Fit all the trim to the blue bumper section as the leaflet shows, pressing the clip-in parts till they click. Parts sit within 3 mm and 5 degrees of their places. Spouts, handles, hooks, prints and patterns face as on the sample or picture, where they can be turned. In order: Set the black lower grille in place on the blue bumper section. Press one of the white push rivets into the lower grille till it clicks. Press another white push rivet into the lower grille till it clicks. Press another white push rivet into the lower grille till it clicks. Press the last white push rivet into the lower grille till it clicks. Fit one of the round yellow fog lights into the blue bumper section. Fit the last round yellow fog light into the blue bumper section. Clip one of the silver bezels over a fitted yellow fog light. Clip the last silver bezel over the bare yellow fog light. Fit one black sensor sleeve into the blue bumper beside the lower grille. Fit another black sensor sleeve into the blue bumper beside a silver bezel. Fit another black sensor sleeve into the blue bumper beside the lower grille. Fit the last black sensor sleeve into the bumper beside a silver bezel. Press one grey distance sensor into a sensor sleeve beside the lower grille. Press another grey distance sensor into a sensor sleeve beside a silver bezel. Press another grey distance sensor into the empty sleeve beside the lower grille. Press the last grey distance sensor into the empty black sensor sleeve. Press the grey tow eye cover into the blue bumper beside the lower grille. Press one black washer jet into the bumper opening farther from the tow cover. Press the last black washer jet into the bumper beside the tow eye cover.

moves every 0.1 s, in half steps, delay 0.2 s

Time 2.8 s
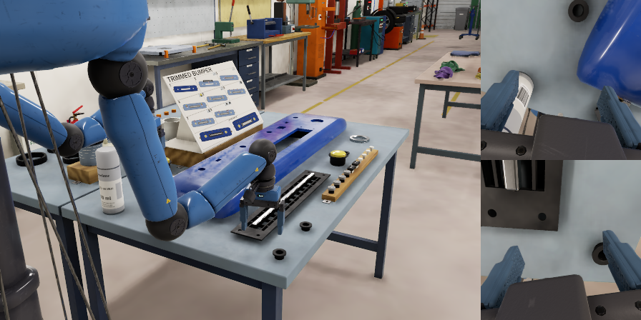C520 R514656538500600500597500474094e456621488 L419627621500600500597500474094e375593559

hold
R500494500 L500494500
R500480500e500482500 L500480500e500482500
R500464500e500464500 L500464500e500464500
R498456499e500456500 L498456499e500456500
R499460498e498458499 L499460498e498460499
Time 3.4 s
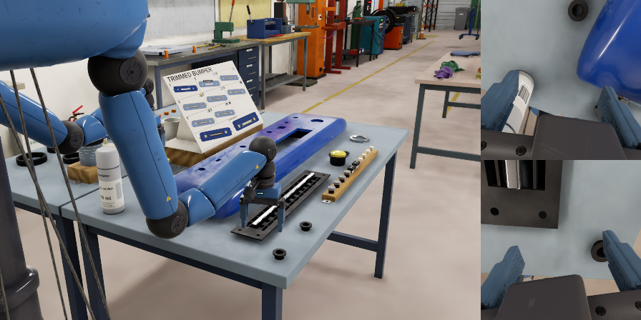C520 R514653538500600500597500474094e456620489 L419624621500600500597500474094e375591559

R499472498e498466499 L499470498e499468498
R500488500
hold
hold
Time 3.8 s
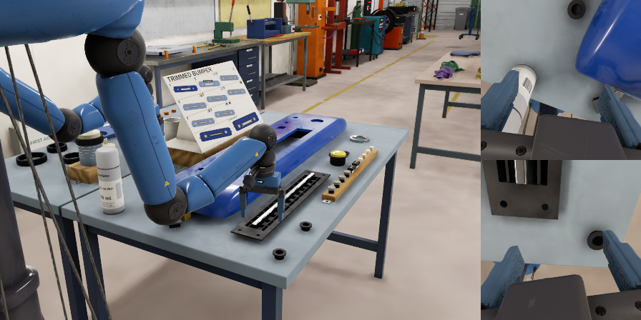C520 R514645538500600500597500474094e456611488 L419616621500600500597500474094e375582559

hold
hold
L500498500
hold
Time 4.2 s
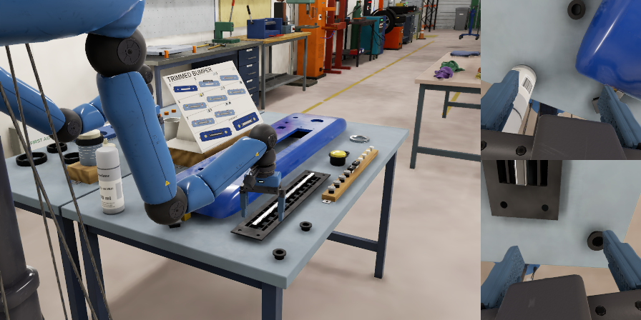C520 R514645538500600500597500474094e456610488 L419617621500600500597500474094e375582559

hold
hold
hold
B499498501
B498495503
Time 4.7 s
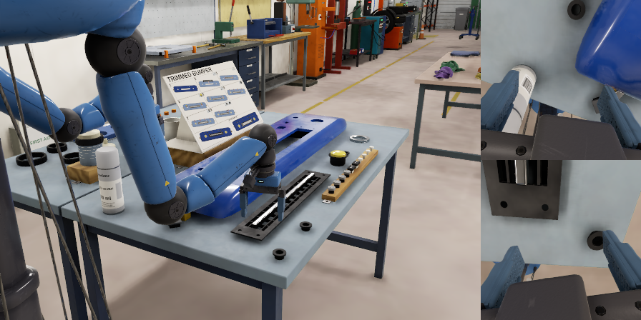C520 R514645538500600500597500474094e456610489 L419617621500600500597500474094e375582559

B497492504
B495490506
B494487507
B493483509
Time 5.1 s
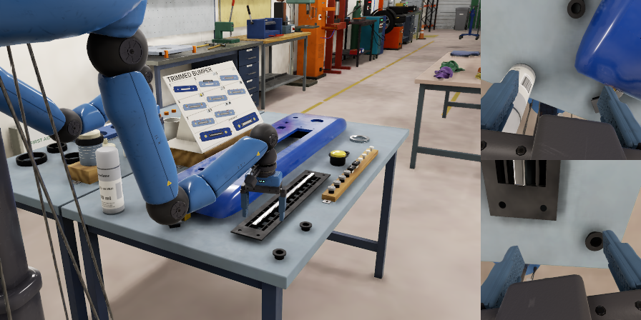C520 R515645538500600500597500475094e457610488 L419617620500600500597500475094e376582558

B492480511
B490478513
B489476514
B488473515
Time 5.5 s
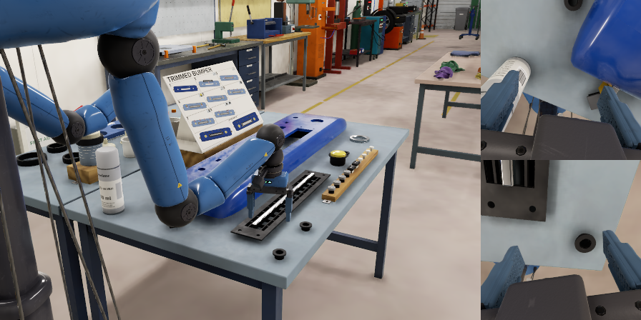C520 R520645536500600500597500478094e463610485 L421617616500600500598500478094e380582553

B487470516
B486468518
B485466519
B485463520
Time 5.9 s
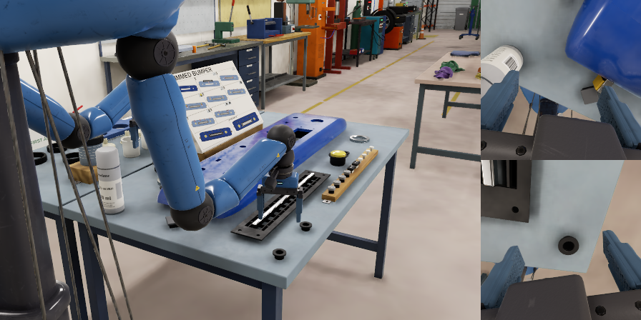C520 R527645534500600500598500482094e472610481 L425617609500600500598500482094e386582544

B484461521
B483460522
B482459523
B482457524
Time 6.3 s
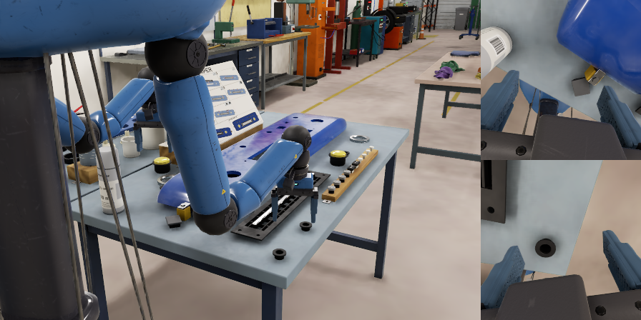C520 R537645533500600500599500489094e485610476 L430617600500600500599500489094e395582534

B481455525
B481454525
B480454526
B480453526
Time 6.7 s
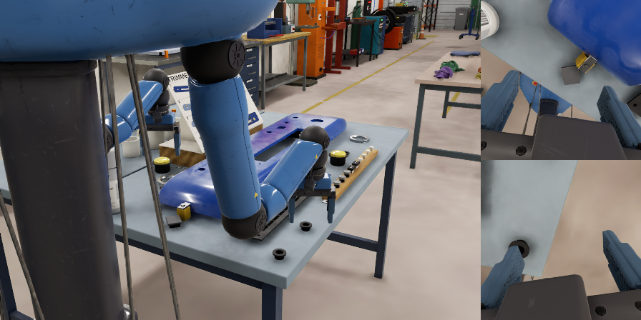C520 R550645531500600500600500497094e505610469 L438617590500600500600500497094e410582519

B480452526
B480452527
B480452527
B480452527
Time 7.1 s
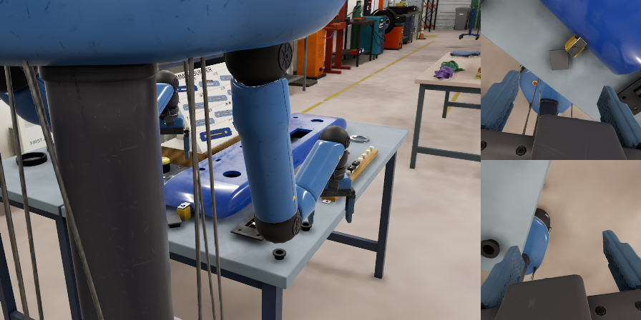C520 R561645531500600500600500504094e519610466 L446617581500600500600500504094e421582510

B480452526
B480452526
B480452526
B480454526
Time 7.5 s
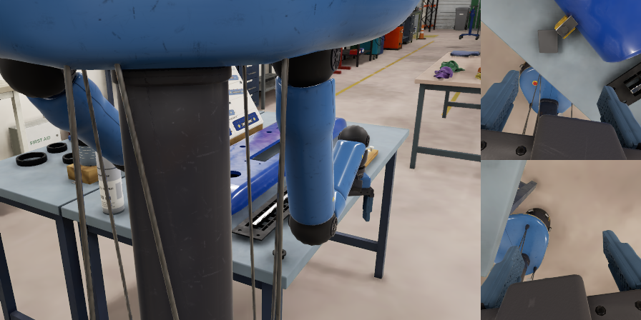C520 R574645531500600500599500512094e537610464 L455617572500600500599500513094e436582499

B481455525
B481456525
B482457524
B483459523
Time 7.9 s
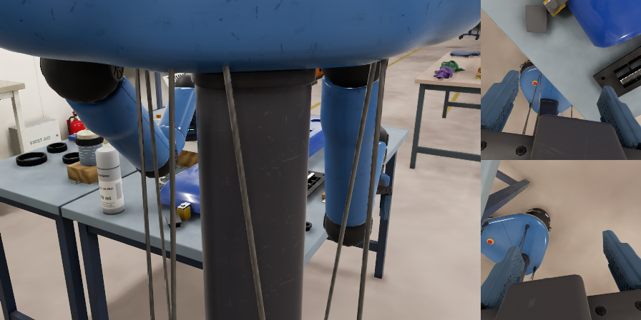C520 R586645533500600500598500520094e555610463 L464617564500600500598500520094e451582490

B483460522
B483462521
B484464520
B486467518
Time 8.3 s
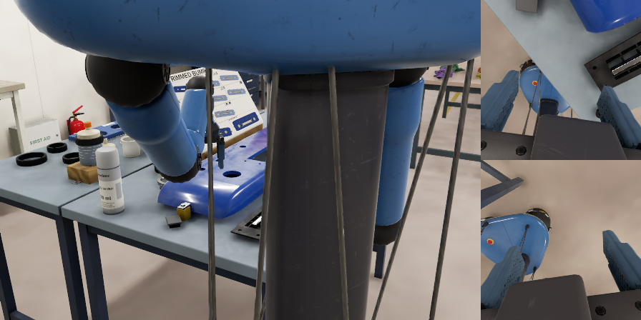C520 R597645535500600500596500527094e571610463 L473617558500600500596500527094e465582483

B487469517
B488471516
B488473515
B489476514
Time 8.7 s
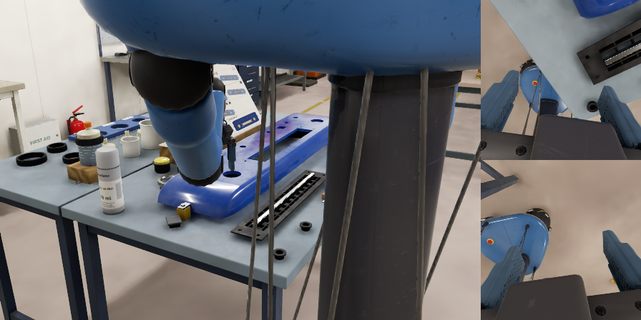C520 R606645537500600500595500532094e584610464 L481617553500600500595500533094e478582477

B491479512
B492481510
B493484509
B494487508
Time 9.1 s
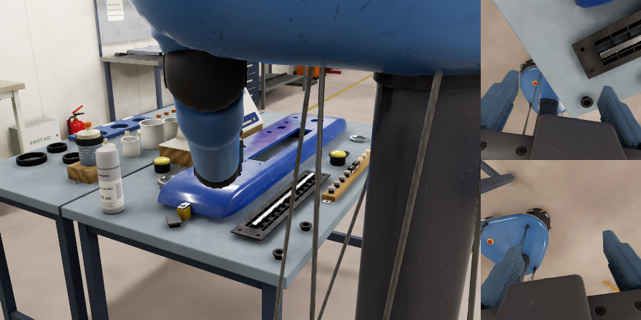C520 R612645539500600500593500536094e593610465 L486617550500600500593500536094e486582474

B496490505
B497493503
B498497502
hold
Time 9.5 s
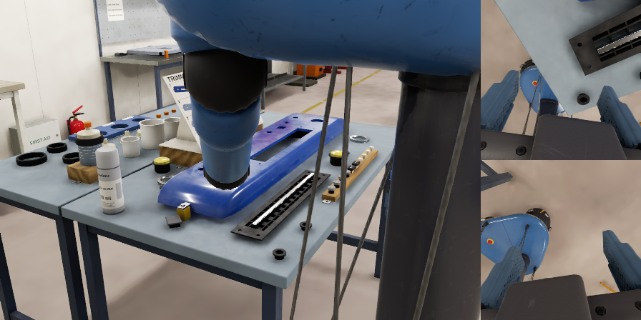C520 R615645540500600500592500538094e598610466 L489617548500600500592500538094e492582472

hold
hold
hold
hold
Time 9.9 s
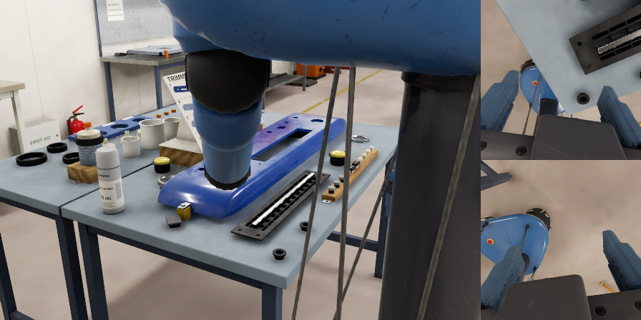C520 R615645540500600500592500538094e599610466 L489617548500600500592500538094e492582472

hold
hold
B501497501
B503494502
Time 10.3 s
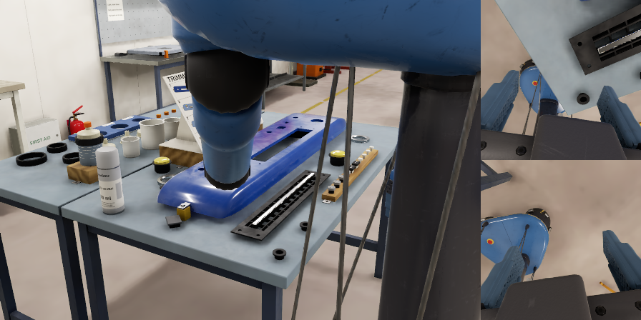C520 R615645540500600500592500538094e599610466 L489617548500600500592500538094e492582472

B504489504
B506485505
B507482506
B509478507
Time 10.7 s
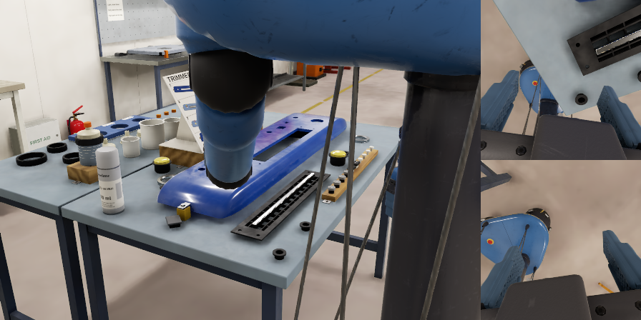C520 R616645543500600500592500539094e601610468 L490617549500600500592500539094e494582474

B510474508
B511471510
B512469511
B514465512
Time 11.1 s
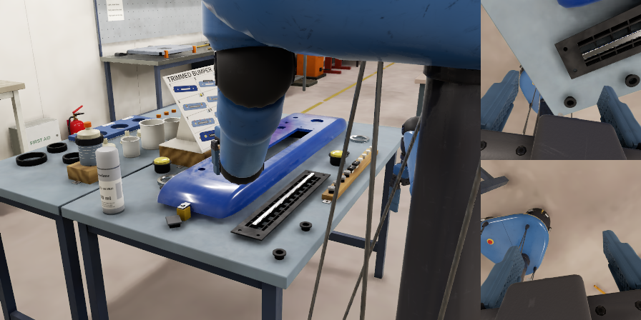C520 R621645552500600500591500541094e607610476 L495617556500600500591500541094e500582479

B516461512
B517458514
B518455515
B519452516
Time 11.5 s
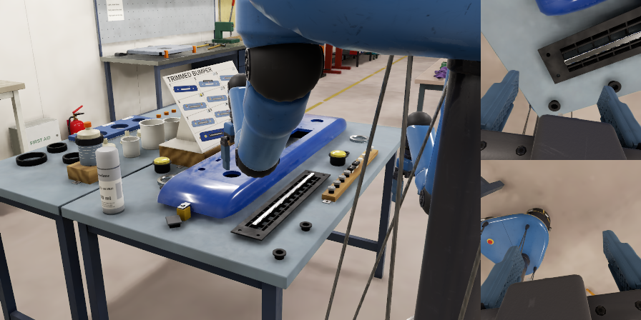C520 R628645567500600500590500545094e616610490 L501617566500600500589500545094e509582489

B520449516
B521447517
B522445519
B523443520
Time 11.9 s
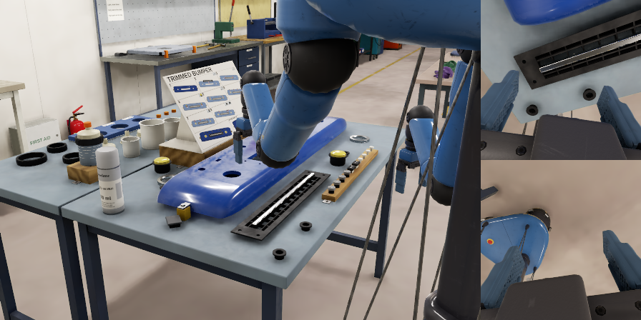C520 R636645587500600500587500549094e628610509 L510617580500600500587500549094e521582503

B524440520
B525439520
B526437521
B526436521
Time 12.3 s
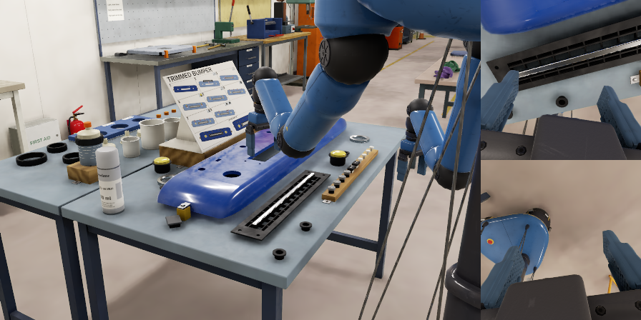C520 R646645615500600500584500555094e644610539 L521617599500600500584500555094e538582525

B527434522
B527433522
B527432522
B528432523
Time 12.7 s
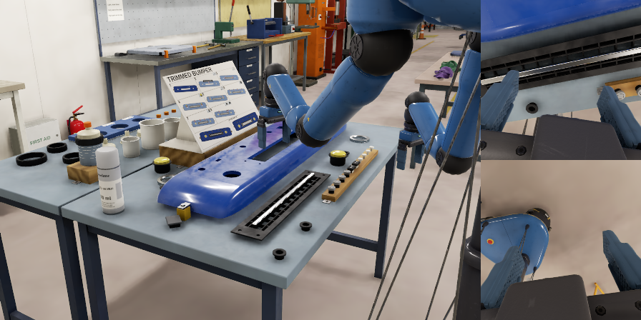C520 R652645639500600500580500560094e654610560 L529617616500600500580500560094e549582541

B528432523
B528431523
B528431523
B528431523
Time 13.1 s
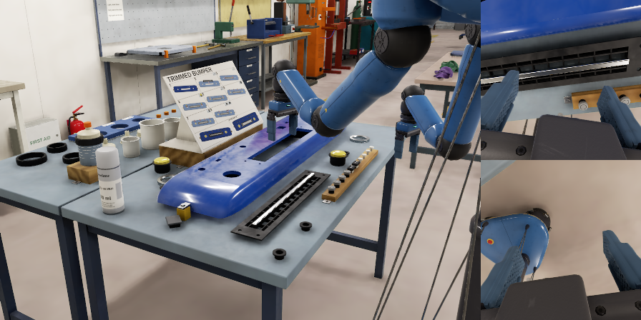C520 R659645669500600500576500565094e666610590 L537617638500600500576500565094e562582563

B528432523
B528432522
B528433522
B527434522
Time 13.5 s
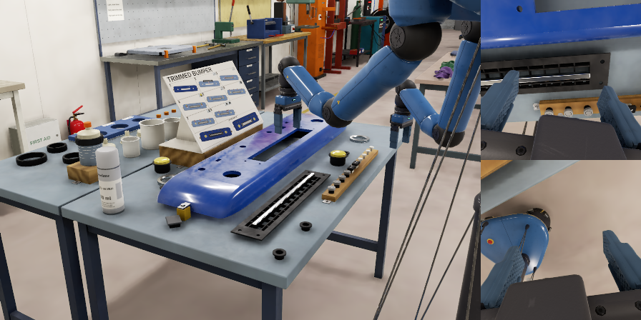C520 R663645700500600500571500570094e676610621 L544617659500600500571500571094e574582587

B526435522
B525436521
B525438520
B524440520
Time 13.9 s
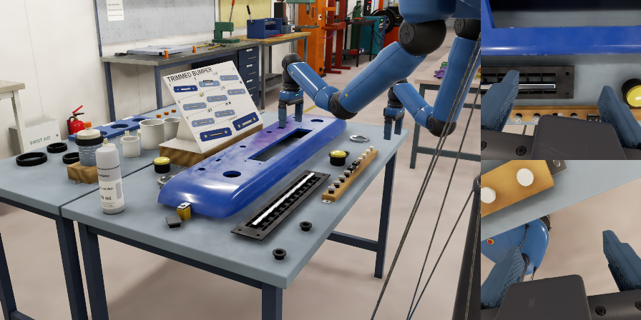C520 R665645729500600500566500575094e683610652 L549617681500600500566500575094e584582611

B524442520
B523444519
B522447517
B520449517
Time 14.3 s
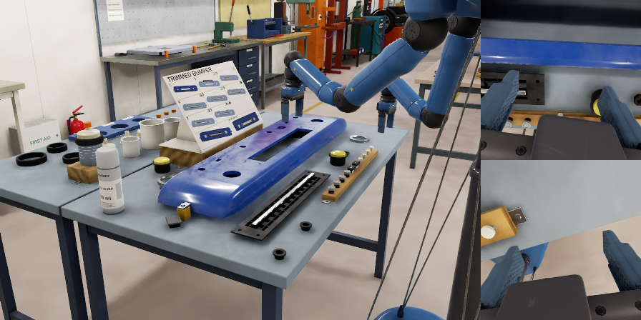C520 R665645756500600500561500579094e688610680 L552617700500600500561500579094e591582633

B519452516
B518454515
B517457514
B516460513
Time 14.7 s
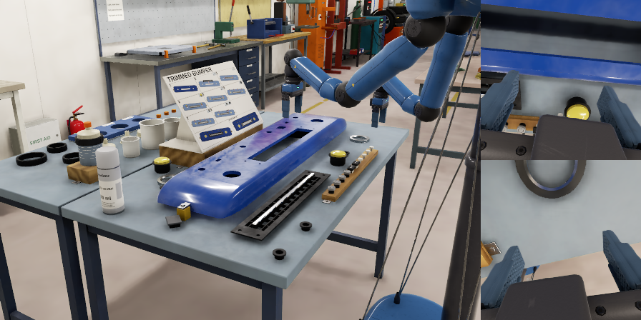C520 R664645781500600500557500582094e691610709 L554617719500600500557500582094e598582657

B514464512
B513467511
B512470510
B510474509
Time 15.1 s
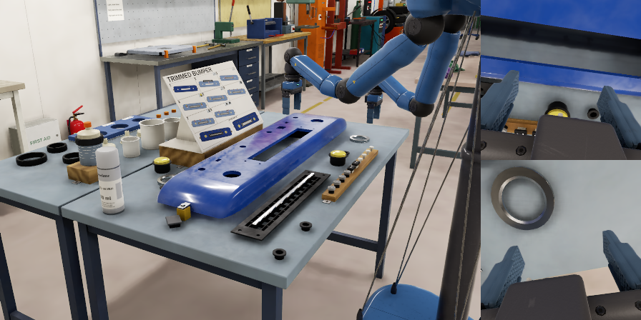C520 R662646795500600500554500584094e692610723 L554617730500600500554500584094e600582668

B509478508
B507481506
B506484505
B504488504
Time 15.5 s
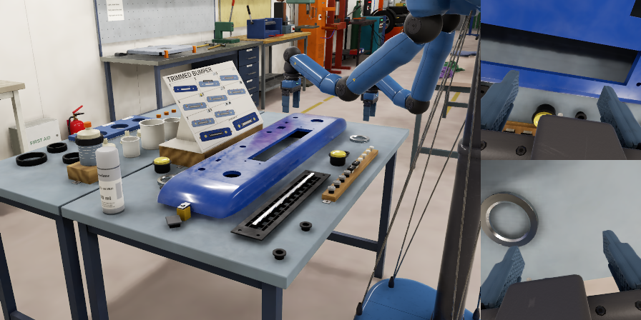C520 R660645806500600500552500586094e692610736 L555617738500600500552500586094e602582678

B503493502
B501497501
hold
hold
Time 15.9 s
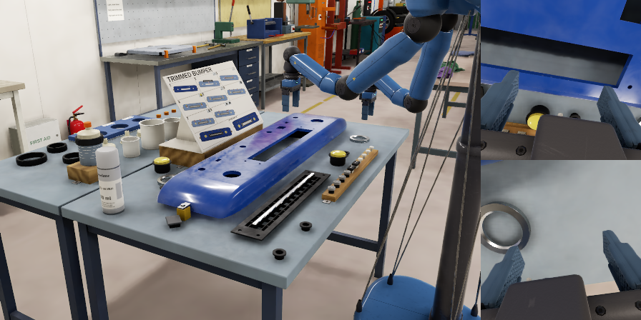C520 R660646811500600500551500586094e692610741 L555617742500600500551500586094e603582682

hold
hold
hold
hold
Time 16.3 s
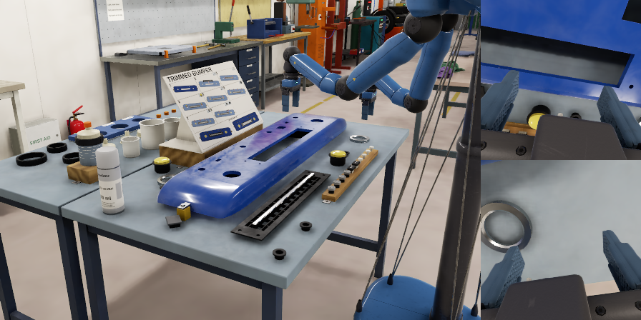C520 R660645810500600500551500586094e692610741 L555617741500600500551500586094e603582682

hold
hold
hold
R493502471500500500460 L495504472505510505460
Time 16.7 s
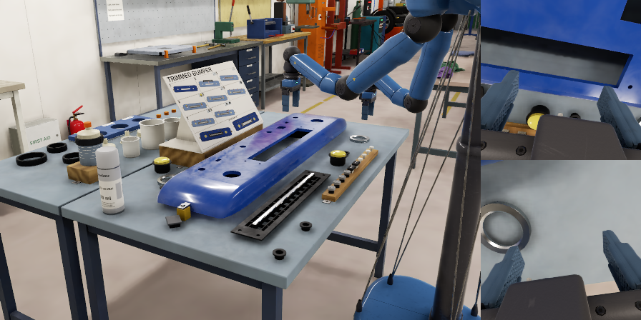C520 R660645811500600500551500586094e692610741 L555617741500600500551500586094e603582682

R487504442500500500460 L492510446509520511460
R481506418500500500460 L492512438509520511460
R476506404 L491510442506518508460
R476508398500500500460 L492510446504518507460
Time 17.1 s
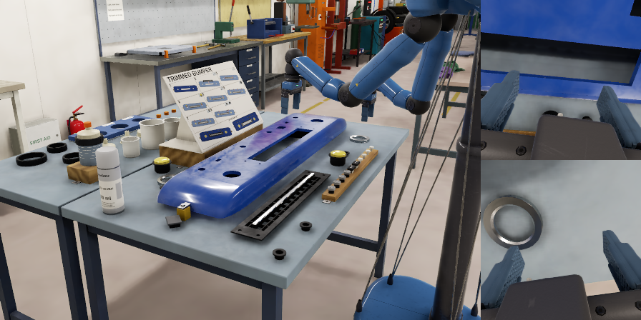C520 R658646803500600500551500586091e694611737 L553618734495600504559499581085e605588677

R475510400500500500465 L492512446504518507465
R477512402 L490516429502524509500
R477510402 L487520409497532510500
R475510400 L487522397495536509500
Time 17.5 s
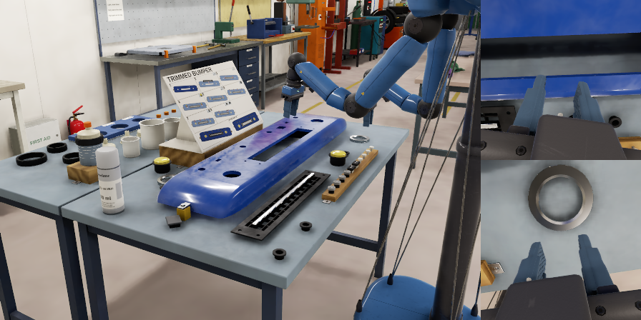C520 R652648780500600501551499586035e700613723 L551621721490599510570500572029e608596667

R474510398 L485522394495534509500
R474510398 L488522393494534507500
R475508400 L487520395491534504500
R475510400 L487520397489536503500
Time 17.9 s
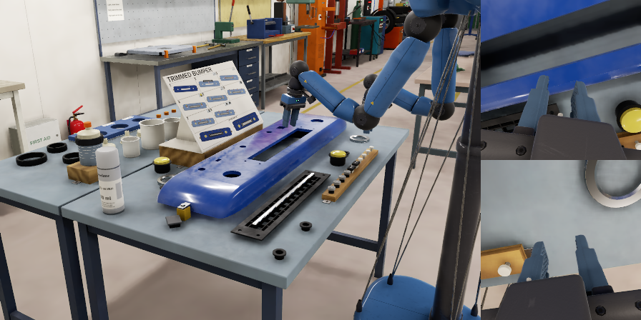C520 R646650755500600501551499586034e713612716 L548626696486598510587508548029e615605650

R473510401 L487522397489536503500
R473510401 L489522395489534501500
R474510404 L489522395488534499500
R480508420 L488522393488536499500
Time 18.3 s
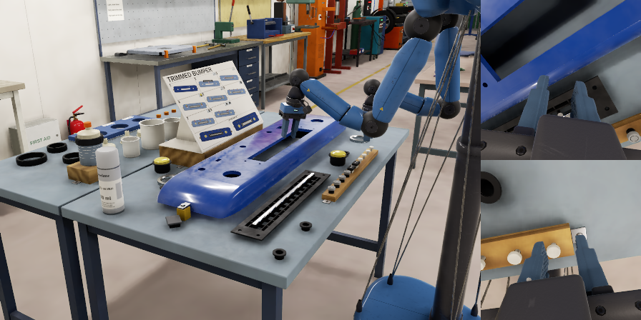C520 R642652736500600501551499586034e717611718 L546630675486599507596512525029e618607643

R485506442 L488522393490536497500
R489502470 L489520395491534495500
L491520398491534495500
R500500500 L491522396491536494500
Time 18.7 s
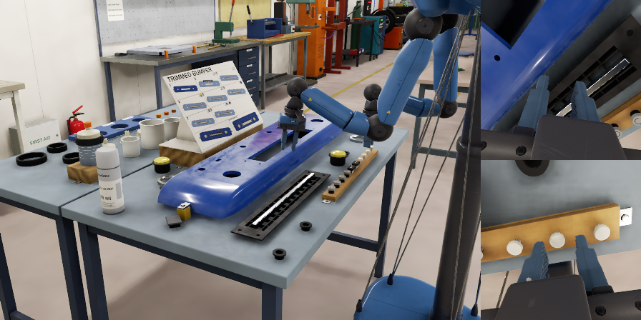C520 R638654721500600501551499586034e716612723 L543636649490599503599510495029e621609634

L491522396492536490500
L489522395495536488500
L489528397499534489500
L490546408500532494500
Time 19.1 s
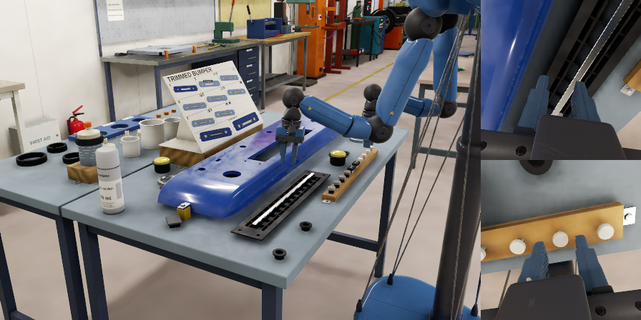C520 R638654721500600500551500586034e716612723 L541641626497600500595503468029e618608629

L491560425498528499500
L494560453498516501500
L497552481498506501500
L501530498
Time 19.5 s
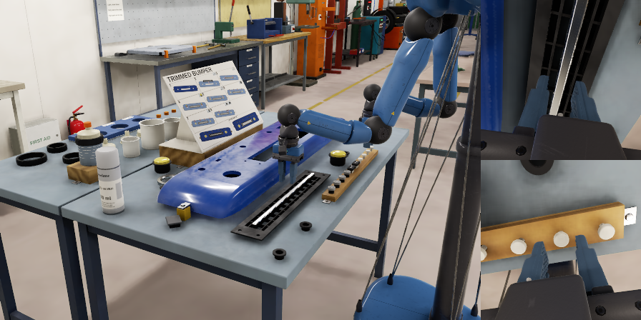C520 R638654720500600500551500586034e716612723 L539652609500600501587500450029e616607624

hold
L499500502
hold
L500502500
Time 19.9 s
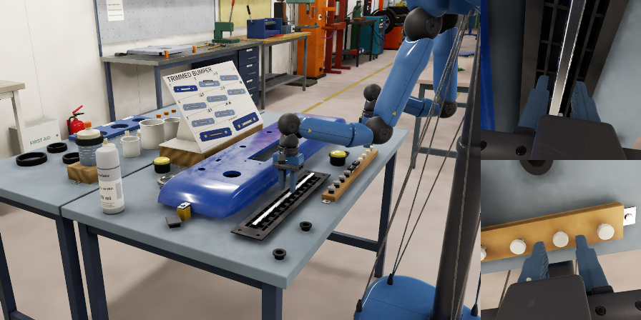C520 R638654721500600500551500586034e716612723 L539656609500600500587500450029e617608624

L500514500500502500500
L500526500
L500528500
L500526500
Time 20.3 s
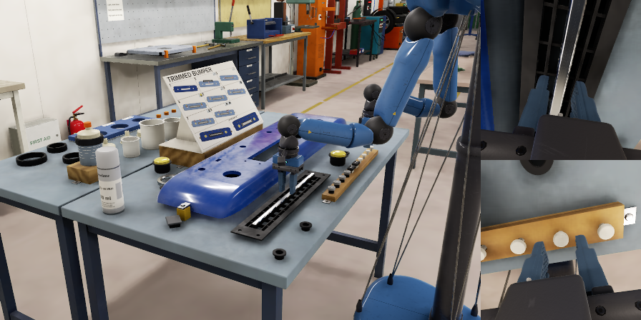C520 R638654721500600500551500586034e716612723 L539659609500600500586500449029e617608624

L502518501
L502510501
L500504500
hold
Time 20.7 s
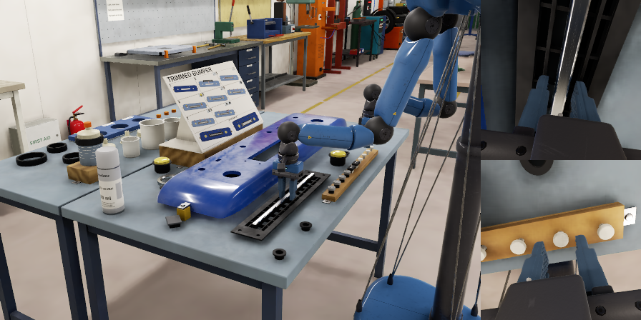C520 R638654721500600500551500586034e716612723 L539664609500600500586500449029e617608624

hold
L500498500502500501471
hold
L500500500500500500500
hold
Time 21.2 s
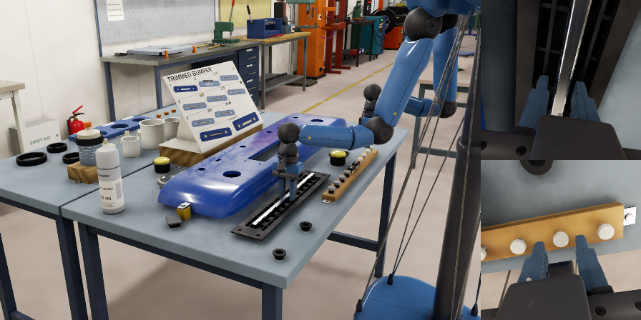C520 R638654721500600500551500586034e716612723 L539664609500600500586500449029e617608624

hold
hold
L500492500
L500480500
L500456500
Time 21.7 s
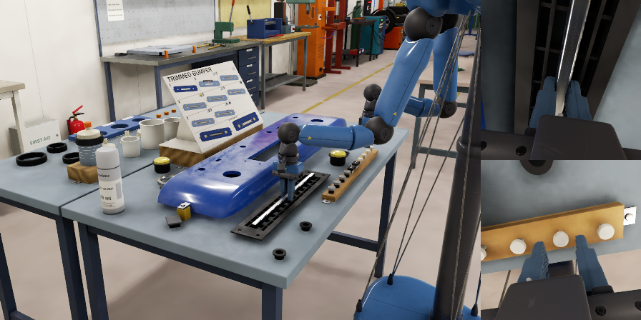C520 R638654721500600500551500586034e716612723 L539664609500600500586500449015e617608624

L500428500
L501406504499500502500
L501396511499500504500
L500406531499500510500
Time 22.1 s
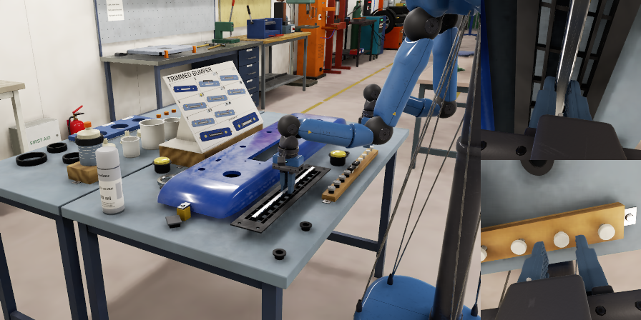C520 R638654721500600500551500586034e716612723 L539655609500600500586500449015e617608624

L497424557499500520500
L501450581499500520500
L505476597502500509500
L505494603504502499500
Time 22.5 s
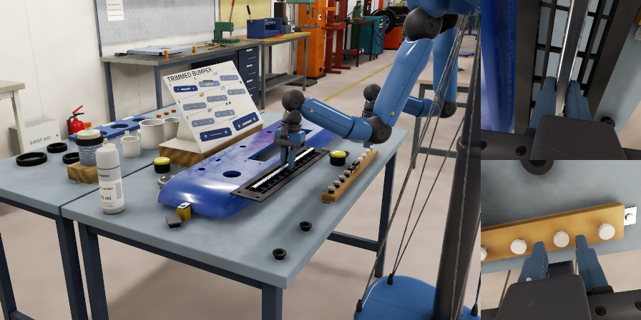C520 R638654720500600500551500586034e716612723 L539636616491600499586507449015e617608626

L505502605505502497500
L505506603503502497500
L508506602504502495500
L507504603504500495500
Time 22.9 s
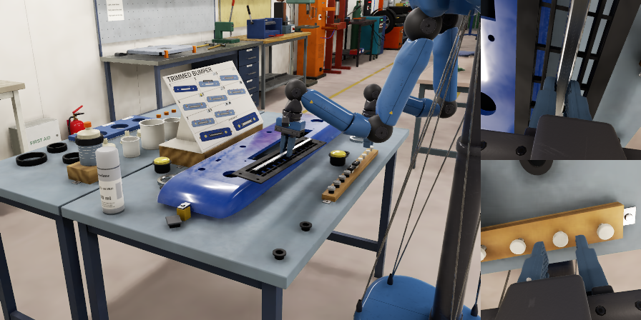C520 R638654721500600500551500586034e716612723 L540634641488599501586511450015e619608633

L507504603502500494500
L509506604500502492500
L509506604501502490500
L508504602498500491500
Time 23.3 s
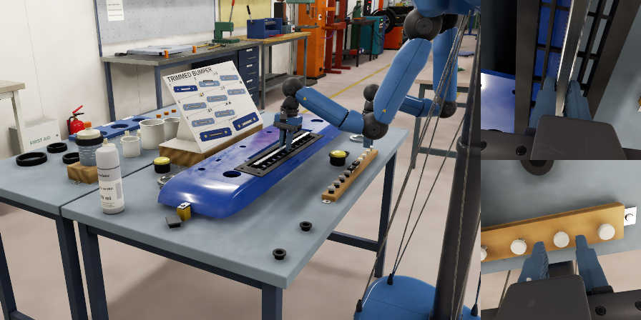C520 R638654720500600500551500586034e716612723 L541635660492600502586508450015e617607638

L508504602498500491500
L508504602498502493500
L508504602
L505504603
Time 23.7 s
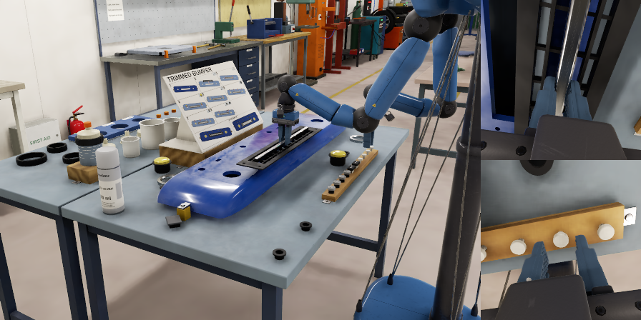C520 R638654721500600500551500586034e716612723 L543637683499600500587501450015e611604648

L506502601502500501500
L504502590
L504500569
L503498542
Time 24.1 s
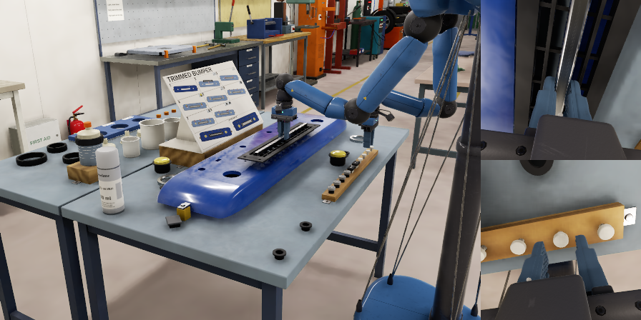C520 R638654721500600500551500586034e716612723 L544639706500600499586500450015e607598659

L500496516
hold
hold
hold
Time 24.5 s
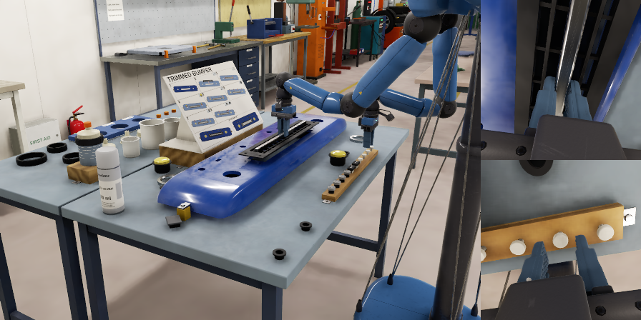C520 R638654721500600500551500586034e716612723 L545640716500600500586500449015e605595665

hold
L502506499
L501516498
L501522498
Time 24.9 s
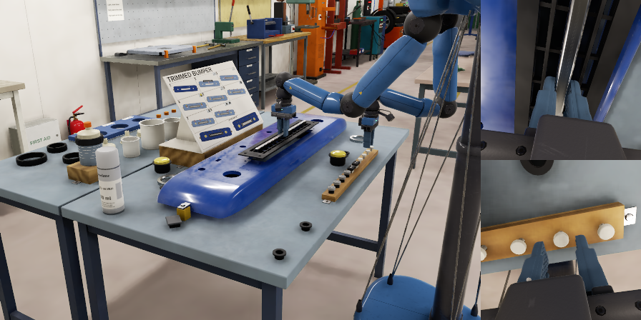C520 R638654721500600500551500586034e716612723 L545640716500600500586500449015e605595665

L501522498
L501518498
L502514499
L502506501
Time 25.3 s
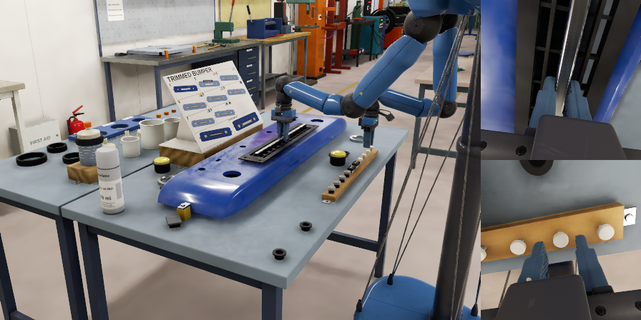C520 R638654721500600500551500586034e716612723 L544645716500600500586500449015e605595664

hold
hold
hold
L500498500
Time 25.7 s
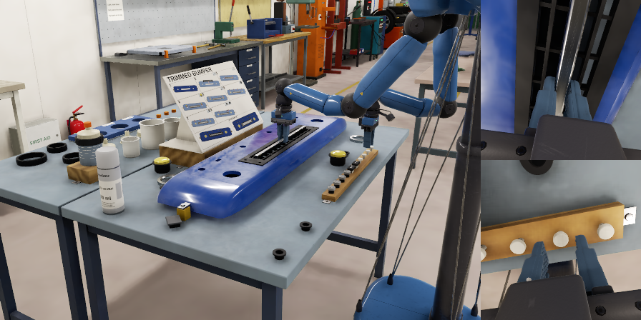C520 R638654721500600500551500586034e716612723 L545646716500600500586500449015e605595664

hold
hold
hold
L500496500
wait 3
R500522500 L502498499500500500511
R500540500
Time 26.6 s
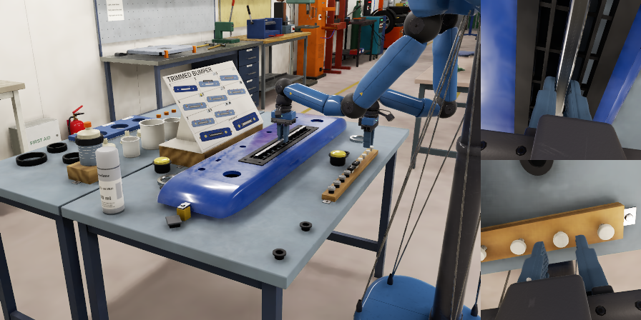C520 R638654721500600500551500586034e716612723 L545646716500600500586500449015e605595664

R502530499
R502512499 L500500500
R500504500
hold
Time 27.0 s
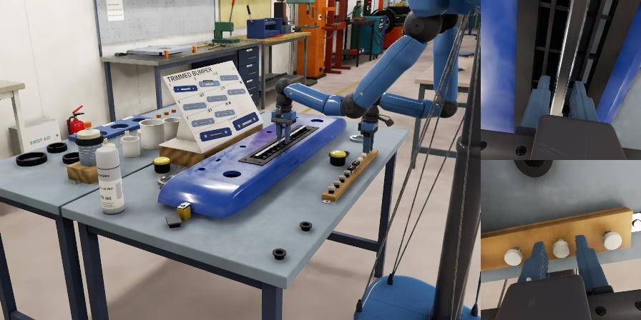C520 R638660721500600500551500586034e717611723 L545646716500600500586500449026e605595664

hold
R500500500499500502465
hold
hold
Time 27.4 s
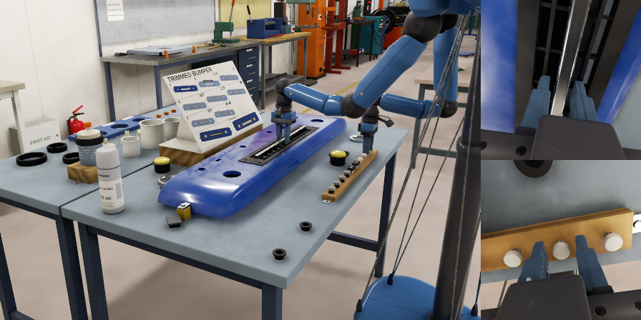C520 R638660721500600500551500586034e717611723 L545646716500600500586500449026e605595664

hold
hold
hold
R500496500
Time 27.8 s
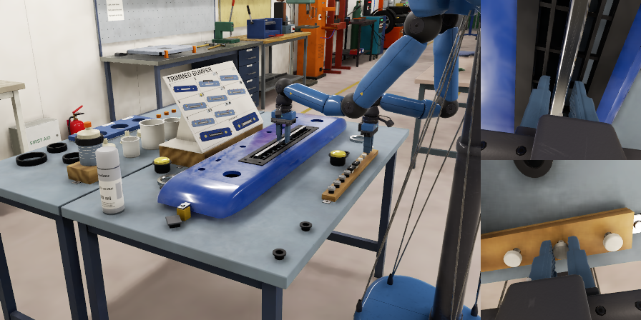C520 R638660721499600500551500586017e717611723 L545646716500600500586500449026e605595664

R500474500
R499452502 L500496500
R489436509 L500484500
R473432522499500504500 L506472500500498500508
R449444542500500508500 L532466496500492500500
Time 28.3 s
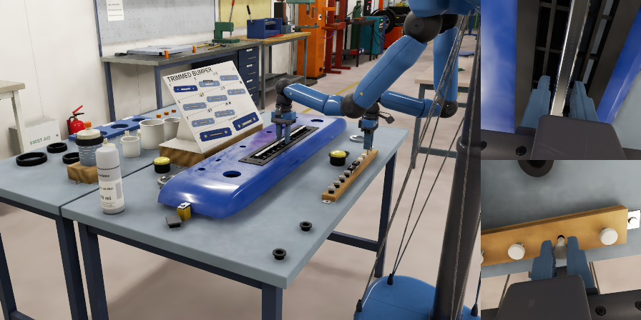C520 R637653721499600500551500586017e715612723 L545646716500600500586500449026e605595664

R430460558503500511500 L562468494500482500500
R424474566504500509500 L587486493500474500500
R423482568503500505500 L602508491500470500500
R423486570503500503500 L610520491499470498500
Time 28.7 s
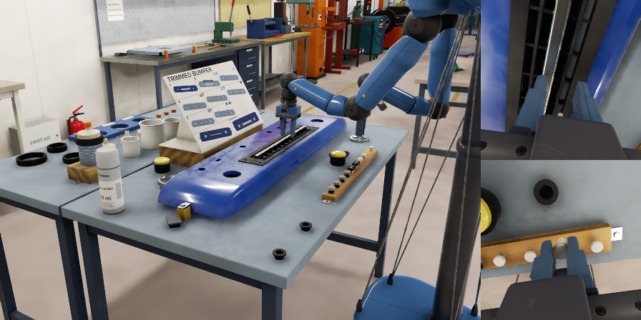C520 R627643729494600500551503586017e705613722 L551639715500600501590500455034e610598663

R423488570 L610522491499468498500
R423488568502500499500 L609522488500468500500
R424486566501500496500 L609524488500468500500
R424486566500500494500 L608524490501468498500
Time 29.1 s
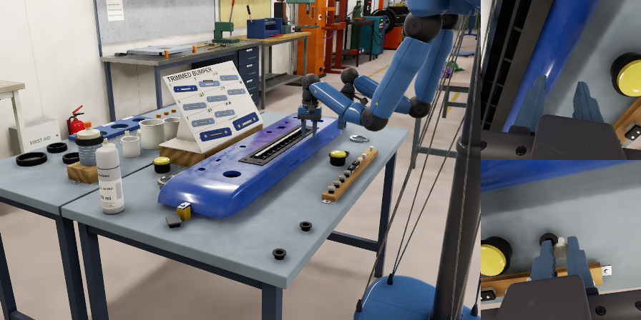C520 R610640745491600501550503586017e687612726 L575642713500600500597500477034e624606655

R426486567498500493500 L608524490501468498500
R426486567498500493500 L608524490501468498500
R426486567498500493500 L608522490501468498500
R424488566 L610522491501468498500
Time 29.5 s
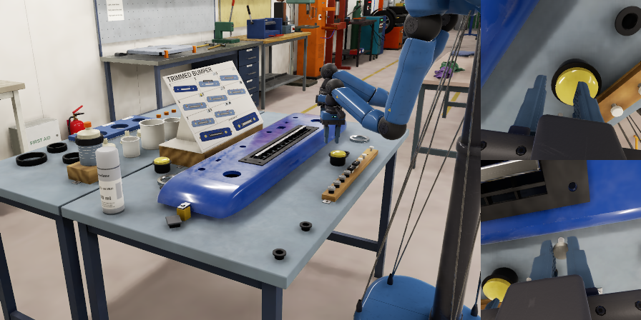C520 R593637760496600500550501586017e666605735 L598647711499600500600501502034e637611645

R426494565 L606522490501470498500
R443506549502500501500 L587518493501476498500
R464514534 L564514495499482498500
R484512514 L534508497501490498500
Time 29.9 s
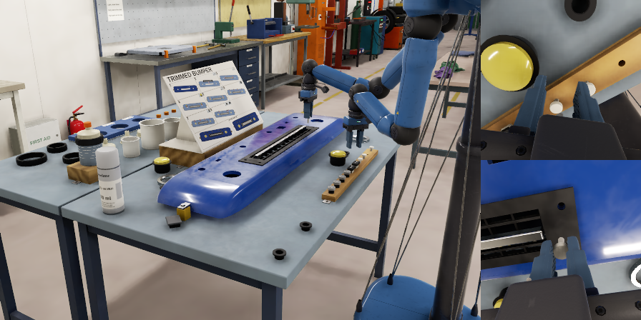C520 R577635774500600499551501586017e649593745 L622652709499600500597501525034e645613634

R495504503
hold
hold
hold
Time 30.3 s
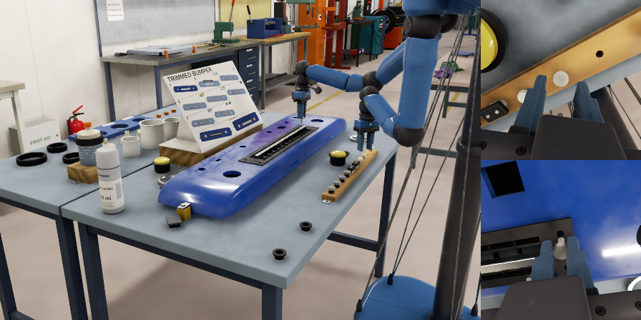C520 R572637779500600500550500586017e645589747 L631654708500600501594500534034e646613631

R499510498
R499520498
R501526498
R500528500
R500530500
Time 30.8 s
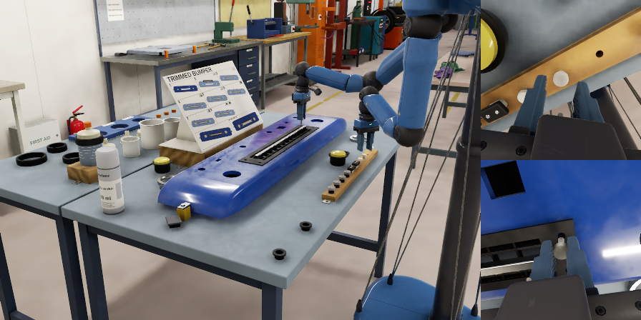C520 R572639779500600500551500586017e645589747 L630654708500600501594500533034e646613631

R500534500
R505542497
R509548496
R510548494
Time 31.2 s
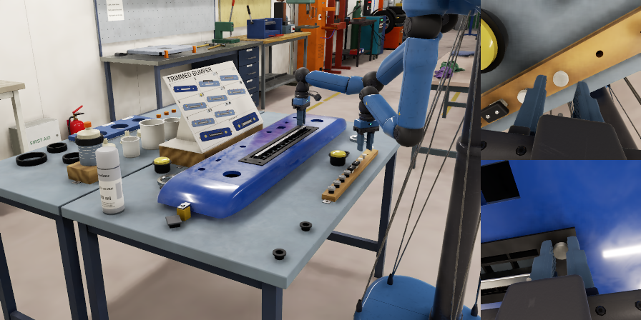C520 R572646779500600500551500586017e645589747 L630654708500600501594500533034e646613631

R509544496 L497502503498500499500
R505522497
R500502500
R498496499
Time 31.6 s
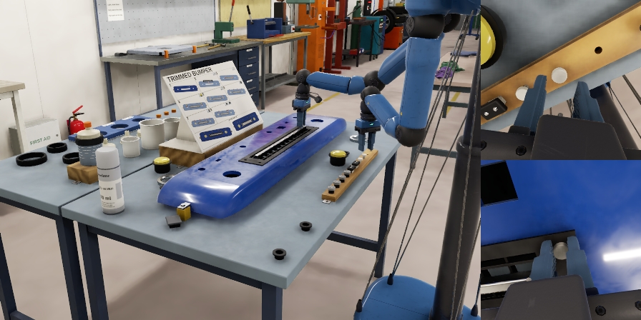C520 R572647779498600501551500586017e645589747 L631654707500600501594500533034e646613631

hold
hold
hold
R500500500
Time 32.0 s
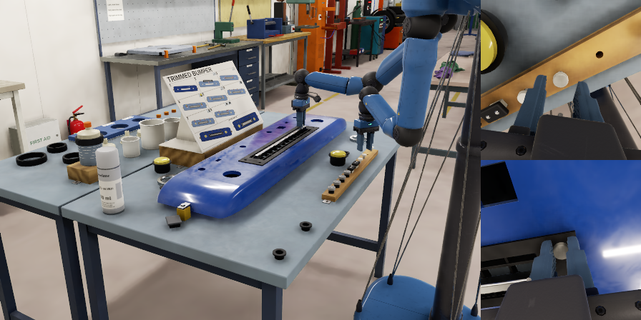C520 R572647779500600500551500586017e645589747 L631654708500600500594500533034e646613632

hold
hold
hold
hold
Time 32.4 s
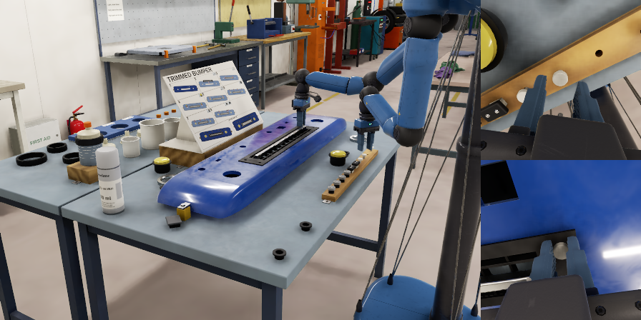C520 R572646779500600500550500586017e645589747 L631654708500600500594500533034e646613631

R500500500500500500511
hold
hold
hold
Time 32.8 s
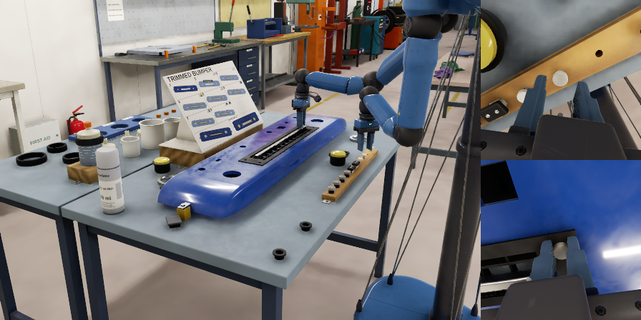C520 R572646779500600500550500586017e645589747 L631654708500600500594500533034e646613632

hold
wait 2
R502500499
R502500499500500500472
hold
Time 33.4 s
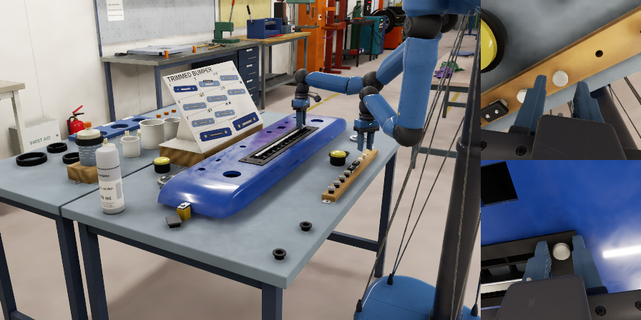C520 R572646779500600500550500586028e645589747 L631654708500600500594500533034e646613632

hold
hold
hold
hold
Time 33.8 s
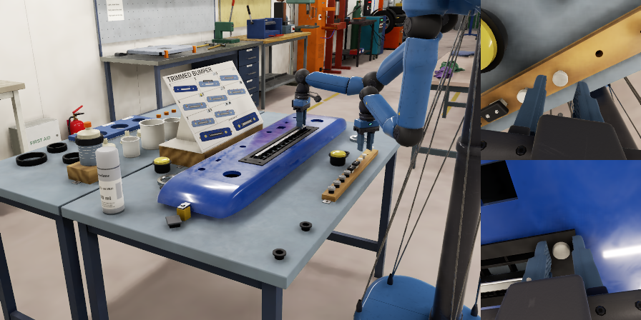C520 R572646779500600500550500586019e645589747 L631654708500600500594500533034e646613631

R500494500
R500474500
R500458500
R500454500
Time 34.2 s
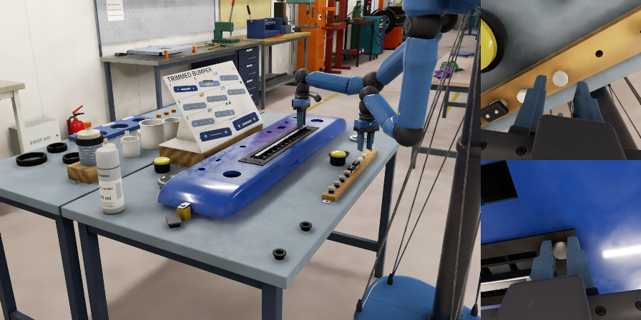C520 R572645779500600500550500586017e645589747 L631654708500600500594500533034e646613631

R501460498
R501478498
R500496500
R500514500
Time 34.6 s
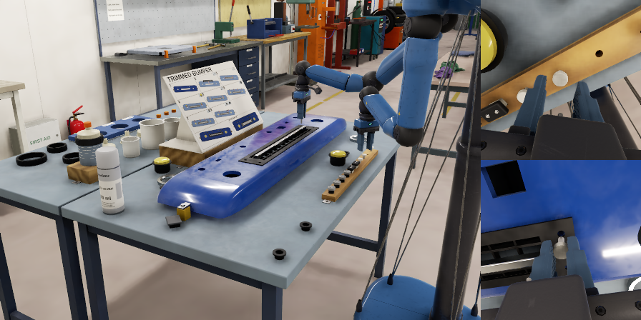C520 R572636778500600500550500586017e644589747 L631654708500600500594500533034e646613632

R500524500
R500528500
R500528500
R500532500
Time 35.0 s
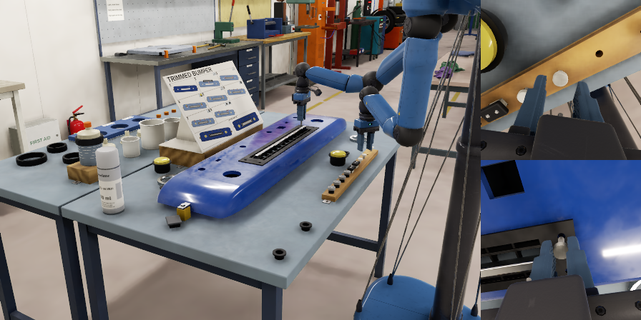C520 R572640779500600500551500586017e645589747 L631654708500600500594500533034e646613631

R502536499
R507546498
R509548496
R509548496
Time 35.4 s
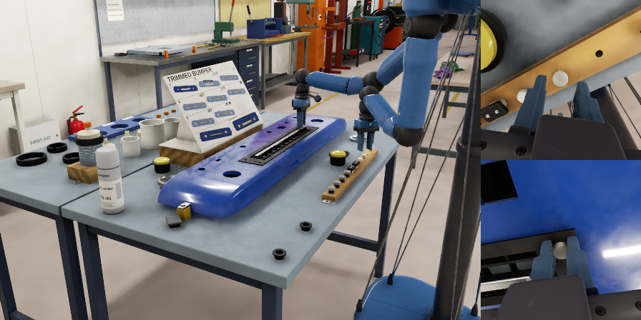C520 R572647779500600500551500586017e645589747 L631654708500600500594500533034e646613631

R507542496
R502518499 L492502506
R498500499
R498496499
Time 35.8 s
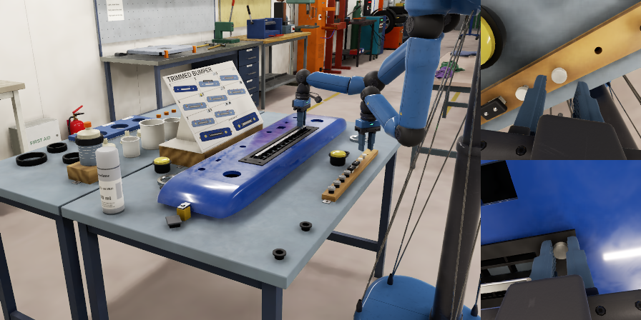C520 R572647779499600501551500586017e645589747 L631654707500600500594500533034e646613631

hold
R500496500
hold
hold
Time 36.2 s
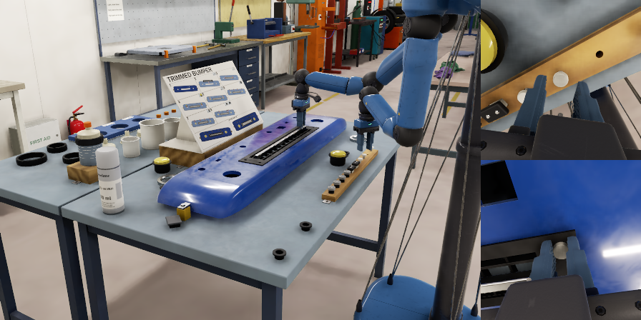C520 R572646779500600500551500586017e645589747 L631654708500600500594500533034e646613632

hold
R498500501
hold
hold
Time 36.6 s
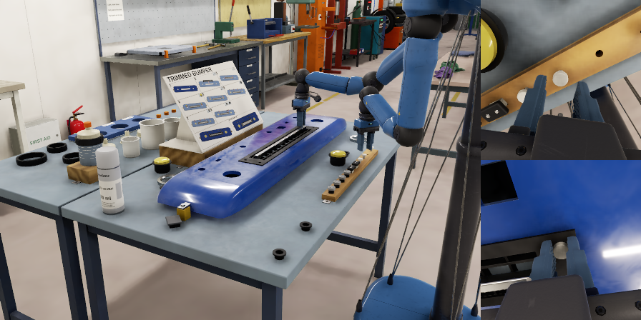C520 R572646779500600500550500586017e645589747 L631654708500600500594500533034e646613631

R498498501501500502511
hold
R498500501500500500500
hold
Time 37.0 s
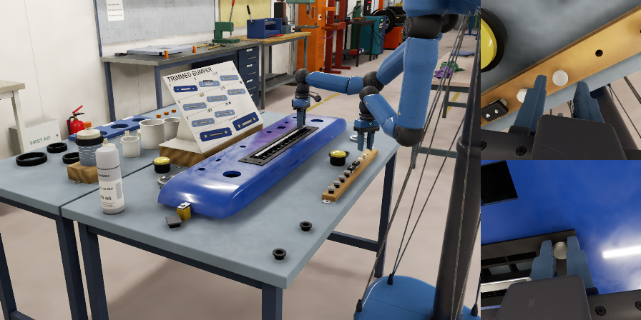C520 R572646779500600500550500586017e645589747 L631654708500600500594500533034e646613631

hold
hold
hold
R502500499
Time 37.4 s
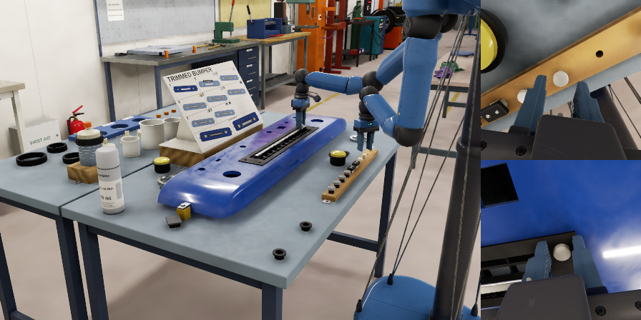C520 R571646779500600500550500586028e645589747 L630654708500600500594500533034e646613631

R502502499500500500472
hold
hold
hold
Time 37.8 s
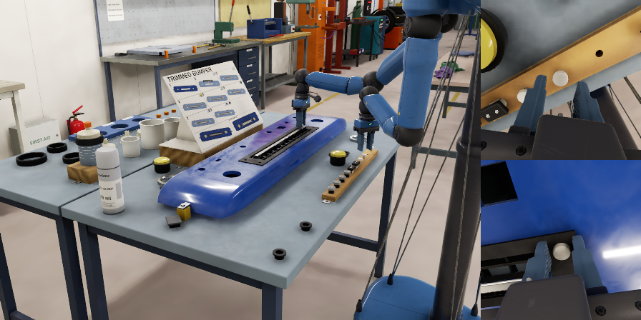C520 R572647779500600500550500586028e645589747 L631654708500600500594500533034e646613631

hold
hold
R500492500
R500474500
R500458500
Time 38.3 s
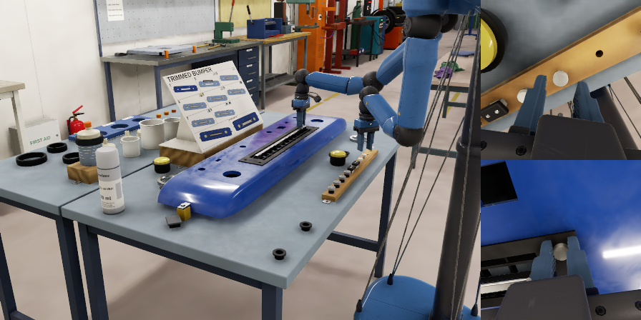C520 R572647779500600500550500586017e645589747 L631654708500600500594500533034e646613631

R501454498
R501460498
R500478500
R500496500
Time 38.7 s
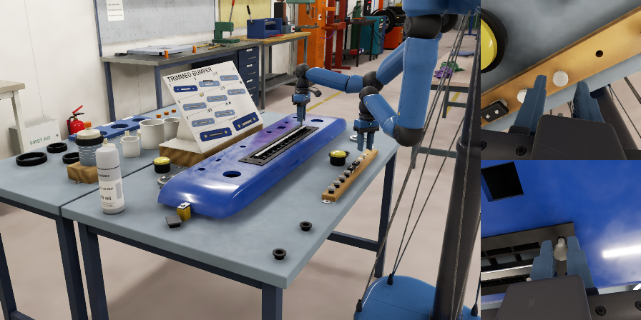C520 R572639779500600500550500586017e645589747 L631654708500600500594500533034e646613631

R500514500
R500524500
R502526501
R500526500
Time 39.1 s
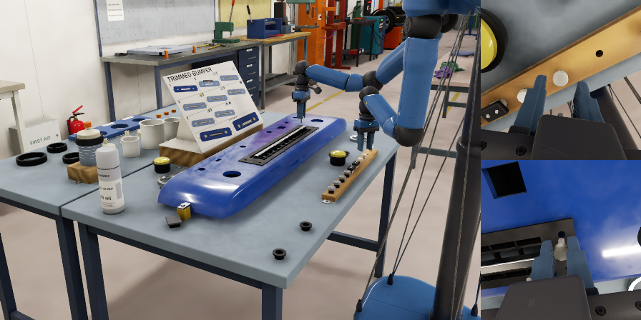C520 R572638779500600500550500586017e644589747 L631654708500600500594500533034e646613631

R500528500
R500526500
R500522500
R500516500500500500511
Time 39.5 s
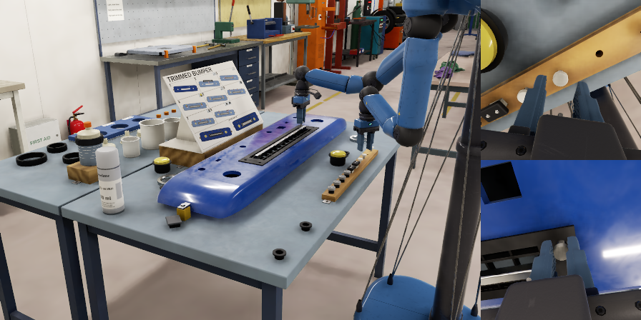C520 R572644779500600500550500586017e645589747 L631654708500600500594500533034e646613631

hold
R501504498
hold
R500498500
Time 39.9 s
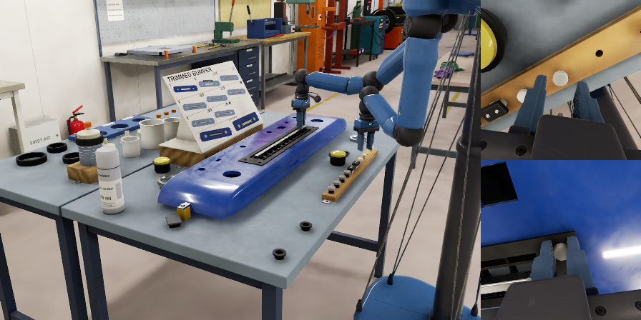C520 R572647779500600500550500586021e645589747 L631654708500600500594500533034e646613631

R500482500
R500468500
R502476501
R502492499
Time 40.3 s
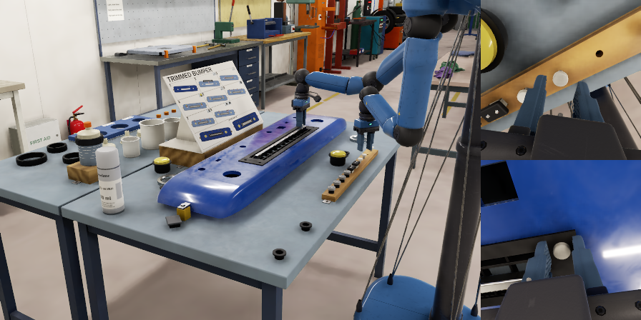C520 R571645779500600500550500586028e645589747 L631654708500600500594500533034e646613631

hold
R500500500500500500472
hold
hold
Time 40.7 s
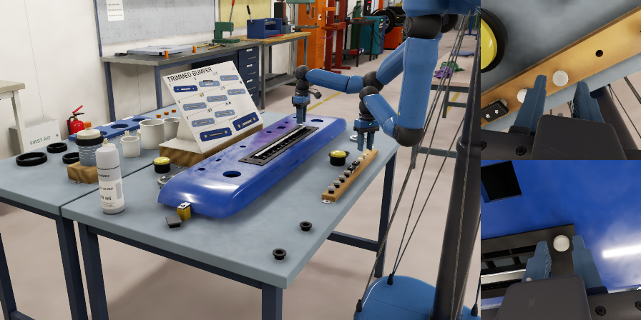C520 R572642779500600500550500586028e645589747 L631654708500600500594500533034e646613631

hold
hold
hold
R500502500
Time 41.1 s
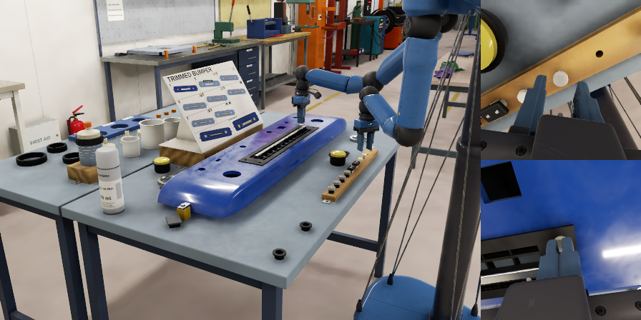C520 R572643779500600500550500586000e645589747 L631654708500600500594500533034e646613631

R500510500
R501524498
R505542497
R509550496
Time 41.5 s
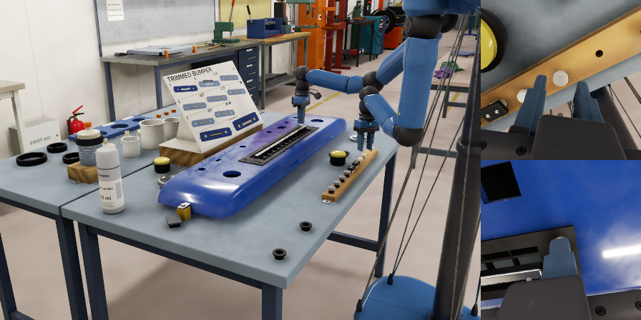C520 R572643779500600500550500586000e645589747 L631654708500600500594500533034e646613631

R509552496
R507544498
R502520499
R500500500
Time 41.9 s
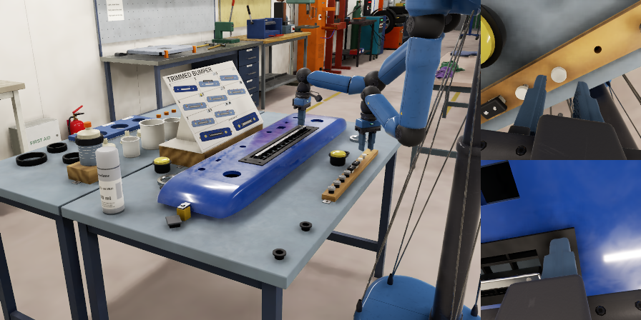C520 R572645779497600502551500586000e645589747 L632654707500600500594500533034e646613631

R500496500
hold
hold
hold
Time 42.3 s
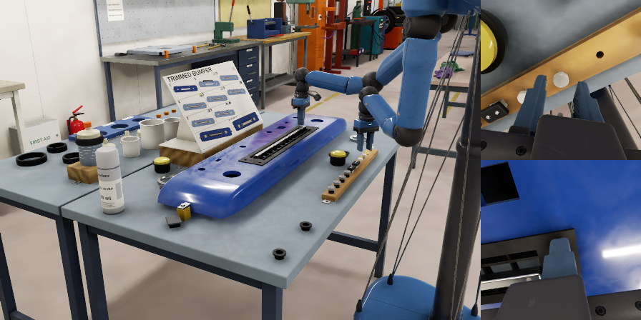C520 R571645779500600500550500586000e645589747 L630654708500600500594500533034e646613632

hold
L500522500
L500540500
L500532500
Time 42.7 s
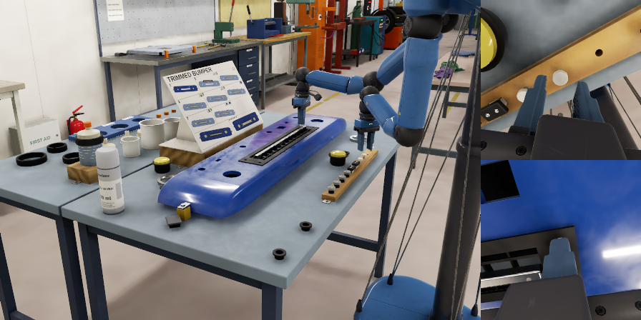C520 R572644779500600500550500586000e645589747 L631654708500600500594500533034e646613631

L500514500
R501498498 L501504498
hold
L500500500500500500466
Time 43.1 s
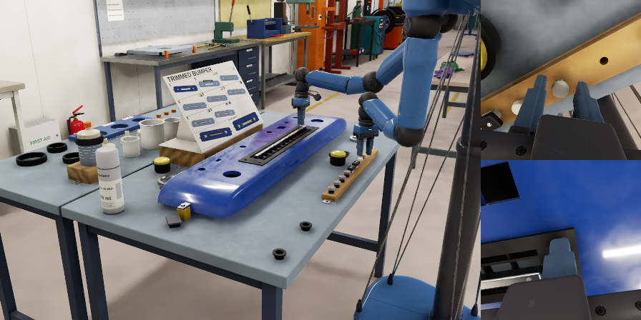C520 R572645779500600500550500586000e645589747 L631660708500600500594500533034e646613630

hold
hold
hold
hold
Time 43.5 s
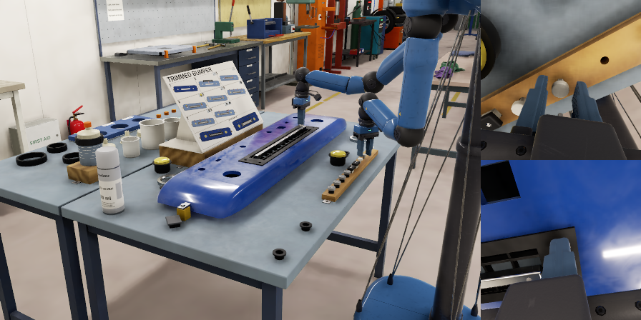C520 R572645779500600500550500586000e645589747 L631660708500600500594500533024e646613630

hold
R500498500 L500496500
R500488500 L500476500
R505476497500500500534 L498452499
R527468485 L485436494502500501500
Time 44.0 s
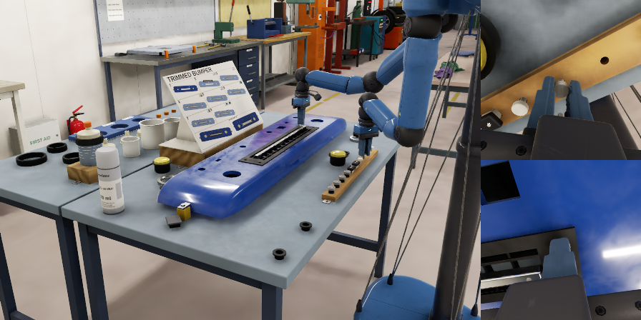C520 R572644779500600500550500586000e645589747 L631660708500600500594500533017e646613630

R553470467 L466432489506500502500
R575488452 L437444479507500504500
R590510444 L415462469509500506500
R595522441 L404476465507500506500
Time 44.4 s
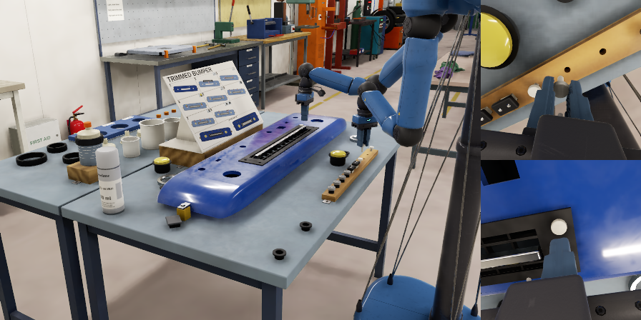C520 R577639775500600500551500586000e650594744 L627647707500600502594499533018e646613631

R595524441 L400486464503500505500
R592526442 L398490464500500506500
R592526442 L398490464500500508500
R594526443 L396490463500498508500
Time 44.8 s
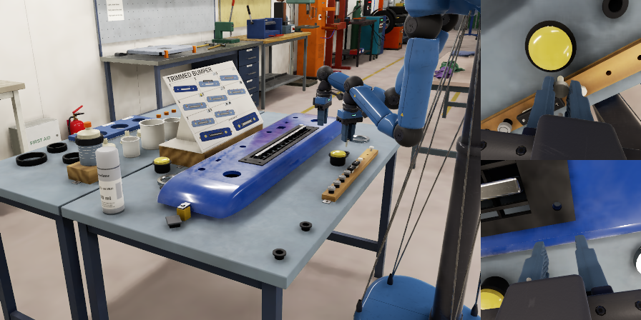C520 R597642763499600500550500586034e669606735 L607641700497600508594500533018e645613631

R592524442 L398490464
R593524440 L398488464498500506500
R592524442 L398488462
R592524444 L398490462497500503500
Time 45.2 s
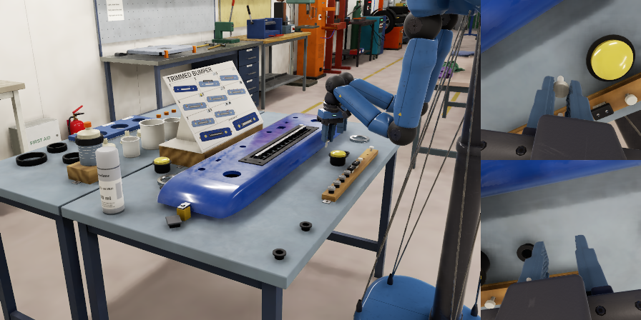C520 R617647750500600500550500586034e690612726 L584639692493599508594504534018e640612636

R588522445 L398490464495500503500
R573518454 L398490464
R553514467 L400488462496500501500
R528508483 L400488462495500496500
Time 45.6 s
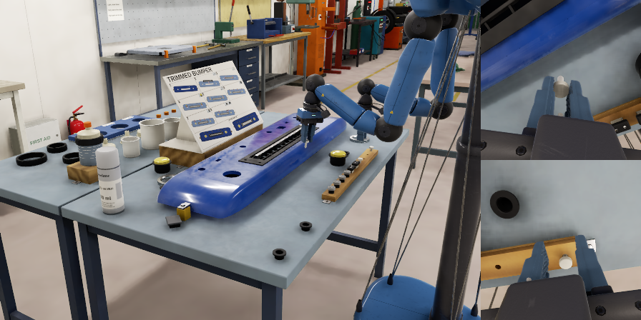C520 R638652738500600500551500586034e713612720 L562636684491599507594506533018e629610641

L400490464493500494500
L400490462494498492500
L400490462494498490500
R500500500 L402488463496500491500
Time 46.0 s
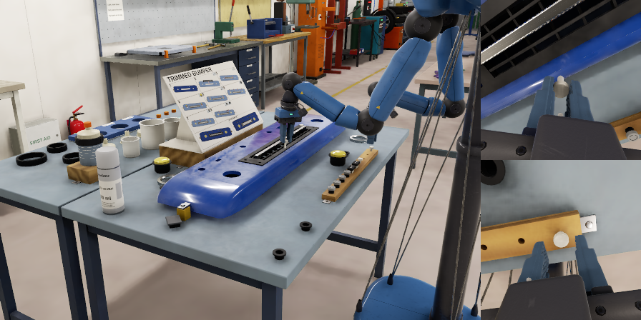C520 R645654733500600500550500586034e722610718 L541633675494600503594505533018e612605644

L402488463
L404496464498500499500
L409506467
L434522478
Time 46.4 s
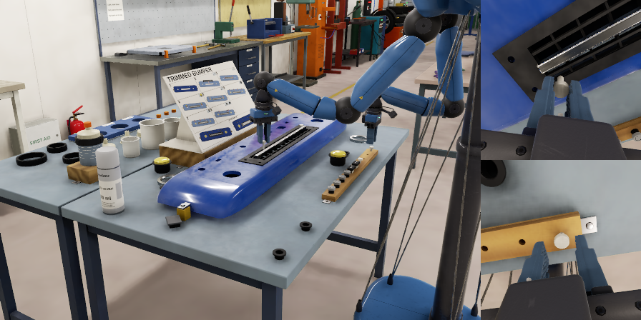C520 R645654733500600500550500586034e722610718 L519631667500600500594500533018e592594645

L462534488
L485526496
hold
hold
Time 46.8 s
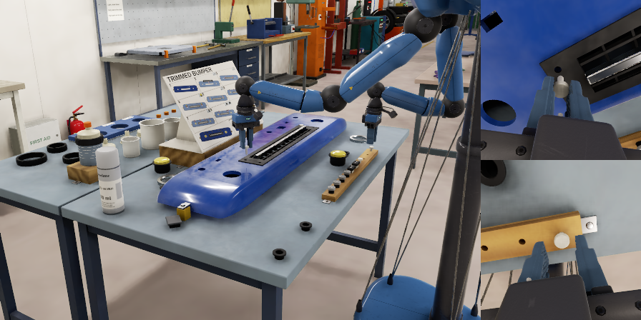C520 R645654733500600500550500586034e722610718 L504636661501600500594499533018e581584644

hold
hold
L500502500
R501500498
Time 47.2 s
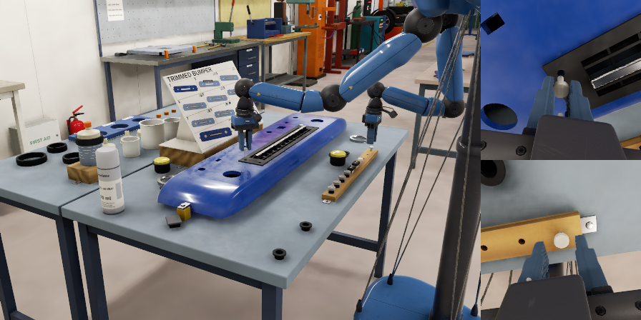C520 R645654733500600500550500586034e722610718 L504637662500600500594500534018e581584644

hold
hold
hold
L502508501
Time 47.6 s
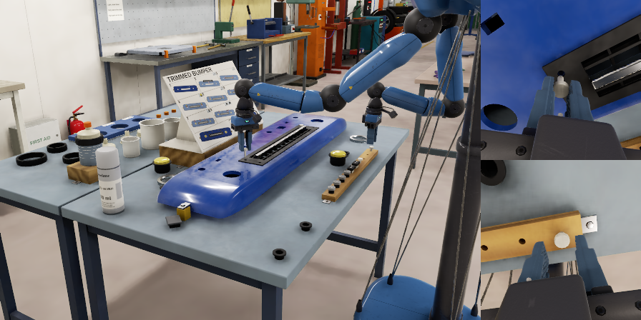C520 R645654733500600500550500586034e722610718 L503637662500600500594500534018e581584644

L501518498
L501526498
L500528500
L500530500
L502532501
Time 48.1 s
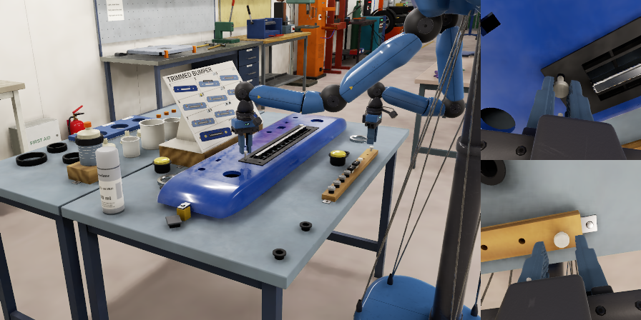C520 R645654733500600500550500586034e722610718 L504640661500600500594500534018e581584644

L506546500
L509554498
L511554497
L509550496
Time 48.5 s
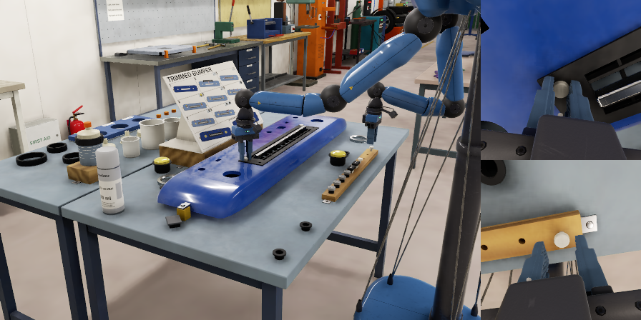C520 R645654733500600500550500586034e722610718 L504647661499600500594501534018e581583644

L504526499500500494500
L500502500
L498496499
hold
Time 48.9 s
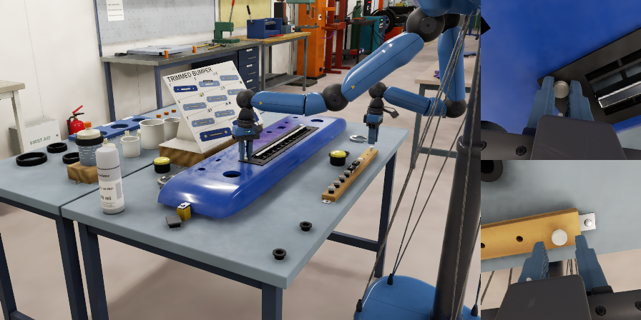C520 R646654733500600500550500586034e722610718 L504647661498600500594502534018e581584644

hold
hold
L500500500
hold
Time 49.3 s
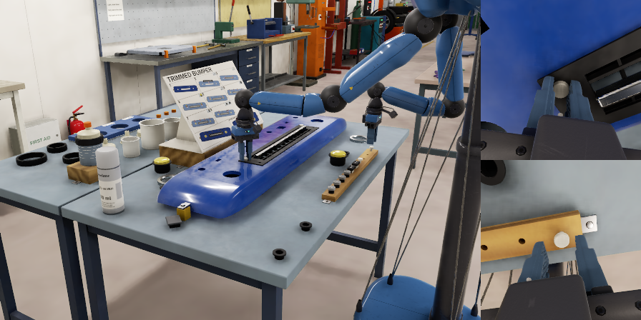C520 R645654733500600500550500586034e722610718 L504647661500600500594500534018e581584644

hold
hold
R502520501 L500500500500500500514
R502538501
R500532500
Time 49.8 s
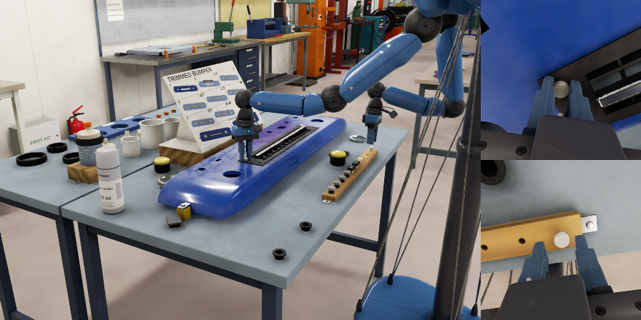C520 R645655733500600500550500586034e722610718 L504647661500600500594500534018e581584644

R500514500
hold
hold
R500500500500500500466
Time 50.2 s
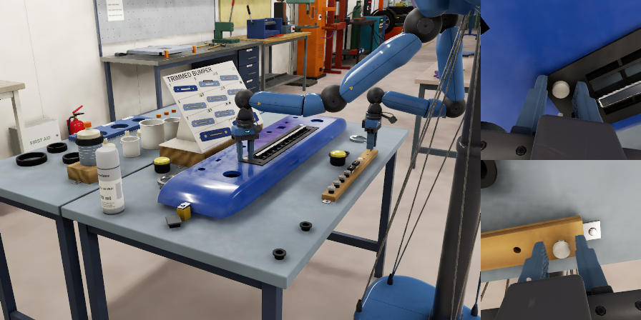C520 R645660733500600500550500586034e723610718 L503647661500600500594500534032e581584644

hold
hold
hold
hold
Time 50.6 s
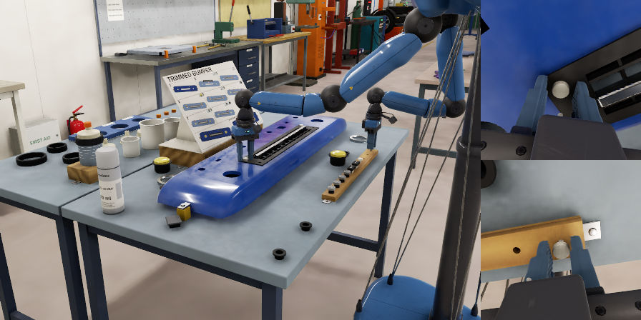C520 R645660733500600500550500586018e723610718 L504647661500600500594500534032e581584644

hold
R501496498 L500496500
R501476498 L500480500
R498452501 L504462501500500500503
R479442515 L525458507500496500500
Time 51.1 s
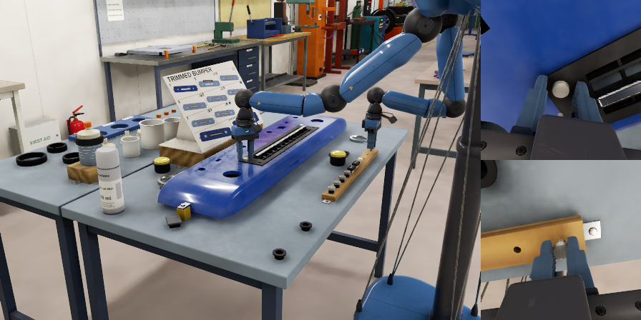C520 R645659733500600500550500586017e723610718 L503646661500600500594500534032e581584644

R457442528 L552462514500492500500
R433452542503502505500 L577482523500488500500
R415464554503500511500 L592502527500484500500
R409474558503500511500 L600512529499484498500
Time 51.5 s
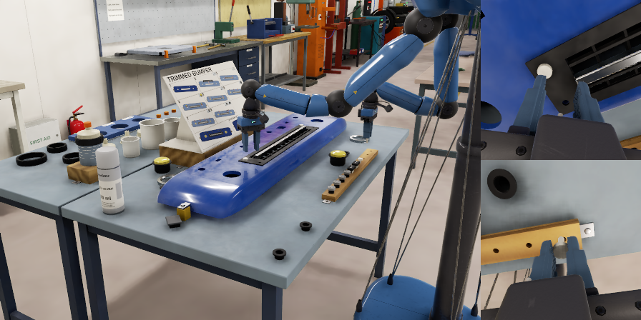C520 R638647737499600500551500586017e715612719 L511637663499600500593501537035e586589644

R409476558504500507500 L602514528499484498500
R408478558503500505500 L600516527501482498500
R409478558 L598518527501482498500
R410476556 L600518527501484498500
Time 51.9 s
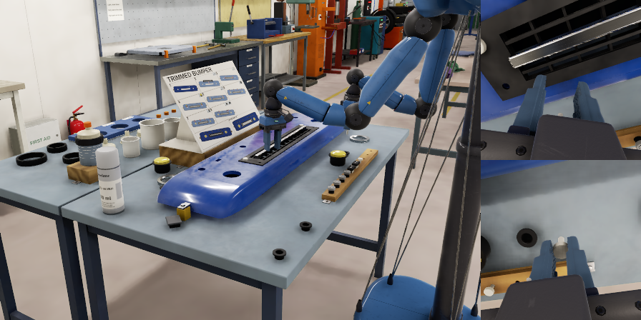C520 R618641750493600502551502586017e696613724 L532640670499600500587501549035e603601644

R412476557502500499500 L600516527501484498500
R412480557500500494500 L600516529500484500500
R417484554496500491500 L598516529500484500500
R435496540496500493500 L598516527501484498500
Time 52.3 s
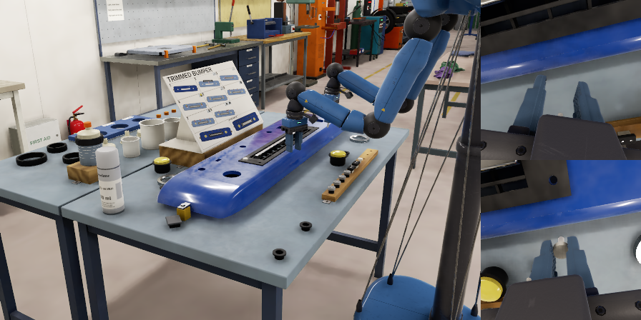C520 R598637762494600502551501586017e674608733 L554643676499600500580500560035e620608642

R457510528497500495500 L598516527501484498500
R480510513 L598516527501484498500
L598514527501484498500
R502498499502500501500 L600514527501484498500
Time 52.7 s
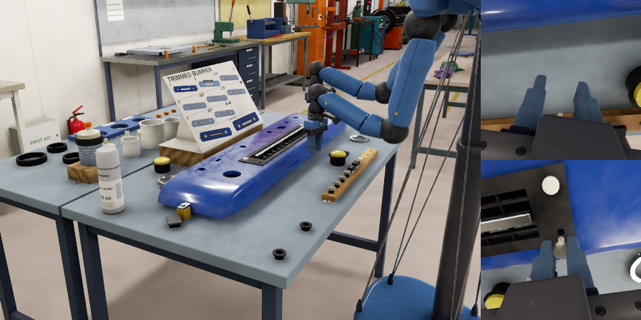C520 R585637771500600499551501586017e657599741 L576647682499600500572501569035e635612637

L598516527500484500500
L598516527502484501500
L596516528502484499500
L596516528501484498500
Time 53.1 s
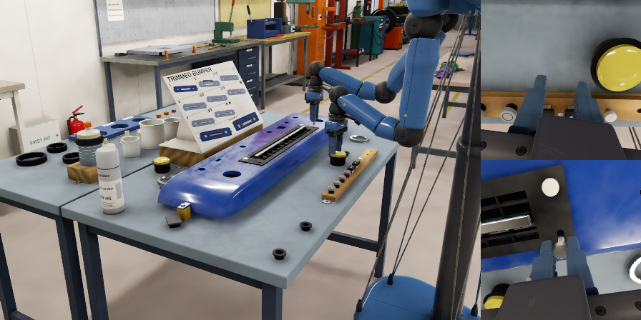C520 R586637771500600500551500586017e657599741 L597650688499600499563501577035e646613630

L594514528501484498500
L577512523501486498500
L555510517501490498500
L530506510
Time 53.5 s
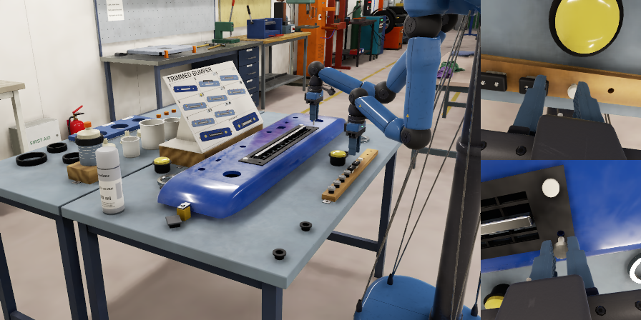C520 R586637771500600500551500586017e657599741 L618653694499600500554501584035e649613623

hold
L500500500
hold
R500502500
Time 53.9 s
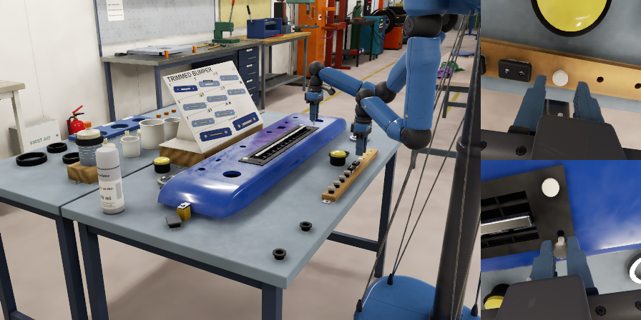C520 R586637771500600500551500586017e657599741 L623654695500600500551500586035e649612622

R501510498
R501518498
R500524500
R498528499
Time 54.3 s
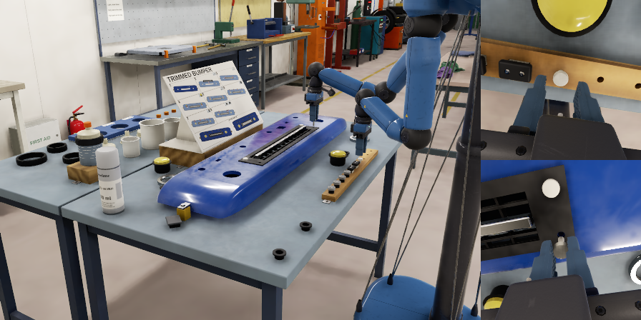C520 R585638771500600500551500586017e657599741 L623654695500600500551500586035e649612622

R500530500
R502534499
R505542497
R507546498
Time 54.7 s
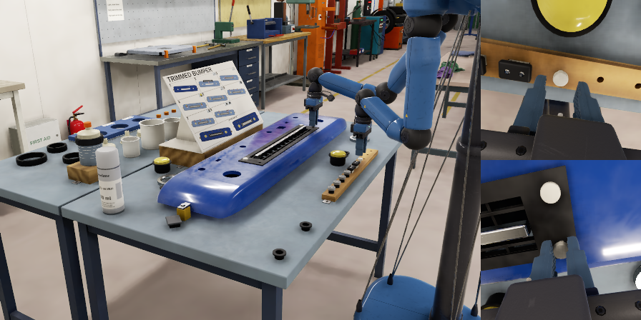C520 R585645771500600500551500586017e658600740 L623654695500600500551500586035e649612622

R507544496
R507540496
R502520499
R498502499
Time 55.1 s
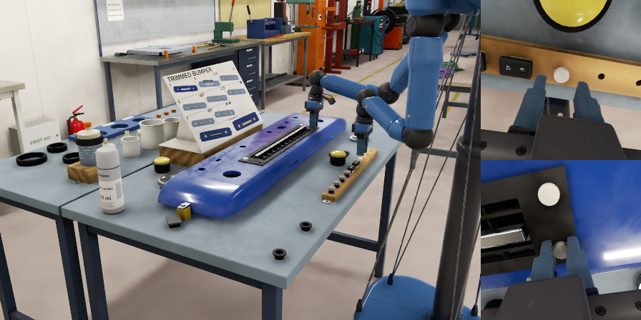C520 R585647771497600502551500586016e659600740 L624654694500600500551500586035e649612622

R498496499
hold
hold
hold
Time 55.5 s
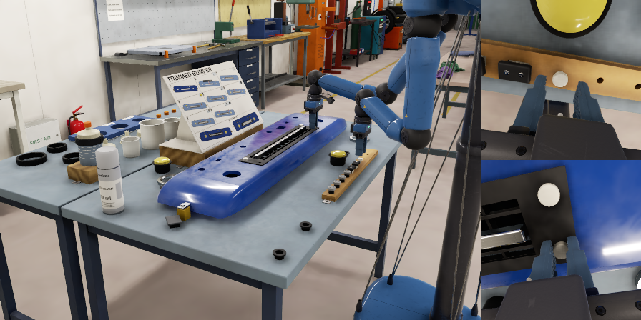C520 R585647771500600500551500586017e658600740 L623654695500600500551500586035e649613622

R500500500
hold
hold
hold
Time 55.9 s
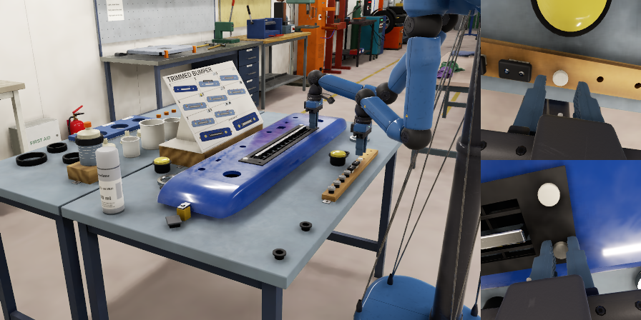C520 R585647771500600500551500586017e658600740 L623654695500600500551500586035e649612622

R500500500500500500515 L500520500
L500540500
L500532500
L500514500
hold
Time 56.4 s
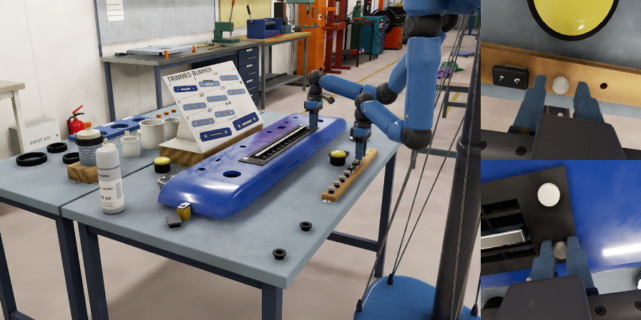C520 R585647771500600500551500586022e658600740 L623660695500600500551500586035e649612621

hold
L500498500502500501465
hold
L500500500
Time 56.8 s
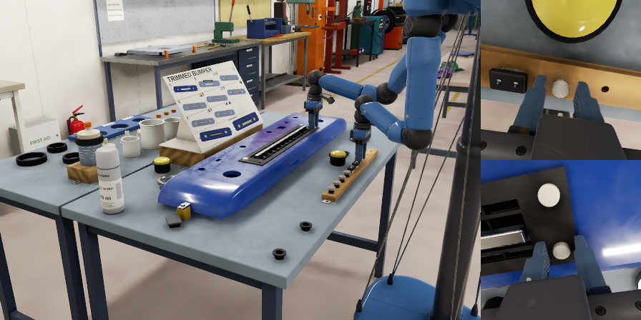C520 R585647771500600500551500586032e658600740 L623660695500600500551500586035e649612621

hold
hold
hold
hold
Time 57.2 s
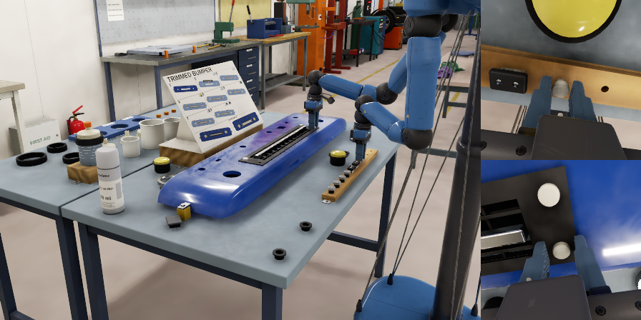C520 R585647771500600500551500586032e658600740 L623660695500600501551500586019e650612620

hold
R501496498 L500496500
R498480499 L500476500
R499466496500500500540 L495456496
R506468469500500500540 L466460487
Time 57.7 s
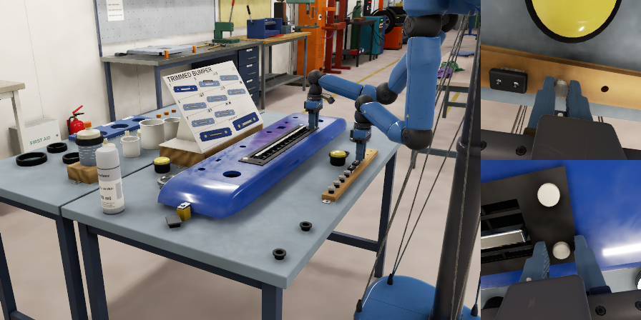C520 R585646771500600500551500586032e658600740 L623660695500600500551500586016e649612620

R517482438500500500540 L435474474
R522498419500500500539 L414478464
R523510409 L407478462
R524514405 L405478462498500501500
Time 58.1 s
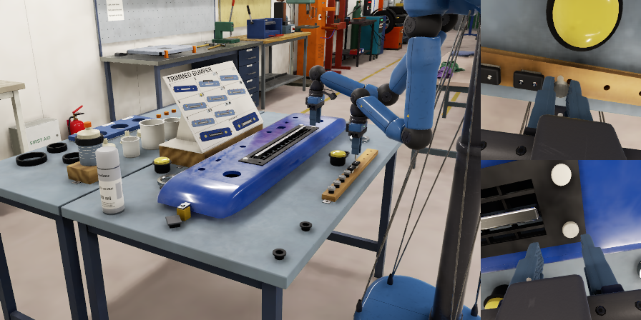C520 R587640764500600500551500586053e660602737 L616652692501600501551499586016e650612622

R524516405 L402478463
R523518407 L402480463501500504500
R525516407 L402478463504500509500
R526514405 L402478463504500509500
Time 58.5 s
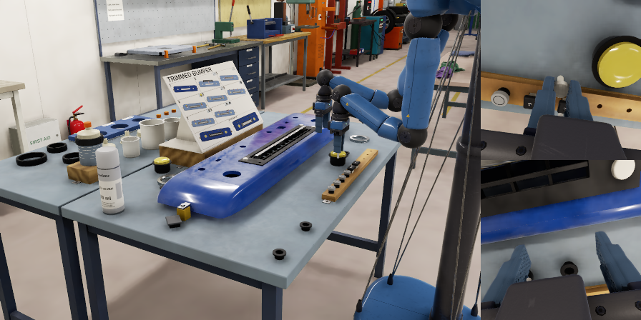C520 R592643743500600501551500586078e668606729 L595647684501600501551499586016e647613629

R524516405 L402478463502500509500
R524516405 L403478461502500509500
R522514411 L403478461500500506500
R519512429 L402478463499500504500
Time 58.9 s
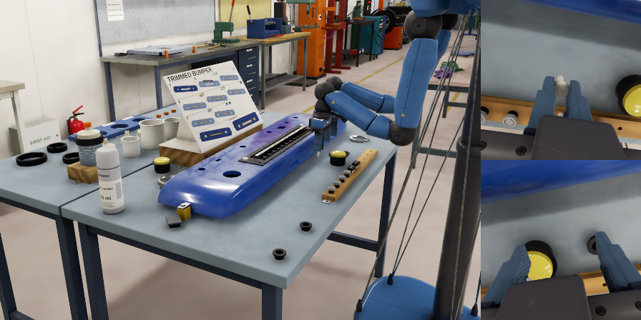C520 R598647723500600501551500586078e675609722 L574642676495600504551499586016e639612634

R514510450 L402478463499500504500
R507506475 L402478463
L404476464496500501500
L407476462495500496500
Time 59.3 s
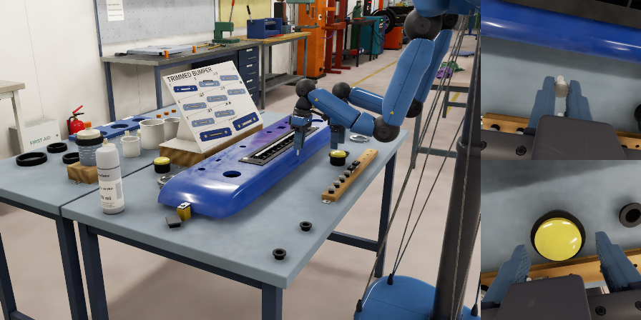C520 R602649707500600501551500586078e679610719 L552638668492600504551500586016e625610638

L407480462497498495500
L407486462496498491500
L412496464497500489500
L439514473498500493500
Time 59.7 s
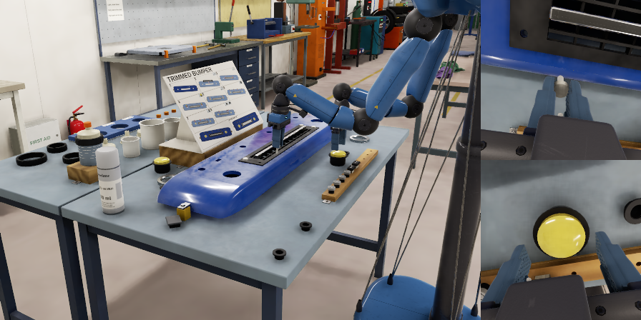C520 R602650706500600500551500586078e679610719 L531633659495600502551501586016e607603640

L466530487
L487522494
L498506499
hold
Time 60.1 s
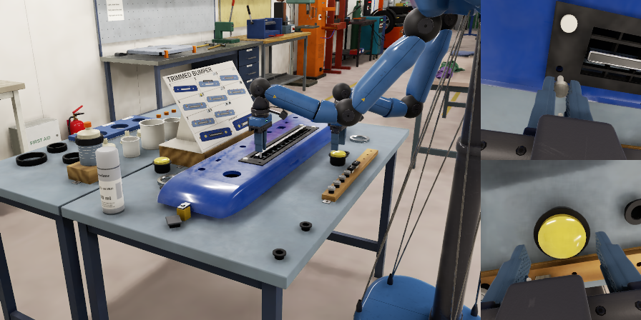C520 R602650706500600500551500586078e679610719 L517637653501600500550500586016e593595639

hold
L502510501
L502520501
L502526501
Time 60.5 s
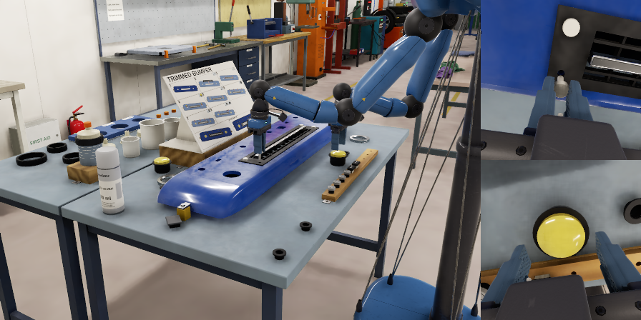C520 R602650706500600500551500586078e679610719 L517637653500600500550500586016e593595639

L502526501
L502528501
L502534501
L504544499
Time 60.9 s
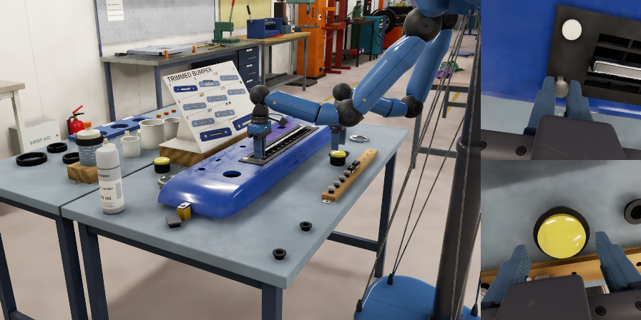C520 R602650706500600500551500586078e679610719 L517642653500600500550500586016e595596639

L509552498
L511550499
L509548498
L504526499
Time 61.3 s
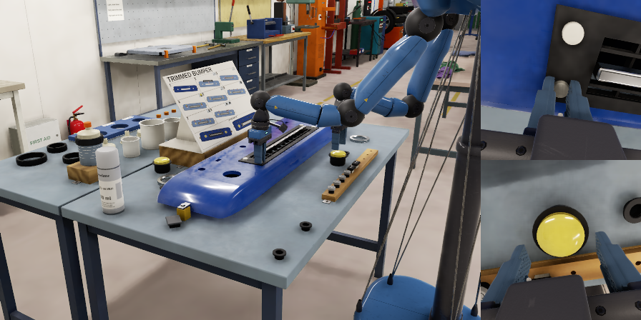C520 R603649706499600500551500586078e679610719 L517646653498600500550501586016e595596639

L500502500
L499498502
hold
hold
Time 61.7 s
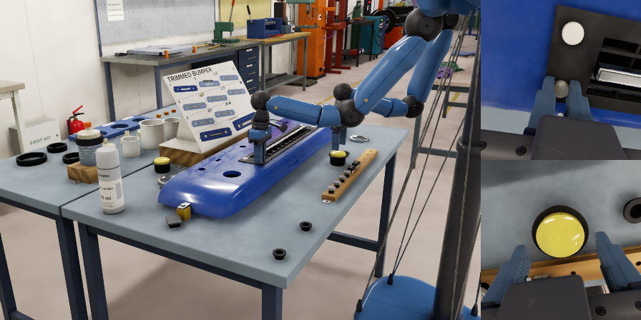C520 R602650706500600500551500586078e679610719 L517646653500600500550500586016e595597639

hold
R500516500 L500496500500500500515
R500532500
R502536501
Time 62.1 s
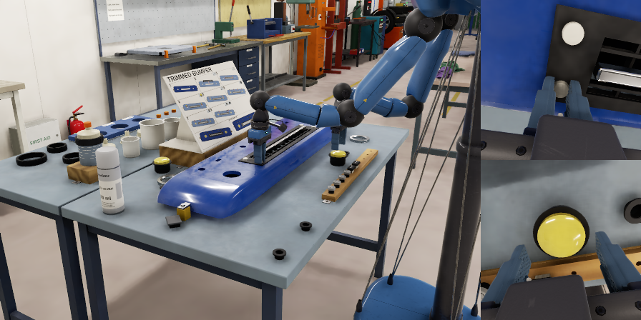C520 R602650706500600500551500586078e679610719 L517646653500600500550500586016e595597639

R502530501
R500520500 L502500501
R500510500
hold
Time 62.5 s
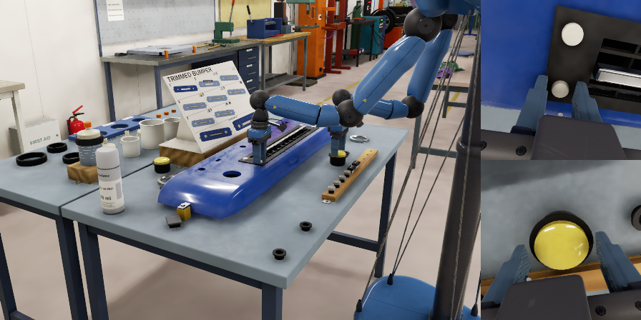C520 R602657706500600500551500586078e680610719 L517646654500600500550500586031e595596639

hold
R500500500500500500460
R502500501500500500460
R502500501500500500460
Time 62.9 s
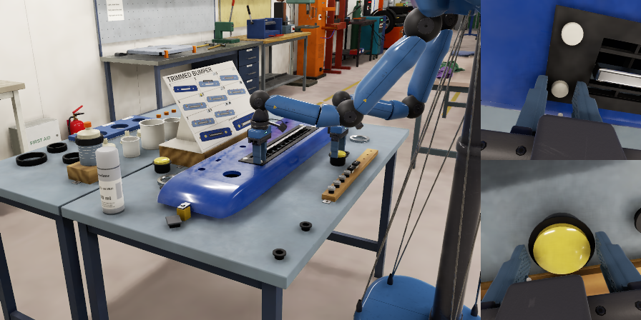C520 R602658706500600500551500586078e680610719 L517646654500600500550500586031e595596639

hold
R500500500500500500460
R500500500500500500490
R501498498500500500490 L500496500
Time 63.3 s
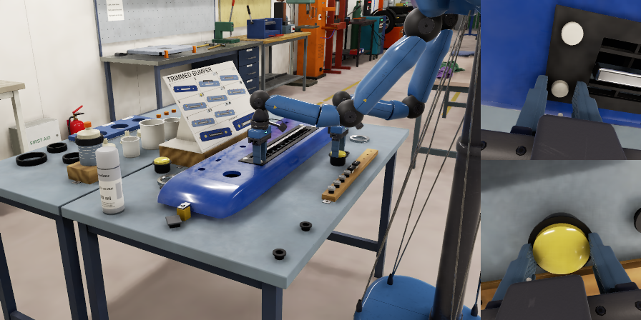C520 R602658706500600500551500586062e680610719 L517646654500600500550500586031e595596639

R501486498500500500490 L500482500
R500468500 L500466500
R499444502 L500460500
R498422508499500502500 L500464500
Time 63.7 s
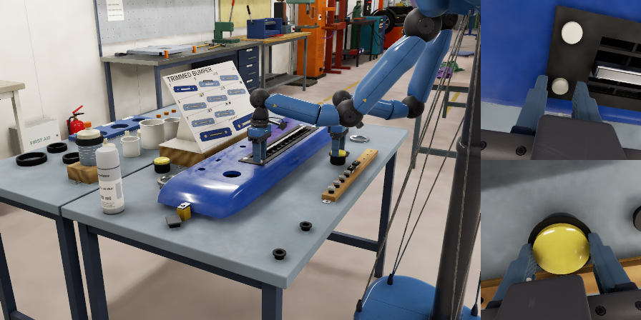C520 R602656706500600500551500586062e680610719 L517644654500600500550500586031e595596639

R495414526499500512500 L500478500
R491418547498500522500
R491442572499500520500
R492464591503500513500
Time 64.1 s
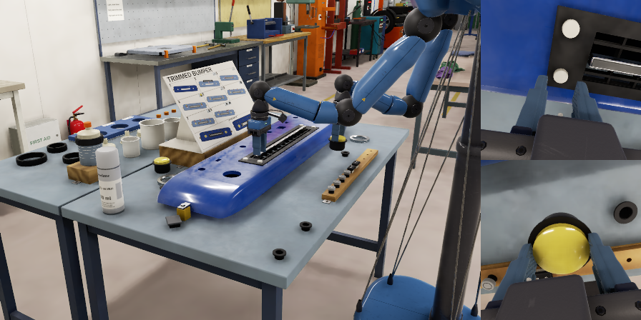C520 R601640710493600499551504586062e679610719 L517638654500600500550500586031e594596639

R494482600505500505500
R493492602506502502500
R492496604506502500500
R492496604506500500500
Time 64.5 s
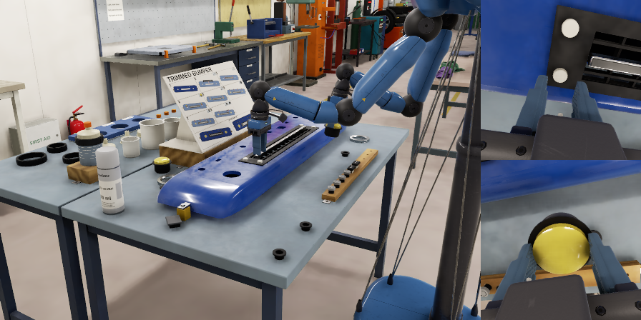C520 R599632730485599500550508586062e680610723 L517637654500600500550500586031e594595639

R495498602504500499500
R495498602505500497500
R495496602504500495500
R495496602502500492500
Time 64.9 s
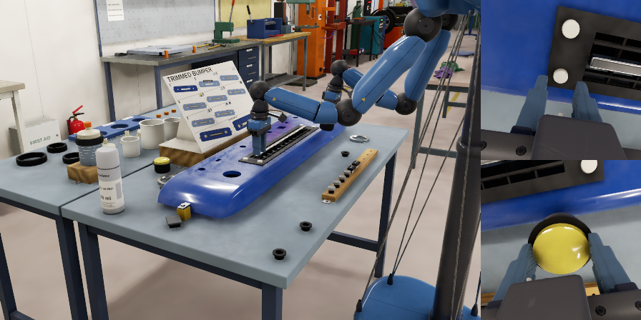C520 R598632755486599504550504586062e675609731 L517638654500600500550500586031e594595639

R495496602500502492500
R495496602500502492500
R497496601498500491500
R498496599496500491500
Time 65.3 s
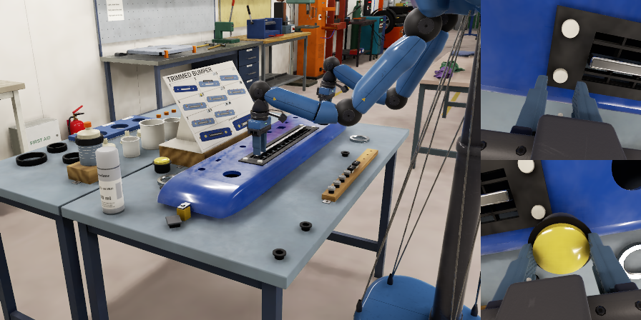C520 R597631775491599504551501586062e669605738 L517638654500600500550500586031e594595639

R498498599494500490500
R497502595496500491500
R497510572
R496518546501500498500
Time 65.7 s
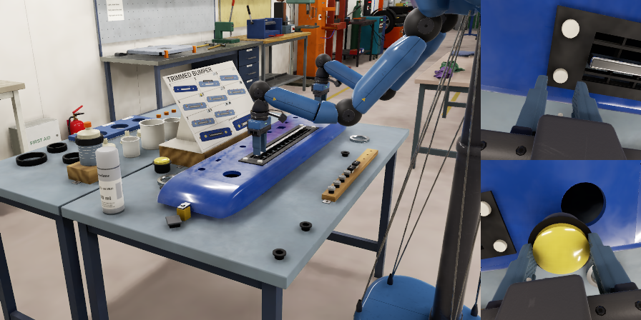C520 R596631797498600500551501586062e660598751 L517638654500600500550500586031e594595639

R499512520
hold
hold
R501498498
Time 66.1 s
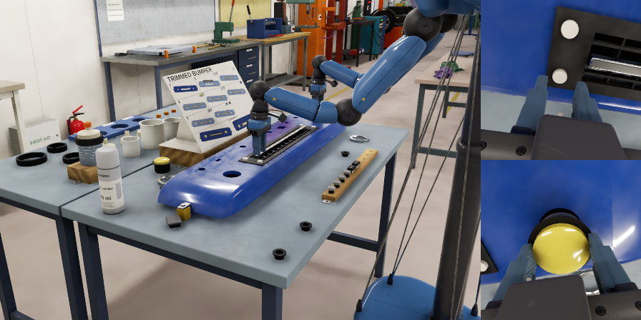C520 R596634806500600500551500586062e657593758 L517638654500600500550500586031e594595639

R500500500
R498508499
R498518499
R501524498
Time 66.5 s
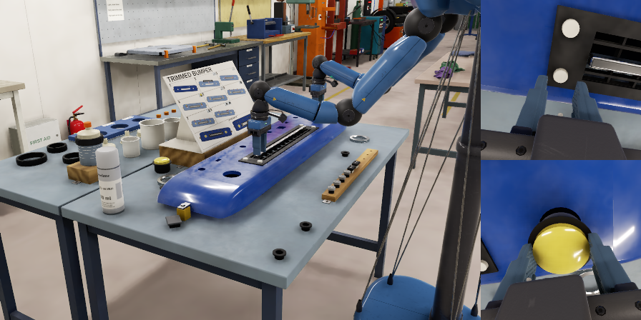C520 R595634806500600500551500586062e657593758 L517638654500600500550500586031e594595639

R501528498
R501534498
R500536500
R500532500
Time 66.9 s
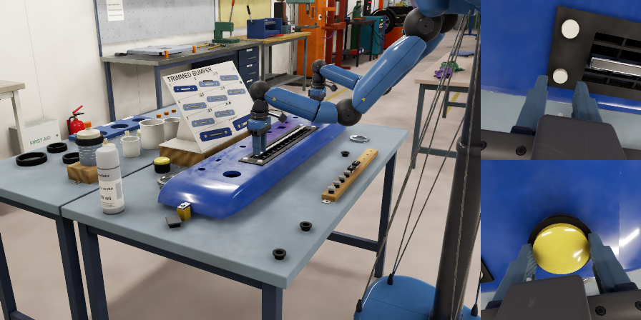C520 R595641806500600500551500586062e657594757 L517638654500600500550500586031e594595639

R500524500
R501512498
R502506499
hold
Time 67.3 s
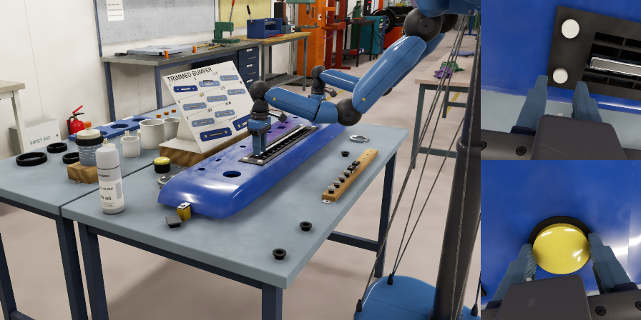C520 R595647806500600500551500586062e658594757 L517637654500600500550500586031e594595639

hold
R499500502
hold
hold
hold
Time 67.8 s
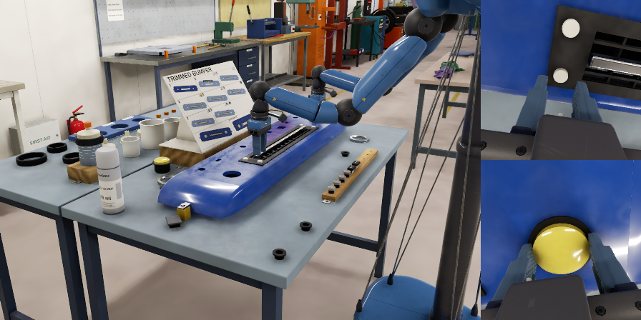C520 R595647806500600500551500586062e658594757 L517638654500600500550500586031e594595639

R500498500
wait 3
R500498500500500500514
R500500500
hold
hold
L500500500500500500540
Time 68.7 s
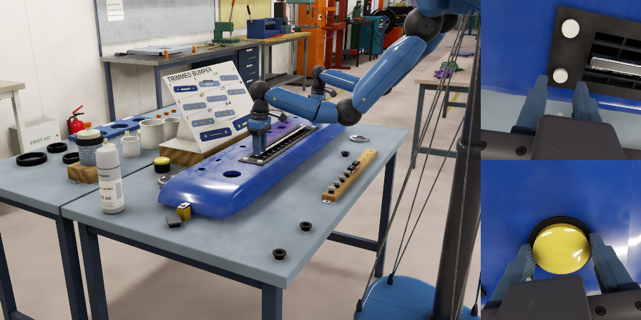C520 R595647806500600500551500586072e658594757 L517638654500600500550500586031e594595639

R502488499 L501500482500496500540
R502472499 L502498453500488500540
R502462499 L504498424500480500540
R501456498 L505498404500474500540
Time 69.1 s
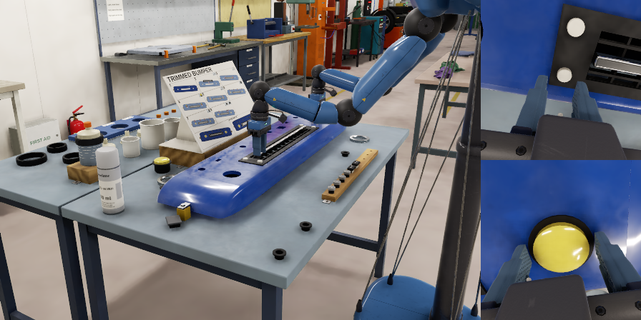C520 R595645806500600500551500586076e658594757 L517638651500600500548500588031e594596639

R501466498 L506500408500476500526
R501484498 L502500430500482500500
L501500459500488500500
hold
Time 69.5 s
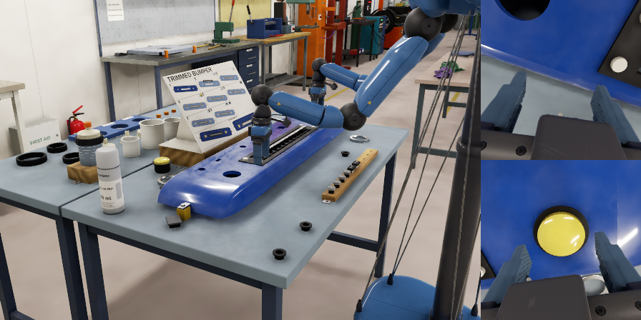C520 R595637806500600500551500586076e657593757 L518637632500600500532500595077e595597631

L500498500
hold
hold
L501500498
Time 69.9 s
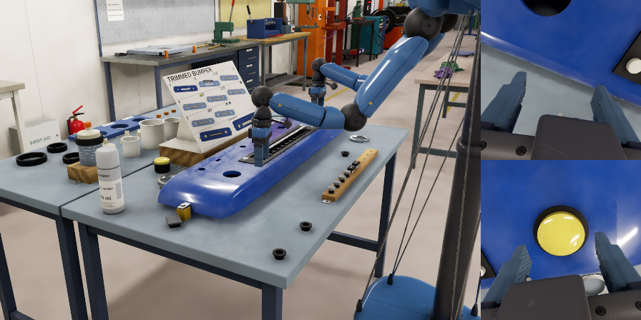C520 R595637806500600500551500586076e657593757 L518637629500600500529500596077e596597629

hold
hold
hold
hold
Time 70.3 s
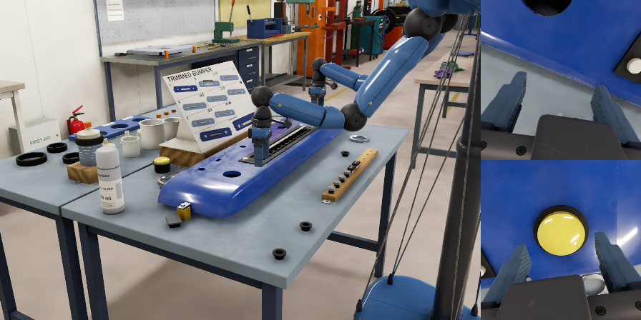C520 R595637806500600500551500586076e657593757 L518637628500600500529500596077e596597629

hold
hold
hold
R502500501
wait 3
B500501500
B499504500
B498509500
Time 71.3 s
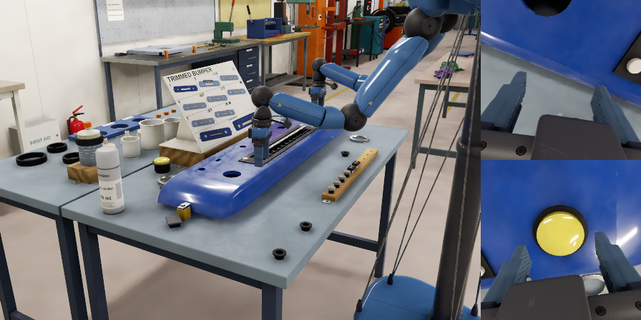C520 R596638806500600500551500586076e657593757 L518637629500600500529500596077e595597629

B497513500
B497518500
B496522500
B495526500
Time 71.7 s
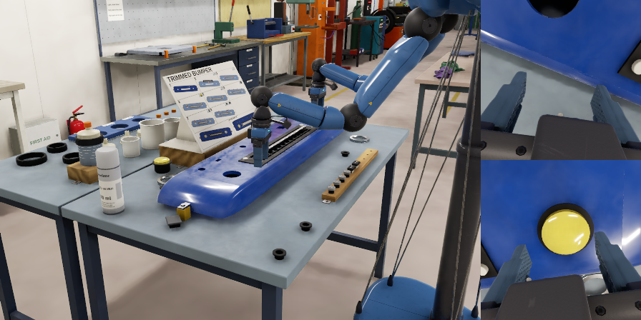C520 R595638803500600500551500586076e656593754 L517637626500600500529500596077e594597626

B494528500
B493532500
B493536499
B492539499
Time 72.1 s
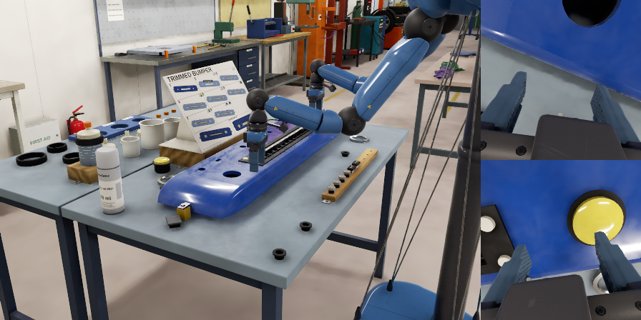C520 R591638792500600500551500586076e652593744 L513637615500600500529500596077e591597615

B492542500
B491545500
B491548500
B490550500
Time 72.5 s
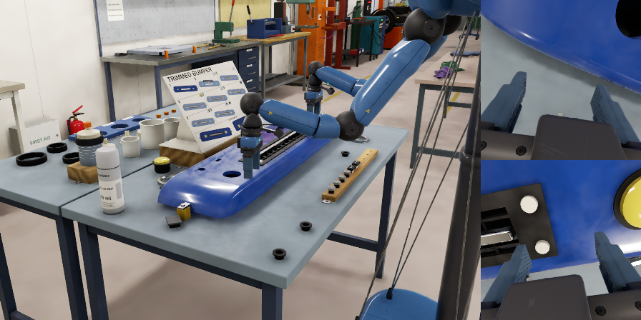C520 R585638776500600500551500586076e647593727 L507637599500600500529500596077e585597599

B490551500
B489553499
B489554499
B489555500
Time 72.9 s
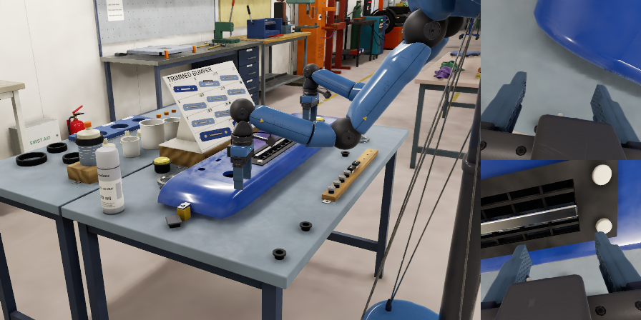C520 R578638755500600500551500586076e639593706 L500637578500600500529500596077e577597578

B489556500
B489557500
B489556500
B489556500
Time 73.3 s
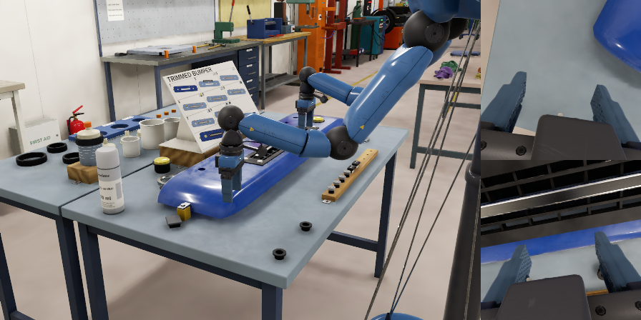C520 R570638732500600500551500586076e631593683 L492637554500600500529500596077e569597555

B488555499
B489555499
B489553500
B490551500
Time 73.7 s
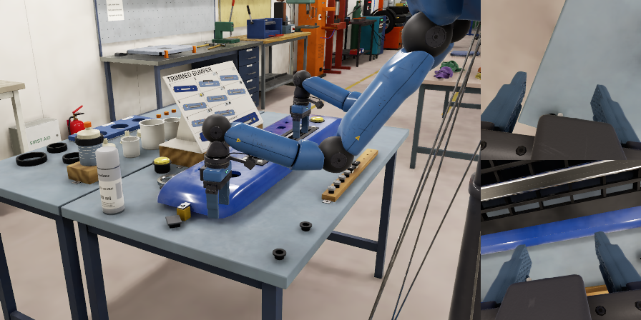C520 R561638708500600500551500586076e623593659 L483638530500600500529500596077e561597531

B490549500
B491548500
B491545500
B492542499
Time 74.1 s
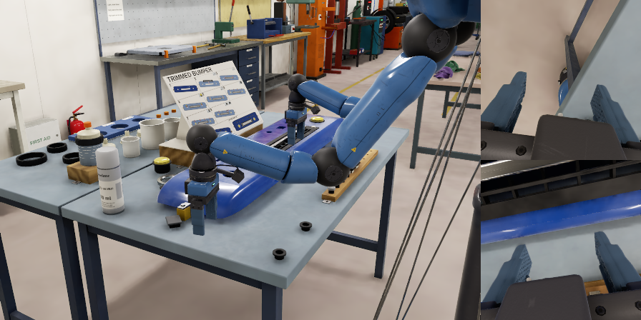C520 R554637686500600500551500586076e615593637 L475638508500600500529500596077e553597509

B492539499
B492536500
B493533500
B494529500
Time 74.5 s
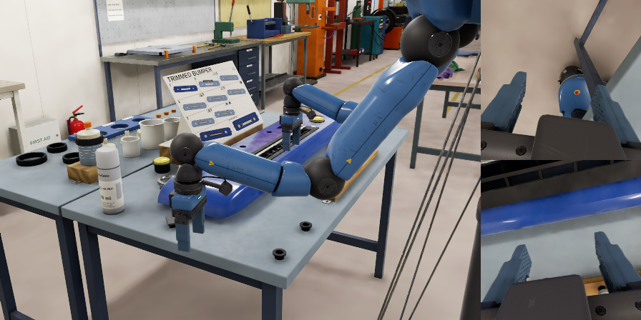C520 R547637667500600500551500586076e609593619 L469638490500600500530500596077e546597491

B495525500
B496521500
B497518500
R501500502 B498513500
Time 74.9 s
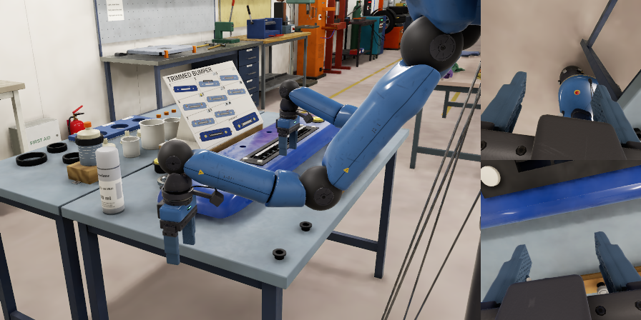C520 R543637653500600500551500586076e604593604 L464638476500600501530499596077e541597476

B498509500
hold
hold
hold
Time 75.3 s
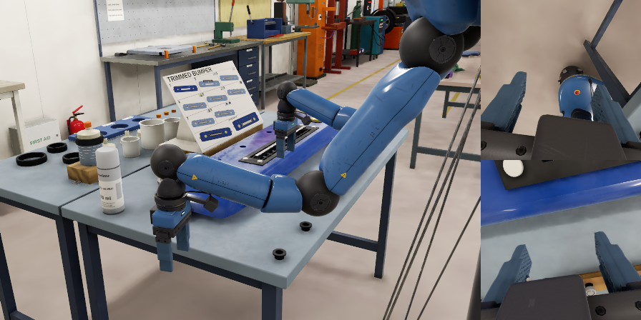C520 R541637649500600500551500586076e602593600 L462638472500600501530500596077e540597472

hold
hold
hold
hold
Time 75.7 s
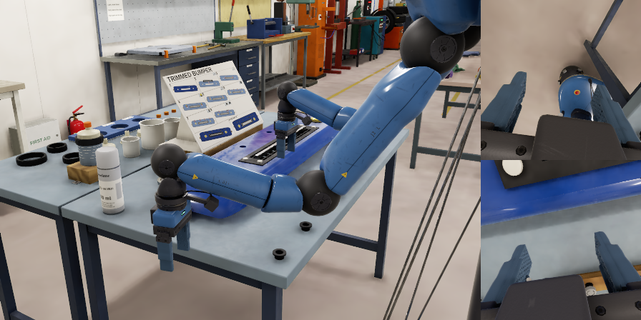C520 R541637649500600500551500586076e602593600 L462637472500600500530500596077e540597472

hold
hold
hold
hold
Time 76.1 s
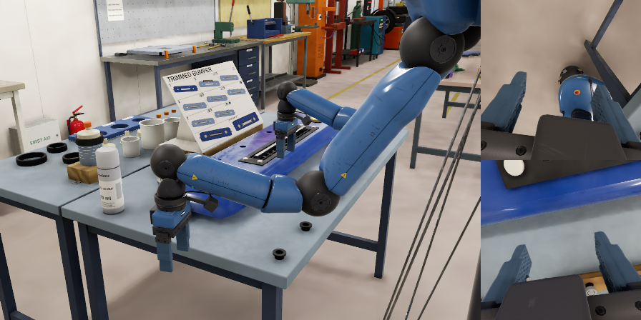C520 R541637649500600500551500586076e602593600 L462638472500600500530500596077e540597472

B500501499
B499503497
B499506494
B498508492
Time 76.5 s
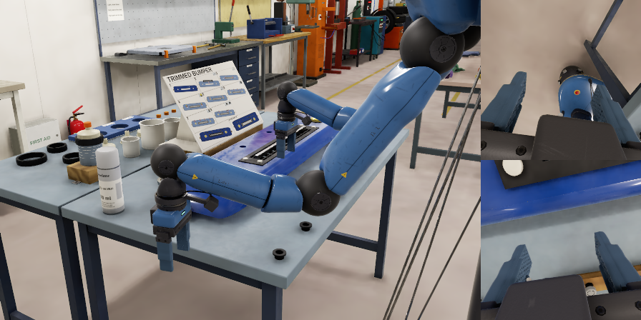C520 R541637649500600500551500586076e602593600 L462637472500600500530500596077e540597472

B498510490
B497513487
B497515485
B496517483
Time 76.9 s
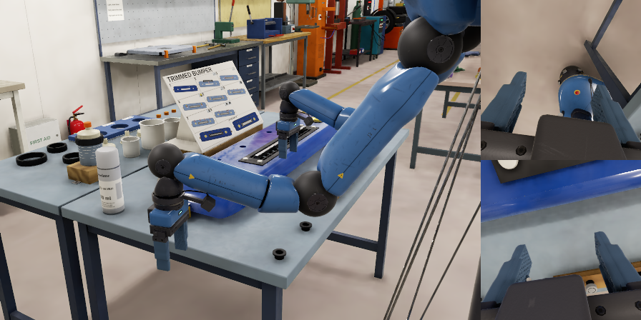C520 R543637648500600500553500585076e603593597 L460637473500600500532500595077e538597471

B496519481
B496521478
B496523476
B495525474
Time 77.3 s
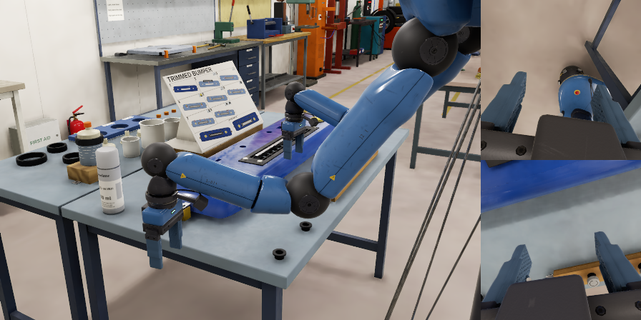C520 R548637645500600500558500582076e605593592 L456637475500600500537500593077e534597469

B494528472
B494530469
B494532467
B494533466
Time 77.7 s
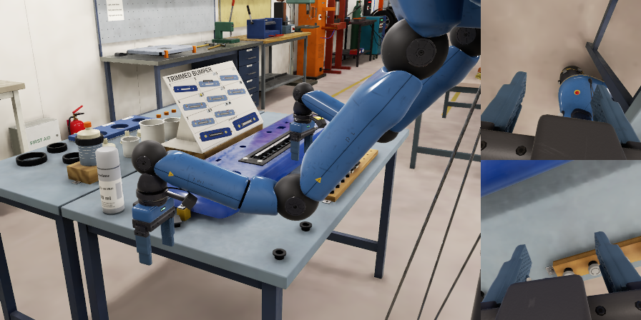C520 R555638641500600500564500577076e608593583 L450637479500600500544500590077e527597466

B493535464
B493537462
B493539460
B493540459
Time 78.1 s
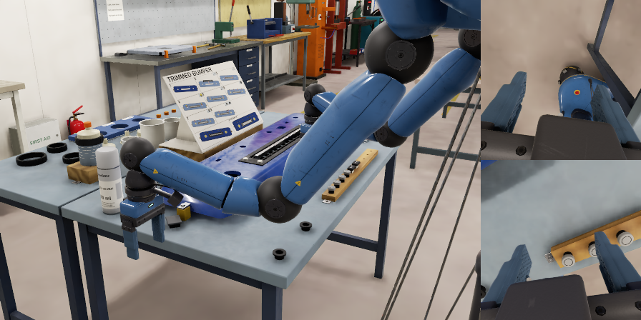C520 R566637634500600500573500568076e612593568 L442637485500600500555500584077e515597464

B492542457
B492544456
B491545454
B491547452
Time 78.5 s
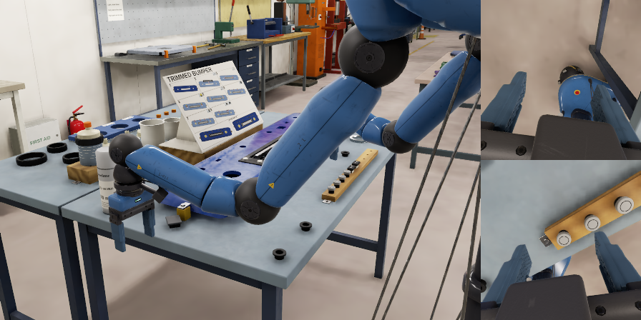C520 R575637626500600500580500560076e613593557 L435637492500600500564500577077e506597463

B491548451
B492549450
B492550449
B491552447
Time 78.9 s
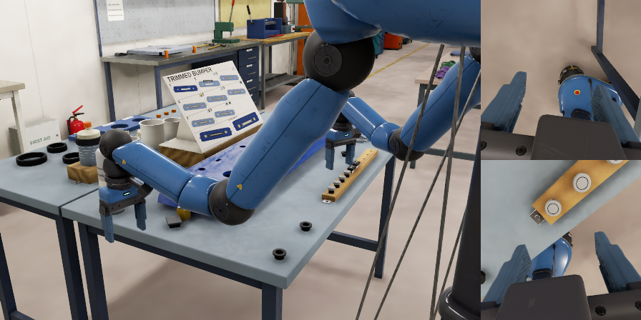C520 R586637612500600500589500546076e612593536 L426637504500600500575500566077e490597463

B491553446
B491554445
B490555444
B490555444
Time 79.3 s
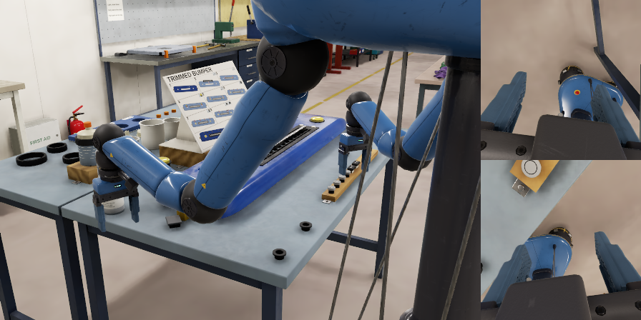C520 R593637600500600500595500533076e609593523 L419637515500600500584500554077e479597465

B490555443
B491556442
B490557441
B490558441
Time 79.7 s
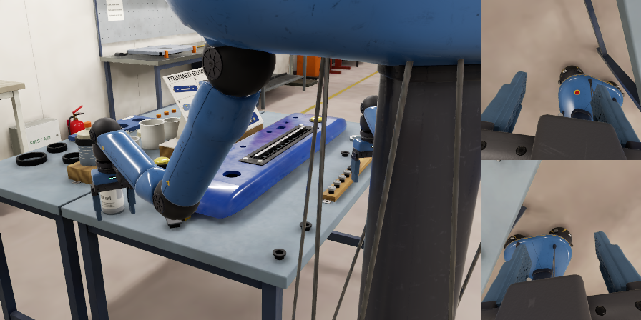C520 R600637582500600500599500516076e602593504 L414637529500600500592500539077e464597470

B490558441
B491559441
B490558441
B490558441
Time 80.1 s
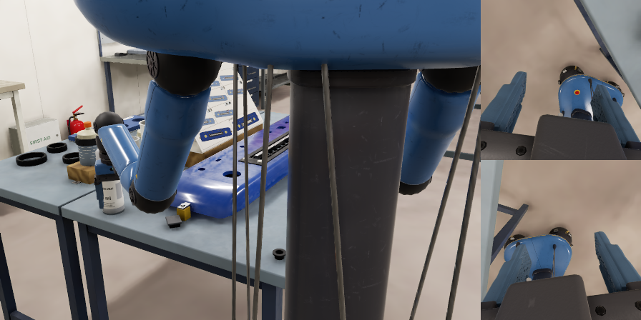C520 R604637564500600500600500497076e592593487 L412637545500600500598500521077e450597478

B490558440
B490559440
B490558441
B490558442
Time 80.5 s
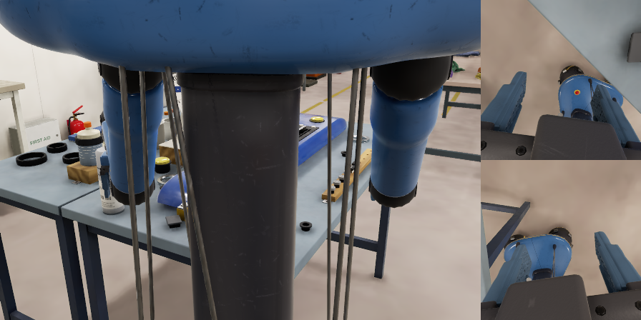C520 R605637545500600500598500479076e578593471 L412637562500600500600500503077e437597488

B490557442
B491557442
B491556442
B491555443
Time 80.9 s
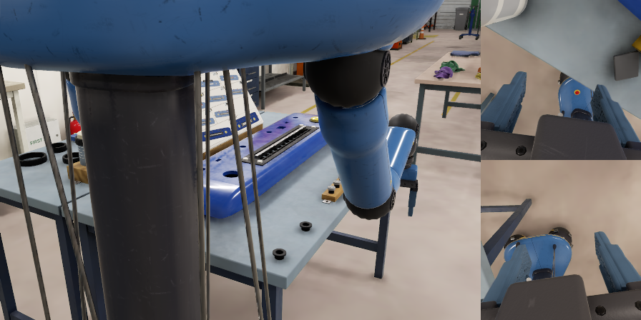C520 R601637526500600500592500462076e562593458 L414637577500600500599500485077e426597501

B490554444
B490554445
B491553446
B491552447
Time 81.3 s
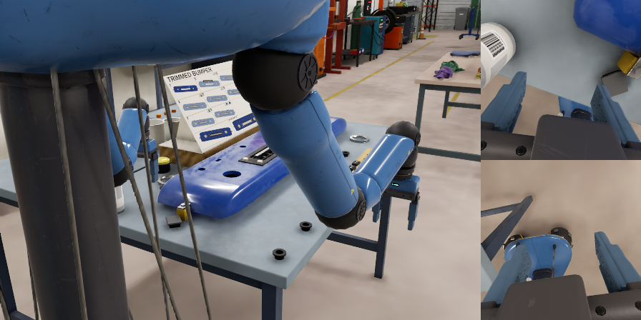C520 R594637506500600500583500444076e540593447 L422637594500600500594500466077e417597518

B491551448
B491550450
B491549451
B491547452
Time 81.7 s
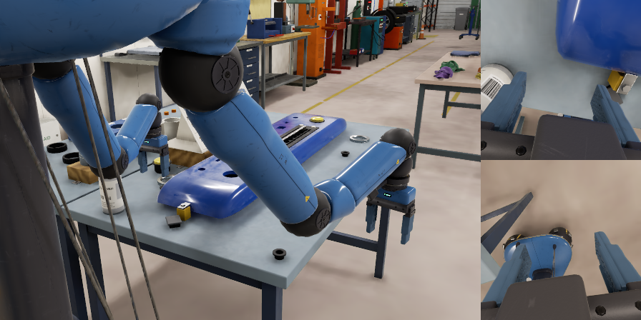C520 R587637493500600500574500433076e527593443 L428637605500600500588500453077e413597529

B492545453
B492544455
B492543456
B492541458
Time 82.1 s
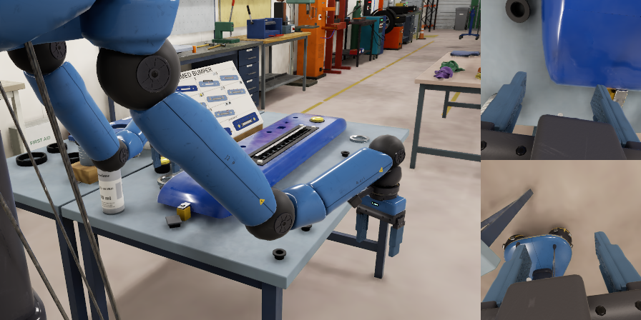C520 R577637481500600500564500423076e510593440 L436637615500600500580500440077e411597542

B493539460
B493538461
B493536463
B493534465
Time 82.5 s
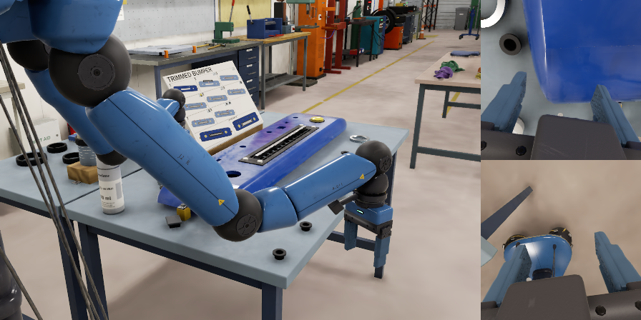C520 R567637472500600500553500415076e495593440 L445637623500600500572500430077e410597553

B494532467
B494530469
B495528471
B495526474
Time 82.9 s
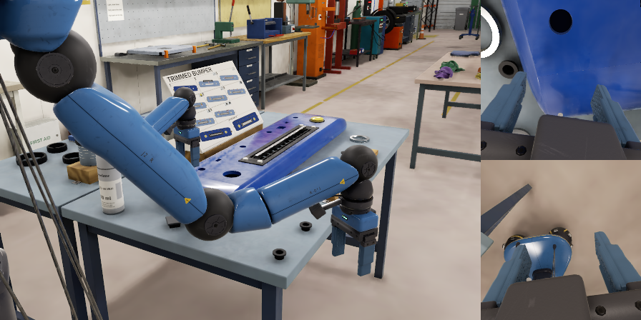C520 R558637465500600500543500410076e483593441 L453637628500600500563500423077e411597563

B495524476
B495522478
B496520479
B496518482
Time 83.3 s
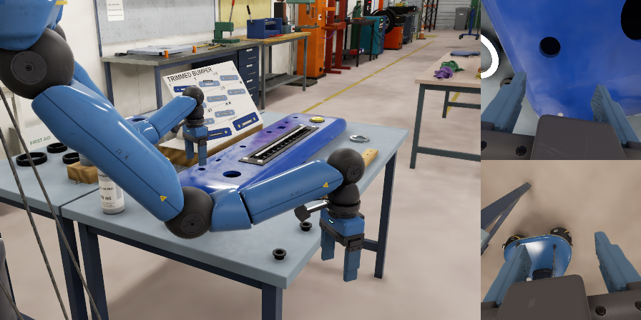C520 R549637460500600500535500406076e472593443 L461638632500600500556500417077e412597572

B497515484
B497513486
B498511489
B498509491
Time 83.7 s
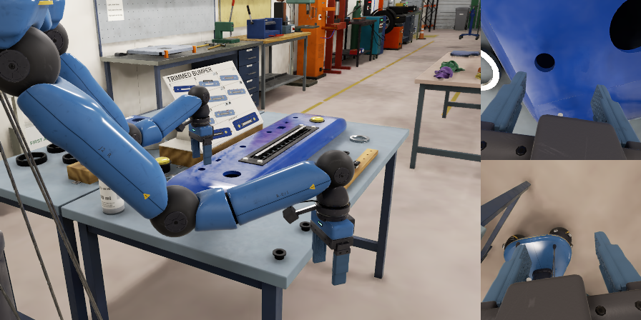C520 R545637458500600500530500405076e467593444 L464637634500600500552500415077e413597576

B499506493
B499504496
hold
hold
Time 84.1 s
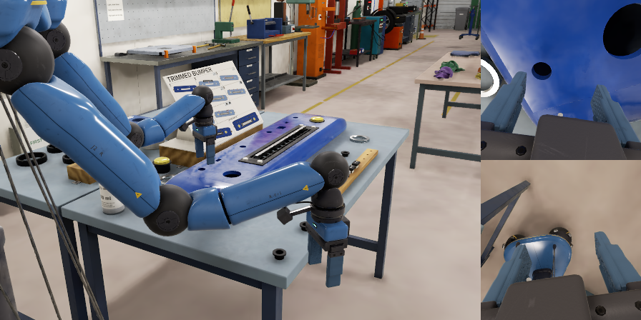C520 R542637456500600500527500404076e464593445 L467638635500600500549500413077e414597579

hold
L480504521501496498500
L458510549501492498500
L442514569502488499500
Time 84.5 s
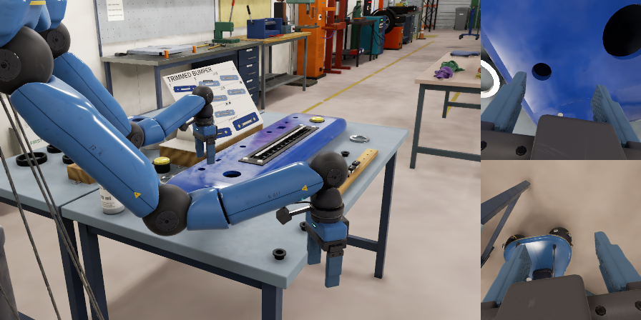C520 R542637456500600500527500404076e464593446 L467637635500600500549500413077e414597579

L432516581503486497500
L427518584503484497500
L428516582503484497500
L430514582503486497500
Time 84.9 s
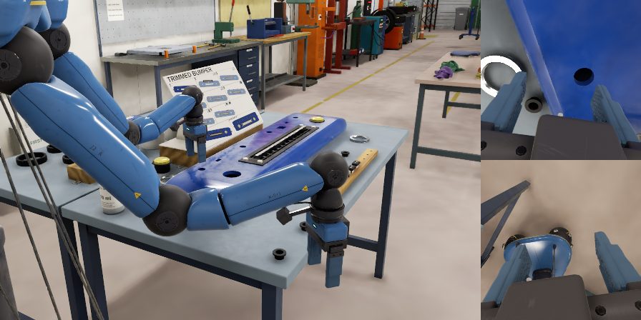C520 R542637456500600500527500404076e464593445 L456640649502600501556500417077e409596584

L430516582505486497500
L428516582505486497500
L428516582503484497500
L429516584505484497500
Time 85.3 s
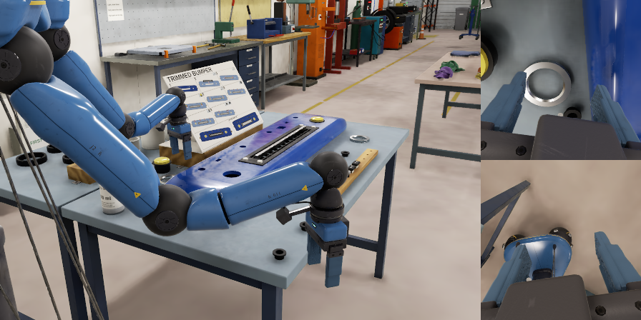C520 R542637456500600500527500404076e464593446 L440644667505600503565500424077e403593593

L432516581505486497500
L445512566502488499500
L458508547502492499500
L479502525
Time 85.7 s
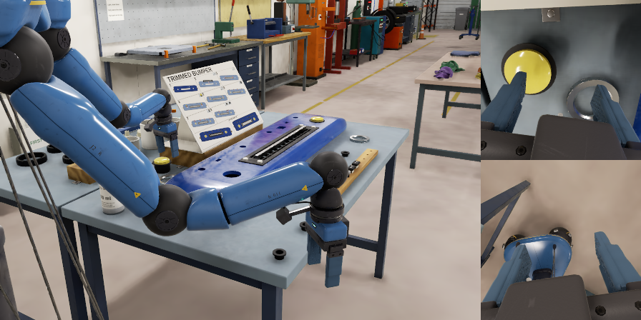C520 R542637456500600500527500404076e464593446 L424648686507600506574500432077e398584605

L494500507502498501500
L500498500
hold
hold
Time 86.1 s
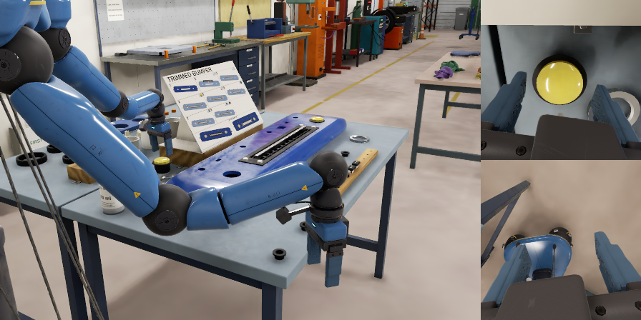C520 R542637456500600500527500404076e464593446 L419650692507599508576500435077e396578611

hold
L500516500
L502532499
L502536499
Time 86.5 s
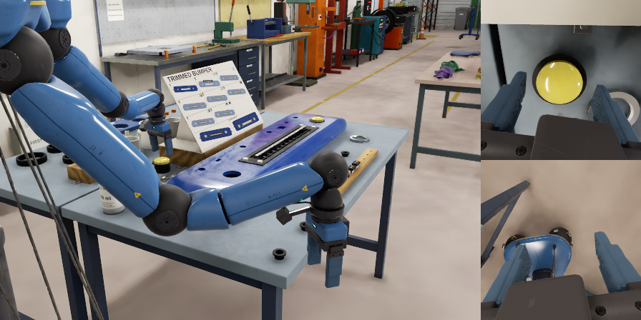C520 R542637456500600500527500404076e464593446 L419649692507599508576500435077e396578611

L502530501
L500520500
L500508500
L498502499
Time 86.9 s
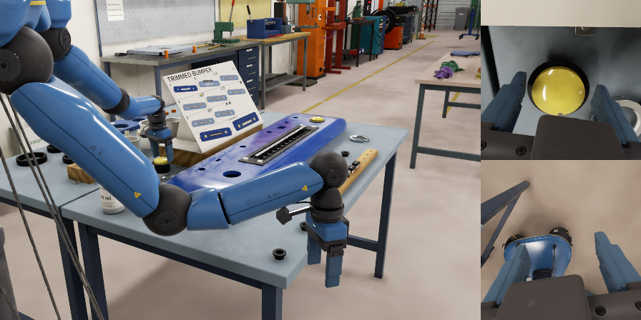C520 R542637456500600500527500404076e464593446 L419657692507599508576500435077e397575613

L498500499
L498500499500500500460
L500500500500500500460
L500500500500500500460
hold
L500498500500500500460
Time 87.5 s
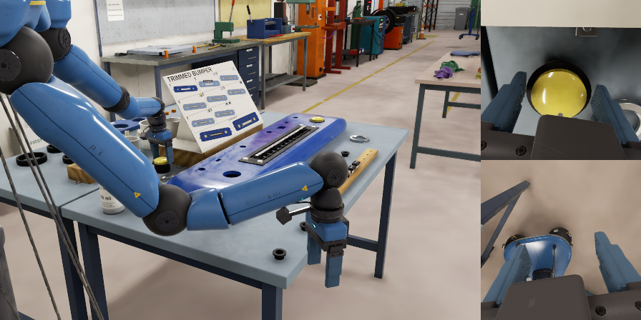C520 R542637456500600500527500404076e464593446 L419658692507599508576500435077e397574614

L500498500500500500460
L500496500500500500490
L501486498500500500490
L501470498500500500490
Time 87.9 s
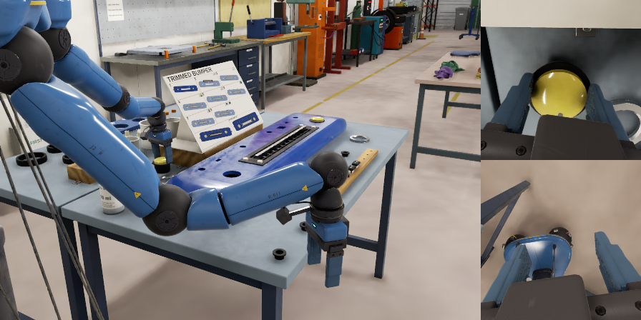C520 R542637456500600500527500404076e464593446 L419658692507599508576500435062e397574614

L501442498500502500500
L506416493
L523410477500504500500
L544416460500510500500
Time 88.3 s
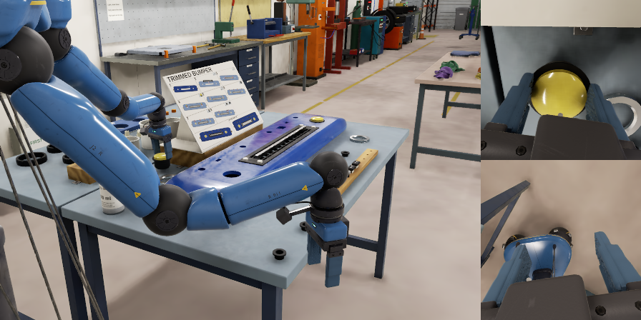C520 R542637456500600500527500404076e464593446 L419651692507599508576500435062e396578611

L563442445500514500500
L576468434498516499500
L584486428498516499500
L586494428500516500500
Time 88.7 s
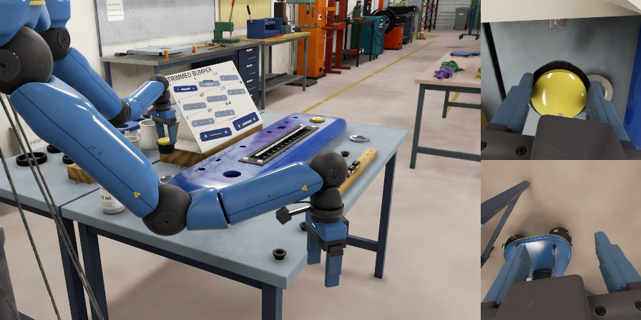C520 R542637456500600500527500404076e464593446 L430633682507599508571501429062e401587602

L584498428500518500500
L584496428498518499500
L582496427498516499500
L582496427500516500500
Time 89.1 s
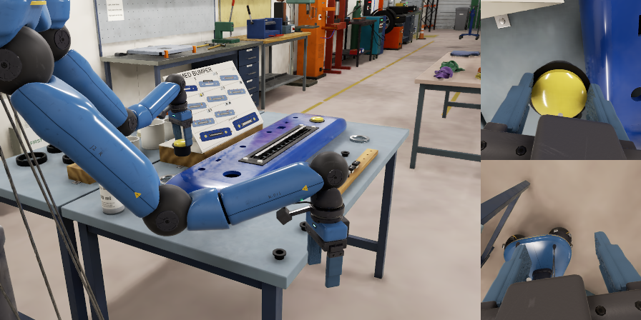C520 R542637456500600500527500404076e464593446 L446632669508599507562501422062e406591595

L584496428500518500500
L584496428498518499500
L582496427499516498500
L582496427501516498500
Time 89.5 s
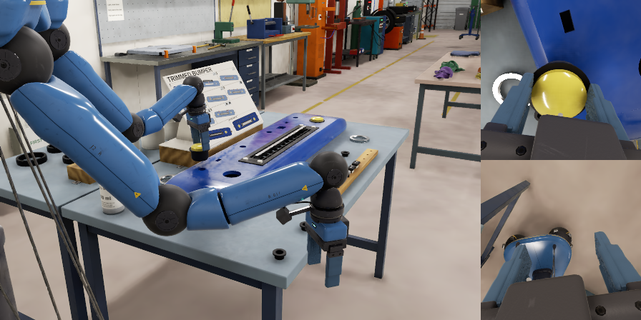C520 R542637456500600500527500404076e464593446 L465631652508599506552501414062e413593587

L582498429500518500500
L579502432500518500500
L560510446500512500500
L539518463500508500500
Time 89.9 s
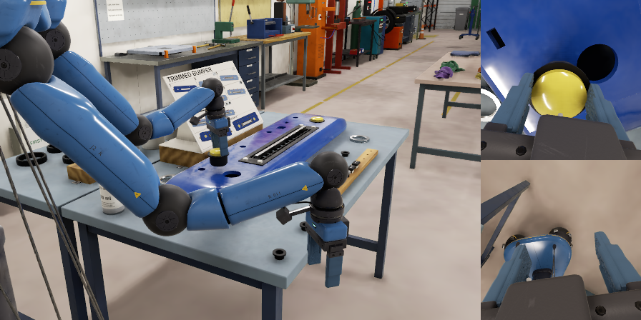C520 R542637456500600500527500404076e464593446 L483631636509599504540500408062e421592581

L519514482
hold
hold
hold
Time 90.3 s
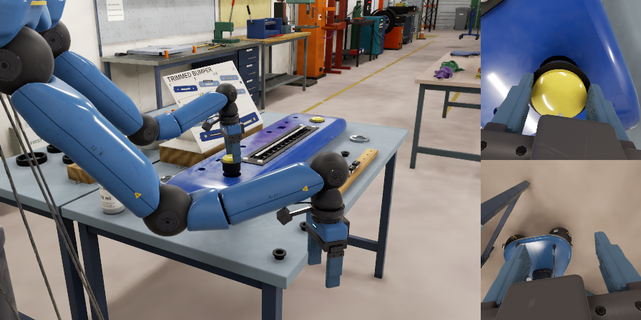C520 R542638456500600500527500404076e464593446 L493634628509599504533501406062e426591578

hold
hold
L500506500
L500516500498500499500
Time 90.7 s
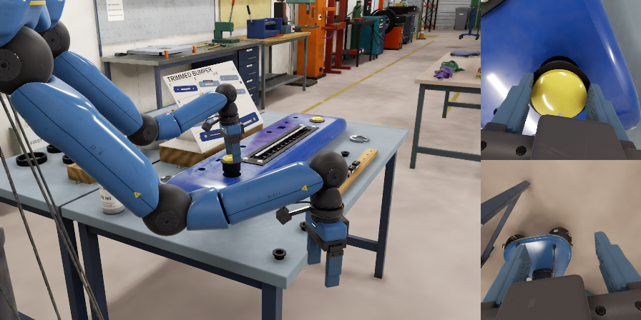C520 R542637456500600500527500404076e464593446 L493634628510599504533500406062e425591578

L498524499
L498530499
L500536500
L500536500
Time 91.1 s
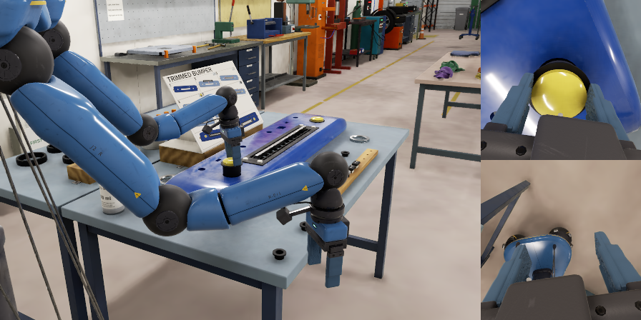C520 R542637456500600500527500404076e464593446 L493637628510599503533500406062e425592578

L500530500
L500524500
L498514499
L499504498
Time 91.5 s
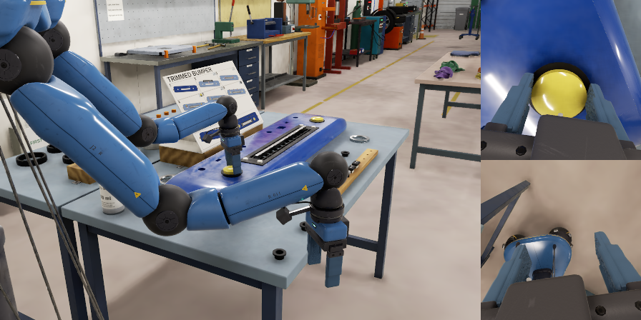C520 R542637456500600500527500404076e464593446 L493645628510599503533500406062e425592577

hold
hold
L500500500500500500500
hold
hold
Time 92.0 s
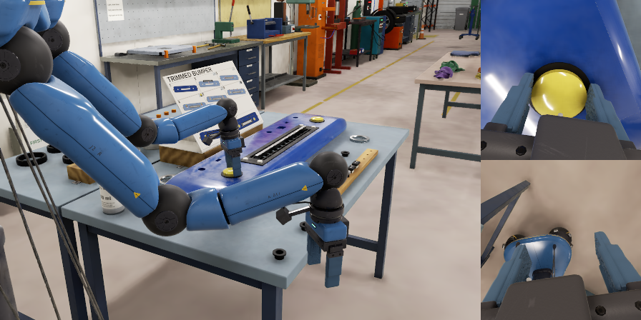C520 R542637456500600500527500404076e464593446 L493646628510599503533500406062e425592577

hold
L500498500
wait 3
L498498499500500500514
hold
L500500500
hold
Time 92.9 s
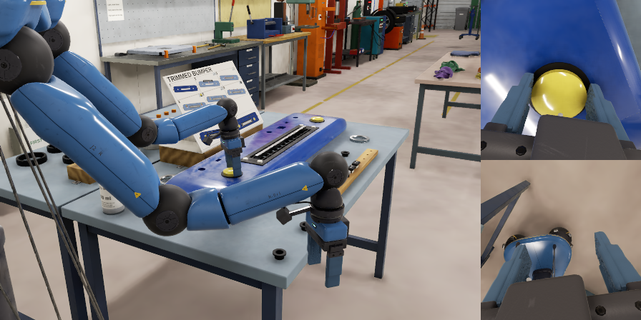C520 R542637456500600500527500404076e464593446 L493646628510599503533500406062e424592577

hold
L498488499
L498472499500500500460
L485460508500500500460
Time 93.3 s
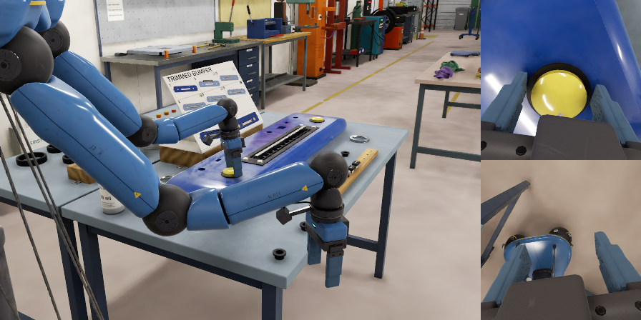C520 R542637456500600500527500404076e464593446 L493646628510599503533500406076e425592577

L463456521500500500460
L440468538499500502500
L422488549499500504460
L413502553496500505473
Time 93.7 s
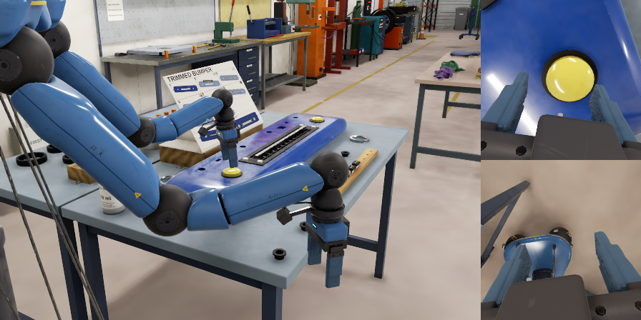C520 R542638456500600500527500404076e464593446 L488638631510599504533500406066e423593578

L412506555
L412508555499500504500
L412508555501500504500
L413506553499500504500
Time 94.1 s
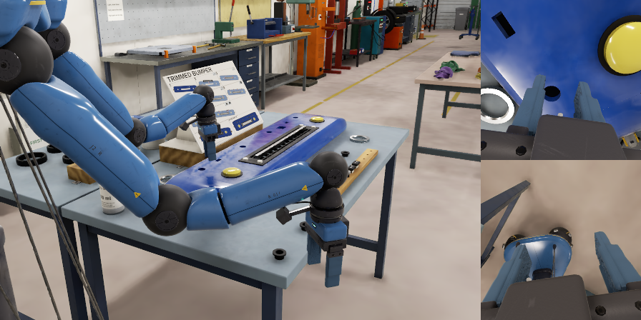C520 R542637456500600500527500404076e464593446 L469638643507600502533499406036e415595582

L413506553498500506500
L412508555
L414508555499500504500
L415516554499500504500
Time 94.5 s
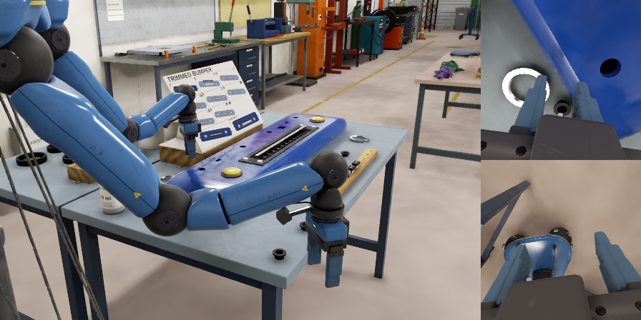C520 R542637456500600500527500404076e464593446 L450640655504600501533500406032e408596587

L420528551499500504500
L433550542501500504500
L450572530
L471576517
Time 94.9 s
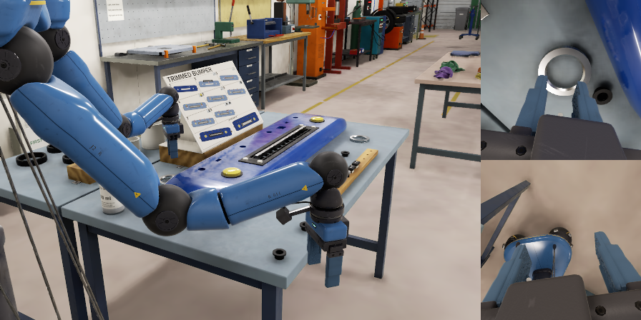C520 R542637456500600500527500404076e464593446 L432645667502600500533499406032e401594593

L490562508499500502500
L498538501
L500514500
hold
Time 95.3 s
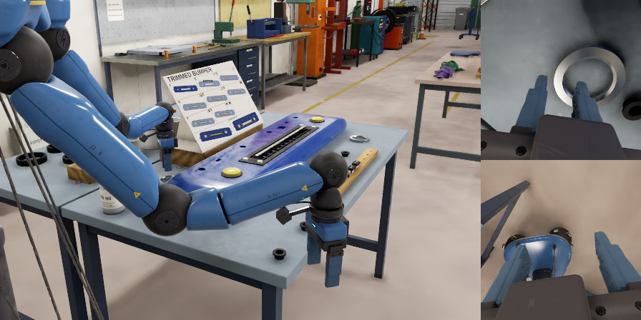C520 R542637456500600500527500404076e464593446 L426660670500600499533499406032e399592596

hold
hold
L500504500
L502522501
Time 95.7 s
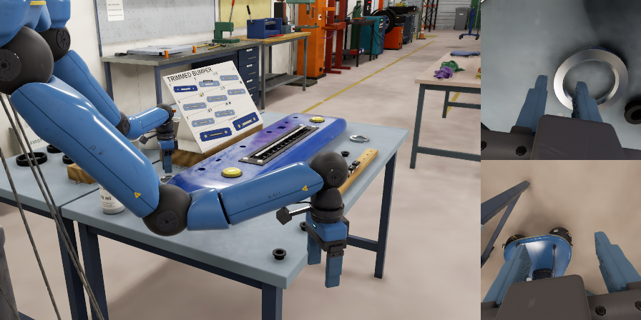C520 R542637456500600500527500404076e464593446 L426661670500600500533500406032e399592596

L502540499
L501532498
L498514499
hold
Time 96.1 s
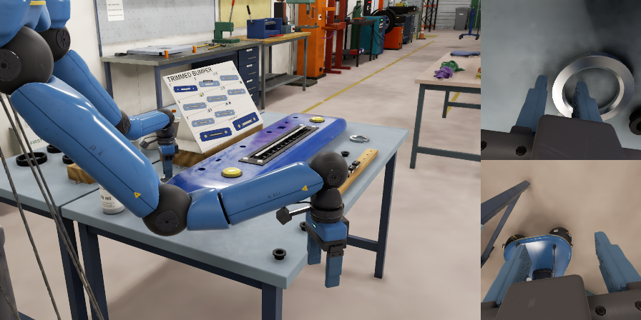C520 R542637456500600500527500404076e464593446 L426667670500600499533499406032e399591597

L500500500
L500500500501500498468
hold
hold
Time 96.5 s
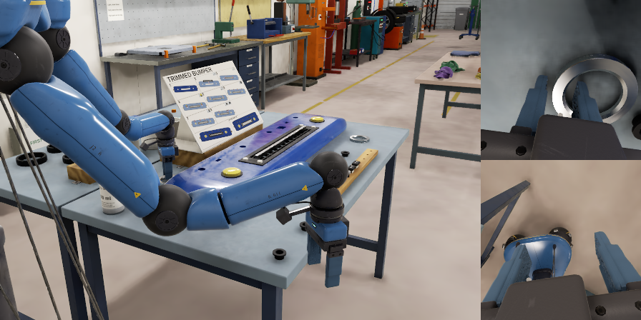C520 R542637456500600500527500404076e464593446 L426667670500600500533500406032e400591597

hold
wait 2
L501498498
L501486498
L500470500
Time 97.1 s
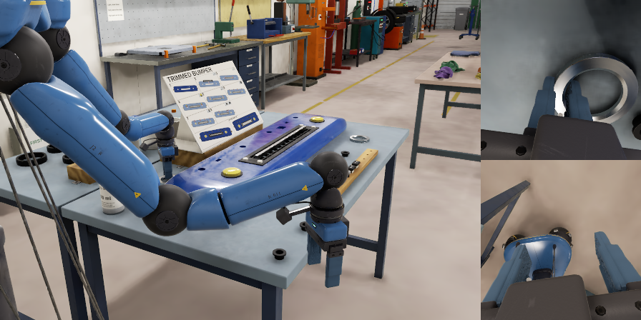C520 R542637456500600500527500404076e464593446 L426667670501600500533500406016e399591597

L498444499
L500422500
L505408497
L515404492499500502500
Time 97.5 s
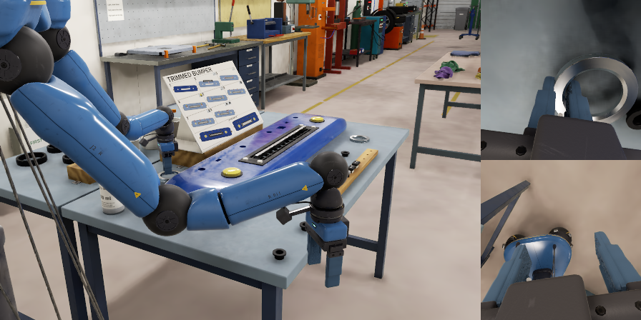C520 R542637456500600500527500404076e464593446 L426661670501600500533500406016e399593595

L535416478
L556432468
L576458458
L587482455
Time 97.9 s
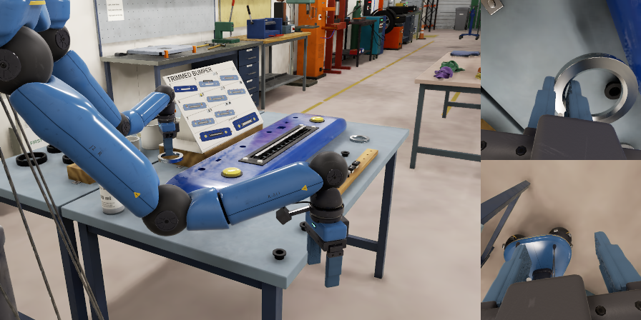C520 R542637456500600500527500404076e464593446 L430641668500600501533500406016e400593594

L590494452
L590498452
L588500451
L588500451
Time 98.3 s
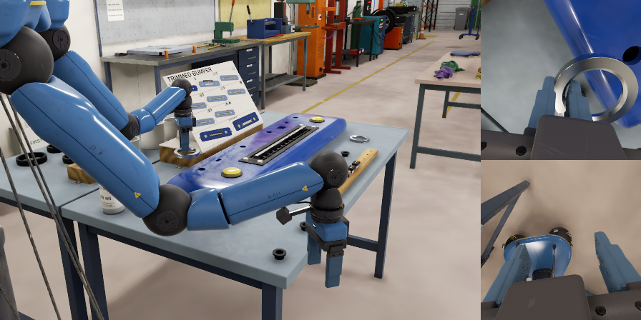C520 R542637456500600500527500404076e464593446 L448635658500600500533500406016e408593591

L588498451
L590500452
L588504451
L583506454
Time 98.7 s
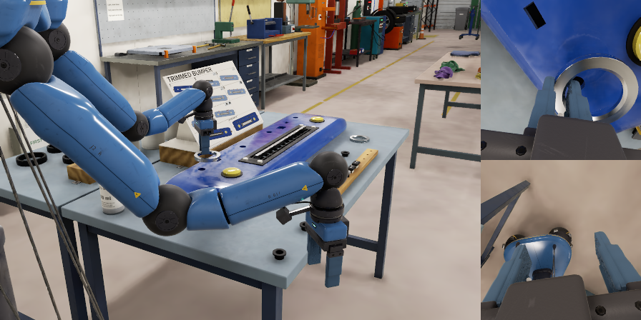C520 R542637456500600500527500404076e464593446 L468635647500600500533500406016e418591587

L563514465
L541518480
L517514490
hold
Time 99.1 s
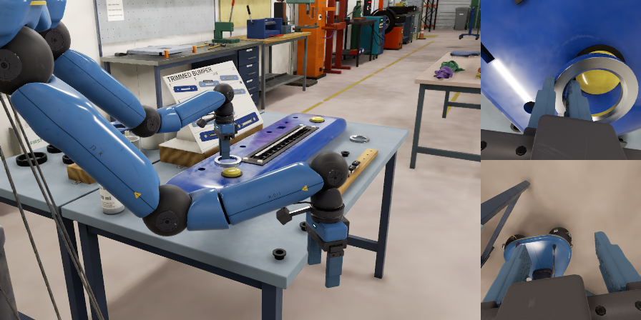C520 R542637456500600500527500404076e464593446 L486637638499600500533500406016e427586584

L498500499
hold
hold
hold
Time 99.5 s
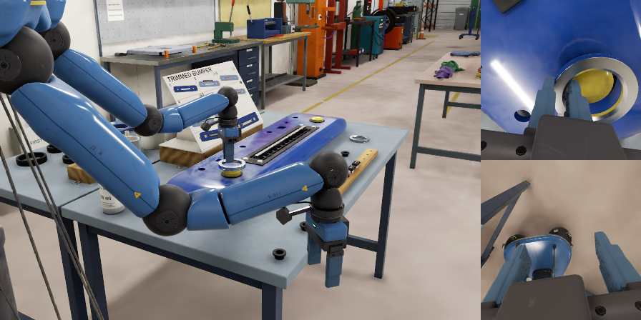C520 R542637456500600500527500404076e464593446 L488639637500600500533500406016e428586584

L500502500504500501500
L499506502510500503500
L498510501512500503500
L498510499512500503500
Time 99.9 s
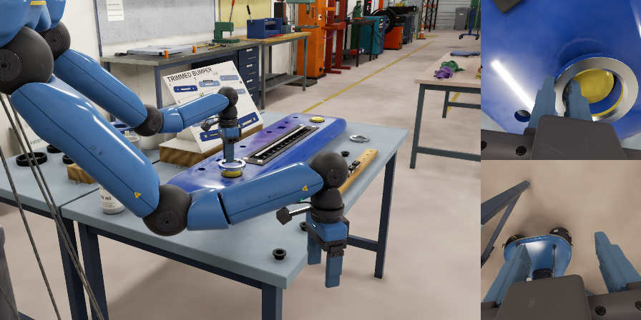C520 R542637456500600500527500404076e464593446 L488640637499600502533502406016e428587583

L498514499508500502500
L498516499504500501510
L498512499502500501507
hold
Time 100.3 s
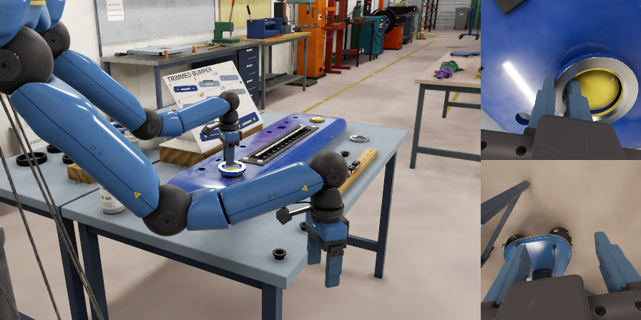C520 R542637456500600500527500404076e464593446 L488642637497600509533509406016e427588581

L500502500
L501502498498500501500
L501496496488500497500
L505490489481500493540
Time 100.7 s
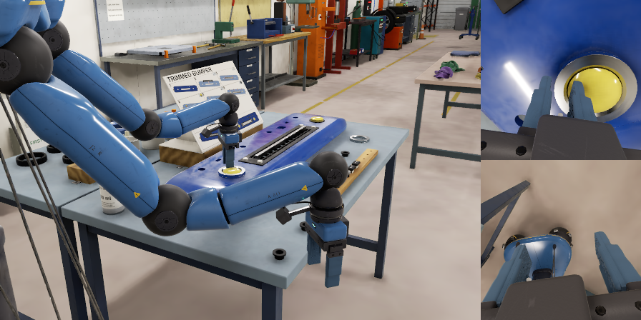C520 R542637456500600500527500404076e464593446 L488643637497599510533510406023e427588581

L514490464487500494540
L520496441494500498540
L515502454498500499540
L505502483500500500530
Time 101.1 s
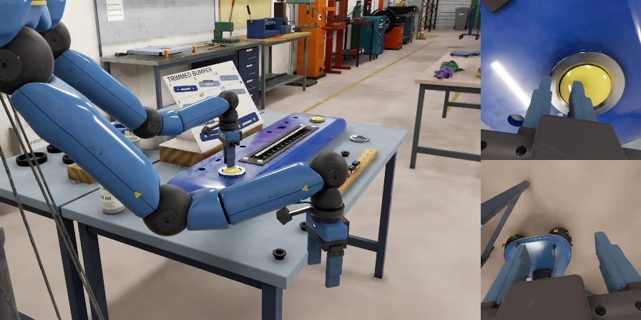C520 R542637457500600500527500404076e464593446 L489642633500600501533500406029e428588582

hold
L499502502
L499508502
L498516499
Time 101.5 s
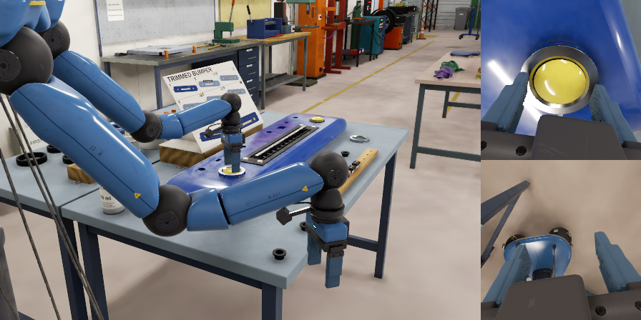C520 R542637456500600500527500404076e464593446 L491642627500600500533500406073e428589579

L495538496
L493554494
L491558494
L491552494
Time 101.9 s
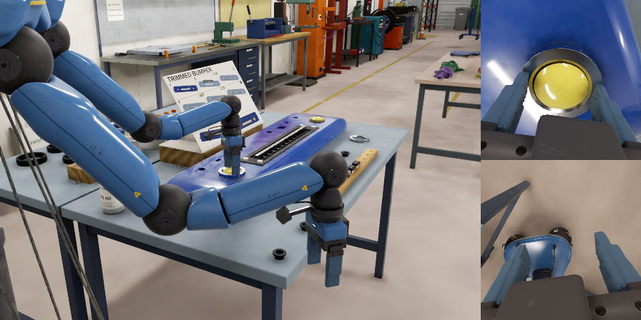C520 R542637456500600500527500404076e464593446 L491644627501600500533500406073e428589579

L495526496
L498500499
L500494500
hold
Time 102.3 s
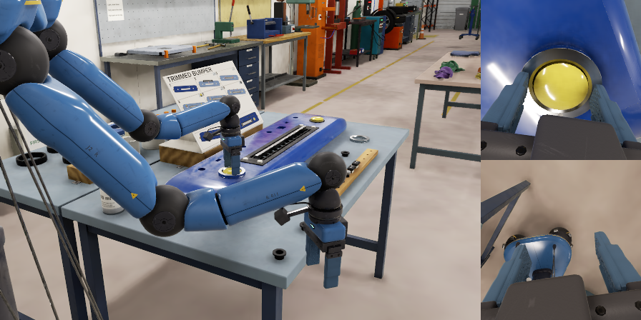C520 R542638456500600500527500404076e464594445 L491645627501600500533500406073e428589579

L497494497
hold
hold
hold
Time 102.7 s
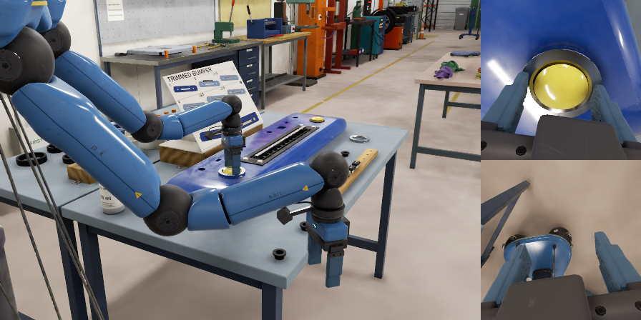C520 R542637456500600500527500404076e464594446 L491644627500600500533500406073e428589579

L503502503
hold
hold
hold
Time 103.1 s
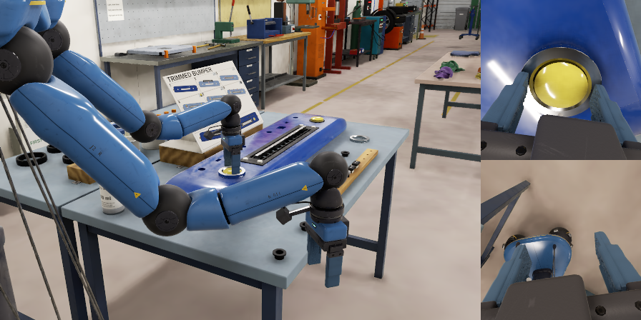C520 R542637456500600500527500404076e464593445 L491644628500600500533500406073e428589579

R473502499500500500460 L498486499
R446508500500500500460 L495476503500500500479
R425512502500500500460 L465476515
R410512502500500500465 L435480526
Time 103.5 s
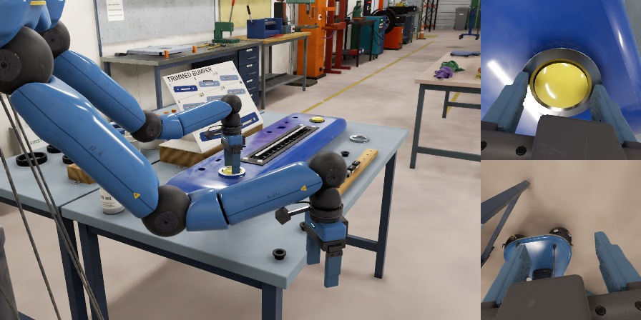C520 R540638456500600500527500404076e462595445 L491643628500600500533500406073e428589579

R402512500 L431484527
R401514500 L444488522
R402520500 L470494512
R407524499 L491498502
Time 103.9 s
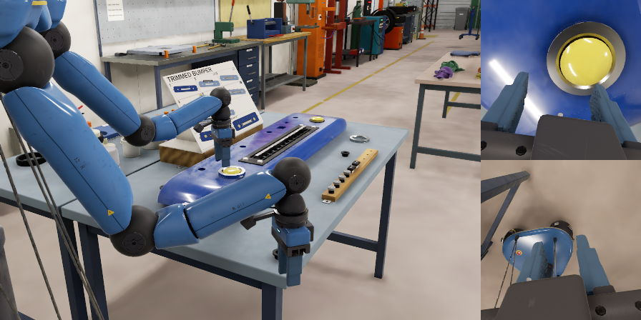C520 R518641457500600500527500404036e441607443 L479638633501600500533500406073e420594580

R407524499
R407520499
R406512501
R408506502
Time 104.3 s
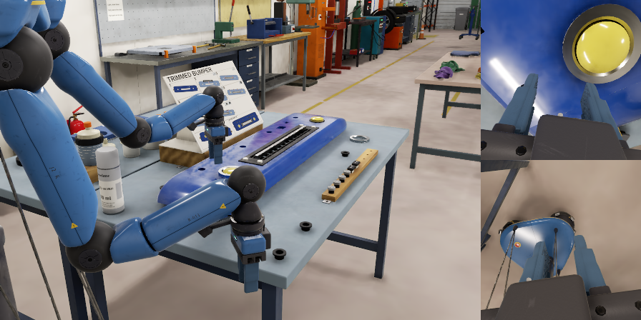C520 R497645457500600500527500404031e420612440 L477638633500600500533500406052e420594580

R423504500
R446504500
R475502499
R494502500
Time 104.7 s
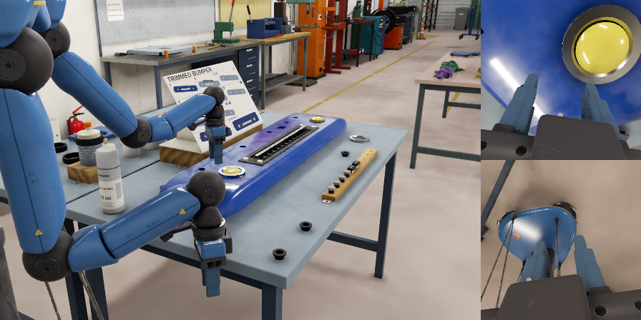C520 R481647457500600500527500404031e407613437 L477637633500600500533500406052e420594580

hold
hold
hold
hold
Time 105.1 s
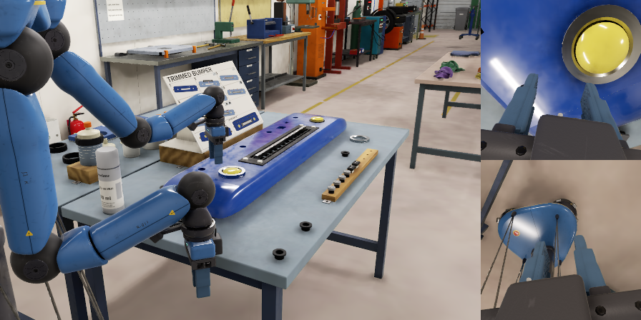C520 R477647457500600500527500404031e404613437 L477638633500600500533500406052e420594580

L498498499
L496498499
hold
hold
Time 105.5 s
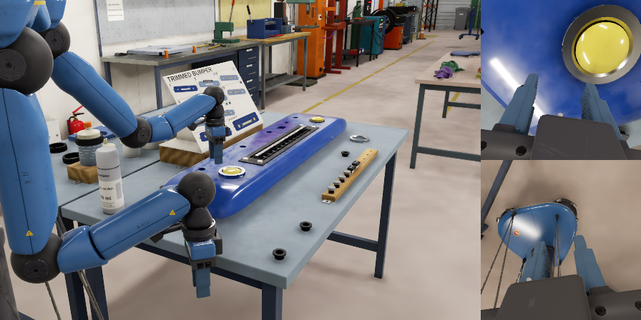C520 R477647457500600500527500404031e404613437 L477637633500600500533500406052e420594580

hold
B500499501
B501496504
B502492508
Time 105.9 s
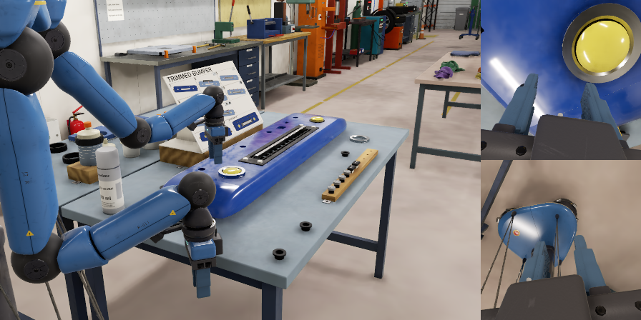C520 R477647457500600500527500404031e404613437 L476637633500600500533500406052e419594580

B503488512
B504485516
B504481519
B505477523
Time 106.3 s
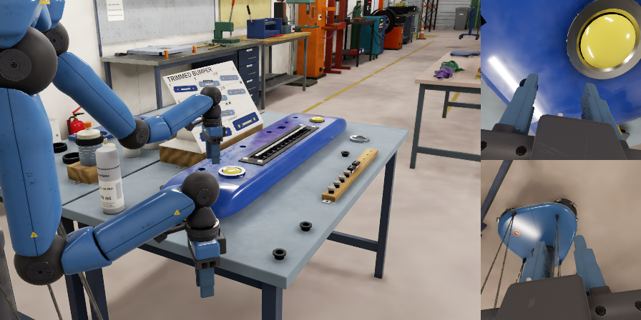C520 R480647457500600500530500405031e407613435 L474638633500600500536500407052e419594578

B506474527
B508471530
B509468533
R502500499 B509465537
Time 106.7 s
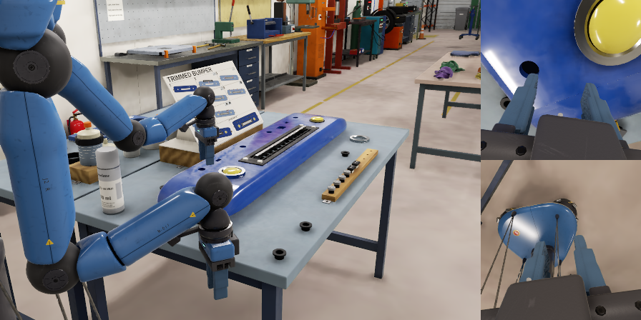C520 R488647455500600500538500408031e418613426 L467637630500600500544500410052e417594570

B510462541
B511458544
L501498498 B512455546
B513453549
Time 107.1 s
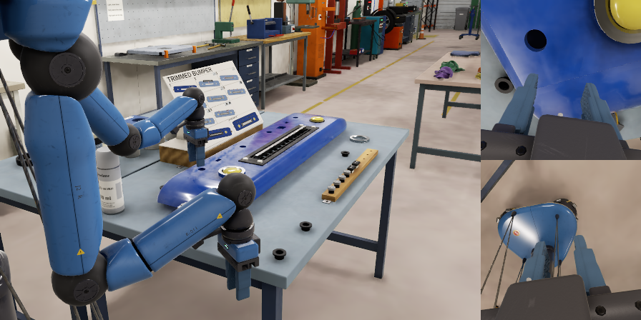C520 R499647454500600500548500412031e429613420 L459637626500600500553500415052e415594563

B514450552
B515447556
B515445558
B516443560
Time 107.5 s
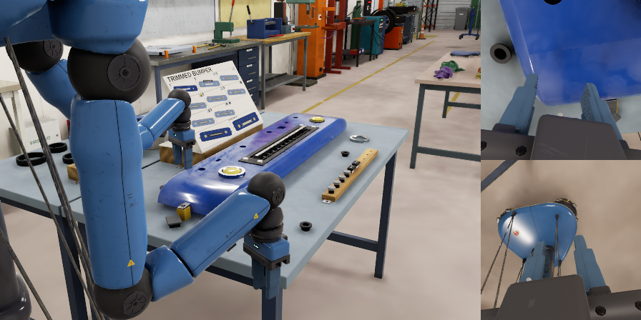C520 R514647455500600500561500421031e450613411 L448637619500600500566500425052e415594550

B517441562
B518439564
B518437566
B519435568
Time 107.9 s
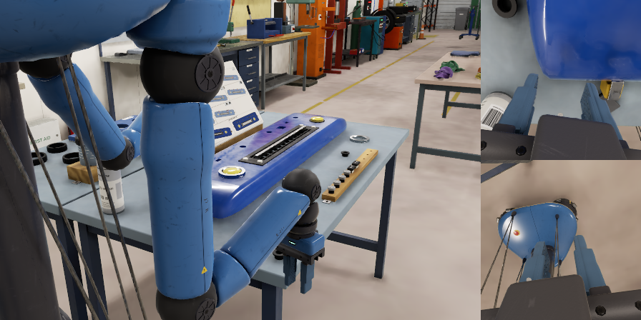C520 R532647460500600500575500433031e477613404 L436637608500600500579500438052e416594534

B519435569
B520433571
B520432572
B520430573
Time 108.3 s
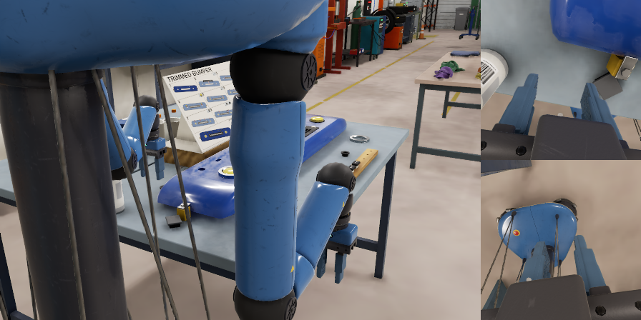C520 R550647468500600500587500451031e508613402 L426637593500600500590500456052e422594517

B521430574
B521429575
B521429575
B521428575
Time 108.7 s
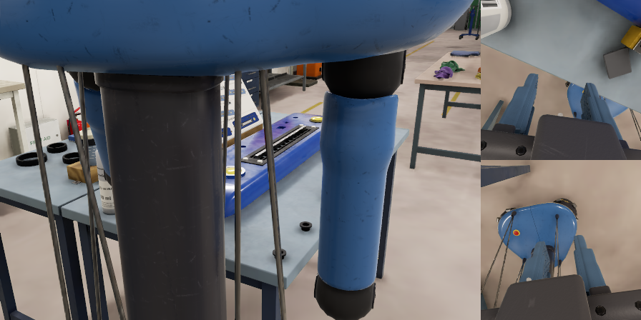C520 R568647482500600500596500472031e542613408 L418637575500600500598500478052e432594501

B522428576
B522428576
B521429576
B521429575
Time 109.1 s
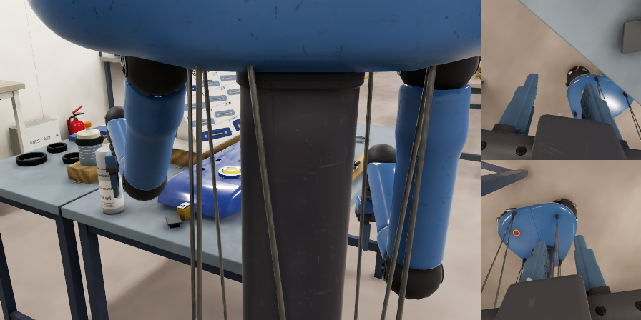C520 R582647500500600500600500495031e574613422 L415637556500600500600500501052e445594486

B521430574
B521430573
B520432572
B520433571
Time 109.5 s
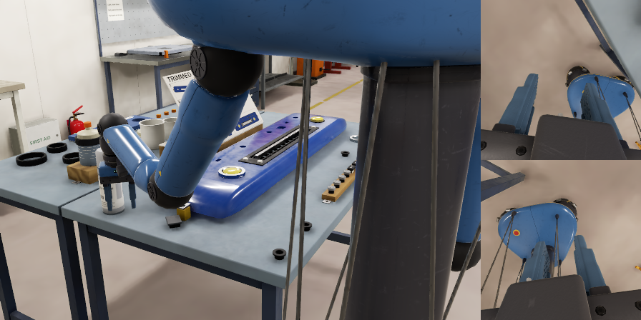C520 R592647520500600500598500518031e602613443 L416637536500600500597500524052e462594476

B519434570
B518435568
B518436567
B518438565
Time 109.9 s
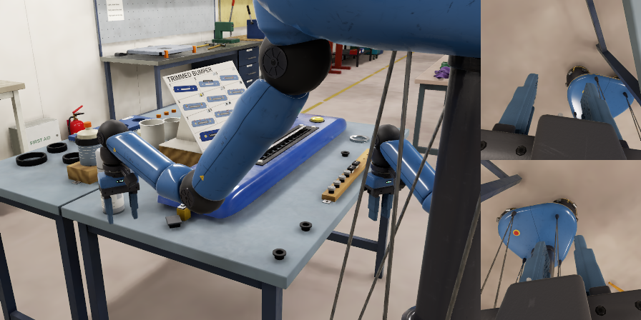C520 R597647541500600500592500539031e623613468 L421637519500600500590500544052e479594469

B517441562
B516443560
B515445558
B515448555
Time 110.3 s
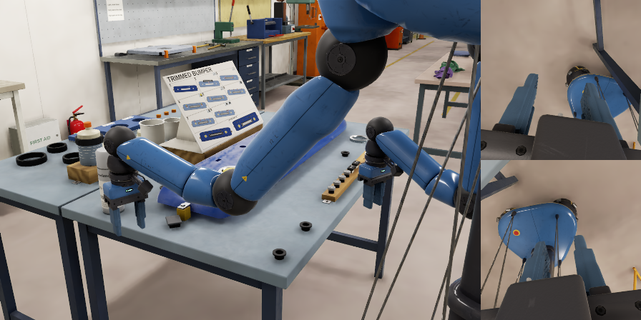C520 R597647563500600500582500558031e640613500 L431637503500600500578500563052e500594467

B514450552
B513452550
B512455547
B511459543
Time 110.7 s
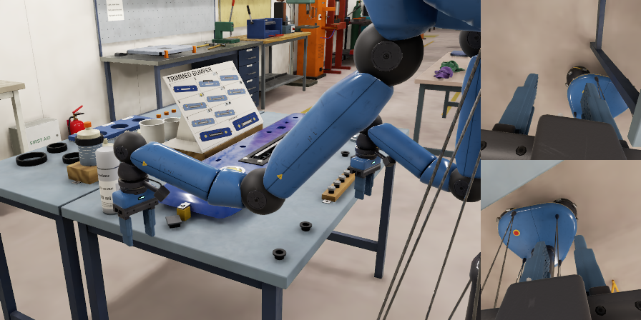C520 R594647577500600500572500569031e645613519 L438637493500600500568500574052e511594468

B510462540
B509464538
B508467534
B507471530
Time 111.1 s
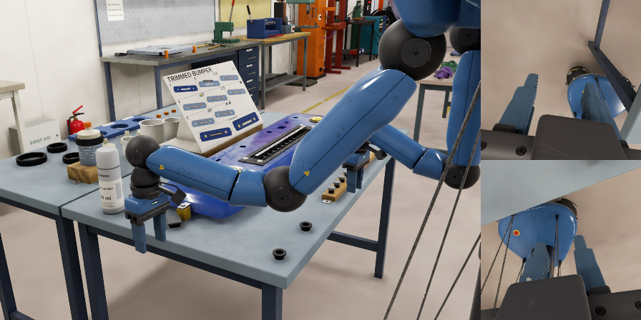C520 R590647589500600500563500578031e648613539 L447637486500600500557500582052e522594470

B506475527
B505478523
B505481519
B504485516
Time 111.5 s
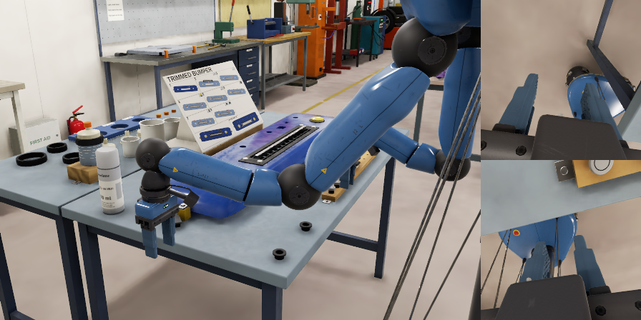C520 R586647597500600500555500583031e649613553 L453637481500600500550500587052e530594472

B503488513
B502492508
B501496504
hold
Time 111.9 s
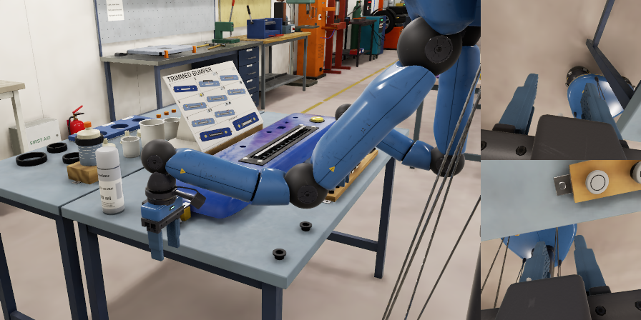C520 R584647601500600500551500586031e649613561 L456637479500600500546500589052e534594474

hold
hold
hold
hold
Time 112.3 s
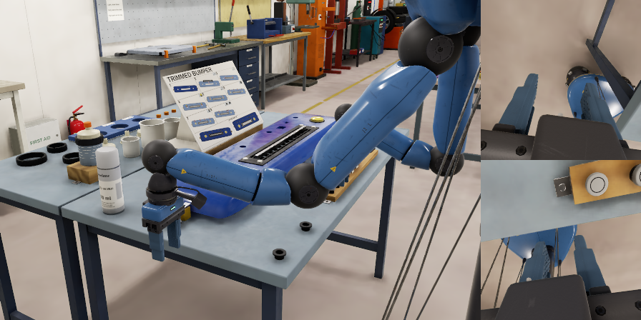C520 R583647601500600500551500586031e649613562 L456637479500600500545500589052e534594474

hold
B500499500
B501495500
B503490500
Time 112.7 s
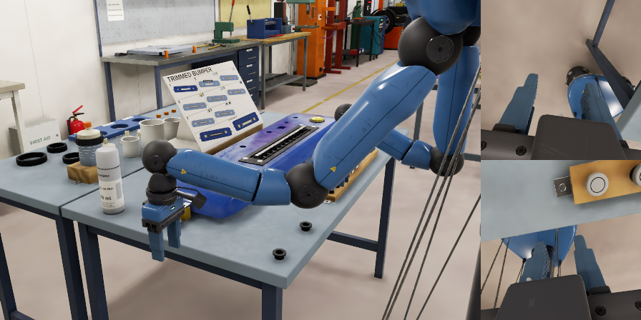C520 R583647601500600500551500586031e649613562 L456637479500600500545500589052e534594474

B505483500
B506477500
B508471500
B510467500
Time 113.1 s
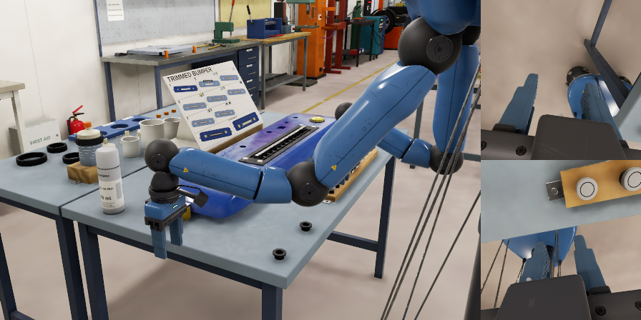C520 R585647606500600501551499586031e650613566 L457638483500600501545499589052e536594478

B511462499
B512457499
B513453500
B514449500
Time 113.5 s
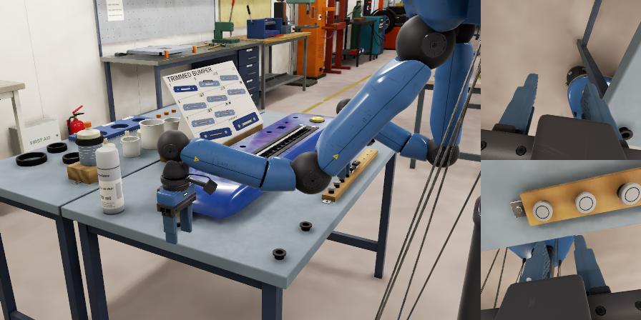C520 R589647622500600500551500586031e654613580 L462637500500600500546500589052e539594493

B515445499
B516441499
B517438500
B518435500
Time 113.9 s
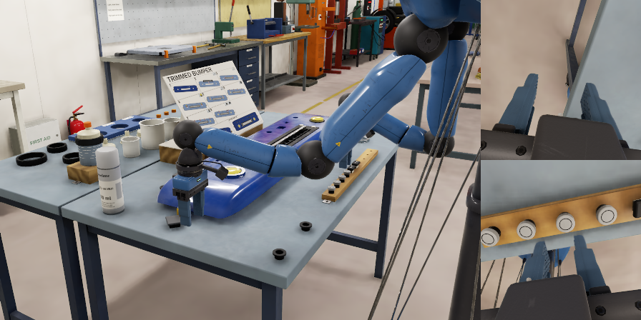C520 R597647649500600500551500586031e662613609 L469637527500600500546500589052e547594522

B519434499
B519433499
B519431500
B520430500
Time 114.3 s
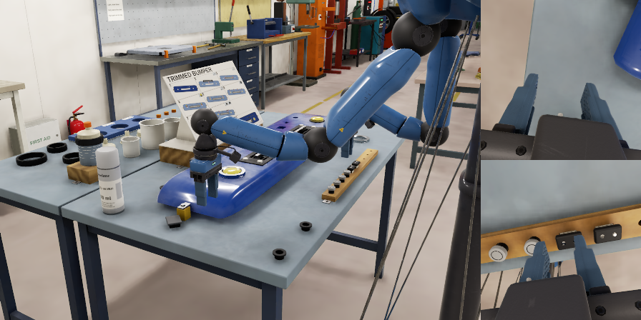C520 R604647674500600500552500586031e668613631 L476637553500600500546500589052e553594544

B520431499
B519431499
B518432499
B518433499
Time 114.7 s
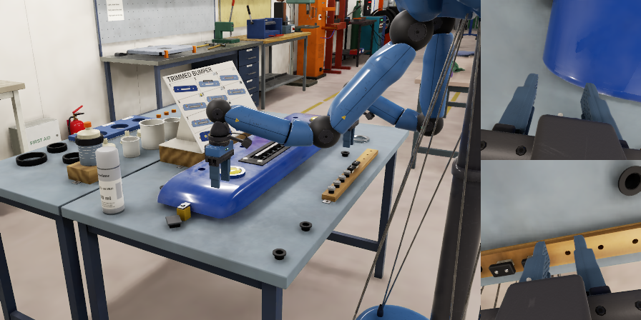C520 R612647706500600500552500586031e676613662 L484637584500600500546500589052e561594575

B518435500
B518437500
B517440500
B516443499
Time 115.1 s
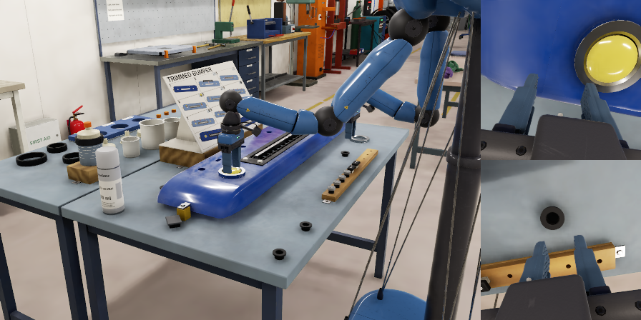C520 R621647735500600500552500586031e685613692 L493637614500600500546500589052e570594605

B515447499
B514451499
B512456500
B511460500
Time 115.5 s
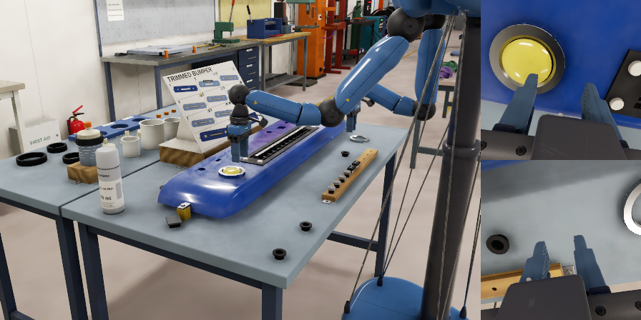C520 R628647760500600500552500585031e692613717 L499637639500600500546500589052e577594631

B510465500
B508471500
B506476500
B505482500
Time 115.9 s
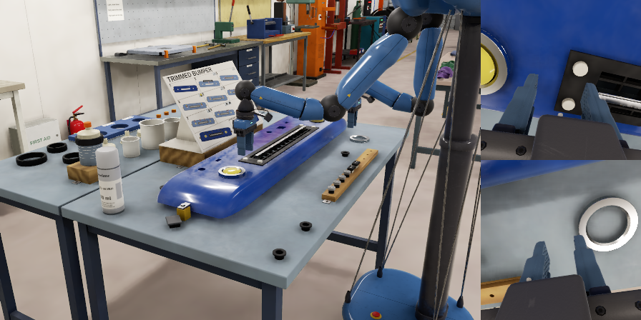C520 R633647777500600500552500585031e697613735 L504637656500600500546500589052e582594649

B504487500
B502493500
hold
hold
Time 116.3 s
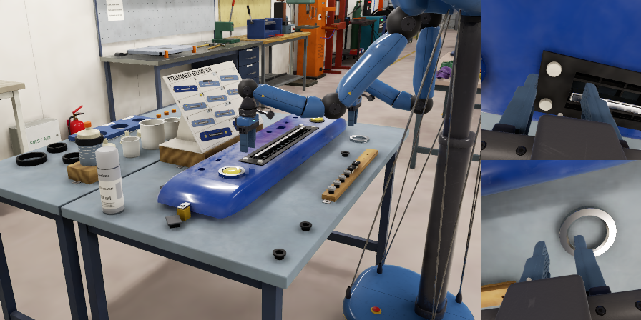C520 R635647784500600500552500585031e699613744 L506637663500600500546500589052e584594657

R508512492 L510504472
R520530489 L523508446
R529544485 L535510426
R529550485 L540510414
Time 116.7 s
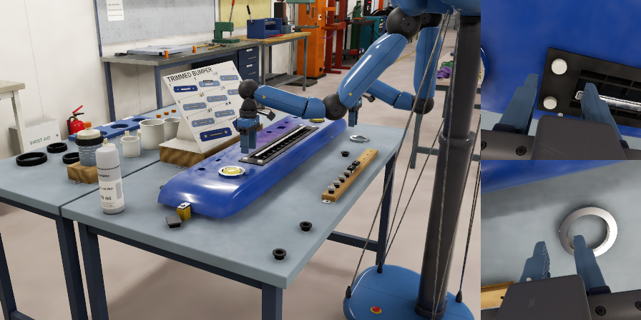C520 R636649783500600500552500585031e700613744 L507638659500600500546500589052e585595657

R522544489 L542512408
R512532493 L540514405
R503518497 L536514404
L536514406
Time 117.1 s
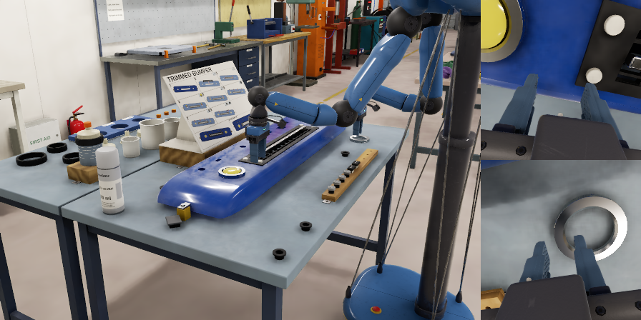C520 R641660781500600500552500585031e708612739 L517641638500600501546500589052e594600648

L538514407
L540512407
L542512408
L542514408
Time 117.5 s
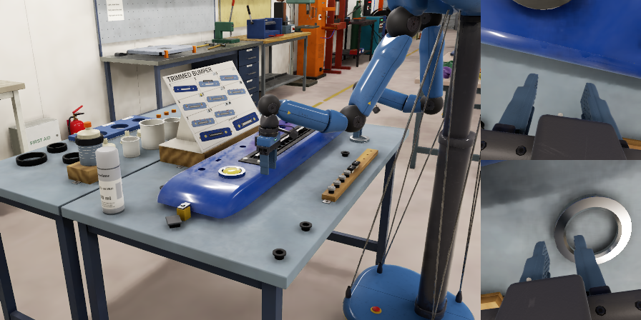C520 R641661780500600500552500585031e708611739 L524644619500600501546499589052e598602643

L540514405
L538512405
L538512407498500499500
L540514407
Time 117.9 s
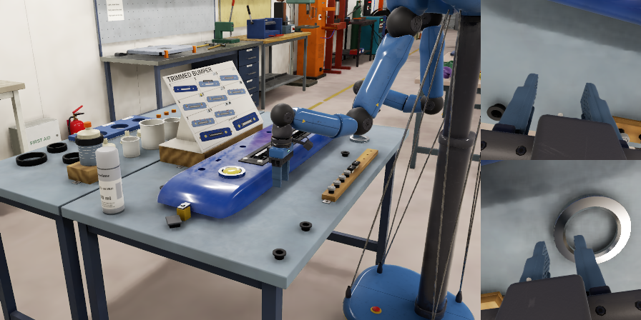C520 R641661781500600500552500585031e708611739 L533647599500600501546499589052e602603636

L540514407
L538514407
L537522411
L535532418
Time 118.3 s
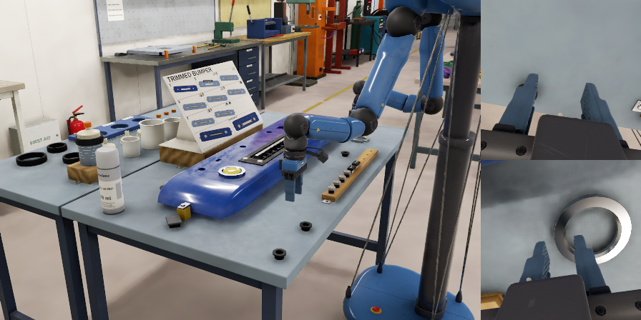C520 R641661781500600500552500585031e708612739 L542650578500600501546500589052e604601628

L524538442
L512538470
L505524491
hold
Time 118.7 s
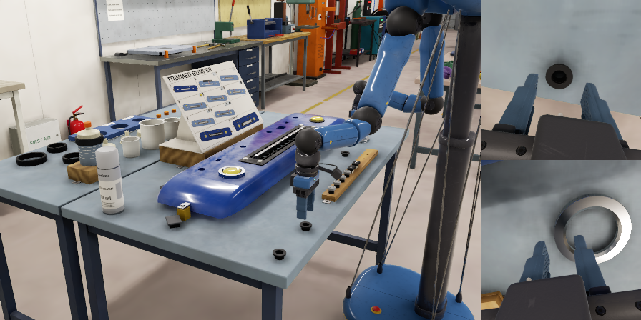C520 R641661780500600500552500585031e708612739 L548657563500600501546499589052e604598619

hold
hold
hold
hold
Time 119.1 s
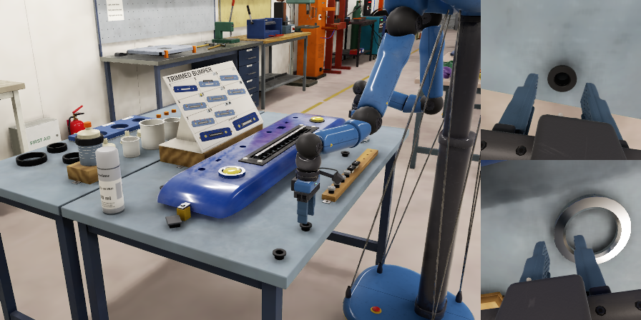C520 R641661781500600500552500585031e708611739 L549659562500600500546500589052e605598619

L499502502
hold
L499500502
hold
hold
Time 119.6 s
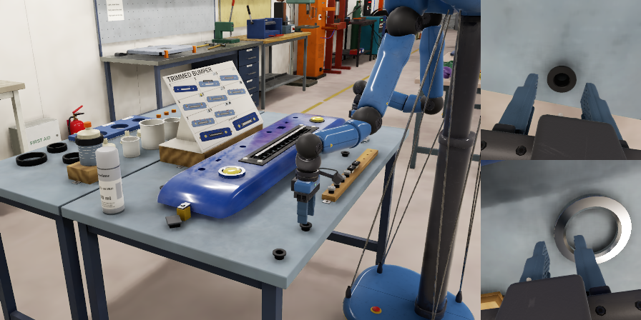C520 R641661780500600500552500585031e708612739 L548660562500600500546500589052e605598619

R502522501
R502542501
R500534500
R499516502
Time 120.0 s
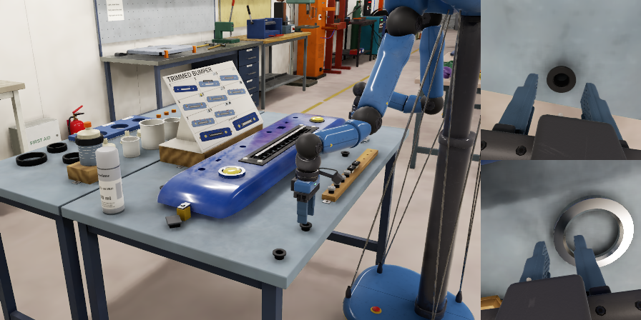C520 R641665781500600500552500585031e709611738 L548660562500600500546500589052e605598619

hold
R500500500
R501498498500500500469
hold
R500500500
hold
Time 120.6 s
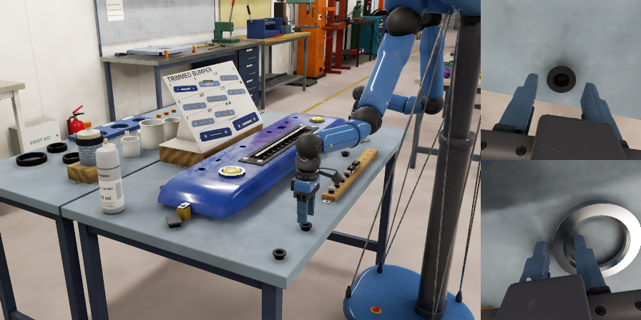C520 R641667781500600500552500585031e709611738 L548659562500600500546500589052e605598619

hold
hold
R500498500
R500486500
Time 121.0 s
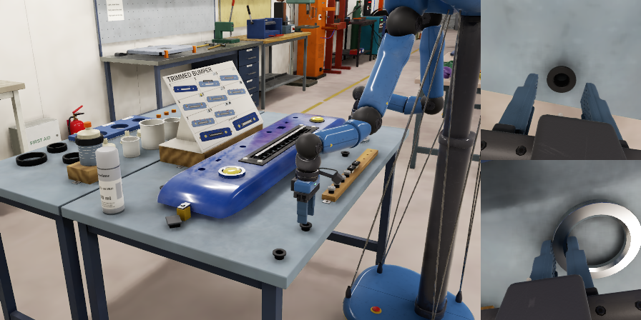C520 R641667781500600500552500585016e709611738 L548659562500600500546500589052e605598619

R500470500
R499446502
R493426502
R477416508501500502500
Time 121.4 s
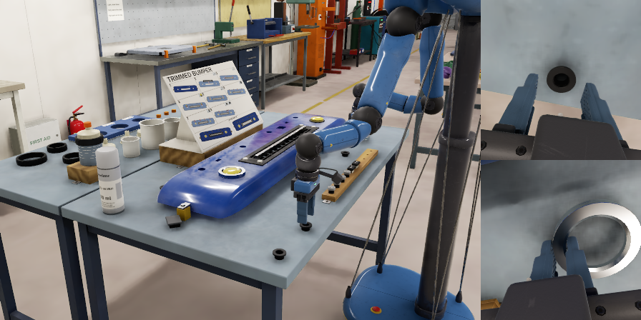C520 R641663781500600500552500585016e709611738 L548659562500600500546500589052e605598619

R456416515504500507500
R434432523506500510500
R417452529506500510500
R409470531504500509500
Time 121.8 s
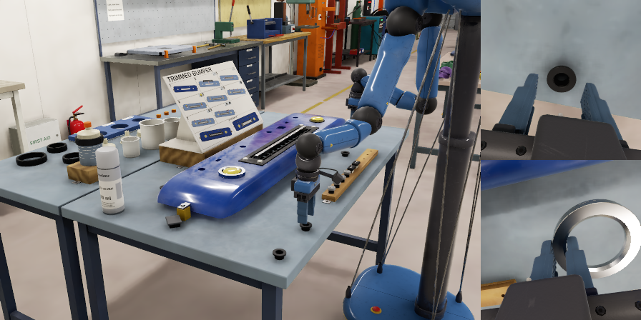C520 R634645783496600502552500585016e703612742 L548659562500600500546500589052e605598619

R404482532
R404486532
R406486532500500500500
R409490531497500497500
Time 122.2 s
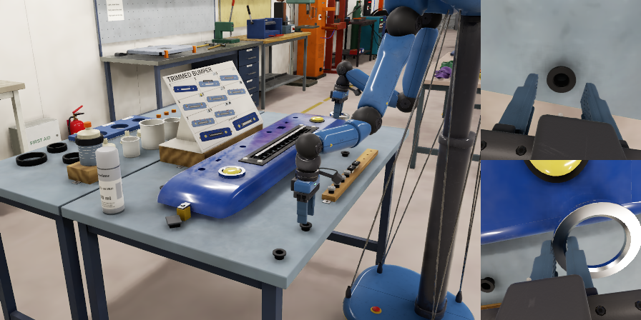C520 R614639790492600504552501585016e686612752 L548659562500600500546500589052e605598619

R414494528496500493500
R434504521494500490500
R457512513494500490500
R481510507
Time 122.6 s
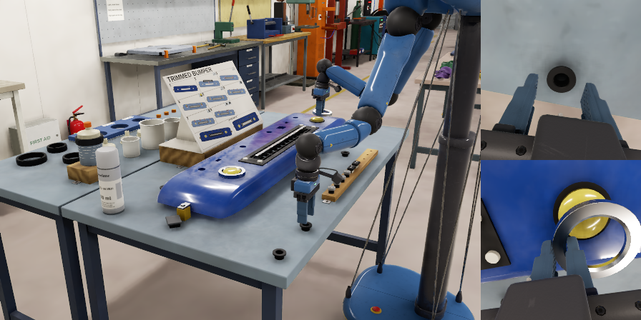C520 R594637796496600502552500585016e666607761 L548659562500600500546500589052e605598619

R498502501501500498500
hold
hold
R500504500495500503500
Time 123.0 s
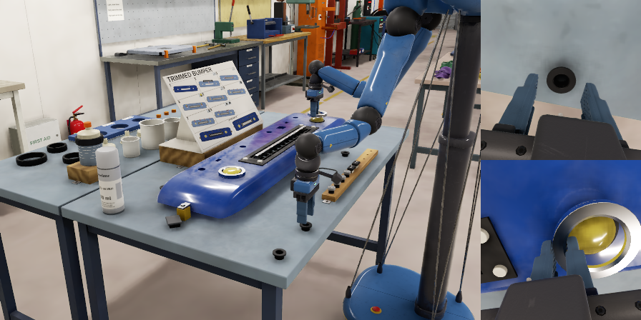C520 R590639798500600500552500585016e659603764 L548660563500600500546500589052e604598619

R498510501492500506500
R498510501490500508500
R500510500490500506500
R502514499493500504500
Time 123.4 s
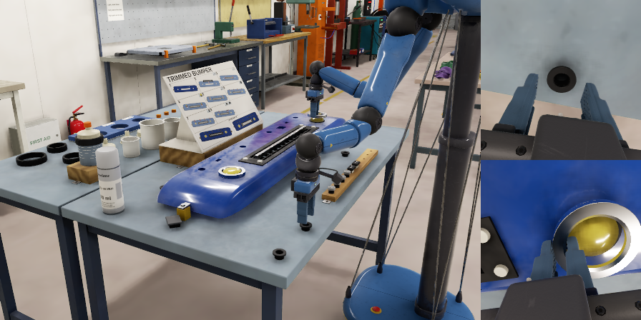C520 R590640798497600496552505585016e660604765 L548660562500600500546500589052e605598619

R502518499495500503510
R502512501498500501508
hold
hold
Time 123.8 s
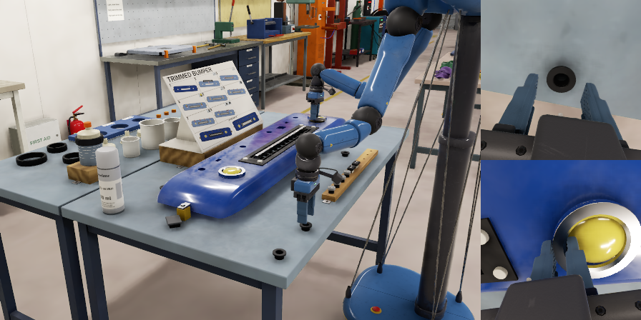C520 R590643798494599491552511585020e661604766 L548659562500600500546500589052e605598619

R501504502502500499500
R503498505510500494500
R507492512517500490540
R522490535513500491540
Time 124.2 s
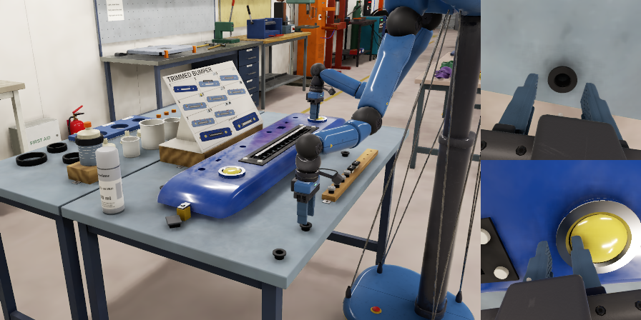C520 R590643798496600494552507585026e661604765 L548660562500600500546500589052e605598619

R533496553505500497540
R524502540500500500540
R510504515500500500540
R501502502500500500529
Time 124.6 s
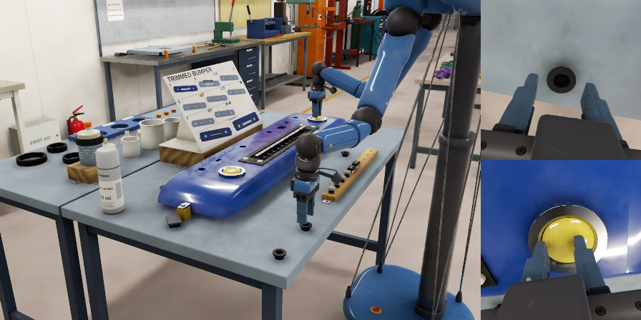C520 R595642806500600500552500585038e662604766 L548660562500600500546500589052e604598619

hold
R499506498
R501514498
R505534497
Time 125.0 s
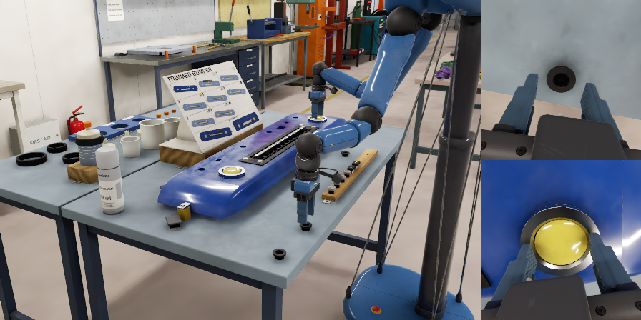C520 R596643806500600500552501585068e662604767 L548659562500600500546500589052e605598619

R507546498
R507548498
R507544498
R504522499497500495500
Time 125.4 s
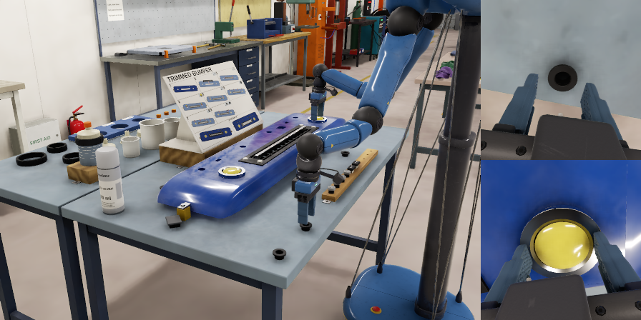C520 R595644806498600501552500585074e663604766 L549660562500600500546500589052e604598619

R502500501
R502496501
R500494500
hold
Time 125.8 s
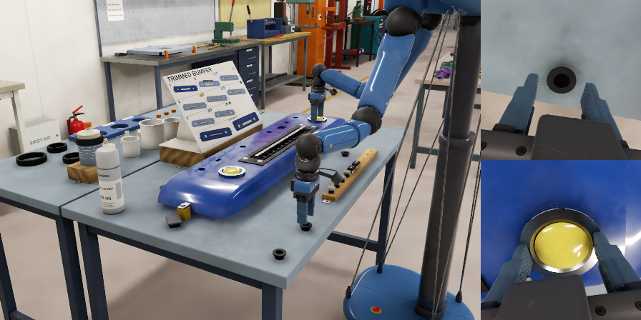C520 R595644806500600500552500585074e662604767 L548660563500600500546500589052e604598619

R502496499
hold
hold
R497502503
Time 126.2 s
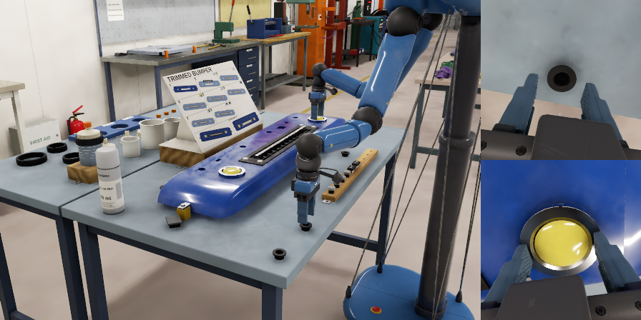C520 R596644806500600500552500585074e662604767 L549659562500600500546500589052e605598619

R497502503
hold
hold
hold
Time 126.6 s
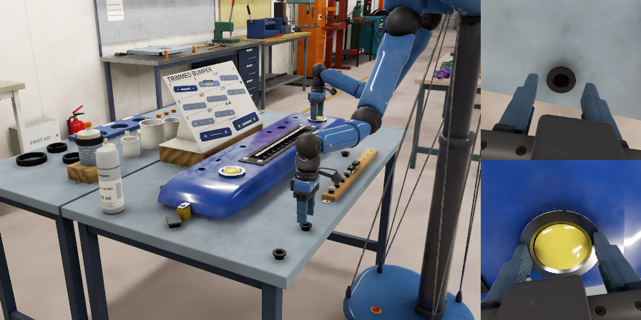C520 R595644807500600500552500585074e662604767 L548659563500600500546500589052e605598619

L500520500
L502538501
L500530500
L500512500
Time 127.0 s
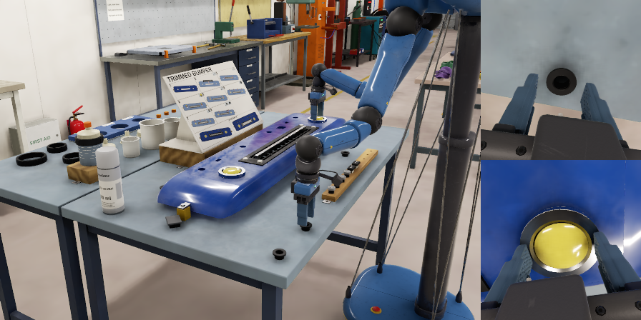C520 R595644806500600500552500585074e662604767 L549663562500600500546500589052e604598619

L500502500
hold
L500500500500500500460
L500500500500500500460
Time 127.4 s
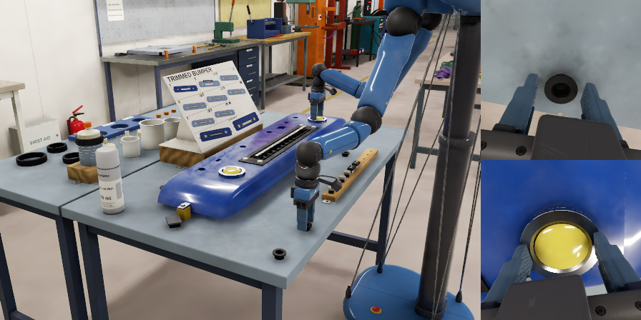C520 R595644806500600500552500585074e662604767 L548665562500600500546500589052e604598619

L500500500500500500460
L500500500500500500460
L500500500500500500463
hold
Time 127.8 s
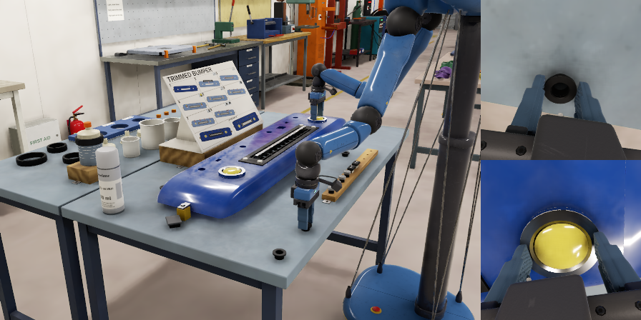C520 R595644807500600500552500585074e662604767 L548665562500600500546500589036e604598619

R502498501 L502498501
R500488500 L502486501
R502478494500500500478 L499470502
R509478465501500502500 L499448518
R518484434503500505500 L497434541
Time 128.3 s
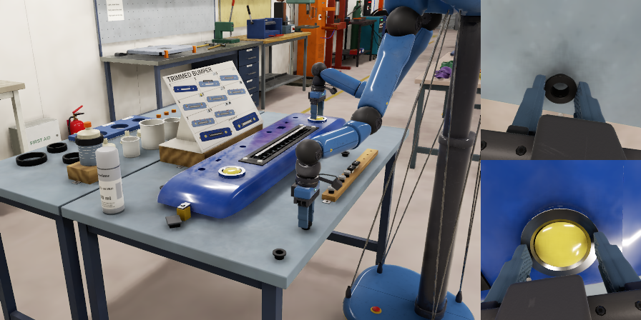C520 R595642806500600500552500585074e662604767 L549663563500600500546500589036e604598619

R524496413502500507500 L496444569
R527506402500500506500 L494462592
R528512398 L492476606
R526512397 L490482611
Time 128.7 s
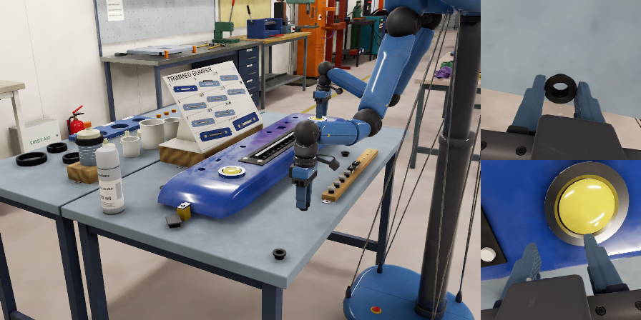C520 R600640788495600502552501585052e671609757 L547651576500600500546500589036e608603628

R526512397 L490486611
R528514398496500499500 L490488611
R528514398 L490488611
R528512396497500497500 L491488609
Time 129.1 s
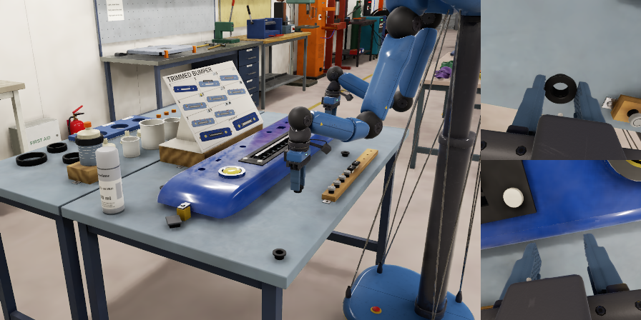C520 R605643768495600502552501585052e680611751 L546647598500600499546500589036e612607637

R528516396497500495500 L491488609
R529522400498500493500 L491486609
R525538407 L490486611501500504500
R520554420499500498500 L488488611500500508500
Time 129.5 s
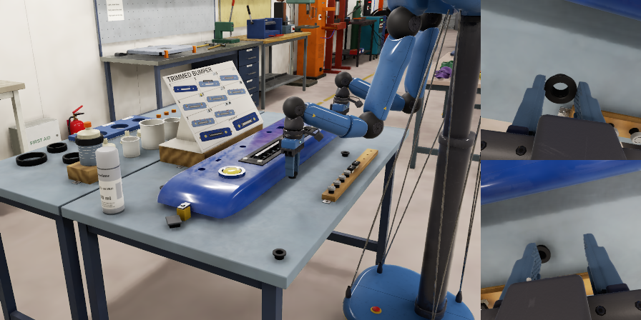C520 R612646746498600501552501585052e688612747 L544644622500600499546500589036e615609646

R513560452 L488488611500500506500
R506554479 L488486611503500505500
R502532494 L490486611503500505500
L490488611503500505500
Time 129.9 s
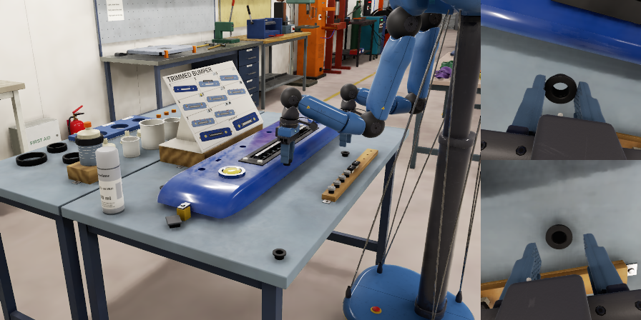C520 R616657732500600501552500585052e693613746 L541641646496600499546503589036e618610652

L488486611503500503500
L488486611504500501500
L488486611506500502500
R500500500 L491486609
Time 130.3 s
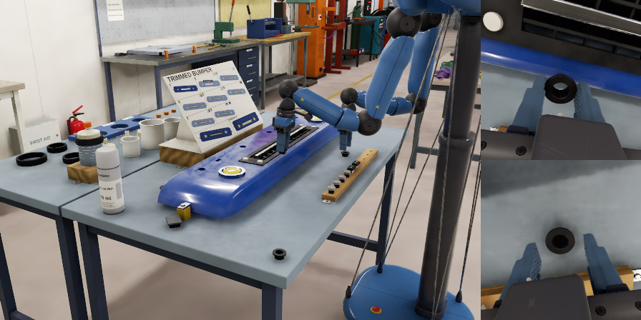C520 R616660732500600500552500585052e693613746 L539638670493600500546503589036e617610657

L490486611
L490486611502500499500
R500500500 L491486609503500497500
L491486608501500496500
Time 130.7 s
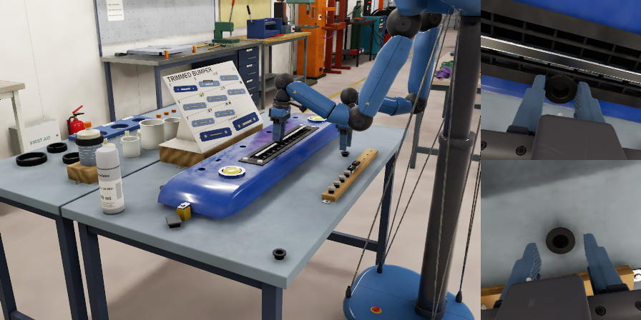C520 R616660731500600500552500585052e693613746 L537636694492600502546502589036e611608665

L493486608500500494500
L493486608498500493500
L493486608498500493500
L491484608498500493500
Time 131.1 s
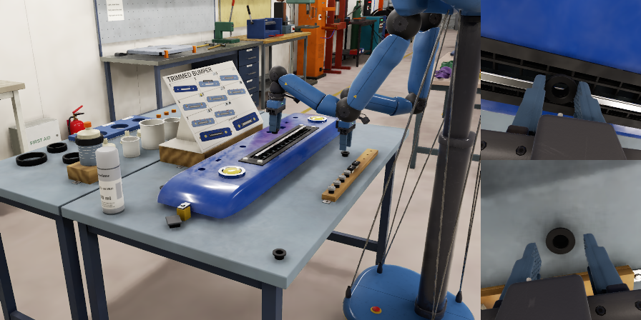C520 R616660731500600500552500585052e693613746 L535633718497600502546500589036e602602676

L491486608
L491492608
L492510604
L492530591
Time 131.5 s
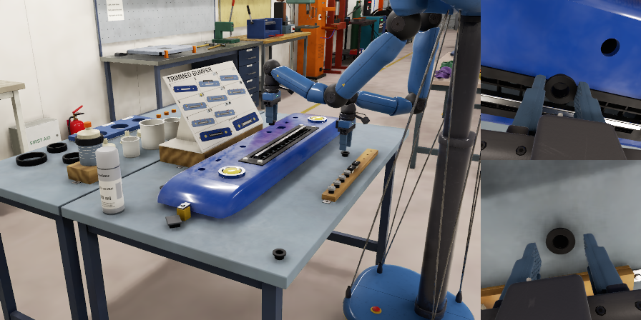C520 R616660731500600500552500585052e693613746 L533630745501600499546500589036e592588695

L494544559
L498548524
L499532504
L499512498
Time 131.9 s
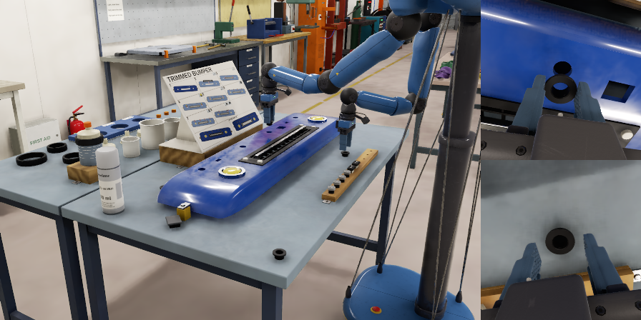C520 R616660732500600500552500585052e693613746 L532637759501600499546500589036e589580703

hold
hold
hold
hold
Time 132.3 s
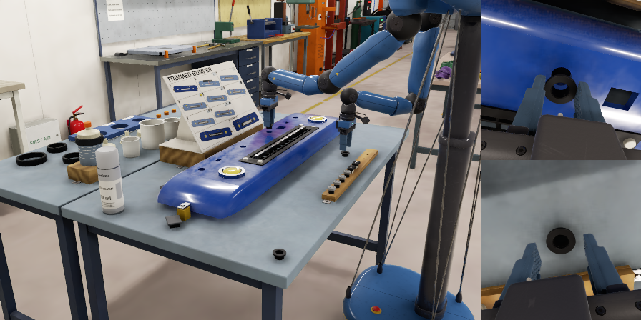C520 R616660731500600500552500585052e693613746 L532640759500600500546500589036e589580703

hold
R501498498
hold
hold
hold
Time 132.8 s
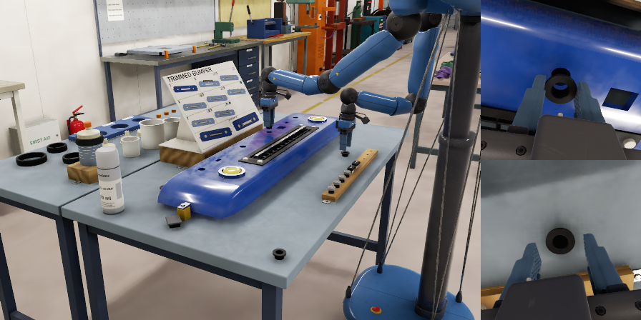C520 R616660731500600500552500585052e693613746 L532640759500600500546500589036e589580703

L502512501
L502528501
L500534500
L500534500
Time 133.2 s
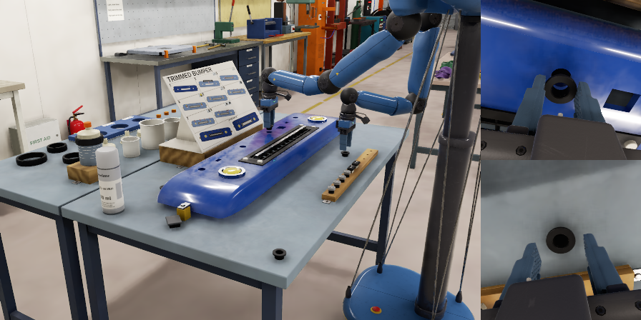C520 R616660731500600500552500585052e693613746 L532642759500600500546500589036e589580703

L503540497
L506550493
L506542493
L506540493
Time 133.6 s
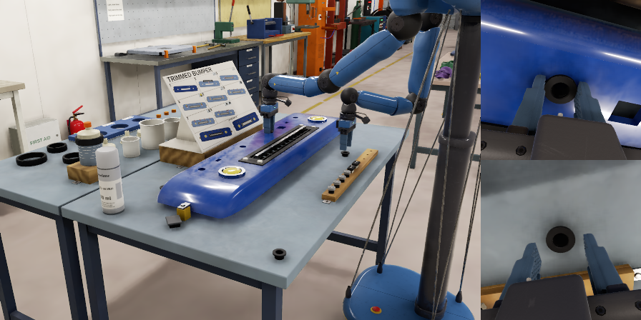C520 R616659731499600500552500585052e693613746 L532648759500600501546500589036e589579704

L501522496
L498504499
L498500501
L498498501
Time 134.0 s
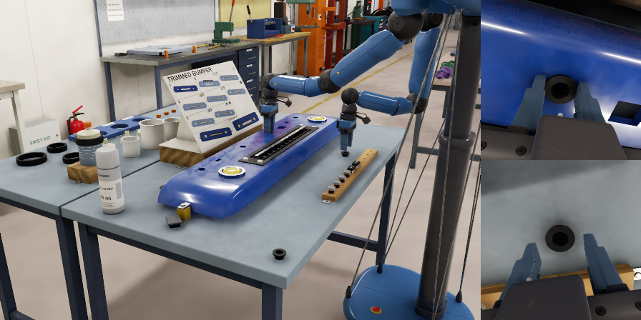C520 R616660731500600500552500585052e693613746 L532648759500600500546500589036e589580704

hold
hold
R500520500 L500498500499500502514
R500538500
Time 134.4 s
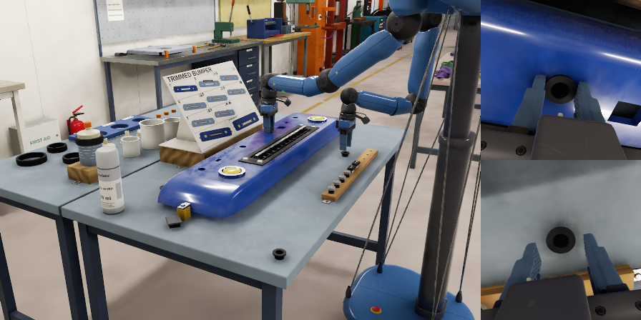C520 R616659731500600500552500585052e693613746 L532648759500600500546500589036e589579704

R502530499
R502512499
R500504500
L500500500
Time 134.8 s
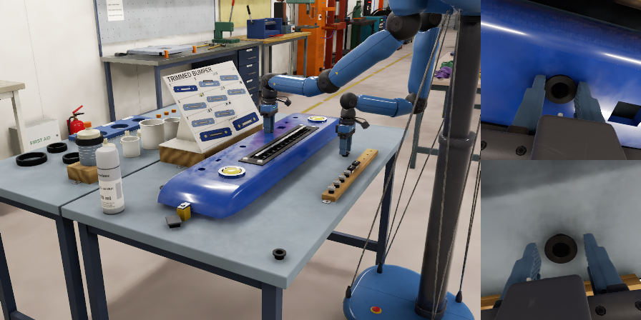C520 R616665731500600500552500585052e694613746 L532648759500600500546500589042e589579704

hold
R500500500500500500460
R500500500500500500460
R501500498500500500460
hold
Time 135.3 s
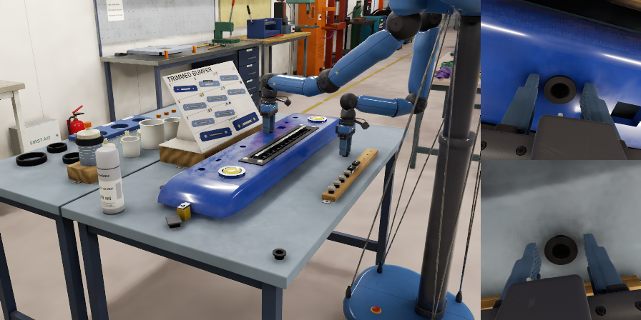C520 R616665731500600500552500585052e694613746 L532648759500600500546500589050e589579704

R500498500500500500460
R500498500500500500490
R500498500500500500490 L500498500
R502486501500500500490 L500482500
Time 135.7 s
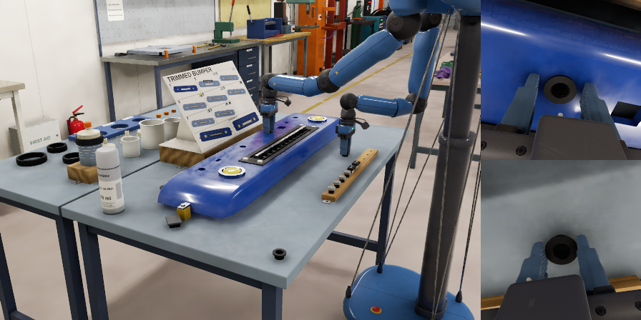C520 R616665731500600500552500585036e694613746 L532648759500600500546500589050e589579704

R500470500 L500464500
R499444502 L500454500
R496422507 L501454498
R487414524498500506500 L501470498
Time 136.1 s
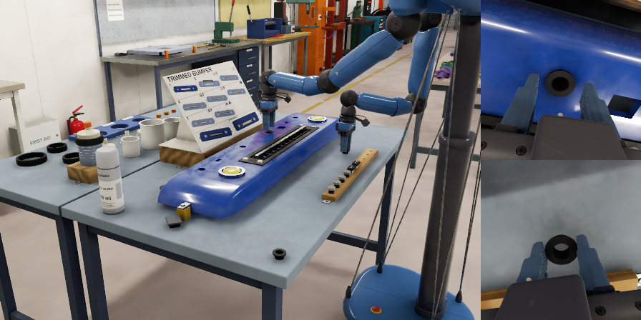C520 R616661731500600500552500585036e694613746 L532643759500600500546500589050e589580704

R476420543499500512500
R465442567501500511500
R456464585502500509500 L499500502
R454482593503500505500
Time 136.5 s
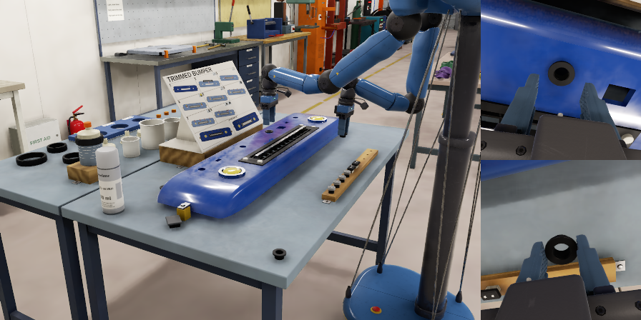C520 R612643738494600499552504585036e691613746 L532638759500600500546500589050e589580703

R453492595504500499500
R453496595
R455496596503500497500
R456496594503500497500
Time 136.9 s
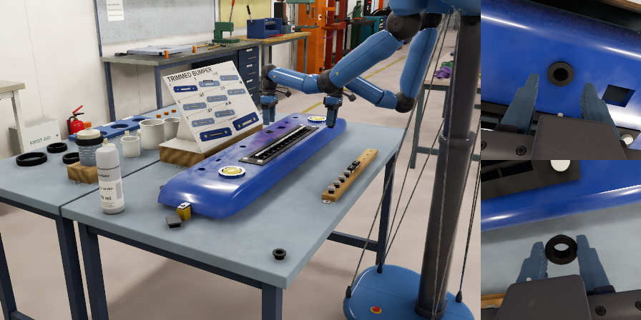C520 R600639761492600500552504586036e678611749 L532638759500600500546500589050e589580703

R456496594502500494500
R458496594500500492500
R458496594499500489500
R456496594
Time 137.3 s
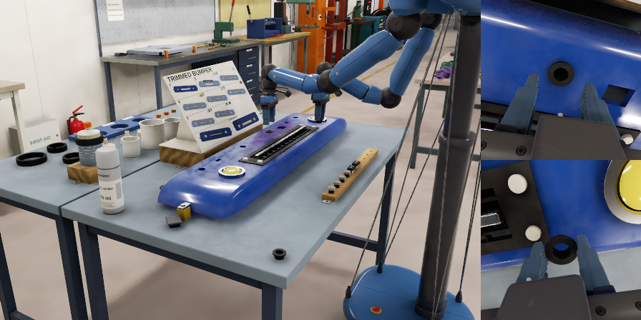C520 R592638780496600501552502586036e668608755 L532638759500600500546500589050e589580703

R454494593501500498500
R454494593
R454494593
R454498591
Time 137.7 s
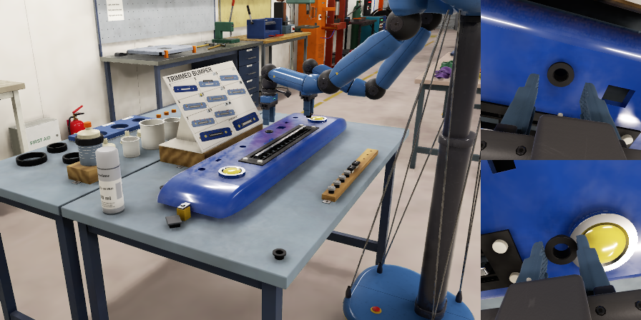C520 R582637800500600500552500586036e653600766 L532638759500600500546500589050e589580703

R457502588
R467512568
R478518544
R488514520
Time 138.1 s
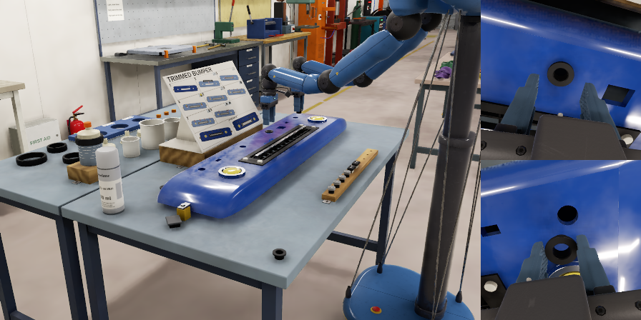C520 R573637820500600500552500586036e642588778 L532638759500600500546500589050e589580703

hold
hold
hold
hold
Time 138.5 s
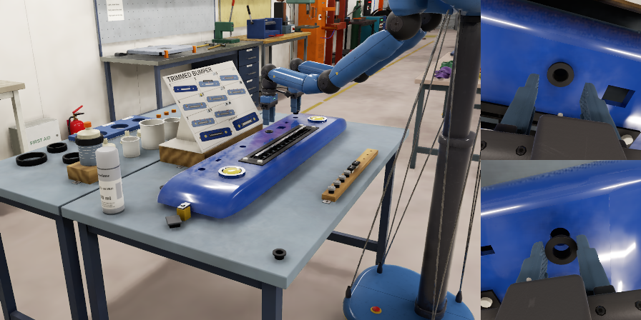C520 R570640824500600500552500586036e638583782 L532638759500600500546500589050e589580704

hold
R498516499
R498530499
R498532499
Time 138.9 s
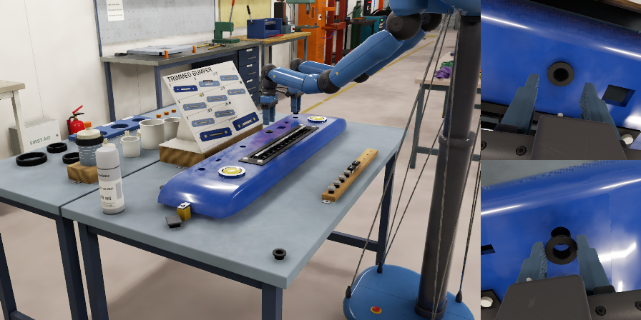C520 R570640824500600500552500586036e638583782 L532638759500600500546500589050e589580703

R501534498
R505542497
R507552496
R507546496
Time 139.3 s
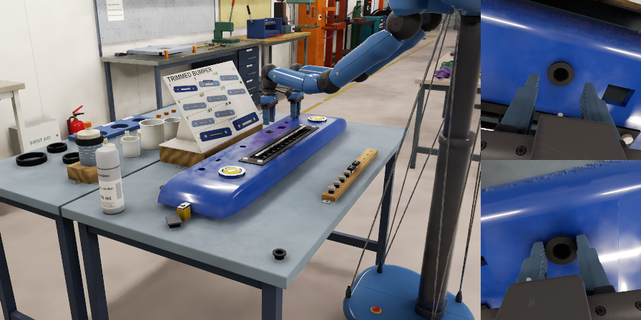C520 R570647824500600500552500586036e638583782 L532637759500600500546500589050e589580704

R507542496
R502524499
R500504500
R498500501
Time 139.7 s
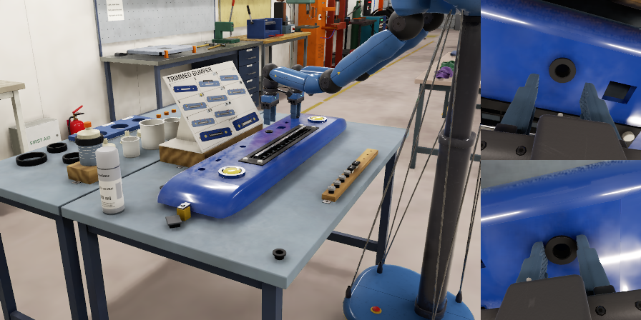C520 R570648824499600501552500586036e638582783 L533637758499600500546500589050e589580703

hold
hold
hold
hold
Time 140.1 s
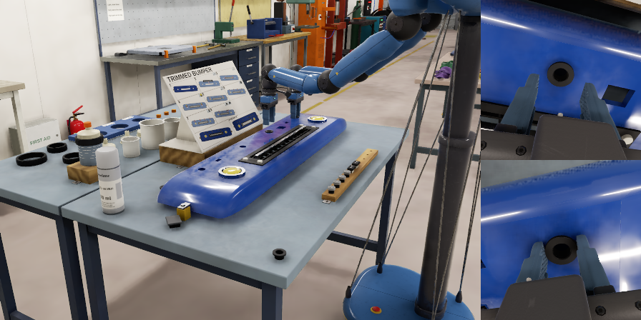C520 R570648824500600500552500586036e638583782 L532638759500600500546500589050e589580704

hold
R498500499500500500513
hold
hold
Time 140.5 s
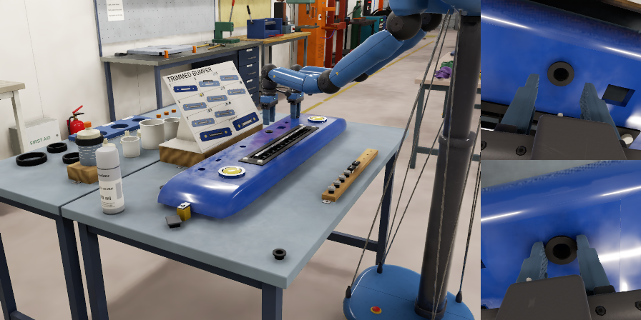C520 R570648824500600500552500586036e638583782 L532637759500600500546500589050e589580703

L500500500
R500500500
hold
R502490501 L498498485
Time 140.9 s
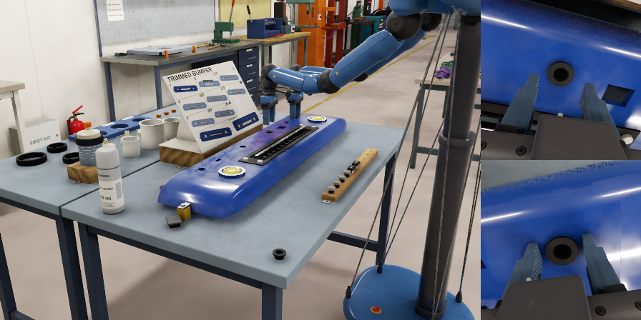C520 R570648824500600500552500586049e638582782 L532638759500600500546500589050e589580704

R502474501 L492498461500496500500
R500458500 L487500432500492500500
R501450498 L483502410500490500500
R501458498 L480500399501488498500
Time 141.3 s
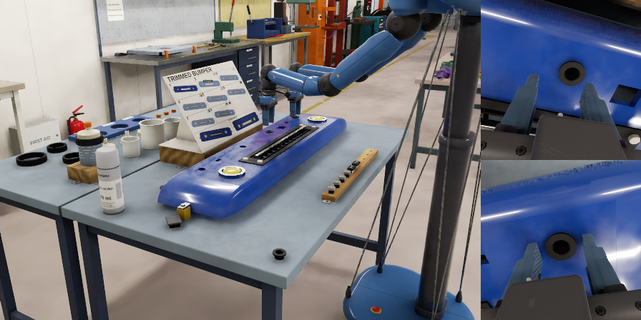C520 R570644824500600500552500586049e638583782 L531637754500600500544500590050e590582701

R501480498 L478500399501488498500
L480500399500488500500
L482500400498488499500
L479500401498490499500
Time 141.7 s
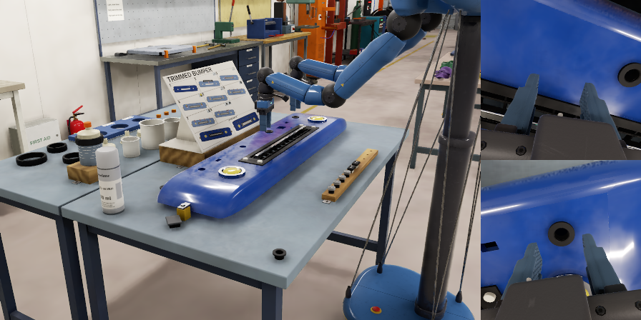C520 R570637824500600500552500586049e638583782 L526637731500600500536499593050e591591689

L479500401500490500500
L480500399500488500500
L480500397498488499500
L480500399498488499500
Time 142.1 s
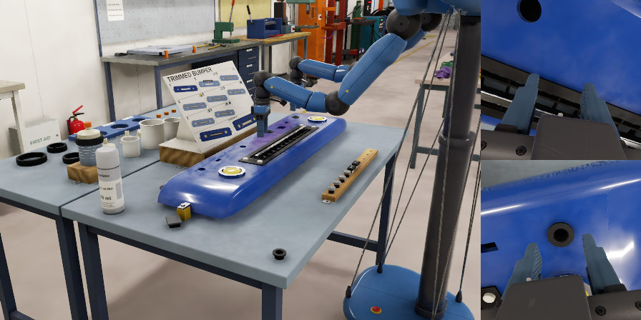C520 R570638824500600500552500586049e638583782 L521637707500600501527499596050e592597675

L477500401499488502500
L479500401499488502500
L480500399498488499500
L480500399498488499500
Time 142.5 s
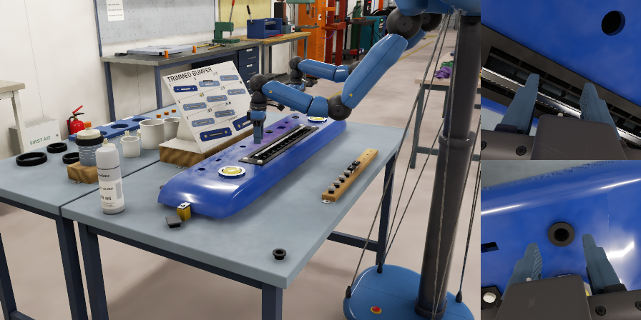C520 R570637824500600500552500586049e638583782 L516637684500600500518500598050e592598666

L480498399500488500500
L480500399500488500500
L479500401500490500500
L479498401498490499500
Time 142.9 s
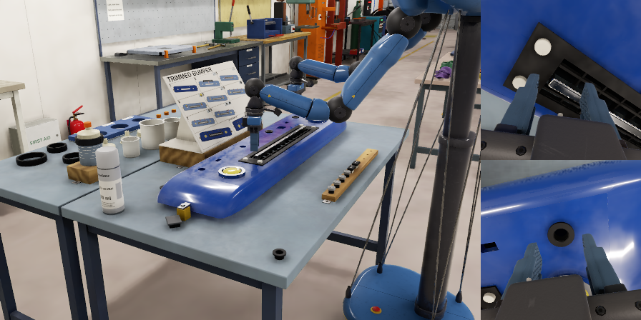C520 R570637824500600500552500586049e638583782 L512637665500600500510500600050e590598660

L479498401498488501500
L480500399499488502500
L479498401500488500500
L482498412500490500500
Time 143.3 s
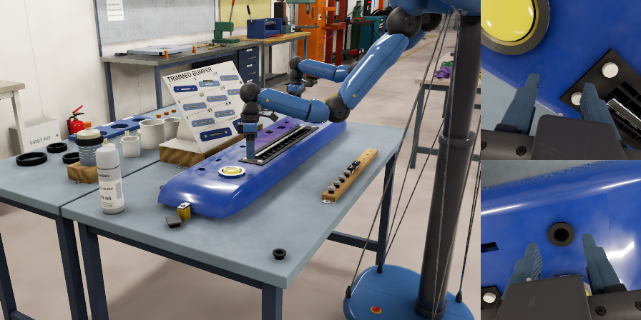C520 R570638824500600500552500586049e638583782 L507638640500600500500500600050e585594648

L487498432500492500500
L491500458
L496500482498498501500
L501498498
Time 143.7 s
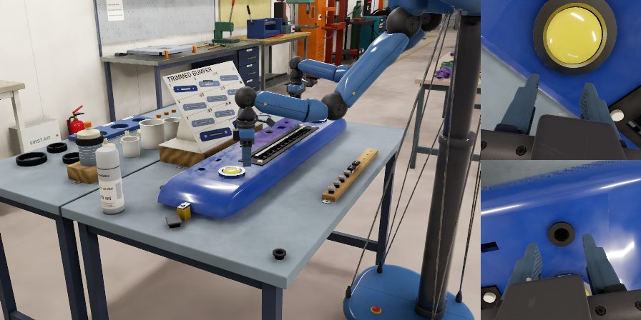C520 R570637824500600500552500586049e638583782 L504638625500600501494499600050e581590641

hold
hold
hold
hold
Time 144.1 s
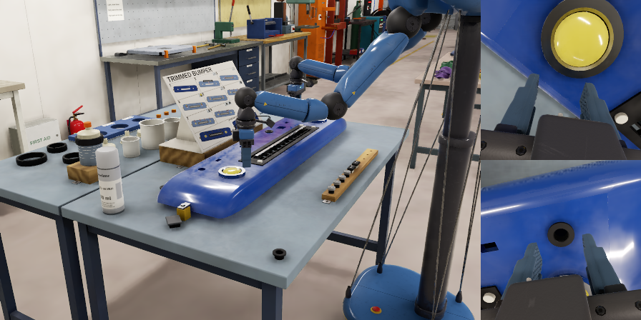C520 R570638824500600500552500586049e638583782 L504637624500600500494500600050e581590641

R501498498
hold
R501500498
hold
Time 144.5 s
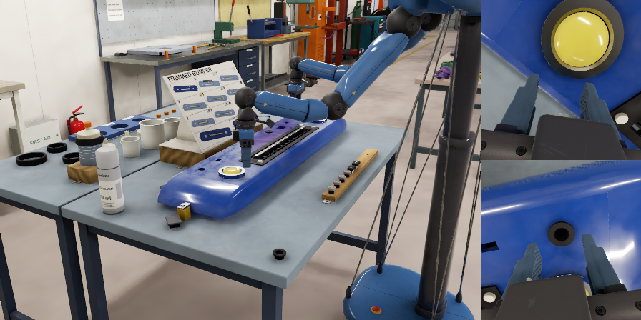C520 R570637824500600500552500586049e638583782 L504638624500600500494500600050e581590642

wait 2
B499502498
B498505495
B496509491
B494514488
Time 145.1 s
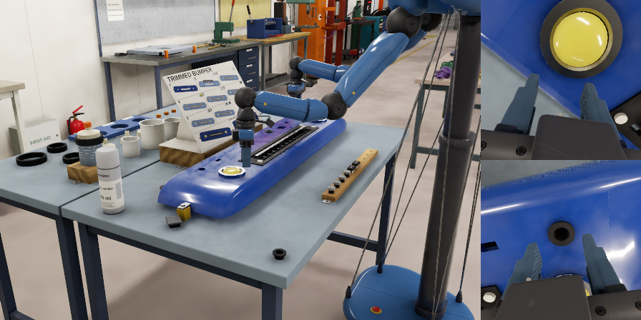C520 R570638824500600500552500585049e638583782 L503637625500600500494500600050e581590641

B492518485
B490522481
B489525478
B488528475
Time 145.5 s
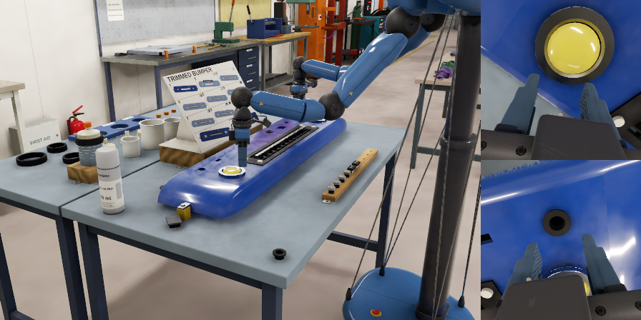C520 R575638822500600500555500583049e640583777 L500637625500600500498500600050e578590639

B487531472
B485535469
B484538467
B484540465
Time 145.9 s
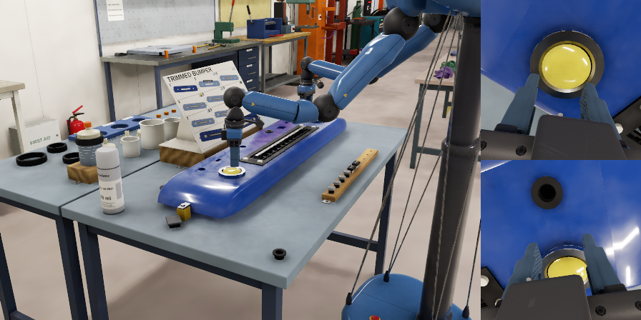C520 R584638816500600500562500578049e645583767 L493637626500600500506500600050e573590634

B483542463
B482544461
B481545460
B481546459
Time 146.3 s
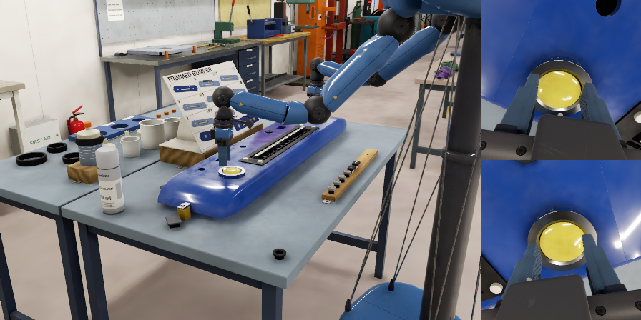C520 R595637807500600500570500571049e650583752 L484637628500600500517500598050e564590628

B480548458
B480549457
B480549457
B481548457
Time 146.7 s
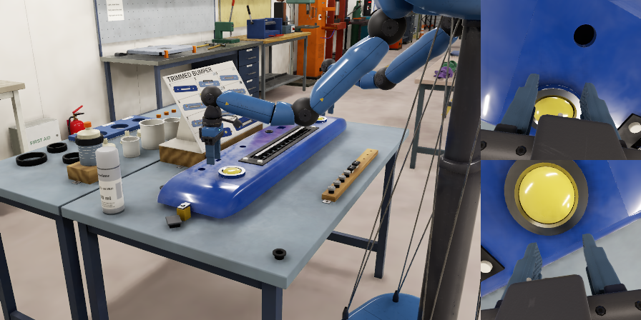C520 R607638795500600500579500562049e655583734 L474637632500600500530500595050e553590622

B481548458
B481547459
B481546460
B482544460
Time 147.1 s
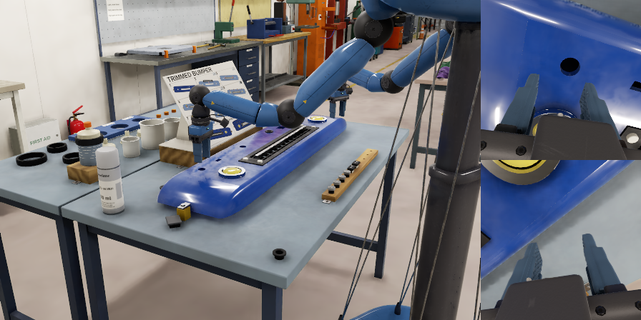C520 R616637782500600500586500551049e656583715 L463637638500600500542500591050e541590617

B482542462
B483540464
B484538466
B485536469
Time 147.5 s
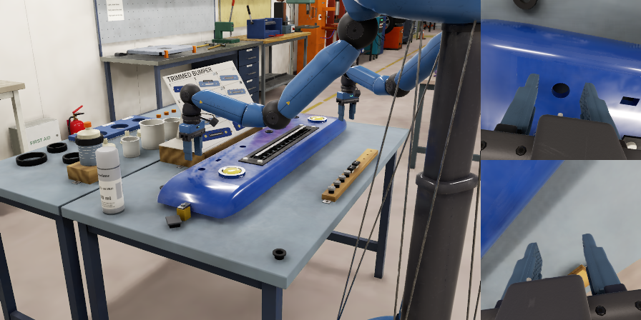C520 R624637768500600500592500540049e656583697 L455638644500600500553500585050e529590614

B486533471
B487530474
B489526477
B490522480
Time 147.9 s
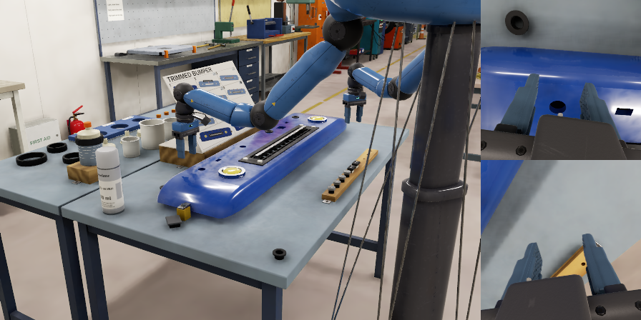C520 R629637757500600500595500531049e654583683 L449638650500600500560500580050e520590612

B492518483
B493515486
B495511490
B497507494
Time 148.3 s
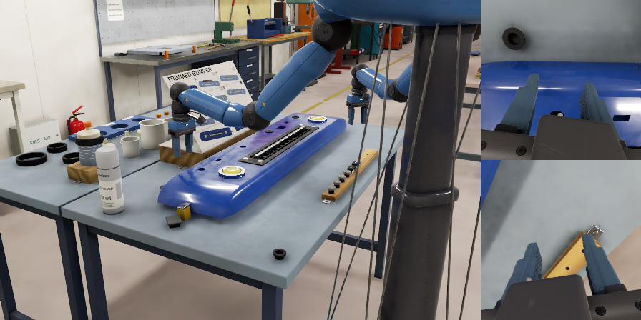C520 R632637750500600500597500525049e652583674 L445638653500600500565500576050e513590612

hold
hold
hold
hold
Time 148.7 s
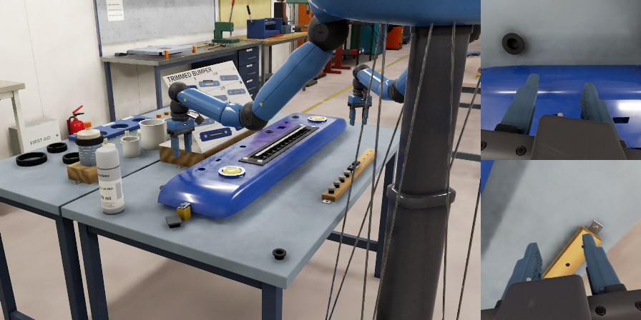C520 R632637748500600500597500524049e651583671 L444638654500600500566500575050e511590612

hold
hold
hold
hold
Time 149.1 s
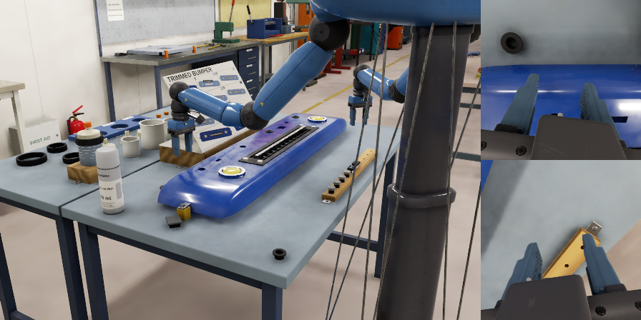C520 R633638749500600500597500524049e651583671 L445637655500600500566500575050e511590612

hold
hold
L484508483
L464520465
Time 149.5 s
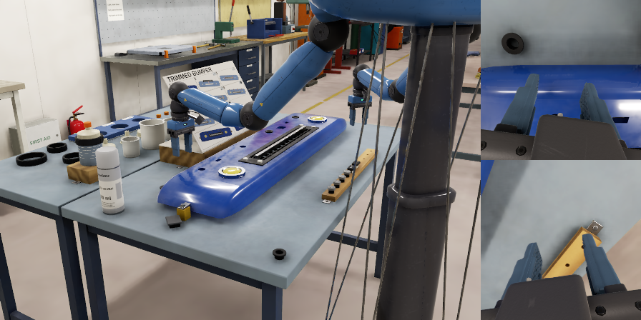C520 R632637749500600500597500524049e651583671 L444638654500600500566500575050e511590612

L447534450
L443546443
L446560448
L457570459
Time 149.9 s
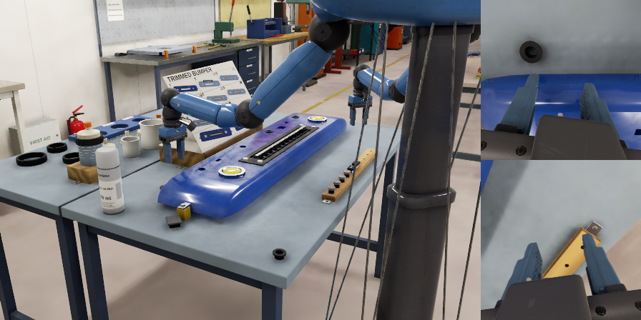C520 R633637749500600500597500524049e651583671 L436643646500600500566500575050e507588609

L476562475
L492548490
L501526498
hold
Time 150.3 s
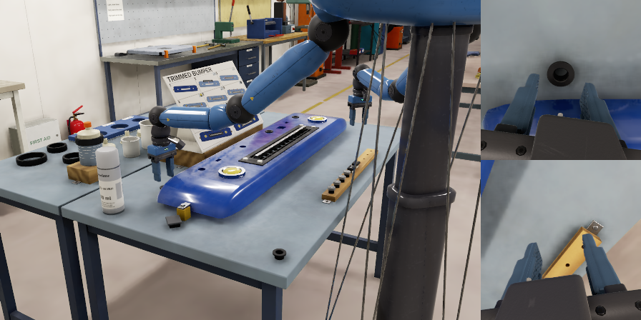C520 R632637749500600500597500524049e651583671 L428657639500600500566500575050e500583607

hold
L500500500
hold
hold
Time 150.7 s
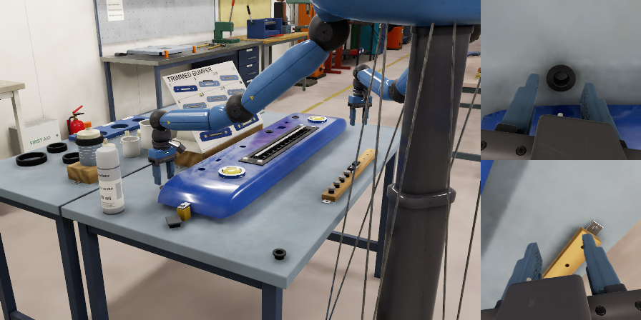C520 R632637749500600500597500524049e651583671 L428659639500600500566500575050e500583607

L499520502
L499536502
L500528500
L500512500
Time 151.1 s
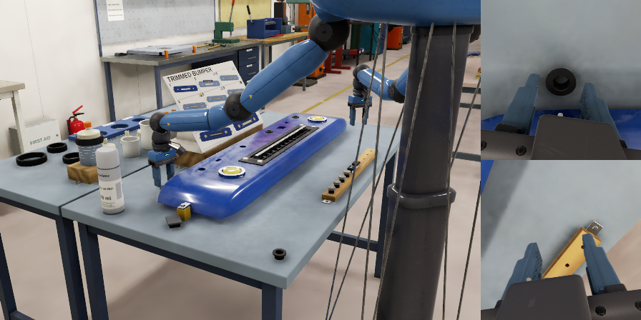C520 R632637749500600500597500524049e651583671 L428663639500600500566500575050e499581607

L500504500
hold
hold
L501498498500500500460
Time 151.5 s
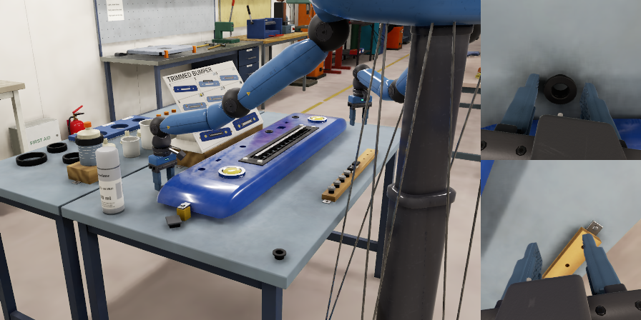C520 R632637749500600500597500524049e651583671 L428665639500600500566500575050e497579608

L501500498501500498460
L500500500500500500460
L500498500500500500500
hold
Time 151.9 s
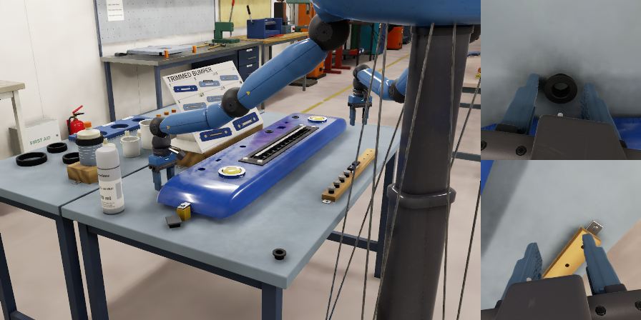C520 R632637749500600500597500524049e651583671 L428665639500600500566500575050e496578608

hold
L500500500
L500500500500500500463
L500498500
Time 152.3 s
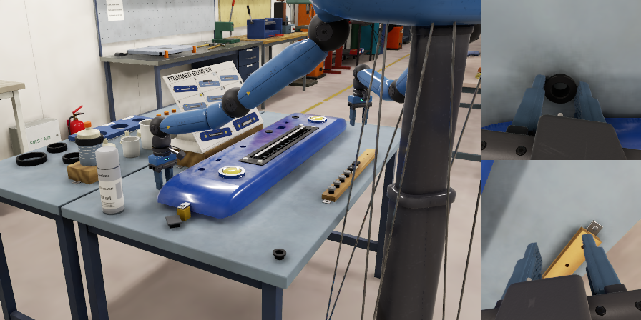C520 R632637749500600500597500524049e651583671 L428665639500600500566500575036e497578608

L500486500
L500470500
L502446501
L507424504
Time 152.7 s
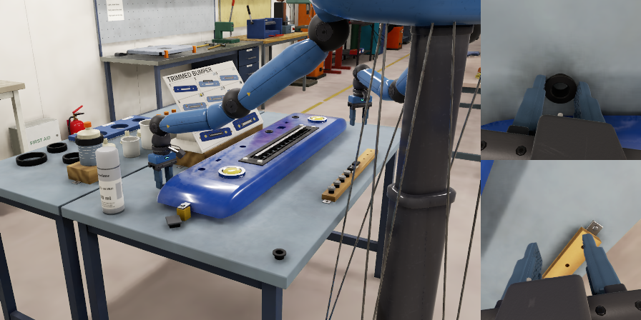C520 R632637749500600500597500524049e651583671 L428663639500600500566500575036e497579608

L521416516500504500500
L535418530500508500500
L551438547500510500500
L567462560499514498500
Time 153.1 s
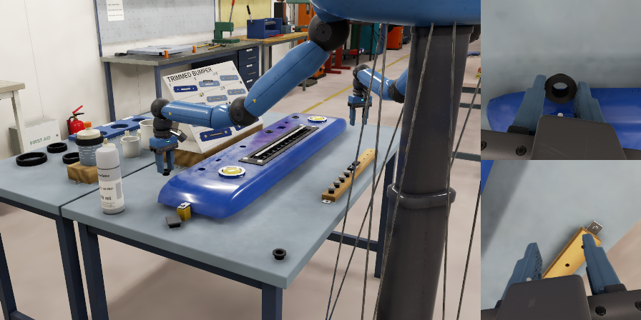C520 R632637748500600500597500524049e651583671 L431647641499600500568500574036e503585607

L573482568499516498500
L574492570500516500500
L575496568500514500500
L575494568501514498500
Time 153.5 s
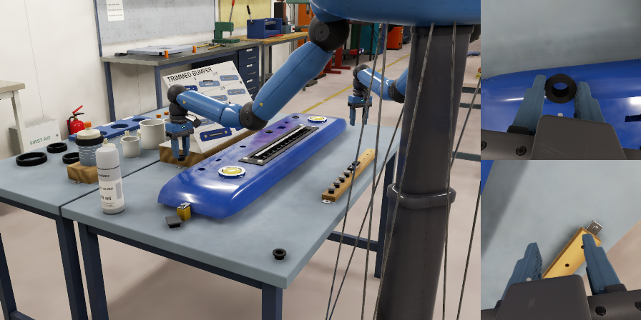C520 R632637749500600500597500524049e651583671 L445640655500600500575500566036e511590611

L575494568501516498500
L575496568500516500500
L575496568500516500500
L573494568501514498500
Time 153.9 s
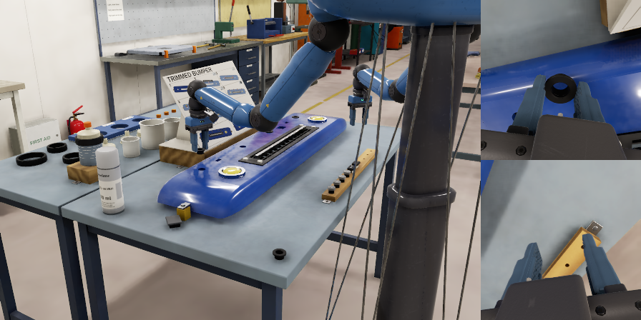C520 R632637749500600500597500524049e651583671 L464638672500600500583500556036e521594618

L575494568501514498500
L575494568502516501500
L575494566502516501500
L573496566501516498500
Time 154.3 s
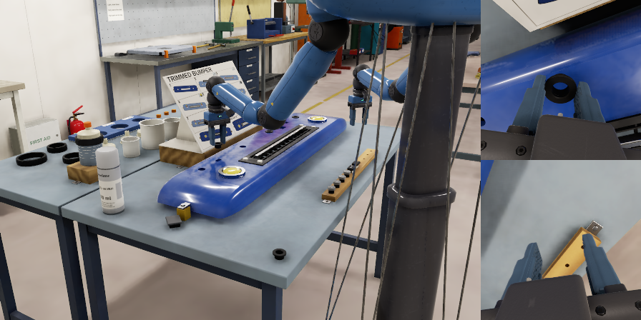C520 R632637749500600500597500524049e651583671 L478637685500600500588500547036e526594623

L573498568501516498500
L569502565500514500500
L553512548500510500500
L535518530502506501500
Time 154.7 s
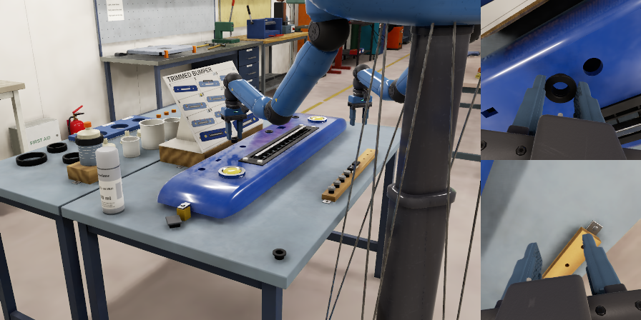C520 R632637749500600500597500524049e651583671 L495637700500600500593500536035e532591630

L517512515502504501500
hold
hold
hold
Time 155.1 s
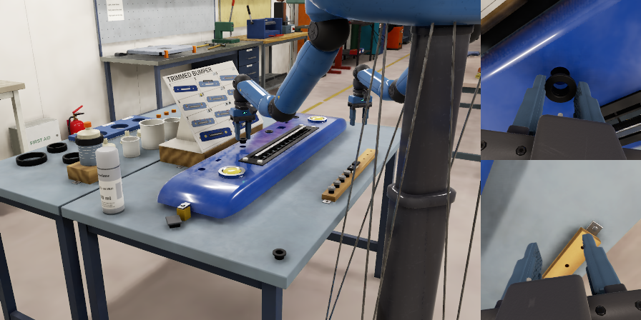C520 R632638749500600500597500524049e651583671 L501640706500600500595500532035e536590634

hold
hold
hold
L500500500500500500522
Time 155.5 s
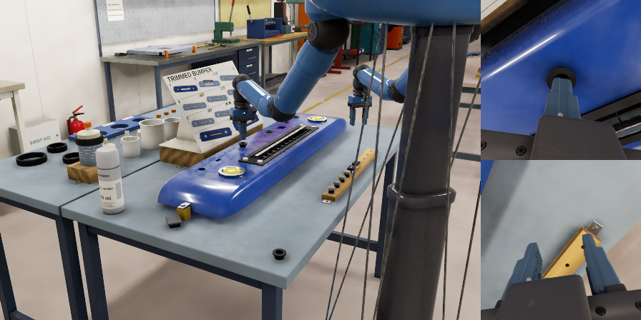C520 R632637749500600500597500524049e651583671 L501640706500600500595500532000e536590634

L501502498
L501512498
L500526500
L500530500
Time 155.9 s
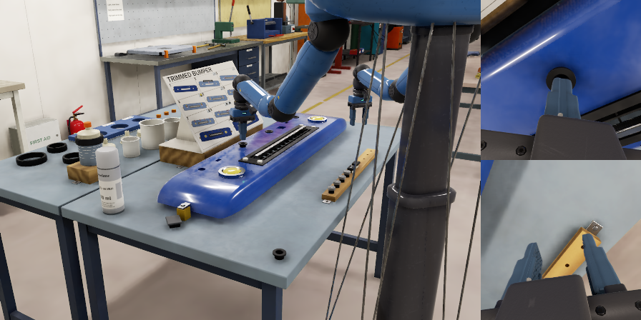C520 R632637749500600500597500524049e651583671 L501640706500600500595500532005e536590634

L500530500
L503540497
L504552493
L504546493
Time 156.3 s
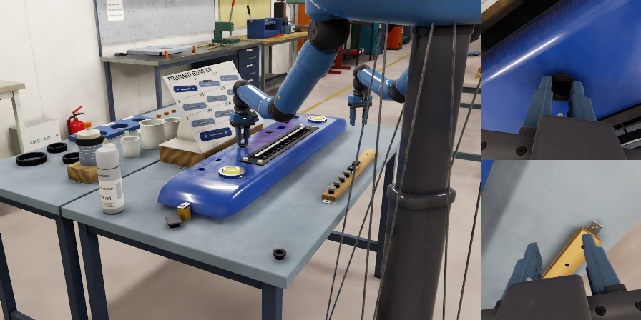C520 R632637748500600500597500524049e651583671 L501646706500600500595500532022e536590634

L504542493
L503520497
L502498501
L502492501
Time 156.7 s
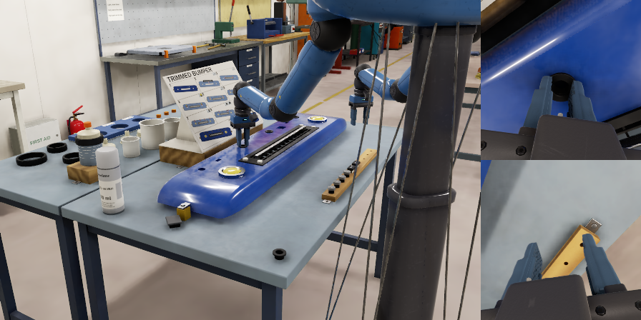C520 R633637748500600500597500524049e651583671 L501647706499600502595500532022e536590634

hold
L503492497
hold
hold
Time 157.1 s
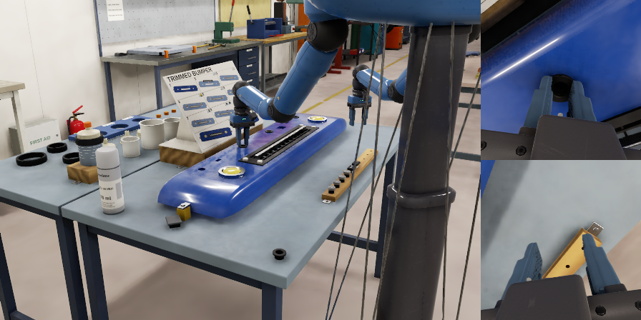C520 R632638749500600500597500524049e651583671 L501646706500600500595500532022e536590634

hold
L495502503
hold
hold
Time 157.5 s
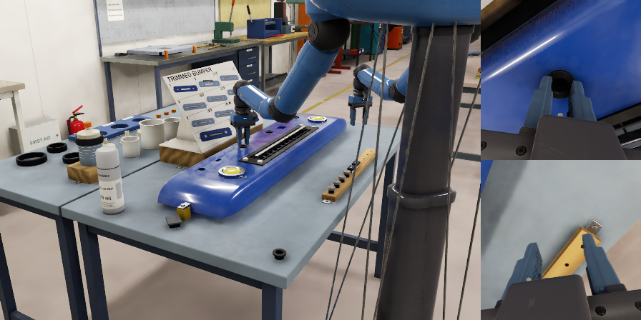C520 R632637748500600500597500524049e651583671 L501646706500600500595500532022e536590634

L501498498
hold
hold
L500488500
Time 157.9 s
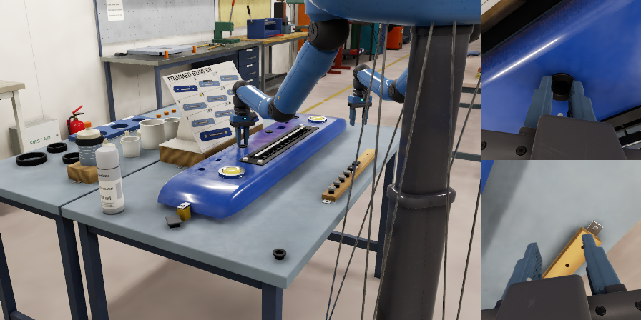C520 R632637749500600500597500524049e651583671 L501646706500600500595500532022e536590634

L500478494500500500530
L494478461
L489482425
L487480403
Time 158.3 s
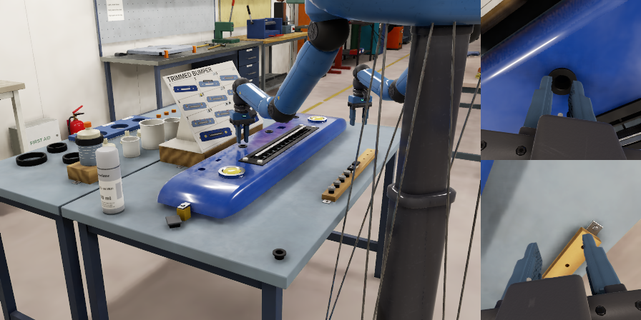C520 R632638749500600500597500524049e651583671 L501643705500600500595500531022e536590634

L487480397
L489484412
L492488438
L494494467
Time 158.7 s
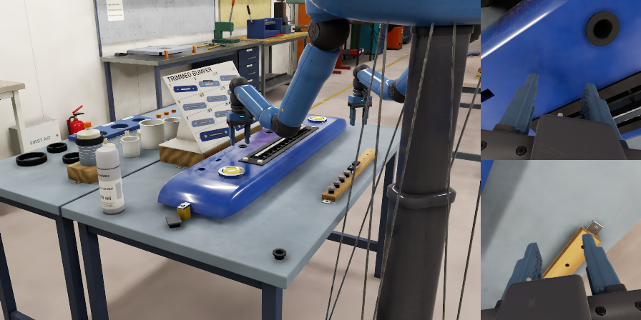C520 R632637748500600500597500524049e651583671 L498638682500600501595500532052e538601617

L498500491
hold
hold
hold
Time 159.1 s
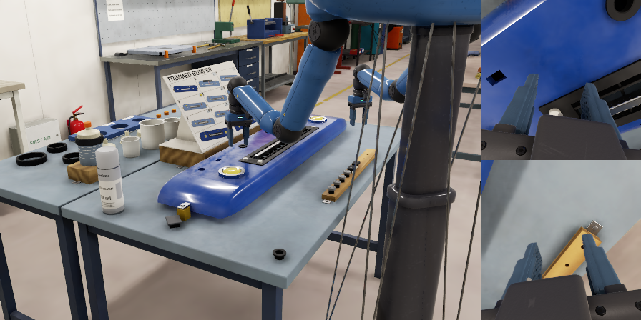C520 R632637749500600500597500524049e651583671 L497638678500600500595500532052e539603614

hold
L501498496
L501498496
hold
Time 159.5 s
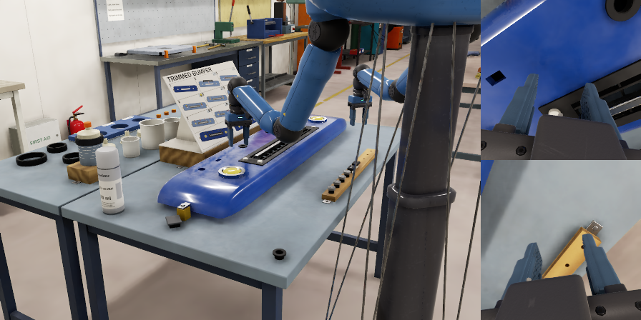C520 R632637749500600500597500524049e651583671 L497637678500600500595500532052e539603615

hold
hold
B501499505
B502496515
B504493526
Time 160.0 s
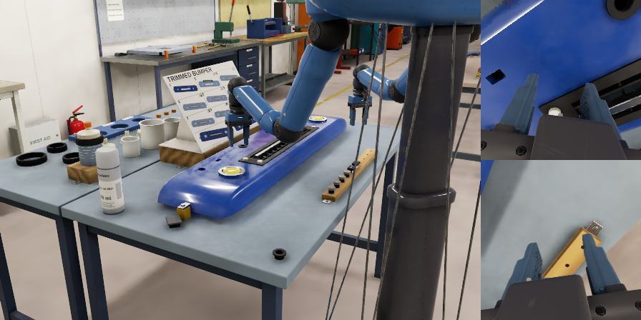C520 R632637749500600500597500524049e651583671 L497637678500600500595500532052e539603614

B505491536
L502500501 B507489546
B508486555
B510484562
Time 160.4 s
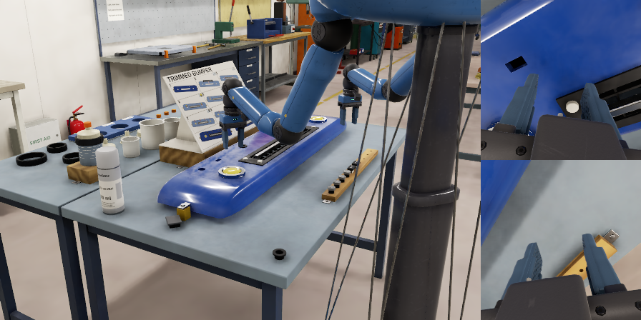C520 R619637752500600500595500533049e646583675 L491637669500600500592500540052e538603610

B510483568
B511482573
B512481576
B512481577
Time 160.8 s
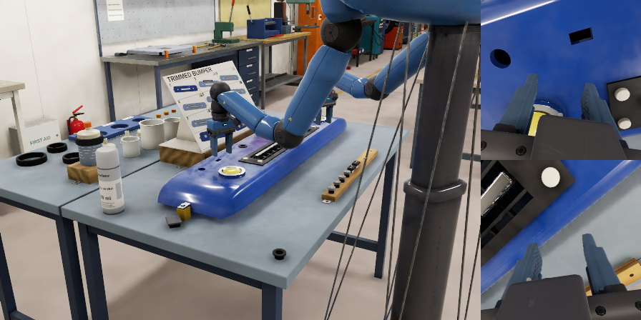C520 R590637754500600500586500551049e632583684 L480637648500600500582500557052e538603601

B512481577
B512482575
B511483571
B510484566
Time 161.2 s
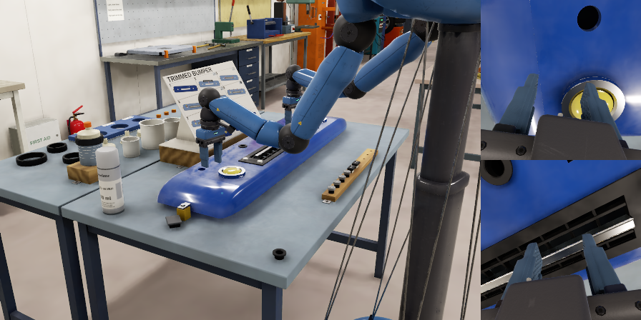C520 R554637750500600500572500570049e612583691 L473637621500600500566500575052e541603588

B509485560
B508487552
B506490543
B504492533
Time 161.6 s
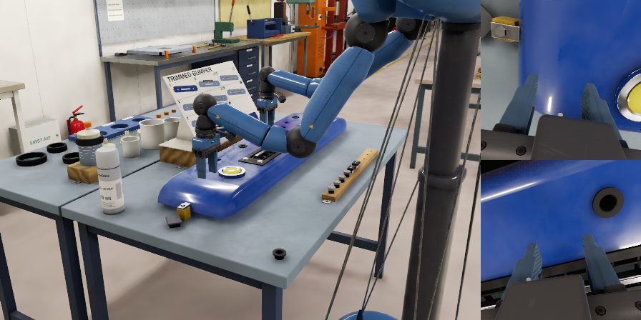C520 R526637740500600500557500582049e593583694 L472637597500600500550500587052e545603578

B503494522
B502497511
hold
hold
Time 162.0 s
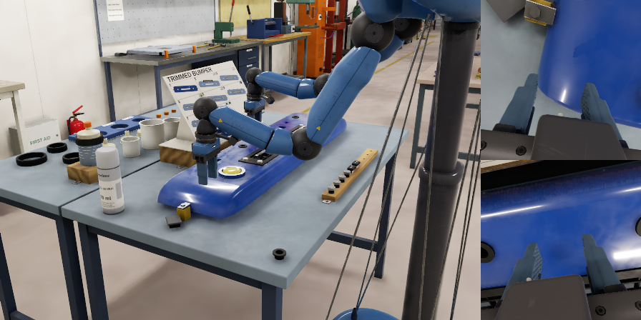C520 R514637733500600500549500587049e584583694 L473637586500600500542500591052e548603573

hold
R503498497500500500491 L504500495
R516492479 L518508478
R530488458 L537516456
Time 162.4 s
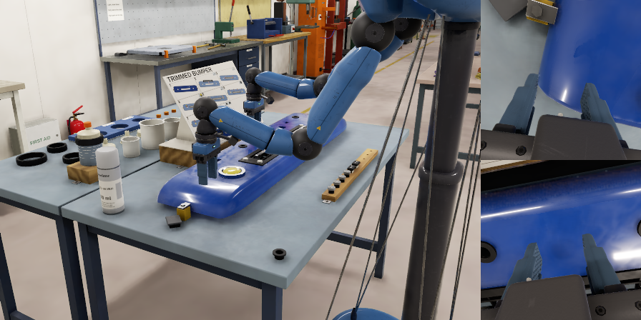C520 R514637733500600500549500587049e583583693 L473637586500600500542500591052e548603573

R546494436 L555520436
R558502423 L565524422
R562510415 L568526417
R561512413 L568526419
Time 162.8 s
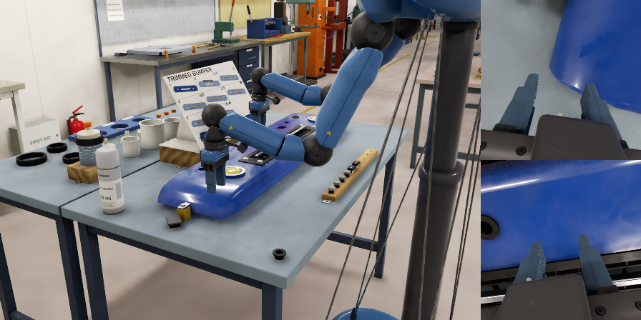C520 R521636723500600500549500587040e590591688 L482641576500600500542500591052e556607569

R561514415 L565528420
R559514419 L565530420
R559514419501500504500 L565528422
R558514416502500509500 L565528420
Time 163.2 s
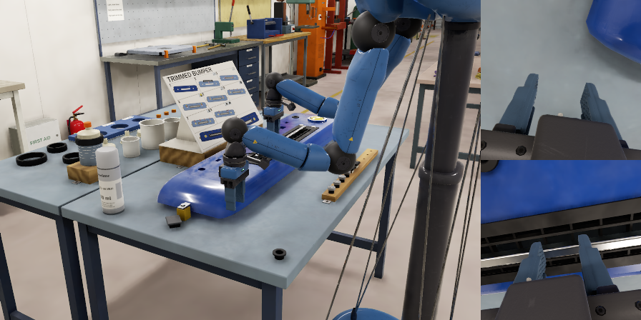C520 R535639704500600501549500587040e604603676 L497647557500600500542500591052e571611565

R560514417 L566526418
R560512417499500502500 L568526419
R561512415 L565528420
R558514416496500499500 L562528424
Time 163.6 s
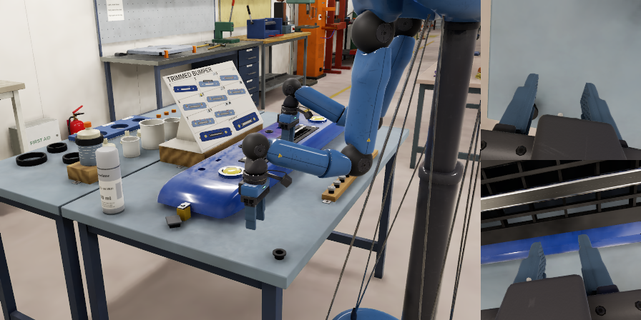C520 R548641686495600502549501587040e621610666 L511653540500600501542500591052e584613564

R558514418497500497500 L550522437
R560514417 L537516454
R560514417497500495500 L519508476
R560512417497500495500 L506502491
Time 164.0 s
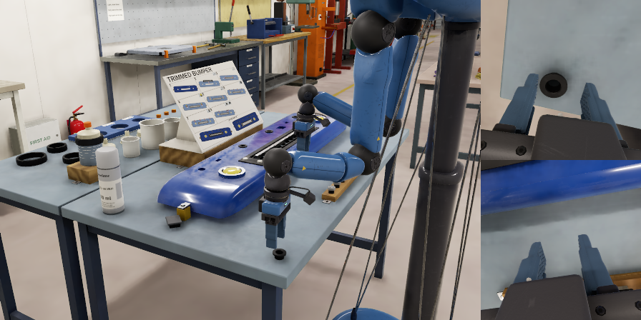C520 R561644667496600501549501587040e637613660 L524659525499600501542500591052e590613567

R560512417499500496500
R560514417499500496500
R560516417
R556520422
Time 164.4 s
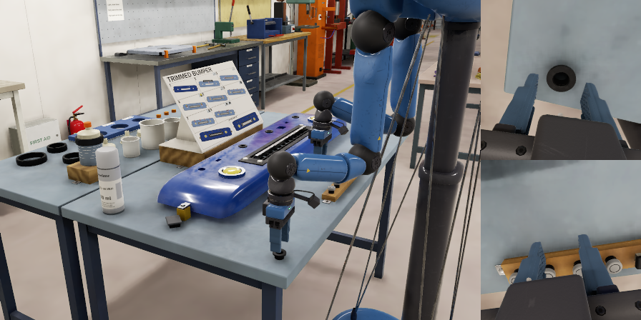C520 R575647649499600501549500587040e649612661 L525659523500600500542500591052e590613567

R543526439
R526528459
R512518480
hold
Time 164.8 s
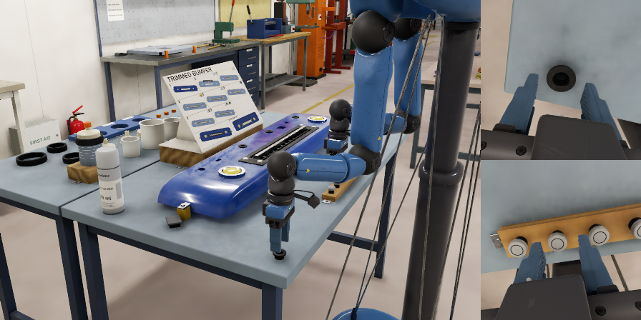C520 R586652634499600501549500587040e656611666 L525659523500600500542500591052e590613567

hold
hold
hold
hold
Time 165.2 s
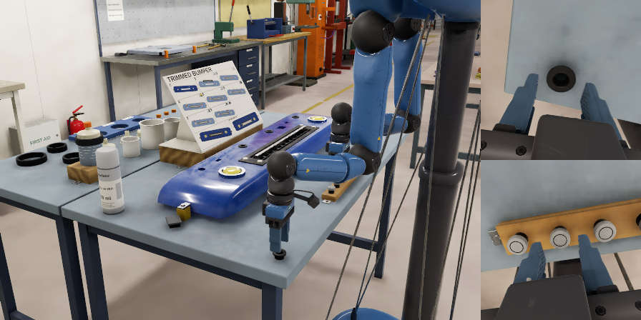C520 R587653633500600500549500587040e657611667 L525659523500600500542500591052e590613567

L499520502
L499538502
L500530500
L500512500
L500504500
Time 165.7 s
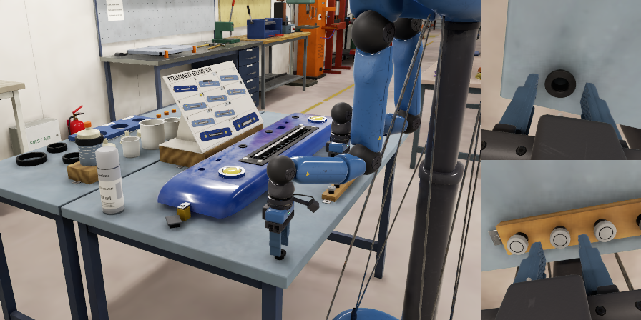C520 R587653633500600500549500587040e657611667 L525664523500600500542500591052e591613567

hold
hold
L500498500500500500460
L500498500500500500460
L500500500500500500460
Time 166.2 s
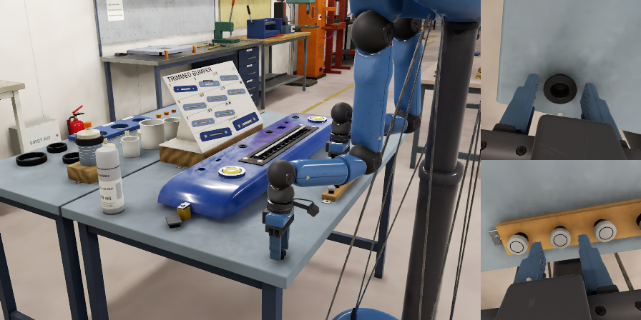C520 R587653633500600500549500587040e657611667 L525666523500600500542500591052e591613568

L500500500
L500500500500500500462
hold
L500498500
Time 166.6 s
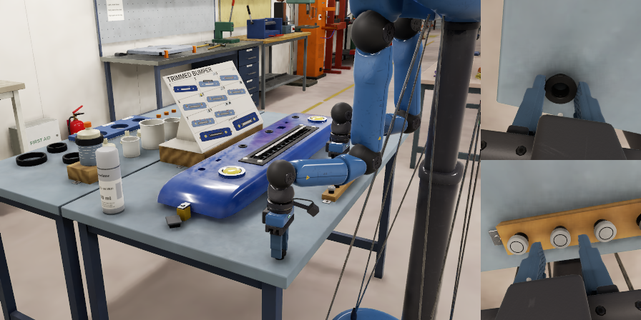C520 R587653633500600500549500587040e657611667 L525665523500600500542500591036e591613568

L500486500
L498470501
R500500500 L494444507
L489426516
L472428540500500500500
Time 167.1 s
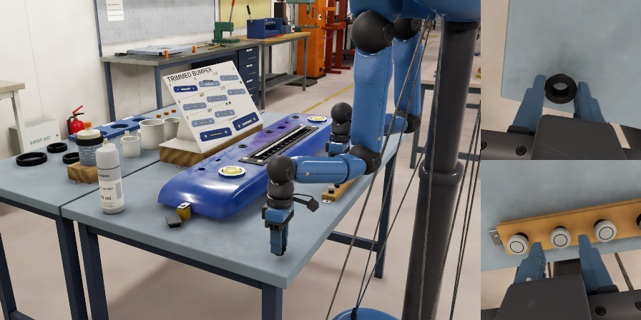C520 R587653633500600500549500587040e657611667 L525661523500600500542500591036e591613567

L454442562499500502500
L442464577499500504500
L436482584501500504500
L435490586501500504500
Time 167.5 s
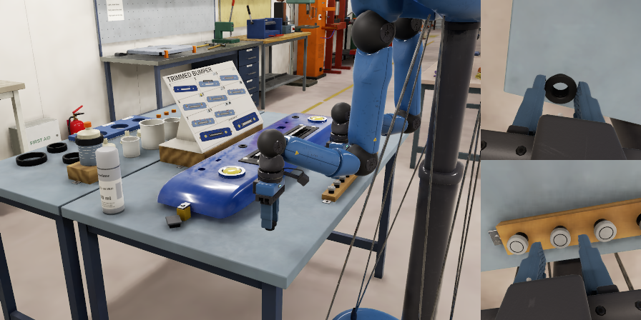C520 R587653633500600500549500587040e657611667 L516646536498600499542502591036e587613565

L437492586
L437492586503500503500
L439492587
L442492590502500499500
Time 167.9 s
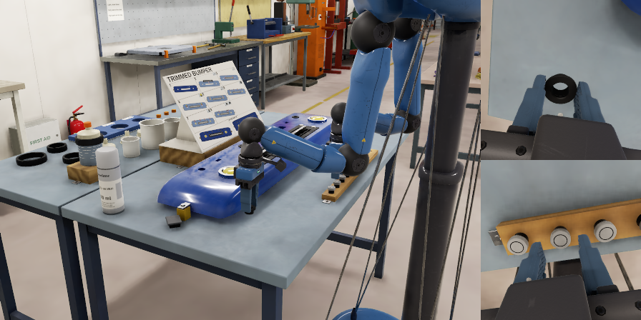C520 R587653633500600500549500587040e657611667 L503644552496600498542503591036e581612565

L444492592
L445492595502500499500
L449492594502500499500
L453492595501500496500
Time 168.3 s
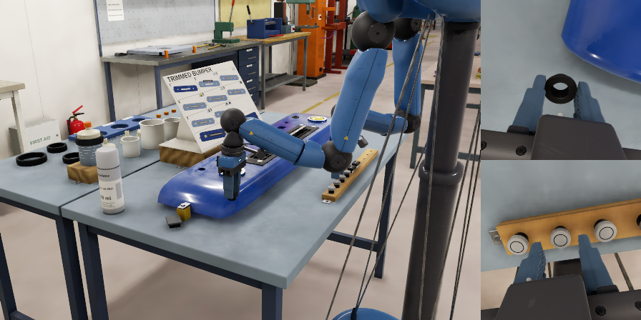C520 R587653633500600500549500587040e657611667 L491642572497600499542502591036e569611567

L455492596502500494500
L457490596501500496500
L459490599
L462492600
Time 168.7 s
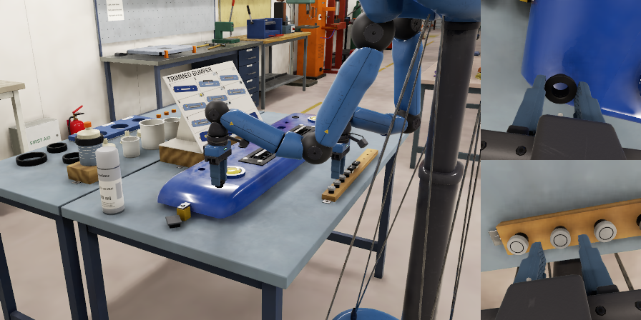C520 R587653633500600500549500587040e657611667 L480640593500600500542500591036e556606574

L465492598
L465490598
L464490600
L464492600
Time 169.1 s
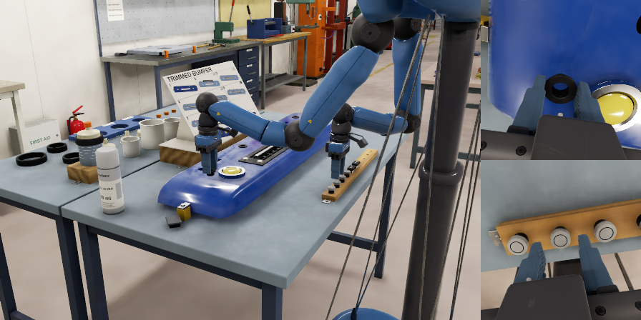C520 R587653633500600500549500587040e657611667 L472639615501600500542500591036e544599584

L468498595
L474508574
L483516547
L492512521
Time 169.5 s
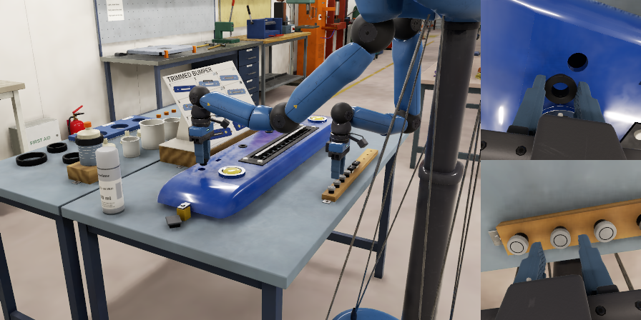C520 R587653633500600500549500587040e657611667 L465638636501600500542500591036e534588596

hold
hold
hold
L500500500
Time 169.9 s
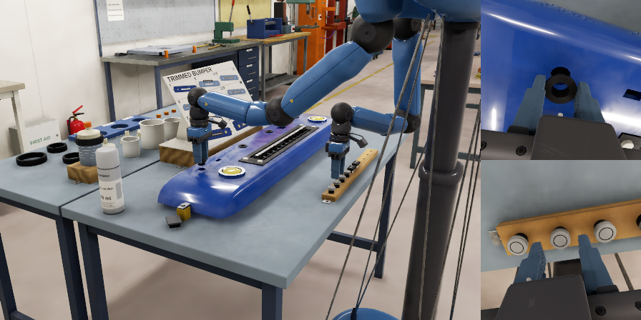C520 R587653633500600500549500587040e657611667 L463640641500600500542500591036e532584600

L499508502
L499520502
L500530500
L501534498
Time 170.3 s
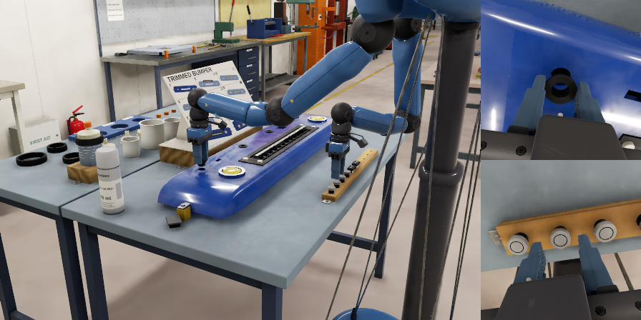C520 R587653633500600500549500587040e657611667 L463641641500600500542500591036e532584600

L503538497
L507548496
L508552494
hold
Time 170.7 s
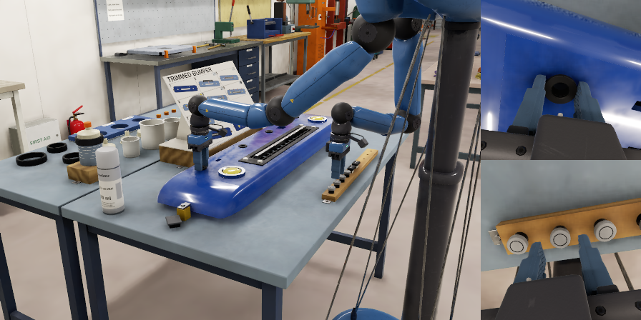C520 R587653633499600500549500587040e657611667 L463648641500600501542500591036e531584600

L505534495499500498500
L501512498
L498500499
hold
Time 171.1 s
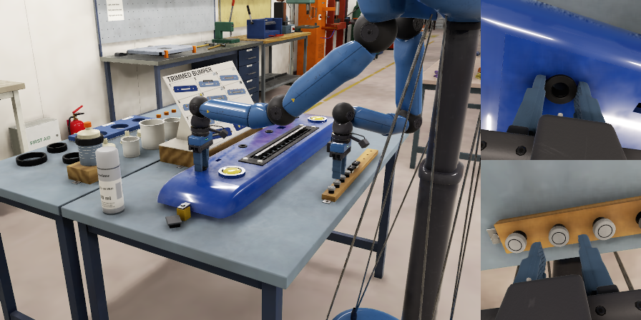C520 R587653633499600500549500587040e657611667 L463648641499600500542500591036e531584600

hold
L500498500
hold
hold
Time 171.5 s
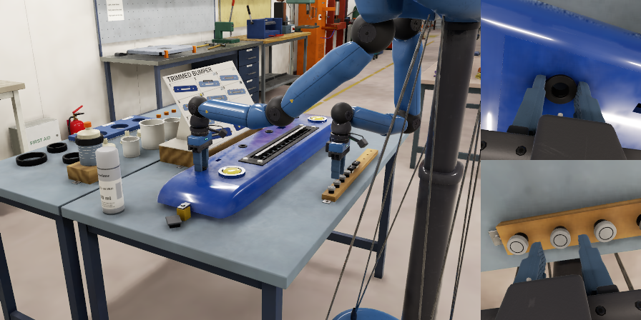C520 R587653633500600500549500587040e657611667 L463648641500600500542500591036e531584600

R500522500 L500498500500500500514
R501542498
R501534498
R500514500
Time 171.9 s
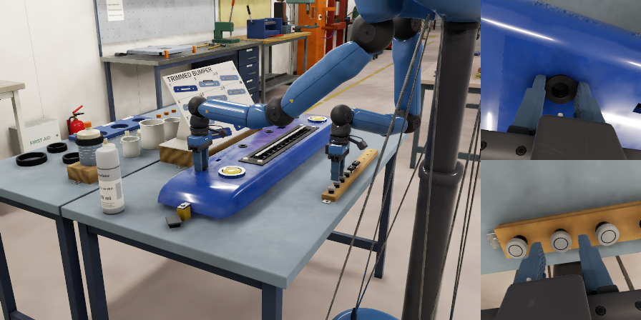C520 R586657633500600500549500587040e657611667 L463648641500600500542500591036e531584600

R500504500
L500500500
hold
R500500500499500498460
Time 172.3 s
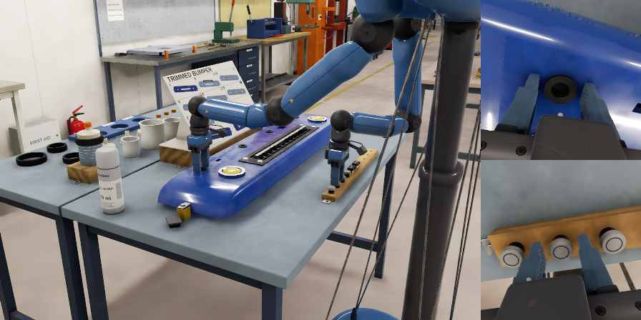C520 R586660633500600500549500587040e658611668 L463648641500600500542500591050e531584600

hold
R500500500500500500500
hold
R500498500
hold
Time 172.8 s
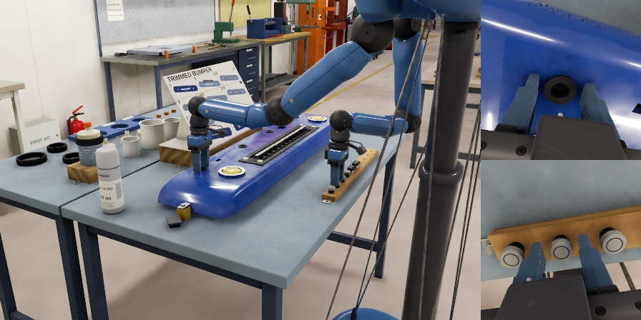C520 R586660633500600500549500587038e657611667 L463648641500600500542500591050e531584600

hold
hold
R500496500 L500498500
R500476500 L500482500
R498454501 L504464499500500500491
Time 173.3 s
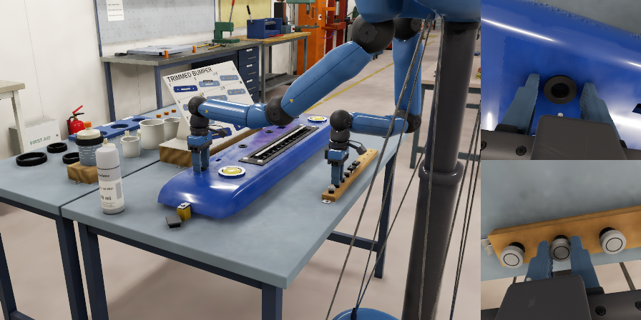C520 R586660633500600500549500587023e657611667 L463648641500600500542500591050e531584600

R481442516 L522448496
R462442533 L544442491
R441452550500500506500 L572462486
R425464562499500510500 L598488483
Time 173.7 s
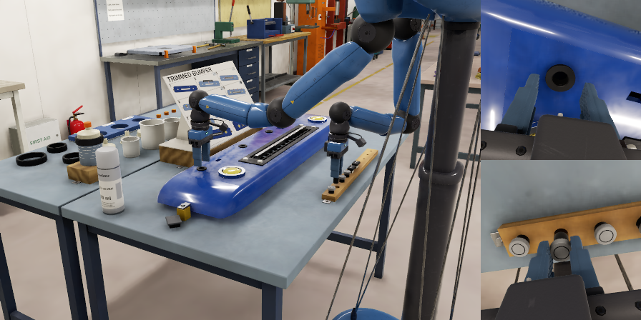C520 R584651634500600499549500587023e655612666 L465641640500600500542500591050e533586599

R417474569499500512500 L609506482
R417478571501500511500 L609512482
R417478571504500509500 L609516482501500502500
R417478571504500507500 L607518481505500505500
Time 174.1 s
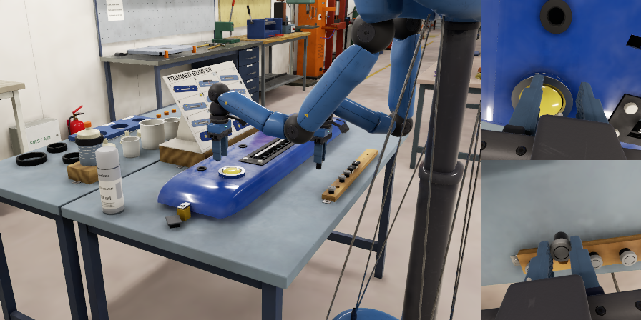C520 R569643647494600498549505587023e646613661 L484636637499600500542500591041e548598594

R417478571504500507500 L607518481505500505500
R417478569505500505500 L607516481505500504500
R417478569 L609516482
R418478571504500501500 L609516482501500498500
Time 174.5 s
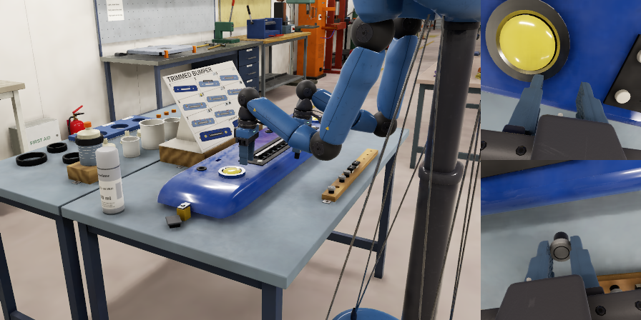C520 R551638662489599499549506587023e630612660 L507639633496600503542499591041e567609584

R418476571502500499500 L609516480499500496500
R421476570501500496500 L607516479497500495500
R421478570502500494500 L609516482497500495500
R421478568501500490500 L609516482497500495500
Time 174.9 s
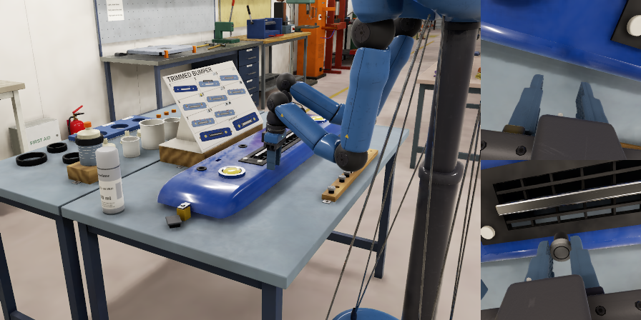C520 R533633678489599501549505587023e611607665 L531643629496600504542498591041e584613571

R421478568497500487500 L607516479495500495500
R424482566497500487500 L607518479495500495500
R424502566498500491500 L607520479
R430524560 L602522482
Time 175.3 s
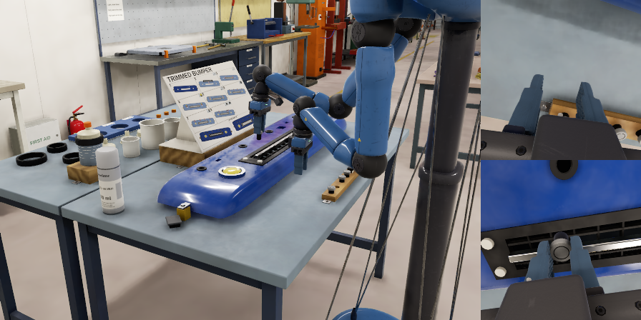C520 R516628693497600500549501587023e590596674 L555646625498600501542500591041e593612558

R455542537 L580528487
R482548514 L552530491
R495532503 L528520495
hold
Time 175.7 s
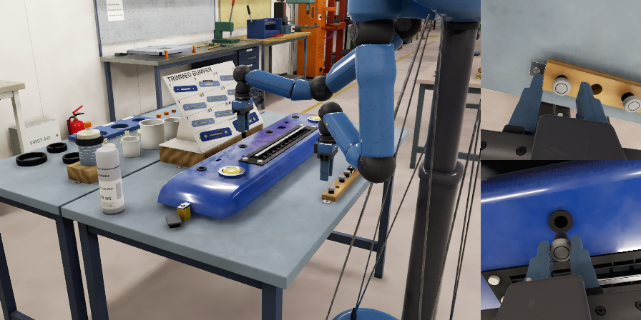C520 R502632705501600499549500587023e577582681 L575651621499600500542500591041e593610545

R501502498
hold
hold
hold
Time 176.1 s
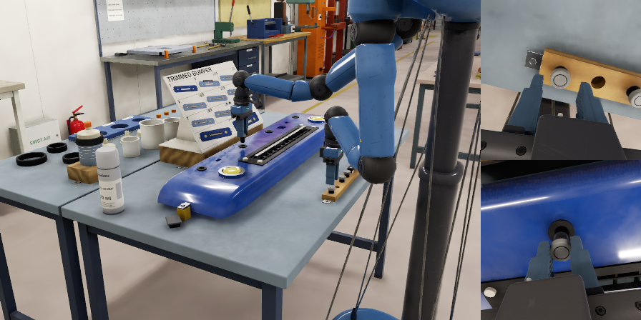C520 R501636706500600500549500587023e577582681 L579653620500600500542500591041e593610543

L499500502
hold
L499500502
hold
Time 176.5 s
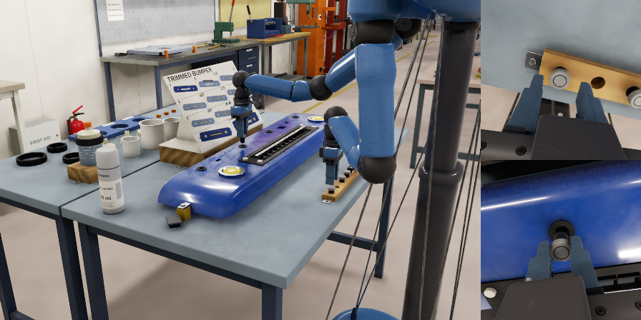C520 R501636706500600500549500587023e577582681 L579653620500600500542500591041e593610543

hold
hold
R502510501
R502520501
R500526500
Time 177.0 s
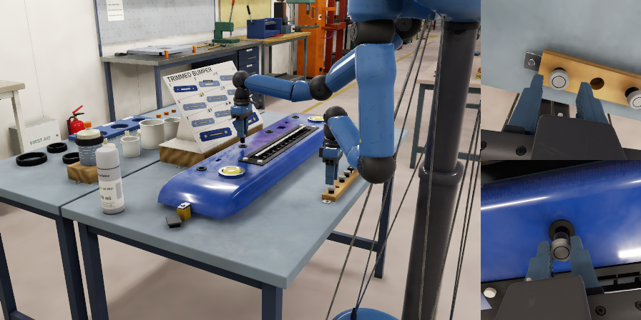C520 R501636706500600500549500587023e577582681 L579653621500600500542500591041e593610543

R500528500
R500530500
R502534501
R505544497
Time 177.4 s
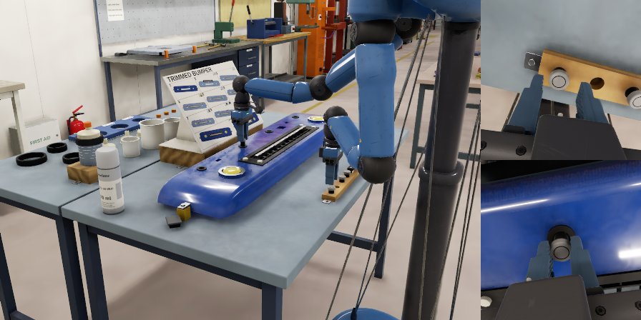C520 R501642706501600499549500587023e577582681 L579653620500600500542500591041e593610543

R509550496
R511550497500500500500
R509546496
R504524499
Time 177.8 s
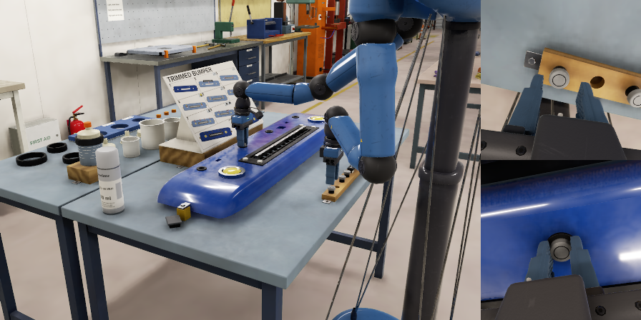C520 R501646706498600501549500587023e577582681 L580653620499600501542500591041e593610543

R500504500
R500498500
hold
hold
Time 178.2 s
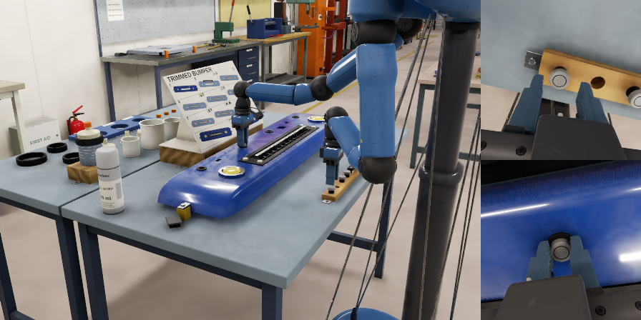C520 R501646706500600500549500587023e577582681 L579654621500600500542500591041e593610543

hold
R498498499500500500515 L500522500
L501542498
L501534498
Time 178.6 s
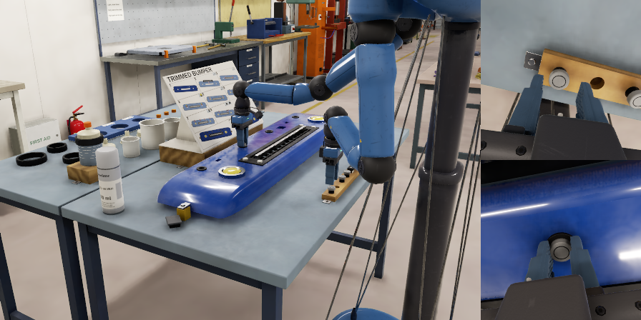C520 R501646706500600500549500587023e577582681 L579653620500600500542500591041e593610543

L501514498
hold
hold
L500500500500498500460
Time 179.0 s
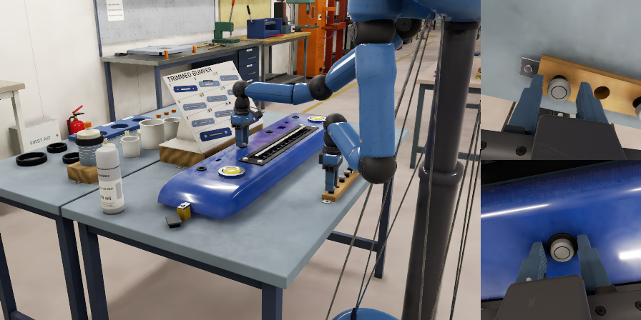C520 R501646706500600500549500587038e576581681 L579660620500600500542500591041e593609542

hold
hold
hold
hold
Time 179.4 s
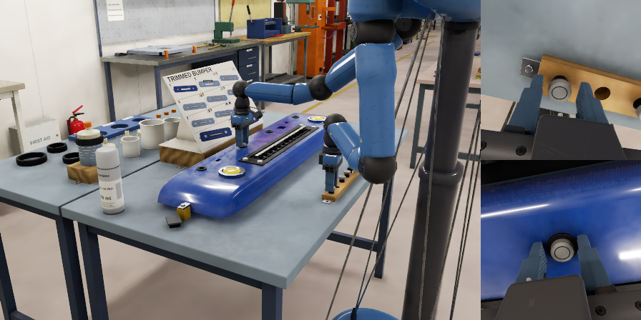C520 R501646706500600500549500587038e576581681 L579660620500600500542500591041e593609542

hold
R500496500 L502496501
R500482500 L502476501
R505466497500500500503 L496454501
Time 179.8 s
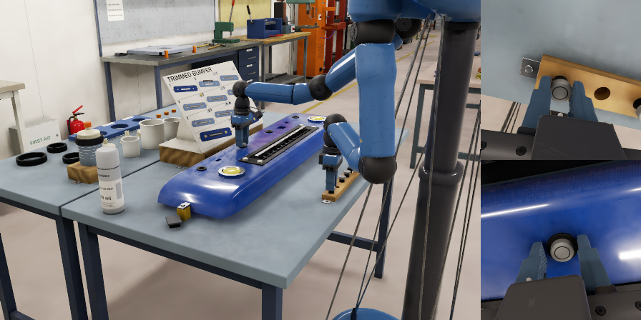C520 R501646706500600500549500587038e576581681 L579660620500600500541500591024e593609542

R523460485 L476442504
R545462471 L454442508
R567478458 L428454514502500501500
R581498447 L410466519505500504500
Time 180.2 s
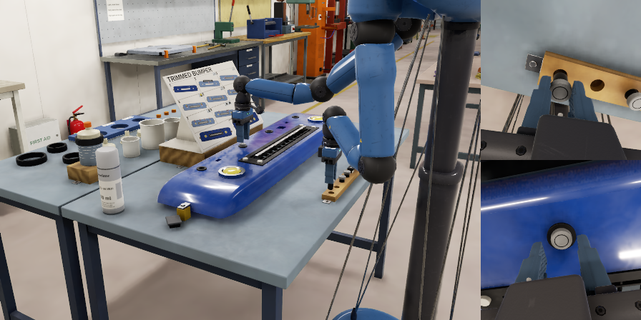C520 R504639704500600500549500587039e582587679 L575650621500600501542499591024e594611547

R586510443 L401474521507500506500
R586514443500500500500 L397478520508500508500
R584514444 L396480517506500510500
R584514444499500502500 L396480517504500509500
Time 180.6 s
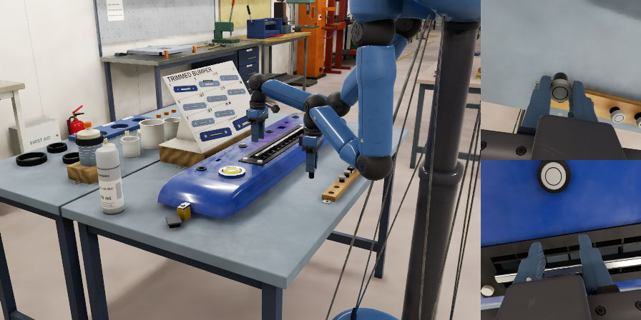C520 R521638692499600500549500587041e599601671 L556642625498600505542496591024e593612559

R584514444501500504500 L397480520504500507500
R584516444501500504500 L397480520504500507500
R586514445 L397480520502500507500
R586514445 L399478520500500506500
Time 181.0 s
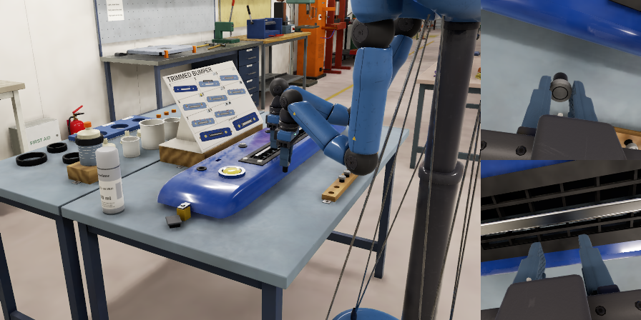C520 R537641682497600501549501587041e613608666 L536639628494599509542495591024e587613568

R584514444 L400478518500500506500
R584514444 L400480518499500504500
R586514445499500498500 L400480516496500501500
R585514446497500495500 L400478516495500496500
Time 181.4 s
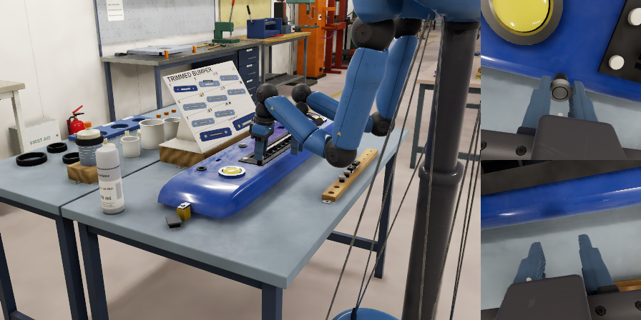C520 R558644668496600501549501587041e638613660 L510634633489599510542496591024e569609582

R585514446498500493500 L402478517495500495500
R584514444 L402480517493500494500
R584516444499500498500 L405482515491500489500
R578520449 L405486515491500487500
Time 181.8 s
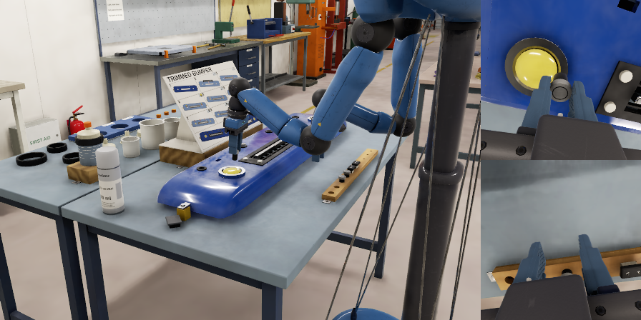C520 R575647657499600500549500587041e652612660 L491630636492599506542498591024e555603590

R558526462 L408504516494500492500
R538528475 L417526515
R518518486 L446542508
R505506495 L478546504
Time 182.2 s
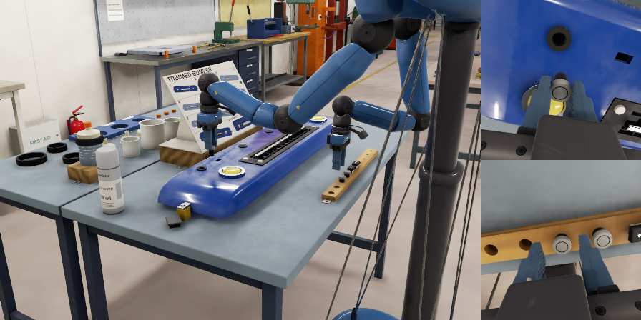C520 R591651647499600500549500587041e667609666 L470628639501600500542500591024e536588599

L498532501
hold
L502500501
hold
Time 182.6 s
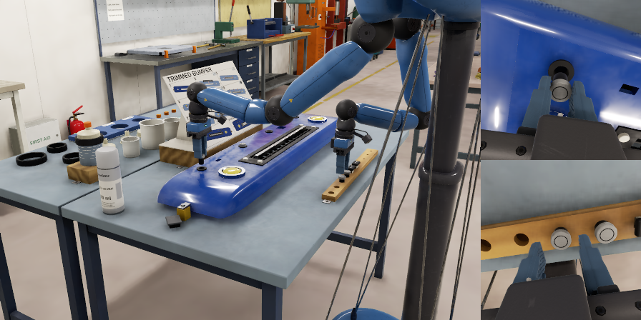C520 R594653645500600500549500587041e669608668 L463636641500600500542500591024e531584600

L499502502
L499510502
L499520502
L500526500
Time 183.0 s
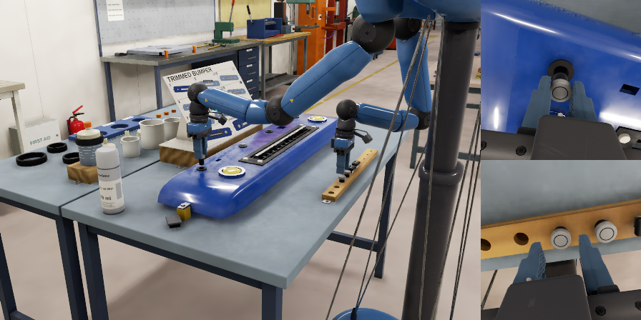C520 R594653645500600500549500587041e669608668 L463636641500600500542500591024e531584600

L500528500
L500530500
L502534501
L505546497
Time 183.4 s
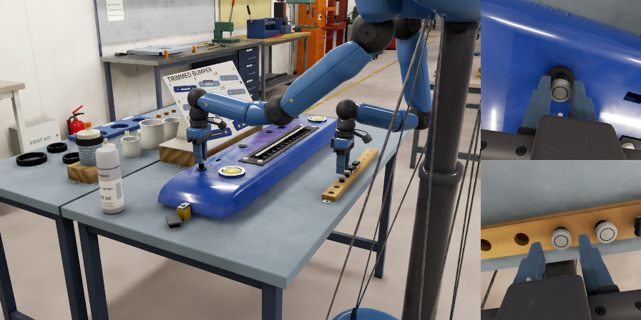C520 R594653645500600500549500587041e669608668 L463643641500600500542500591024e531583600

L508552494
L508550494
L507548496
L502526499
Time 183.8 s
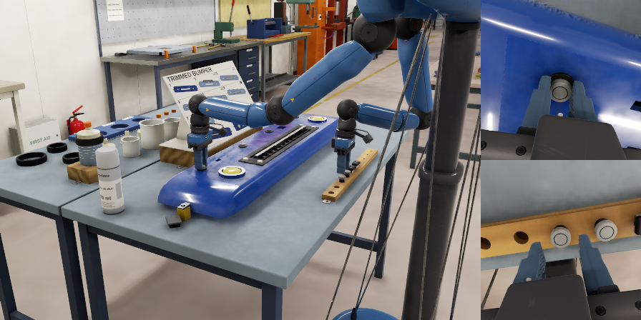C520 R595653645499600500549500587041e669608668 L463646641498600501542500591024e531583600

L499502502
L498498501
hold
hold
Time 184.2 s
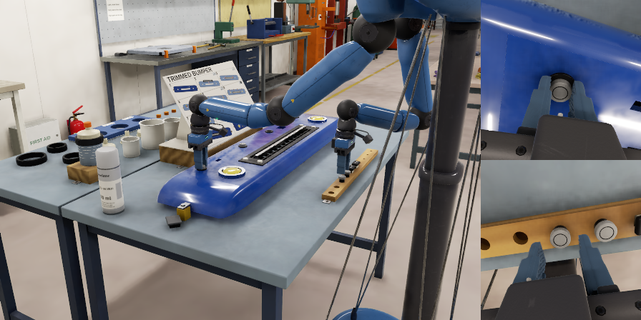C520 R594654645500600500549500587041e669608668 L463646641499600500542500591024e531584600

hold
R500522500 L498496501500500500514
R500542500
R500534500
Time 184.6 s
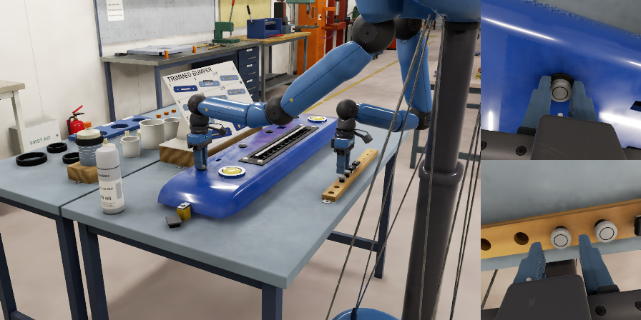C520 R594654645500600500549501587041e670608668 L463646641500600500542500591024e531583600

R500514500
R500504500
hold
hold
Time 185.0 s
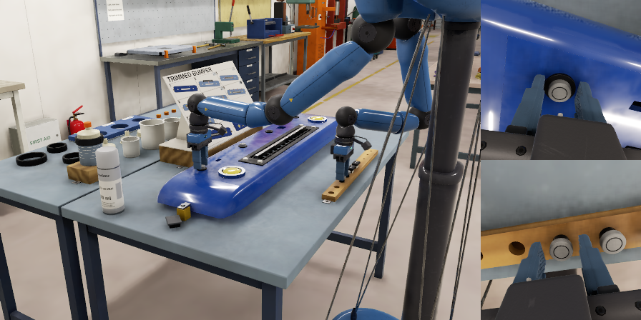C520 R594660645500600500549500587041e670608668 L462646641500600500542500591038e531583600

R500500500500500500460
hold
hold
hold
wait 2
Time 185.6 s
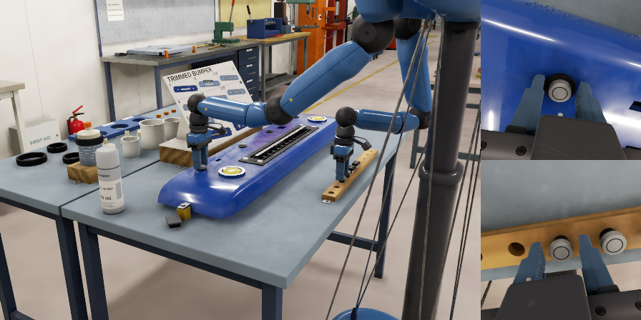C520 R594660645500600500549500587030e670608668 L462646641500600500542500591038e531583600

R501494498 L500498500
R501474498 L500484500
R499454504 L500466500
R490444522 L502462501
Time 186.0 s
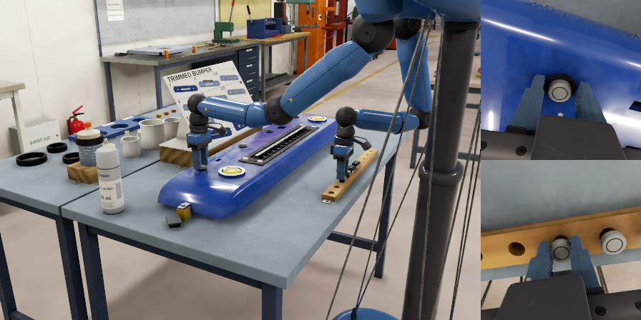C520 R594660645500600500549500587023e670608668 L462646641500600500542500591038e531583600

R478444542 L502466501
R464456565502500501500 L500480500
R455468581501500502500
R451476590502500507500
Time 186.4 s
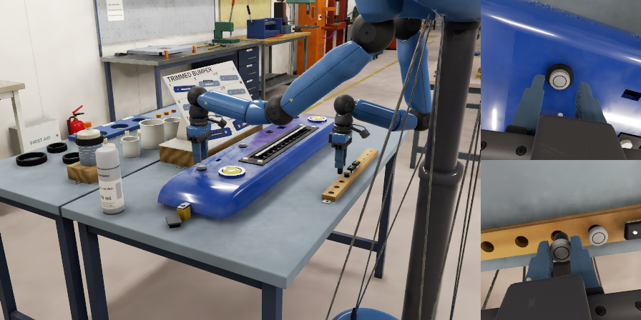C520 R591648650500600499549501587023e668609665 L463638641500600500542500591038e531583600

R448480592506500510500
R448482592506500510500
R450482592506500510500
R450482592506500508500
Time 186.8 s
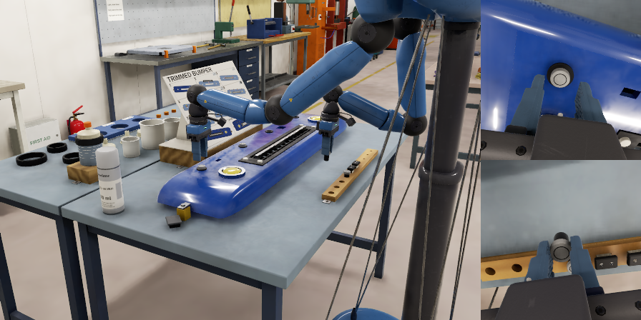C520 R581642668495600500549502587023e658611657 L462638641500600500542500591038e531583600

R450482592507500506500
R448482593507500504500
R448482592507502504500
R450480592507502504500
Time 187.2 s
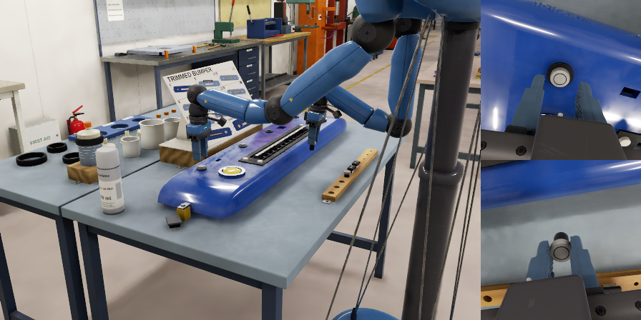C520 R570638688489599503549502587023e644613659 L462638641500600500542500591038e531583600

R451480590
R451480590
R453480589502500499500
R453480589501500496500
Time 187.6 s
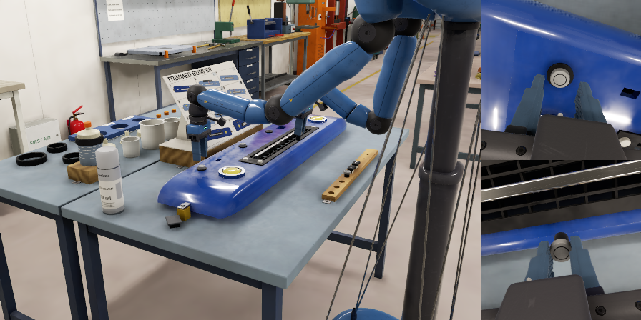C520 R559634709487599507549500587023e628611668 L462638641500600500542500591038e531583600

R453482589500500494500
R453482589498500493500
R455480587494500490500
R456482585491500487500
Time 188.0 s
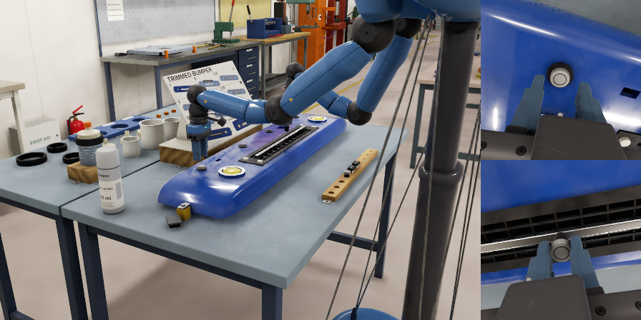C520 R548630729490599507549499587023e612605681 L462638641500600500542500591038e531583600

R456488585491500487500
R457506582494500492500
R460528572
R475544545
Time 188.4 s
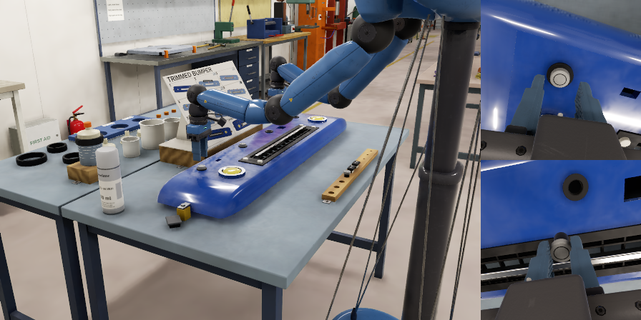C520 R538627748499600501549500587023e597591698 L462638641500600500542500591038e531583600

R489546518
R497528503
R501508498
hold
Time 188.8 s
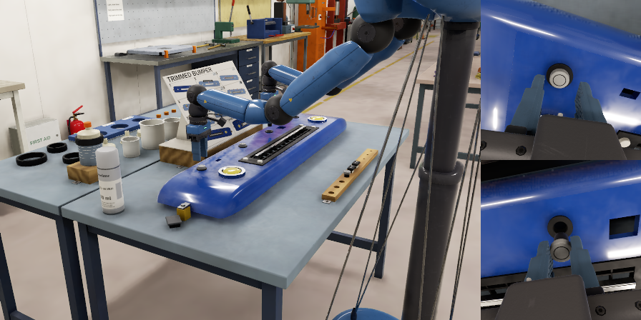C520 R532635759501600499549500587023e591582706 L462638641500600499542500591038e531583600

hold
R498510499
R498522499
R499528498
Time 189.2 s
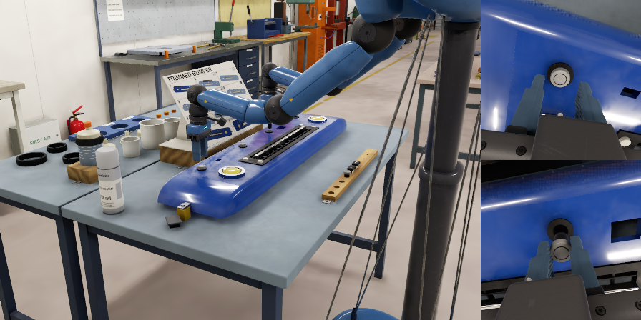C520 R532636759500600500549500587023e591582705 L462638641500600500542500591038e531583600

R501528498
R501530498
R502534499
R505546495
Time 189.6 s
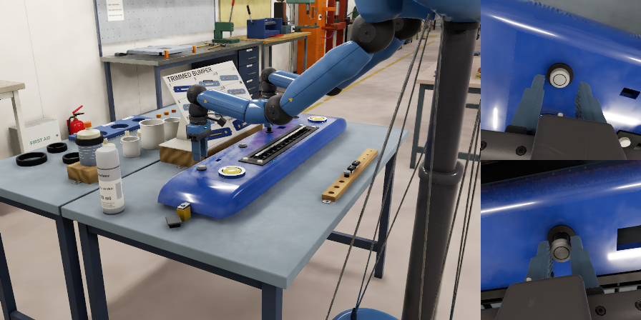C520 R532642759500600500549500587023e591582705 L462638641500600500542500591038e531583600

R508554494
R508554492
R508550492 L496504505500500500500
R504526495
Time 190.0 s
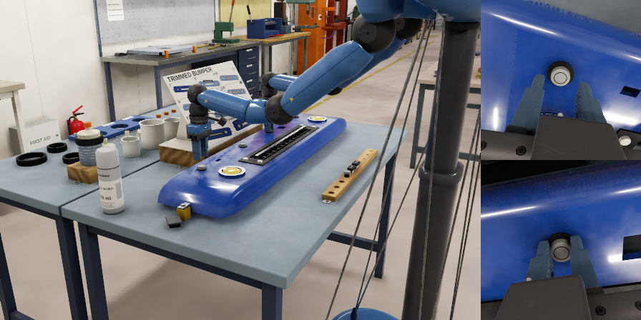C520 R532646759499600501549500587023e591582706 L463637640500600500542500591038e531583601

R501502498
R500496500
hold
hold
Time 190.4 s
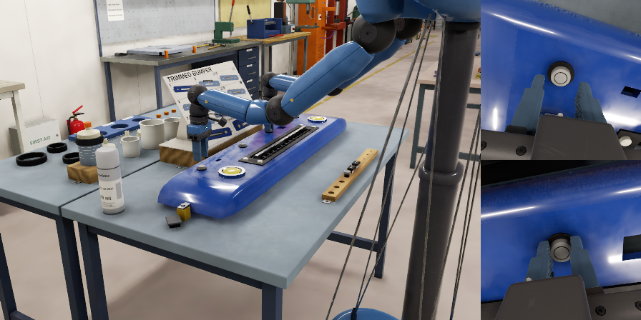C520 R532646759500600500549500587023e591583705 L463638641500600500542500591038e531583600

R498496499
R500498500
hold
hold
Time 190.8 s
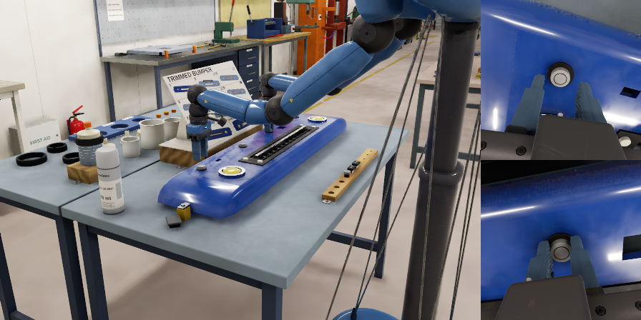C520 R532646759500600500549500587023e591582706 L462638641500600500542500591038e531583600

hold
hold
hold
hold
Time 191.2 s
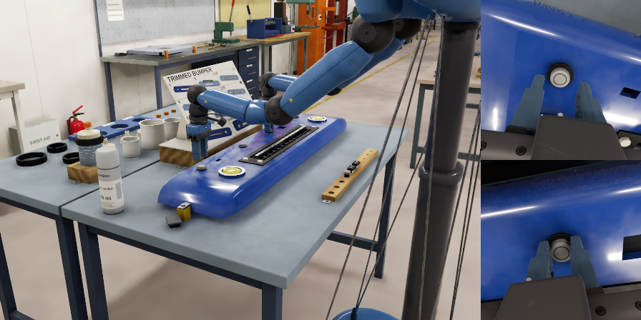C520 R532646759500600500549500587023e591582706 L462638641500600500542500591038e531583600

hold
R500498500500500500515
hold
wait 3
R501490498
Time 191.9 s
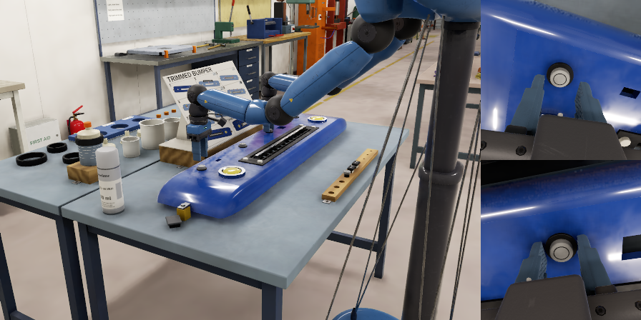C520 R532646759500600500549500587038e591582706 L462638641500600500542500591038e531583600

R501472498
R508464479500496500500
R522470450500490500503
R535482425500486500500
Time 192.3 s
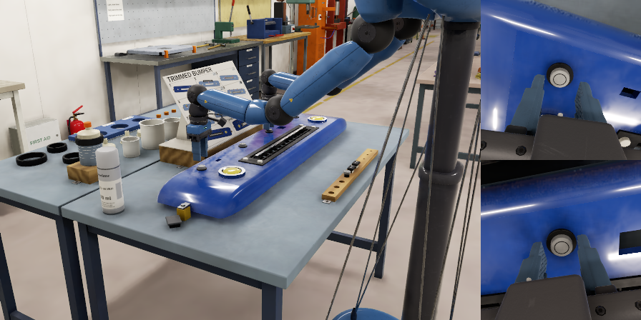C520 R532642759500600500549500587038e591582706 L462638641500600500542500591038e531583600

R541494410500484500500
R543502402500482500500
R545504402500482500500
R545506402500482500500
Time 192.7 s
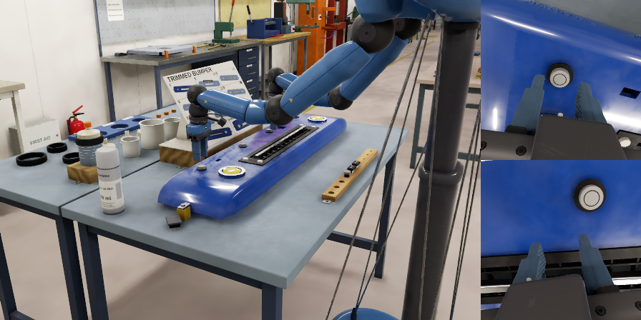C520 R541639739500600501537500593041e602598691 L462638641500600500542500591038e531583600

R543506404500482500500
R543506404501482504500
R543504404504482507500
R543504404504482507500
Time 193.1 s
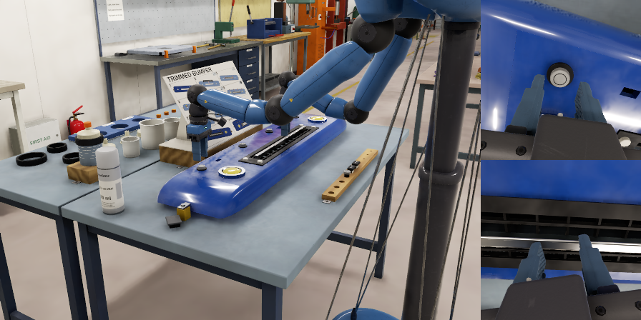C520 R549640721499600501526499597041e611605680 L462638641500600500542500591038e531583600

R541504403503482505500
R541506403499482502500
R543506404498482501500
R543506404498482499500
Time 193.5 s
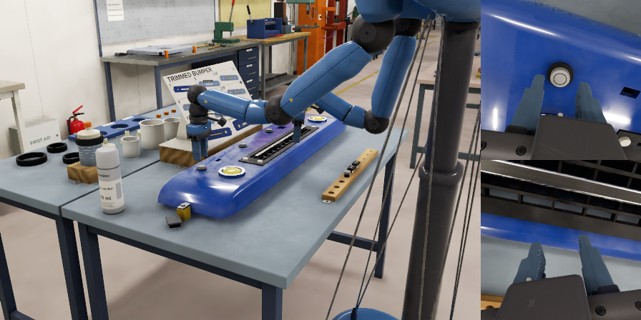C520 R558641699493600504513497599041e627611667 L463638641500600500542500591038e531583600

R543504404498482499500
R543504402498482499500
R543504402498482499500
R543506404497482497500
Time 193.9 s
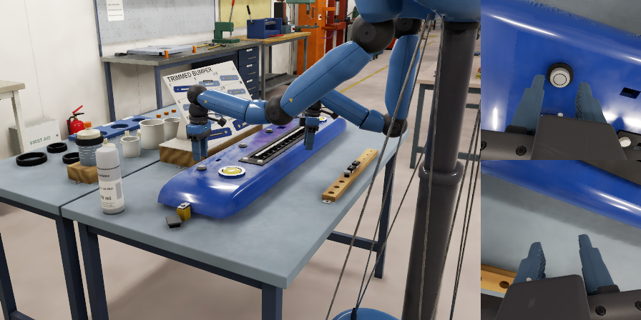C520 R567642678493600502499498600041e642613660 L462638641500600500542500591038e531583600

R542510406497482495500
R536518421498484491500
R528524443499490489500
R517520469498494491500
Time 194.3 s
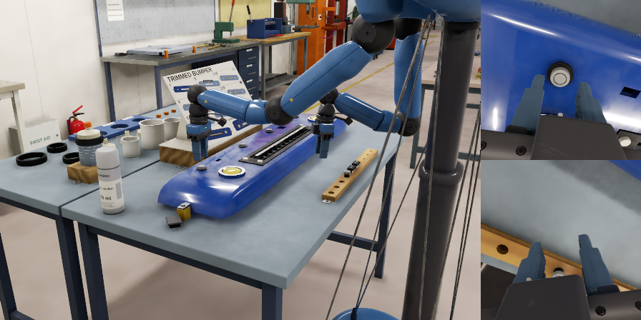C520 R578644656496600501484498599041e655612661 L463638641500600500542500591038e531583600

R505510489
hold
hold
hold
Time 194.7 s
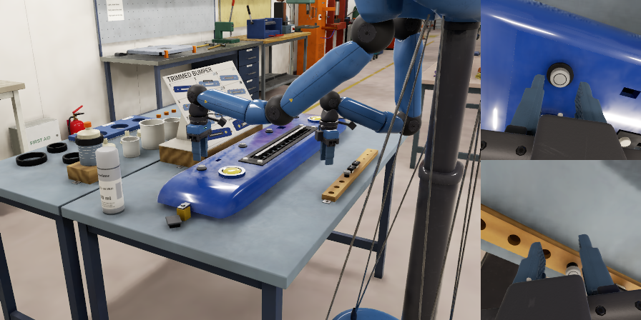C520 R580647652500600500481500598041e656612662 L462638641500600500542500591038e531583600

B499497503
B498489512
B496478524
B495468535
R507500506 B494460543
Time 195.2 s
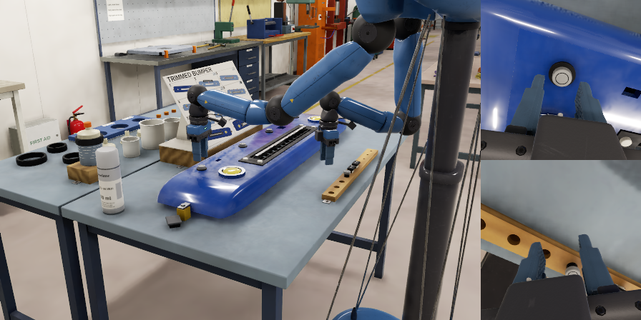C520 R580647652500600500480500598041e656612663 L463638639500600500541500591038e532583600

B493454548
B493452551
B493452551
B494456549
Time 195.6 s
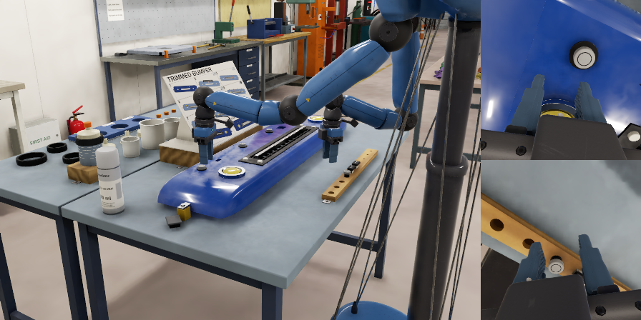C520 R585647660500600500466500594041e659612684 L472638631500600500527500596038e547583602

B494461543
B495469535
B496478525
B498489513
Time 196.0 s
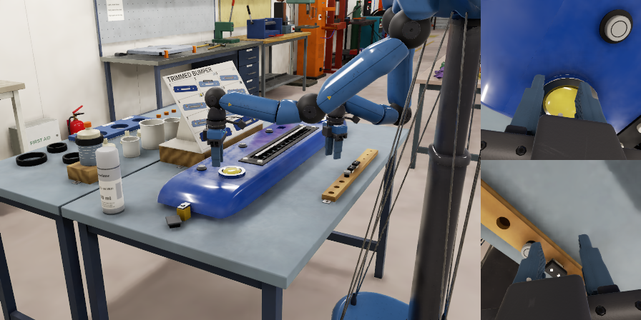C520 R589647668500600500454500589041e658612698 L480637624500600500514500599038e557583604

hold
hold
hold
hold
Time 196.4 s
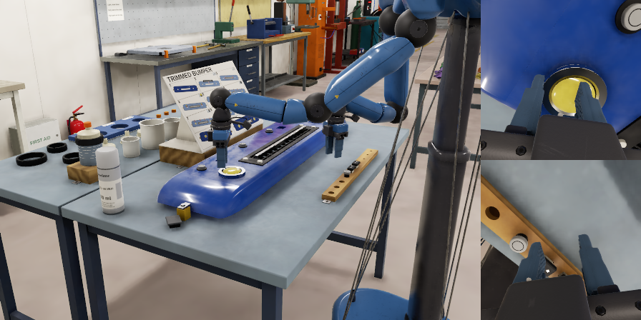C520 R590647671500600500450500587041e658612704 L483637622500600500509500600038e561583605

hold
hold
hold
hold
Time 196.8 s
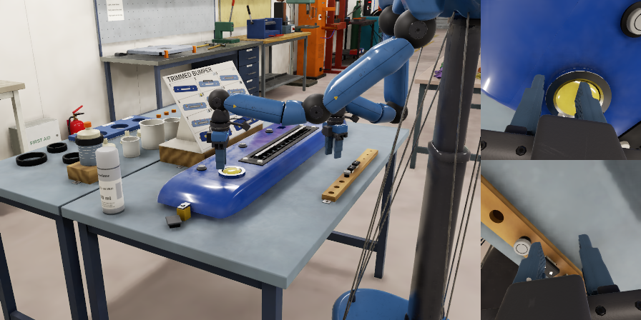C520 R589647670500600500450500587041e658612704 L482638620500600500509500600038e561583605

hold
hold
R512506485
R529516471
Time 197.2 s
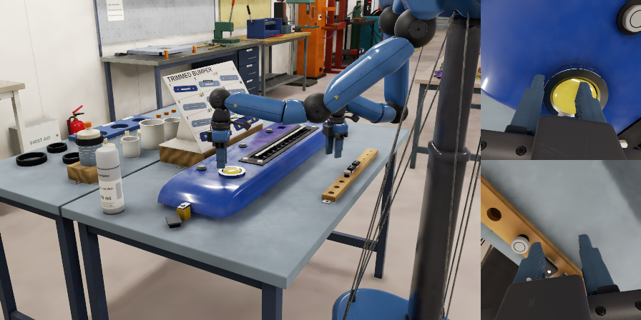C520 R590647670500600500450500587041e658612704 L483638621500600500510500600038e561583605

R542522460
R546524454
R538522459
R527516470
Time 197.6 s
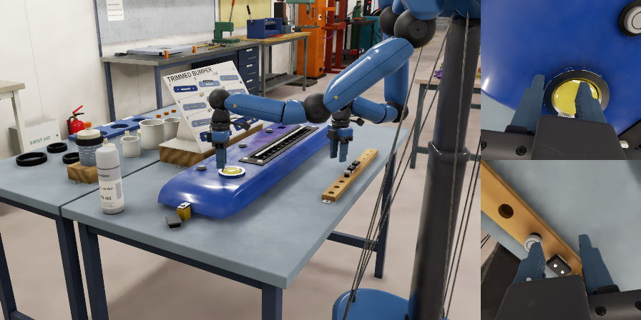C520 R595650664500600500450500587041e659611707 L483638621500600500509500600038e561583605

R513506483
hold
R500500500
hold
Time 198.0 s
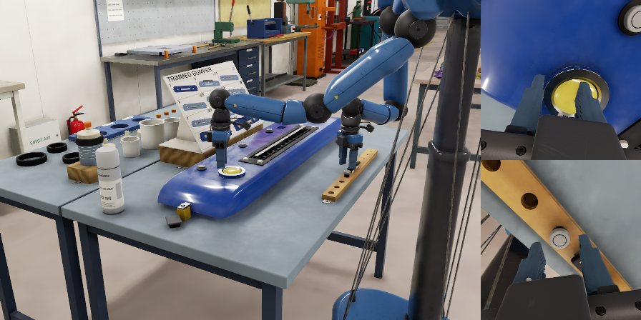C520 R601653658500600500450499587041e659611710 L483638621500600500509500600038e561583605

hold
hold
R500522500
R500540500
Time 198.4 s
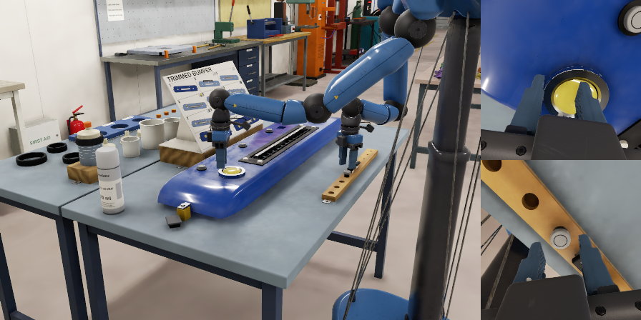C520 R601653658500600500450500587041e659611710 L483638621500600500509500600038e561583605

R502532501
R502514501
R500504500
hold
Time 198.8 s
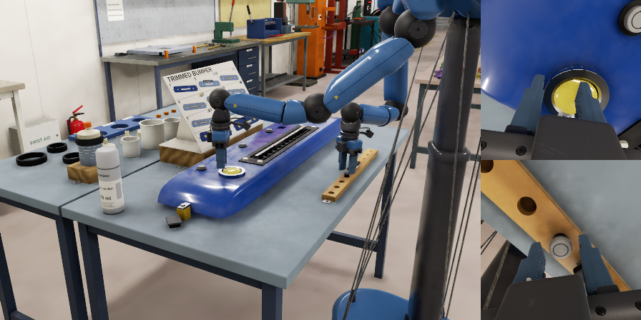C520 R601659658500600500450500587041e660611711 L483638621500600500509500600038e561583605

hold
R500500500500500500460
hold
hold
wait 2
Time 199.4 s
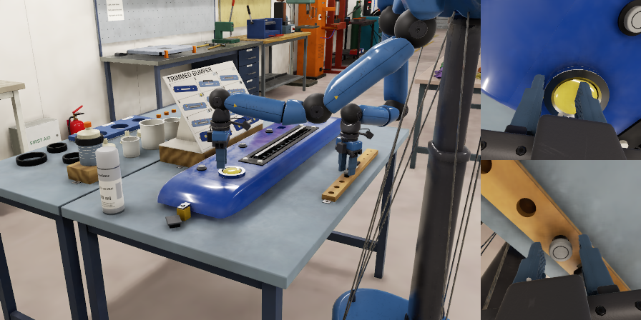C520 R601660658500600500450500587041e660611711 L483638621500600500509500600038e561583605

hold
R501496498
R501474498
R501452504
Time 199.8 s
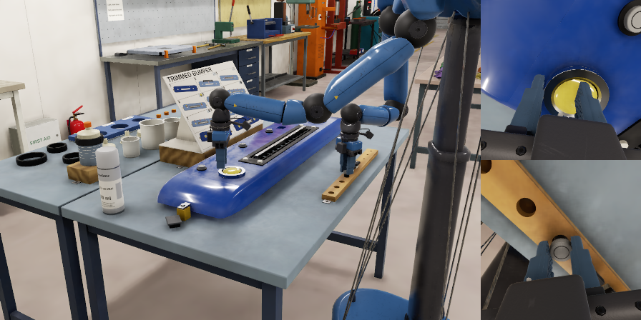C520 R601660658500600500450500587024e660611711 L483638621500600500509500600038e561583605

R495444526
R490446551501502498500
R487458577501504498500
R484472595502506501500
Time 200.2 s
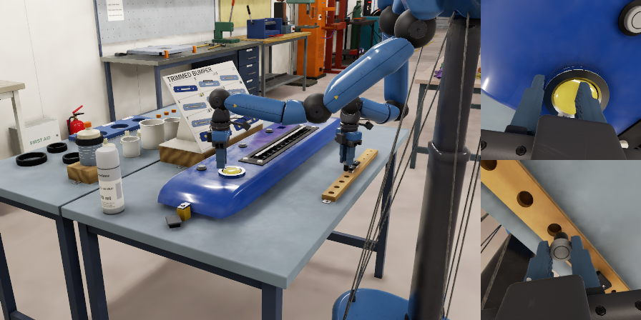C520 R600650661500600500450500587024e660611710 L483638621500600500509500600038e561583605

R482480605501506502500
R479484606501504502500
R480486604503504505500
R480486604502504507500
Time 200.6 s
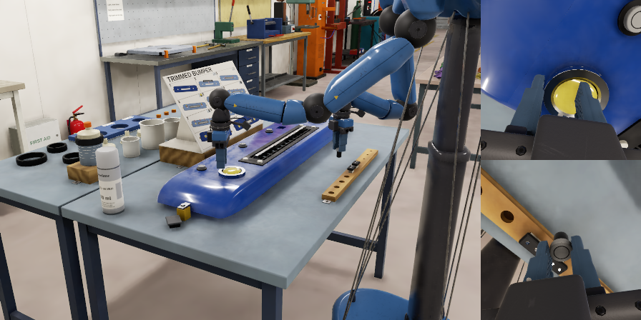C520 R597644682500600499453501589025e668609707 L483638621500600500509500600038e561583605

R479486606504504507500
R477486606507506506500
R479486606507506506500
R479484608508504508500
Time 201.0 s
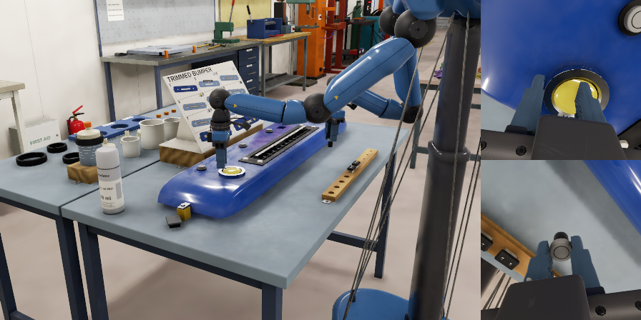C520 R592640705495600500456498590024e670609696 L483638621500600500509500600038e561583605

R479484608508504508500
R479486608509506506500
R479486608511506505500
R479484608511506505500
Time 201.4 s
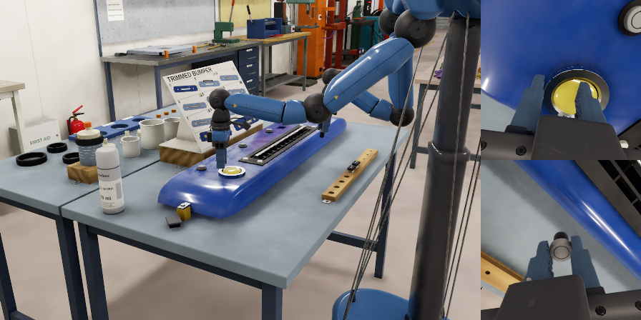C520 R588637728490599504460492591024e660611691 L483638621500600500509500600038e561583605

R479484608510504503500
R479484608508504502500
R479484608506506502500
R479486606504506499500
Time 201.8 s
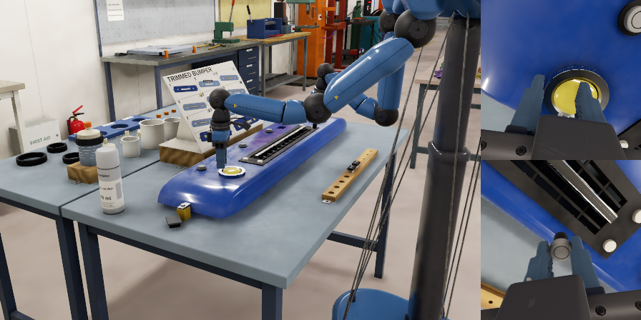C520 R583634751487599511464485592024e646613698 L483638621500600500509500600038e561583605

R481486607502504499500
R481484607502504499500
R482484605501506496500
R482484603498506493500
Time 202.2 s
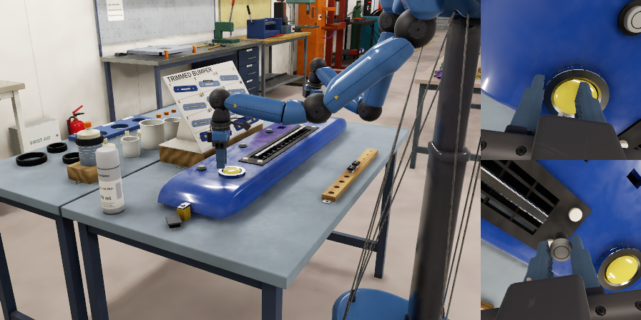C520 R579631775488598513467484593024e634611712 L483638621500600500509500600038e561583605

R482484603494504492500
R482484603490504491500
R483486601484506489500
R483490599482506489500
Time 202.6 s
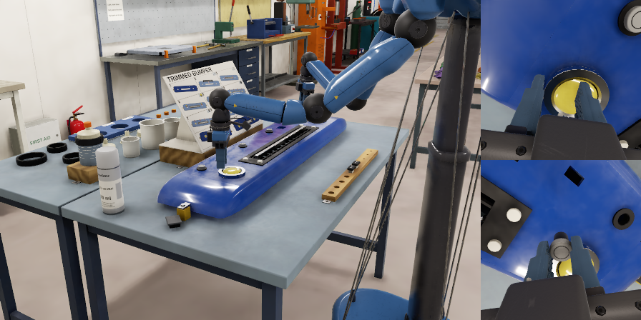C520 R575628797493599510470489595024e622604730 L483638621500600500509500600038e561583605

R482508595489504493500
R483530585499504498500
R492544554
R496546522
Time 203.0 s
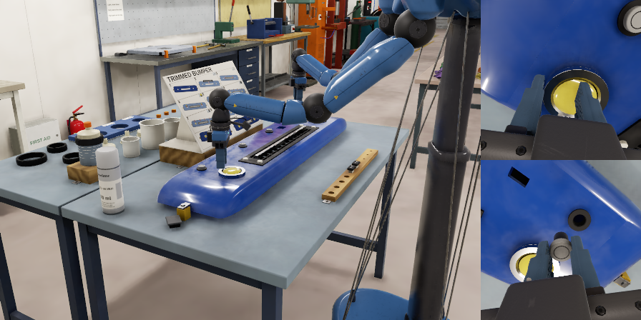C520 R571629821501600499474501596024e612585754 L483638621500600500509500600038e561583605

R497532503
R498510499
hold
hold
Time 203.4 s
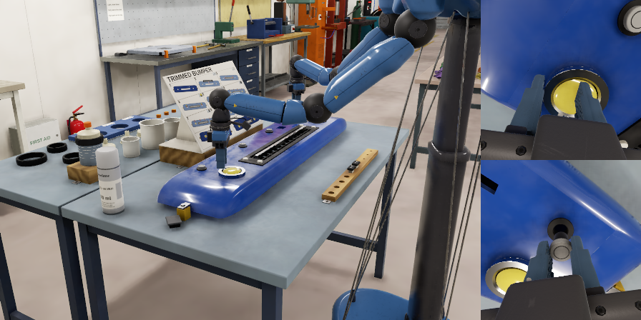C520 R571636824500600500474500597024e611583756 L483638621500600500509500600038e561583605

R498510499
R498522499
R498526499
R501528498
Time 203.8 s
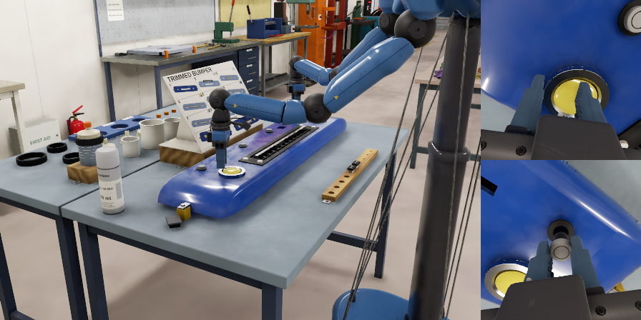C520 R570638824500600500474500597024e611584755 L483638621500600500509500600038e561583605

R501530498
R501536498
R504550495
R506558493
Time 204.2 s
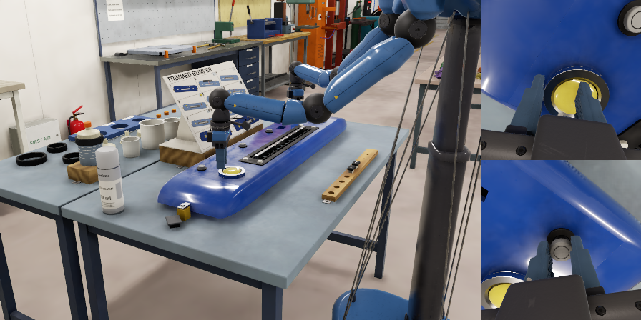C520 R570644824500600500474500597024e611584755 L483638621500600500509500600038e561583605

R506558491498500499500
R506554491
R501528496
R500502500
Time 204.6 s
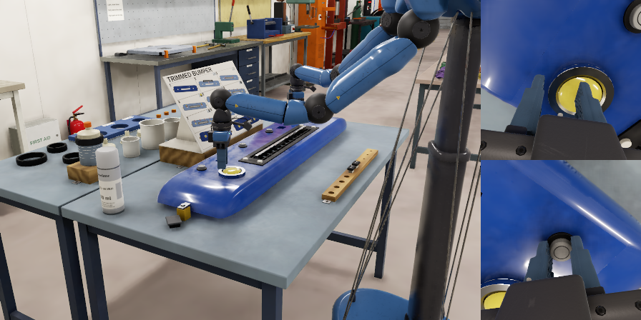C520 R570646824499600502474498597024e611582756 L483637619500600501509499600038e561583605

R499496502
hold
hold
R499496502
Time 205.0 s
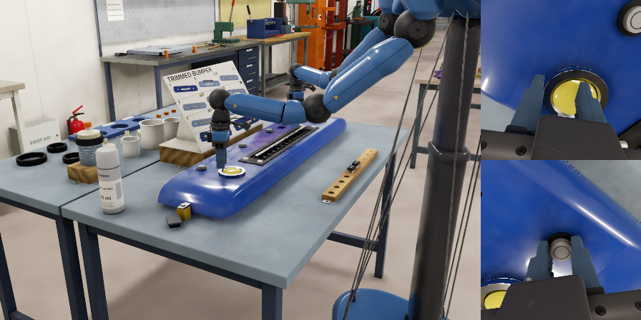C520 R570646824500600501474499597024e612585755 L482638621500600500510500600038e561584605

R500500500500500500500
hold
hold
hold
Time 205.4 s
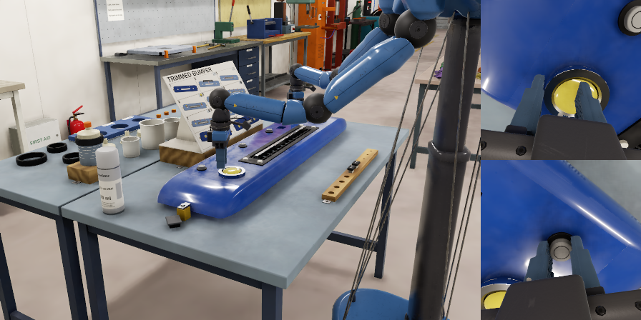C520 R570646824500600502474498597024e612585755 L483638621500600500509500600038e561583605

R499500502500500500514
hold
hold
hold
hold
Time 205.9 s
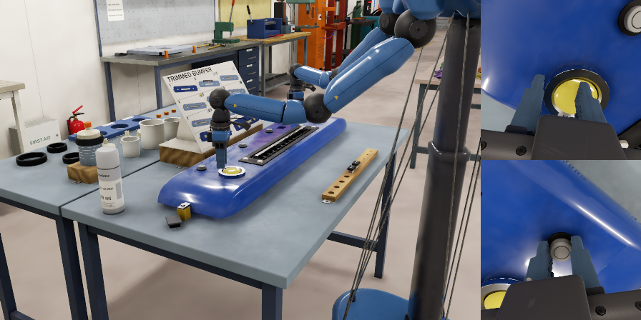C520 R570646824500600502474498597025e612584755 L483638621500600500509500600038e561583605

R501484498496500499500
R501466496496500499529
R484468475498504499500
R465486445500508500500
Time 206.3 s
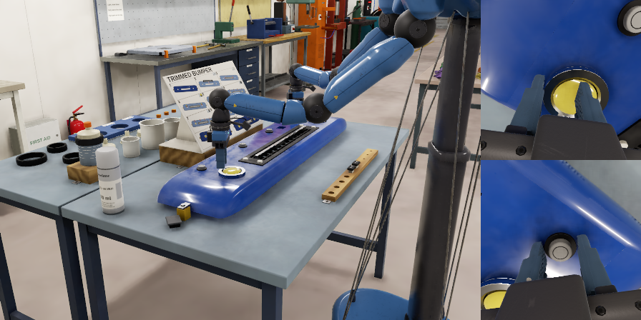C520 R570645824500600500474500597038e611584755 L483638621500600500509500600038e561583605

R453496423500510500500
R447496413500510500500
R443496412500510500500
R445496412500512500500
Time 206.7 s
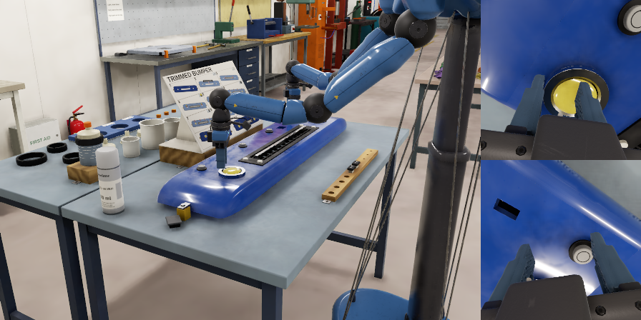C520 R564641814500600500479500598067e610588749 L483638621500600500509500600038e561583605

R445496412500512500500
R445496412498510499500
R445496412498510499500
R445496414499510502500
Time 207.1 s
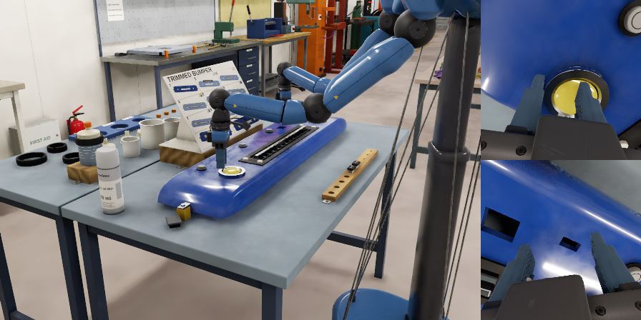C520 R551640794500600501487499599067e606594738 L483638621500600500509500600038e561583605

R445498412499512502500
R445498412498512499500
R445494414498510499500
R445494414500510500500
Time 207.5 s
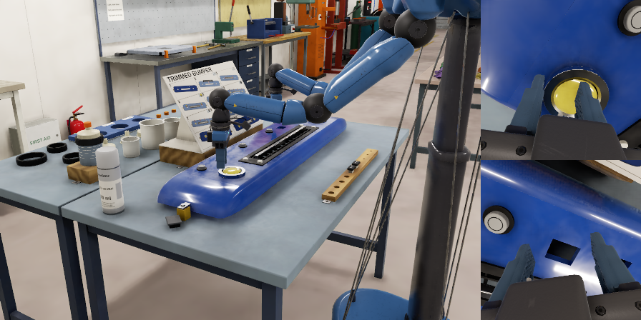C520 R539639775500600500496500600067e603596729 L483638621500600500509500600038e561583605

R445496412499510502500
R445496412499512502500
R447496413500512500500
R446496415500510500500
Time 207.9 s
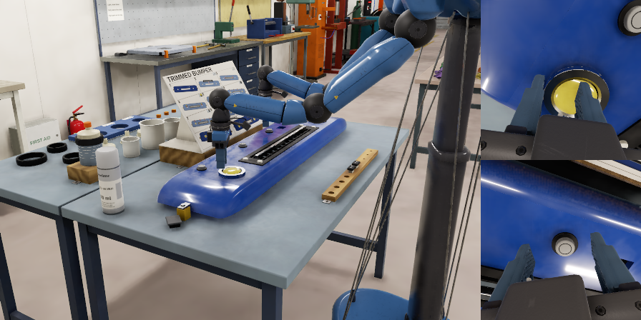C520 R526638756500600500504500600067e597595722 L483638621500600500509500600038e561583605

R455496430499508502500
R467496445498506501500
R481498470498504499500
R494498490
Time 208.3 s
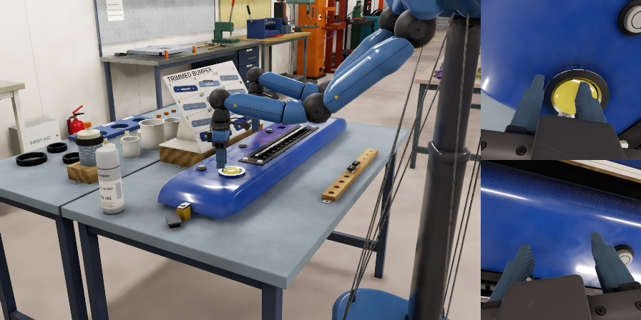C520 R514638736500600500512500599067e590592714 L483638621500600500509500600038e561583605

hold
hold
hold
hold
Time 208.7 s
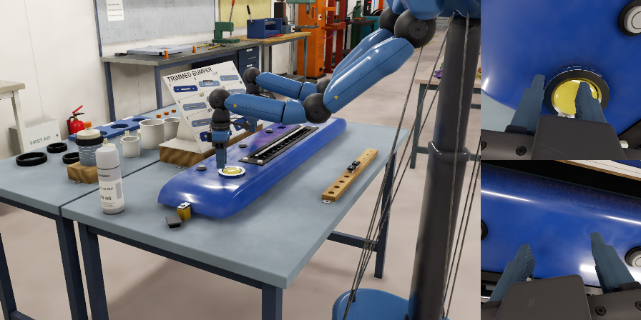C520 R513637734500600500514500599067e589591713 L483638621500600500509500600038e561583605

R500500500 B501502502
B504511508
B510524518
B515537527
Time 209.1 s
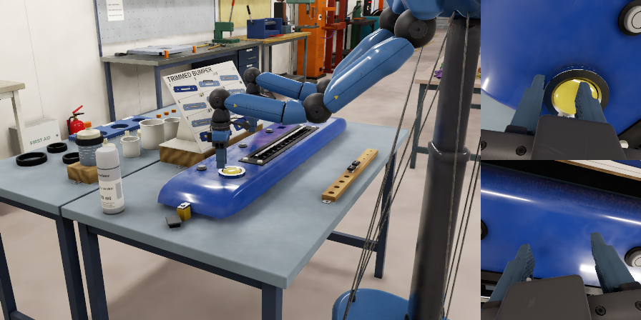C520 R512637734500600500514500599067e588591713 L483638621500600500509500600038e561583605

B519547535
B521553539
B521554540
B519550536
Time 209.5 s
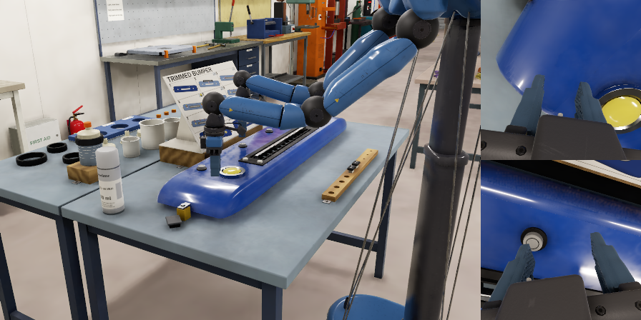C520 R498638710500600499506501600067e575591695 L477637596500600499502501600038e556583585

B516541531
B511529523
B506515513
B502506505
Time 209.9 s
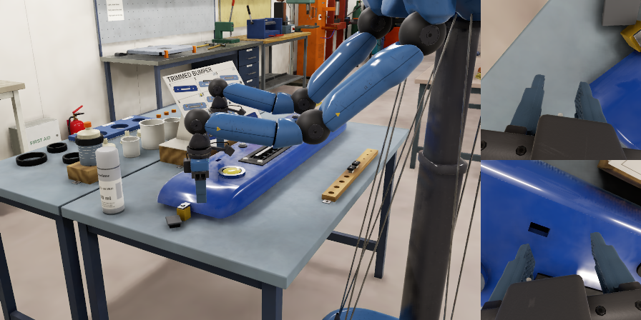C520 R478638668501600501495499600067e557591664 L470639552500600501490499600038e551583553

B505506506
B510513512
B517522519
B521530525
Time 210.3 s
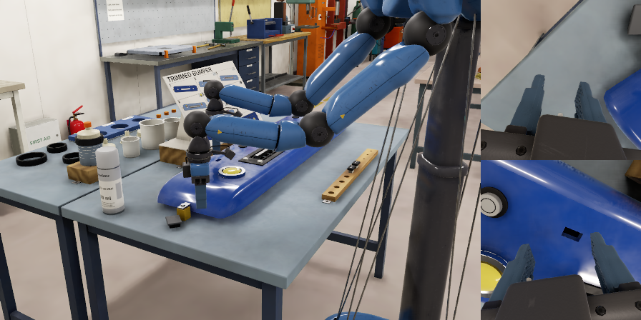C520 R476637660500600500492500600067e554591657 L471637544500600500487500599038e550583545

B525535529
B526538532
B527538532
B525536531
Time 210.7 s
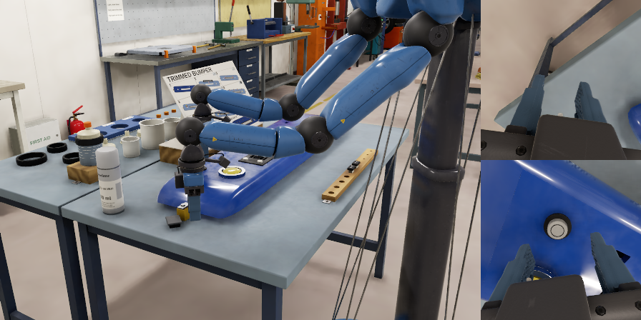C520 R463638637500600500484501599067e542591639 L467638520500600500480500598038e547583527

B523532528
B519528524
B516522519
B511515514
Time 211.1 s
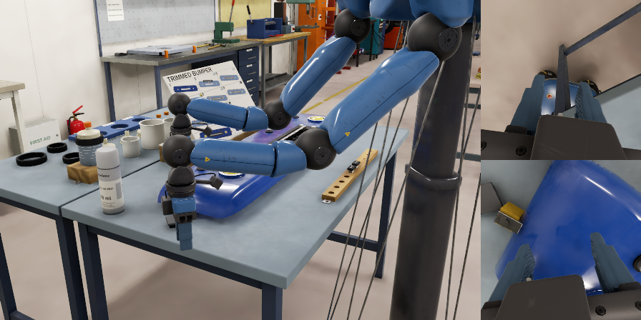C520 R450638602501600500475500597067e528591613 L465638487500600500471500596038e544583502

B505507507
hold
hold
hold
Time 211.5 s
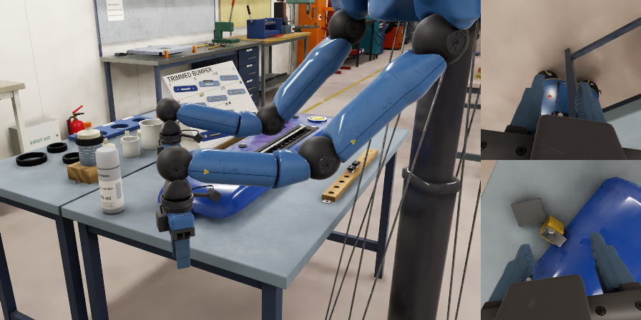C520 R445638586501600501471500596067e523591601 L465638471500600501467500594038e543583491

hold
hold
hold
hold
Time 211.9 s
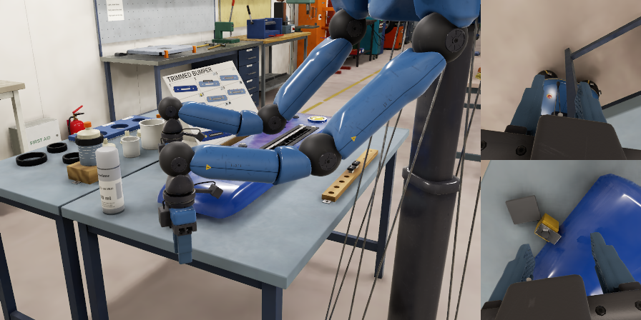C520 R446637589500600500471501596067e524591601 L466637474500600500467500594038e544583491

hold
hold
R500504484
R495514457
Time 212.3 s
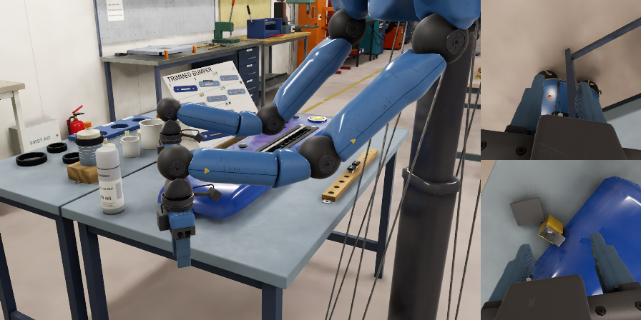C520 R446638587501600500471500596067e524591601 L466638472500600500467500594038e543583491

R492530438
R491548435
R495566451
R498572470
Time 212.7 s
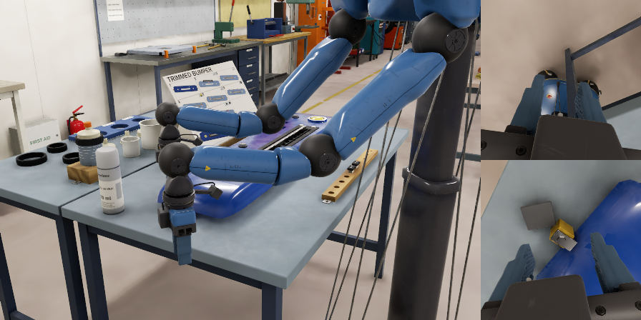C520 R445643578501600500471500596067e522588596 L466638473500600500467500594038e543583491

R499564487
R500546500
R499522502
R502506501499498502500
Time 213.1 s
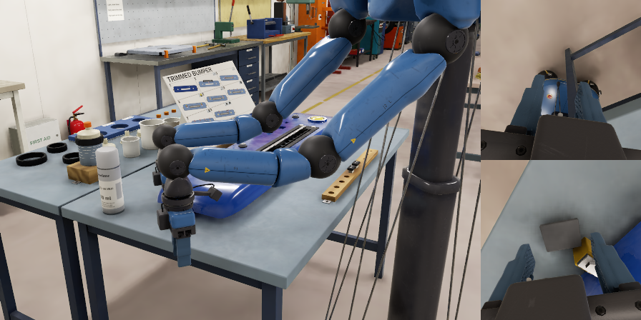C520 R444656572501600500471500596067e520586593 L466638472500600500467500594038e543583491

hold
hold
hold
hold
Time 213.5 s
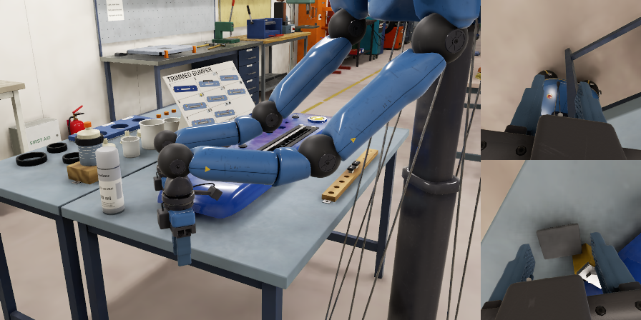C520 R444659572500600500470500595067e520587594 L466638473500600500467500594038e543583491

R498520499
R499538498
R501528498
R501512498
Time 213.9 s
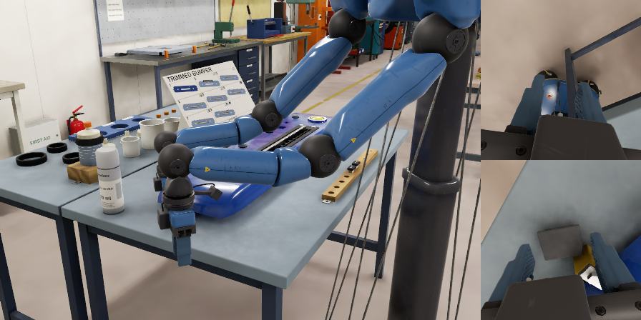C520 R444661572500600500470500595067e519586593 L466638473500600500467500594038e543583491

hold
R500500500
R500498500500500500460
R500500500500500500460
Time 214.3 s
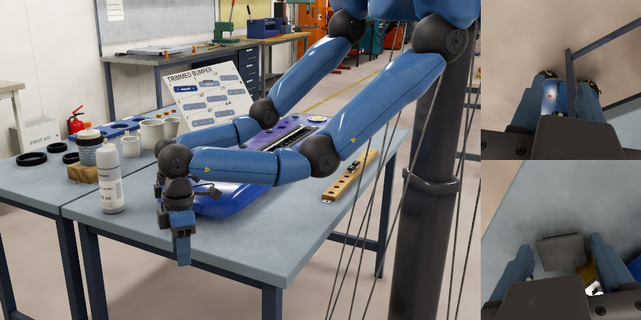C520 R444665572500600500470500595067e518584593 L466638473500600500467500594038e543583491

R500500500500500500460
R500500500500500500460
R502498501500500500460
R502498501500500500490
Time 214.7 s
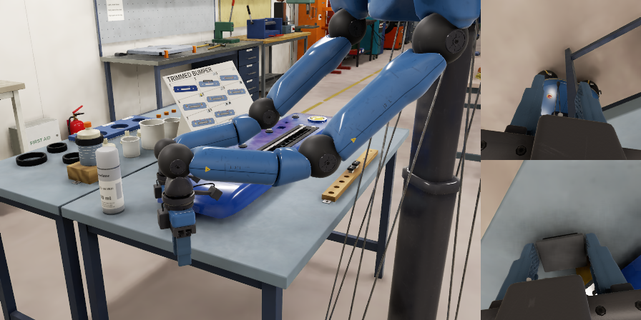C520 R444665572500600500470500595053e518584593 L466638473500600500467500594038e543583491

R500498500500500500490
R499488498500500500490
R498474493
R499456489
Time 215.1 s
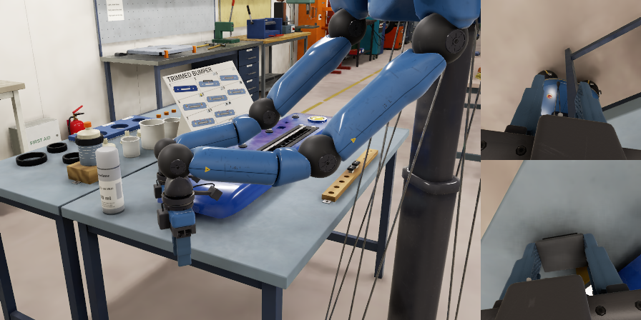C520 R444665572500600500470500595052e518584593 L466638473500600500467500594038e543583491

R500438485
R501432490
R502432499
R502430507500504500500
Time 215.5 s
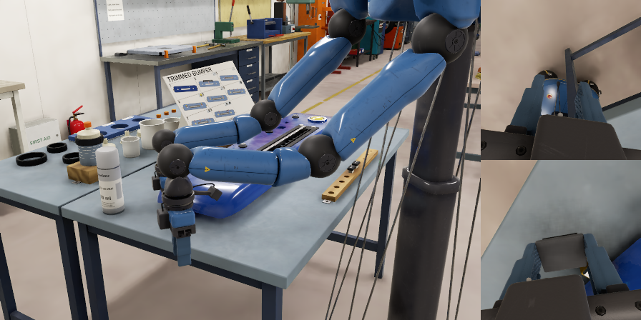C520 R443656569500600500470500595052e519586592 L466638473500600500467500594038e543583491

R501430511500506500500
R501442513501506498500
R501460511501506498500
R502480507
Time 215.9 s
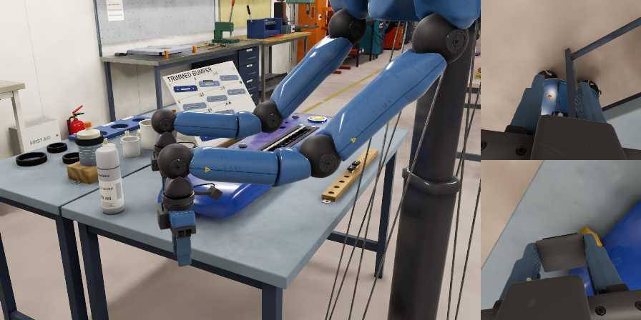C520 R444640570499600500473500596052e521587593 L466638473500600500467500594038e543583491

R501494502
hold
hold
hold
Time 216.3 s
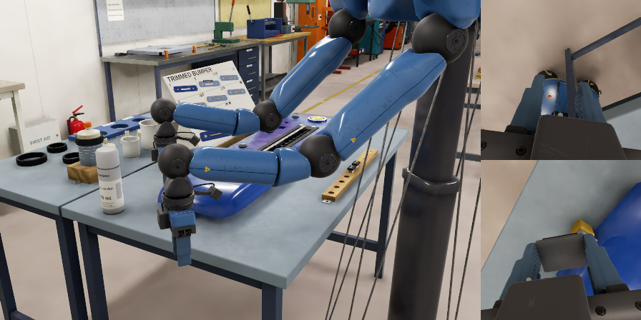C520 R444635572500600500475500597052e520586593 L466638473500600500467500594038e543583491

hold
R501500498
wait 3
B498499497
B493493489
B486485477
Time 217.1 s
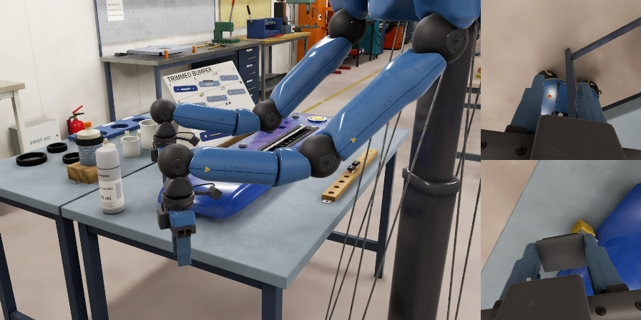C520 R444635572500600500475500597052e520586593 L466638473500600500467500594038e543583491

B478478465
B471472456
B466468449
B464466445
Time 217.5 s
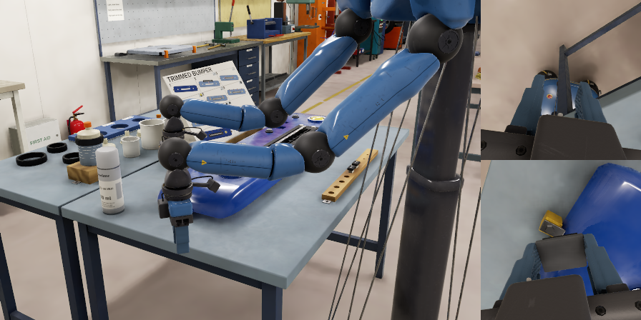C520 R452635598501600501485499599052e530586613 L463639498500600501477500597038e543583509

B463466443
B465467446
B468471451
B473475458
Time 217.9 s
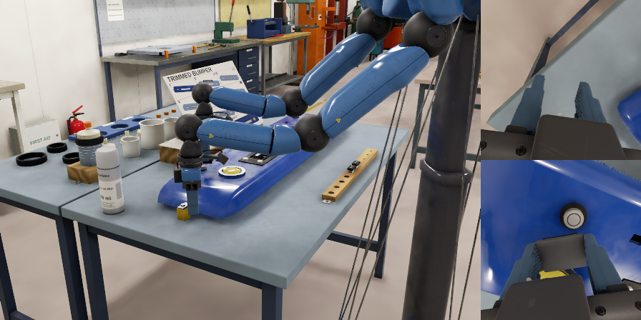C520 R471635641500600500500500600052e546586638 L467637540500600500492500600038e546583533

B479480466
B487486477
B494494489
B500494492
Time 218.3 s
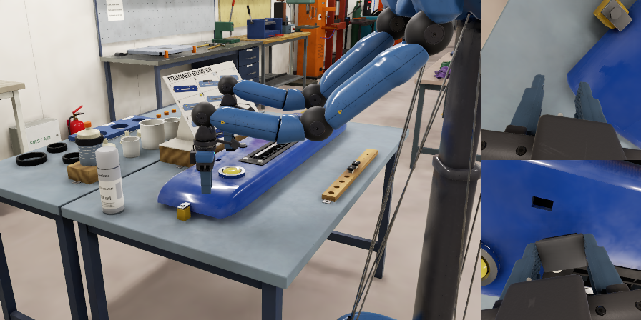C520 R491635672500600499513501599052e569586663 L475637572500600499504501600038e553583559

B502485483
B501472468
B500460455
B499450444
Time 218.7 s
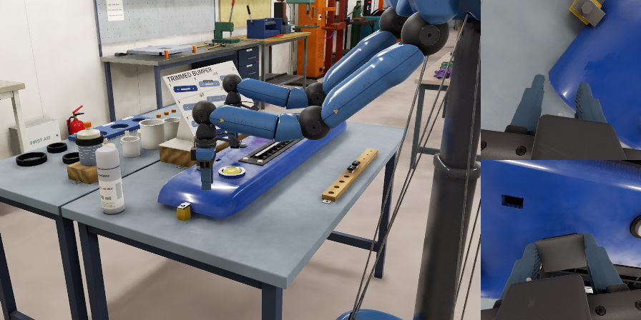C520 R493635679501600501516499599052e571586668 L473638580500600501508499600038e552583565

B499444438
B499444436
B499447439
R500494485502500501500 B499453444
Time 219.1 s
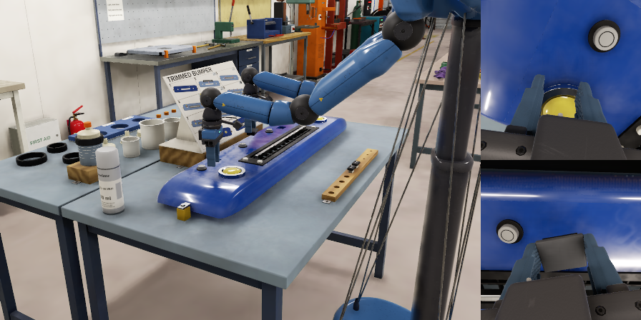C520 R513636729500600499534500594052e586586699 L476638635500600500525500597038e551583600

B499461454
B500472465
B500483478
hold
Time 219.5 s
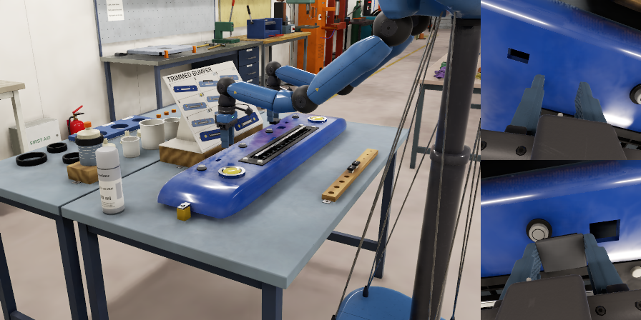C520 R539635768500600499548501588052e608587729 L488638681500600499540501591038e556583638

R494498492
hold
hold
hold
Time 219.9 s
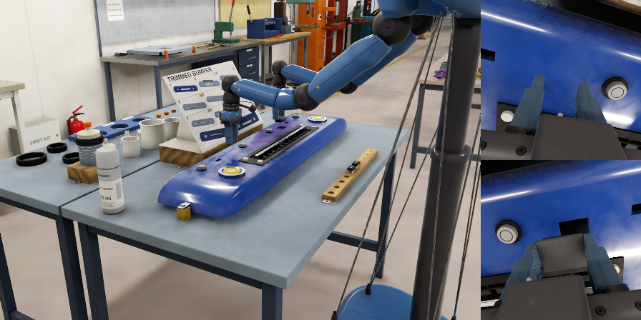C520 R544635773500600500550500586052e613587735 L490638687500600499543501590038e558583646

hold
R513510520 L524480504500494500500 B500500500
R517518528 L542468497500486500500
R516520523 L566480487500476500500
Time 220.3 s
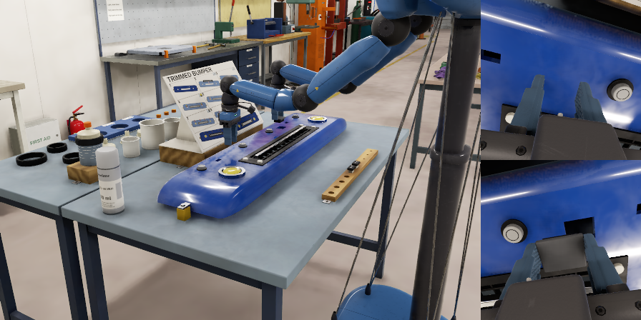C520 R543635773500600500550500586052e613587734 L490637686500600500542500591038e558583645

R512516516 L588498482500468500500
R508508508 L600510482500464500500
L603514487500464500500
L603516489502464501500
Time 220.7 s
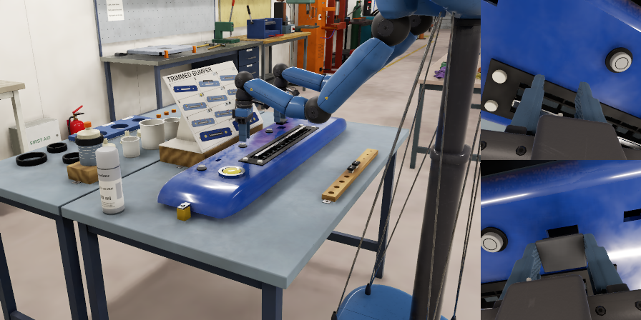C520 R546640777500600500550500586052e615587736 L506634684499600500524500597038e568593641

R501500502 L600516490505464504500
L601516488505464504500
L599516486506464502500
L599516486506464502500
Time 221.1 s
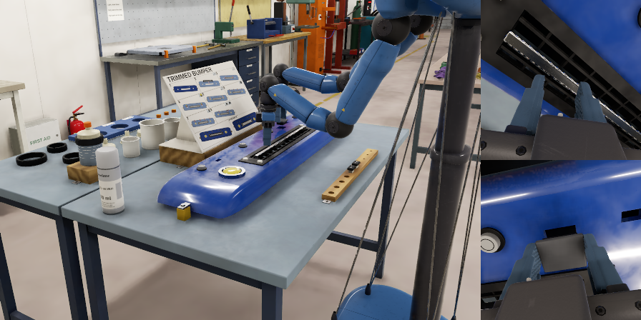C520 R547640778500600500550500586052e615587736 L528637681497600502496497600038e586605633

L599516486504464499500
L599516488503464497500
L601516488502464494500
L601516486500464494500
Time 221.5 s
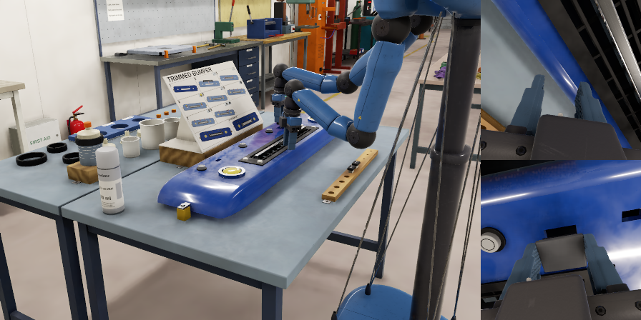C520 R547639778500600500550500586052e615587737 L550641678495600505469494595038e602611623

L601516486498464493500
L601516486498464493500
L602516484495464495500
L599516486495464495500
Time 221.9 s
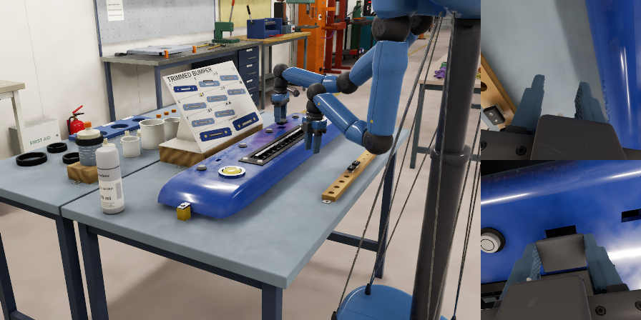C520 R547640778500600500550500586052e615587737 L575645675498600503441496581038e616613609

L599516486497464495500
L601518488499466498500
L596522489501468498500
L573528491501474498500
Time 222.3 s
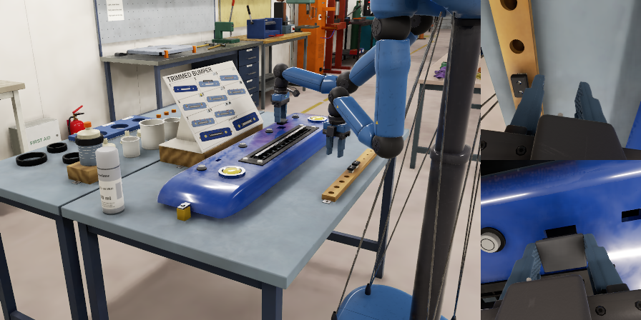C520 R547640778500600500550500586052e615587737 L594648672499600500424499565038e618612601

L545530494501482498500
L521518498
hold
L501500502
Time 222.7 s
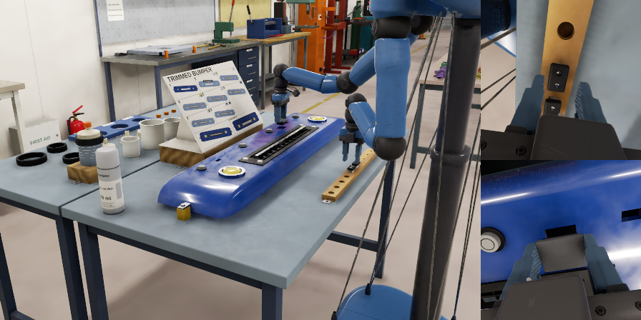C520 R547639778500600500550500586052e615587736 L608653670500600500414500551038e617611593

hold
hold
L500500500
hold
R502498501
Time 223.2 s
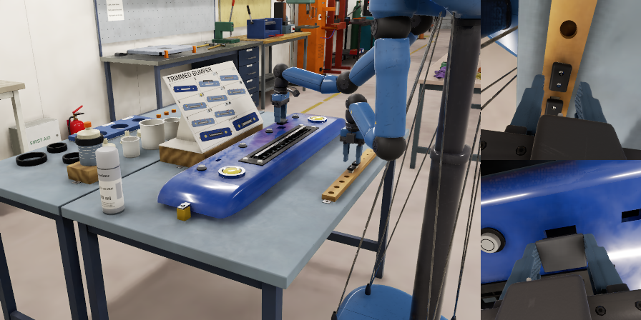C520 R547640778500600500550500586052e615587736 L608654670500600500414500551038e617611592

hold
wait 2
R498514499
R498528499
R498534499
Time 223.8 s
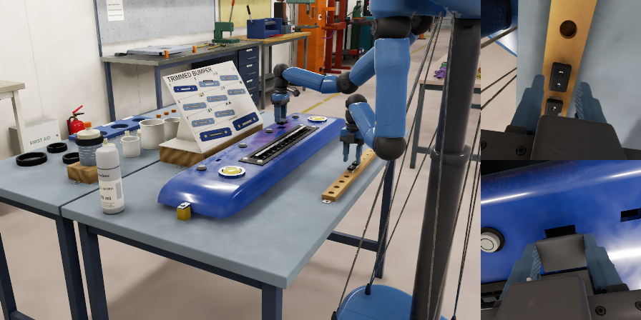C520 R547640778500600500550500586052e615587737 L608654670500600500414500551038e617611592

R500536500
R505546497
R509550496
R510550494
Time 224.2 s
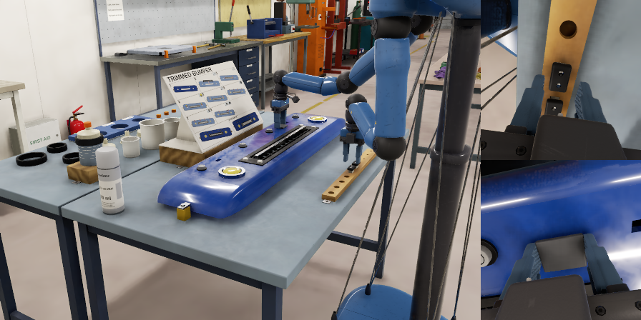C520 R546647778500600500550500586052e615587737 L608653670500600500414500551038e617611592

R509546496
R505524497
R500502500
R500496500
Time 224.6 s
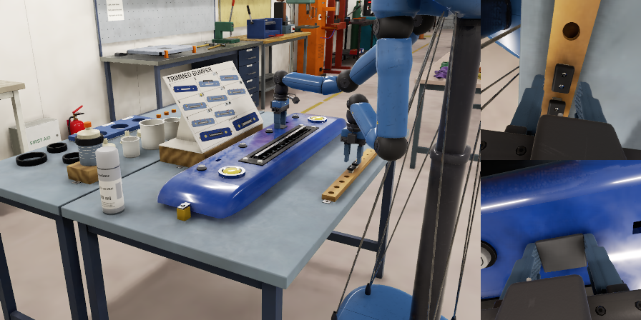C520 R546647778500600500550500586052e614586737 L609654670500600501414500551038e617611592

hold
hold
hold
R500496500500502500513 L501524496500498500500
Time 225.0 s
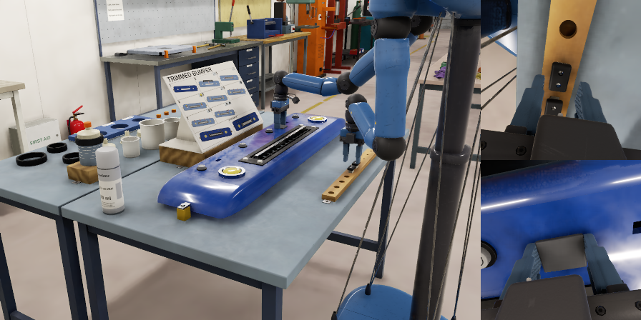C520 R546647778500600500550500586052e615588736 L608654670500600500414500551038e617611592

L502544494
L501534496
L501516498
hold
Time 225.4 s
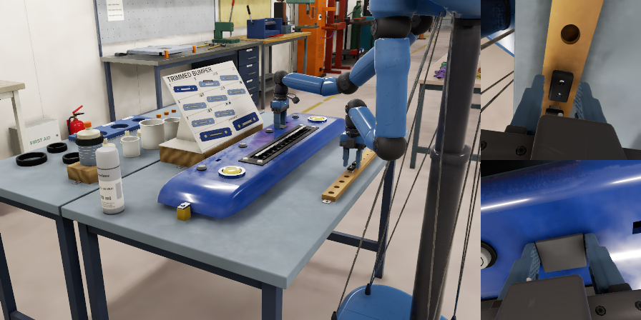C520 R546647778500600500551500586065e615587736 L608660670500600500414500550038e617611591

hold
L500498500500500500462
hold
hold
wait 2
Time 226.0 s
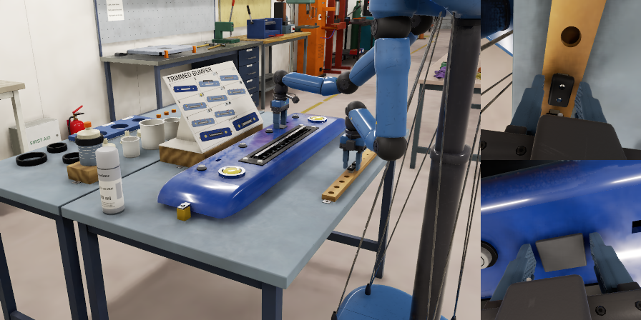C520 R546647778500600500551500586065e615587736 L608660670500600500414500550038e617611591

hold
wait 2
R500496500 L502496501
R500482500 L502476501
R501464498500498500473 L496454501
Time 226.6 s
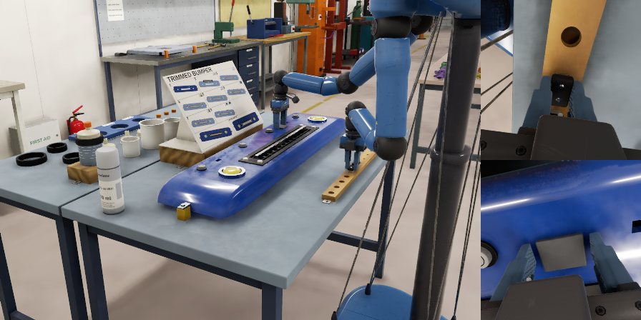C520 R546647778500600500551500586065e615587736 L608660669500600500414500550023e617611591

R510446494500492500500 L475444499
R518438486500484500500 L451444497
R529458479501474498500 L424454496501500502500
R536484473499466498500 L405468497503500505500
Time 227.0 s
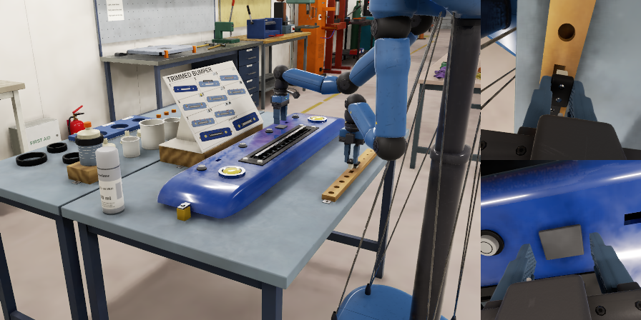C520 R547640778499600500549500587065e615588736 L606652670500600500414500550023e618611592

R539502469498464499500 L397478497505500505500
R539506469500464500500 L395482498507500506500
R539508469501464498500 L393482498506500508500
R539510469501464498500 L393482498504500509500
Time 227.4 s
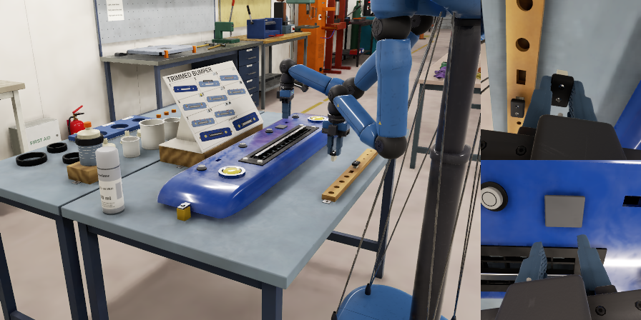C520 R554634772500600500527500596038e621594732 L587644669499600503414497550023e620612599

R539510469500464500500 L393482496502500509500
R539508469500464500500 L393482496502500507500
R537508471499464502500 L393482496502500507500
R537510471501464502500 L393482496502500509500
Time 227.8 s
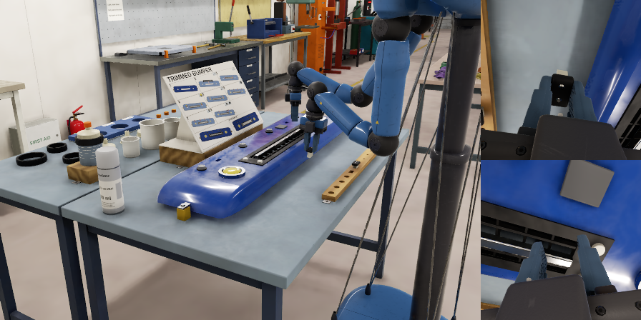C520 R564636765500600501496499600038e631602725 L561640668494600507414491550023e613613612

R539510471505464504500 L395482496
R539508469505464505500 L395482496499500504500
R539508469503464503500 L395482496497500503500
R538508469502464501500 L395482496496500501500
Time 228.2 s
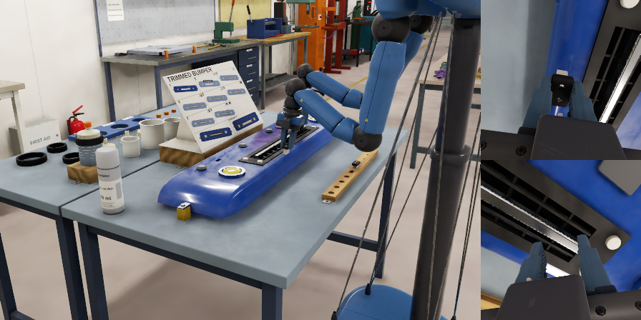C520 R571638759497600502472497596038e639606721 L541636667490599508414487550023e604612618

R539510463502464501500 L396480494496500499500
R543512456502464501500 L398480495495498495500
R548514445502464499500 L400482494494498492500
R553516434501466498500 L400482494492500492500
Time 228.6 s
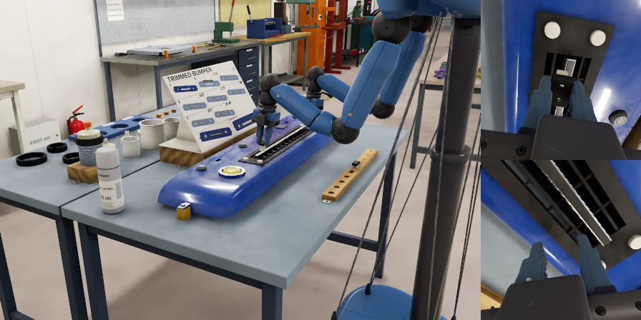C520 R580640752494600503446494584038e649610714 L518632666490599506414488550023e586607627

R555516422499468498500 L400482494494500490500
R555518413497470495500 L402486494496500491500
R552518408498476493500 L404508495
R550518408498482493500 L414530497
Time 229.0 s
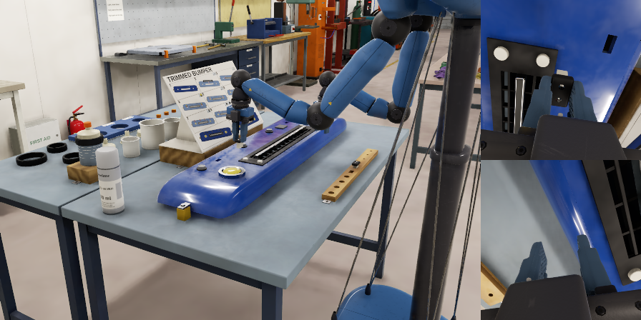C520 R591643737494600503426494567038e663613706 L495629665498600501413498550023e566595633

R546518407498486493500 L446544500499500502500
R543518404497488495500 L477546500
R541518403 L496530501
R541518403498496499500
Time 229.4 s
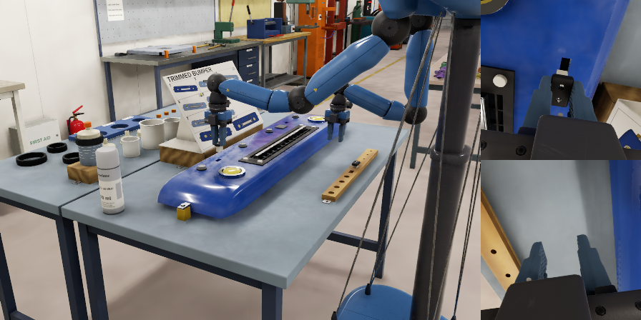C520 R602647717499600501416499555038e678612702 L478634664501600500413501550023e552582635

R537518402
R534518406
R525516422
R518510443
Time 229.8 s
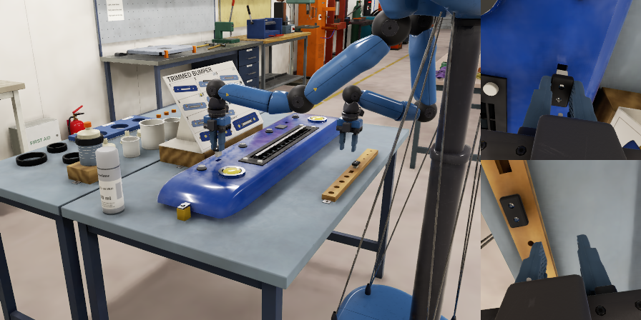C520 R612652693500600501414499551038e689610708 L477637664500600500413500550023e552582635

R508506469
R503502490 L500500500
R501500498
hold
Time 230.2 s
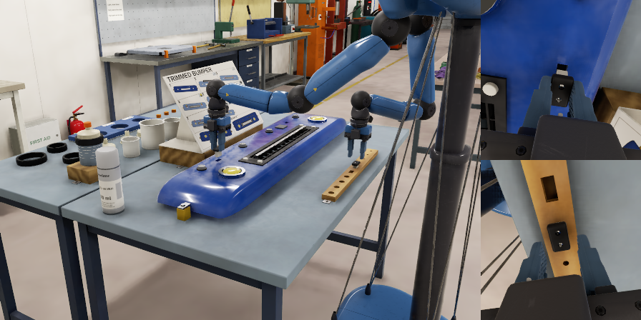C520 R616654683500600501414500551038e689610711 L477637664500600500413500550023e552582635

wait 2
R498500499
hold
R498500499
hold
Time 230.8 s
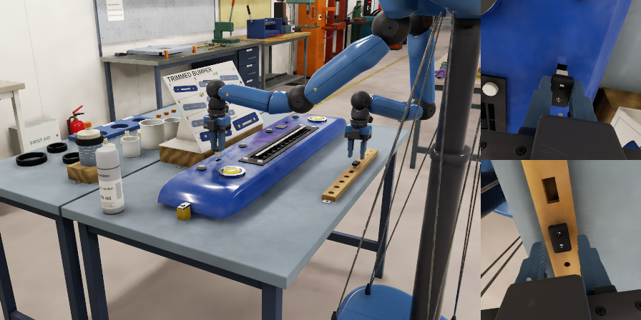C520 R616654683500600500414500551038e689610711 L477637664500600500413500550023e552582635

hold
L500510500
L499522498
L499526498
L500526500
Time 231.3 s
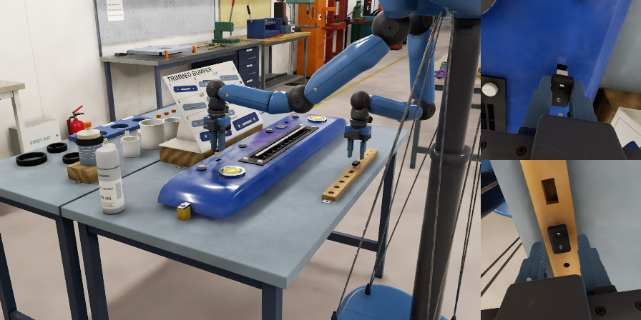C520 R615654683500600500414500551038e688610711 L477638664500600500413500550023e552582635

L500528500
L500534500
L504544499
L509552498
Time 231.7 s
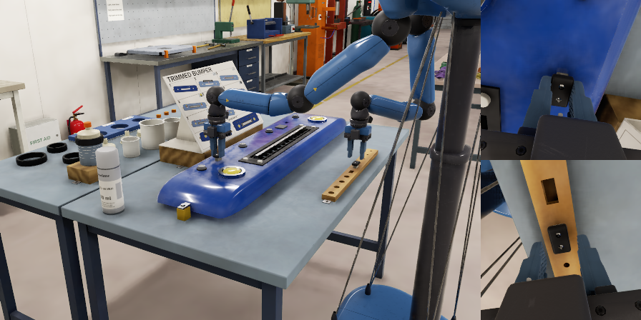C520 R615654683500600500414500551038e688610711 L477645664500600500414500550023e551582635

L509552496
L509548496
L505526497
R491500502 L500502500
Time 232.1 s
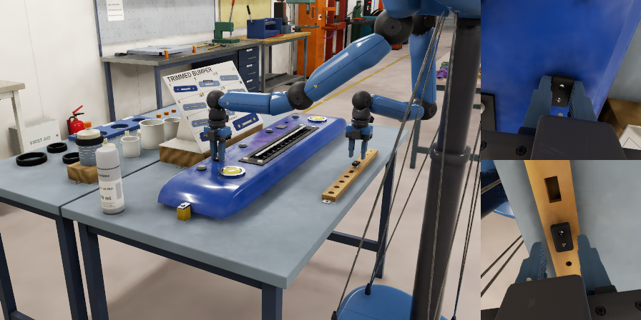C520 R617653682499600500414499551038e688610711 L477647664499600500413499550023e550580635

L498496501
hold
hold
hold
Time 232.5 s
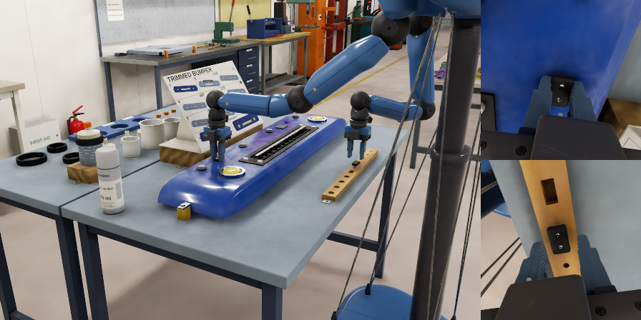C520 R615654683500600500414500551038e688611711 L477647664500600500413500550023e551582635

L500500500500500500500
hold
hold
hold
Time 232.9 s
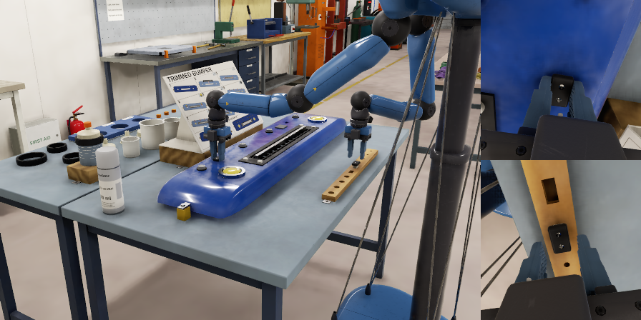C520 R615654683500600500414500551038e688610711 L477647664500600500413500550023e551582635

R500524500 L499500502500500500513
R502544501500498500500
R502534501
R500514500
R500504500
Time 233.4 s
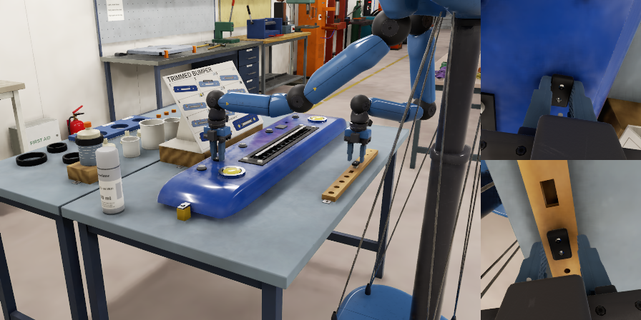C520 R616659683500600500414500551038e689610711 L477647664500600500413500550023e551582635

hold
L501500498
R500500500500500500462
hold
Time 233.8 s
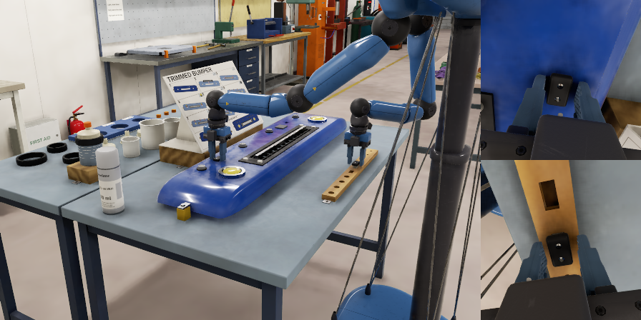C520 R616661683500600500414500550038e690610712 L477647665500600500414500550036e551582635

hold
hold
hold
hold
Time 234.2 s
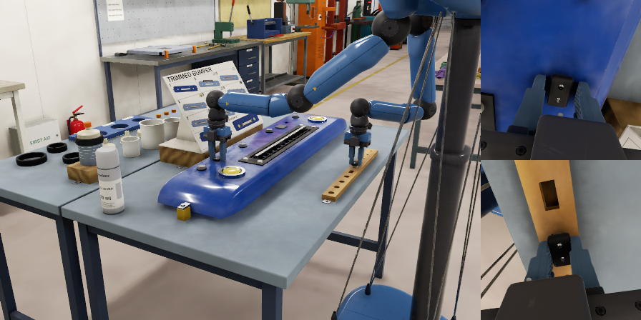C520 R616661683500600500414500550023e690610711 L477647664500600500413500550036e551582635

R500486500 L500490500
R500462500 L500470500
R495446511 L500456500
R485442531 L500454500
R473450555500500500500 L500466500
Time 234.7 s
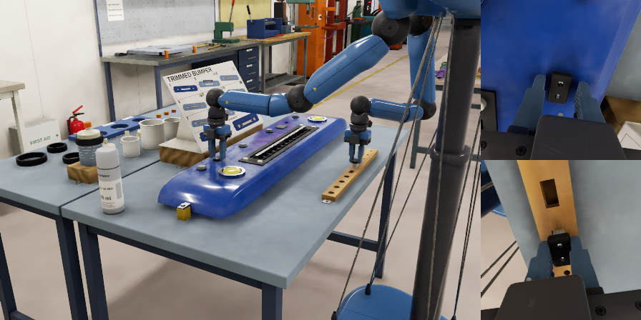C520 R615657683500600500414500550023e689610711 L477644664500600500413500550036e551582635

R459464576501500502500 L500484500
R453474589500500506500
R451480595502500509500
R451482595504500509500
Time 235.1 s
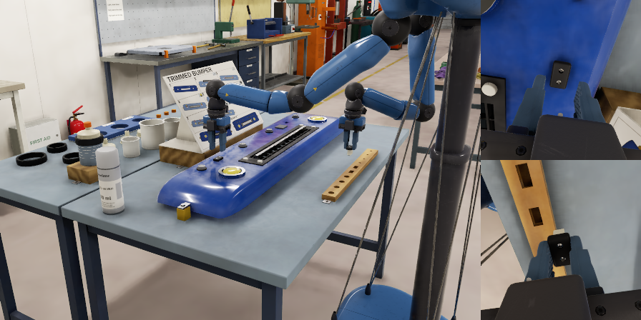C520 R610646694499600499414500550023e685611706 L477637664500600500413500550036e551582635

R449482594506500508500
R449482594506500508500
R451482595506500508500
R451482595507500506500
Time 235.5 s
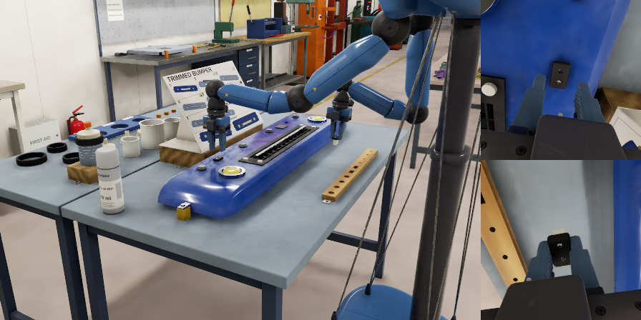C520 R599642714493600500414494550023e676612702 L477637664500600500413500550036e551582635

R451482595507500504500
R451482595
R451482595506500502500
R453482595
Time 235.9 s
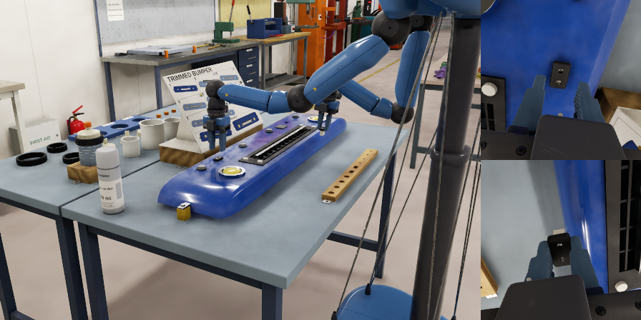C520 R588638735489599504414488550023e663613706 L477637664500600500413500550036e551582635

R454482593
R454482591501502496500
R454482591500502494500
R454482591498500493500
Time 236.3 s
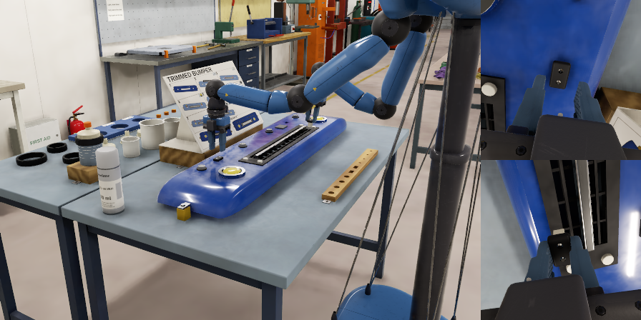C520 R578634756488599506414487550023e647609716 L477637664500600500413500550036e551582635

R455482589494500490500
R457482590493500488500
R457482590494500490500
R457496588497500495500
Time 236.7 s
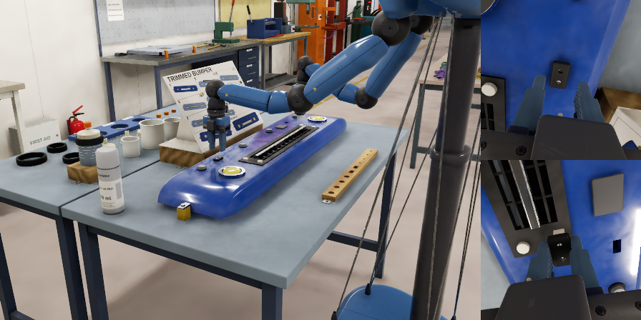C520 R568630776495600503414494551023e631600731 L477637664500600500413500550036e551582635

R457518584
R469538562500500500500
R483548533
R494540509
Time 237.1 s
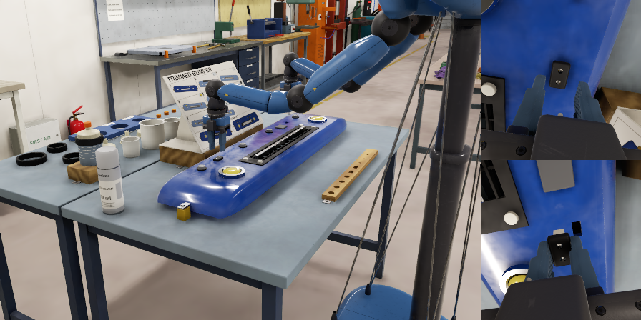C520 R558630796500600500414500551023e619585745 L477638664500600500413500550036e551582635

R498518499
hold
hold
hold
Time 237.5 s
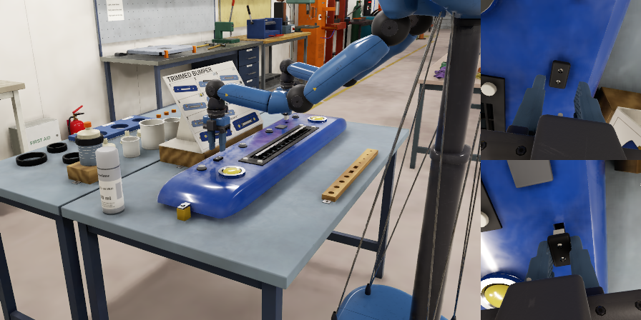C520 R556638800500600500414500551023e617582748 L477638664500600500413500550036e551582635

R501514498500498500500
R499526498500496500500
R499528498
R500522500
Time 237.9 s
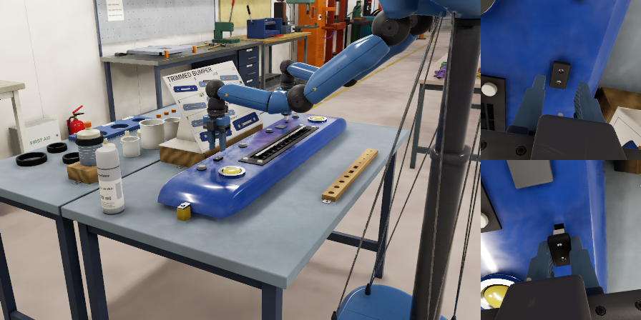C520 R556639800500600500414500550023e617582748 L477637664500600500413500550036e551582635

R502526499
R502536499
R502544499 L496502505498502499500
R500528500
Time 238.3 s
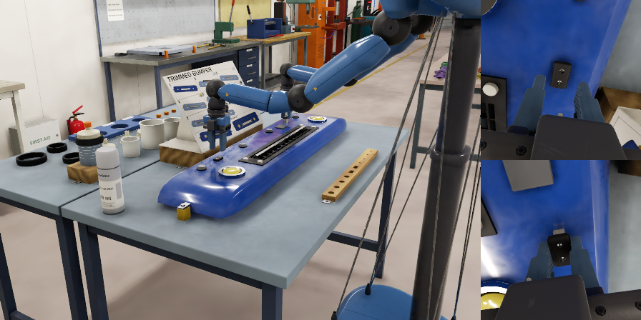C520 R556642800499600501413499549023e617581748 L477637664500600501414499550036e551582635

L500500500500500500500
hold
L500500500
L497500503
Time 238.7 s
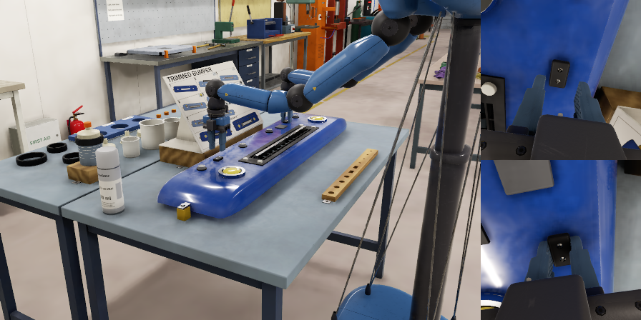C520 R556648800499600501413499549023e617582748 L477637665500600500414500551036e551582635

R498502501500500500500
hold
hold
hold
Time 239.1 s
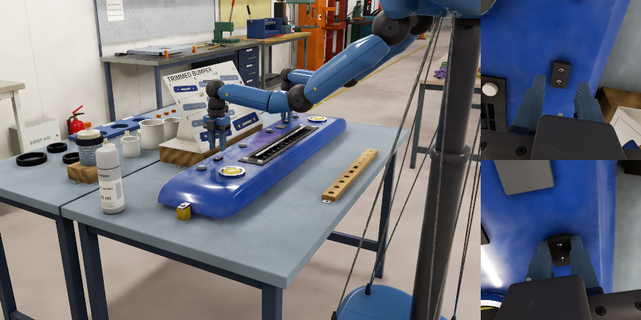C520 R556648800499600501413499549023e617582748 L477637664500600500414500551036e551582635

R498502501500500500513
hold
hold
hold
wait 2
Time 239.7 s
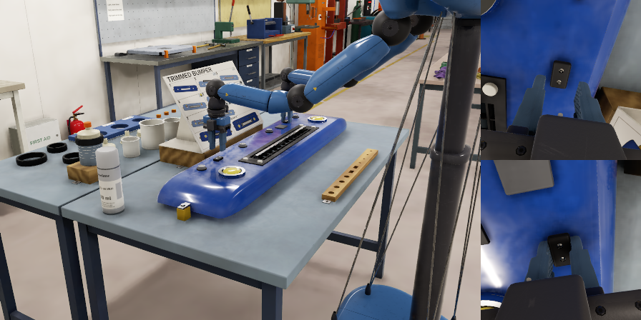C520 R556648800499600501413499549026e617582748 L477637664500600500414500551036e551582635

R500498500500500500500
R500488500
R502472499499500498500
R503452497
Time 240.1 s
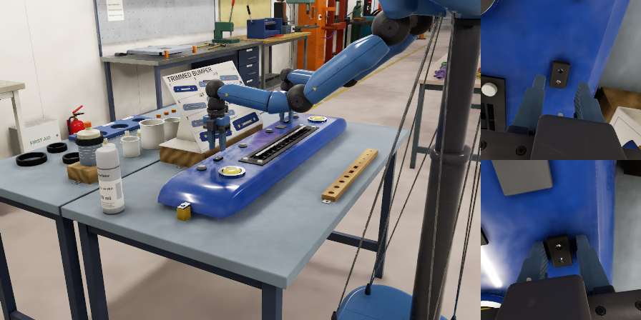C520 R556647800499600500413499549036e617582748 L477637664500600500414500551036e551582635

R501436498500500500500
R501428498
R502422501
R500434500
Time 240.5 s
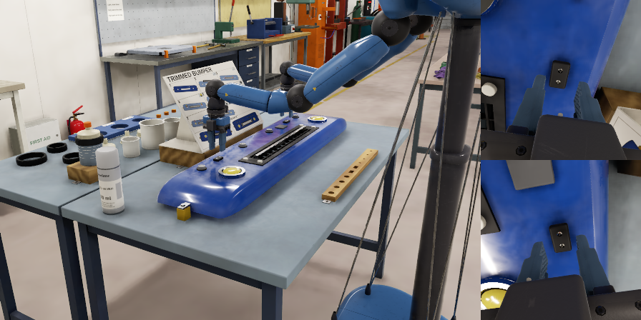C520 R556638800500600500413500549036e617582748 L477637664500600500414500551036e551582635

R500454500
R500476500
hold
hold
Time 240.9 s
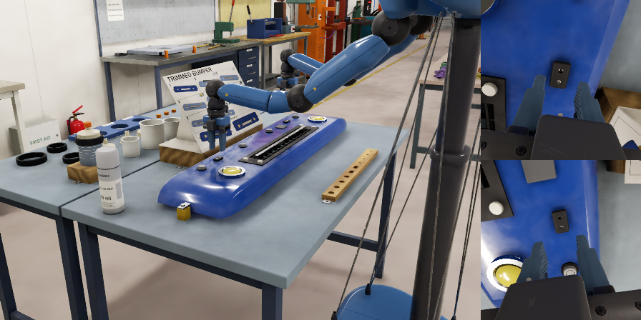C520 R556624799500600500413500549036e616581749 L477637664500600500414500551036e551582635

hold
hold
hold
hold
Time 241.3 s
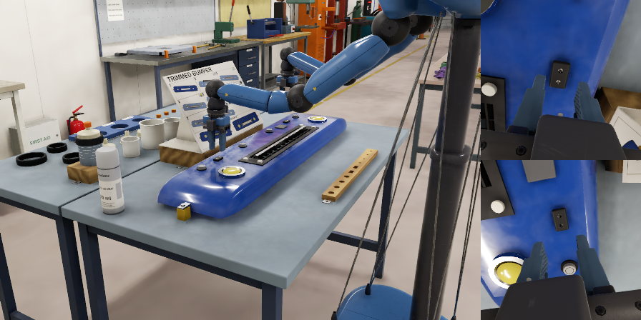C520 R556623800500600500413500549036e616580749 L477637664500600500414500551036e551582635

hold
hold
hold
hold
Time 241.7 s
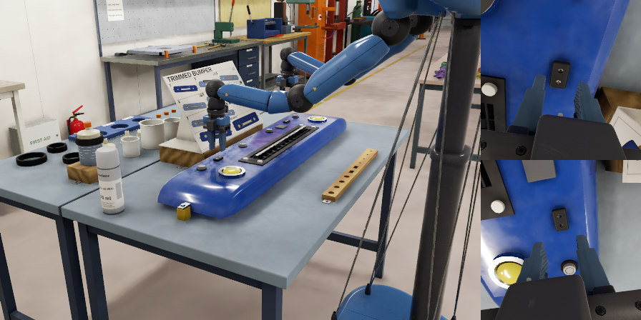C520 R556623800500600500413500549036e616580749 L477637664500600500414500551036e551582635

done
